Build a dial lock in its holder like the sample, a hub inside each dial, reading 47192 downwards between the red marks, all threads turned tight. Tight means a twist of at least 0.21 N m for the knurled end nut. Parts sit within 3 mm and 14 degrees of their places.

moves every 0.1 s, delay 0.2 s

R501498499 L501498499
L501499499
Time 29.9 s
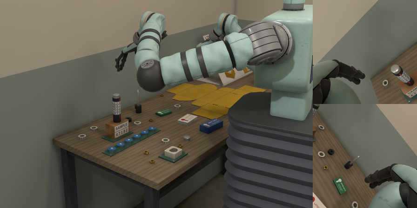C521 R546615677500600500412500548081t513490603i518589604m503590605e617624675 L476604614500600500588500452081t513510603i518411604m503410605e497585532

L501501499
Re497501504 L501503499e498501499
R501498499e495502508 L501505499e497502499
Re494502511 L500507499e497506500
Re495500513 L500508500e497507500
Re495499517 L501510500e497509500
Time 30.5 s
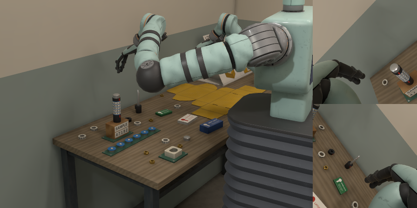C521 R546615677500600500412500548081t513490603i518589604m503590605e616625677 L476606614500600500588500453081t513510603i518411604m503410605e496585532

R501497499e495497520 L501511499e496511500
Re496495524 L501513499e496512500
Re496492526 L501514499e496513500
Re496491526 L501516499e495516500
Re496490526 L501517499e495516501
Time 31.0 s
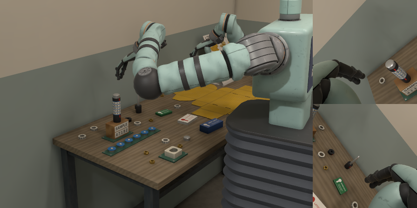C521 R546615677500600500412500548081t513490603i518589604m503590605e614624687 L475613615500600500588500453081t513510603i518411604m503410605e494591531

Re496489524 L501517499e494517501
R501497499e495489522 L500518499e494518501
Re495490520 L501520499e494518501
Re495491518 L501520499e494518500
Re495491516 L500520499e494518500
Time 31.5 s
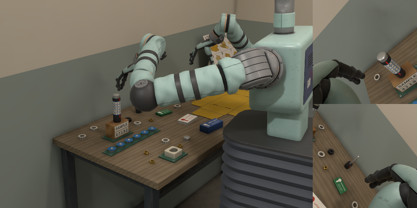C521 R546615677500600500412500548081t513490603i518589604m503590605e612618701 L475624615500600500588500452081t513510603i518411604m503410605e491600531

Re495492514 L501521499e493518501
Re495493512 L501520499e493519501
Re495494511 L501520499e493518501
Re495495509 L501520499500500499500e492518501
Re495496508 L501519499e492518501
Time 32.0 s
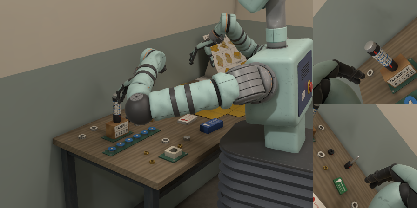C521 R546615677500600500412500548081t513490603i518589604m503590605e610612710 L475637615500600500588500452081t513510603i518411604m503410605e488610531

Re495497507 L500517499500500500500e492516502
Re496498506 L500516499e491515502
Re496499506 L501516499e491515502
Re495500505 L501515499e491515502
R501499499e495501504 L501513499e491513502
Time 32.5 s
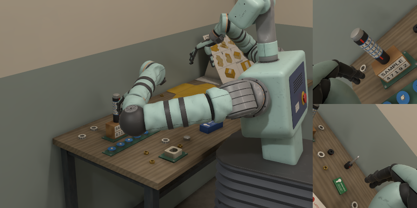C521 R546615677500600500412500548081t513490603i518589604m503590605e608609714 L475648615501600500588499452081t513510603i518411604m503410605e483620531

Re496502503 L501512499e492511502
Re496502502 L501510499e493509502
R501499499e497503501 L501508499e495506501
Re497504501 L502507499e496505501
L502505499e497503501
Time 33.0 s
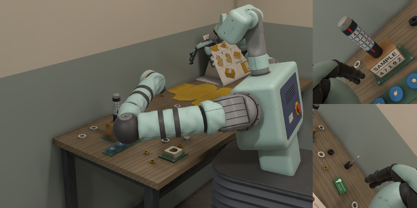C521 R546615677500600500412500548081t513490603i518589604m503590605e606608716 L475656615501600500588499452081t513510603i518411604m503410605e478626532

R500500499 L501503499500500500500e497501501
R500500499 L501501499e498499500
Le499499500
hold
hold
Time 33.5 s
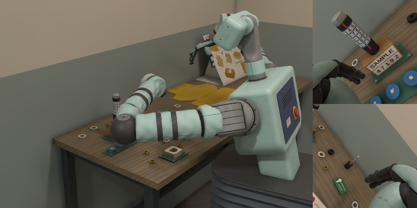C521 R546615677500600500412500548081t513490603i518589604m503590605e606608717 L476659614500600500588500452081t513510603i518411604m503410605e477626532

L500490497
L500479494
L500468484500498500500
L498461472500495500500
L497460460500492500500
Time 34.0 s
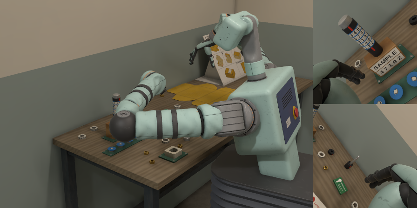C521 R546615677500600500412500548081t513490603i518589604m503590605e606608717 L476654613500600500588500452081t513510603i518411604m503410605e476622530

L496463452500490500500
L496468447500488500500
L496473444499488499500
L495476442499488499500
L495478442499487500500
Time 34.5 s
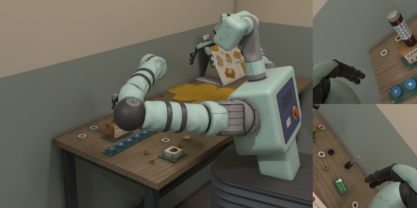C521 R546615677500600500412500548081t513490603i518589604m503590605e606608717 L474635591499600501594501467081t513510603i518411604m503410605e483605510

L495481441499487500500
L496483440499488499500
L495484439499487500500
L495486439499487500500
L496488440499488500500
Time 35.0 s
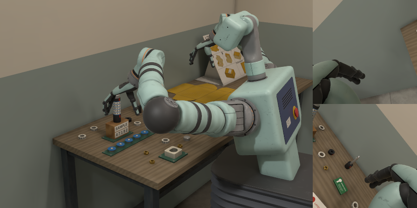C521 R546615677500600500412500547081t513490603i518589604m503590605e606609717 L471624559500600501599500489081t513510603i518411604m503410605e506595483

L496490442499488500500
L496492449500488500500
L497495459500490500500
L498499471499493500500
L499502481499495500500e507502497
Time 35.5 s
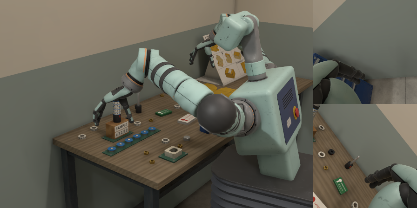C521 R546615677500600500412500548081t513490603i518589604m503590605e606609717 L468618528500600501599500513081t513510603i518411604m503410605e537589471

L500501491
L501499497
hold
hold
hold
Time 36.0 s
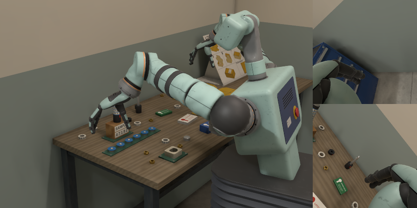C521 R546615677500600500412500548081t513490603i518589604m503590605e606609717 L467619518500600501598500520081t513510603i518411604m503410605e542589470

L501499500
hold
L502498500
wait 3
B499499502
B498496510
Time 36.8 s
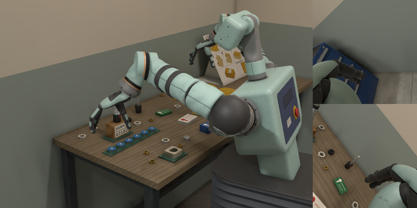C521 R546615677500600500412500548081t513490603i518589604m503590605e606609717 L467618518500600500598500520081t513510603i518411604m503410605e542589470

B496491520
B494486530
B492482540
B490478549
B489474556
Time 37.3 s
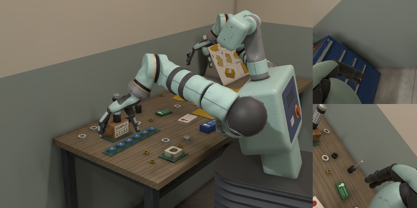C521 R542615675500600500409500541081t513490603i518589604m503590605e601609719 L476619511500600500596500527081t513510603i518411604m503410605e552589469

B488471563
B487469569
L501498501 B487467574
B486465577
B486465577
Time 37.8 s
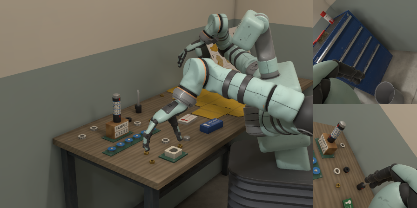C521 R534615669500600500402500518081t513490603i518589604m503590605e581609725 L508619494500600500587500549081t513510603i518411604m503410605e589589471

B486465577
B486466575
B486467572
B487469568
B489472562
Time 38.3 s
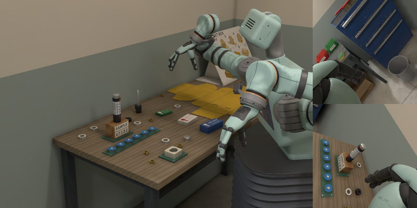C521 R525615659500600500401500489081t513490603i518589604m503590605e553609726 L551618484500600500569500573081t513510603i518411604m503410605e636589485

B490475555
B491479547
B492483538
B494487529
B496492518
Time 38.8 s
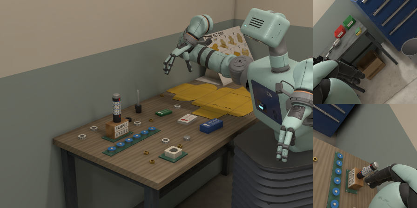C521 R520615650500600500405500467081t513490603i518589604m503590605e532609721 L583618485500600500551500586081t513510603i518411604m503410605e668589505

B499497507
hold
hold
hold
hold
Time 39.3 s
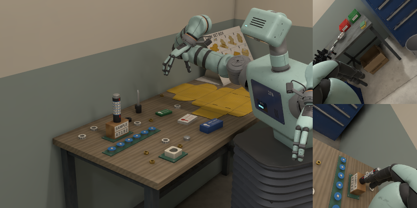C521 R519615647500600500407500463081t513490603i518589604m503590605e527609719 L590619485500600500547500588081t513510603i518411604m503410605e675589512

hold
hold
hold
hold
hold
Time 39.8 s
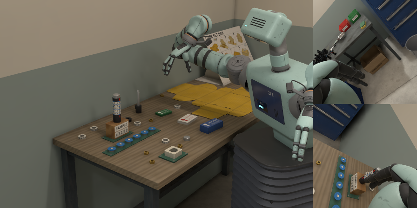C521 R519615648500600500407500463081t513490603i518589604m503590605e527609719 L590618486500600500548500588081t513510603i518411604m503410605e675589512

R502500500499499499500
R502502499499498497500e500504502
R502503497499498496500
R503504496497497495500e501504501
R503505494496496494500e503504505
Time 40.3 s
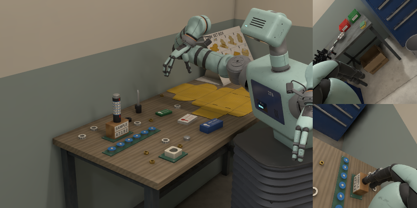C521 R520616647503600499408503462081t513490603i518589604m503590605e527609719 L590618486500600500548500588081t513510603i518411604m503410605e675589512

R503505493495495493500e503504504
R503505491494493492500e502507504
R501505488492492493500e503508506
R499504486490492494500e504507506
R497502485488491495500e505507507
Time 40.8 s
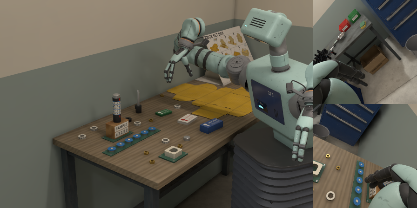C521 R521620642517598491413511452081t513490603i518589604m503590605e529611721 L590618486500600500548500588081t513510603i518411604m503410605e675589512

R494500484486491497500e506508508
R491498483484491500500e506508507
R487495483482491503500e507507508
R481494484480491506500e508508509
R475491486479493511500e509507509
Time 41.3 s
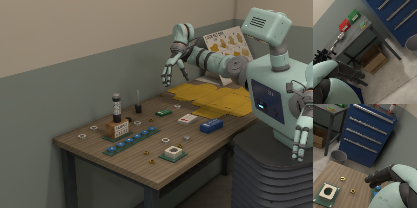C521 R518620632525592471424501436081t513490603i518589604m503590605e532614725 L590618486500600500548500588081t513510603i518411604m503410605e675589512

R471488489479495517500e509505508
R467486494480496523500e509505508
R461485499482498531500e509504508
R457481504487500544500e510500509
R459477507495501559500e508495506
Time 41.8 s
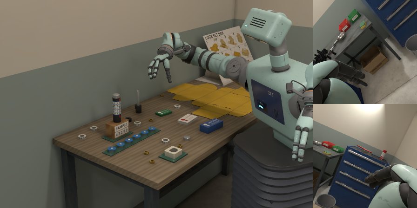C521 R501614625503581441440455434081t513490603i518589604m503590605e536617730 L590618486500600500548500588081t513510603i518411604m503410605e675589512

R468472508505501570500e505489504
R480469506514500574500e503487501
R493467502520500574500e501488499
R504469499522500574500e501486498
R512475497523498574500e503487500
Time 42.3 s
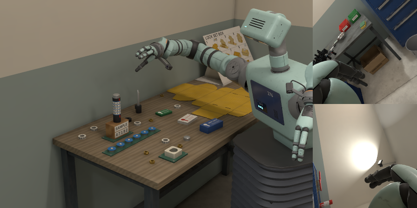C521 R481599627427537443523434429081t513489603i518589604m503590605e541612733 L590618486500600500548500588081t513510603i518411604m503410605e675589512

R519481496525496573500
R523490496526495571500
R526499497527493569500
R527510499528491566500
R524519503529489563500e509486502
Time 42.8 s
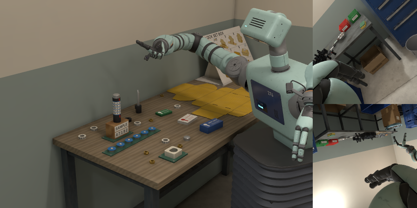C521 R490587625439456434553540425081t513489603i518589604m503590605e543604733 L590618486500600500548500588081t513510603i518411604m503410605e675589512

R519527508531487560500e509487502
R514533513532486556500e509490502
R507537520533485552500
R500537526533485547500
R495536532534485542500
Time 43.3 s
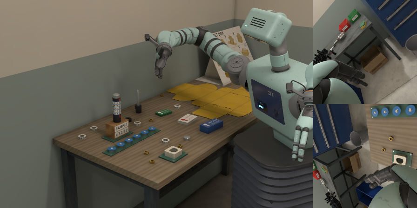C521 R503602628511475404476593473081t513489603i518589604m503590605e549597734 L590618486500600500548500588081t513510603i518411604m503410605e675589512

R491534538535486538500
R487530542534487533500
R485524544534488528500e506499503
R485519545533489524500e504502503
R485514545531491521500e506500503
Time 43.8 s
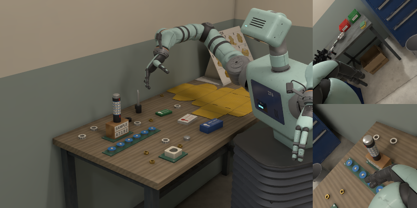C521 R498624648528553420419557509081t513489603i518589604m503590605e555593736 L590618486500600500548500588081t513510603i518411604m503410605e675589512

R485510544530492518500e506499502
R487505542528494514500e505500502
R489501539525495511500e504501502
R491499535522496510500e504500502
R493498530519498508500e503501502
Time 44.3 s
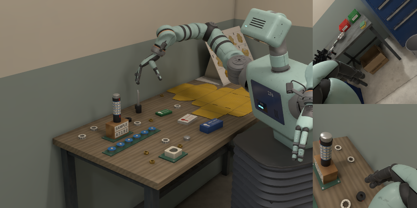C521 R490632672514591461404521516081t513490603i518589604m503590605e560593738 L590618486500600500548500588081t513510603i518411604m503410605e675589512

R495496525515498506500e501501501
R496496520512499504500
R497497515509499503500
R499498510506499502500
R500498505503500501500
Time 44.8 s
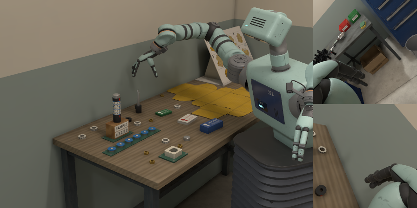C521 R485631690502600495401502515081t513490603i518589604m503590605e563593739 L590618486500600500548500588081t513510603i518411604m503410605e675589512

hold
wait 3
R502498500
R502497500
hold
hold
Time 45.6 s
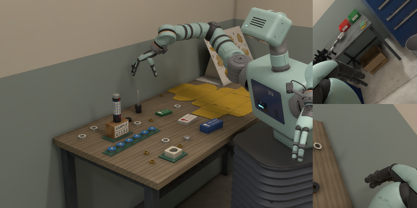C521 R485631692500600500401500515081t513490603i518589604m503590605e563593740 L590618486500600500548500588081t513510603i518411604m503410605e675589512

R501498500
hold
Ri501500500
Ri502500500m501500500
Rm502500500
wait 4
R497495506t500501500i500496501m500498500
R493494512t500507501i500490501m500493500
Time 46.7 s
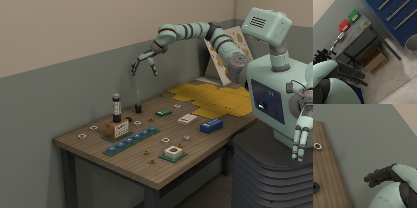C521 R485631692500600500401500515081t513490603i520589604m505590605e563592740 L590618486500600500548500588081t513510603i518411604m503410605e675589512

R488502519493500502500t500512501i500486501m500488500
R484513524486500502500t500515501i500488500m500488500
R487521523482500503500t500512500i500489500m500488500
R491525518480500504500t500510500i500496500m500489500e513507505
R495522512481501504500i500496500m500495500
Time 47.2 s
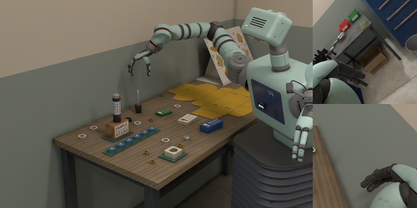C521 R478634700499599486401501514059t513503605i520573605m505577605e566592740 L590618486500600500548500588081t513510603i518411604m503410605e675589512

R499516506484501503500t500501500i501500500m500500499
R501507503491500502500t500508499i500495499m500497499
Rt500501500i500498500m500498500
Rt500507499i500496500m500496500
Rt500498500i500501500m500499500
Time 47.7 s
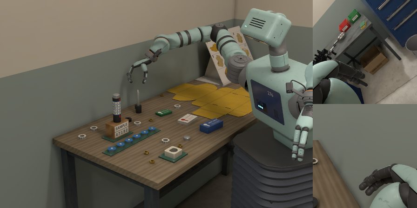C521 R476643704494592460401500514043t513513604i520567605m505569604e572595743 L590618486500600500548500588081t513510603i518411604m503410605e675589512

R501500500
R501509502
R500521504
R500537503499500500500
R501549502
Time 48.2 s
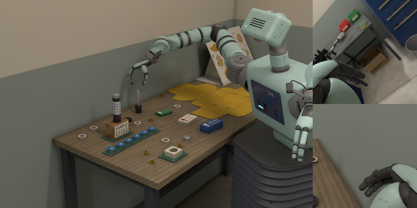C521 R476645704494592460401500514042t513512604i520567605m505567605e572595743 L590618486500600500548500588081t513510603i518411604m503410605e675589512

R501549501
R501543500
R502530500
R502518501
R501508501
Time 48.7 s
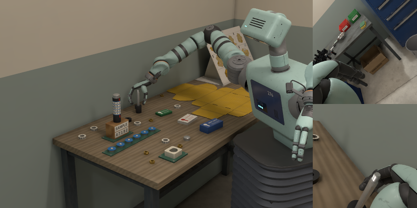C521 R476671705494591459401500514043t513512604i520568605m505567605e564597741 L590618486500600500548500588081t513510603i518411604m503410605e675589512

hold
R501498500
hold
hold
R501496500
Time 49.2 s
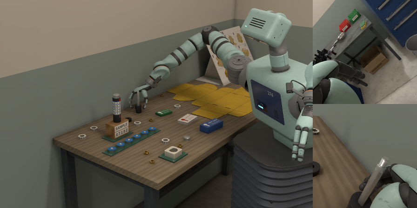C521 R476675705494591460401500514043t513512604i520568605m505567605e562597741 L590618486500600500548500588081t513510603i518411604m503410605e675589512

R502495501
hold
R501498500
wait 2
Rt500503500i500497500m500498500
Rt500508500i500492500m500492500
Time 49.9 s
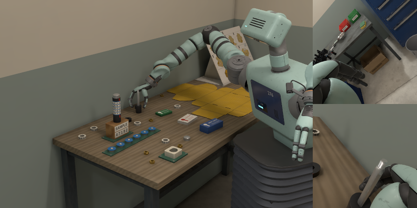C521 R476674705494591460401500514043t513512604i520568605m505567605e562597741 L590618486500600500548500588081t513510603i518411604m503410605e675589512

Rt500512500i500488500m500489500
Rt500511500i500488500m500489500
Rt500502500i500497500m500498500
Rt500504499i499501499
Rt501511497i499498499m500497498
Rt501515496i499495499m500495498
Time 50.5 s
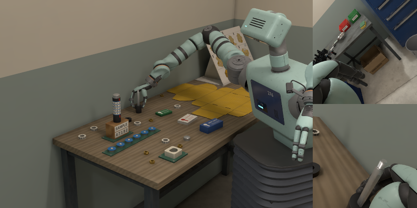C521 R476674705494591460401500514027t513519605i520557606m505559606e562597741 L590618486500600500548500588081t513510603i518411604m503410605e675589512

Rm500494498
Rt500510498i500494499
Rm500493499
hold
hold
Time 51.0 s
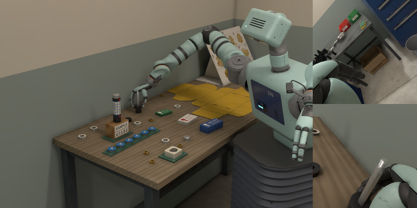C521 R476674705494591460401500514026t513521604i520558605m505560605e562597741 L590618486500600500548500588081t513510603i518411604m503410605e675589512

hold
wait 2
R501496500
R501488500
R500477498
R496464489500502500500m499494498
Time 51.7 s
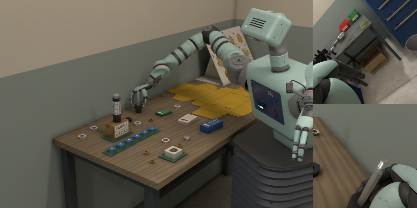C521 R476674705494591460401500514026t513520604i520558605m506559606e562597741 L590618486500600500548500588081t513510603i518411604m503410605e675589512

R491455478500503500500t501513497m499493497e499500500
R486456466500505500500t502514497i499494499m500492497e487503497
R483461455500507500500t502516496i499493498
R485468448500509500500m500492497
R488472445500511500500
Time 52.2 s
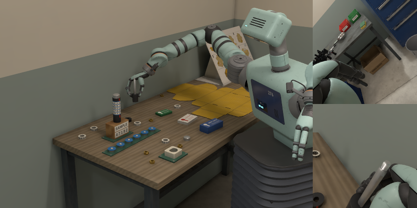C521 R472655696492591460402500519025t513520604i520557605m505559605e563596741 L590618486500600500547500588081t513510603i518411604m503410605e675589512

R493476442500511501500
R498481440500511501500
R503485439500511500500
R508488439500511500500e457498460
R514492439500511500500e461493455
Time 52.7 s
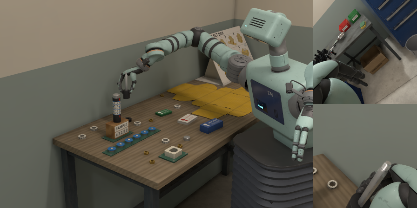C521 R466642665484591463408500539025t513520604i520557605m505559605e542598730 L590618486500600500548500588081t513510603i518411604m503410605e675589512

R520495440500511501500e465492451
R527499443500511500500
R532502446500511500500
R537506450500510500500
R541509454500510500500e489484438
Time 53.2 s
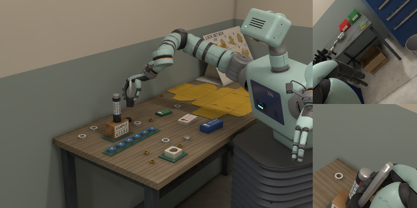C521 R474639631477591467418500558025t513520604i520557605m505559605e522594705 L590618486500600500547500588081t513510603i518411604m503410605e675589512

R544513458500511500500e496480436
R546516463500511499500e502483436
R547521468500511499500
R545526473500510499500e504506443
R537529481500508499500e505511452
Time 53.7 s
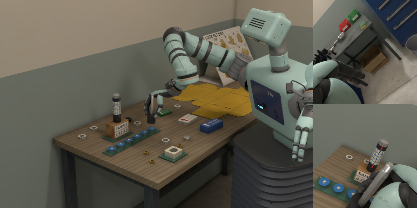C521 R496646606470591472432500573025t513520604i520557605m505559605e517586671 L590618485500600500547500588081t513510603i518411604m503410605e675589512

R526528489499507500500
R515524495499505499500
R507516499500503499500
R503508501
hold
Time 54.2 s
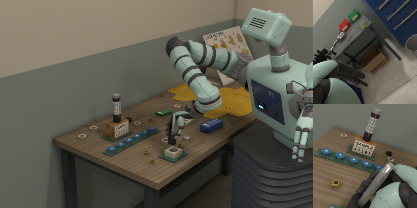C521 R514662596466591477444500583025t513520604i520557605m505559605e519592648 L590619485500600500548500588081t513510603i518411604m503410605e675589512

hold
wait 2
R501498502
R500498503
hold
hold
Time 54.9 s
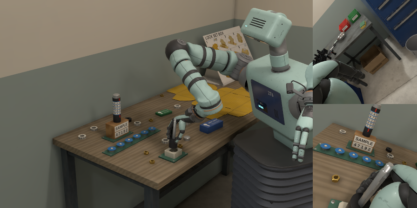C521 R514664596466591478445500584025t513520604i520557605m505559605e519594647 L590619485500600500548500588081t513510603i518411604m503410605e675589512

hold
R502500499504500502500
R503502497508500504500
R503502497510500505500e516492472
R502502498509501505500
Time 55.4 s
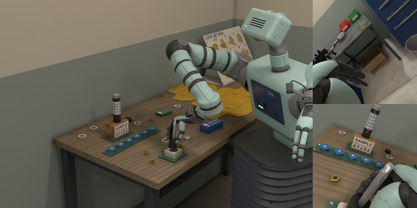C521 R514665596464592482445495584025t513520604i520557605m505559605e519593645 L590618486500600500548500588081t513510603i518411604m503410605e675589512

R502502499505501503500
R501503501502500501500
R501502502
R502500501
R503499500
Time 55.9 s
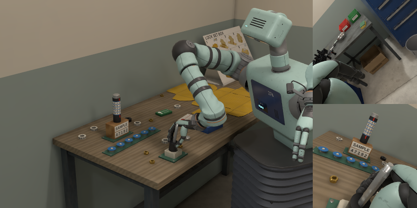C521 R515667595459591493447483583025t513520604i520557605m505559605e525592635 L590619485500600500548500588081t513510603i518411604m503410605e675589512

R503499499
R501498500498500498500
R500498502496500496500
R499498503495500495500
R498499503495500494500
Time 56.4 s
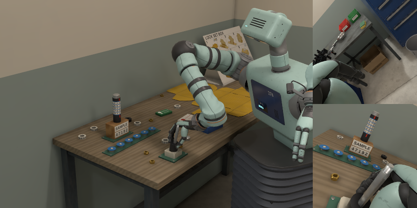C521 R515668595461592491446485583025t513520604i520557605m505559605e524592635 L590619485500600500548500588081t513510603i518411604m503410605e675589512

R498499503496500494500
R499499503496500495500
R499500503497500497500
R499501503498500498500
R500503502
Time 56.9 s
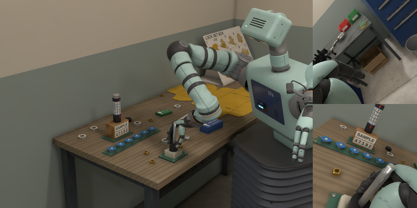C521 R514669595470594484445497584025t513520604i520557605m505559605e520594643 L590619485500600500548500588081t513510603i518411604m503410605e675589512

R500504502
R500504501
R501504501
R501503502
R500501502
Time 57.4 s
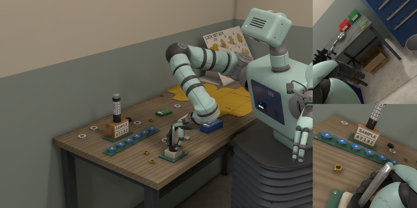C521 R514671596471594483445499584025t513520604i520557605m505559605e519596644 L590619485500600500548500588081t513510603i518411604m503410605e675589512

hold
R500500501
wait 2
R500501501t500508499i499497500m500496499
Rt500501500i500500501m500500501
Rt500499500i500501500m500501500
Rt500499499i500502499m500502500
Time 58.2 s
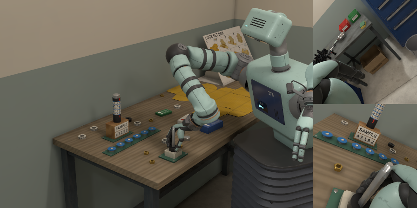C521 R514672596471594483445499584025t513520605i520557605m505558604e519597643 L590619485500600500548500588081t513510603i518411604m503410605e675589512

Rt500499499i500502499m500503500
Rt500498500i500503500m500504501
Rt500494500i500506500m500509501
Rt500495500i500506500m500511502
Rt500497500i500504500m500511502
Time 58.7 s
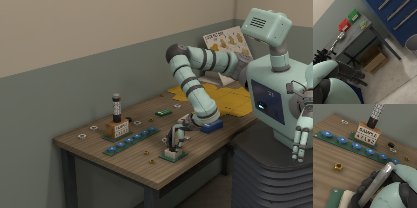C521 R514672596471594483445499584030t513517604i520559605m505559603e519597643 L590619485500600500548500588081t513510603i518411604m503410605e675589512

Rm500509502
Rm500508502
Rm500507502
R500494502
R500484502
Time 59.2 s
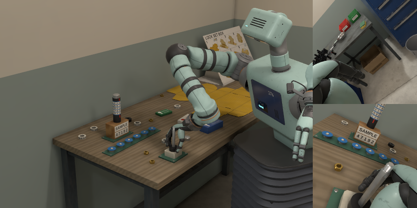C521 R514672596471594483445499584041t513512604i520565605m506567604e519597643 L590619485500600500548500588081t513510603i518411604m503410605e675589512

R501469501500501499500m500496500
R501454501501503498500m500494499
R500451501502505496500m500494499
R498458503503508495500e509478504
R490472510504509494500e504488506
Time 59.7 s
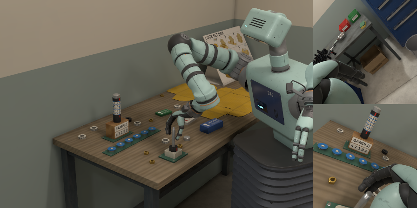C521 R514657596473595484448499585041t513512604i520565605m506568605e521588646 L590618485500600500548500588081t513510603i518411604m503410605e675589512

R479487521504509493500
R468498532504510493500
R459505542503510493500
R457512546503509493500
R458518546503509494500
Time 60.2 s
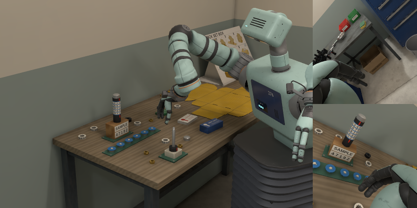C521 R503648607484599495464499593040t513512604i520565605m506566605e522581654 L590619485500600500548500588081t513510603i518411604m503410605e675589512

R463522540502509494500
R471527531502509494500
R480527522502507495500
R490522512501505497500
R497514505501503499500
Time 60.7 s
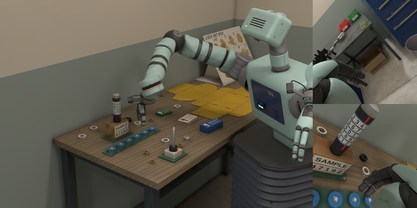C521 R483661628497600501480498598040t513512604i520565605m506566605e516588667 L590618485500600500548500588081t513510603i518411604m503410605e675589512

hold
hold
hold
hold
R496505503t500502500i499499500m500499500
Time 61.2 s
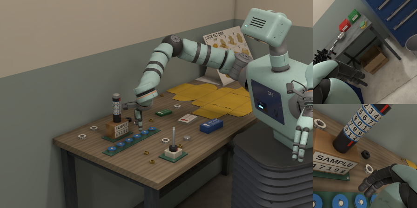C521 R481666630499600502484497599040t513512604i520565605m506566605e514593667 L590618485500600500548500588081t513510603i518411604m503410605e675589512

R493512505t500508499i499497500m500496499e496514502
R494518505t500503500i500499500m500499500
R497521504t500499500i500501500
R499517502
R500511501
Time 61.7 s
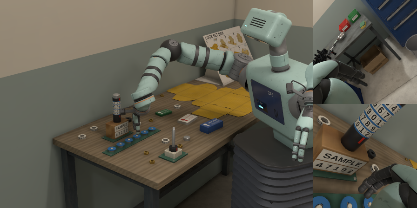C521 R479672631500600503484497599034t513517604i520563605m506564605e513598667 L590618485500600500548500588081t513510603i518411604m503410605e675589512

R501505501
hold
R501499501
hold
Rt500502500i500498500m500498500
Rt500505500i500496500m500495500
hold
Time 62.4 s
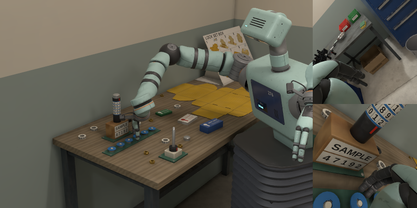C521 R479677631499600502484498599038t513514604i520565605m506565605e512602666 L590618485500600500548500588081t513510603i518411604m503410605e675589512

Rt500504500i500496500m500496500
Ri500499500m500499500
Rt500503499i500499500m500499499
Rm500498499
Rt500503500i500499500
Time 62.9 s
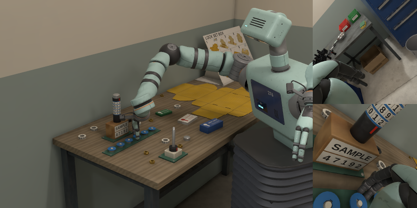C521 R479677631499600502484498599029t513519604i520560605m506560605e512602666 L590618485500600500548500588081t513510603i518411604m503410605e675589512

Rm500498500
hold
Ri500498500m500498500
Rm500497500
R501498501t500503500
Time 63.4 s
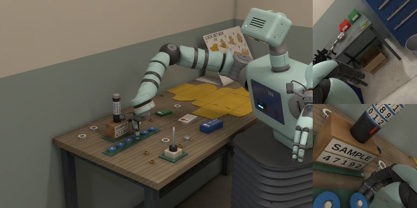C521 R479677631499600502484498599027t513519605i520560605m506559605e512602666 L590618485500600500548500588081t513510603i518411604m503410605e675589512

R501494501
R501489501
R501487501
R502484502500498500500t500503499i500499500m500498499
R504470503500492500500t500502499
R509456503500484500500m500499499
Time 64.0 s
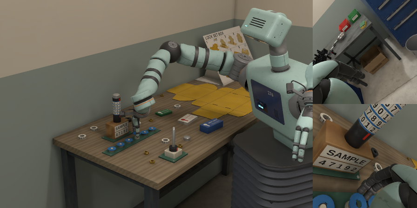C521 R479673631499600502483498599027t513519605i520559605m506559606e513599667 L590619485500600500548500588081t513510603i518411604m503410605e675589512

R517449504500473499500t500503500
R525447505500463499500t500505500m500498500
R532449504500458500500t500505499
R537452501500455500500i500498500m500497500
R540457494500454499500
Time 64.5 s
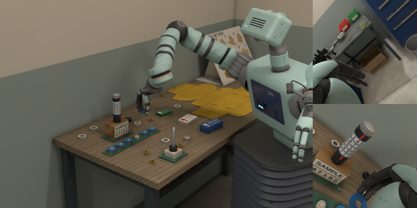C521 R488648632498600501439498579027t513519605i520559605m506559605e520581679 L590619485500600500548500588081t513510603i518411604m503410605e675589512

R542462487501454499500t500503499
R540471477501454499500m500498499
R535481468500454499500t500503500i500499500
R526493460500454499500
R517505454500453499500t500505499i499498499m500497499
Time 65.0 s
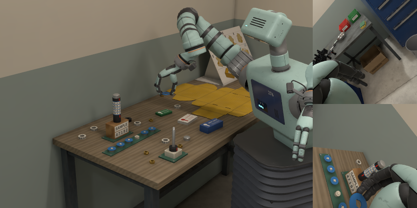C521 R509629624497600500400497503027t513519604i520559606m506559606e531570697 L590618486500600500548500588081t513510603i518411604m503410605e675589512

R508519453499453499500t500504499
R501529456498454499500i500499500m500498500
R498533468498457499500i500499500
R498532481498462499500t501505500
R499525491498473500500m500497499
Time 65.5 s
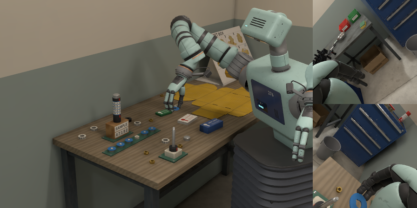C521 R515638600498600500434499425027t513519604i520559605m506559606e524578692 L590619485500600500548500588081t513510603i518411604m503410605e675589512

R499517497498484500500
R500509500499492500500t500503499
Rm500498499
hold
Rt500502500i500499500
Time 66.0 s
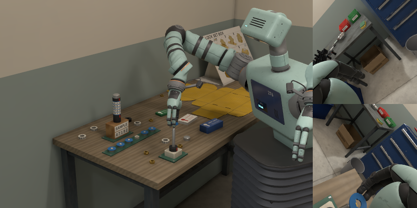C521 R514648596499600498465498406027t513519605i520559605m506559605e519588691 L590618485500600500548500588081t513510603i518411604m503410605e675589512

R500499501t500505500i500498500
R500503500499499499500t500505499
R500507500499497498500
R500508500t500503499
R500508501
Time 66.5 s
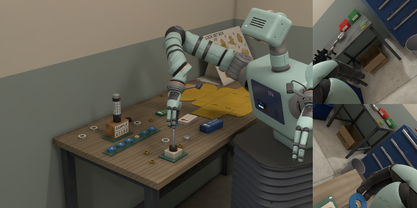C521 R514649596500600497467497406027t513519605i520559606m506559605e519589691 L590618485500600500548500588081t513510603i518411604m503410605e675589512

R501507501t500502500i500499500
R501507501t500503500
R501508501
R501509501
R501512501
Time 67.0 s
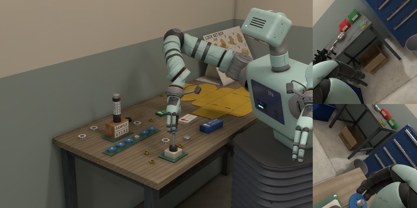C521 R514654596501600497468498405027t513519605i520559606m506559605e517592691 L590618485500600500548500588081t513510603i518411604m503410605e675589512

R500515501t500502499m500499500
R500516502
R501517502
R501517501t500502500
R501516501t500504499m499497499
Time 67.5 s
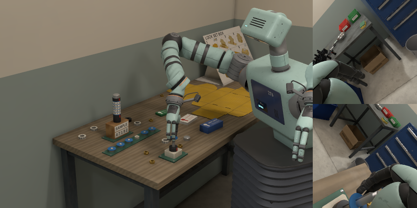C521 R514663596501600497468498405028t513519604i520559606m506559605e516596690 L590619485500600500548500588081t513510603i518411604m503410605e675589512

R501510501t500505499i499498499
R501504501
hold
hold
Rt500503500m500498500
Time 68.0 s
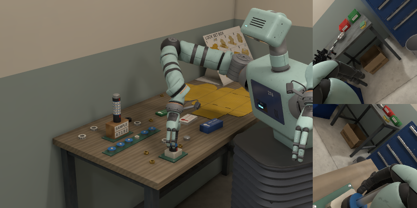C521 R514669596501600497468498405027t513519604i520559605m505559605e514600689 L590618485500600500548500588081t513510603i518411604m503410605e675589512

Rt500501500i500499500m500499500
Rt500499500i500501500m500501500
Rt500499500i500502500m500502500
Rt500498500i500502500m500502500
Rt500498500i500502500m500502500
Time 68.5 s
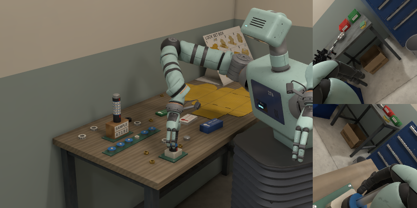C521 R514669596501600497468498405029t513518604i520559605m505559605e514600689 L590619485500600500548500588081t513510603i518411604m503410605e675589512

Ri500502500m500503500
Ri500502500
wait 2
R500497501
R500488501
R501477501500503500500
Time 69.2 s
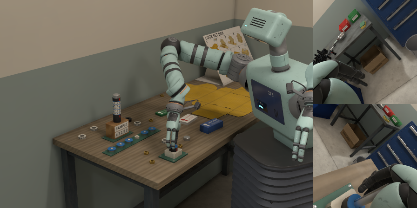C521 R514669596501600497468498405034t513516604i520563605m505563606e514600689 L590618485500600500548500588081t513510603i518411604m503410605e675589512

R501465501500513500500e505477500
R501458501500525500500
R502461503501537500500
R504469506501545500500
R507485515501548500500
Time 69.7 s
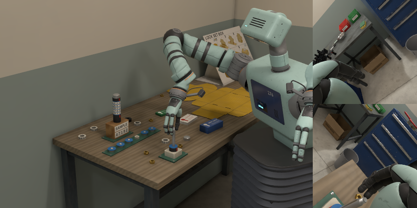C521 R514653596500600497443498418034t513516604i520563605m505563606e517591689 L590618486500600500548500588081t513510603i518411604m503410605e675589512

R511501526501549500500
R516516534501550500500
R519526536501549500500
R517531528502549500500
R513532519502547499500
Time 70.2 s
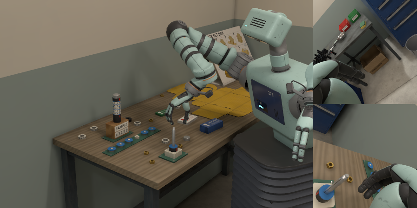C521 R520653608499600498400499496034t513516604i520563605m505563606e520581677 L590618485500600500548500588081t513510603i518411604m503410605e675589512

R508526511502536500500
R504518506502524500500
R502508503501512500500
R502502502
hold
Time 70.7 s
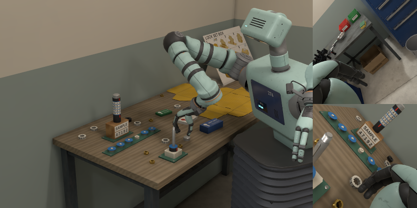C521 R524666615499600501419499559034t513516604i520563605m505563606e517589661 L590619485500600500548500588081t513510603i518411604m503410605e675589512

hold
R496505499500507500500t500503500i500497500m500497500
R491513497499513500500i500499500m500498500
R492521497499515500500t500505500i500498500m500498500
R496525500500514500500t500501500
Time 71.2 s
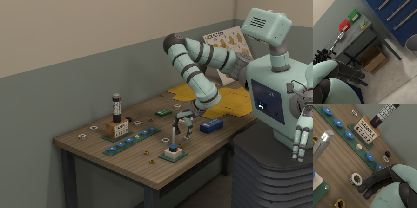C521 R523669615499600501424499566032t513517604i520562605m505562606e516591659 L590618485500600500548500588081t513510603i518411604m503410605e675589512

R499520501500508500500t500503499i500498499m500497499
R501513501t499499500i500499500m500499500
hold
R501501501
hold
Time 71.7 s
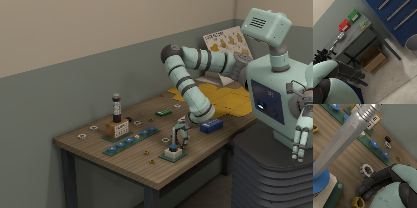C521 R521679614500600501436499577026t513521604i520560605m505560605e514600655 L590618485500600500548500588081t513510603i518411604m503410605e675589512

Rt499497501m501500500
Rt499500501i500498500m501497500
Rt499503501i500495500m500495500
R500501502
R500501502t500504500i500495500m500495500
Rt500501500i500499500m500499500
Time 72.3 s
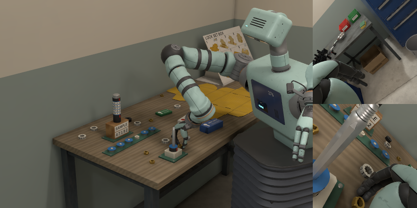C521 R522679614500600500436500577022t513522605i520557605m505556605e514600655 L590619485500600500548500588081t513510603i518411604m503410605e675589512

Rt500506499i500498500m500498500
Rm500498499
hold
Rt500506499i500499500
hold
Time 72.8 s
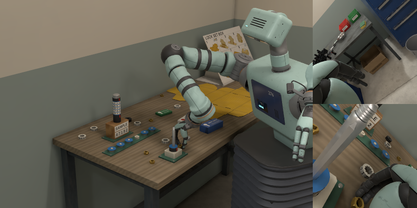C521 R522679614500600500436500577017t513523605i520553605m505552605e514600655 L590619485500600500548500588081t513510603i518411604m503410605e675589512

hold
Rt500506498i500499499m500499500
hold
Ri500499500
hold
Rt500504500
hold
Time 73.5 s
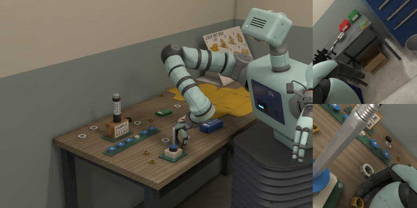C521 R522679614500600500436500577014t513525604i520552605m505551604e514600655 L590619485500600500548500588081t513510603i518411604m503410605e675589512

hold
R500500502m500499500
R500493502t500504499
R500486502500501500500i500498499
R501482501500506500500m500498499
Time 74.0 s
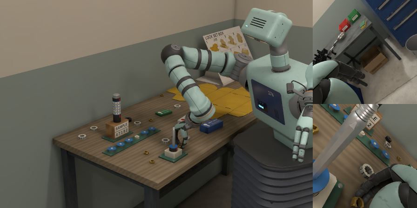C521 R521679614500600500436500577013t513526605i520552605m505552605e514600655 L590619485500600500548500588081t513510603i518411604m503410605e675589512

R501483501500513500500
R500483500500522500500
R499482499500531500500
R499480498500539500500
R499479497500544500500e497510501
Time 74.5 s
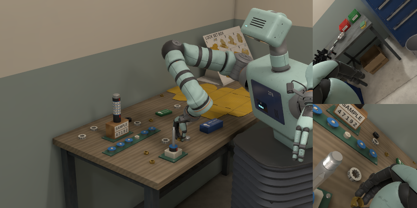C521 R521671614500600500453500588012t513526604i520552605m506551604e515596656 L590618485500600500548500588081t513510603i518411604m503410605e675589512

R499479496500546500500
R498480495500547500500
R497480493500547500500
R496481492500546499500
R496483491500547499500
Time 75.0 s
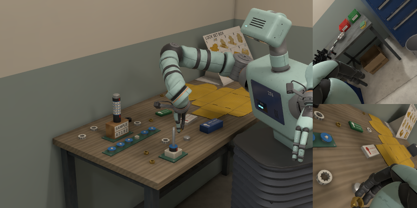C521 R520660611500600500534500594012t513526604i520552605m506551604e513600658 L590618485500600500548500588081t513510603i518411604m503410605e675589512

R496484490500547500500
R496486490500547500500e495536514
R496488490499547500500
R496490491499547500500
R496491491500547500500
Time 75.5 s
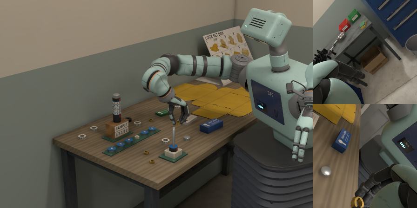C521 R518650605501600501595499532012t513526604i520552605m506551604e510614665 L590618485500600500548500588081t513510603i518411604m503410605e675589512

R497493491500547500500
R497494491499547500500e505534513
R497495492499547500500e507533511
R498497493499545500500e507527510
R498499495499538500500e505520508
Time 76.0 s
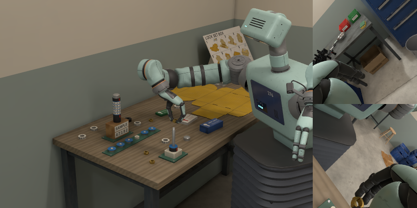C521 R516646599501600500583499445012t513526604i520552605m506551604e511633673 L590618485500600500548500588081t513510603i518411604m503410605e675589512

R499500496500530500500e504515505
R500501497500521500500
R500501499500513500500
hold
R501499501499501500500
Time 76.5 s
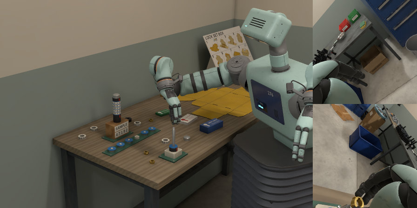C521 R514646596500600499532499405012t513526604i520552605m506551604e514643677 L590618485500600500548500588081t513510603i518411604m503410605e675589512

hold
hold
R501503501500497500500t501504500
R500507501500494501500
R500508502500495501500
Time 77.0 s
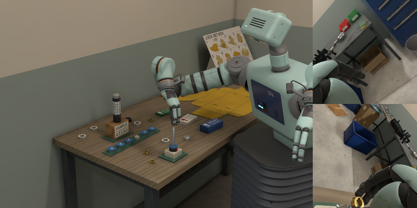C521 R514647596500600499527499404012t513526604i520552605m506551604e514644677 L590618485500600500548500588081t513510603i518411604m503410605e675589512

R501508502
R501508501t501503499
R501507501t501502499i499499500m500499500
R501507501t500502499
R501508501
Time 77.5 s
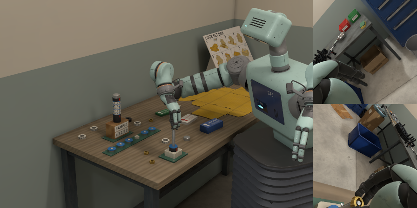C521 R514652596500600499533499406012t514527605i520552605m506551604e515646678 L590618485500600500548500588081t513510603i518411604m503410605e675589512

R500512501t500503499i500498500
R500516502t500504499i500497499m500498499
R501518502
R501518501
R500518501
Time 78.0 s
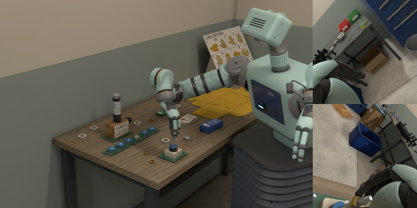C521 R514659596500600499533499406013t514526604i520552605m506551605e517650680 L590619485500600500548500588081t513510603i518411604m503410605e675589512

R501517501
R501511501
R501505502
hold
hold
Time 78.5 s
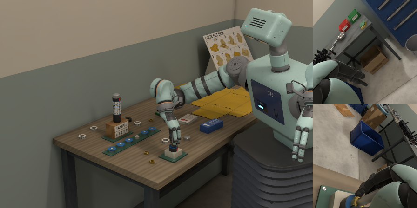C521 R514668596500600499533499406012t513526604i520552605m506551604e520656681 L590619485500600500548500588081t513510603i518411604m503410605e675589512

hold
Rt500502500i500499500m500499500
Rt500501500i500500501m500499500
Rt500499500i500501500m500501500
Rt500498500i500502500m500502500
R500500501t500497500i500503500m500503500
Rt500497500i500504500m500503500
Rt500490499i500512500m500509500
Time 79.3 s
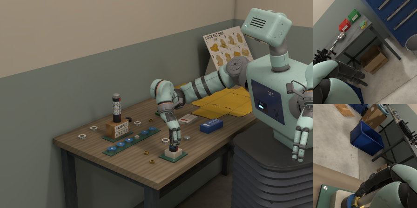C521 R514669596500600499533499406015t513525605i520552605m506553605e520656681 L590619485500600500548500588081t513510603i518411604m503410605e675589512

Rt500490499i500516500m500510500
Rt500492500i500516500m500510501
Ri500504501
Rt500499500i500498500m500502500
Ri500495500
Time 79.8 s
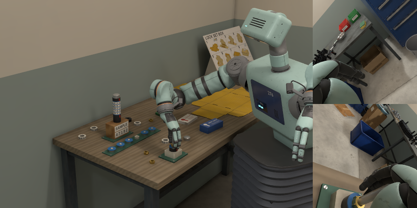C521 R514669596500600499533499406040t513514604i520569605m506564605e520656681 L590619485500600500548500588081t513510603i518411604m503410605e675589512

hold
hold
R501493501
R501483501
R500470501500494500500
R500459501500484500500
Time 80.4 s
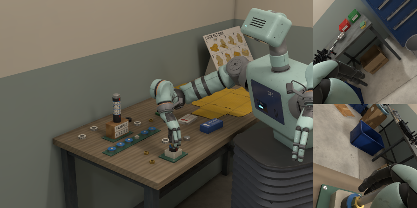C521 R514668596500600499533499406038t513514604i520565605m506565605e519655681 L590618485500600500548500588081t513510603i518411604m503410605e675589512

R500458503500473500500
R500466507500463499500
R497479517500458499500e491464491
R493494531500457500500e494469503
R491509542500456500500e496471513
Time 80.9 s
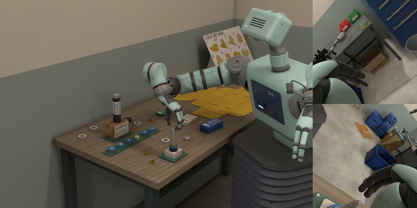C521 R514649597500600499567499426038t513514604i520564605m506565605e513638676 L590618485500600500548500588081t513510603i518411604m503410605e675589512

R488523548501456500500e498474517
R488531543501457501500
R491535531501457501500
R494532518501463500500
R497524509501473500500
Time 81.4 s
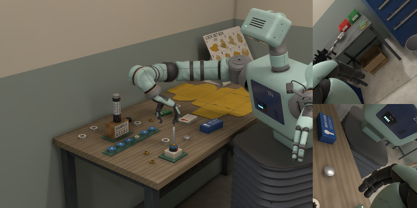C521 R509655616501600499600499492038t513514604i520564605m506565605e511623681 L590618486500600500548500588081t513510603i518411604m503410605e675589512

R500515504501484501500
R501506502501493501500
hold
hold
hold
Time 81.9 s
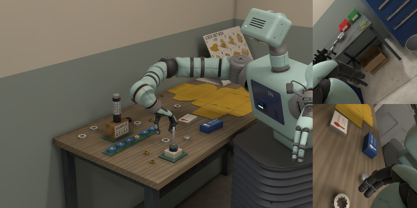C521 R506668622502600500591498542038t513514604i520564605m506565605e510618677 L590619485500600500548500588081t513510603i518411604m503410605e675589512

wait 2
R501499501
hold
R501499501
hold
R501499501
R501500502
R502504505
R504510509
R504517508
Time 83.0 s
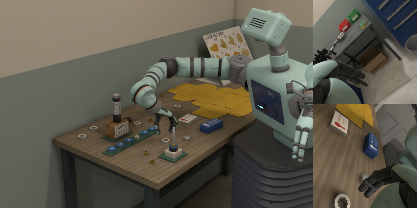C521 R507669623501600501590499543038t513514604i520564605m506565605e510618677 L590618485500600500548500588081t513510603i518411604m503410605e675589512

R502521505
R501518503
R501511501
R501504501
hold
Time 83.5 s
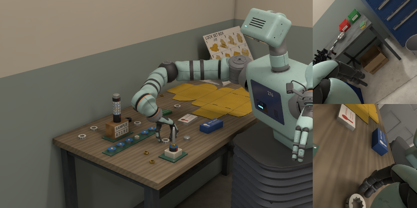C521 R508679625501600501590498543038t513514604i520564605m506565605e511624680 L590618485500600500548500588081t513510603i518411604m503410605e675589512

hold
hold
Rt500502500i500498500m500498500
R500500501500500500500t500504500i500496500m500496500
Rm500496500
Ri500496500m500496500
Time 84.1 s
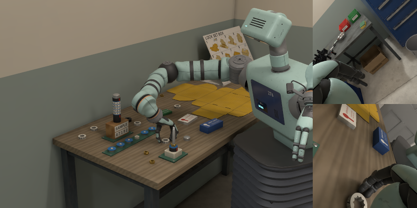C521 R508679625501600500590499543037t513514604i520563605m506564605e511625680 L590619485500600500548500588081t513510603i518411604m503410605e675589512

Rt500504500i500496500m500496500
hold
Rt500505500
hold
Rt500505500
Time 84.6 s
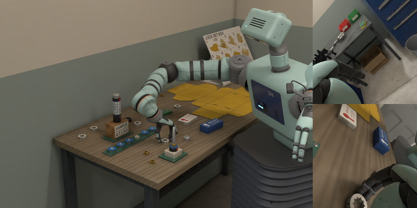C521 R507679625500600500590499543030t513515604i520558605m506558605e511625680 L590619485500600500548500588081t513510603i518411604m503410605e675589512

Rt500503500m500499500
Rt500505499i500499500m500498500
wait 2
Ri500499500
hold
R502496501
R502492501i500499500
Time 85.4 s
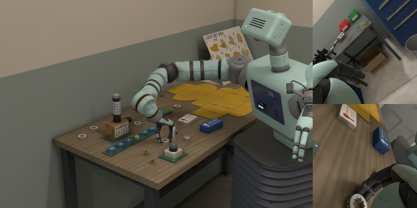C521 R507679625500600500590499543027t513517604i520557605m506557605e511625680 L590619485500600500548500588081t513510603i518411604m503410605e675589512

R501488502t500504500m500498499
R501485501
R501472497
R502459492500501500500
R506454482
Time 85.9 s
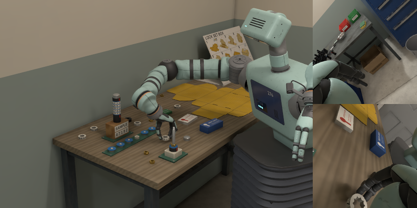C521 R508675625501600500590499543027t513518604i520557605m506557605e510622680 L590618485500600500548500588081t513510603i518411604m503410605e675589512

R508455471500502500500
R510461462
R511469459500501500500e503490458
R511478461500502500500e505494461
R509487467
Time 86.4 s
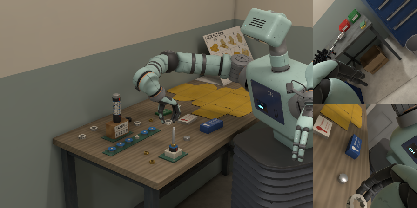C521 R511652612501600501591499541027t513518604i520557605m506557605e511609669 L590618485500600500548500588081t513510603i518411604m503410605e675589512

R506495477499501500500
R505501487
R503502495
hold
hold
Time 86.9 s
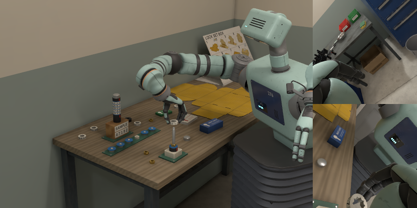C521 R515646596501600501592499538027t513518604i520557605m506557605e513608653 L590619485500600500548500588081t513510603i518411604m503410605e675589512

hold
hold
R500503502501499501500
R500508502502498501500
R501514502501498500500
R501520502
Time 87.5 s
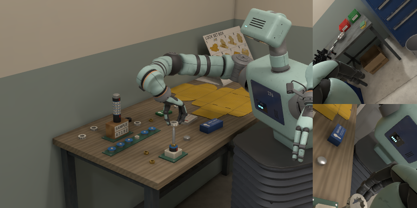C521 R515647596500600501592499539027t513518604i520557605m506557605e513608652 L590618485500600500548500588081t513510603i518411604m503410605e675589512

R501523502
R501523502
R501523501
R501522501
R501515501
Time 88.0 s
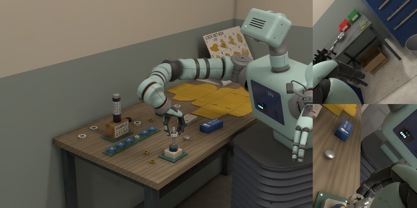C521 R515659596501600502591498541027t513518604i520557605m506557605e513615652 L590618485500600500548500588081t513510603i518411604m503410605e675589512

R500508502
R500504502
R501503501i500497500
R501503501
R501503501
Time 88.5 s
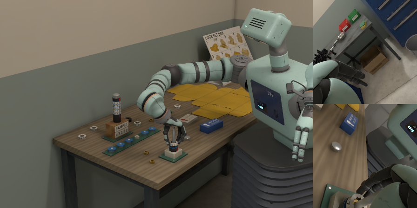C521 R515667596501600502591499541027t513518604i520557605m506557605e513620652 L590618485500600500548500588081t513510603i518411604m503410605e675589512

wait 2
Rt500503500i500499499
Rt500501500i500499500m500499500
Rt500499500i500501500m500501500
Rt500499500i500501500m500502500
Rt500498500i500502500m500502500
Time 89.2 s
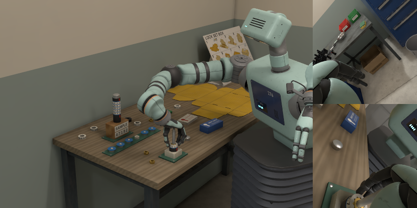C521 R515668596500600502591499541028t513517605i520557606m506558605e513621652 L590619485500600500548500588081t513510603i518411604m503410605e675589512

Rt500497500i500503500m500503500
R501499502t500495500i500506500m500505500
Rt500498500i500506500m500505500
hold
Rt500501500
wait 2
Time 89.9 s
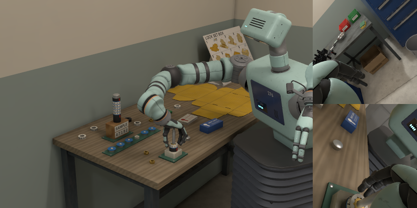C521 R515669596500600502591499541038t513513605i520564606m506564605e513621652 L590618485500600500548500588081t513510603i518411604m503410605e675589512

R501497501
R501488501
R501476501500499500500
R501463502500493500500
R500455502500487500500
R498461506500481500500
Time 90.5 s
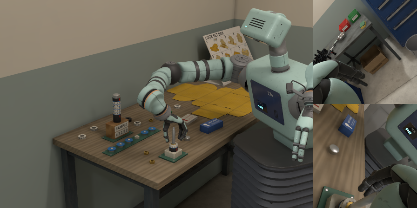C521 R515662596500600502590499543038t513514605i520565606m506564605e513618652 L590619485500600500548500588081t513510603i518411604m503410605e675589512

R494473513500475500500e512455491
R485486526500473500500e511457501
R477496539500472500500e506468515
R471504549500472499500e500481526
R468510554500472499500
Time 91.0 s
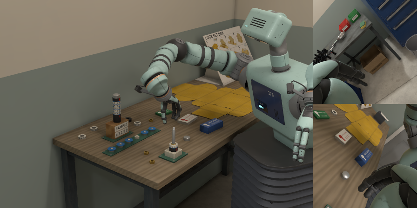C521 R510647604500600502564499576038t513514605i520565606m506564605e517594650 L590619485500600500548500588081t513510603i518411604m503410605e675589512

R469516556501472500500
R472520553501472501500
R477525543501472500500
R482528533500474500500
R490524520500480501500
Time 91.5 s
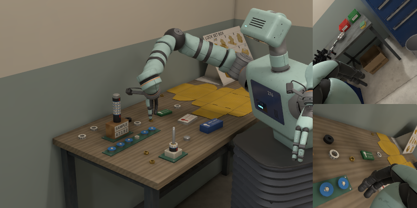C521 R494654630500600502521498598038t513514605i520565606m506564605e517587669 L590618485500600500548500588081t513510603i518411604m503410605e675589512

R496518509500488501500
R499510503500494500500
hold
hold
hold
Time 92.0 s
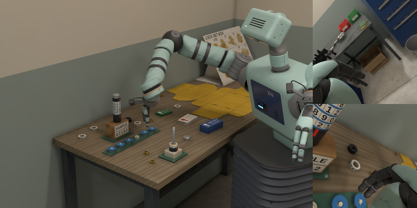C521 R489666639500600502489498599038t513514605i520565606m506564605e515591677 L590618485500600500548500588081t513510603i518411604m503410605e675589512

R497505504
R494512505
R495519504
R497522503
R499518502
R500511502500500501500
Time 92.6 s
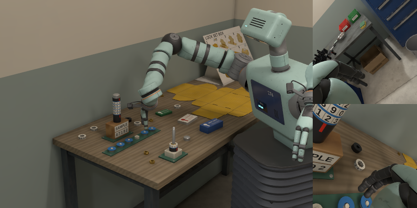C521 R487671640500600502489498599038t513514605i520565606m506564605e514594676 L590618485500600500548500588081t513510603i518411604m503410605e675589512

R501504502
R501500501
hold
hold
Rt500506500i500494500m500496501
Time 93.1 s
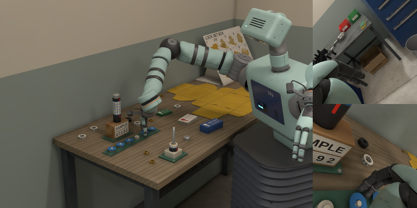C521 R486677641500600502490498599038t513514605i520565606m506564605e513598676 L590618485500600500548500588081t513510603i518411604m503410605e675589512

hold
Rm500495500
Rt500505499i499497499
Rt500505499
Ri500497499m500498499
hold
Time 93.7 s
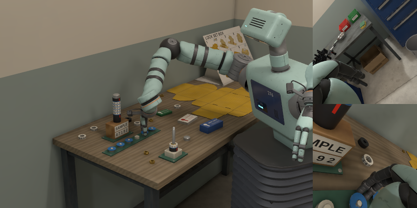C521 R486677641500600502490498599027t513519605i520559605m506560605e513598676 L590618485500600500548500588081t513510603i518411604m503410605e675589512

hold
hold
hold
R501496501
R501491501
R501488501
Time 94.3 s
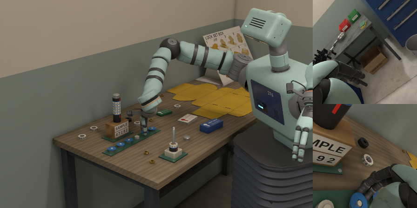C521 R486677641500600502490498599027t513520604i521559605m506559605e513598676 L590618485500600500548500588081t513510603i518411604m503410605e675589512

R501488501
R503481497500495500500
R508467489500487500500
R515460478500478500500e509475495
R522461467500469500500
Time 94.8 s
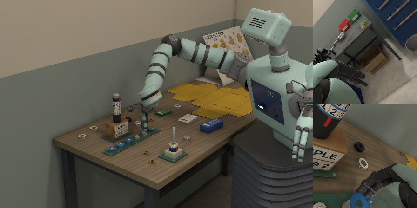C521 R487671640499600502486498599027t513520604i521559605m506559605e514594676 L590618485500600500548500588081t513510603i518411604m503410605e675589512

R527467459500465500500
R529474456500464500500
R530479454500464500500
R530483454500464499500
R528487458500464499500
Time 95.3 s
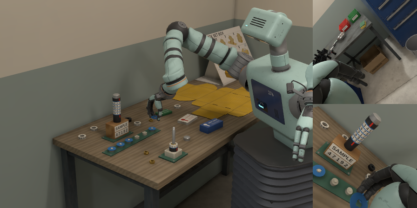C521 R499652621498600502434497575027t513520604i521559605m506559605e520579670 L590619485500600500548500588081t513510603i518411604m503410605e675589512

R524492464499464500500
R519497472499470499500
R513501482499478499500
R507502491499487500500
R502501497499495500500
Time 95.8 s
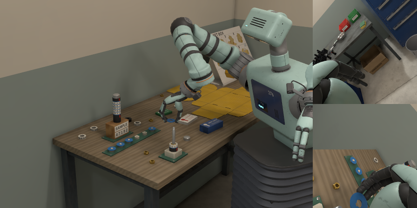C521 R513647599497600501402497519027t513520604i521559605m506559605e524575662 L590618485500600500548500588081t513510603i518411604m503410605e675589512

R500499500
hold
hold
hold
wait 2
R500498502
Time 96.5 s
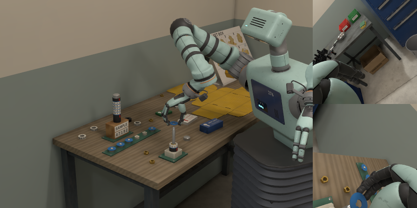C521 R514648596497600500400497507027t513520604i521559605m506559605e523576661 L590619485500600500548500588081t513510603i518411604m503410605e675589512

hold
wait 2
R501504500500499499500
R502509500500498498500
R502509501500498499500
R501508501t501504499i499498500
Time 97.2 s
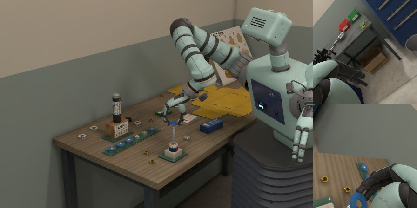C521 R514648596498600500400498507027t513520604i521559605m506559605e523576662 L590618485500600500548500588081t513510603i518411604m503410605e675589512

R501508501
R501508501
R500507501e495510498
R500508502e495510499
R500514502
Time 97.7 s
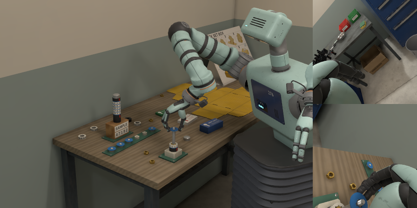C521 R515654595499600500400499505027t513520604i520559605m506559605e521579660 L590619485500600500548500588081t513510603i518411604m503410605e675589512

R501520501
R501522501
R501521501
R500513501
R500505501
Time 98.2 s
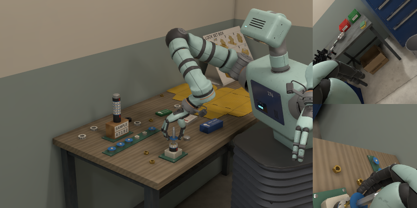C521 R515664596499600500400499505027t513520604i520559605m506559605e519586658 L590618485500600500548500588081t513510603i518411604m503410605e675589512

hold
R501499501
hold
hold
Rt500503500i500498500m500499500
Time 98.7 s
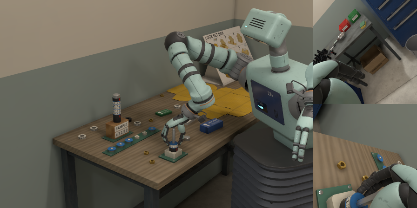C521 R514668595499600500400499505027t513520604i520559605m506559605e518588656 L590618485500600500548500588081t513510603i518411604m503410605e675589512

Rt500501500i500499500
Rt500499500i500501500m500501500
Rt500499500i500502500
Rt500498500i500502500m500502500
Rt500498500i500503500m500503500
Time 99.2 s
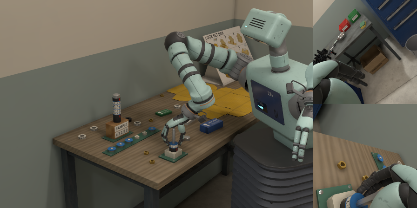C521 R514668595499600500400499505029t513518604i520560606m506560605e518588656 L590619485500600500548500588081t513510603i518411604m503410605e675589512

Rm500502500
hold
Rt500499500
Rt500499500
R501497502
R501489502
R500479501
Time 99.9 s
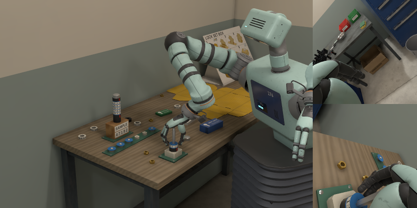C521 R514668595499600500400499505034t513516604i520563606m506563605e518588656 L590619485500600500548500588081t513510603i518411604m503410605e675589512

R500467501500503500500
R501460502500507500500
R500463504500511500500
R498471509500515500500
R495483521500518500500
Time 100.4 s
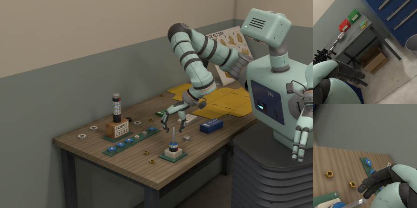C521 R515653596499600500401499512034t513516604i520563606m506563605e521580659 L590618485500600500548500588081t513510603i518411604m503410605e675589512

R491493535500520500500
R488498547500521500500
R486501556500521500500
R485503559501521500500
R485505559501521500500
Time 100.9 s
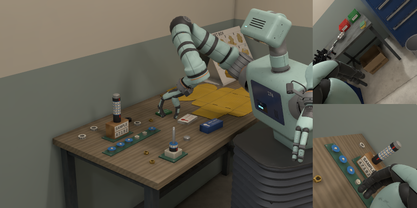C521 R510647613499600499412499547034t513516604i520563606m506563605e523575669 L590619485500600500548500588081t513510603i518411604m503410605e675589512

R486507559501521500500
R487509559501521500500
R488511559501521500500
R489513559501521500500
R490516558501521500500
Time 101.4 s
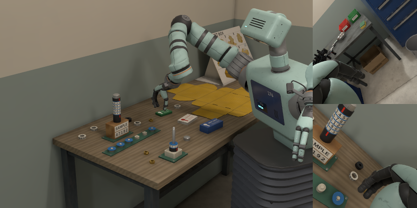C521 R501651645499600500437500578034t513516604i520563606m506563605e525577692 L590618485500600500548500588081t513510603i518411604m503410605e675589512

R491518554501520500500
R492520544501518500500
R494521534501516500500
R496519521501511501500
R498515510501506501500
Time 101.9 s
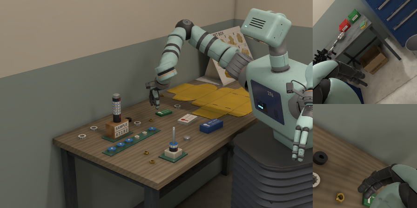C521 R496661672500600500470500595034t513516604i520563606m506563605e530585711 L590618486500600500548500588081t513510603i518411604m503410605e675589512

R500507504
R501501502500501500500
hold
hold
hold
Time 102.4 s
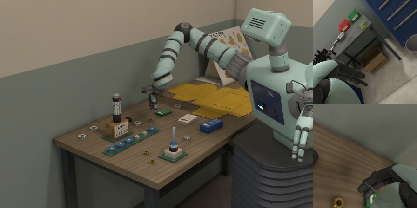C521 R495666677500600501479499598034t513516604i520563606m506563605e529589712 L590618486500600500548500588081t513510603i518411604m503410605e675589512

hold
R501498500
R501498499
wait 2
R501499501
hold
R498502502500496500500t500501500i500499500m500499500
R494508504500488500500t500504500i500497500m500498500
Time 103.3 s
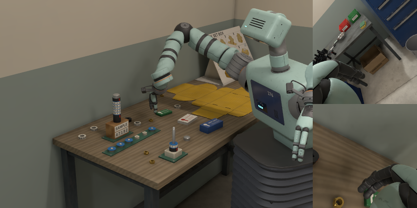C521 R495666676500600501478499598034t513516604i520563606m506563605e529589712 L590618486500600500548500588081t513510603i518411604m503410605e675589512

R493517505500483500500t500502500
R495524504500482501500t500503500
R497523502500486501500t500504499i500498499m500498499
R500517501499493500500t500501500i500498500m500499500
R501509501i500500501
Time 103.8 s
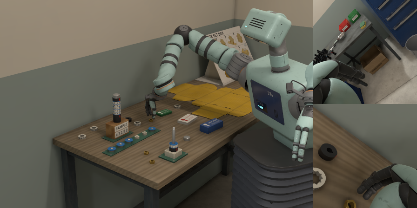C521 R492675678500600501455499589029t513519604i520560605m506561605e528592714 L590618486500600500548500588081t513510603i518411604m503410605e675589512

R501502501i500501500
Rt500499500
hold
hold
Rt500504500i500496500m500495500
hold
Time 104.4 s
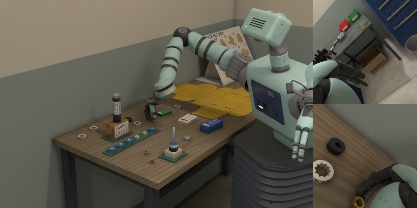C521 R492679678500600500452500587027t513520604i520560605m506560605e528594714 L590618485500600500548500588081t513510603i518411604m503410605e675589512

Ri500496500
R500500501t500504500i500496500m500495500
Rt500504500i500496500
Rt500505500
Rt501501500i500501500
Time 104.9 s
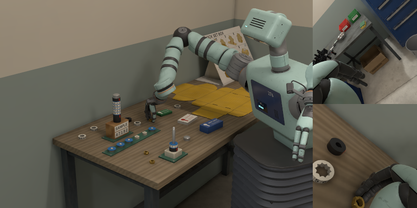C521 R492679678500600500451500587020t512522604i520554605m506553605e528594714 L590618485500600500548500588081t513510603i518411604m503410605e675589512

Rt501506499i500499500m499498500
Ri500498500
hold
Rm500499499
Rt501504499m500498499
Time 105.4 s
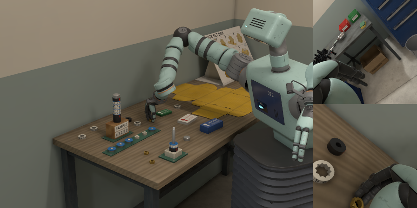C521 R492679678500600500451500587014t512524604i520552605m505551605e528594714 L590618485500600500548500588081t513510603i518411604m503410605e675589512

Ri500499499
hold
Rt500504499
hold
hold
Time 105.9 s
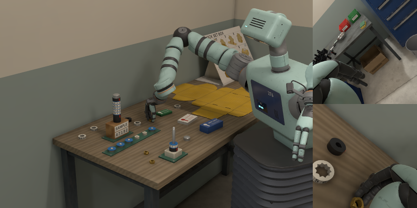C521 R492679678500600500451500587013t513525604i520551605m505550605e528594714 L590618485500600500548500588081t513510603i518411604m503410605e675589512

hold
R501495502
R501486502
R499475497501497500500
R496467489501493500500
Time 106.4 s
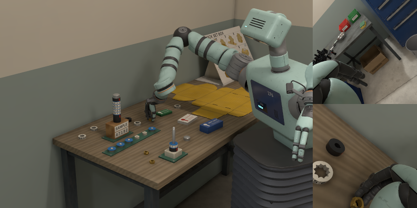C521 R492678678500600500452500587013t513525604i520551605m505550605e528594714 L590619485500600500548500588081t513510603i518411604m503410605e675589512

R493464476500487500500
R490466462500479500500
R489470452500474501500
R493475447500472501500
R498478445499471500500
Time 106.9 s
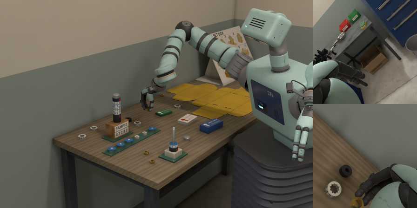C521 R488660665499600501431499572012t513526604i520551605m505550605e530587712 L590618486500600500548500588081t513510603i518411604m503410605e675589512

R502481444499471500500
R508483444499471500500
R514485444499470500500
R519487445499470500500
R525489447499470500500
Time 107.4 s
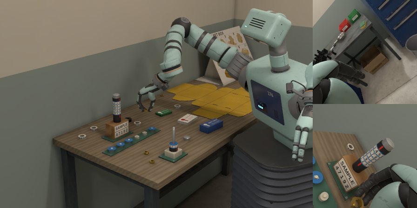C521 R489650633499600501403499525012t513526604i520551605m505550605e525581698 L590618485500600500548500588081t513510603i518411604m503410605e675589512

R530491450499470500500
R534493454499470499500
R535496460499472499500
R532498468499474500500
R526500478499479499500
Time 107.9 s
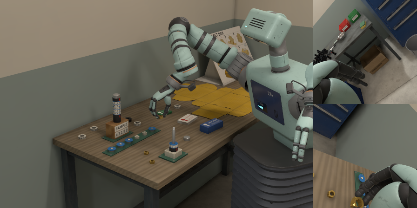C521 R504645605499600501405499468012t513526604i520551605m505550605e522578685 L590618485500600500548500588081t513510603i518411604m503410605e675589512

R519502487499486499500
R511502494498492499500
R505501498
hold
R501499501500500500500
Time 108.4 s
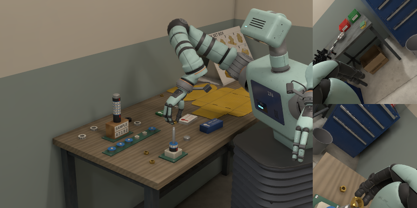C521 R514646596499600500418499443012t513526604i520551605m505550605e521579680 L590619485500600500548500588081t513510603i518411604m503410605e675589512

hold
R500501501501497500500
R500504501502492501500
R500507501501491501500
R500507502
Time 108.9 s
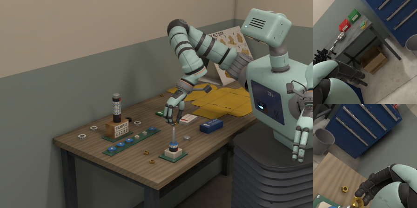C521 R515647596499600501420500440012t513526604i520551605m505550605e521580680 L590618485500600500548500588081t513510603i518411604m503410605e675589512

R501507502
R501508501
R501508501
R501507501
R500511501e498503494
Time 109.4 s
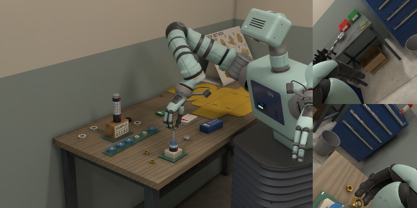C521 R514652596498600501424499435012t513526604i520551605m505550605e519583680 L590618485500600500548500588081t513510603i518411604m503410605e675589512

R500517501e496507493
R501520501
R501522502
R501517501
R501509501500500501500
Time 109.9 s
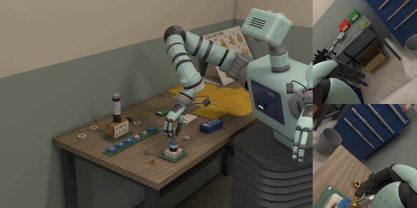C521 R514661596498600501424500435012t513526604i520551605m505550605e517586677 L590619485500600500548500588081t513510603i518411604m503410605e675589512

hold
R501499501
hold
hold
Rt500502500m500499500
Rt501500500i500501500m500499500
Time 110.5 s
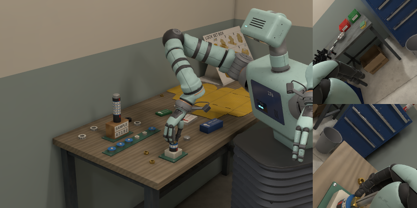C521 R514666596498600501424499435012t512526604i520551605m505550605e516589676 L590618485500600500548500588081t513510603i518411604m503410605e675589512

Rt500499500m500501500
Rt500498500i500502500m500502500
Rt500498500i500503500m500503500
Rt500497500i500503500m500503500
Rt500492500i500509500m500511500
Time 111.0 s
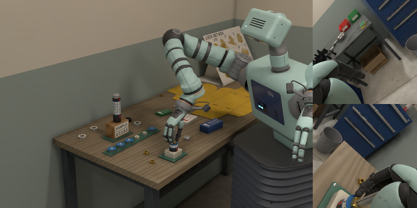C521 R514665596498600501424499435016t512524604i520553605m505552605e516589676 L590619485500600500548500588081t513510603i518411604m503410605e675589512

Rt500492500i500509501m500511500
Rt500493500i500508501
hold
hold
Rm500501500
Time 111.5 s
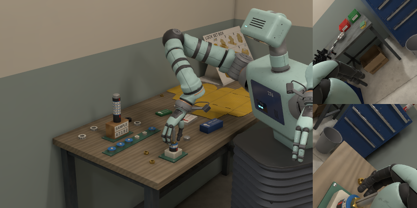C521 R514665596498600501424499435036t512515604i520564605m505564605e516589676 L590619485500600500548500588081t513510603i518411604m503410605e675589512

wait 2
R500494502
R501484502
R501475501500503500500
R501468501500507500500
R501467501500513500500
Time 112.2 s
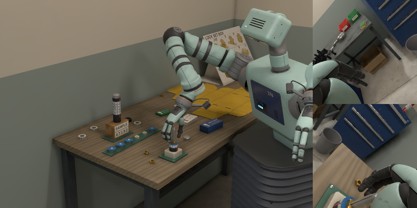C521 R514661596498600501424499436038t512514604i520564606m505565605e517587677 L590619485500600500548500588081t513510603i518411604m503410605e675589512

R501472502500520500500
R501479509500527500500
R501488518500535500500
R502495529500541500500
R503497538500545500500
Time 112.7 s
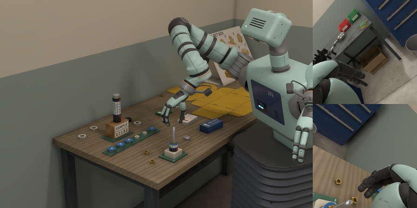C521 R515647598499600502405499468038t512514604i520564606m505565605e522577674 L590619485500600500548500588081t513510603i518411604m503410605e675589512

R503498544500548500500
R503499548501549500500
R504501550501549500500
R504502550501548500500
R503502550501548500500
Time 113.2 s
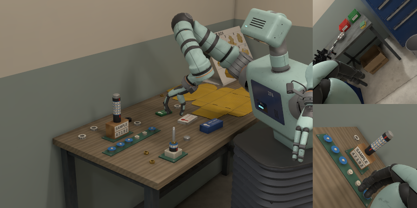C521 R516646620500600501415500553038t512514604i520564606m505565605e525572674 L590619485500600500548500588081t513510603i518411604m503410605e675589512

R503502549501549500500
R504504550501549500500
R504504550501549500500
R503504550501548499500
R502505550501548499500
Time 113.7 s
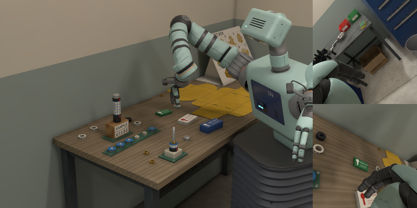C521 R518648647501600500492500600038t512514604i520564606m505565605e524577689 L590619485500600500548500588081t513510603i518411604m503410605e675589512

R502505550501549500500
R501505550501549500500
R501506550501548500500
R501507550501548500500
R501507549501548499500
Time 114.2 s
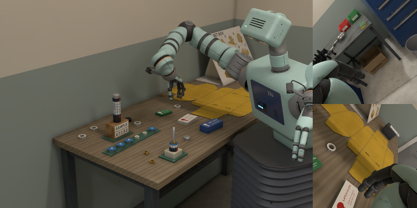C521 R518651674501600499575500566038t512514604i520564606m505565605e532588716 L590618486500600500548500588081t513510603i518411604m503410605e675589512

R501508548501548499500
R501509548501547500500
R501509548501547500500
R501510545501545500500
R501512540501540500500e531514514
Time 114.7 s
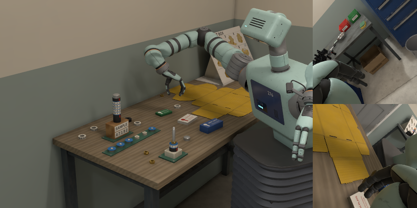C521 R518656701501600498598499479038t512514604i520564606m505565605e554598737 L590618486500600500548500588081t513510603i518411604m503410605e675589512

R501513533501533500500
R502514526501526500500
R502513518501519500500
R501510509501513501500
R501506504500507501500
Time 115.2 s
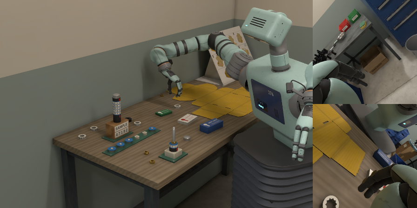C521 R519663719501600499567498426038t512514604i520564606m505565605e570605745 L590618486500600500548500588081t513510603i518411604m503410605e675589512

R501502501500502500500
hold
hold
R507504499
R512511499
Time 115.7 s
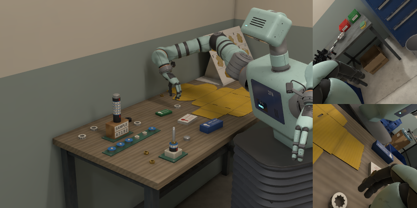C521 R519667721501600499557499418038t512514604i520564606m505565605e572606745 L590618486500600500548500588081t513510603i518411604m503410605e675589512

R511519499e502498500
R508524500e495493498
R504520500e491492497
R502513500
R501505500
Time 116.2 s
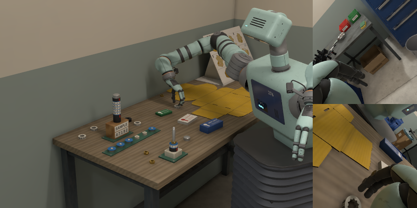C521 R523676721501600499557499418038t512514604i520564606m505565605e573605745 L590618486500600500548500588081t513510603i518411604m503410605e675589512

hold
hold
hold
Rt500503500i500496500m500497500
Rt500505500i500494500m500495500
Ri500494500
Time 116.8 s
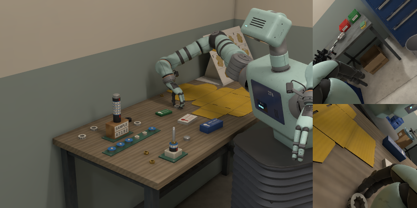C521 R523679721501600499557499418038t512514604i520564606m505565605e571604745 L590618486500600500548500588081t513510603i518411604m503410605e675589512

Rt500504500m500495500
Rt500504500
Ri499497500m500499500
Rt501504499i499497499m500499499
Rt501505499i500496499m500498499
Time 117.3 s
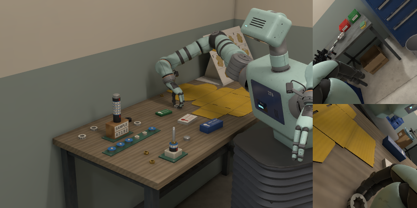C521 R523679721501600499557499418028t512518604i520558606m505558605e571604745 L590618486500600500548500588081t513510603i518411604m503410605e675589512

Re497496499
hold
hold
R501494500t500504500
R501489500
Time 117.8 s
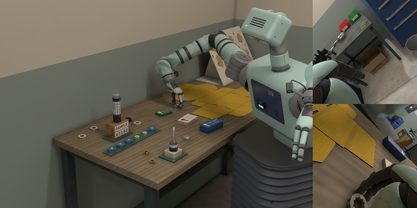C521 R523679721501600499557499418026t513518604i521557605m505558605e571603745 L590618486500600500548500588081t513510603i518411604m503410605e675589512

R501487500
R501485499500499500500
R500476490500496500500
R499468479500493500500
R498468463500488500500
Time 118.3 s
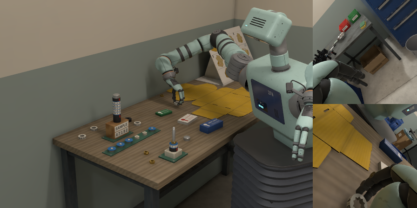C521 R523675721501600499557499418026t512518605i521557605m505558605e573603745 L590618486500600500548500588081t513510603i518411604m503410605e675589512

R498472450500483500500
R497476443500479500500
R496480441499477499500
R497483440499476499500
R497485439499475500500
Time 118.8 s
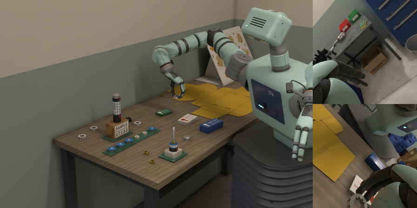C521 R521659699500600501577500436026t512518605i521557605m505558605e565600742 L590618486500600500548500588081t513510603i518411604m503410605e675589512

R497486439499475500500
R497487438499476500500e449486455
R497489438499476500500
R497490438499476500500
R497491438499475500500
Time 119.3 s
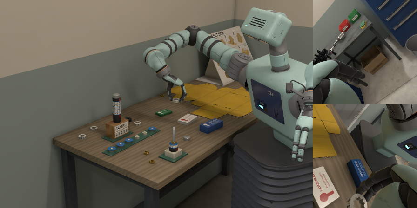C521 R519651666501600501598499478026t512518605i521557605m505558605e537594724 L590618486500600500548500588081t513510603i518411604m503410605e675589512

R496492438499475500500
R496493438499476500500
R497493438499476501500e486492424
R497494438498476501500
R497496440499476501500e504494422
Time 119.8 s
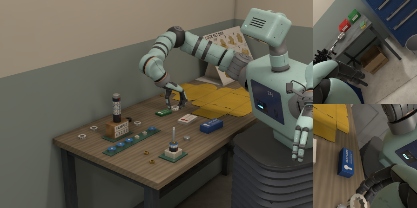C521 R516647631502600502597498525026t512518605i521557605m505558605e518589688 L590618485500600500548500588081t513510603i518411604m503410605e675589512

R497498449499479501500e511495430
R498499458499483501500
R498501470499488501500
R498502481499493501500
R500501492499496501500
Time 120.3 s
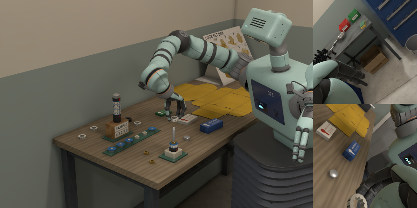C521 R515645601501600502579498562026t512518605i521557605m505558605e520586650 L590619485500600500548500588081t513510603i518411604m503410605e675589512

hold
hold
hold
hold
hold
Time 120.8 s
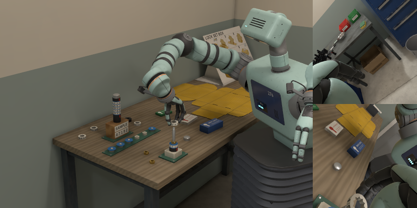C521 R514646595500600501574499567026t512518605i521557605m505558605e523587643 L590619485500600500548500588081t513510603i518411604m503410605e675589512

hold
R501499503
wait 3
R501503502499498501500
R502508502498496502500
R502513502498497502500
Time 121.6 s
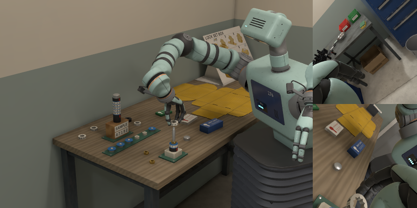C521 R514646596500600501574499567026t512518605i521557605m505558605e522587644 L590619485500600500548500588081t513510603i518411604m503410605e675589512

R501517502
R501519502500499500500
R501518501
R501518501
R501517501
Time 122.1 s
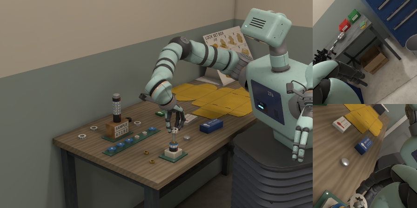C521 R515655596498600499571502570026t512518605i521557605m505558605e520591644 L590618485500600500548500588081t513510603i518411604m503410605e675589512

R501513502
R500508502
R501505501
R501503501
R501503501
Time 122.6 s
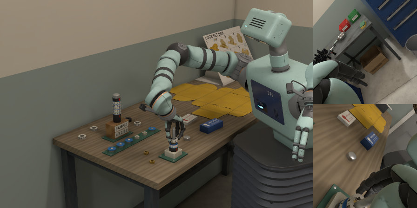C521 R514664596498600499571502571026t512518605i521557605m505558605e519596644 L590618485500600500548500588081t513510603i518411604m503410605e675589512

R501503502
hold
hold
Ri499498500m500499500
R500499501t500501500i500499500m500499500
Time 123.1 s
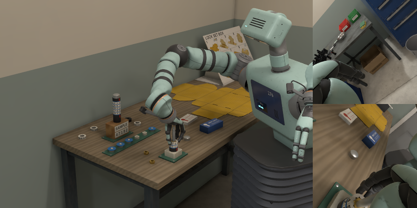C521 R515666596498600499571502571026t512518605i521557605m505558605e518598644 L590618485500600500548500588081t513510603i518411604m503410605e675589512

Rt500499500i500501500m500501500
Ri500501500m500502500
Rt500498500i500502500
Rt500497500i500503500m500503500
Rt500495500i500507500m500505500
Rt500497500
Rt501499500
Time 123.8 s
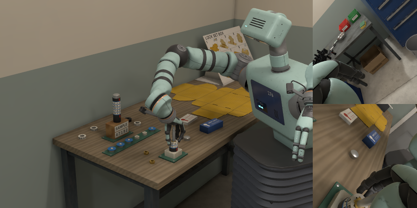C521 R514666596498600499571502571032t512515605i521560606m505561605e518598643 L590619485500600500548500588081t513510603i518411604m503410605e675589512

hold
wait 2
R501497502
R501488502
R501477501500498500500
R501466501500490500500
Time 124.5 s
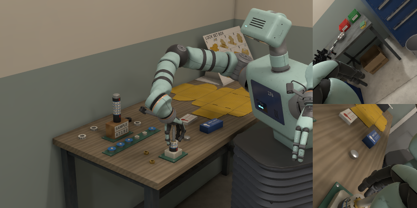C521 R514666596498600499571502571039t513513605i521565606m505564605e518598644 L590619485500600500548500588081t513510603i518411604m503410605e675589512

R500461502500480500500
R495467505500468500500
R488478509501458500500
R475489517502454500500
R461498524502453500500
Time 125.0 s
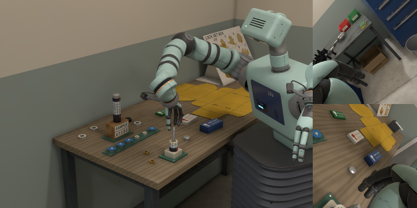C521 R513649597499600498546502589039t513513605i521565606m505564605e525584642 L590618485500600500548500588081t513510603i518411604m503410605e675589512

R453505531501453500500
R450511535501453501500
R452516535501452501500
R456521534501452501500
R465525529500454502500
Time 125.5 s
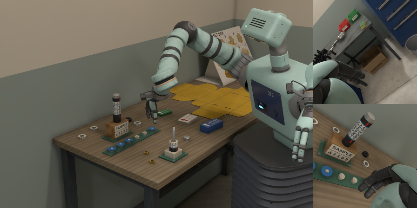C521 R492650610500600500460500592039t513513605i520565606m505564605e525576652 L590619485500600500548500588081t513510603i518411604m503410605e675589512

R475526521500457502500
R486523513500467501500
R495518506499479501500
R499510503499490500500
hold
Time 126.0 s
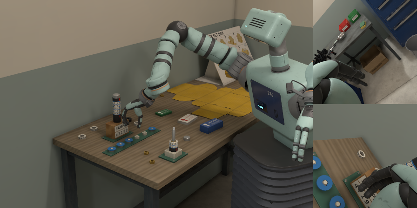C521 R475662623498600502406498535039t513513605i520565606m505564605e519581675 L590618486500600500548500588081t513510603i518411604m503410605e675589512

hold
hold
R496505500499487500500
R492512498499473500500
R493519499500469500500
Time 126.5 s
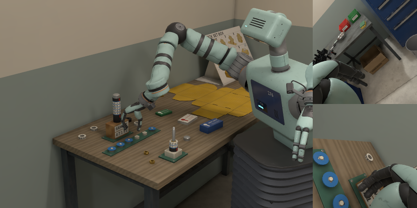C521 R474666623498600501403498523039t513513605i520565606m505564605e519582677 L590619485500600500548500588081t513510603i518411604m503410605e675589512

R496523500500472501500
R499519500499483501500
R501512500499494500500
R501506501
hold
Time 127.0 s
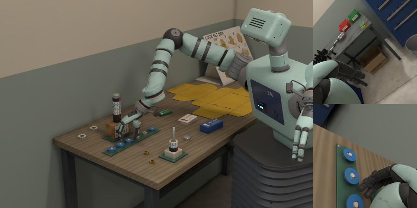C521 R471676622498600500402498480039t513513605i520565606m505564605e517590685 L590618486500600500548500588081t513510603i518411604m503410605e675589512

hold
hold
Rt500507500i500494500m500496501
hold
Rm500495500
Rt500505499i499497499
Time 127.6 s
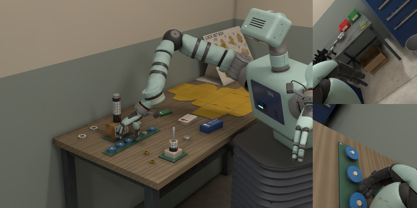C521 R471677622498600500402498480033t513517605i521562606m505563606e516591685 L590618485500600500548500588081t513510603i518411604m503410605e675589512

Rm500498499
Rt500505499i499497499m500498499
Ri500497500
hold
hold
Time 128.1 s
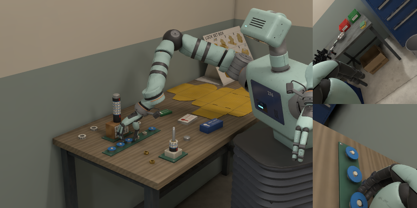C521 R471677622498600500402498480027t513520605i520559605m505559605e516591685 L590618485500600500548500588081t513510603i518411604m503410605e675589512

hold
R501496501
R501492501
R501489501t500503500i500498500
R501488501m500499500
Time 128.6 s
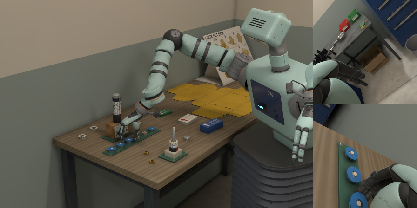C521 R471676622498600500402498480027t513520605i520559606m505559605e516591685 L590618485500600500548500588081t513510603i518411604m503410605e675589512

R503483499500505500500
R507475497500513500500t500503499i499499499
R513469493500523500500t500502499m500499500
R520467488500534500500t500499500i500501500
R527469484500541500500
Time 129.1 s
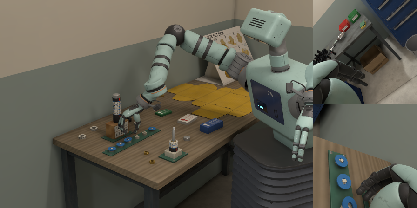C521 R473667621498600500400498494024t513522604i520558605m505559605e518586685 L590618486500600500548500588081t513510603i518411604m503410605e675589512

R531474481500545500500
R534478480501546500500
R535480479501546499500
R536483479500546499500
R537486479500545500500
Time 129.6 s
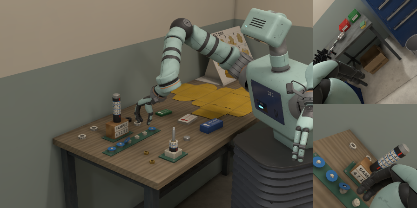C521 R489653611498600501426498568026t513520605i520559605m505559605e523576662 L590619485500600500548500588081t513510603i518411604m503410605e675589512

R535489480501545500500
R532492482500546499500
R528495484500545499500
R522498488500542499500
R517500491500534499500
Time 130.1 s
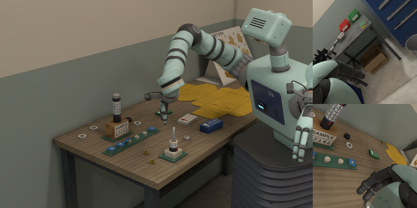C521 R507647600499600502504498600026t513520605i520559605m505559605e529577642 L590619485500600500548500588081t513510603i518411604m503410605e675589512

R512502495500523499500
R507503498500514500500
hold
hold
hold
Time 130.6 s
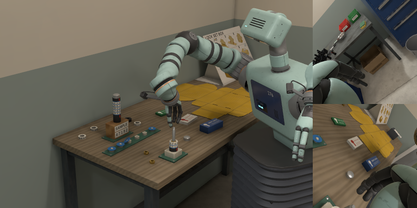C521 R514648596501600502548498587026t513520605i520559605m505559605e527584638 L590618485500600500548500588081t513510603i518411604m503410605e675589512

R493496506t500494500i500505500m500505500
R484494511500499500500i500506500m500506500
R473496518499493500500
R462500524499486500500i500502500
R455505528500480500500
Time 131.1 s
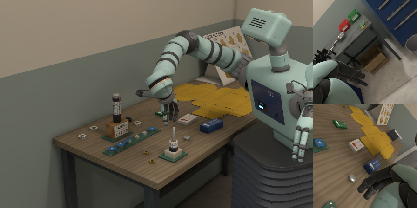C521 R509647598501600502547498588035t513516605i520564605m505563605e526583639 L590619485500600500548500588081t513510603i518411604m503410605e675589512

R452510530500475501500t500499500
R453515529500473501500
R456519528500473501500
R466523523500473501500
R477525517500474501500
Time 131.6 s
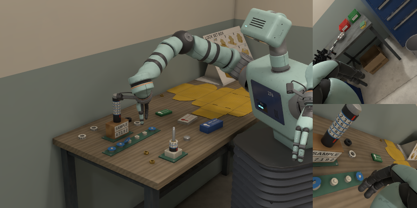C521 R483653613501600502507498600038t513514605i520565605m505565605e523585645 L590619485500600500548500588081t513510603i518411604m503410605e675589512

R487521509500479501500
R495515504499485501500
R499508502499492501500
hold
hold
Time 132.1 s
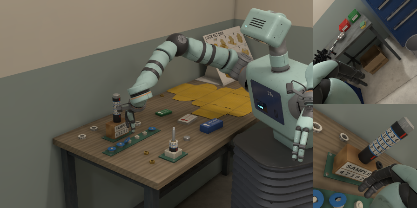C521 R474664619500600502469498595038t512514605i520565605m505565605e519589652 L590619485500600500548500588081t513510603i518411604m503410605e675589512

hold
R501498502
R502498503 B501501500
R504499504 B503502500
R504499505 B505502500
R505499506 B507503500
R506499508 B508504500
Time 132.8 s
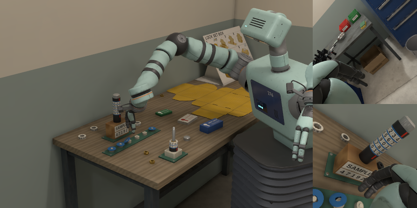C521 R474664619500600502469498595038t512514605i520565605m505565605e518588653 L590618485500600500548500588081t513510603i518411604m503410605e675589511

R507499509 B509505500
R508498510 B510506500
R509498511 B511506500
R510499511 B512506500
R510499512 B513507500
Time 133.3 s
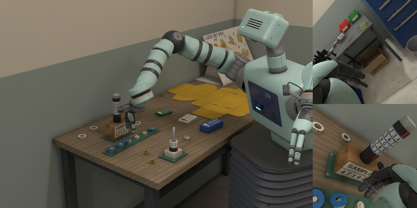C521 R474664619499600501469498595038t512514605i520565605m505565605e515586653 L586618481500600500548500588081t513510603i518411604m503410605e672589508

R510499513 B514507500
R511499513 B514507500
R511499513 B514507500
R511498513 B514507500
R510498513 B514507500
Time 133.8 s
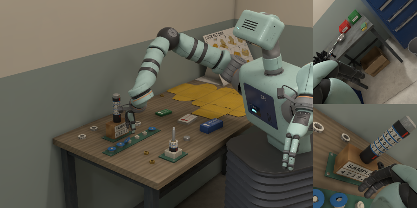C521 R474664619499600501469498595038t512514605i520565605m505565605e510583654 L581619475500600500548500588081t513510603i518411604m503410605e666589501

R510499512 B513507500
R510499512 B512507500
R510498512 B512507500
R509498511 B511506500
R507499509 B510505500
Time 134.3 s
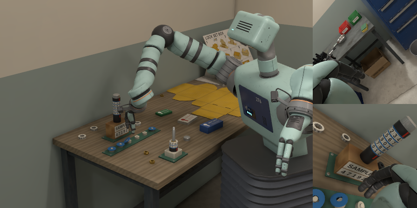C521 R474664619499600501469498595038t512514605i520565605m505565605e505581654 L575619468500600500548500588081t513510603i518411604m503410605e661589495

R506499508 B509504500
R505499507 B507504500
R505499506 B505503500
R505498505 B504502500
hold
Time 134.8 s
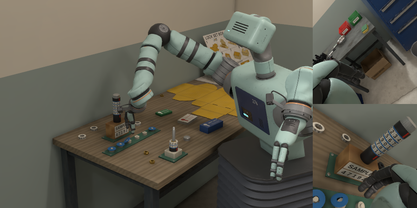C521 R474664619500600502469498595038t512514605i520565605m505565605e502579654 L571619464500600500548500588081t513510603i518411604m503410605e657589491

hold
hold
hold
hold
Rt500501500i500499500m500499500
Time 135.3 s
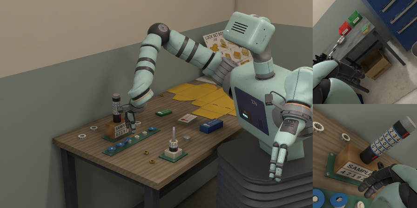C521 R474664619500600502469498595038t512514605i520565605m505565605e501579654 L571618463500600500548500588081t513510603i518411604m503410605e656589490

R500500501500501498500
R499502501501503495500
R498505502502505492500
R496507502503507489500
R495508502503508488500
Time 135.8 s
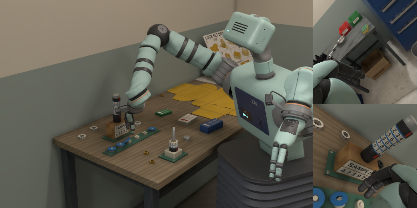C521 R474665619505600503472499596036t513515605i520564605m505564605e501580653 L571618463500600500548500588081t513510603i518411604m503410605e656589490

R495508503503508488500
R494508503503508488500e493517489
R494508504503508489500e491521489
R494508504503508489500e493521488
R494508503503507489500
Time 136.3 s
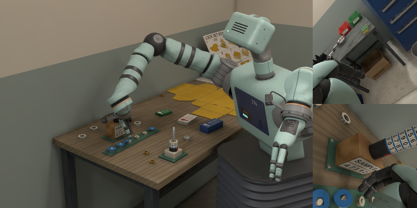C521 R471670620529596506487497599036t513515605i520564605m505564605e497587647 L571619463500600500548500588081t513510603i518411604m503410605e656589490

R496506503502505491500
R498504502501504494500
Re498508496
hold
R501499502
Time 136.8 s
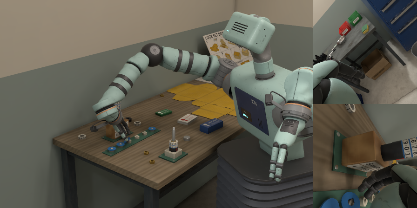C521 R469674621545589506497495600036t513515605i520564605m505564605e495596640 L571619463500600500548500588081t513510603i518411604m503410605e656589490

R501499502500500500500
hold
hold
R500502501
R500505502
R500506502
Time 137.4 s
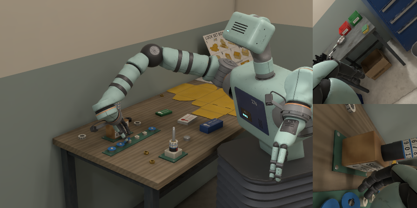C521 R469674621545589506497495600036t513515605i520564605m505564605e494596641 L571618463500600500548500588081t513510603i518411604m503410605e656589490

R500505501
hold
R501500501
hold
hold
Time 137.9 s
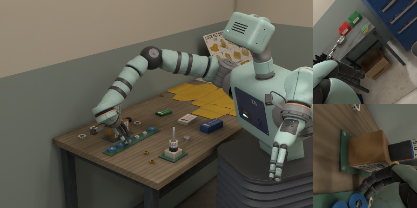C521 R468677621545589506497494600036t513515605i520564605m505564605e494599640 L571619463500600500548500588081t513510603i518411604m503410605e656589490

Rt500503500i500497500m500497500
Rt500502500i500498500m500499500
Rt500505499i500498499m500498499
Rt500503500i500497500m500497500
Rt500503500m500498500
Rt500501500i500499500
hold
Rt500503500i500499500m500499500
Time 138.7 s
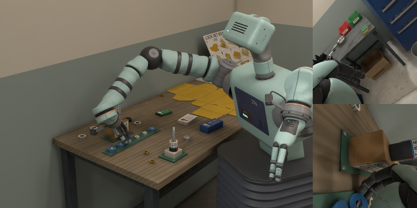C521 R469677621545589506497495600028t513520605i520560605m505560605e494599640 L571618463500600500548500588081t513510603i518411604m503410605e656589490

Rm500498500
Rt500504500i499498500
Rt500504499i499497499m500497499
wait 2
Ri500498500
Rt500505499
R501497501
R501496501
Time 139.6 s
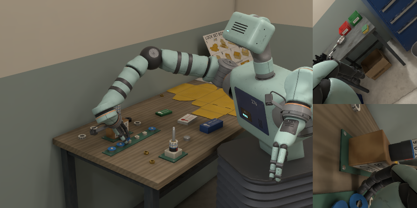C521 R469677621545589506497495600027t513520604i520559605m505559605e494599640 L571618463500600500548500588081t513510603i518411604m503410605e656589490

R501496501
R501495501
R501495501
R500495501
R500495501
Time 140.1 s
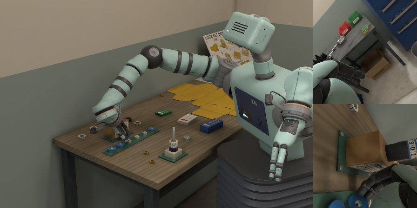C521 R469676621545589506497495600025t513521604i520558605m505560605e494598640 L571618463500600500548500588081t513510603i518411604m503410605e656589490

R501495501500500501500
R502494502500500507500
R504492501499500513500
R504491501498500516500
R504490501498500516500
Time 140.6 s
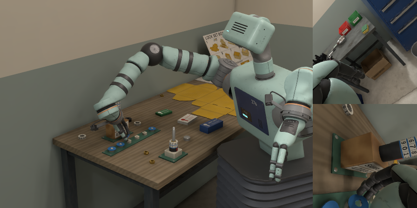C521 R469673621538592506497494600025t513521604i520557605m505560605e495595642 L571619463500600500548500588081t513510603i518411604m503410605e656589490

R504491500498500516500
R504491500499500516500
R504491501499500516500
R504492501499500516500
R504492500499500516500
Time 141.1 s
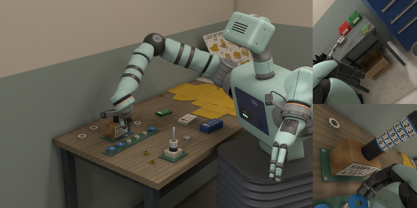C521 R469669621508600503498497600025t513521604i520557605m505560605e497588650 L571618463500600500548500588081t513510603i518411604m503410605e656589490

R504492500499501514500
R503495501499501508500
R501498501499500503500
hold
hold
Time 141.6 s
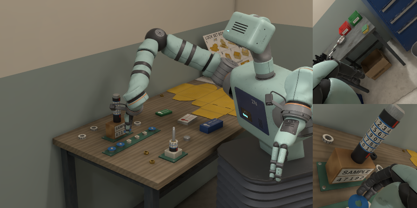C521 R470666621484599501499499600025t513521604i520557605m505560605e499584654 L571618463500600500548500588081t513510603i518411604m503410605e656589490

R502501502501500502500
R502503502502500504500
R503505501502500506500
R503508501503500508500
R503509501503500509500
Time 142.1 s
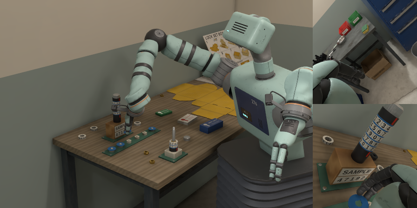C521 R470668621480598503499497600025t513521604i520557605m505560605e498585654 L571618463500600500548500588081t513510603i518411604m503410605e656589490

R504509501503500509500
R504509502503500509500
R503508502503500509500
R503506501502500507500
R502505501501500505500
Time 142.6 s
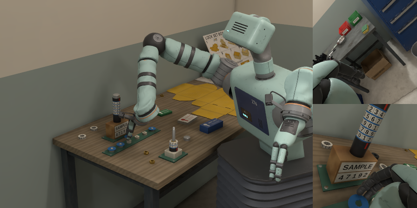C521 R471673621463593509500491600025t513521604i520557605m505560605e497588649 L571619463500600500548500588081t513510603i518411604m503410605e656589490

hold
R501499501500500501500
hold
hold
R500501502
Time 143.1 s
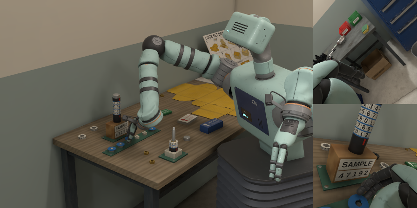C521 R472675621457590510501489599025t513521604i520557605m505560605e496589646 L571618463500600500548500588081t513510603i518411604m503410605e656589490

R500503502
R501502501
R501501501
R501501501
R501501501
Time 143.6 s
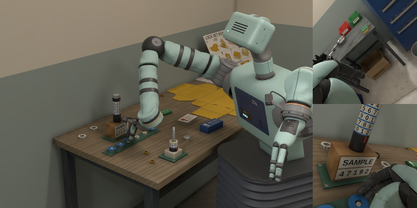C521 R472676621457590510501489599025t513521604i520557605m505560605e496590645 L571619463500600500548500588081t513510603i518411604m503410605e656589490

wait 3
Rt500502500m500498500
Rt500501500m500499500
Rt500499500i500501500m500501500
Rt500498500i500502500m500502500
Rt500497500i500503500m500503500
Rt500497500i500504500m500503500
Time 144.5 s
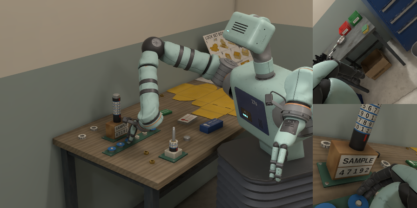C521 R472677621457590510501489599028t513519604i520558605m505561605e496591645 L571619463500600500548500588081t513510603i518411604m503410605e656589490

Rt500496500i500505500
hold
Rt500497500
hold
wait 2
R500499501500500498500e498505504
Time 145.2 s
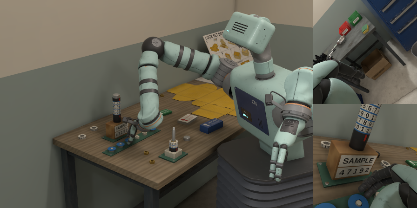C521 R472677621457590510501489599037t512514604i520564605m505564605e496591645 L571619463500600500548500588081t513510603i518411604m503410605e656589490

R499499502499500493500e498505507
R498498502497500488500
R498498502497500485500
R498498501497500483500
R498499501496500483500
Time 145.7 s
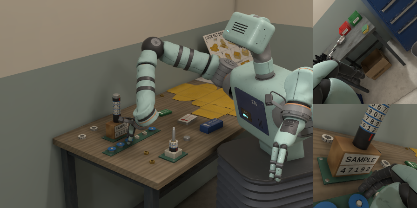C521 R471677621470595508500491600038t513514604i520564605m505564605e495591648 L571618463500600500548500588081t513510603i518411604m503410605e656589490

R498499502496500484500
R499499502497500487500
R499499501498500492500
R500498501499500496500
hold
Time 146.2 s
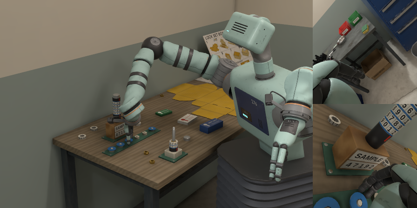C521 R471677622498600503498497600038t513514604i520564605m505564605e495592653 L571618463500600500548500588081t513510603i518411604m503410605e656589490

hold
hold
Rt500505500i500496500m500495500
hold
Rt500505500i500496500m500495500
Ri500499500m500498499
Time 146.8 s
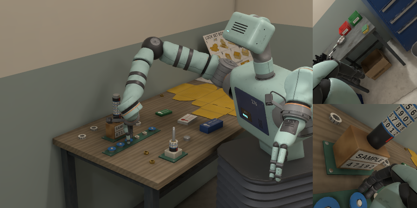C521 R471677621500600502498498600033t513516604i520562605m505562605e495592653 L571618463500600500548500588081t513510603i518411604m503410605e656589490

Rt500504499i500499500m500498499
Ri500499500
hold
Ri500498500
hold
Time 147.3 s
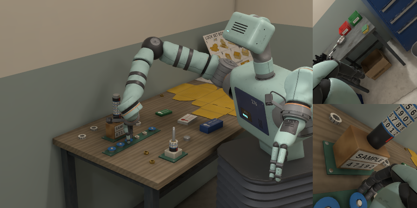C521 R471677621500600502498498600027t513520604i520560605m505559605e495592653 L571618463500600500548500588081t513510603i518411604m503410605e656589490

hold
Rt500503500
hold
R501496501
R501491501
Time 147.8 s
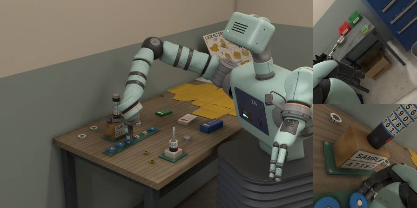C521 R471677621500600502498498600027t513519604i520560605m505559605e495592653 L571618463500600500548500588081t513510603i518411604m503410605e656589490

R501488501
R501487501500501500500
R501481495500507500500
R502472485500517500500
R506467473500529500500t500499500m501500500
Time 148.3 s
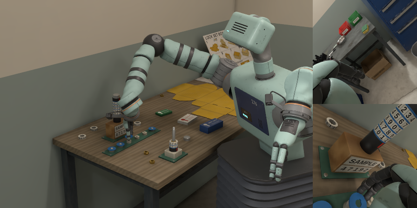C521 R471672621500600502500498600027t513520604i520560605m505559605e496590653 L571618463500600500548500588081t513510603i518411604m503410605e656589490

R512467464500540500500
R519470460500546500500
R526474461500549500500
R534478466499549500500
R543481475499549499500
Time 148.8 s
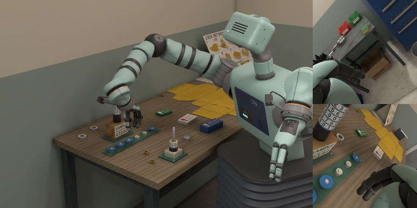C521 R478655603501600502563498577025t513520604i520558605m506558605e497587643 L571619463500600500548500588081t513510603i518411604m503410605e656589490

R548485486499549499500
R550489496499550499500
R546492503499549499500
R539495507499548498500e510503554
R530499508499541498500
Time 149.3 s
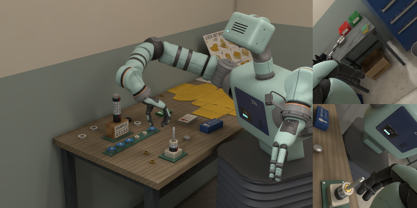C521 R502647593500600501600500495026t513520604i520558605m506558605e495594658 L571618463500600500548500588081t513510603i518411604m503410605e656589490

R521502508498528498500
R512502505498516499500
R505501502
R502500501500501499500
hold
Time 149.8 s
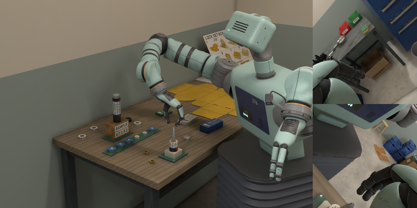C521 R514647596501600499582498443026t513520604i520558605m506558605e501594678 L571618463500600500548500588081t513510603i518411604m503410605e656589489

hold
R494496506t500494500i500506500m500506500
R485494511500498500500
R478496515500490500500
R473500518500480501500
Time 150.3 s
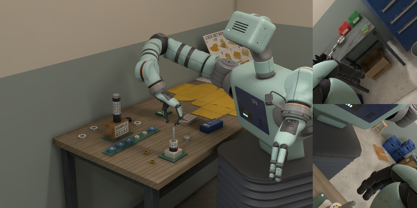C521 R512647597502600499582498443031t513517604i520561605m506561605e501595680 L571618463500600500548500588081t513510603i518411604m503410605e656589490

R468504520500467501500
R466506521501457501500
R465508522501454501500
R465510522501453501500e492490465
R467513521501452501500e496487464
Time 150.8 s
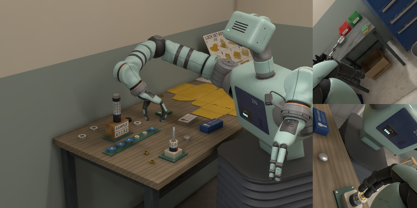C521 R495649608502600499600498496037t513514604i520564605m506564605e498596674 L571618463500600500548500588081t513510603i518411604m503410605e656589490

R469515519501452501500e498487466
R473517516501452501500e500489471
R478519514501452502500
R485519510501453502500
R491517506501456501500
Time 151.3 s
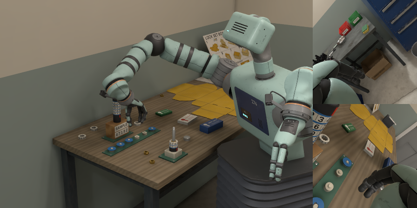C521 R479657617503600500571498570037t513514604i520564605m506564605e497590658 L571618463500600500548500588081t513510603i518411604m503410605e656589490

R496514504501467501500
R499509502500479501500
R500504501500490501500
hold
hold
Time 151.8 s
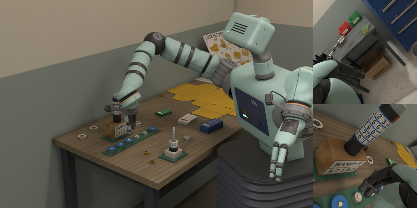C521 R473666620500600502509498600037t513514604i520564605m506564605e497588654 L571618463500600500548500588081t513510603i518411604m503410605e656589490

hold
R497505503499490500500
R494511506499481500500
R496517505500480500500
R498520503500482500500
R500517502500489500500
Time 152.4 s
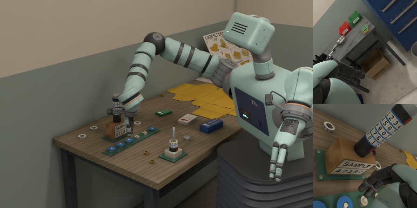C521 R472669621500600502494498600037t513514604i520564605m506564605e497589655 L571619463500600500548500588081t513510603i518411604m503410605e656589490

R501511502
R501504501
hold
hold
Rt500503500i500498500m500498500
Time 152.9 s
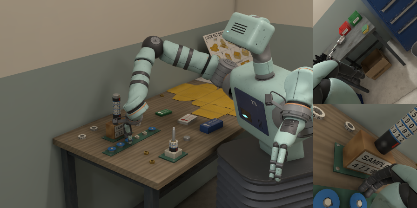C521 R471677622500600502477498597037t513514604i520564605m506564605e495592655 L571619463500600500548500588081t513510603i518411604m503410605e656589490

Rt500505500i500495500m500496500
hold
Rt500504500i500496500m500496500
Rt500502500i500499500m499499500
Rt500503500i500499500
Rt500504500i500498500m500499500
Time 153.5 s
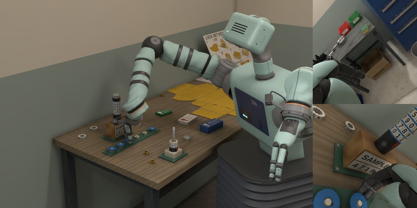C521 R471677622500600502477498597029t513519604i520560605m506560605e495592655 L571618463500600500548500588081t513510603i518411604m503410605e656589490

hold
Rm500498500
Rt500504499i500497499m500497499
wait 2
R500498501
R501496501
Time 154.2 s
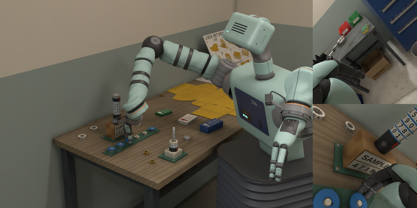C521 R471677622500600502477498597027t513520604i520559605m505559605e496592655 L571618463500600500548500588081t513510603i518411604m503410605e656589490

R501495501
R501494501
R500492501
R500492501
R501494502
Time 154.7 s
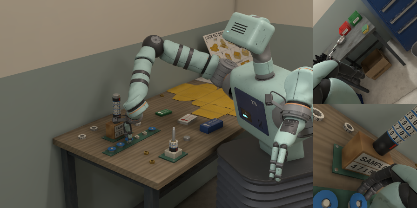C521 R471676621500600502477498597027t513519604i520559605m505559605e496591656 L571618463500600500548500588081t513510603i518411604m503410605e656589490

hold
R500499501
hold
R501497501
R502490500
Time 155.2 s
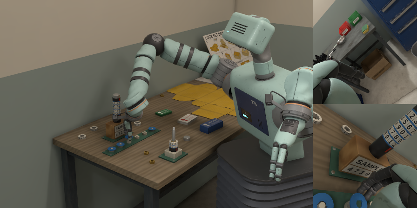C521 R471674622500600502477498597027t513519604i520559605m505559605e496590656 L571618463500600500548500588081t513510603i518411604m503410605e656589490

R504482499500501500500
R508476497500508500500
R513473494500517500500t501505499m500498500
R519473489500527500500
R526473485500536500500
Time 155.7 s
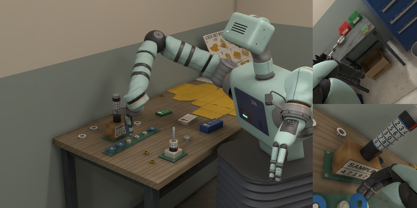C521 R473667621500600502482498598027t513519604i520559605m505559605e498586656 L571618463500600500548500588081t513510603i518411604m503410605e656589490

R530476483500542500500
R532479482500544499500
R533482482499544499500
R534484482499544499500
R534487482499544499500
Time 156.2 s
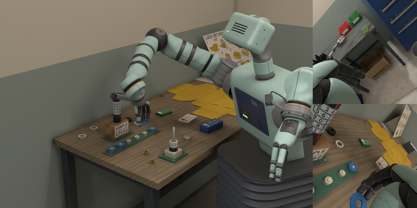C521 R487654612500600502548498588027t513520604i520559605m506559605e498584654 L571619463500600500548500588081t513510603i518411604m503410605e656589490

R534489482500544499500
R532492483499544498500
R528494485499544498500
R523496488499543499500
R519498491499539499500e506504527
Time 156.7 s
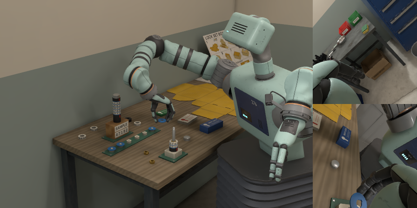C521 R505647601501600501597499523027t513520604i520559605m506559605e496594663 L571619463500600500548500588081t513510603i518411604m503410605e656589490

R514501494498528498500
R509502496498518499500
R504502498499509499500
hold
hold
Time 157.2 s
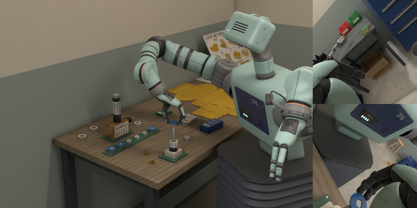C521 R514647596501600499593498463027t513520604i520559605m506559605e498596674 L571618463500600500548500588081t513510603i518411604m503410605e656589490

hold
R501503502498500501500
R501508501496499502500
R501509501497499502500
R501508501
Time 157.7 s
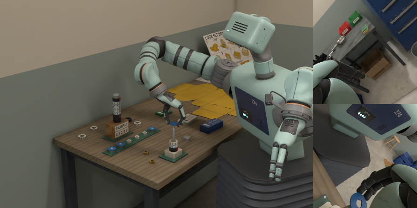C521 R514648596502600498592497461027t513520604i520559605m506559605e498597675 L571618463500600500548500588081t513510603i518411604m503410605e656589490

R501507501
R501507501
R500508501
R500509501
R501511501
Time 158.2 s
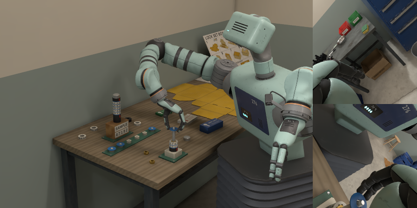C521 R514654596500600495593498462027t513520604i520559605m506559605e498600676 L571618463500600500548500588081t513510603i518411604m503410605e656589490

R501514501
R501516501
R501515501
R501510501
R501504501
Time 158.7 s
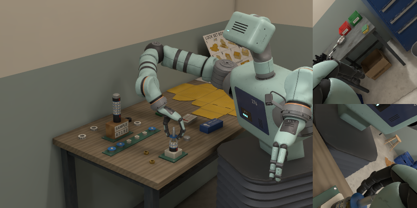C521 R514661596500600495593498462027t513520604i520559605m506559605e497603675 L571618463500600500548500588081t513510603i518411604m503410605e656589490

R500501501
hold
hold
Rt500503500i499498500
Rt500501500i500499500m500499500
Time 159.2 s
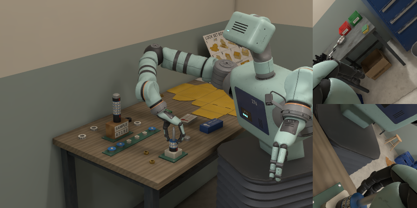C521 R514665596500600495593498462027t513520604i520559605m506559605e496605675 L571618463500600500548500588081t513510603i518411604m503410605e656589490

Rt500499500i500501500m500501500
Rt500499500m500502500
Rt500498500i500502500m500502500
Rt500498500i500502500m500502500
Ri500502500
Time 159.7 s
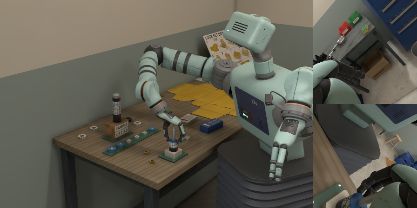C521 R514665596500600495593498462029t513518605i520560605m506561605e496605675 L571618463500600500548500588081t513510603i518411604m503410605e656589490

Rt500498500
Ri500501500m500501500
hold
R501497501
R501489501
R501479501500501500500
R501468501500506500500
R500462501500512500500
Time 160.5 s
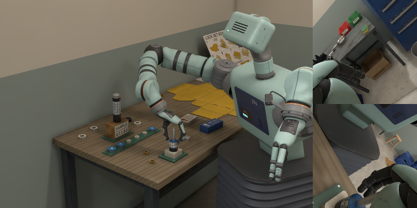C521 R514663596500600495593498462034t513516604i520563605m506563605e497604675 L571618463500600500548500588081t513510603i518411604m503410605e656589490

R495468502500518500500
R487480503501523499500
R474495505501525499500
R463507506501525499500e506501511
R457519508501525499500
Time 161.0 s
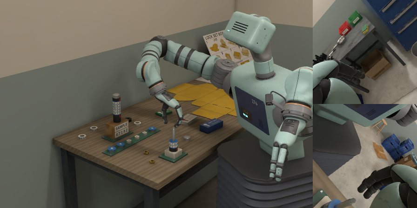C521 R511647596499600496579498439034t513516604i520563605m506563605e501597682 L571618463500600500548500588081t513510603i518411604m503410605e656589490

R456528510501525500500
R465532509501525500500
R477531507500523500500
R488525504500518501500
R496518502500512501500
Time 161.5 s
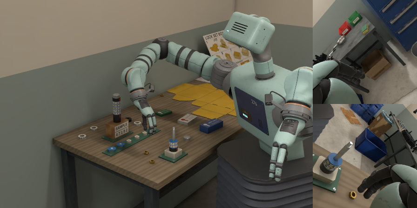C521 R489659600501600499541499409035t513516604i520563605m506563605e503601688 L571618463500600500548500588081t513510603i518411604m503410605e656589490

R499509501500506500500
R501502501500502500500
R501499500
hold
hold
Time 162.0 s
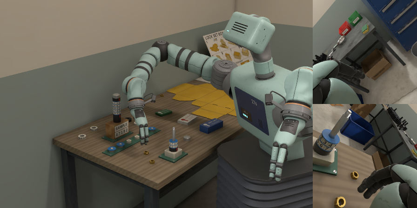C521 R486668601500600499522499402035t513516604i520563605m506563605e504604689 L571618463500600500548500588081t513510603i518411604m503410605e656589490

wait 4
R505504498500496500500t500502500m500499500
R509511496500492500500t500505500i499498500m500498500
R508519497500491500500t500502500i500498500
R505522498500492500500t500503500
R503518499t500504500i500498500m500498500
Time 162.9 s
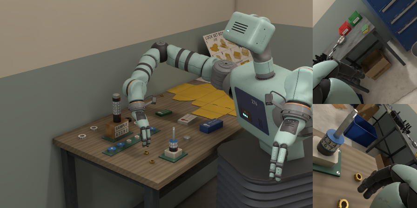C521 R488670600500600499528499404032t513517605i520562605m506562605e502605688 L571618463500600500548500588081t513510603i518411604m503410605e656589490

R502512501500499501500t500501500i500499500m500499500
R502505501t500499500m500499500
hold
Rt500498500
R500500501t500498500
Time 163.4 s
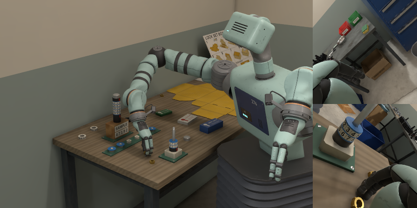C521 R489679599500600499535499406027t513521604i520560605m506560605e500609685 L571618463500600500548500588081t513510603i518411604m503410605e656589490

Rt500501500i500498500m500497500
Rt500503500i500495500m500495500
Rm500495500
Rt500504500i500495500m500495500
Ri500496500m500496500
Rt500504500
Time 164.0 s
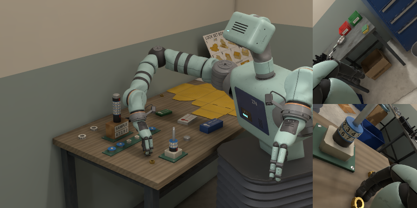C521 R489679600500600499535499406022t513521604i520556605m506556605e500609685 L571618463500600500548500588081t513510603i518411604m503410605e656589490

Rt500505500i500498500
Rt500503500m500499500
Rt500505498i500498499m500497499
Rt500506498m500498499
hold
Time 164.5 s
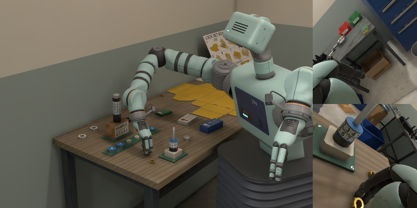C521 R489679600500600499535499406017t513522605i520552605m506552605e500609685 L571618463500600500548500588081t513510603i518411604m503410605e656589490

Rt500504500i499499500m500498500
hold
Ri500498500
Ri500498500
Rt500504499
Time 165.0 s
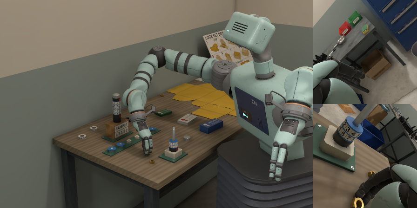C521 R489679600500600499535499406013t513525604i520551605m506550605e500609685 L571618463500600500548500588081t513510603i518411604m503410605e656589490

R501499501i500498500m500498499
R501492501
R501485500500499500500
R501482500500494500500t500503499
R501483501500488500500t500502500
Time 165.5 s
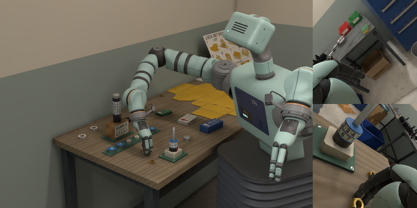C521 R489678600500600499535499406012t513525604i520550605m506550605e500609686 L571619463500600500548500588081t513510603i518411604m503410605e656589490

R501483501500481500500i500499500m500499500
R502482500500473500500
R504481499500465499500e489495474
R506480499500459500500t500502499
R508479499501456500500
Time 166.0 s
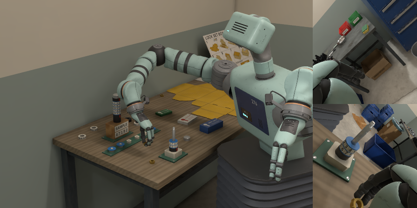C521 R489669600500600499561499421013t513524605i520550606m506550605e499607682 L571618463500600500548500588081t513510603i518411604m503410605e656589490

R510480499501454500500
R512481499501454500500
R513481499501454500500t500501500
R514482498501454501500
R515484498501455501500
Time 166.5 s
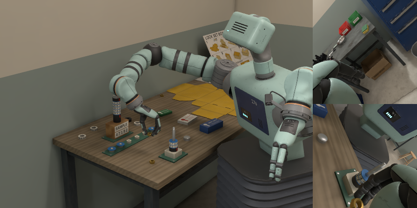C521 R494658599501600499600499492013t513524604i521550606m506550606e494601665 L571618463500600500548500588081t513510603i518411604m503410605e656589490

R516485499501455500500i499500500e506474467
R516486499501454500500e511470469
R516488499501454501500
R516490499500454501500
R515491499500454500500
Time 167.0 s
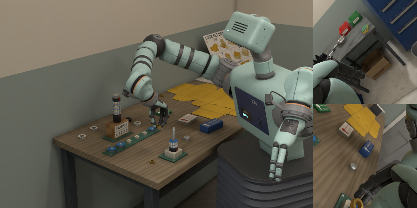C521 R501650597501600500570499572014t513524605i520550606m506550605e497587647 L571618463500600500548500588081t513510603i518411604m503410605e656589490

R514492499500455500500
R512494499500455500500
R511495500500455500500
R511497500500457500500
R510498500500459500500
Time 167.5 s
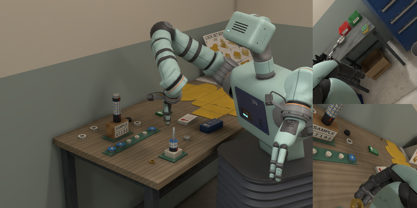C521 R509646596500600500488500599014t513524605i520550606m506550605e505574638 L571619463500600500548500588081t513510603i518411604m503410605e656589490

R508499500500465500500
R506500500500473500500
R504501501500482500500
R502501501500490500500
R501500501500495500500
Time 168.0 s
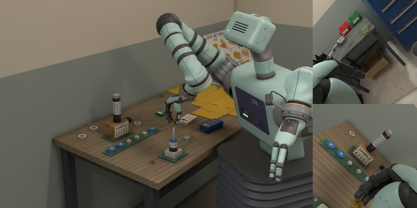C521 R514646595499600501425499567014t513524605i520550606m506550605e510567640 L571618463500600500548500588081t513510603i518411604m503410605e656589489

hold
hold
R501503502499499500500
R500507503498497501500
R500508503
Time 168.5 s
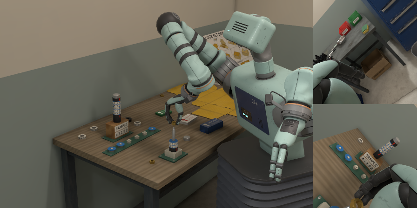C521 R514646595499600501419499559014t513524605i520550606m506550605e510567641 L571619463500600500548500588081t513510603i518411604m503410605e656589489

R500508502
R501508501
R501508501
R500507502
R500508502
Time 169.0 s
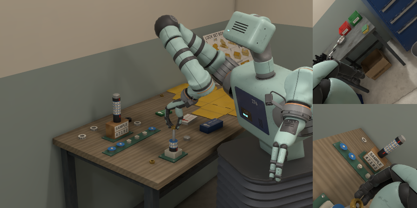C521 R514651596498600499417499556014t513524605i520550606m506550605e508570639 L571619463500600500548500588081t513510603i518411604m503410605e656589490

R501511501
R501514501
R500516501
R500515501
R501510502
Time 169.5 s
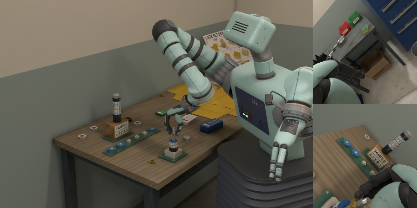C521 R514658596498600499418499557014t513524605i520550606m506550605e506574636 L571618463500600500548500588081t513510603i518411604m503410605e656589490

R501504501
hold
hold
hold
hold
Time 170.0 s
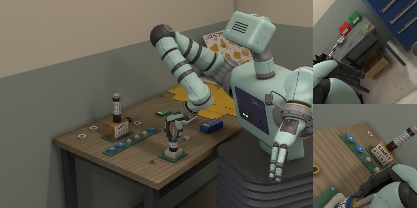C521 R514663596498600499418499557014t513524605i520550606m506550605e504577634 L571618463500600500548500588081t513510603i518411604m503410605e656589490

Rt500501500m499500500
Rt500499500i500501500m500501500
Rt500498500i500502500m500502500
Rt500497500i500503500m501502500
Rt500497500i500503500m500503500
Rt500495500i500508500m500508500
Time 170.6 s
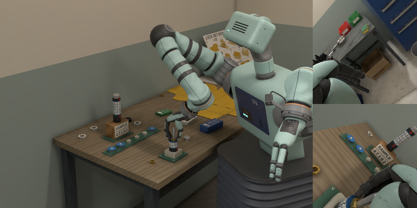C521 R514663596498600499418499557016t512522605i519551606m506551605e504577634 L571619463500600500548500588081t513510603i518411604m503410605e656589489

Rt500491500i500515500m500515500
Rt500493500i500512500m500512500
Rt500497500i500506500m500506500
hold
Ri500499500
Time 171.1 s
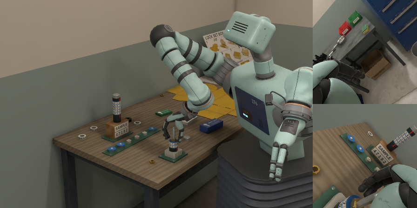C521 R514663596498600499418499557039t512514605i520565606m506565605e504577634 L571619463500600500548500588081t513510603i518411604m503410605e656589490

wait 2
R500497502
R500488502
R501477501
R501467501500503501500
R499464501500507500500
R487473502500511500500
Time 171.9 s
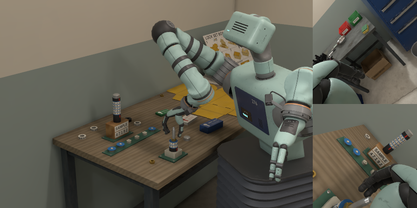C521 R514656596498600499418499557038t512514605i520565606m506565605e506574636 L571619463500600500548500588081t513510603i518411604m503410605e656589490

R472485503500515500500
R456494507501518500500
R445498512501519500500
R441501518500519500500
R440502523500519501500
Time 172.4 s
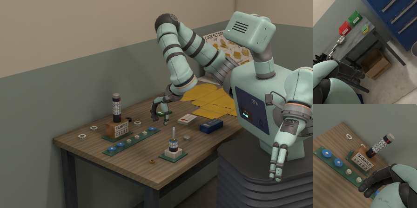C521 R499646598499600500436499577038t512514605i520565606m506565605e508569644 L571619463500600500548500588081t513510603i518411604m503410605e656589489

R441504528500520501500
R443505532500520501500
R445507536500519501500
R448509539500519502500
R452510543500520502500
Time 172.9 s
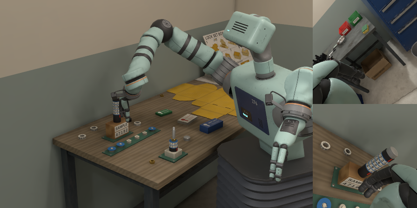C521 R466649612500600500470500595038t512514605i520565606m506565605e504575650 L571618463500600500548500588081t513510603i518411604m503410605e656589490

R455512547500520501500
R460515551501519501500
R466517552501519501500
R474519546500517501500e488534507
R482521538500514501500e489534506
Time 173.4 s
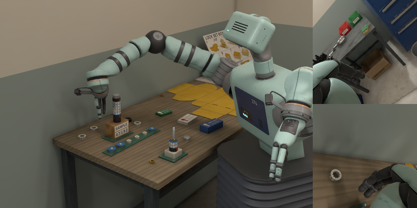C521 R441656636501600500507500600038t512514605i520565606m506565605e498586653 L571618463500600500548500588081t513510603i518411604m503410605e656589490

R490520527501511501500e494526502
R497515514501506501500
R500508506
R501501502500501501500
hold
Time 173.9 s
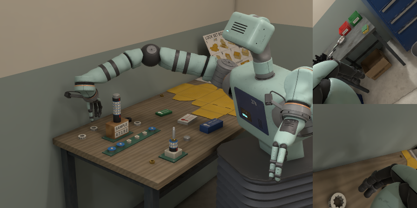C521 R434666651501600500528499596038t512514605i520565606m506565605e493600656 L571618463500600500548500588081t513510603i518411604m503410605e656589490

R501499500
hold
R501500501
R498505505
R495511509
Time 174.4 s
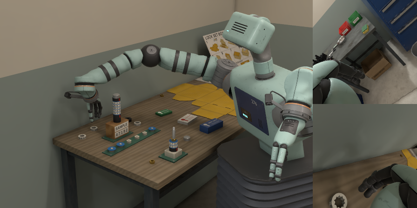C521 R434666651500600500528500596038t512514605i520565606m506565605e493601656 L571618463500600500548500588081t513510603i518411604m503410605e656589490

R496520508
R498525506
R499521503
R501513501
R502506501
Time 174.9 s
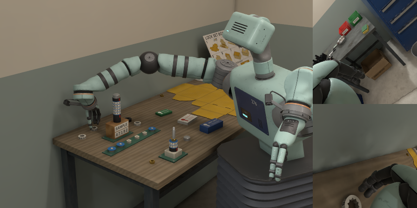C521 R431677654500600500528500596038t512514605i520565606m506565605e492608655 L571618463500600500548500588081t513510603i518411604m503410605e656589490

hold
hold
hold
Rt500505500i500494500m500495500
hold
Rt500505500m500495500
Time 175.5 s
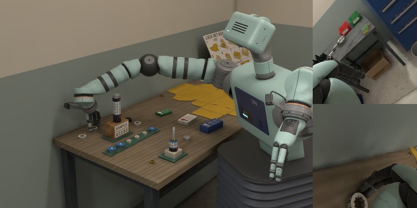C521 R431679654500600500528500596038t512514605i520565606m506565605e491610655 L571618463500600500548500588081t513510603i518411604m503410605e656589490

Rt500502500i500498500m500499500
Rt500506499i500497499m500498499
Ri500497499
Ri500497499
hold
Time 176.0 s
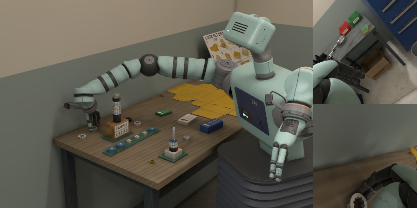C521 R431679654500600500528500596030t513517605i520560606m506560605e491610655 L571619463500600500548500588081t513510603i518411604m503410605e656589490

hold
hold
R501497502
R502493502
R502488501
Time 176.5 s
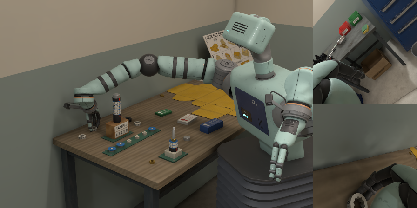C521 R431679654500600500528500596027t512519604i520558605m506559604e491610655 L571619463500600500548500588081t513510603i518411604m503410605e656589490

R502486501i500498500m500499500
R503481496501499500500
R506472488
R512467477500497500500
R520468464499496499500
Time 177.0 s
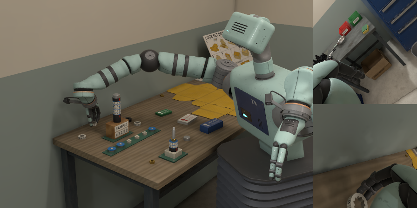C521 R432671653500600501527499596027t512519604i520558605m506559605e492606655 L571618463500600500548500588081t513510603i518411604m503410605e656589490

R527472456500495499500
R532476454500494500500
R536480455500494500500
R539482457500494499500
R543484459500494499500
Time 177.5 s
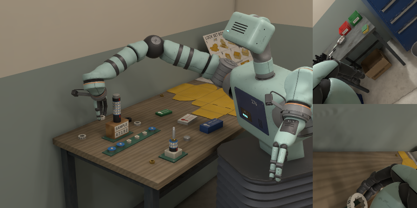C521 R445656631499600501518499598027t512519604i520558605m506559605e496591652 L571618463500600500548500588081t513510603i518411604m503410605e656589490

R546486462499495499500
R549488465499495498500
R551489468500494499500e504493491
R553491471500494499500e504494490
R555492475499494499500
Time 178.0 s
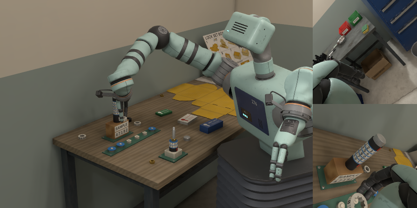C521 R470649609499600501507499600027t512519604i520558605m506559605e500581647 L571618463500600500548500588081t513510603i518411604m503410605e656589490

R556493479500494498500
R557494483500494498500
R554497488500495499500
R546499493499495499500
R536501497499496498500t502503500m500498500
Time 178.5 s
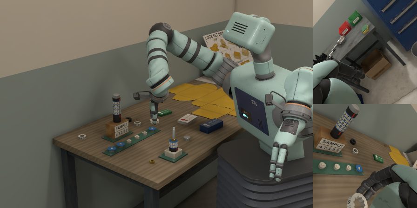C521 R500645597499600501495499600027t512519604i520558605m506559605e503577641 L571618463500600500548500588081t513510603i518411604m503410605e656589490

R525502499500498498500
R515502500500499499500
Rt500504499i499497499
hold
hold
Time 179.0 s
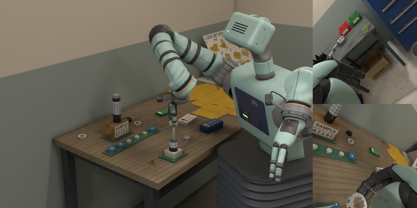C521 R514646595499600501489499599027t514519605i520558605m506558605e503578637 L571619463500600500548500588081t513510603i518411604m503410605e656589490

R501503502500494498500
R501509503500488497500
R501515503500491498500
R501520502
R501523501
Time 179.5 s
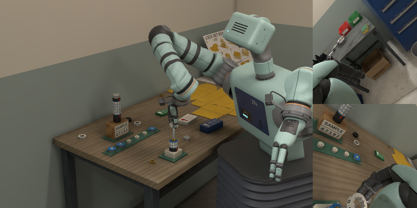C521 R514650596502600501479499598026t513519604i519558605m506558605e503578637 L571618463500600500548500588081t513510603i518411604m503410605e656589490

R501522501
R500515501
R500508501
R501504502
R501503502
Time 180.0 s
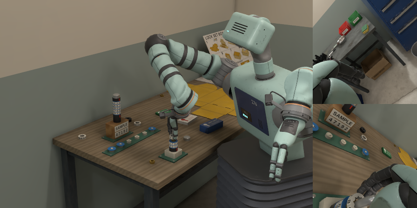C521 R514661596503600501478499598026t513519604i519558605m506558605e499586634 L571619463500600500548500588081t513510603i518411604m503410605e656589490

R501503501t499504499i500498500m500498499
R501503501
hold
hold
R501499501
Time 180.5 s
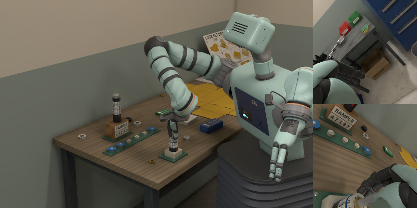C521 R514663596502600501478499598026t513519604i520558605m506558605e499588634 L571619463500600500548500588081t513510603i518411604m503410605e656589490

hold
Rt500503500
Rt500501500i500499500m500499500
Rt500499500i500501500m500501500
Rt500499500i500502500m500502500
Rt500498500i500502500m500502500
Rt500497500i500503500m500503500
R500499502t500497500i500504500m500504500
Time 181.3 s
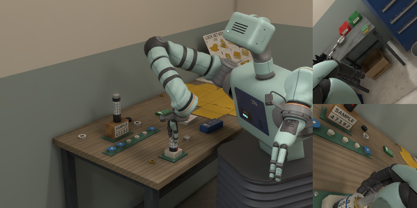C521 R514663596502600501478499598030t513517604i520560605m506560605e498588634 L571619463500600500548500588081t513510603i518411604m503410605e656589490

Ri500504500
hold
Rt500499500m500501500
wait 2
R501497501
R501488501
R501477501
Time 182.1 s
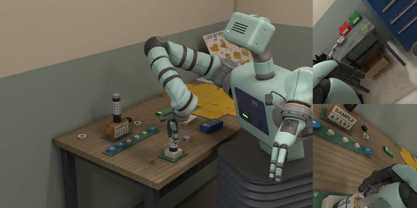C521 R514663596502600501478499598037t512514604i520564605m506564605e498588634 L571619463500600500548500588081t513510603i518411604m503410605e656589490

R501468501m499501501
R498464502
R488472503500500501500
R475485504
R459496506
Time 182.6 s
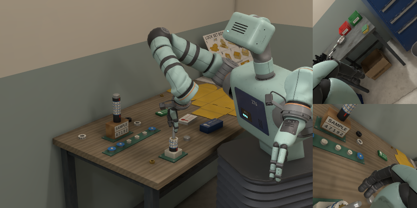C521 R514650596502600501478500597038t512514604i520564605m505565605e502579637 L571618463500600500548500588081t513510603i518411604m503410605e656589490

R446502508501500501500
R440506508
R439510508500500502500
R440516507e490518497
R443520507e487525492
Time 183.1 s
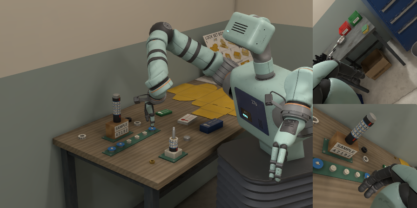C521 R490648599502600502478499598038t512514604i520564605m505565606e503576642 L571619463500600500548500588081t513510603i518411604m503410605e656589490

R452524506500499502500
R464527505
R479524503
R491518502500500502500
R498509501
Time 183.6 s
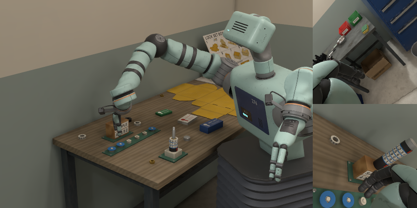C521 R462660601501600502478498598038t512514604i520564605m505565606e498588638 L571619463500600500548500588081t513510603i518411604m503410605e656589490

hold
hold
hold
R496506503
R492513505
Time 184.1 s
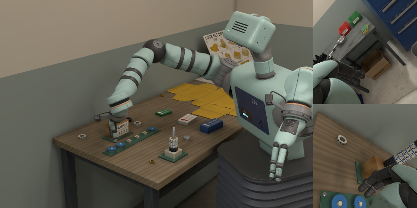C521 R459665601500600502478498598038t512514604i520564605m505565606e496592637 L571618463500600500548500588081t513510603i518411604m503410605e656589490

R494519504
R497522503
R499519502
R501512502
hold
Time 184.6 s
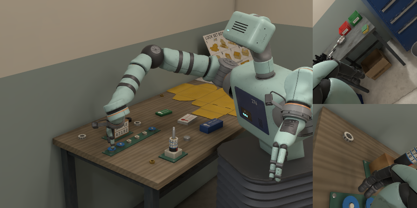C521 R456674603500600502478498598038t512514604i520564605m505565606e495598637 L571619463500600500548500588081t513510603i518411604m503410605e656589490

R501500501
hold
hold
Rt500503500i500497500m500497500
Rt500505500i500495500m500494500
Rt500505500i500495500
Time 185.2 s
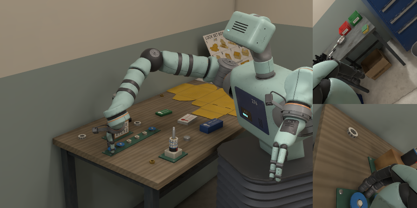C521 R456677603500600502478498598038t512514604i520564605m505565606e494600636 L571619463500600500548500588081t513510603i518411604m503410605e656589490

Rt500502500i500499500m500498500
Rt500504500i500498500m500498499
hold
Rt500504499m500498499
Rt500504499i500497499m500497499
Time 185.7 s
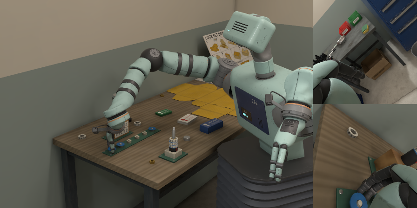C521 R456677603500600502478498598028t513519605i520560605m505560605e494600636 L571619463500600500548500588081t513510603i518411604m503410605e656589490

hold
hold
Rm500498500
hold
hold
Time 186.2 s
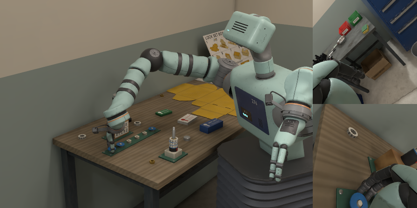C521 R456677603500600502478498598027t513519604i520559605m505559605e494600636 L571619463500600500548500588081t513510603i518411604m503410605e656589490

hold
R501498501
R501493501
R501488502
R501487502
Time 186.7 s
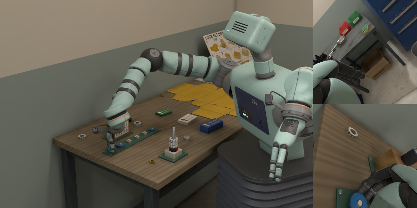C521 R456677603500600502478498598027t513519604i520559605m505559605e494600636 L571619463500600500548500588081t513510603i518411604m503410605e656589490

R502484503
R510472510
R519461518
R531459525
R541462528500501500500
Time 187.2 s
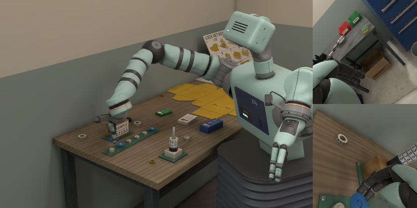C521 R459666605499600502478498598027t512519604i520559605m505559605e496593640 L571619463500600500548500588081t513510603i518411604m503410605e656589490

R549467524
R554472516
R557478503e510486511
R559482490501501498500e505492495
R555488477501502498500
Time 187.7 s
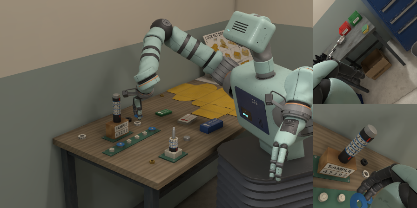C521 R484648616498600501478499598027t512519604i520559605m505559605e503576657 L571618463500600500548500588081t513510603i518411604m503410605e656589490

R549494468
R540500465
R529504467
R518507477
R510509487
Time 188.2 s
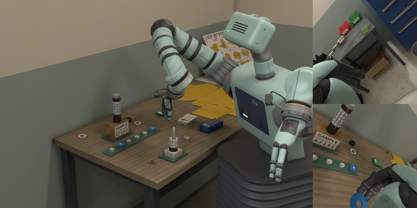C521 R510645601499600502480497598027t512519604i520559605m505559605e504574645 L571619463500600500548500588081t513510603i518411604m503410605e656589490

R505505494
R502501499
hold
hold
R501504501500499498500t501504499i499498500
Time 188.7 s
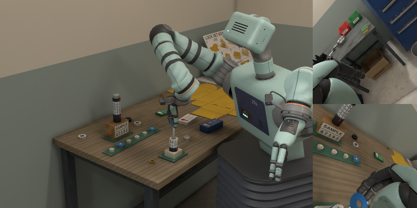C521 R514648595500600502480498598027t512519604i520559605m505559605e504577636 L571618463500600500548500588081t513510603i518411604m503410605e656589490

R500509502500498497500
R500509502
R500508502499499499500
R501507501
R501507501
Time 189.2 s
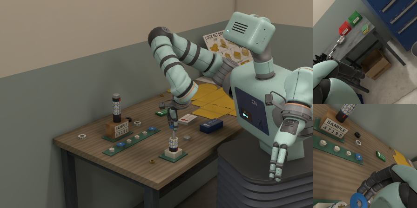C521 R514652596503600502478498598027t513519604i520559605m505559605e502580636 L571619463500600500548500588081t513510603i518411604m503410605e656589490

R501508501
R500509501
R500514502
R501518502
R501512501
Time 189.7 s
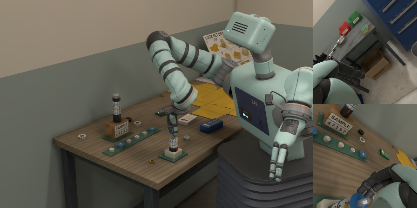C521 R514656595503600502478499597027t513519604i520559605m505559605e500583635 L571618463500600500548500588081t513510603i518411604m503410605e656589490

R500505501
hold
hold
hold
hold
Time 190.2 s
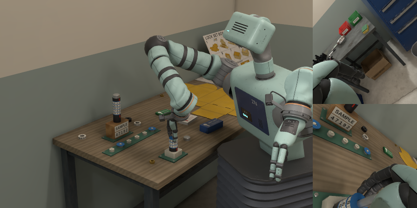C521 R514662596503600502478499597027t513519604i520559605m505559605e499587633 L571618463500600500548500588081t513510603i518411604m503410605e656589490

hold
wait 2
Rt500502500i500499500m500499500
Rt499500500i500499500m500499500
Rt500499500i500501500m500501500
Rt500498500i500502500m500502500
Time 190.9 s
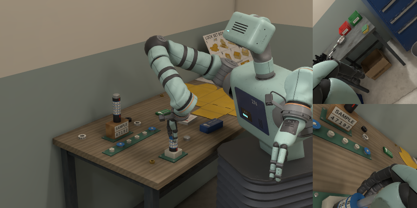C521 R514662596503600502478499597027t513519604i520559605m505559605e499587633 L571619463500600500548500588081t513510603i518411604m503410605e656589490

Rt500498500i500503500m500503500
hold
Ri500502500m500502500
Rt500499500
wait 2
R501493501
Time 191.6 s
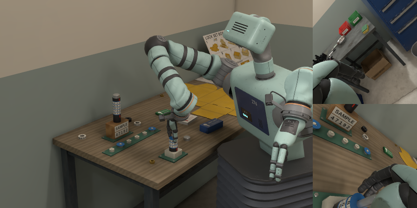C521 R514662596503600502478499597034t512516604i520563605m505563606e499587633 L571619463500600500548500588081t513510603i518411604m503410605e656589490

R501482501
R501472501
R501465501500500501500
R495469498500499501500
R484484490
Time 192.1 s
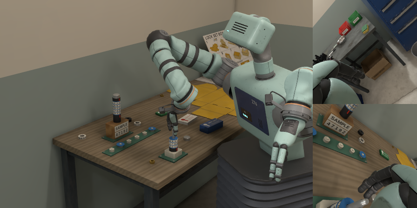C521 R514653595503600502478499597034t512516604i520563605m505563606e501582635 L571619463500600500548500588081t513510603i518411604m503410605e656589490

R474503481500499501500
R467520474
R470531474499499501500
R480536480499498502500
R490533488
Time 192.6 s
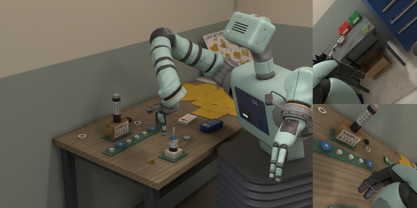C521 R502654586502600502476499597034t512516604i520563605m505563606e504579630 L571619463500600500548500588081t513510603i518411604m503410605e656589489

R496525495498499502500
R500516499
hold
hold
R500499501
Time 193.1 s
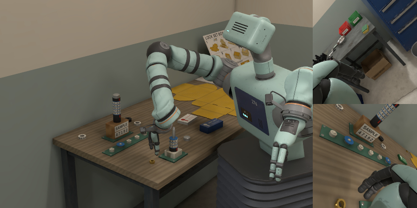C521 R497668581500600501475499597034t512516604i520563605m505563606e501590622 L571618463500600500548500588081t513510603i518411604m503410605e656589490

hold
R499502502500502500500t500501500i500499500m500499500
R495508504500505500500t500504500i500498500m500497499
R494515504500506500500t500502500m500497500
R496521503500507500500t500502500m500498500
R498521503500506500500t500503500i500498500m500498500e494522499
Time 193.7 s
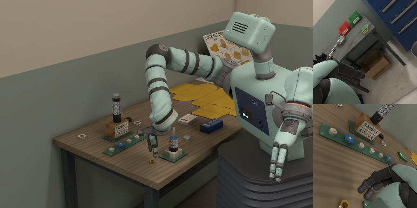C521 R496671581500600501479499598031t513518604i520561605m505561605e500592622 L571618463500600500548500588081t513510603i518411604m503410605e656589490

R500515502t500501500i500499500m500499500
R501508501t500503500i500498500m500498500
Rt500499500i501500500m501500500
hold
Rm500501500
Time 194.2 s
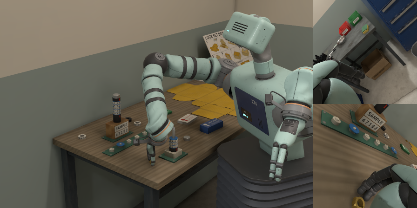C521 R495679581500600501486499599026t513521604i520560605m505559605e498600622 L571618463500600500548500588081t513510603i518411604m503410605e656589490

Rt499498501
Rt500503500i500495500m500495500
Rm500495500
Rt500504500i499495500m500495500
Rt500504500i500495500m500496500
Rt500504500
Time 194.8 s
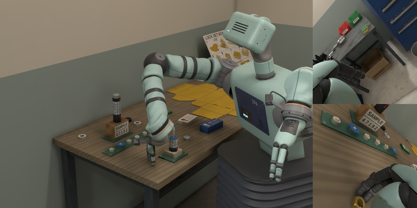C521 R495679581500600500486500599022t513521604i520556605m505555605e498601622 L571619463500600500548500588081t513510603i518411604m503410605e656589490

Rt500505500i500497500
Rt500504499i499498499m500498499
Rt500506499i499497499m500498499
hold
Ri500499500
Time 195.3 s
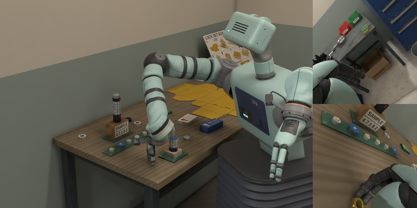C521 R495679581500600500486500599016t513523605i520551605m505551605e498601622 L571619463500600500548500588081t513510603i518411604m503410605e656589490

Ri500499500m500499500
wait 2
Rm500499500
R501495503
R501485503t500506499i500499500
R503469503500504500500i500498499m500498499
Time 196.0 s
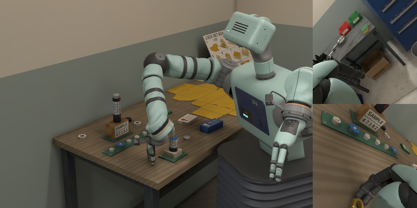C521 R495679581500600500486500599014t513523605i520550605m505550605e498601622 L571619463500600500548500588081t513510603i518411604m503410605e656589490

R507453505500510500500t500504499
R515446511500515500500t500503499
R525447518501518500500
R530456523501520500500
R531468524500520499500t501504499
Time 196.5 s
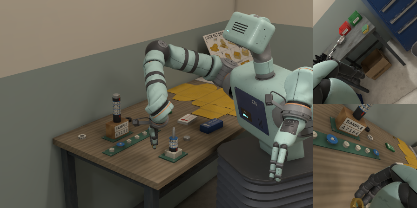C521 R498660584500600500499500600012t513525605i520550605m506550605e500588627 L571618463500600500548500588081t513510603i518411604m503410605e656589490

R527482520501518499500
R520494515501515499500
R512500509501510499500
R506500505
R502499502500501499500
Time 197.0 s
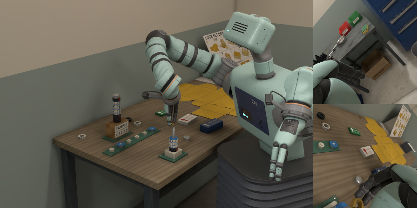C521 R513646594499600500532500595012t513525604i520550605m506550605e499584640 L571618463500600500548500588081t513510603i518411604m503410605e656589490

hold
hold
hold
hold
R501500502
hold
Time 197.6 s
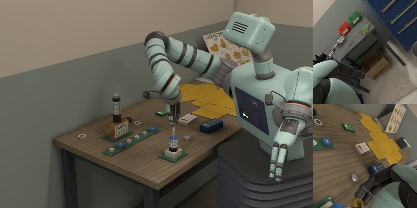C521 R514646595500600501536499593012t513525604i520550605m506550605e499585641 L571618463500600500548500588081t513510603i518411604m503410605e656589490

hold
hold
R501502502500494499500
R501505503500489499500
R501507502500492500500
R501508501
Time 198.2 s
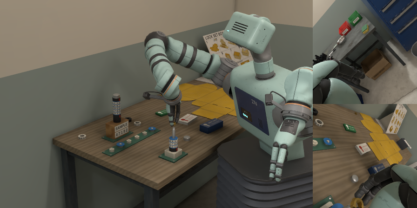C521 R514647596501600501532499595012t513525604i520550605m506550605e499585641 L571618463500600500548500588081t513510603i518411604m503410605e656589490

R501508502
R500507502
R500507501
R501509501
R501514501
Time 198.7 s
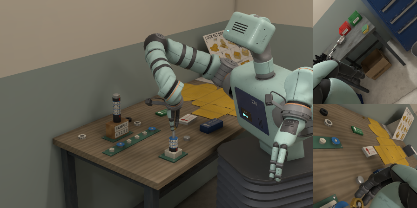C521 R514652596501600501526499597012t513525604i520550605m506550605e498587639 L571618463500600500548500588081t513510603i518411604m503410605e656589490

R500517501
R500512501
R501505502
hold
R500499501
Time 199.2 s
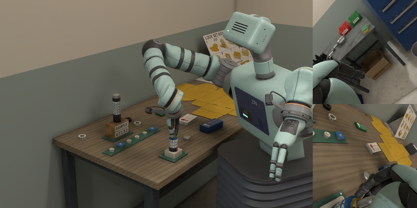C521 R514660596501600501526498597012t513525604i520550605m506550605e496592638 L571619463500600500548500588081t513510603i518411604m503410605e656589490

hold
hold
Rt500503500
Rt500501500i500499500m500499500
Rt500499500i500501500m500501500
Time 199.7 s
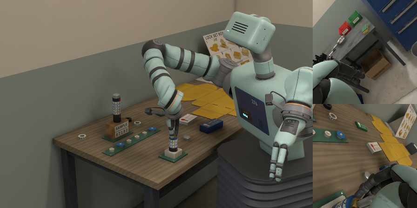C521 R514660596501600501526499597012t513525604i520550605m506550605e496592638 L571618463500600500548500588081t513510603i518411604m503410605e656589490

Rt500499500i500502500m500502500
Rt500498500i500502500m500502500
Rt500497500i500503500m500503500
Rt500494500i500506500m500507500
Rt500491499i500511500m500512500
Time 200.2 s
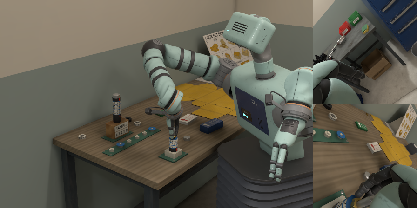C521 R514660596501600501526499597016t513523605i520552605m506552605e496592638 L571619463500600500548500588081t513510603i518411604m503410605e656589490

Rt500493500
Ri500507500
hold
hold
hold
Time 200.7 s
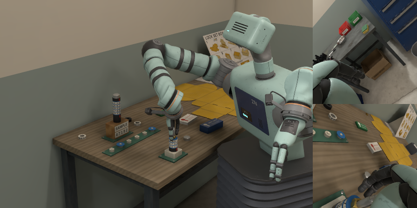C521 R514660596501600501526499597038t513514605i520564605m506564605e496592638 L571618463500600500548500588081t513510603i518411604m503410605e656589490

hold
R501497501
R501489501
R501479501
R500472502500499500500
R497470503500497500500
R486479508500495500500
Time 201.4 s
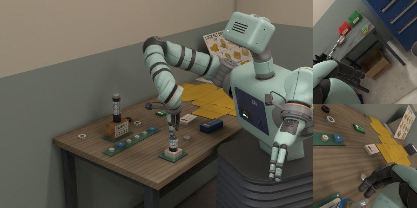C521 R514654596501600501526499597038t513514605i520565605m506564605e497589639 L571619463500600500548500588081t513510603i518411604m503410605e656589490

R473490513500493500500
R460497518500491500500
R450500522500490501500
R446501525500490501500
R444503525500490501500
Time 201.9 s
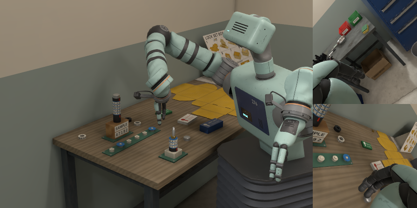C521 R499647602502600501513499599038t513514605i520565605m506564605e501580645 L571619463500600500548500588081t513510603i518411604m503410605e656589490

R444505525500489501500
R444505525500489502500
R444507525500490502500
R445509525500490502500
R445511525500489502500
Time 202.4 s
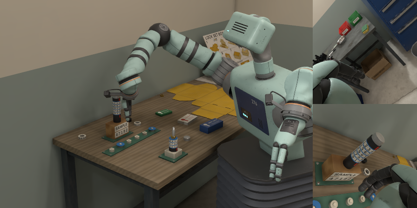C521 R468650615502600500494500600038t513514605i520565605m506564605e501579652 L571618463500600500548500588081t513510603i518411604m503410605e656589490

R445513525500489502500
R447516524500490502500
R450518523500490502500
R458520520500490502500
R468522515500492502500
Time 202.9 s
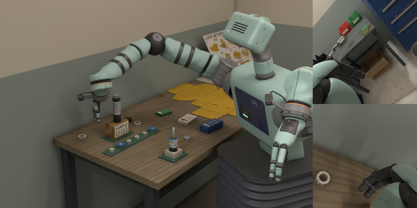C521 R438657627501600501475500597038t513514605i520565605m506564605e497588652 L571618463500600500548500588081t513510603i518411604m503410605e656589490

R481519509500494502500
R492515505500496501500
R498508502
R500502501
hold
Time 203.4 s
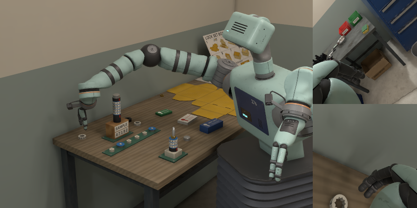C521 R426667633501600501465499594038t513514605i520565605m506564605e493599651 L571618463500600500548500588081t513510603i518411604m503410605e656589490

hold
R497505502
R493512504
R494519504
R497522502
R499518501
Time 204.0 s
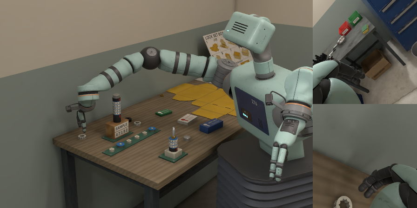C521 R424671634500600501464499593038t513514605i520565605m506564605e492602650 L571618463500600500548500588081t513510603i518411604m503410605e656589490

R501511501
R502504501
hold
hold
hold
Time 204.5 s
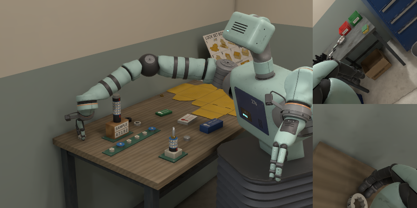C521 R423679634500600501464499593038t513514605i520565605m506564605e491608648 L571618463500600500548500588081t513510603i518411604m503410605e656589490

Rt499506500i500496501m500496501
hold
Ri500495500m500495500
Rt500502500i500499500m500498500
Rt500505499i500497499m500497499
Rt500506499
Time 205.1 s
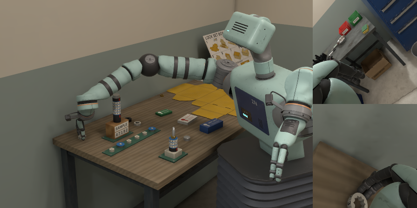C521 R423679634500600501464499593032t513516605i520561606m506561606e491608648 L571619463500600500548500588081t513510603i518411604m503410605e656589490

hold
hold
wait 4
R501498502
R501493502
R501487501m500498499
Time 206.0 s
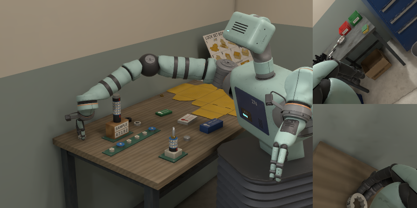C521 R423679634500600501464500593027t513519604i520558605m506559605e491608648 L571619463500600500548500588081t513510603i518411604m503410605e656589490

R501485501i499498500
R506480499500502501500
R515469495500505500500m500498500
R528463490500508500500
R542465484500512500500e507472504
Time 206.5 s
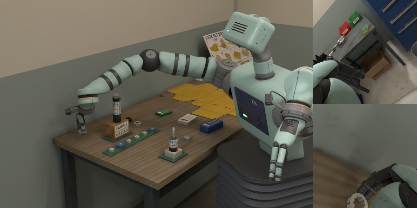C521 R424671633499600501467499594027t513519604i520558605m506559605e492604649 L571618463500600500548500588081t513510603i518411604m503410605e656589490

R551471480500516499500
R555476478500518499500
R556480477500518499500
R557483477500518498500
R558485477500519498500
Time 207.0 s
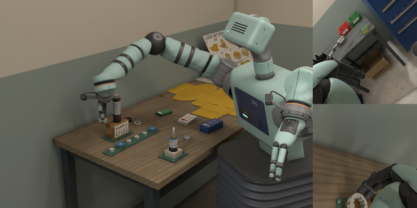C521 R449655623498600501492499600027t513519604i520558605m506559605e497588652 L571618463500600500548500588081t513510603i518411604m503410605e656589490

R559486477500519498500
R559488477500518498500
R559490477500518498500
R559492477500519498500
R558493477500519498500
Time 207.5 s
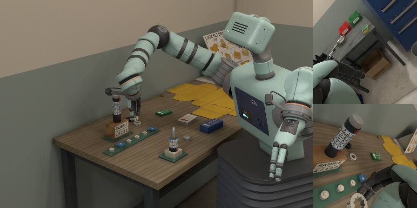C521 R481648610499600501526500597027t513519604i520558605m506559605e500581651 L571618463500600500548500588081t513510603i518411604m503410605e656589490

R553495479500517499500
R546497482499516499500
R537499487499513498500
R525502492500509498500
R515503495500505498500
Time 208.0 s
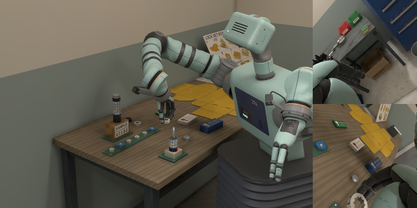C521 R509645598499600501555500584027t513519604i520558605m506559605e498586647 L571619463500600500548500588081t513510603i518411604m503410605e656589490

R507501498499502499500
R502499501
hold
hold
R501501501500496500500
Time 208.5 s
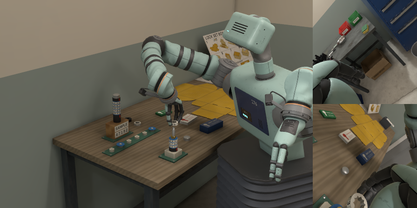C521 R514646596500600501560499580027t513519604i520558605m506559605e496590645 L571619463500600500548500588081t513510603i518411604m503410605e656589490

R501503501500491500500
R500504501501489500500
R501504501501490500500
R501509501500494500500
R500514502
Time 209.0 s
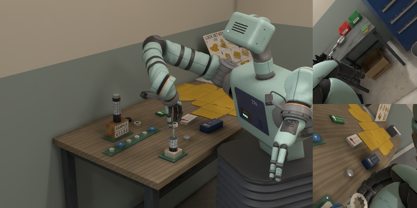C521 R514648596500600502549498587027t513519604i520558605m506559605e497589643 L571619463500600500548500588081t513510603i518411604m503410605e656589490

R500517502
R501516501
R501511501
R501507501
R501505501
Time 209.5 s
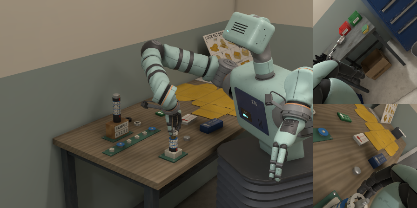C521 R514657596501600502546498589027t513519604i520558605m506559605e495593641 L571619463500600500548500588081t513510603i518411604m503410605e656589490

R501504502
R500504502
R500503501
hold
hold
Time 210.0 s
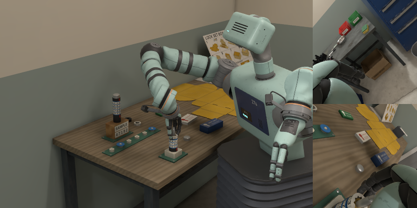C521 R514660596501600502546498589027t513519604i520558605m506559605e494596641 L571619463500600500548500588081t513510603i518411604m503410605e656589490

hold
hold
R501499501500499500500t500501500i500499500m500499500
Rt500501500i500499500m500499500
Rt500499500i500501500m500501500
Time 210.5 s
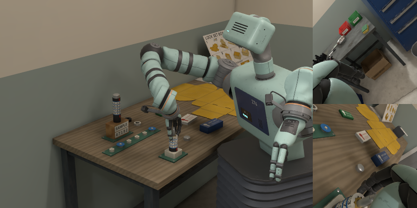C521 R514660596500600502546498589027t513519604i520558605m506559605e494596641 L571618463500600500548500588081t513510603i518411604m503410605e656589490

Rt500498500i500502500m500502500
Rt500498500i500503500m500503500
Rt500497500i500503500m500503500
Rt500497500i500504500m500504500
hold
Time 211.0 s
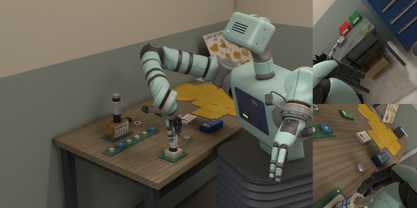C521 R514660596501600502546498589031t512517605i520561605m506561605e494596640 L571619463500600500548500588081t513510603i518411604m503410605e656589490

hold
hold
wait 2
R500494502
R500485502
R501476501500497500500
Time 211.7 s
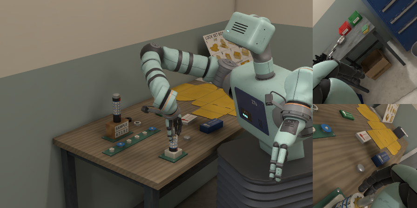C521 R514660596501600502546498589037t512515605i520564605m506564605e494596640 L571619463500600500548500588081t513510603i518411604m503410605e656589490

R501469501500491500500
R494472503500482500500
R482483508500474500500
R468493512500469500500
R456500516500467500500
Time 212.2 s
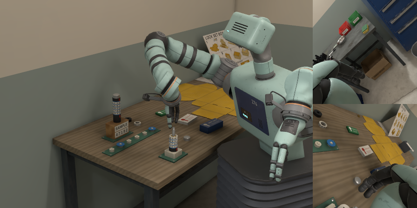C521 R512647596500600501526499596037t512514605i520564605m506564605e498585641 L571618463500600500548500588081t513510603i518411604m503410605e656589490

R449505519500467501500
R446510521500466501500
R448514521500466501500
R450518521500467502500
R457522520500467502500
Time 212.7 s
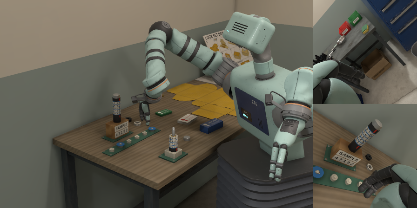C521 R486650605501600501465499594037t512514605i520564605m506564605e503577648 L571619463500600500548500588081t513510603i518411604m503410605e656589490

R468526516500468501500
R480524510500473501500
R490519506499481501500
R496513503499489501500
hold
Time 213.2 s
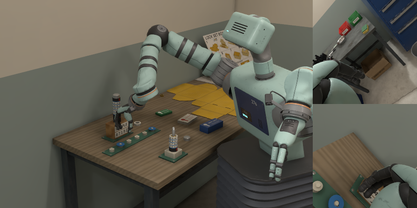C521 R467663613499600502420498560037t512514605i520564605m506564605e501582661 L571618463500600500548500588081t513510603i518411604m503410605e656589490

R501500501500499501500
hold
hold
R496506500
R493513498
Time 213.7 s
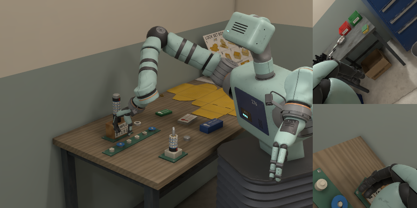C521 R467665613498600502416497555037t512514605i520564605m506564605e500584663 L571618463500600500548500588081t513510603i518411604m503410605e656589490

R494519498
R497522500
R499518501
R500511501
R501505501
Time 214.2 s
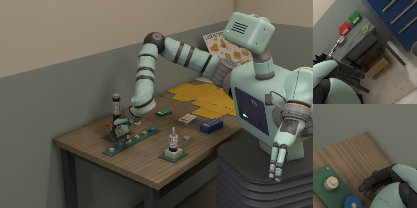C521 R464675612498600502417498555037t512514605i520564605m506564605e497589660 L571619463500600500548500588081t513510603i518411604m503410605e656589490

hold
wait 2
Rt500506500i500495500m500495500
hold
Ri500495500m500495500
Rt500504500i500499500m500498500
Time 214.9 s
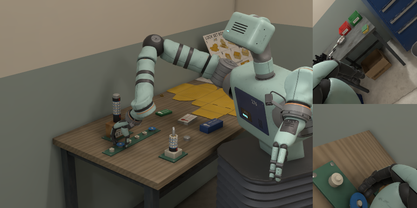C521 R464677612498600501417498555035t512515605i520563605m506563605e496591659 L571618463500600500548500588081t513510603i518411604m503410605e656589490

Rt500504499i500499500m500499499
Rt501506499i500498500m500498499
Rm500497499
Rt500504499i500497499
hold
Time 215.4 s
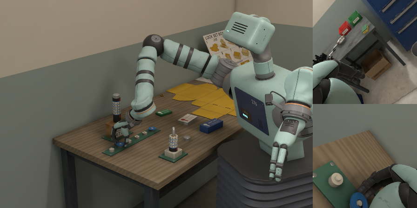C521 R464677612498600501417498555027t513520605i520560606m506560605e496591659 L571618463500600500548500588081t513510603i518411604m503410605e656589490

hold
hold
hold
hold
hold
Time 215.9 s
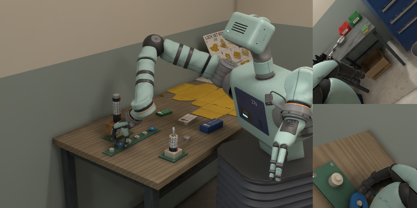C521 R464677612498600501417498555027t512520604i520559605m506559605e496591659 L571618463500600500548500588081t513510603i518411604m503410605e656589490

R501496501
R501491501
R501488501
R501487501
R505480499499504500500
R514467496500512500500
R526460492500520500500
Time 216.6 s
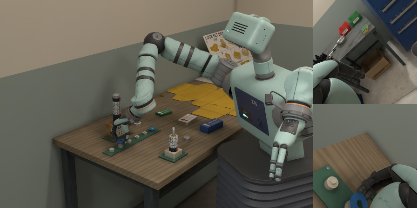C521 R464673612498600501416497555027t512520604i520559605m506559605e497589660 L571618463500600500548500588081t513510603i518411604m503410605e656589490

R539462488500527499500
R547467485500531499500
R551473484501533499500
R553479483501533499500
R554483483500533499500
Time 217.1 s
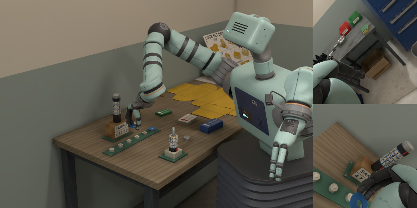C521 R480655607498600501445498584027t512520604i520559605m506559605e502578653 L571618463500600500548500588081t513510603i518411604m503410605e656589490

R551487484500533499500e496510478
R544492487501532499500
R533497491500528498500
R522502494500521498500
R513503497500512499500t501505499
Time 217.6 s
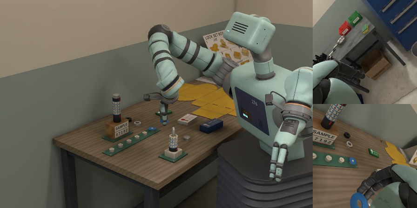C521 R508647598499600502504498600027t512520604i520559605m506559605e502579640 L571618463500600500548500588081t513510603i518411604m503410605e656589490

R506501500500505499500
hold
hold
hold
R500504501499502500500
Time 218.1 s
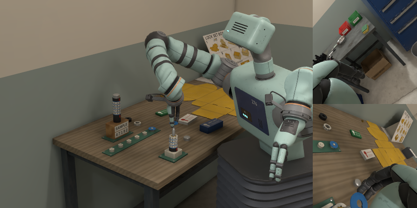C521 R514648596501600502524498597027t513520604i520559605m506559605e499584639 L571618463500600500548500588081t513510603i518411604m503410605e656589490

R500509500499503499500
R500510500
R501508501
R501507501
R501508501
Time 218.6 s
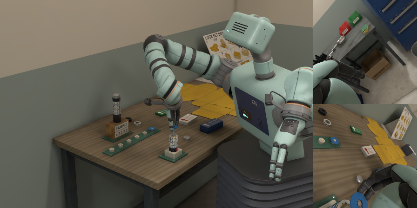C521 R514652595502600502527498596027t513520604i520559605m506559605e498588639 L571619463500600500548500588081t513510603i518411604m503410605e656589490

R501508502
R500507502
R500508501
R501509501
R501506501
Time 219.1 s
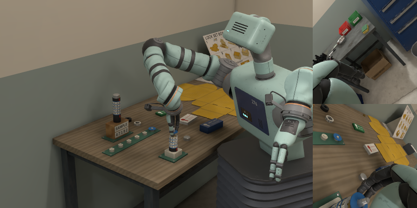C521 R514657595502600502527498596027t513520604i520559605m506559605e496591638 L571618463500600500548500588081t513510603i518411604m503410605e656589490

R501503501
hold
hold
hold
R500499501t500502500i500499500m500499500
Rt499500500i500499500m500499500
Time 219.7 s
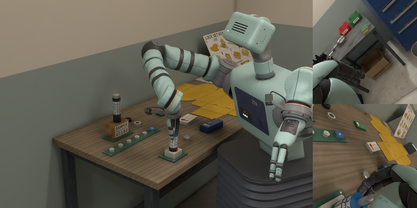C521 R514659595502600502527498596027t513520604i520559605m506559605e496593638 L571618463500600500548500588081t513510603i518411604m503410605e656589490

Rt500499500i500501500m500501500
Rt500498500i500502500m500502500
Rt500498500i500503500m500503500
hold
Rt500498500i500501500
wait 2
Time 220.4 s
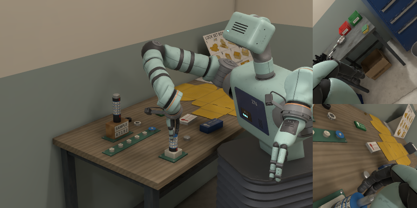C521 R514660595502600502527498596032t512518604i520562605m506562605e496593638 L571619463500600500548500588081t513510603i518411604m503410605e656589490

Rt500499500
R501494502
R501486502
R501475501
R501465501499500501500
R501462501
R501466502
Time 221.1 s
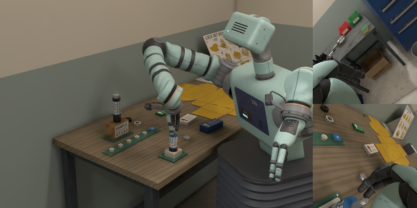C521 R514654595502600501527498596034t512516604i520563605m506563605e497589639 L571619463500600500548500588081t513510603i518411604m503410605e656589490

R501479502500501501500
R500496501
R500504501499500500500
hold
hold
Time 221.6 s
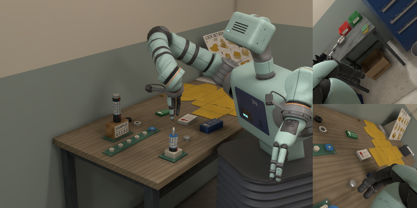C521 R514641595500600500528500596034t512516604i520563605m506563605e501580641 L571618463500600500548500588081t513510603i518411604m503410605e656589490

hold
B496498500
B486492500
B473485500
B462479500
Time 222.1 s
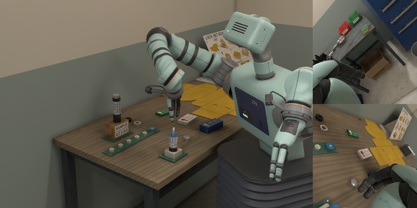C521 R514642595500600500527500596034t512516604i520563605m506563605e501581642 L571619463500600500548500588081t513510603i518411604m503410605e656589490

B457476500
B458476500
B465480500
R496502496501500500500 B477487500
hold
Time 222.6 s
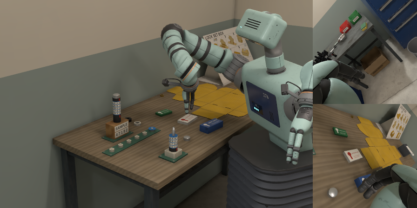C521 R530641615500600499527501596034t512516604i520563605m506563605e515581660 L587617482499600500548501588081t513510603i518411604m503410605e671589508

hold
R499499497
hold
hold
hold
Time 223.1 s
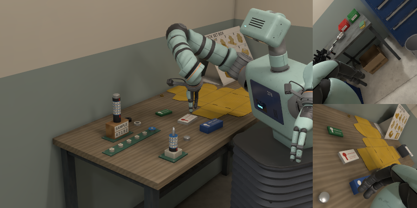C521 R532642618500600500527500596034t512516604i520563605m506563605e519581664 L589619485500600501548499588081t513510603i518411604m503410605e674589512

hold
hold
hold
hold
R493495507t500503500i500497500m500497500
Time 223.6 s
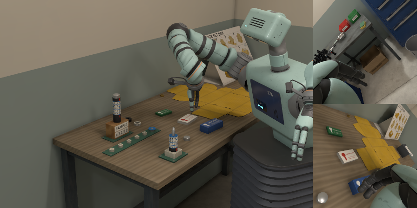C521 R533642619500600500527500596034t512516604i520563605m506563605e520581664 L590619486500600500548500588081t513510603i518411604m503410605e675589513

R483493513t501504500i499499500m500498500
R472493521t500502500i500499500m500498500
R462495529t500502500i500499500m500498500
R456496536t500503500i500498500
R456497541t500501500i500499500
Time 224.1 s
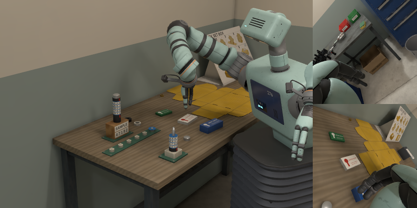C521 R525640624500600500527500596030t513519604i520561605m506561605e521578670 L590618486500600500548500588081t513510603i518411604m503410605e675589513

R458499545t500499500
R460500548
R464501551t500499500
R468502554
R472503556
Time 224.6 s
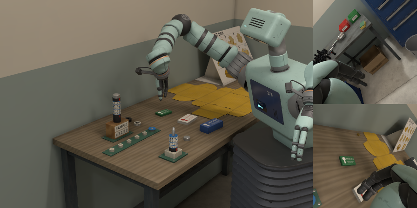C521 R502639646501600499528501596028t513519604i520560605m506559605e524575687 L590618486500600500548500588081t513510603i518411604m503410605e675589513

R476503557
R480504559
R486505561e511513534
R492507562e513517536
R497508562e516518536
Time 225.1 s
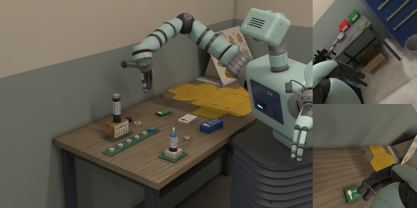C521 R486642676501600499528501596028t513519604i520560605m506559605e530577705 L590618486500600500548500588081t513510603i518411604m503410605e675589513

R503509561e520521537
R508509561e523524537
R513510560e527527536
R518512558502500500500e531529534
R523514556e534529530
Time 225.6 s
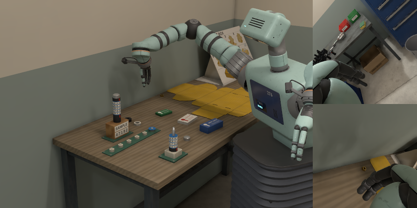C521 R485647710500600499527501596028t513519604i520560605m506559605e541588726 L590618487500600500548500588081t513510603i518411604m503410605e675589513

R526514554e539521525
R530516552e539512520
R531517548e537504514
R527518538e531500509
R523519529e522499505
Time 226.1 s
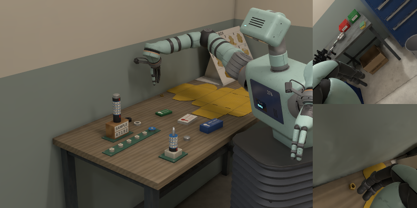C521 R498656741501600500527500596028t513519604i520560605m506559605e561601742 L590618487500600500548500588081t513510603i518411604m503410605e675589513

R515517518e512497502
R508513509e503497500
R504506503e499497499
Re498498499
hold
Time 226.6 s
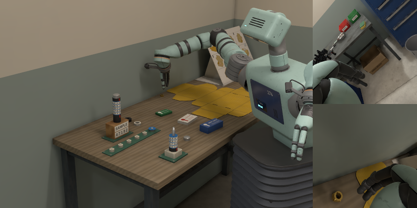C521 R508666755500600500527499596028t513519604i520560605m506559605e572601745 L590618487500600500548500588081t513510603i518411604m503410605e675589513

R501499500
hold
R500499501500499501500
R496503507501493504500
R493509512502487506500e508500501
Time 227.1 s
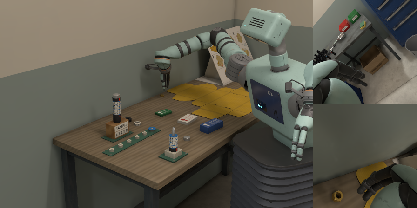C521 R508667755500600501527499596028t513519604i520560605m506559605e572600745 L590618487500600500548500588081t513510603i518411604m503410605e675589513

R494519512501485508500e509498501
R496526510501485508500e506497500
R499522505500490505500e500496499
R501514501e496497499
R501506500500499501500
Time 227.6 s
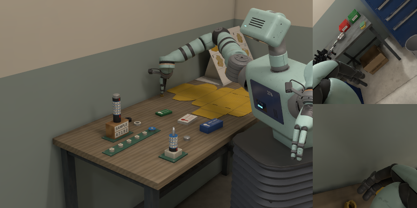C521 R505675760490599502506499600028t513519604i520560605m506559605e575600745 L590618487500600500548500588081t513510603i518411604m503410605e675589513

R501501500
Rm500501500
hold
Rt500503500i500498500m499498501
Rt500505500i500496500m500496501
Ri500496500
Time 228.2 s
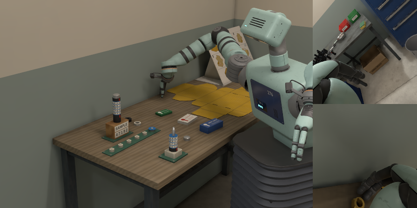C521 R504679760488599501502499600028t513519604i520560605m506559604e574599745 L590618486500600500548500588081t513510603i518411604m503410605e675589513

Rt500505500i500496500m500495500
Rt500504500i500496500m500495500
Ri500496500m499495500
Rt500499500i500499500m499497500
Rt500504499i500498500
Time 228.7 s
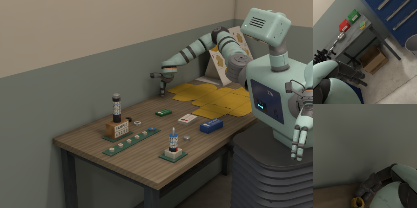C521 R505679761488599501502499600016t513526604i520554605m506556605e574599745 L590618487500600500548500588081t513510603i518411604m503410605e675589513

hold
hold
hold
Ri499498499
Rm500498500
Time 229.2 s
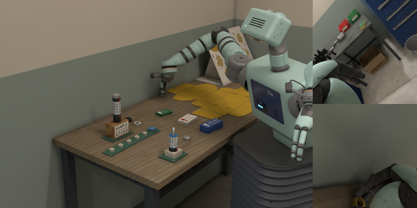C521 R504679761488599501502499600013t513528604i520553606m505555605e574599745 L590618486500600500548500588081t513510603i518411604m503410605e675589513

hold
R501499500
R501491500
R501480498500501500500
R502472490500504500500
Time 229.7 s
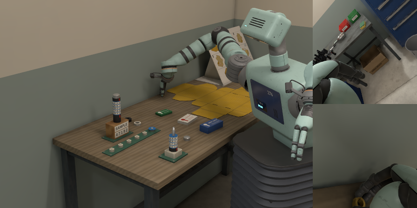C521 R504678760488599501502499600013t512528604i520552605m505554605e574599745 L590618487500600500548500588081t513510603i518411604m503410605e675589513

R503469480500509500500
R503470464500515500500
R503474450500520500500e477498496
R503479443500526500500e465501493
R503482441499531499500e456502489
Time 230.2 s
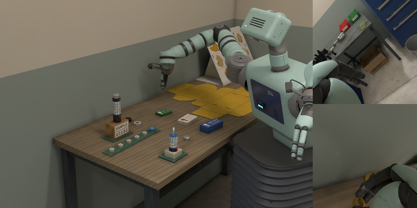C521 R505664748488599503520499598013t512528604i520552605m505554605e575596744 L590618487500600500548500588081t513510603i518411604m503410605e675589513

R504485440499534499500
R504487439500536499500
R504488438499537499500
R504489438499537499500
R504489439499537499500
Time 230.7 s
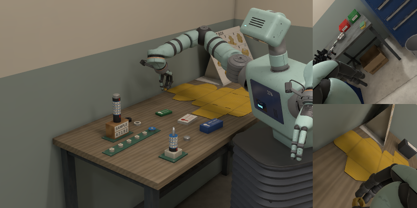C521 R507655716491599510573500569013t512528604i520552605m505554605e553597738 L590618487500600500548500588081t513510603i518411604m503410605e675589513

R504490439499536499500e468508478
R504491439499536499500
R504492438499536500500
R504493439499537500500
R504493439499537500500
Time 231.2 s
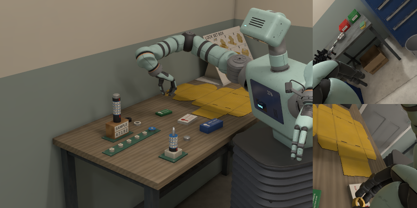C521 R509650682499599513600500507013t512528604i520552605m505554605e535602727 L590618486500600500548500588081t513510603i518411604m503410605e675589513

R504493439498537500500
R504493439498537500500
R504494439498537499500
R505495439498537499500
R505495439498537500500
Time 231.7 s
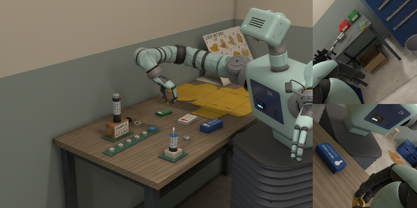C521 R511647648507599511581501442013t512528604i520552605m505554605e524614717 L590618486500600500548500588081t513510603i518411604m503410605e675589513

R504495439498537500500i500499500m500498499
R504496440498535500500
R505497442498532501500
R505498449498527501500
R504498457498521501500
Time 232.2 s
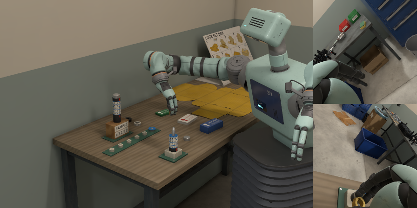C521 R513645614512599504527501404013t513528604i520552605m505554605e516623704 L590618486500600500548500588081t513510603i518411604m503410605e675589513

R503500470498514500500
R502502481498509500500
R501501491
R501499498499502501500
hold
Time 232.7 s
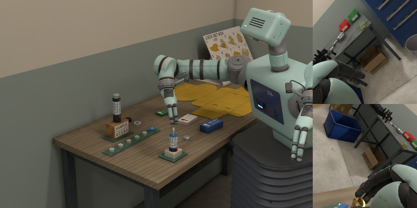C521 R514646596512599499498500400013t513528604i520552605m505554605e512625690 L590619486500600500548500588081t513510603i518411604m503410605e675589513

hold
R500501501499494500500
R500504502498489501500
R501504502498488501500
R501504501499489501500
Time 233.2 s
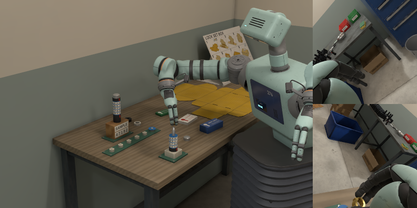C521 R514647596512599499503498400013t513528604i520552605m505554605e512625689 L590618486500600500548500588081t513510603i518411604m503410605e675589513

R501505501500493500500
R501507501
R501508501
R501507502
R500507502
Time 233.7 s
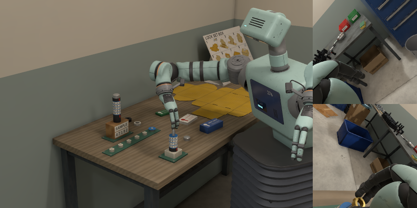C521 R514651596511599499516497401013t513528604i520552605m505554605e512628689 L590618486500600500548500588081t513510603i518411604m503410605e675589513

R500508501
R501508501
R501508501
R501505501
R501502501
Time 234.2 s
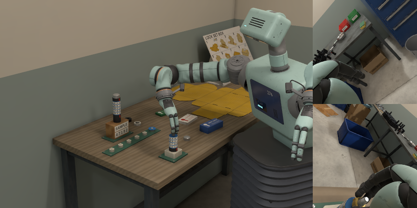C521 R514656596511599499516497401013t513528604i520552605m505554605e512630689 L590618486500600500548500588081t513510603i518411604m503410605e675589513

R501501501
hold
hold
R500499501t500501500m500499500
Rt500501500i500501500m500500501
Rt500499500m500501500
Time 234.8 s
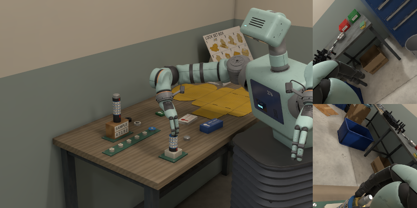C521 R514657596511599499516497401013t513528604i520552605m505554605e512632690 L590618486500600500548500588081t513510603i518411604m503410605e675589513

Rt500498500i500502500m500502500
Rt500497500i500503500m500503500
Rt500497500i500503500m500504500
Rt500491500i500509500m500511500
Rt500490500i500509500m500514500
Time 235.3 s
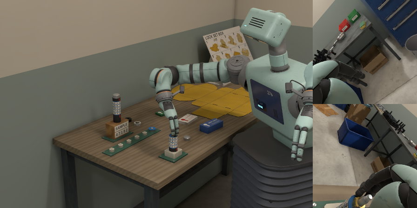C521 R514657596511599499516497401016t512526604i520554605m505555605e512632690 L590619486500600500548500588081t513510603i518411604m503410605e675589513

Rm500509500
Rm500501501
Rt500498500
hold
hold
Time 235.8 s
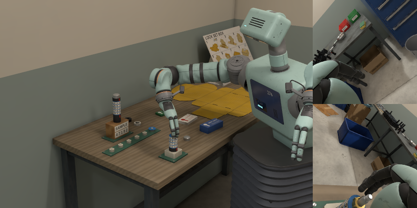C521 R514658596511599499516497401038t512515604i520564605m505567605e512632690 L590618486500600500548500588081t513510603i518411604m503410605e675589513

hold
R501493501
R501482501
R499475504500497501500
R497475509500493501500
R492481520500487501500
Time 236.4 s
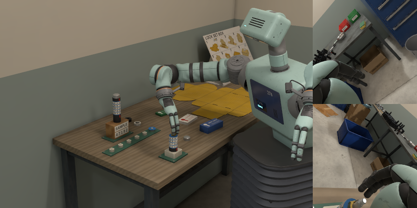C521 R514653596511599499516497401038t512515604i520564605m505565606e512630689 L590618486500600500548500588081t513510603i518411604m503410605e675589513

R484491534500481501500
R477498546500477502500
R473503555499476502500
R471505559499475502500
R471507559500475502500
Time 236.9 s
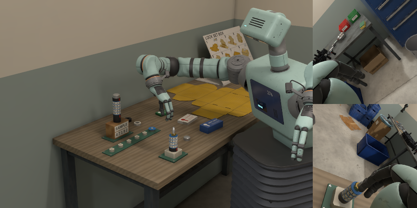C521 R505647613508600501547498412038t512515604i520564605m505565606e513623696 L590619486500600500548500588081t513510603i518411604m503410605e675589513

R471509557500475502500
R469512556500475502500
R468514555500475502500
R468517555500475502500
R472521549500476502500
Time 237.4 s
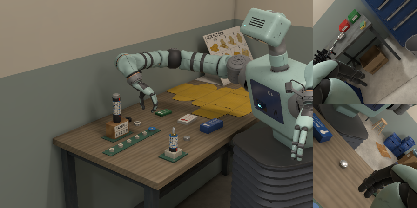C521 R488653645504600501582497443038t512515604i520564605m505565606e517616705 L590618486500600500548500588081t513510603i518411604m503410605e675589513

R477524539500477502500
R484523528500481502500
R492519516501487502500
R498513507501492501500
R500505503
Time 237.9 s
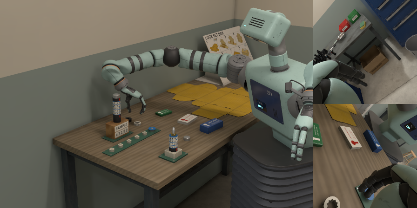C521 R476664665502600499597498478038t512515604i520564605m505565606e515612700 L590618486500600500548500588081t513510603i518411604m503410605e675589513

R501500501
hold
hold
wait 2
R502499500
hold
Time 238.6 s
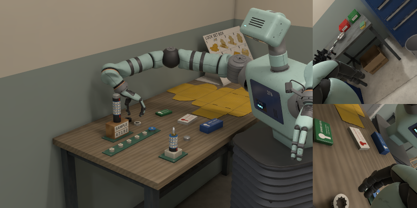C521 R475668667501600500599499485038t512515604i520564605m505565606e514613699 L590618486500600500548500588081t513510603i518411604m503410605e675589513

hold
R505504503
R508511506
R507518506
R504522504
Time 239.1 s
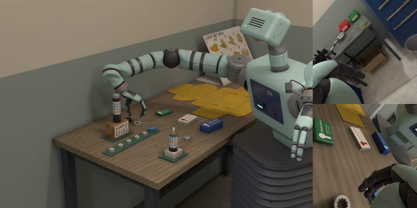C521 R476670667501600500599499485038t512515604i520564605m505565606e515614700 L590618486500600500548500588081t513510603i518411604m503410605e675589513

R502518502
R501511501
R502504500
R502500500
hold
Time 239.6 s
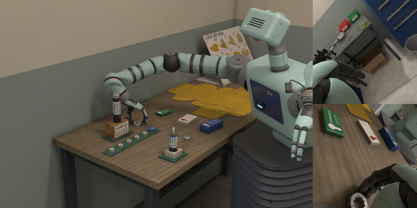C521 R477679669501600500599499484038t512514604i520564605m505565606e515619702 L590618486500600500548500588081t513510603i518411604m503410605e675589513

hold
Rt500503500i500497500m500497500
Rt500505500i500495500m500494500
Ri500495500
Rt500505500i500496500m500495500
Rt500505500
Rt501504499m500498499
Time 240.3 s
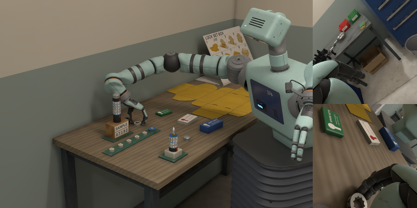C521 R477679669501600500599499485032t512516605i520560605m505560606e515619702 L590618486500600500548500588081t513510603i518411604m503410605e675589513

Rt501505499i500498500m500497499
hold
hold
hold
R501498500
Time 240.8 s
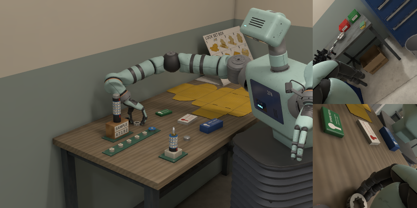C521 R477679669501600500599499485027t513518604i520558605m505557605e515619702 L590618486500600500548500588081t513510603i518411604m503410605e675589513

R501494500
R501488501
R502485501
R502483499
R504468493500497500500
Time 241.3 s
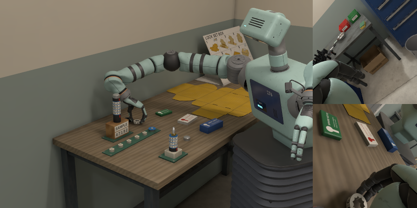C521 R477676669501600500599499485027t513518604i520558606m505557605e515618702 L590618486500600500548500588081t513510603i518411604m503410605e675589513

R509453486500494500500
R516450473500492500500
R521454461500489500500
R525461454500488500500
R527468449500488499500
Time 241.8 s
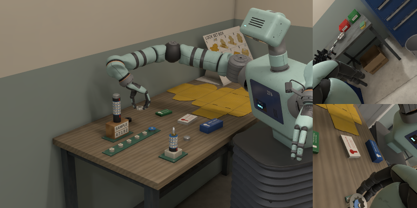C521 R482655659500600500600500495027t513518604i520558606m505557605e516608701 L590618487500600500548500588081t513510603i518411604m503410605e675589513

R528475446500487499500
R529480445500487499500t499504500
R530485445500488499500
R531489444499488500500
R531494443499487500500
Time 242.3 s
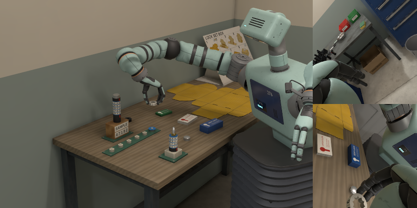C521 R497641630501600501598499519027t512518604i520558606m505557605e513600685 L590618486500600500548500588081t513510603i518411604m503410605e675589513

R530500445499487499500
R525507452499488500500
R520512462499490500500
R513515477499493500500
R507515490499495500500
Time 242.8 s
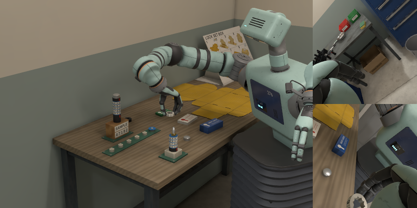C521 R512641600500600502591499542027t512518605i520558606m505557605e513600658 L590619486500600500548500588081t513510603i518411604m503410605e675589513

R503509498
hold
R501499501499500500500
hold
hold
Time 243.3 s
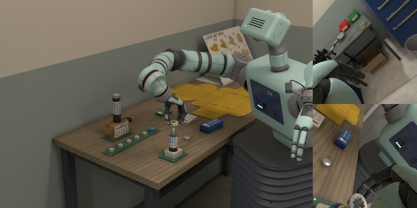C521 R515646595501600501588499548027t512518605i520558606m505557605e515603651 L590618486500600500548500588081t513510603i518411604m503410605e675589513

R500503502501502501500
R500508502502504501500
R500514502
R500518502
R501515502500500501500
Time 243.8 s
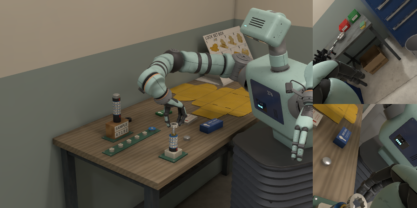C521 R514649596500600502590499545027t512518605i520558606m505557605e514604651 L590618486500600500548500588081t513510603i518411604m503410605e675589513

R501508501
R501505501
R501504502t501504499i500498499
R501503502
R501502501
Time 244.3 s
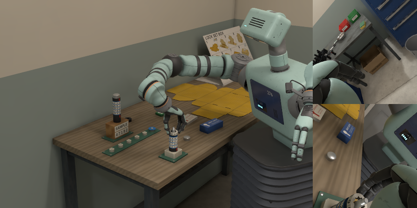C521 R514656596499600503589500545026t512518605i520558606m505557605e513609651 L590618486500600500548500588081t513510603i518411604m503410605e675589513

R501501501
hold
hold
hold
hold
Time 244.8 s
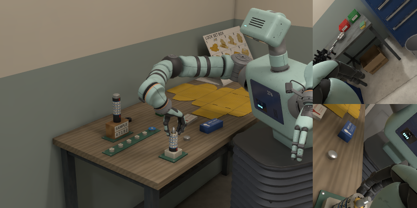C521 R514657596499600503590500545026t513518604i520557605m505557605e513610651 L590619486500600500548500588081t513510603i518411604m503410605e675589513

R501499502
R501499503
hold
hold
hold
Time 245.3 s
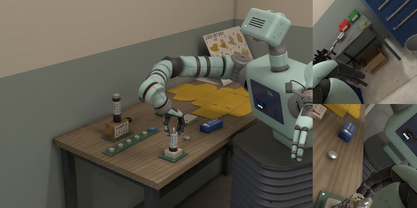C521 R514657596499600503590500545026t512518604i520557605m505557605e513610651 L590619486500600500548500588081t513510603i518411604m503410605e675589513

Rt500502500i500499500m500499500
Rt500501500i500500501m500499500
Rt500499500i500501500m500501500
Rt500498500i500502500m500502500
Rt500497500i500503500m500503500
Rt500497500i500503500m500503500
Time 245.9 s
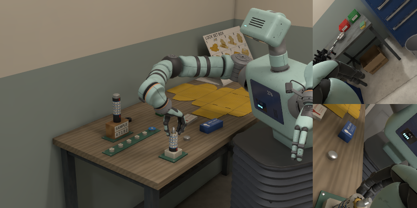C521 R514657596499600503590500545028t512517605i520558605m505558605e513610651 L590619486500600500548500588081t513510603i518411604m503410605e675589513

Ri500504500m500505500
Ri500504500
Rm500503500
hold
hold
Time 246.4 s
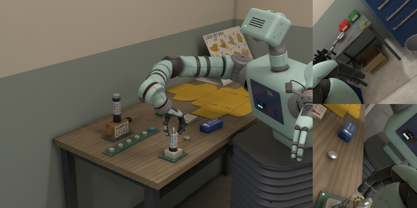C521 R514657596499600503590500545037t512514604i520564605m505564605e513610651 L590619486500600500548500588081t513510603i518411604m503410605e675589513

hold
R501493501
R501484501
R500478503500498500500
R499474506500494500500
R496479515500490499500
R491489528499485499500
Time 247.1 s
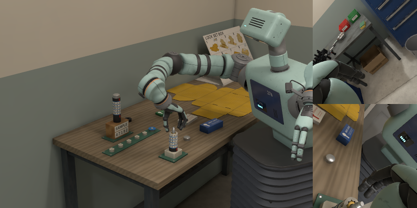C521 R514652596499600503589499546038t512514604i520564605m505564605e514606651 L590619486500600500548500588081t513510603i518411604m503410605e675589513

R485497540499482500500
R481502550500481500500
R481506556501481499500
R481510557501481499500
R481514555501481500500
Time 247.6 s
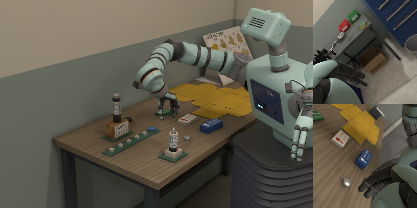C521 R509647610499600501575500566038t512514604i520564605m505564605e514595662 L590619486500600500548500588081t513510603i518411604m503410605e675589513

R482518552501481500500
R485521546501481500500
R488524536500482500500
R492523523500485500500e499511514
R497518512501489500500e497512506
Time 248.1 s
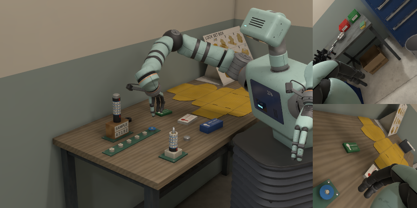C521 R497656641500600502543498590038t512514604i520564605m505564605e515591682 L590618486500600500548500588081t513510603i518411604m503410605e675589513

R499511505501494500500e498507501
R500504502
hold
hold
hold
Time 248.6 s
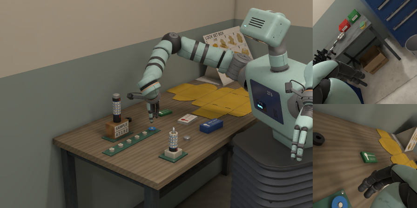C521 R495665648501600502527498596038t512514604i520564605m505564605e515595686 L590618486500600500548500588081t513510603i518411604m503410605e675589513

R498506504
R496513507
R497519506
R499522504
R499518503
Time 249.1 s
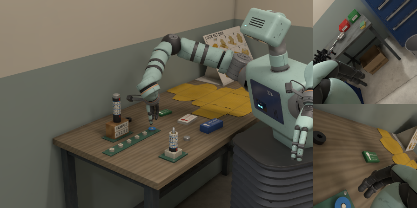C521 R494668649501600503527497596038t512514604i520564605m505564605e514597687 L590619486500600500548500588081t513510603i518411604m503410605e675589513

R500512501
R501505501
R501500501
hold
hold
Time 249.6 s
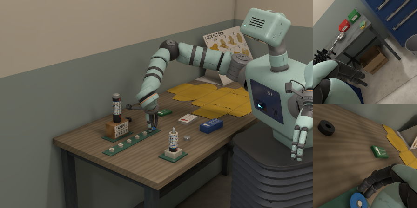C521 R493677650501600503527497596038t512514604i520564605m505564605e513602686 L590618486500600500548500588081t513510603i518411604m503410605e675589513

hold
hold
R500499500
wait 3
Rt501506500i500495500m500495500
hold
Ri500495500m500495500
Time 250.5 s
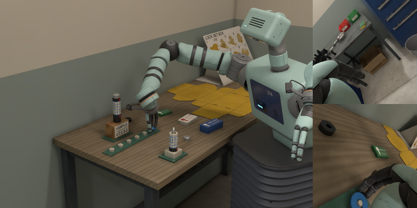C521 R493677650501600502527497596038t512514604i520564605m505564605e513602686 L590618486500600500548500588081t513510603i518411604m503410605e675589513

Rt500504499m500498499
Rt500504499m500498499
Rt500504499i499498499
hold
hold
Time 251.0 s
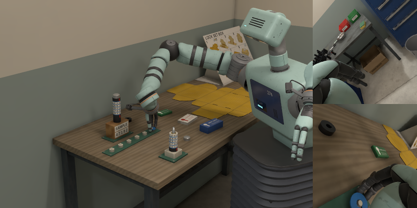C521 R493677650501600502527497596027t513520604i520559606m505560605e513602686 L590618486500600500548500588081t513510603i518411604m503410605e675589513

Ri500498500
hold
hold
hold
hold
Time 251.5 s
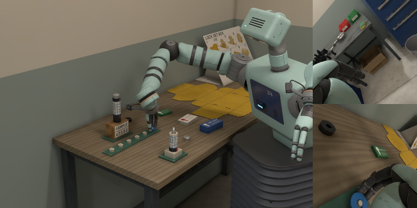C521 R493677650501600502527497596027t513520604i520559605m505560605e513602686 L590618486500600500548500588081t513510603i518411604m503410605e675589513

hold
R501496501
R501491501
R501487501
R502486501
R508479499500499500500
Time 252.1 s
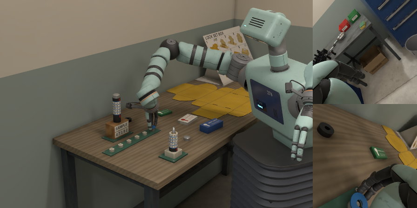C521 R493676650501600502527498596027t513520604i520559605m505560605e513601686 L590618486500600500548500588081t513510603i518411604m503410605e675589513

R518465495
R530459489500498500500
R541460481500497500500
R544465472500497499500
R541470463500497499500
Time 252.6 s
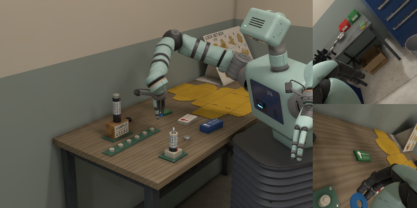C521 R503659646500600502524498597027t513520604i520559605m505560605e516592688 L590618486500600500548500588081t513510603i518411604m503410605e675589513

R534475455500497499500
R524480447500497499500
R512485442500497499500
R500491440500497499500
R491497445499497500500e512503446
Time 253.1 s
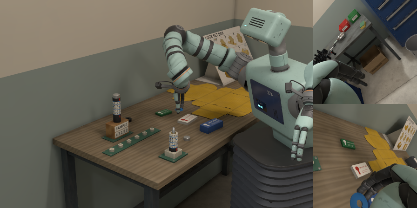C521 R521645622500600503518497598027t513520604i520559605m505560605e517584670 L590619486500600500548500588081t513510603i518411604m503410605e675589513

R486502455499497500500
R486506468499497500500
R490508481
R494507491
hold
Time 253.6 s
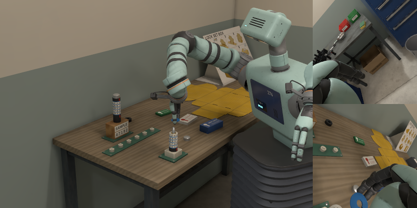C521 R515646597501600503513496599027t513520604i520559605m505560605e524585642 L590619486500600500548500588081t513510603i518411604m503410605e675589513

R500500500499499501500
hold
hold
R501504502500498502500
R501509502501496503500
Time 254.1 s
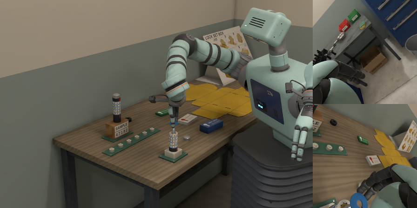C521 R514648595500600503512497599027t513520604i520559605m505560605e525587639 L590618486500600500548500588081t513510603i518411604m503410605e675589513

R501509502501497502500
R501508502
R501507501
R501507501
R501507502
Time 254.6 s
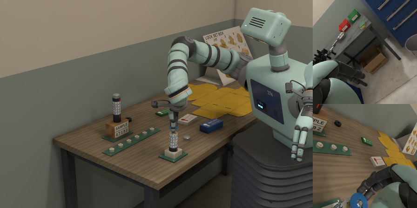C521 R514653595497600504508497600027t513520604i520559605m505560605e524589639 L590619486500600500548500588081t513510603i518411604m503410605e675589513

R500506502
R500504501
R501503501
hold
hold
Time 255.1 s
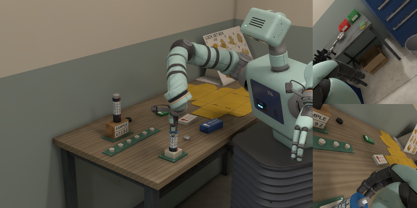C521 R514656595497600504508497600027t513520604i520559605m505560605e523592639 L590619486500600500548500588081t513510603i518411604m503410605e675589513

hold
Rt500502500i500499500m500499500
Rt500499500i500499500m500499500
Ri500501500m500501500
Rt500498500i500502500m500502500
Rt500498500i500503500m500503500
Rt500497500i500503500m500503500
Rt500496500i500504500m500503500
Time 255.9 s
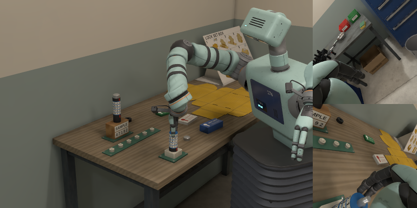C521 R514657595497600504508497600030t513518604i520561606m505561605e523592639 L590619486500600500548500588081t513510603i518411604m503410605e675589513

hold
hold
Rm500501500
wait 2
R500493502
R501483502
R499477505500498500500
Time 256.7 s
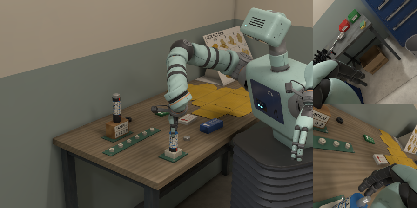C521 R514657595497600504508497600038t513514604i520565606m505565605e523592639 L590619486500600500548500588081t513510603i518411604m503410605e675589513

R496477510500495500500
R490482520500491500500
R482491534500487500500
R475498546500484499500e488493543
R470501554500483499500
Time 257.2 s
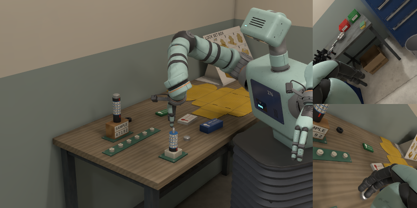C521 R511647600497600503500497600038t513514604i520565606m505565605e524583644 L590619486500600500548500588081t513510603i518411604m503410605e675589513

R468503557500482499500
R469503557500482500500
R470505557500482500500
R470507557500482500500
R471509557500482500500
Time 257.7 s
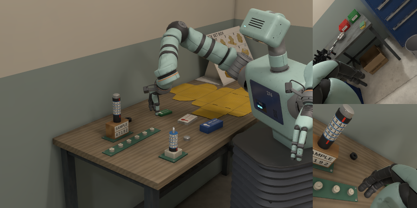C521 R497648625498600501471498596038t513514604i520565606m505565605e520580673 L590618486500600500548500588081t513510603i518411604m503410605e675589513

R472511558501481500500
R472514558501481500500
R473516557500482500500
R476519551500483500500
R481522542500484500500
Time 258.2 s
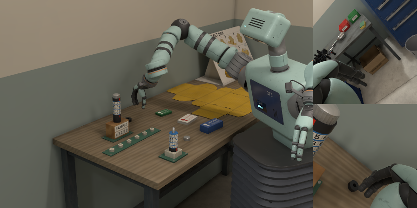C521 R479655659499600500436499577038t513514604i520565606m505565605e525584703 L590618486500600500548500588081t513510603i518411604m503410605e675589513

R486520530500487501500
R492518517500492501500
R497512507500495501500
R500504502
R501500501500500500500
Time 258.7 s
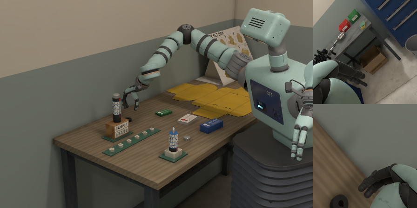C521 R469666679500600500419500558038t513514604i520565606m505565605e532592719 L590618487500600500548500588081t513510603i518411604m503410605e675589513

hold
hold
R496504499
R492511498
R493518499
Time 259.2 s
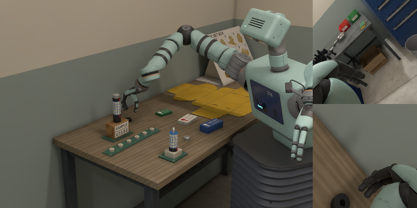C521 R469668679500600500418500557038t513514604i520565606m505565605e532593720 L590618486500600500548500588081t513510603i518411604m503410605e675589513

R497522500
R499518500
R501511500500500501500
hold
hold
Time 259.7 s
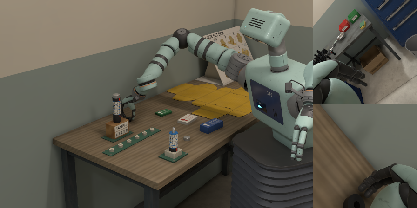C521 R466678678500600500418500557038t513514604i520565606m505565605e527596716 L590618486500600500548500588081t513510603i518411604m503410605e675589513

hold
hold
R500499501t500505500i500494500m500495500
hold
Ri500494500m500495500
Rt500504500i500496500m500495500
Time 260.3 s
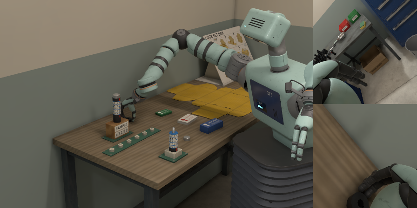C521 R466679678499600500418499557037t513515604i520564606m505564605e527597715 L590618486500600500548500588081t513510603i518411604m503410605e675589513

Rt500501500
R501499500t500503499m500499499
Rt501507499i499496499m500498499
Rt501509499m500497499
Rt501510499i499494499m500496499
Rm500495499
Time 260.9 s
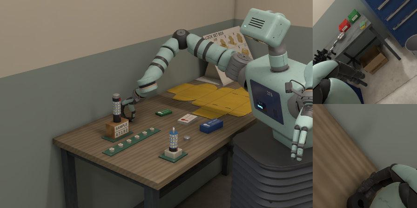C521 R466679678499600500418499557027t513519604i520558606m505559605e527597715 L590618486500600500548500588081t513510603i518411604m503410605e675589513

Ri499493499
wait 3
R501494501
R501484501
R503473496500502500500
R508465488500506500500i500495499m500497499
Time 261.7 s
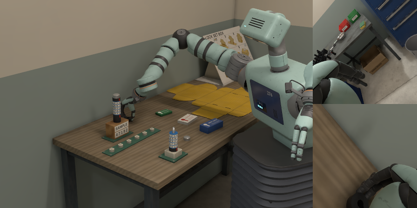C521 R466677678499600500418499557026t513519605i520557606m505558605e527596716 L590618486500600500548500588081t513510603i518411604m503410605e675589513

R514463477500512500500t500509498
R522465464500517500500t500508498
R527470455501521499500
R529475450501524499500
R530479449500524500500t501510498i499495498m500496499
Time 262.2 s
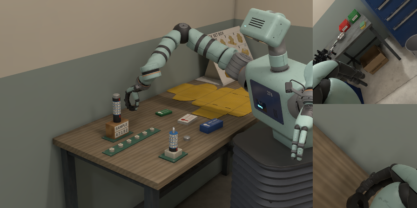C521 R473660666499600500431499573026t512519605i521557606m505558605e527589711 L590618487500600500548500588081t513510603i518411604m503410605e675589513

R531482448500524500500
R531484448500525499500
R531487448500525499500t502510498
R531489448500524499500
R532490447500524499500
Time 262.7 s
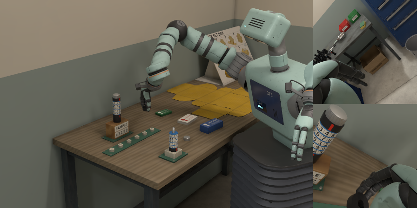C521 R490650637499600501471499596026t512519604i521557605m506558605e520581683 L590618486500600500548500588081t513510603i518411604m503410605e675589513

R532491448499525500500
R531493449499525500500
R529495453499523500500
R525497460499521500500
R519500470499517499500
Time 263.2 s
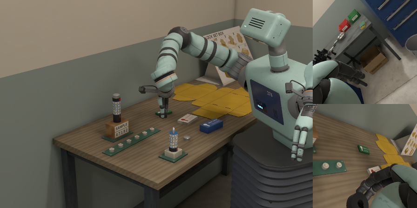C521 R506645609500600501517499598026t513519604i521557605m506558605e520583655 L590619486500600500548500588081t513510603i518411604m503410605e675589513

R513503480499512499500
R508503489499507500500
R504500496
hold
hold
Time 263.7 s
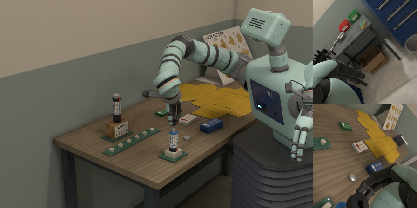C521 R514646596500600501540499592026t513519604i521557605m506558605e523588642 L590619486500600500548500588081t513510603i518411604m503410605e675589513

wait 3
R501499502
hold
hold
R500503503499500499500
R500508503498501497500
R501509503498501498500
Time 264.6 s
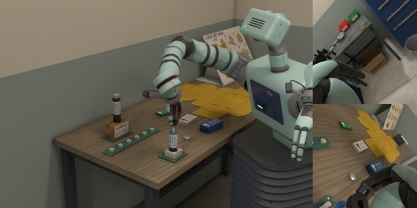C521 R514646596500600500540500592026t513519604i521557605m506558605e522589642 L590618486500600500548500588081t513510603i518411604m503410605e675589513

R501507502
R501507501
R501507501
R501508502
R501508502
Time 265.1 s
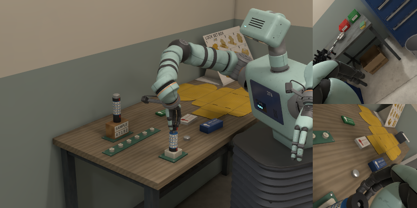C521 R514652596503600498541500591026t513519604i521557605m506558605e520593643 L590618486500600500548500588081t513510603i518411604m503410605e675589513

hold
R501500501
hold
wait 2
R500499502
Rt500508498i499496499m500497499
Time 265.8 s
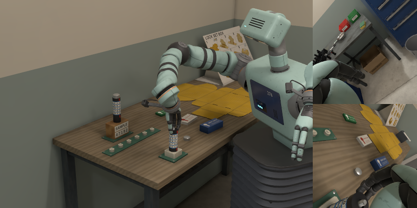C521 R514655596503600498541500591026t513519604i521557605m506558605e519595643 L590618486500600500548500588081t513510603i518411604m503410605e675589513

Rt500503500i500499500m500499500
Rt500499500i500501500m500501500
Rt500499500i500501500
Rt500498500i500502500m500502500
Rt500498500i500502500m500503500
Rt500496500i500504500m500504500
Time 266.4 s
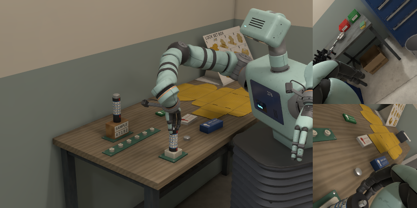C521 R514655596503600498541500591029t513517605i521559605m506559605e519595643 L590619486500600500548500588081t513510603i518411604m503410605e675589513

Rt500498500i500504500m500504500
hold
hold
Ri499501500
hold
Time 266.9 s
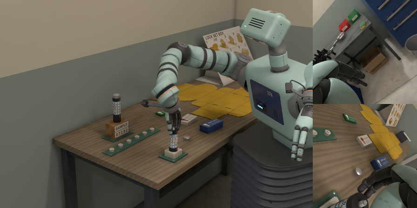C521 R514655596503600498541500591037t513514605i520564605m506564605e519595643 L590619486500600500548500588081t513510603i518411604m503410605e675589513

R501498501
R501489501
R501480503
R505479510500498500500
R509485520500496500500
R514495534501495500500e490498532
R520505546501494500500
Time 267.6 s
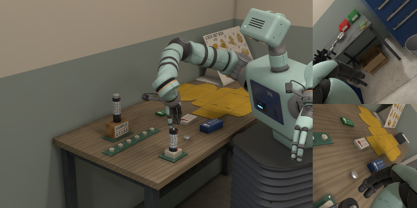C521 R515649597503600498540501592037t513514605i520564605m506564605e520590645 L590619486500600500548500588081t513510603i518411604m503410605e675589513

R524516552501494501500
R526525551501494501500
R523530540501493500500
R518532528502494500500
R512527516502495500500
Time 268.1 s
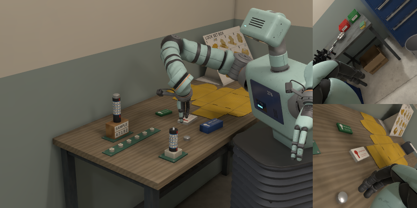C521 R525654621500600499529501596037t513514605i520564605m506564605e514594667 L590618486500600500548500588081t513510603i518411604m503410605e675589513

R506520507501496500500
R503510503
R501502502
hold
hold
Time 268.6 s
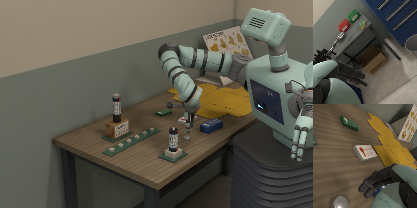C521 R531667629500600501521499598037t513514605i520564605m506564605e511602671 L590619486500600500548500588081t513510603i518411604m503410605e675589513

R498505504t500501500m500499500
R495512507i500499500
R496518507
R498522505
R500518502
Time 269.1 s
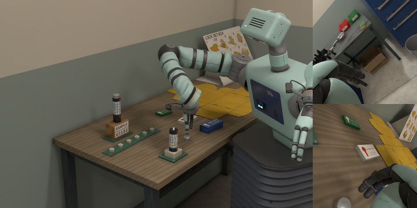C521 R530670630500600501521499598037t513515605i520564605m506564605e511604672 L590619486500600500548500588081t513510603i518411604m503410605e675589513

R501511501
R500505501
hold
hold
hold
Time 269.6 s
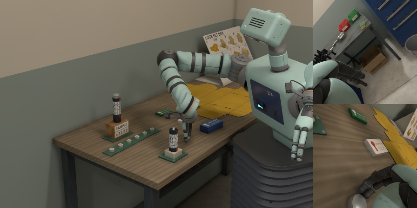C521 R529679631500600501521499598036t513515605i520563605m506563605e510610672 L590619486500600500548500588081t513510603i518411604m503410605e675589513

Rt500506500i500494500m500495500
Rt500511500i500490500
Rt500505500i500495500m500494500
Rt500505500i500495500m500494500
Rt500500499i500498500m500497500
Rt500505499i500496499m500499499
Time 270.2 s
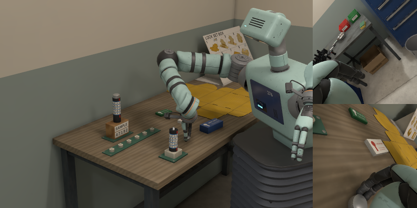C521 R529679631500600501521499598024t513521605i520557606m506559606e510610672 L590619486500600500548500588081t513510603i518411604m503410605e675589513

Rt501510497i499495498m500498498
Rt501513497i499495498m499496498
hold
Ri499494499
Rt501510498
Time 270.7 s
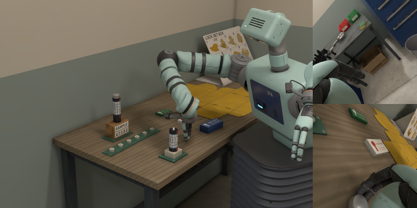C521 R529679631500600501521499598021t513522604i520555605m505557605e510610672 L590619486500600500548500588081t513510603i518411604m503410605e675589513

hold
hold
hold
R501494501
R501485501
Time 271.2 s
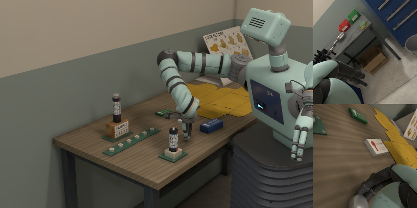C521 R529679631500600501521499598021t513523604i520555606m505557605e510610672 L590618486500600500548500588081t513510603i518411604m503410605e675589513

R500478500500495500500
R500472499500486500500
R498469495500476500500
R496467488500465500500
R493467482500458500500
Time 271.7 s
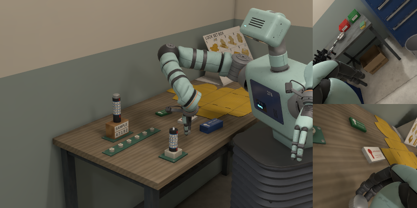C521 R529670630500600501511499599021t513523604i520555606m505557605e511602671 L590618486500600500548500588081t513510603i518411604m503410605e675589513

R491469478500455500500e517463487
R489473474500454500500e515471492
R488477472500453500500
R488479471500453500500
R488482470499454500500t500510497
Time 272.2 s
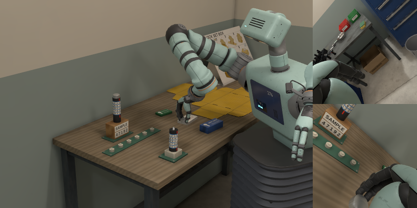C521 R524654619500600501437499578021t513523604i520555606m505557605e520581665 L590619486500600500548500588081t513510603i518411604m503410605e675589513

R488486471499454500500
R489490474499454500500
R491493478498455500500
R492496482498457500500
R494499488499465500500
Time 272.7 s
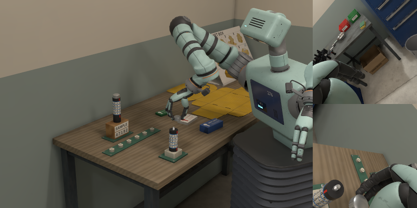C521 R517646603499600501400499500020t512523604i520555606m505557605e522575670 L590619486500600500548500588081t513510603i518411604m503410605e675589513

R496502493499477500500
R498502496498487500500
hold
hold
hold
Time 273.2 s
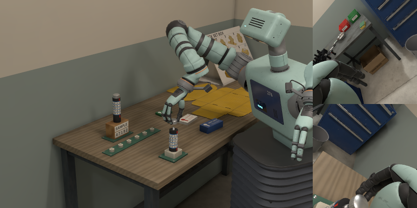C521 R514646596498600500416499446020t512523604i520555606m505557605e519581679 L590619486500600500548500588081t513510603i518411604m503410605e675589513

R501504500500500499500
R502508500
R501507500500500499500
R501504501
R501503501
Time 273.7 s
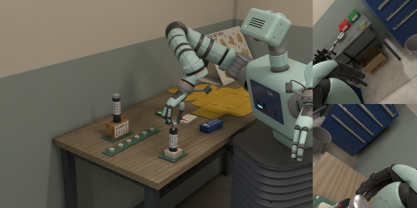C521 R515648595499600500416499445020t512523604i520555606m505557605e519582679 L590618486500600500548500588081t513510603i518411604m503410605e675589513

R501502501
R501501501
R501501501
hold
hold
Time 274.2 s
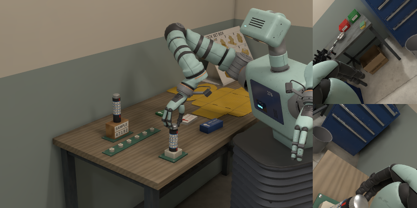C521 R515650595500600500416500445020t512523604i520555606m505557605e518583678 L590618486500600500548500588081t513510603i518411604m503410605e675589513

R500500501500523500500t500511497i499493498m501494498
R500500501500546500500t501516495i499491497m501492497
R500500500501553500500t502517495i499490497m500491497
R500499500501554500500
R500499502500554500500
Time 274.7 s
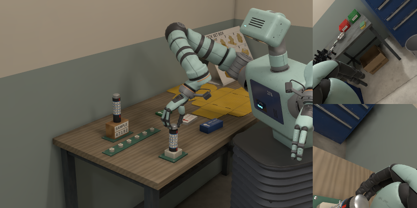C521 R514651595500600499403500477020t511523604i520554605m506557605e519581669 L590618486500600500548500588081t513510603i518411604m503410605e675589513

R500499502500554500500
R500499502501554500500
R500500502501554501500e503515472
R500500502500554501500
R500499502500553500500t504518494i498492497
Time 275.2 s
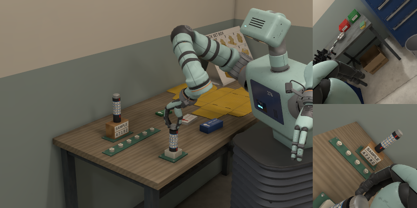C521 R514651595501600500430501572019t511523604i521553605m505557605e524581648 L590619486500600500548500588081t513510603i518411604m503410605e675589513

R501499502500553500500
R501500502500553500500
R501500502500553500500
R501499503499553500500e481533516
R501500503499553500500
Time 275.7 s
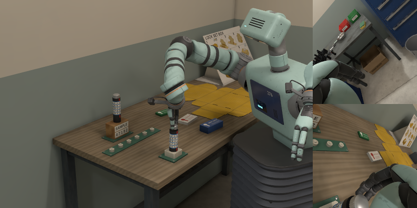C521 R514651595500600500526500597019t512524604i520554605m505557605e522591641 L590618486500600500548500588081t513510603i518411604m503410605e675589513

R501500503500553500500
R501500502500553500500
R501500502499553500500
R501500502499554500500e493550537
R501500502499554500500
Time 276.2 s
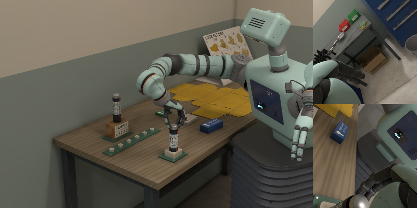C521 R514651596500600501596500529019t513524604i520554605m505557605e512611655 L590618486500600500548500588081t513510603i518411604m503410605e675589513

R501500502499554500500
R501500501499554500500
R501500501499554500500e507535527
R501500501499554501500
R501499500499554501500
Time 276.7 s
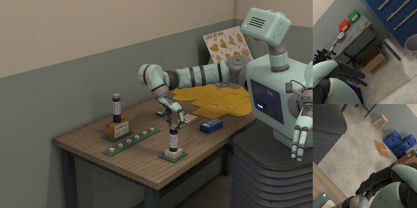C521 R515651596500600501580501440019t513524604i520554605m505557605e511634674 L590619486500600500548500588081t513510603i518411604m503410605e675589513

R501499500499551501500
R500499501499538501500
R500499501499524501500
R501499501499511501500
R501499501499503501500
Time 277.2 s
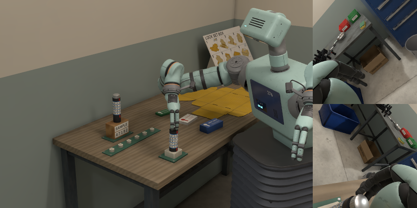C521 R515651596501600501489501401019t513524604i520554605m505557605e514642682 L590618486500600500548500588081t513510603i518411604m503410605e675589513

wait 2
Rt501513496i499493498m500494498
Rt500504499i499498499m500498499
Rt500499500i500501500m500501500
Rt500499500i500501500m500501500
Rt500499500i500502500m500502500
Rt500498500i500502500m500502500
Rt500497500i500503500m500503500
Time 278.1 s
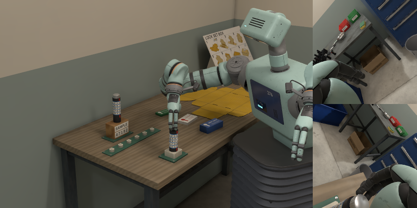C521 R515651596501600500479500402023t512522604i520556605m505558605e514643683 L590619486500600500548500588081t513510603i518411604m503410605e675589513

Rm500502500
Rt500498500i500502500m500501500
Ri500502500
R500499501500499500500t500499500
R500499501500497500500
R501498501500495500500i500501500
R501498502500488500500
R501499502500478500500
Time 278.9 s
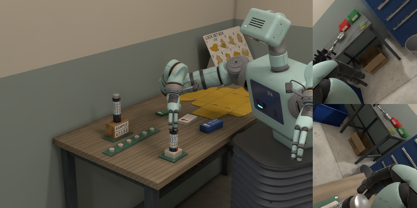C521 R515651596500600500481500402030t512518604i520560605m505561605e514643683 L590618486500600500548500588081t513510603i518411604m503410605e675589513

R500499502500465500500e499499494
R500498502500454500500
R500499501500449500500
R499499501500448500500
R499498502499448500500
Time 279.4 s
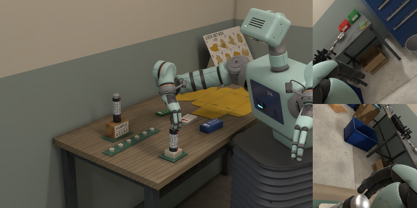C521 R515651596500600501534500406030t512518604i520561605m505561605e513641680 L590618486500600500548500588081t513510603i518411604m503410605e675589513

R500498501499447500500
R500498501500447501500
R500498501500448501500
R500498500500448501500
R500498500500448501500
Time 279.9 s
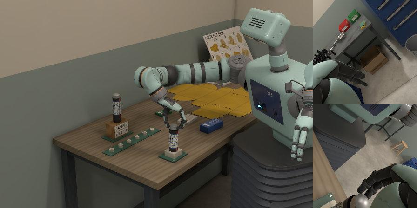C521 R514651596501600500598500479030t512518604i520561605m505561605e510623666 L590618486500600500548500588081t513510603i518411604m503410605e675589513

R500498501500447501500
R500499501500447501500
R500499501500447501500
R501499501500447501500
R501499501500447502500e514478487
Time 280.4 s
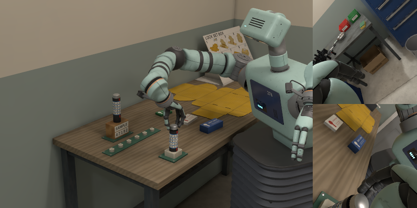C521 R514651596501600500570499571030t512518604i520561605m505561605e517599646 L590619486500600500548500588081t513510603i518411604m503410605e675589513

R501499501500447501500
R501499501500447501500
R501499501500447501500
R501498501500448500500
R501498501500448500500e496491522
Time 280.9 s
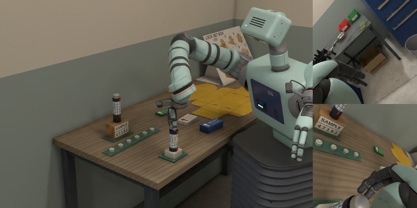C521 R514651595500600500477500597030t512518604i520561605m505561605e524585642 L590619486500600500548500588081t513510603i518411604m503410605e675589513

R501498501499448500500
R502499501499449500500
R502498501500449500500
R502498501500449500500
R502499502499448499500
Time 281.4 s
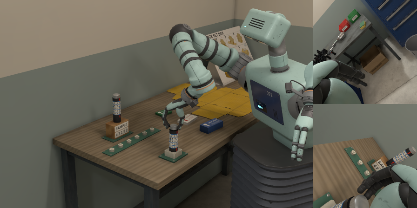C521 R514651595500600500405500531030t512518604i520561605m505561605e522580656 L590618486500600500548500588081t513510603i518411604m503410605e675589513

R501499502499448499500
R500499503499449499500
R500499503500449499500
R500499503500448499500
R499499502499452499500
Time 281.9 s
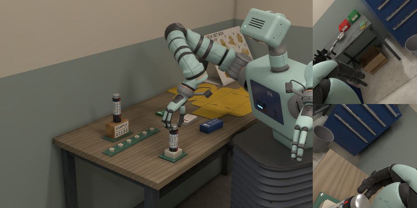C521 R515651595500600501423500436030t512518604i520561605m505561605e518584680 L590618486500600500548500588081t513510603i518411604m503410605e675589513

R498498501498471499500
hold
hold
hold
R500498500t500504500i500495500m500495500
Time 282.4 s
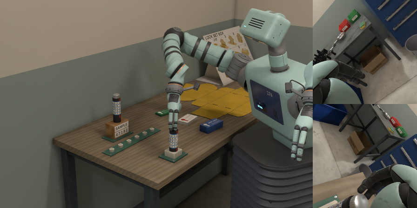C521 R515651596499600500479500402030t512518604i520561605m505561605e517590691 L590618486500600500548500588081t513510603i518411604m503410605e675589513

R499497500i500491500m500491500
Ri500496500m500496500
Rt500499500i500496500m500501500
Rt501504499i499499499m500498499
Rt501511498i499496499m500494498
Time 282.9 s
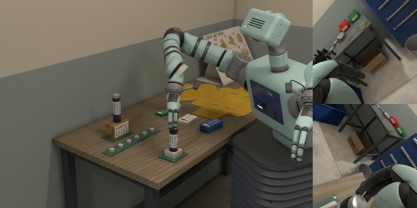C521 R514651595500600500479500402024t512520604i520555605m505557605e517590690 L590619486500600500548500588081t513510603i518411604m503410605e675589513

R500499502500502500500t501514497i499495499m500493498
R500498501500506500500t501510498i499496499m500495499
R500498501500513500500t501511497i499494498m500494498
R501499501500521500500
R501499501500535500500
R501498501500548500500i499495499
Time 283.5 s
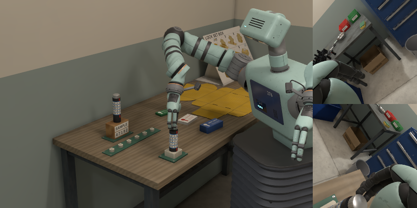C521 R514651595500600500469500405021t513522604i520555605m505556605e517589690 L590618486500600500548500588081t513510603i518411604m503410605e675589513

R501498501500553500500t501513497m499493498
R501498501500554501500t501515495i499493498
R501498501501554501500t501517495i499492498m500492497
R501498501501554500500
R501498501501554500500
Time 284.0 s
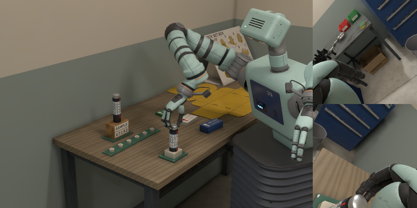C521 R514651595501600499407500462020t513522604i520555605m505556605e519582674 L590619486500600500548500588081t513510603i518411604m503410605e675589513

R501498502501554500500
R502499502501554500500
R502499501501554500500
R501498501500553500500
R501498501500553500500
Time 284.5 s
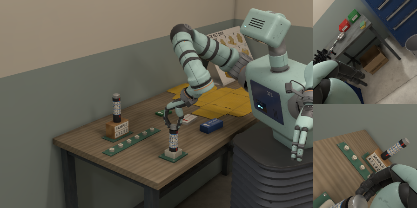C521 R514651596500600500421500561020t512522604i520554605m506556605e524580650 L590619486500600500548500588081t513510603i518411604m503410605e675589513

R501499501500553500500e496520487
R502499501500553500500
R502498501500553500500
R501498501500552500500
R501499501499552500500e481534518
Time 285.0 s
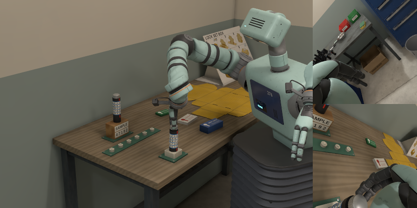C521 R514651596500600500513500599020t512523604i520554605m506556605e523588641 L590618486500600500548500588081t513510603i518411604m503410605e675589513

R501499501499553500500
R500499502500554500500
R500499502500554500500t503516495m499491497
R501499502500554500500
R501499502499554500500
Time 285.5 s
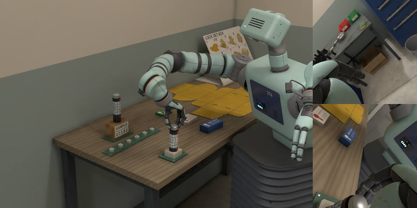C521 R514651595500600500591500541020t512523604i520554605m506556605e513607652 L590618486500600500548500588081t513510603i518411604m503410605e675589513

R501499502499553500500e498543537
R501499501500553500500
R501499501500554500500
R501499501499554501500
R501499501499554501500e507523523
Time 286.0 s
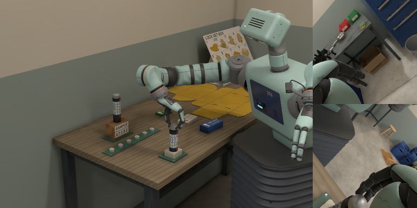C521 R514651596500600501582500443020t513523604i520554605m505556605e510629673 L590618486500600500548500588081t513510603i518411604m503410605e675589513

R501499501499551501500
R501498500499538501500
R501498500499523501500
R501498501500511500500
R501498501500503500500
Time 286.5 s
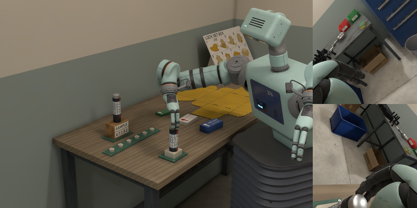C521 R514651596500600500502500400020t513523604i520554605m505556605e513639684 L590618486500600500548500588081t513510603i518411604m503410605e675589513

hold
hold
Rt500516495
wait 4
Rt500508498i499496499m500496498
Rt501500500i500499500m500499500
Rt500499500i500501500m500501500
R501498501t500499500i500502500m500502500
Rt500499500i500502500m500503500
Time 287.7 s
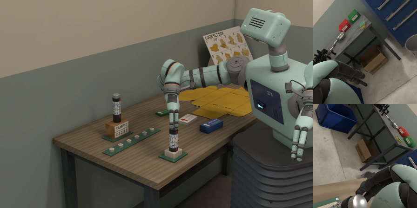C521 R514651595500600500492500400021t513521604i520555605m505556605e513639684 L590618486500600500548500588081t513510603i518411604m503410605e675589513

Rt500498500i500503500m500503500
Rt500497500i500503500m500503500
hold
Rt500499500i500502500
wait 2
Ri500501500
R501498501500498500500
R501498501500496500500
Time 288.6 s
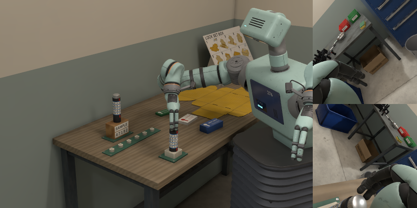C521 R514651595500600500492500400031t513517604i520560605m505561605e513639684 L590619486500600500548500588081t513510603i518411604m503410605e675589513

R500499501500492500500
R500499501500484500500
R500499501500473500500
R501499502500460500500
R501498501500451500500
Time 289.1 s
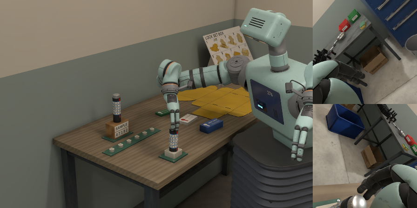C521 R514651595500600500507500400031t513517604i520561605m505561605e513639684 L590618486500600500548500588081t513510603i518411604m503410605e675589513

R500498500500449500500
R500498501500449500500
R501498501499449500500
R501498501499449500500
R501499501500449501500
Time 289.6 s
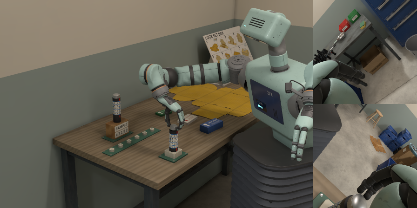C521 R514651595500600501582500443031t513517604i520561605m505561605e510628673 L590619486500600500548500588081t513510603i518411604m503410605e675589513

R501498501500448501500
R501498501500448501500
R501498501500449502500
R501498502500449502500
R501499502500448501500
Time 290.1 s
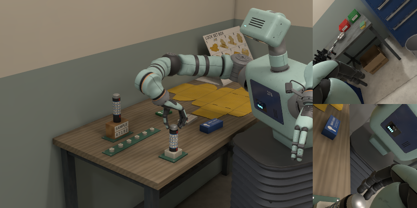C521 R514651595501600500596499528031t513517604i520561605m505561605e513607653 L590619486500600500548500588081t513510603i518411604m503410605e675589513

R501499502500448501500
R501499502501448502500
R500499502501448501500e511481494
R500499502500448501500
R501499502499448501500
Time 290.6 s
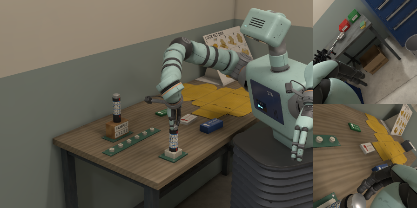C521 R514651595501600499530500595031t513517604i520561605m505561605e523589641 L590619486500600500548500588081t513510603i518411604m503410605e675589513

R501499502500449500500
R501498501500450500500
R501498501500450500500
R501498501500449500500e492496531
R500498501499449500500
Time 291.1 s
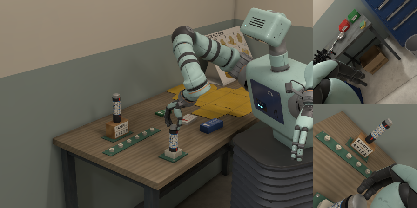C521 R514651595500600500429500570031t513517604i520561605m505561605e524580648 L590619486500600500548500588081t513510603i518411604m503410605e675589513

R500499502499450500500
R501499502500450500500
R501498501500450499500
R500498501499450499500
R499499502499449499500
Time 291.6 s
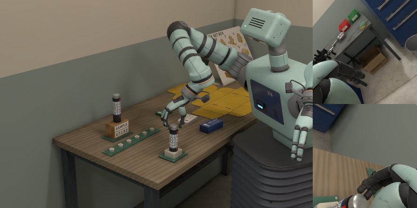C521 R515651595499600501402500479031t513517604i520561605m505561605e520580668 L590618486500600500548500588081t513510603i518411604m503410605e675589513

R499499502499449499500
R499499502499450499500
R499498501499462499500
R499498500499482499500
R500499500499496499500
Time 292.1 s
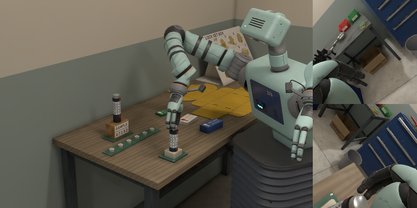C521 R515651596499600501464501407031t513517604i520561605m505561605e518588689 L590618486500600500548500588081t513510603i518411604m503410605e675589513

R500499501
hold
Rt500505500i500495500m500495500
R501499502
R501499502i500495500m500495500
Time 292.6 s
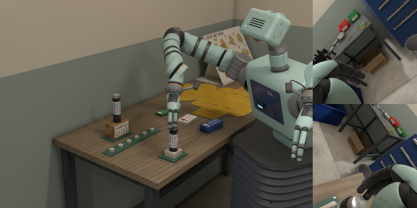C521 R514651595500600500479500402031t513517604i520561605m505561605e517590690 L590618486500600500548500588081t513510603i518411604m503410605e675589513

Rt500499500i500494500
Rt500503499i499498499m500498499
Rt501512497i499495498m500495498
R500499502500502500500t501518495i499494497m500493497
R500499502500503500500t501513497i499495499m500495498
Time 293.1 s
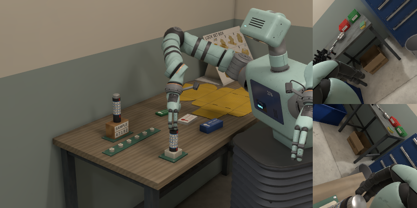C521 R514651596500600500479500402023t513520604i520555606m505556605e517590691 L590619486500600500548500588081t513510603i518411604m503410605e675589513

R501498501500508500500i499494499m500494498
R501498501500516500500i499493499
R501499501500528500500t501512497i499493498
R501499501501543500500
R501499501500551500500t502514496i498492498m499493498
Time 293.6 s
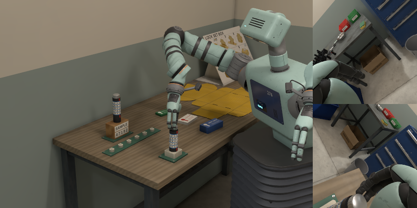C521 R514651596500600500465500406021t513523604i520556605m505556605e518589690 L590618486500600500548500588081t513510603i518411604m503410605e675589513

R501498501500554501500t503516495m499492497
R501498501500554500500t503517495i498491498
R501499501500554500500i499491497m500492497
R500499502501554501500
R501498502502554501500
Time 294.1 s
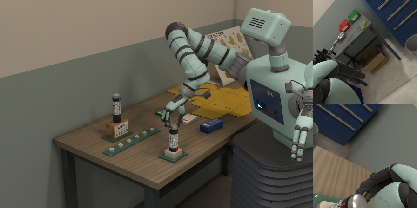C521 R514651596501600499404501472020t512523604i520556605m505555605e519581671 L590619486500600500548500588081t513510603i518411604m503410605e675589513

R501498501501554500500
R501499501500554500500
R501498502501554500500
R501498502501554500500
R501499501500553500500
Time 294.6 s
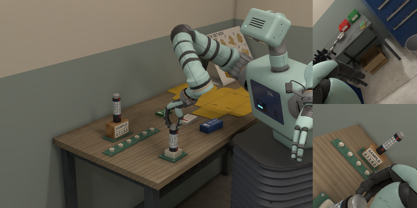C521 R514651596500600499427501569020t512523604i520555605m505555605e524580649 L590619486500600500548500588081t513510603i518411604m503410605e675589513

R501499501500553500500
R501498502500553500500e490525497
R501498502500552500500
R501499502499553500500
R501499501500553500500
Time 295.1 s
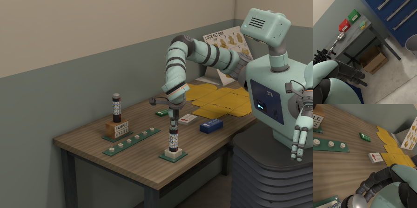C521 R514651596500600500523500597020t512523604i520555605m505555605e522590641 L590619486500600500548500588081t513510603i518411604m503410605e675589513

R501499502500553500500
R501499502500553500500t504517494
R501499502500554500500
R501499502500554500500
R501499502499554500500e495543538
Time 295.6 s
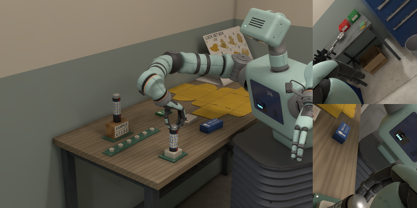C521 R514651596500600500595500531020t512523604i521555605m505555605e512608655 L590618486500600500548500588081t513510603i518411604m503410605e675589513

R501499501499554500500
R501499501499554500500
R501499502499553500500
R501499501499553500500e506523526
R501499501500553500500
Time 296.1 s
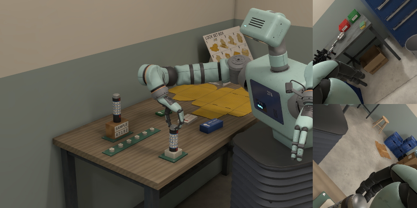C521 R514651596500600501575501434020t513523604i521555605m505555605e510629676 L590618486500600500548500588081t513510603i518411604m503410605e675589513

R501498501499545501500
R502498501499531501500
R502498501499517501500
hold
R501498501500501500500
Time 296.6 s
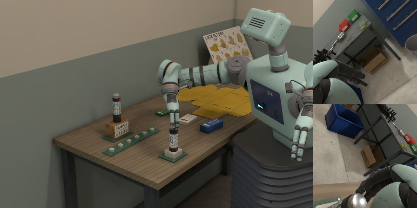C521 R514651596500600500502500400020t514523604i521556605m505555605e513636686 L590618486500600500548500588081t513510603i518411604m503410605e675589513

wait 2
Rt501508498i499495499m500496499
Rt500501500i500500501m500499500
Rt500499500i500501500m500501500
Rt500499500i500501500m500502500
R501499501t500498499i500502499m500502499
Rt500498500i500503500m500503500
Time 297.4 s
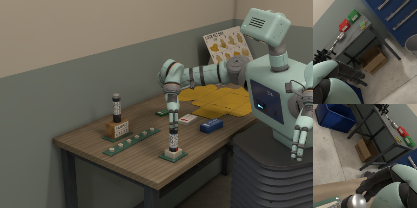C521 R514651596500600500492500400024t513521604i521558606m505557605e513636686 L590618486500600500548500588081t513510603i518411604m503410605e675589513

Rt500497500i500503500
Rt500498500m500502500
Rt500499501
R501498501500499500500t500499501i499500500m500501500
R501498501500498500500i499500500
R500499501500497500500
R500499501500492500500
R501499501500484500500
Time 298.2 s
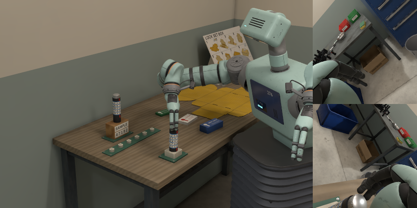C521 R514651596500600500494500400030t513518605i520561605m505560605e513636686 L590618486500600500548500588081t513510603i518411604m503410605e675589513

R501498501500472500500
R500499502500459500500
R500499501500452500500
R501498500500449500500
R501498501500448501500e495477468
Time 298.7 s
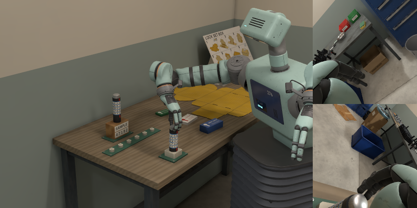C521 R514651596500600500536500407030t513518605i520561605m505561605e512634683 L590618486500600500548500588081t513510603i518411604m503410605e675589513

R501498501499449501500
R501498501500449500500
R501498501500449500500
R501498501500448501500
R500498501500448502500
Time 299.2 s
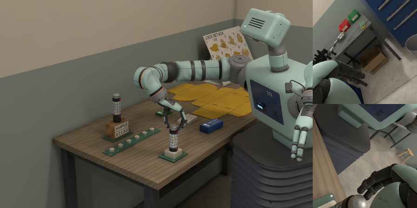C521 R514651596501600500599499488030t513518605i520561605m505561605e510620666 L590618486500600500548500588081t513510603i518411604m503410605e675589513

R500498501500449501500
R501499502500449501500
R501499502500448502500
R500499502500448502500
R500499502500448502500
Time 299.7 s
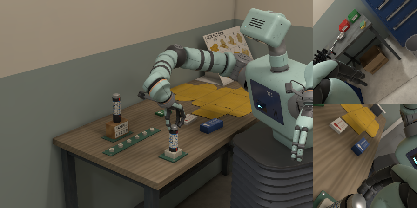C521 R515651595501600499565500576030t513518605i520561605m505561605e517599647 L590619486500600500548500588081t513510603i518411604m503410605e675589513

R501499502501448501500
R501498502501448501500e508482501
R500498502500449501500
R500499502499449500500
R501499502500449500500
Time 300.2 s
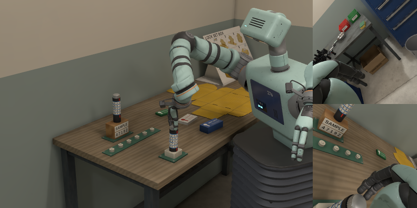C521 R514651596500600500471500596030t513518605i520561605m505561605e524585642 L590618486500600500548500588081t513510603i518411604m503410605e675589513

R501498501500449500500
R501498501500450500500e492496531
R500498501499450500500
R500499501499450500500
R501499502499450500500
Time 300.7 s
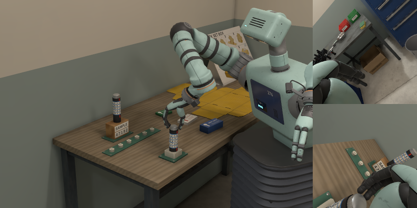C521 R514651596500600501404500528030t513518605i520561605m505561605e523578654 L590619486500600500548500588081t513510603i518411604m503410605e675589513

R501499502499449499500
R500498502500449499500
R499498502500450499500
R499499501499450499500
R499499501499450499500
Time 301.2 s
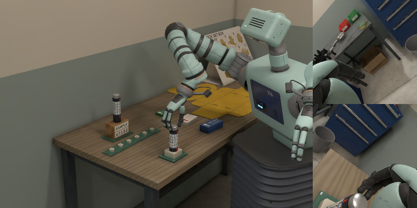C521 R515651596500600501418500443030t513518605i520561605m505561605e518583678 L590618486500600500548500588081t513510603i518411604m503410605e675589513

R499498501498461499500
R499498500498482499500
hold
hold
hold
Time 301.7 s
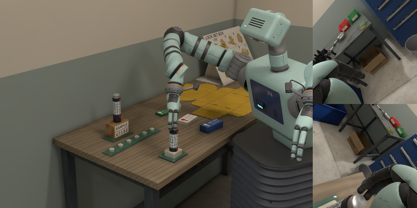C521 R514651596499600500480500402030t513518605i520561605m505561605e517590691 L590618486500600500548500588081t513510603i518411604m503410605e675589513

hold
hold
R500499502
R501500502
hold
hold
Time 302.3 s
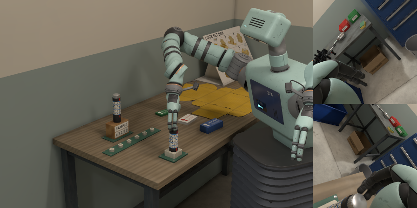C521 R514651596500600500479500402030t513518605i520561605m505561605e517590691 L590618486500600500548500588081t513510603i518411604m503410605e675589513

R500498501
Rt500503500i500497500m500498500
R501498501t500505500i500495500m500495500
R501497500t500505500i500495500
Rt500505500i500495500m500495500
Rt499500500i500497500m500495500
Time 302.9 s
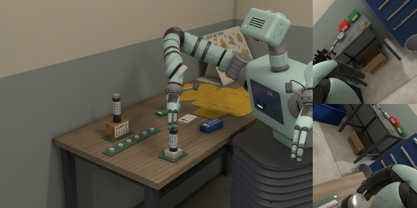C521 R514651596500600500479500402026t513520605i520558605m505559605e517590691 L590618486500600500548500588081t513510603i518411604m503410605e675589513

Rt500505498i500498499m500499499
R501498501500501500500t501513496i499495498m500496498
R501498502500503500500t502520494i499492498m500494497
R501498501500505500500t502519494i499491497m500492497
R501498501500512500500i499490497
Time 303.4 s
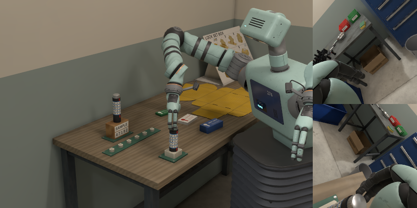C521 R514651596500600500478500403021t512522604i520556605m505555605e517590690 L590619486500600500548500588081t513510603i518411604m503410605e675589513

R501498501500521500500t503518495m500491497
R501498501500535500500i498490497
R501498501500548500500
R501498500500553501500
R501498500500554501500
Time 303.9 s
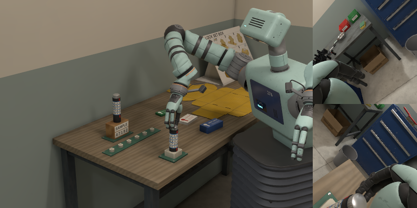C521 R514651596501600500438501421019t512523604i521555605m506555605e518587687 L590618486500600500548500588081t513510603i518411604m503410605e675589513

R501498500500554501500
R501498501501554501500
R501498501501555500500
R501498501501555500500
R501498501501554500500t504519494
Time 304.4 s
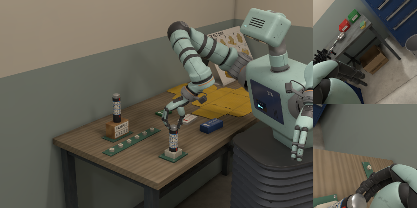C521 R514651596501600500401501513019t512523604i520555605m506555605e521579663 L590619486500600500548500588081t513510603i518411604m503410605e675589513

R501498502501554501500
R501498502500554501500
R501498501500553500500
R501498501500553500500
R501498502500553500500
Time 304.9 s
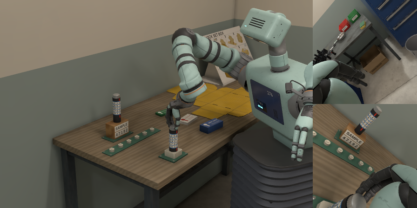C521 R514651596500600500462500592019t513523604i520555605m506555605e525582644 L590619486500600500548500588081t513510603i518411604m503410605e675589513

R501498502500553500500
R500499502500553500500e485528509
R500499502500553500500
R501498502500553500500
R501499502499553500500
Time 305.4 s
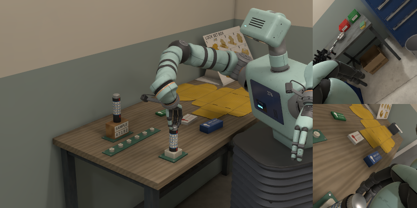C521 R514651595500600500560500580019t513523604i520555605m506555605e520594643 L590619486500600500548500588081t513510603i518411604m503410605e675589513

R500499502499553500500e483543537
R501498503499554500500
R501499502499554500500
R500499502499554500500
R500498502498554500500
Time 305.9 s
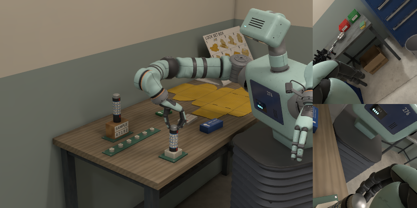C521 R514651596499600501600501490019t513523604i520555605m506555605e511614661 L590619486500600500548500588081t513510603i518411604m503410605e675589513

R501498501498554500500
R501499501499553500500e505525531
R501499502499553501500
R501498501498551501500
R501498501498538501500
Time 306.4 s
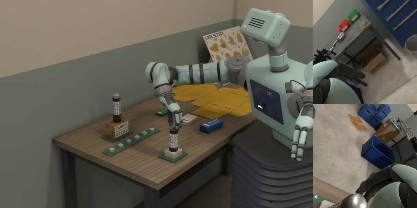C521 R514651596501600502542501409019t513523604i520555605m506554605e511630681 L590618486500600500548500588081t513510603i518411604m503410605e675589513

R501498501498523501500
R501498500499511501500
hold
hold
hold
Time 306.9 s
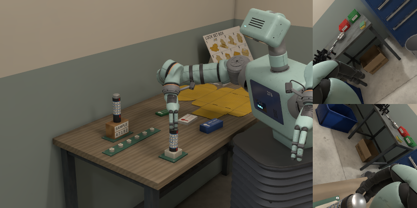C521 R514651596500600500492500400019t513523604i520555605m506554605e512633687 L590618486500600500548500588081t513510603i518411604m503410605e675589513

hold
R502497501
hold
R502497500
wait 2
Rt503514496i499493498m499494497
Rt501505499i500497499m500498499
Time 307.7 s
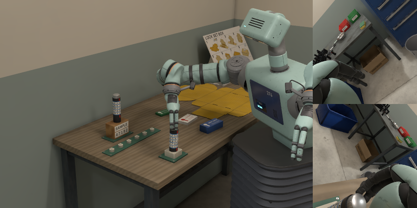C521 R514651595500600500492500400020t513523604i520555605m505555605e512633687 L590618486500600500548500588081t513510603i518411604m503410605e675589513

Rt500499500i500501500m500501500
Rt500499500i500501500
Rt500499500i500502500m500502500
Rt500498500i500503500m500502500
Rt500497500i500504500m500504500
Rt501497500
hold
Rt500499500m500502500
Rm500501500
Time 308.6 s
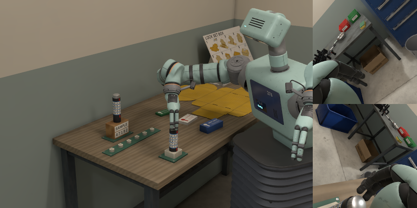C521 R515651595500600500492500400030t513518605i521560605m505560605e512632687 L590618486500600500548500588081t513510603i518411604m503410605e675589513

Rt499501500i499500500
hold
R500499501500498500500
R500499501500495500500
R501498501500488500500
R501498501500479500500
R501499502500466500500
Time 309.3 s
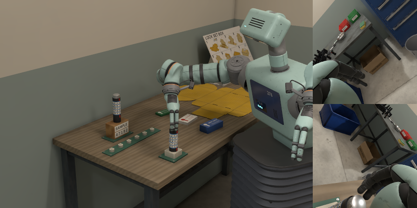C521 R514651595500600500499500400031t513518605i520561605m505561605e512633687 L590618486500600500548500588081t513510603i518411604m503410605e675589513

R500499502500455500500
R500498501500451500500
R501498500500450500500
R501498500500451500500
R501498501500451500500
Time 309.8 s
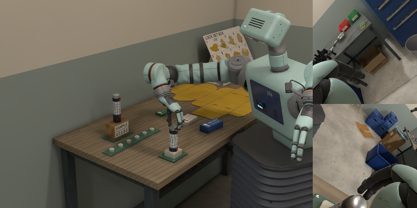C521 R514651596500600500568500426031t512518605i520561605m505561605e510629680 L590618486500600500548500588081t513510603i518411604m503410605e675589513

R501498501500450501500
R500498501500450501500
R500498501500450501500
R501499501500450501500
R501499501500450501500
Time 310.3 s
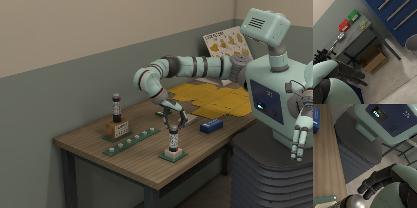C521 R514651595501600500599499513031t512518605i520561605m505561605e511613661 L590619486500600500548500588081t513510603i518411604m503410605e675589513

R501498502500450501500
R500498502500450502500
R500499502500450502500
R501499502500450502500
R501499502500450501500
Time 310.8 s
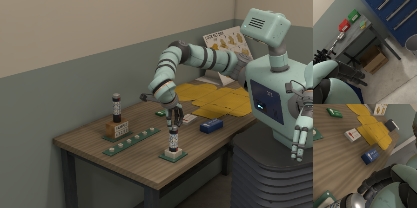C521 R514651595501600499555500583031t512518605i520561605m505561605e520594643 L590619486500600500548500588081t513510603i518411604m503410605e675589513

R500499502500450501500e507483503
R500498502500450501500
R501498502500450501500
R501498501500451500500e498490517
R500498501500451500500
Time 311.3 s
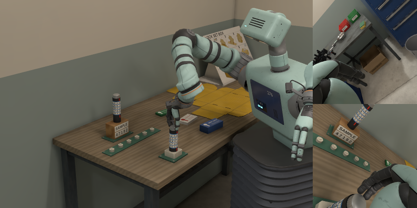C521 R514651595500600500454500589031t512518605i520561605m505561605e525583643 L590619486500600500548500588081t513510603i518411604m503410605e675589513

R500499501500455500500
R501499502500473500500
R501498502499491500500
hold
hold
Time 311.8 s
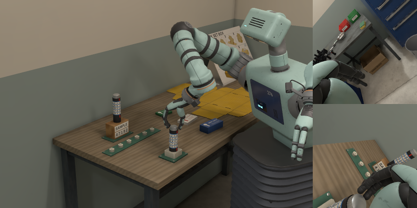C521 R514651596500600500406500535031t512518605i520561605m505561605e523578654 L590618486500600500548500588081t513510603i518411604m503410605e675589513

hold
hold
R500499502
hold
hold
hold
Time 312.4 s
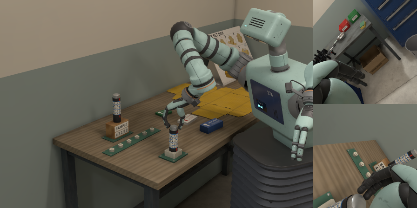C521 R514651596500600500407500535031t512518605i520561605m505561605e523578655 L590618486500600500548500588081t513510603i518411604m503410605e675589513

R500499502t500506500i500495500m500495500
R500500502
Rt500506500i500495500m500495500
Rt500500499i500495500m500495500
Rt501508498i500497499m500497499
R501499501500501500500t502522493i499491497m500491496
R501499501500503500500t504534486i498486495m499486493
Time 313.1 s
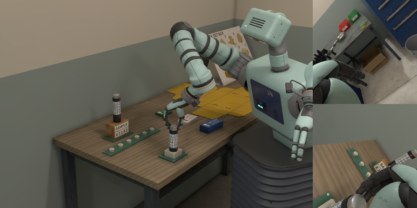C521 R514651596500600500407500536022t512520605i520556606m505556606e523578655 L590619486500600500548500588081t513510603i518411604m503410605e675589513

R501498501500505500500t504535484i498484494m499484492
R501498502500512500500i497483494m499483492
R500498502500521500500
R500498501500534500500
R500498501500544500500t504531486i498484495m499484493
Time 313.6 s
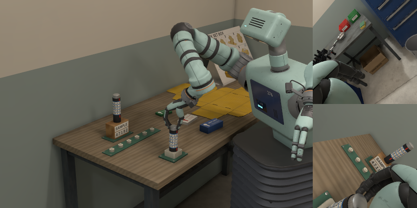C521 R514651596500600500411500545018t513524604i520555605m505555605e524578653 L590619486500600500548500588081t513510603i518411604m503410605e675589513

R501498501500548501500t503529487i499485495m500485493e501515478
R501498502500549501500t503528488i499486495m500486494
R501498502500550500500t503526489i498487495
R500498502500547500500t503525491i498488496m499487495
R500498501500535500500t503524491i498489496
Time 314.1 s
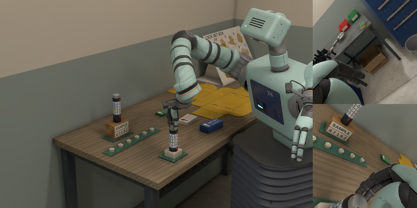C521 R514651596500600500481500598019t512524604i520555605m505556605e525584642 L590619486500600500548500588081t513510603i518411604m503410605e675589513

R501498502500522500500
R501498502500511500500t504521493i498491497m500489495
Rt503517495i499493498m500491496
Rt504518494i499492498m500490496
Rt504522492i499490497m499489495
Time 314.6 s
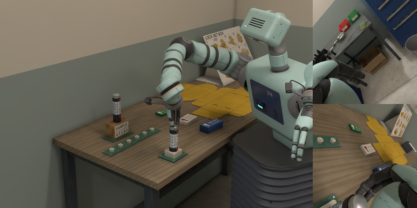C521 R514651596501600501530499595019t511523604i520555605m505556605e522590641 L590618486500600500548500588081t513510603i518411604m503410605e675589513

R501498502499502500500t505527489i498487496m499486494
R501498502499516501500t505528488
R501498502500529500500t505529488i497487495m499485493
R501498502500521500500t505526490i497488496m500486494
R501498502500507500500t504520493i498491497m500489496
R501498501t505521493
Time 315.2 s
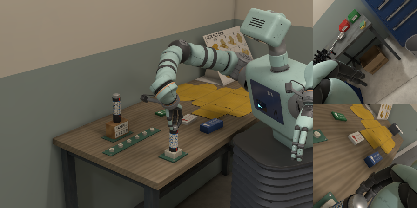C521 R514652596500600500554500584018t511524604i520554605m505556605e520593643 L590619486500600500548500588081t513510603i518411604m503410605e675589513

Rt505524491i499489496m499488495
R501498501500503500500t505527490i498487496m499486494
R501498502500517500500e493514507
R501498502499528500500
R501498502499521500500
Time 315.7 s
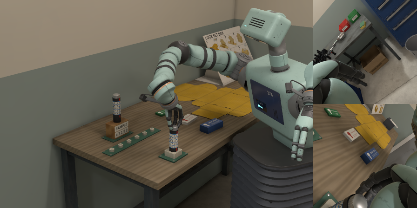C521 R514651596500600500560500580019t512524604i520555605m505556605e519594643 L590619486500600500548500588081t513510603i518411604m503410605e675589513

R501498502500508500500t505525490
hold
hold
Rt506524491i498489496m500487495
hold
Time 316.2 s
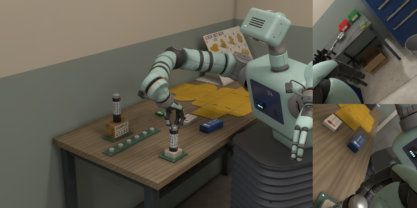C521 R514651596500600500578500563019t511524604i520554605m505556605e516600648 L590619486500600500548500588081t513510603i518411604m503410605e675589513

hold
R502498501
Rt506525490m500487494
hold
hold
R501498501500517500500
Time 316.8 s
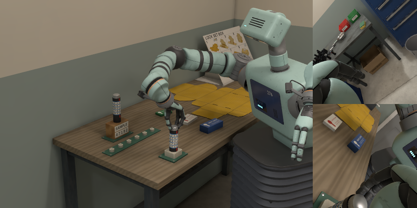C521 R514651596500600500578500563019t512524605i520555605m505556605e516600648 L590619486500600500548500588081t513510603i518411604m503410605e675589513

R501498501500530500500
R501498502500522500500t504526489i498487495m499487494
R501498502
Rt506527489m499486494
Rt507528489i498487496
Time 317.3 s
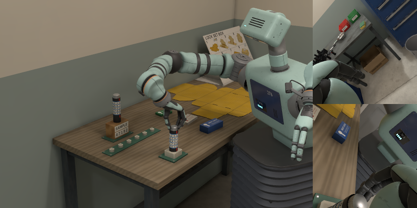C521 R514652596500600501592500538019t512524604i520555605m506556605e513606653 L590618486500600500548500588081t513510603i518411604m503410605e675589513

R501497501499503500500t507529488m499485494
R501498501499517500500
R501498501500529500500
R501498502500521500500
R501498501500508500500t506527489m500486494
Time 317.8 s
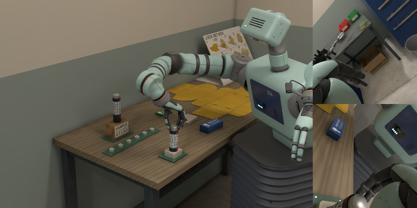C521 R514652596500600500596500527019t512524604i520554605m505555605e512609656 L590619486500600500548500588081t513510603i518411604m503410605e675589513

hold
hold
R501498501499512500500t507526490i498489496m500487494
R501498501499521500500
R501498501500515500500
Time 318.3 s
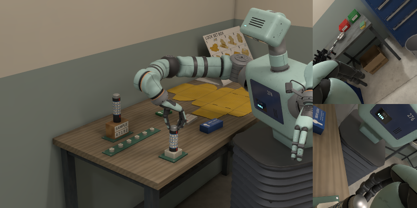C521 R514652596500600500600500509019t511523604i520554605m505556605e511613660 L590618486500600500548500588081t513510603i518411604m503410605e675589513

R501497501500506500500t508525490
hold
hold
R501498501500503500500t510526490m498486494
R501498501500506500500
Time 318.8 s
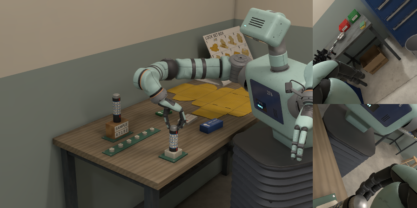C521 R514651596500600500599500488019t510523604i520553605m506556605e510617664 L590618486500600500548500588081t513510603i518411604m503410605e675589513

R501498500500507501500
R501498500500506501500
R501498501500505500500t511527489i498489496
hold
R501498501500502500500
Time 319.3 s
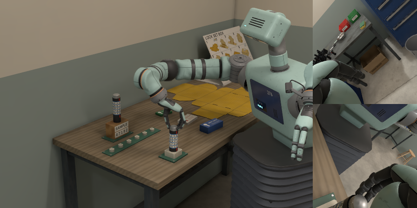C521 R514652596500600500598500480018t510523604i520554605m504556605e510618666 L590618486500600500548500588081t513510603i518411604m503410605e675589513

hold
hold
R501497501499504501500
R501497501499506501500
R501498501500506500500t512526490i497488496
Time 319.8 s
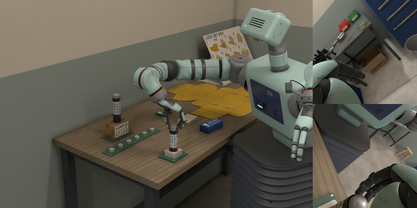C521 R514652596501600501597500477018t510524604i521553605m504556605e510619667 L590618486500600500548500588081t513510603i518411604m503410605e675589513

R501498501500506500500
R501498500500505500500
R501498500500504500500
hold
hold
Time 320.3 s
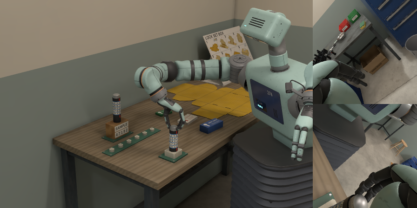C521 R514652596500600500595500468018t511524604i521553605m504556605e510621669 L590618486500600500548500588081t513510603i518411604m503410605e675589513

R501498501500504500500
R501497501500507500500t513526490
R501497501500507501500
R501498501499506501500t509525490i496487495m501488495
R501498501499505500500t508525490
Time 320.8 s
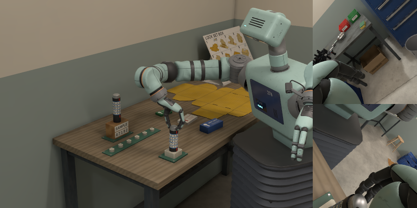C521 R514652596501600500593500462018t514524605i521554605m504555605e510622670 L590619486500600500548500588081t513510603i518411604m503410605e675589513

R501498501500504500500
hold
hold
hold
hold
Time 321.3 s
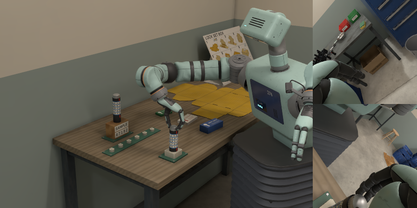C521 R514652596500600500590500456019t514523605i520554605m505555605e510623672 L590618486500600500548500588081t513510603i518411604m503410605e675589513

hold
R501498501500504500500
R501498501500506500500
R501498501500506500500
R501498501500505500500t508526490
Rt507527489
Rt507528488
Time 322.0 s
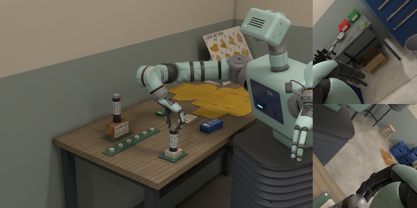C521 R514652596500600500587500450019t514523605i519555605m506555605e510624673 L590619486500600500548500588081t513510603i518411604m503410605e675589513

hold
Rm499487494
R501498502500502500500
R501498502500504500500
R501498501500505500500e500506502
R500498501500505501500e500506501
R500498501500505501500
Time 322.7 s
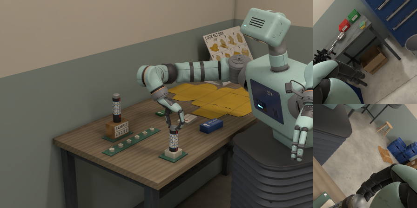C521 R514652596500600500585500447019t513523604i519555605m506555605e510624674 L590619486500600500548500588081t513510603i518411604m503410605e675589513

Rt509529488m499486494
hold
R501497502500501500500
hold
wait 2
R501498501500503500500
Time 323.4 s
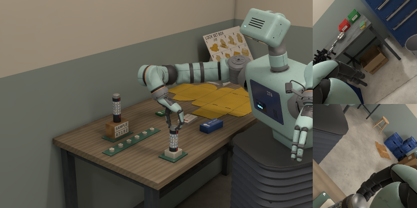C521 R514652596500600500582500442019t512523604i519555605m506555605e510626675 L590619486500600500548500588081t513510603i518411604m503410605e675589513

R501498501500506500500
R501497502500506500500
R501498501499505500500
R501498501
hold
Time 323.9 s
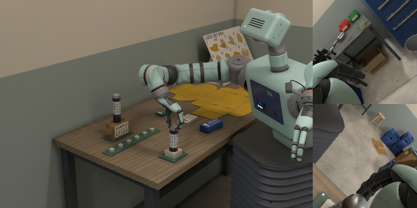C521 R514652596500600500578500437019t511523604i519555605m507556605e510627676 L590619486500600500548500588081t513510603i518411604m503410605e675589513

hold
R501497501500503500500
R501497501500506500500
R501498501500506500500t511528488m498486494
R501498501500505500500
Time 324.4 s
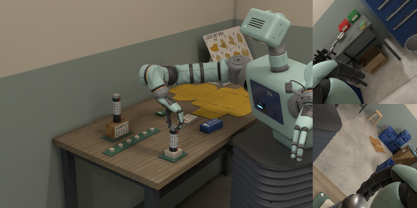C521 R514652596500600500576500435019t511524604i519555605m507555605e510628677 L590619486500600500548500588081t513510603i518411604m503410605e675589513

hold
hold
R501497501500504500500
R501497501500506500500t513528488
R501497501500506501500
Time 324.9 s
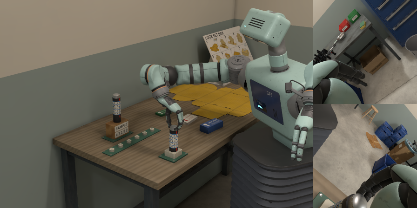C521 R514652596501600500572500430019t511524604i519555605m506555605e510628678 L590618486500600500548500588081t513510603i518411604m503410605e675589513

R501497501500505501500
R502498502500503500500t507528489m499489495
R502497502
R502497502500501500500t503528489i499485495
hold
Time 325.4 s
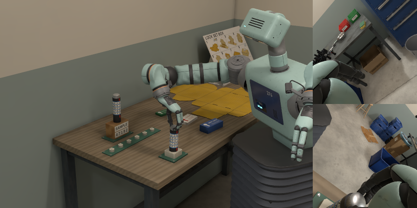C521 R514652595500600500566500425018t518523604i518556605m505552604e510629679 L590619486500600500548500588081t513510603i518411604m503410605e675589513

Rt502527489m500491496
Rt501521493i499488497m500493497
Rt501507498i500496499m500498499
Rt501499500i500501500m500501500
Rt501499500
Rt501499500i500502500m500502500
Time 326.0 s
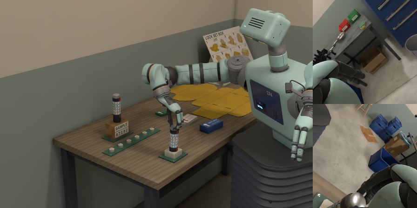C521 R514651596500600500566500425018t517523605i519556605m504553605e510629679 L590619486500600500548500588081t513510603i518411604m503410605e675589513

Rt501499500i500502500m500502500
Rt500495500i500505500m500506500
Rt497495499i500504500m501506500
Rt496497500i501501500m501506500
Rt496500500m501502500
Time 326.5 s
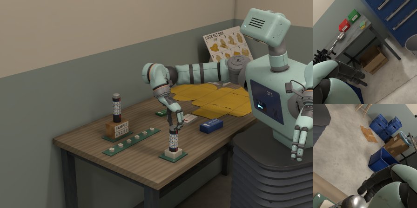C521 R514651596500600500566500424029t517518605i519561605m504558605e510629679 L590619486500600500548500588081t513510603i518411604m503410605e675589513

hold
hold
R500499501500501500500
R500499501500503500500
R501499501500504500500
R501498502500505500500
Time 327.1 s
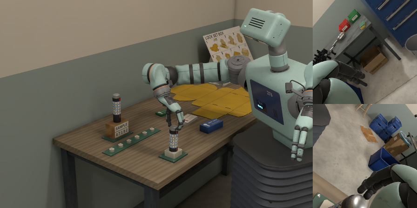C521 R514651596500600500565500424032t513517605i520561605m505562605e510629679 L590619486500600500548500588081t513510603i518411604m503410605e675589513

R501498502499506500500
R501499501499504500500
R501499501500502500500
hold
hold
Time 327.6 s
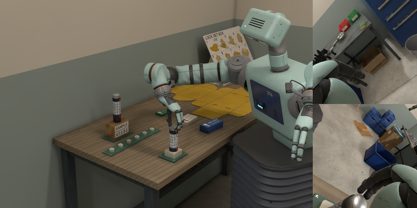C521 R514651596500600500558500419031t513517605i520561605m505562605e511630681 L590618486500600500548500588081t513510603i518411604m503410605e675589513

Rt500504500i500497500m500498500
Rt500506500i500495500m500492500
R500498501i500495500m500496501
Rt499505500i500494500m500495500
Rt500506498i500497499m500497499
Rt501520493i499491497m500491496
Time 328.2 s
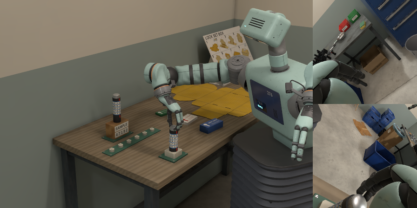C521 R514651596500600500557500418023t513521605i520557606m505557606e511630681 L590618486500600500548500588081t513510603i518411604m503410605e675589513

Rt503526490i498488496m499488495
hold
Ri498487496m499488495
hold
hold
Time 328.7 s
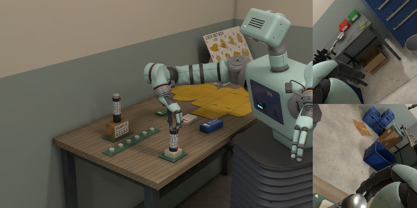C521 R514651596500600500557500418019t513524604i520556605m505555605e511630681 L590619486500600500548500588081t513510603i518411604m503410605e675589513

hold
R501498501500499500500
R501498501500498500500
R501498501500496500500
R501498501500491500500
R501498501500488500500
R501498501500489501500
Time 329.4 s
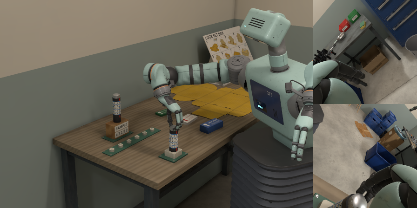C521 R514651596500600500560500420019t513524604i520556605m504555605e511630680 L590618486500600500548500588081t513510603i518411604m503410605e675589513

R501498501500492501500t501523492m501490496
R501498501500496500500
hold
hold
Rt501525490i498486495m499489495
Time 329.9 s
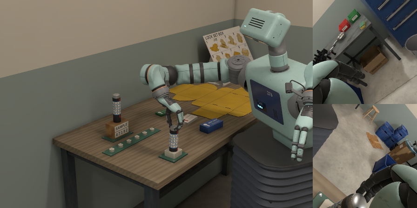C521 R514651595500600500573500431019t514524604i520556605m505555605e510628677 L590619486500600500548500588081t513510603i518411604m503410605e675589513

R501498502500498500500t502529487i498484494m499487494
R501498502500496500500t502530487m499486494
R501498501500495500500t502527489i498485495m500488495
R501498501500495500500t501521492i498488496m500490496
R501498501500496500500m500491496
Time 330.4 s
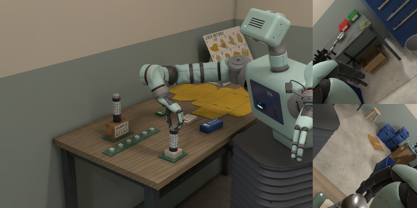C521 R514652596500600500575500434019t513524604i520556605m505555605e510628677 L590618486500600500548500588081t513510603i518411604m503410605e675589513

R501498501500497501500t501524491i498487496m500490496
R501498501500498501500t502527489i498486495m500489495
Rt502530487i498484494m500487494
hold
hold
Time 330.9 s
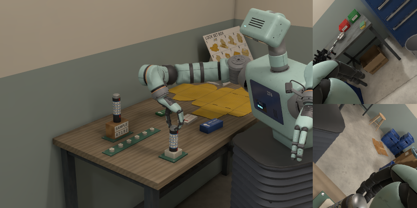C521 R514652595500600500579500439019t513523604i520556605m505555605e510627676 L590618486500600500548500588081t513510603i518411604m503410605e675589513

Ri498484495
R501498502500498500500
R501497502500496500500
R501498501500495500500
R501498501500495500500t502528488i497485494
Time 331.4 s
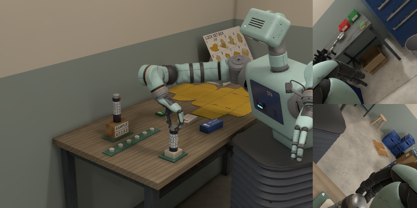C521 R514651596500600500580500440019t513524604i520555605m505555605e510626676 L590618486500600500548500588081t513510603i518411604m503410605e675589513

R501498501500496500500i497485495m500488495
R501498501500497501500t502527489i498485495
R501498501500497501500
hold
R501498502500500500500
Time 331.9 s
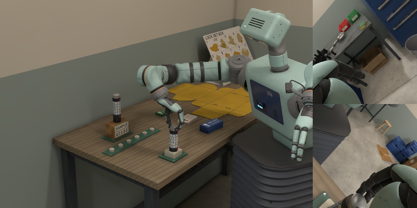C521 R514652595500600500584500446019t514524604i520556605m505554605e510625674 L590619486500600500548500588081t513510603i518411604m503410605e675589513

hold
hold
hold
R501498501500497500500
R501498501500495500500
R501498501500495500500
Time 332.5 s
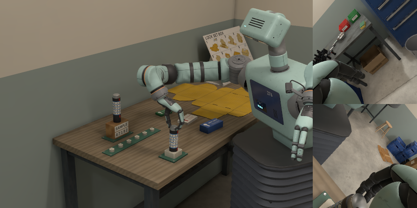C521 R514652596500600500585500447019t514524604i520556605m505554605e510625674 L590619486500600500548500588081t513510603i518411604m503410605e675589513

R501498501500495500500t500527489m500489495
R501498502500496501500
R501498502500497501500
hold
R501498501
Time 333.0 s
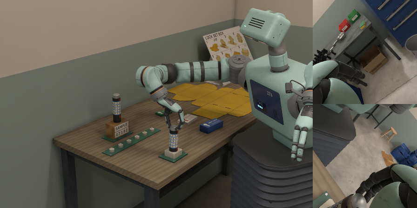C521 R514652596500600500589500454019t513524604i520555605m505555605e510624672 L590619486500600500548500588081t513510603i518411604m503410605e675589513

hold
hold
R501498501500497500500
R501498501500495500500
R501498501500495500500
R501498501500495500500
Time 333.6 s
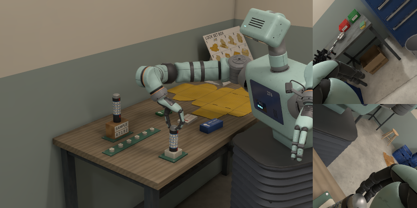C521 R514652596500600500590500456019t513524604i520555605m505555605e510623671 L590619486500600500548500588081t513510603i518411604m503410605e675589513

hold
hold
R501498502500497501500
R501498502500495501500
R501498501500495500500
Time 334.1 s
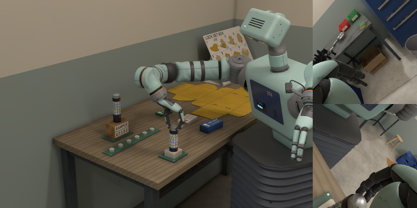C521 R514652595501600500593499462019t513524604i520555605m505555605e510622670 L590619486500600500548500588081t513510603i518411604m503410605e675589513

R501498501500496500500t503527489
hold
hold
R501498502500496500500
R501498502500494500500
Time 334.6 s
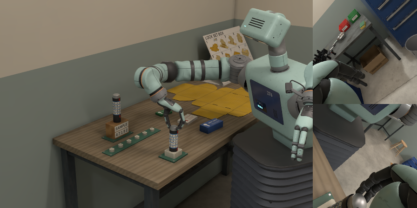C521 R514652595500600500595500469019t513524604i520555605m505555605e510621669 L590619486500600500548500588081t513510603i518411604m503410605e675589513

R501498501500495501500
R501498501500496501500
R501498502500497500500
hold
hold
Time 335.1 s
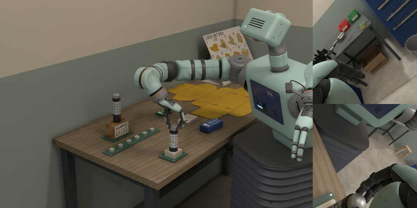C521 R514651595500600500597500476019t515524604i520556605m505554605e510619667 L590619486500600500548500588081t513510603i518411604m503410605e675589513

R501498502500505500500t499526489
R501498502500510500500
R501498501500511501500
R501498501500509501500
R500498501500507500500
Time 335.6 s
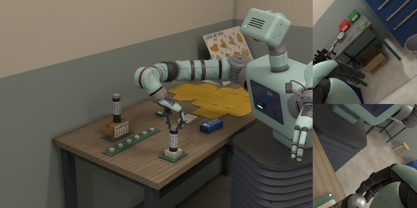C521 R514651596501600500595500470019t513524604i520556605m505555605e510621669 L590619486500600500548500588081t513510603i518411604m503410605e675589513

R500498501500506500500
hold
Rt505526490
hold
hold
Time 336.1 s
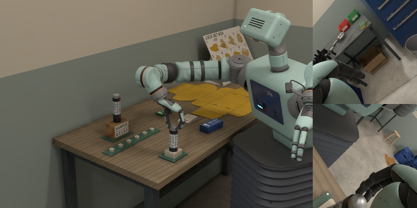C521 R514651596500600500591500458019t511524604i520555605m505555605e510623671 L590618486500600500548500588081t513510603i518411604m503410605e675589513

R501498501500503500500t504519494i497489496m500491497
R501498502500506500500t504518494m500492497
R501498502499507500500t504519494
R501498501499506500500
R501498501500504500500t504522492m499491496
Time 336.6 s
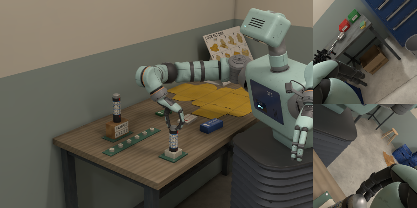C521 R514651596500600500589500454019t512523604i519555605m506555605e510623672 L590619486500600500548500588081t513510603i518411604m503410605e675589513

R501498501500503501500t504523492i499488496m499490496
Rt504524491i499487496
R501498501500501500500t505528489i498485495m500488495
Rt505531486i498483494m500486494
Rt506534484i498482493m499485493
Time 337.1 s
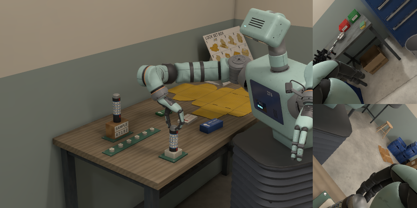C521 R514651595500600500585500447019t512523604i520555605m505555605e510625674 L590618486500600500548500588081t513510603i518411604m503410605e675589513

Rt505530487i498484494m499487494
R501498502500502500500t505523492i497487496m500490497
R501498502500505500500t505522492i497488496
R501498501500505500500t505521492i498488496m500491496
R501498501500504500500t505523492i498487496m499490496
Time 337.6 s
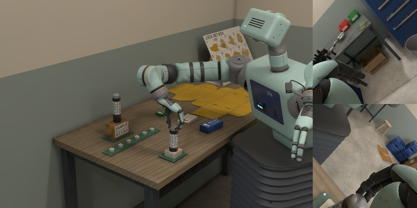C521 R514652596500600500584500446019t512523604i520555605m505555605e510625674 L590619486500600500548500588081t513510603i518411604m503410605e675589513

R501498501500504500500t506525490i498486495m499489495
R501498501500503500500t507528489i498485495m499487495
hold
hold
R501498501500503501500
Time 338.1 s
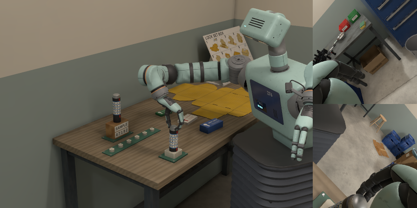C521 R514652596501600500580500440019t511523604i519555605m505555605e510626676 L590618486500600500548500588081t513510603i518411604m503410605e675589513

R501498501500506501500
R500498501500506500500
R500498501500505500500t509527490i498487495m499488495
hold
hold
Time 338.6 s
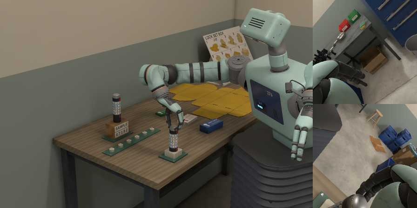C521 R514652596500600500575500434019t510523604i520554605m505555605e510627677 L590618486500600500548500588081t513510603i518411604m503410605e675589513

hold
Rt510526490
hold
R500498500m500489495
Rt511525490
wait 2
R501498501499503500500
R501498501499505500500
R501498501500505500500t511526489m499488495
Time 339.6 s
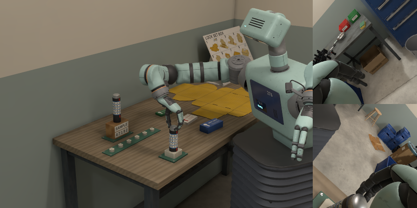C521 R514652595500600500574500433019t511523604i520554605m505555605e510627677 L590618486500600500548500588081t513510603i518411604m503410605e675589513

R501498501500505500500
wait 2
Rt509521493i498489497m500491496
Rt503507499i499496499m500497499
Rt500499500i500501500m500501500
Rt500499500i500501500m500501500
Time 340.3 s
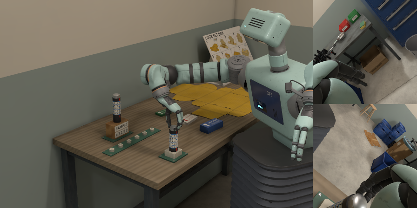C521 R514652595500600500570500429019t511523604i520555605m505555605e510628678 L590618486500600500548500588081t513510603i518411604m503410605e675589513

Rt501499500i500502500m500502500
Rt501499500i500502500m500503500
Rt501494500i500506500m500506500
Rt502488499i500511500m500511500
Rt502485500i500515500m500514500
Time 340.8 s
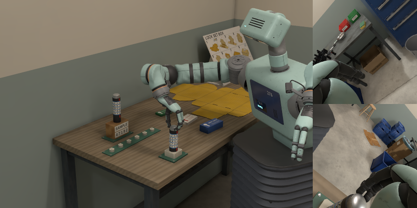C521 R514651595500600500570500428024t510520605i520557605m505557605e510628678 L590618486500600500548500588081t513510603i518411604m503410605e675589513

Rt502487500i500513500m500513500
hold
hold
Rt500499500
hold
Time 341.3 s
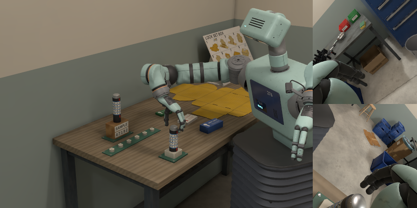C521 R514651595500600500570500428058t513504605i520574605m505574605e510628678 L590619486500600500548500588081t513510603i518411604m503410605e675589513

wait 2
R500497501
R500490501
R501480502500497500500
R501468505500486500500
R500460509500474500500
R500458518500466500500
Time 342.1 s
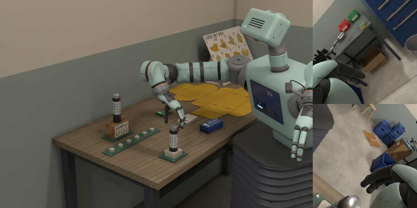C521 R514647596500600500571500429060t513503604i520575605m505575605e510625678 L590618486500600500548500588081t513510603i518411604m503410605e675589513

R499460527500462500500
R498469531501460500500
R498480530501461500500
R499492522500467500500
R500500515501475500500
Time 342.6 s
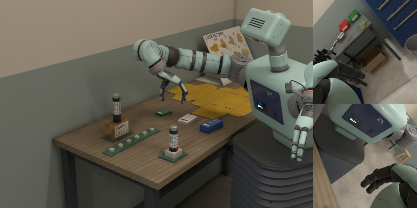C521 R513627606500600500599500486060t513503605i520575605m505575605e511603673 L590619486500600500548500588081t513510603i518411604m503410605e675589513

R501502508501486500500
R501500504
hold
hold
R501499501
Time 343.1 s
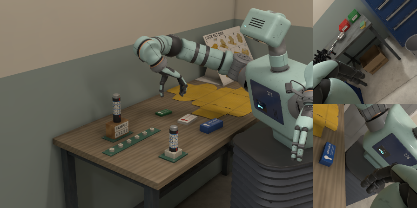C521 R513626613501600500597499524060t513503605i520575605m505575605e514594672 L590619486500600500548500588081t513510603i518411604m503410605e675589513

hold
hold
hold
hold
hold
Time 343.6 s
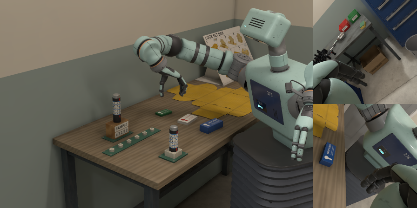C521 R513626613501600500597499524060t513503605i520575605m505575605e514594672 L590619486500600500548500588081t513510603i518411604m503410605e675589513

hold
hold
hold
hold
hold
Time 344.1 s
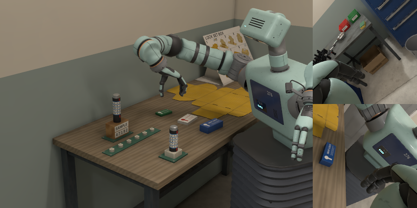C521 R513626613501600500597499524060t513503605i520575605m505575605e514594672 L590618486500600500548500588081t513510603i518411604m503410605e675589513

done
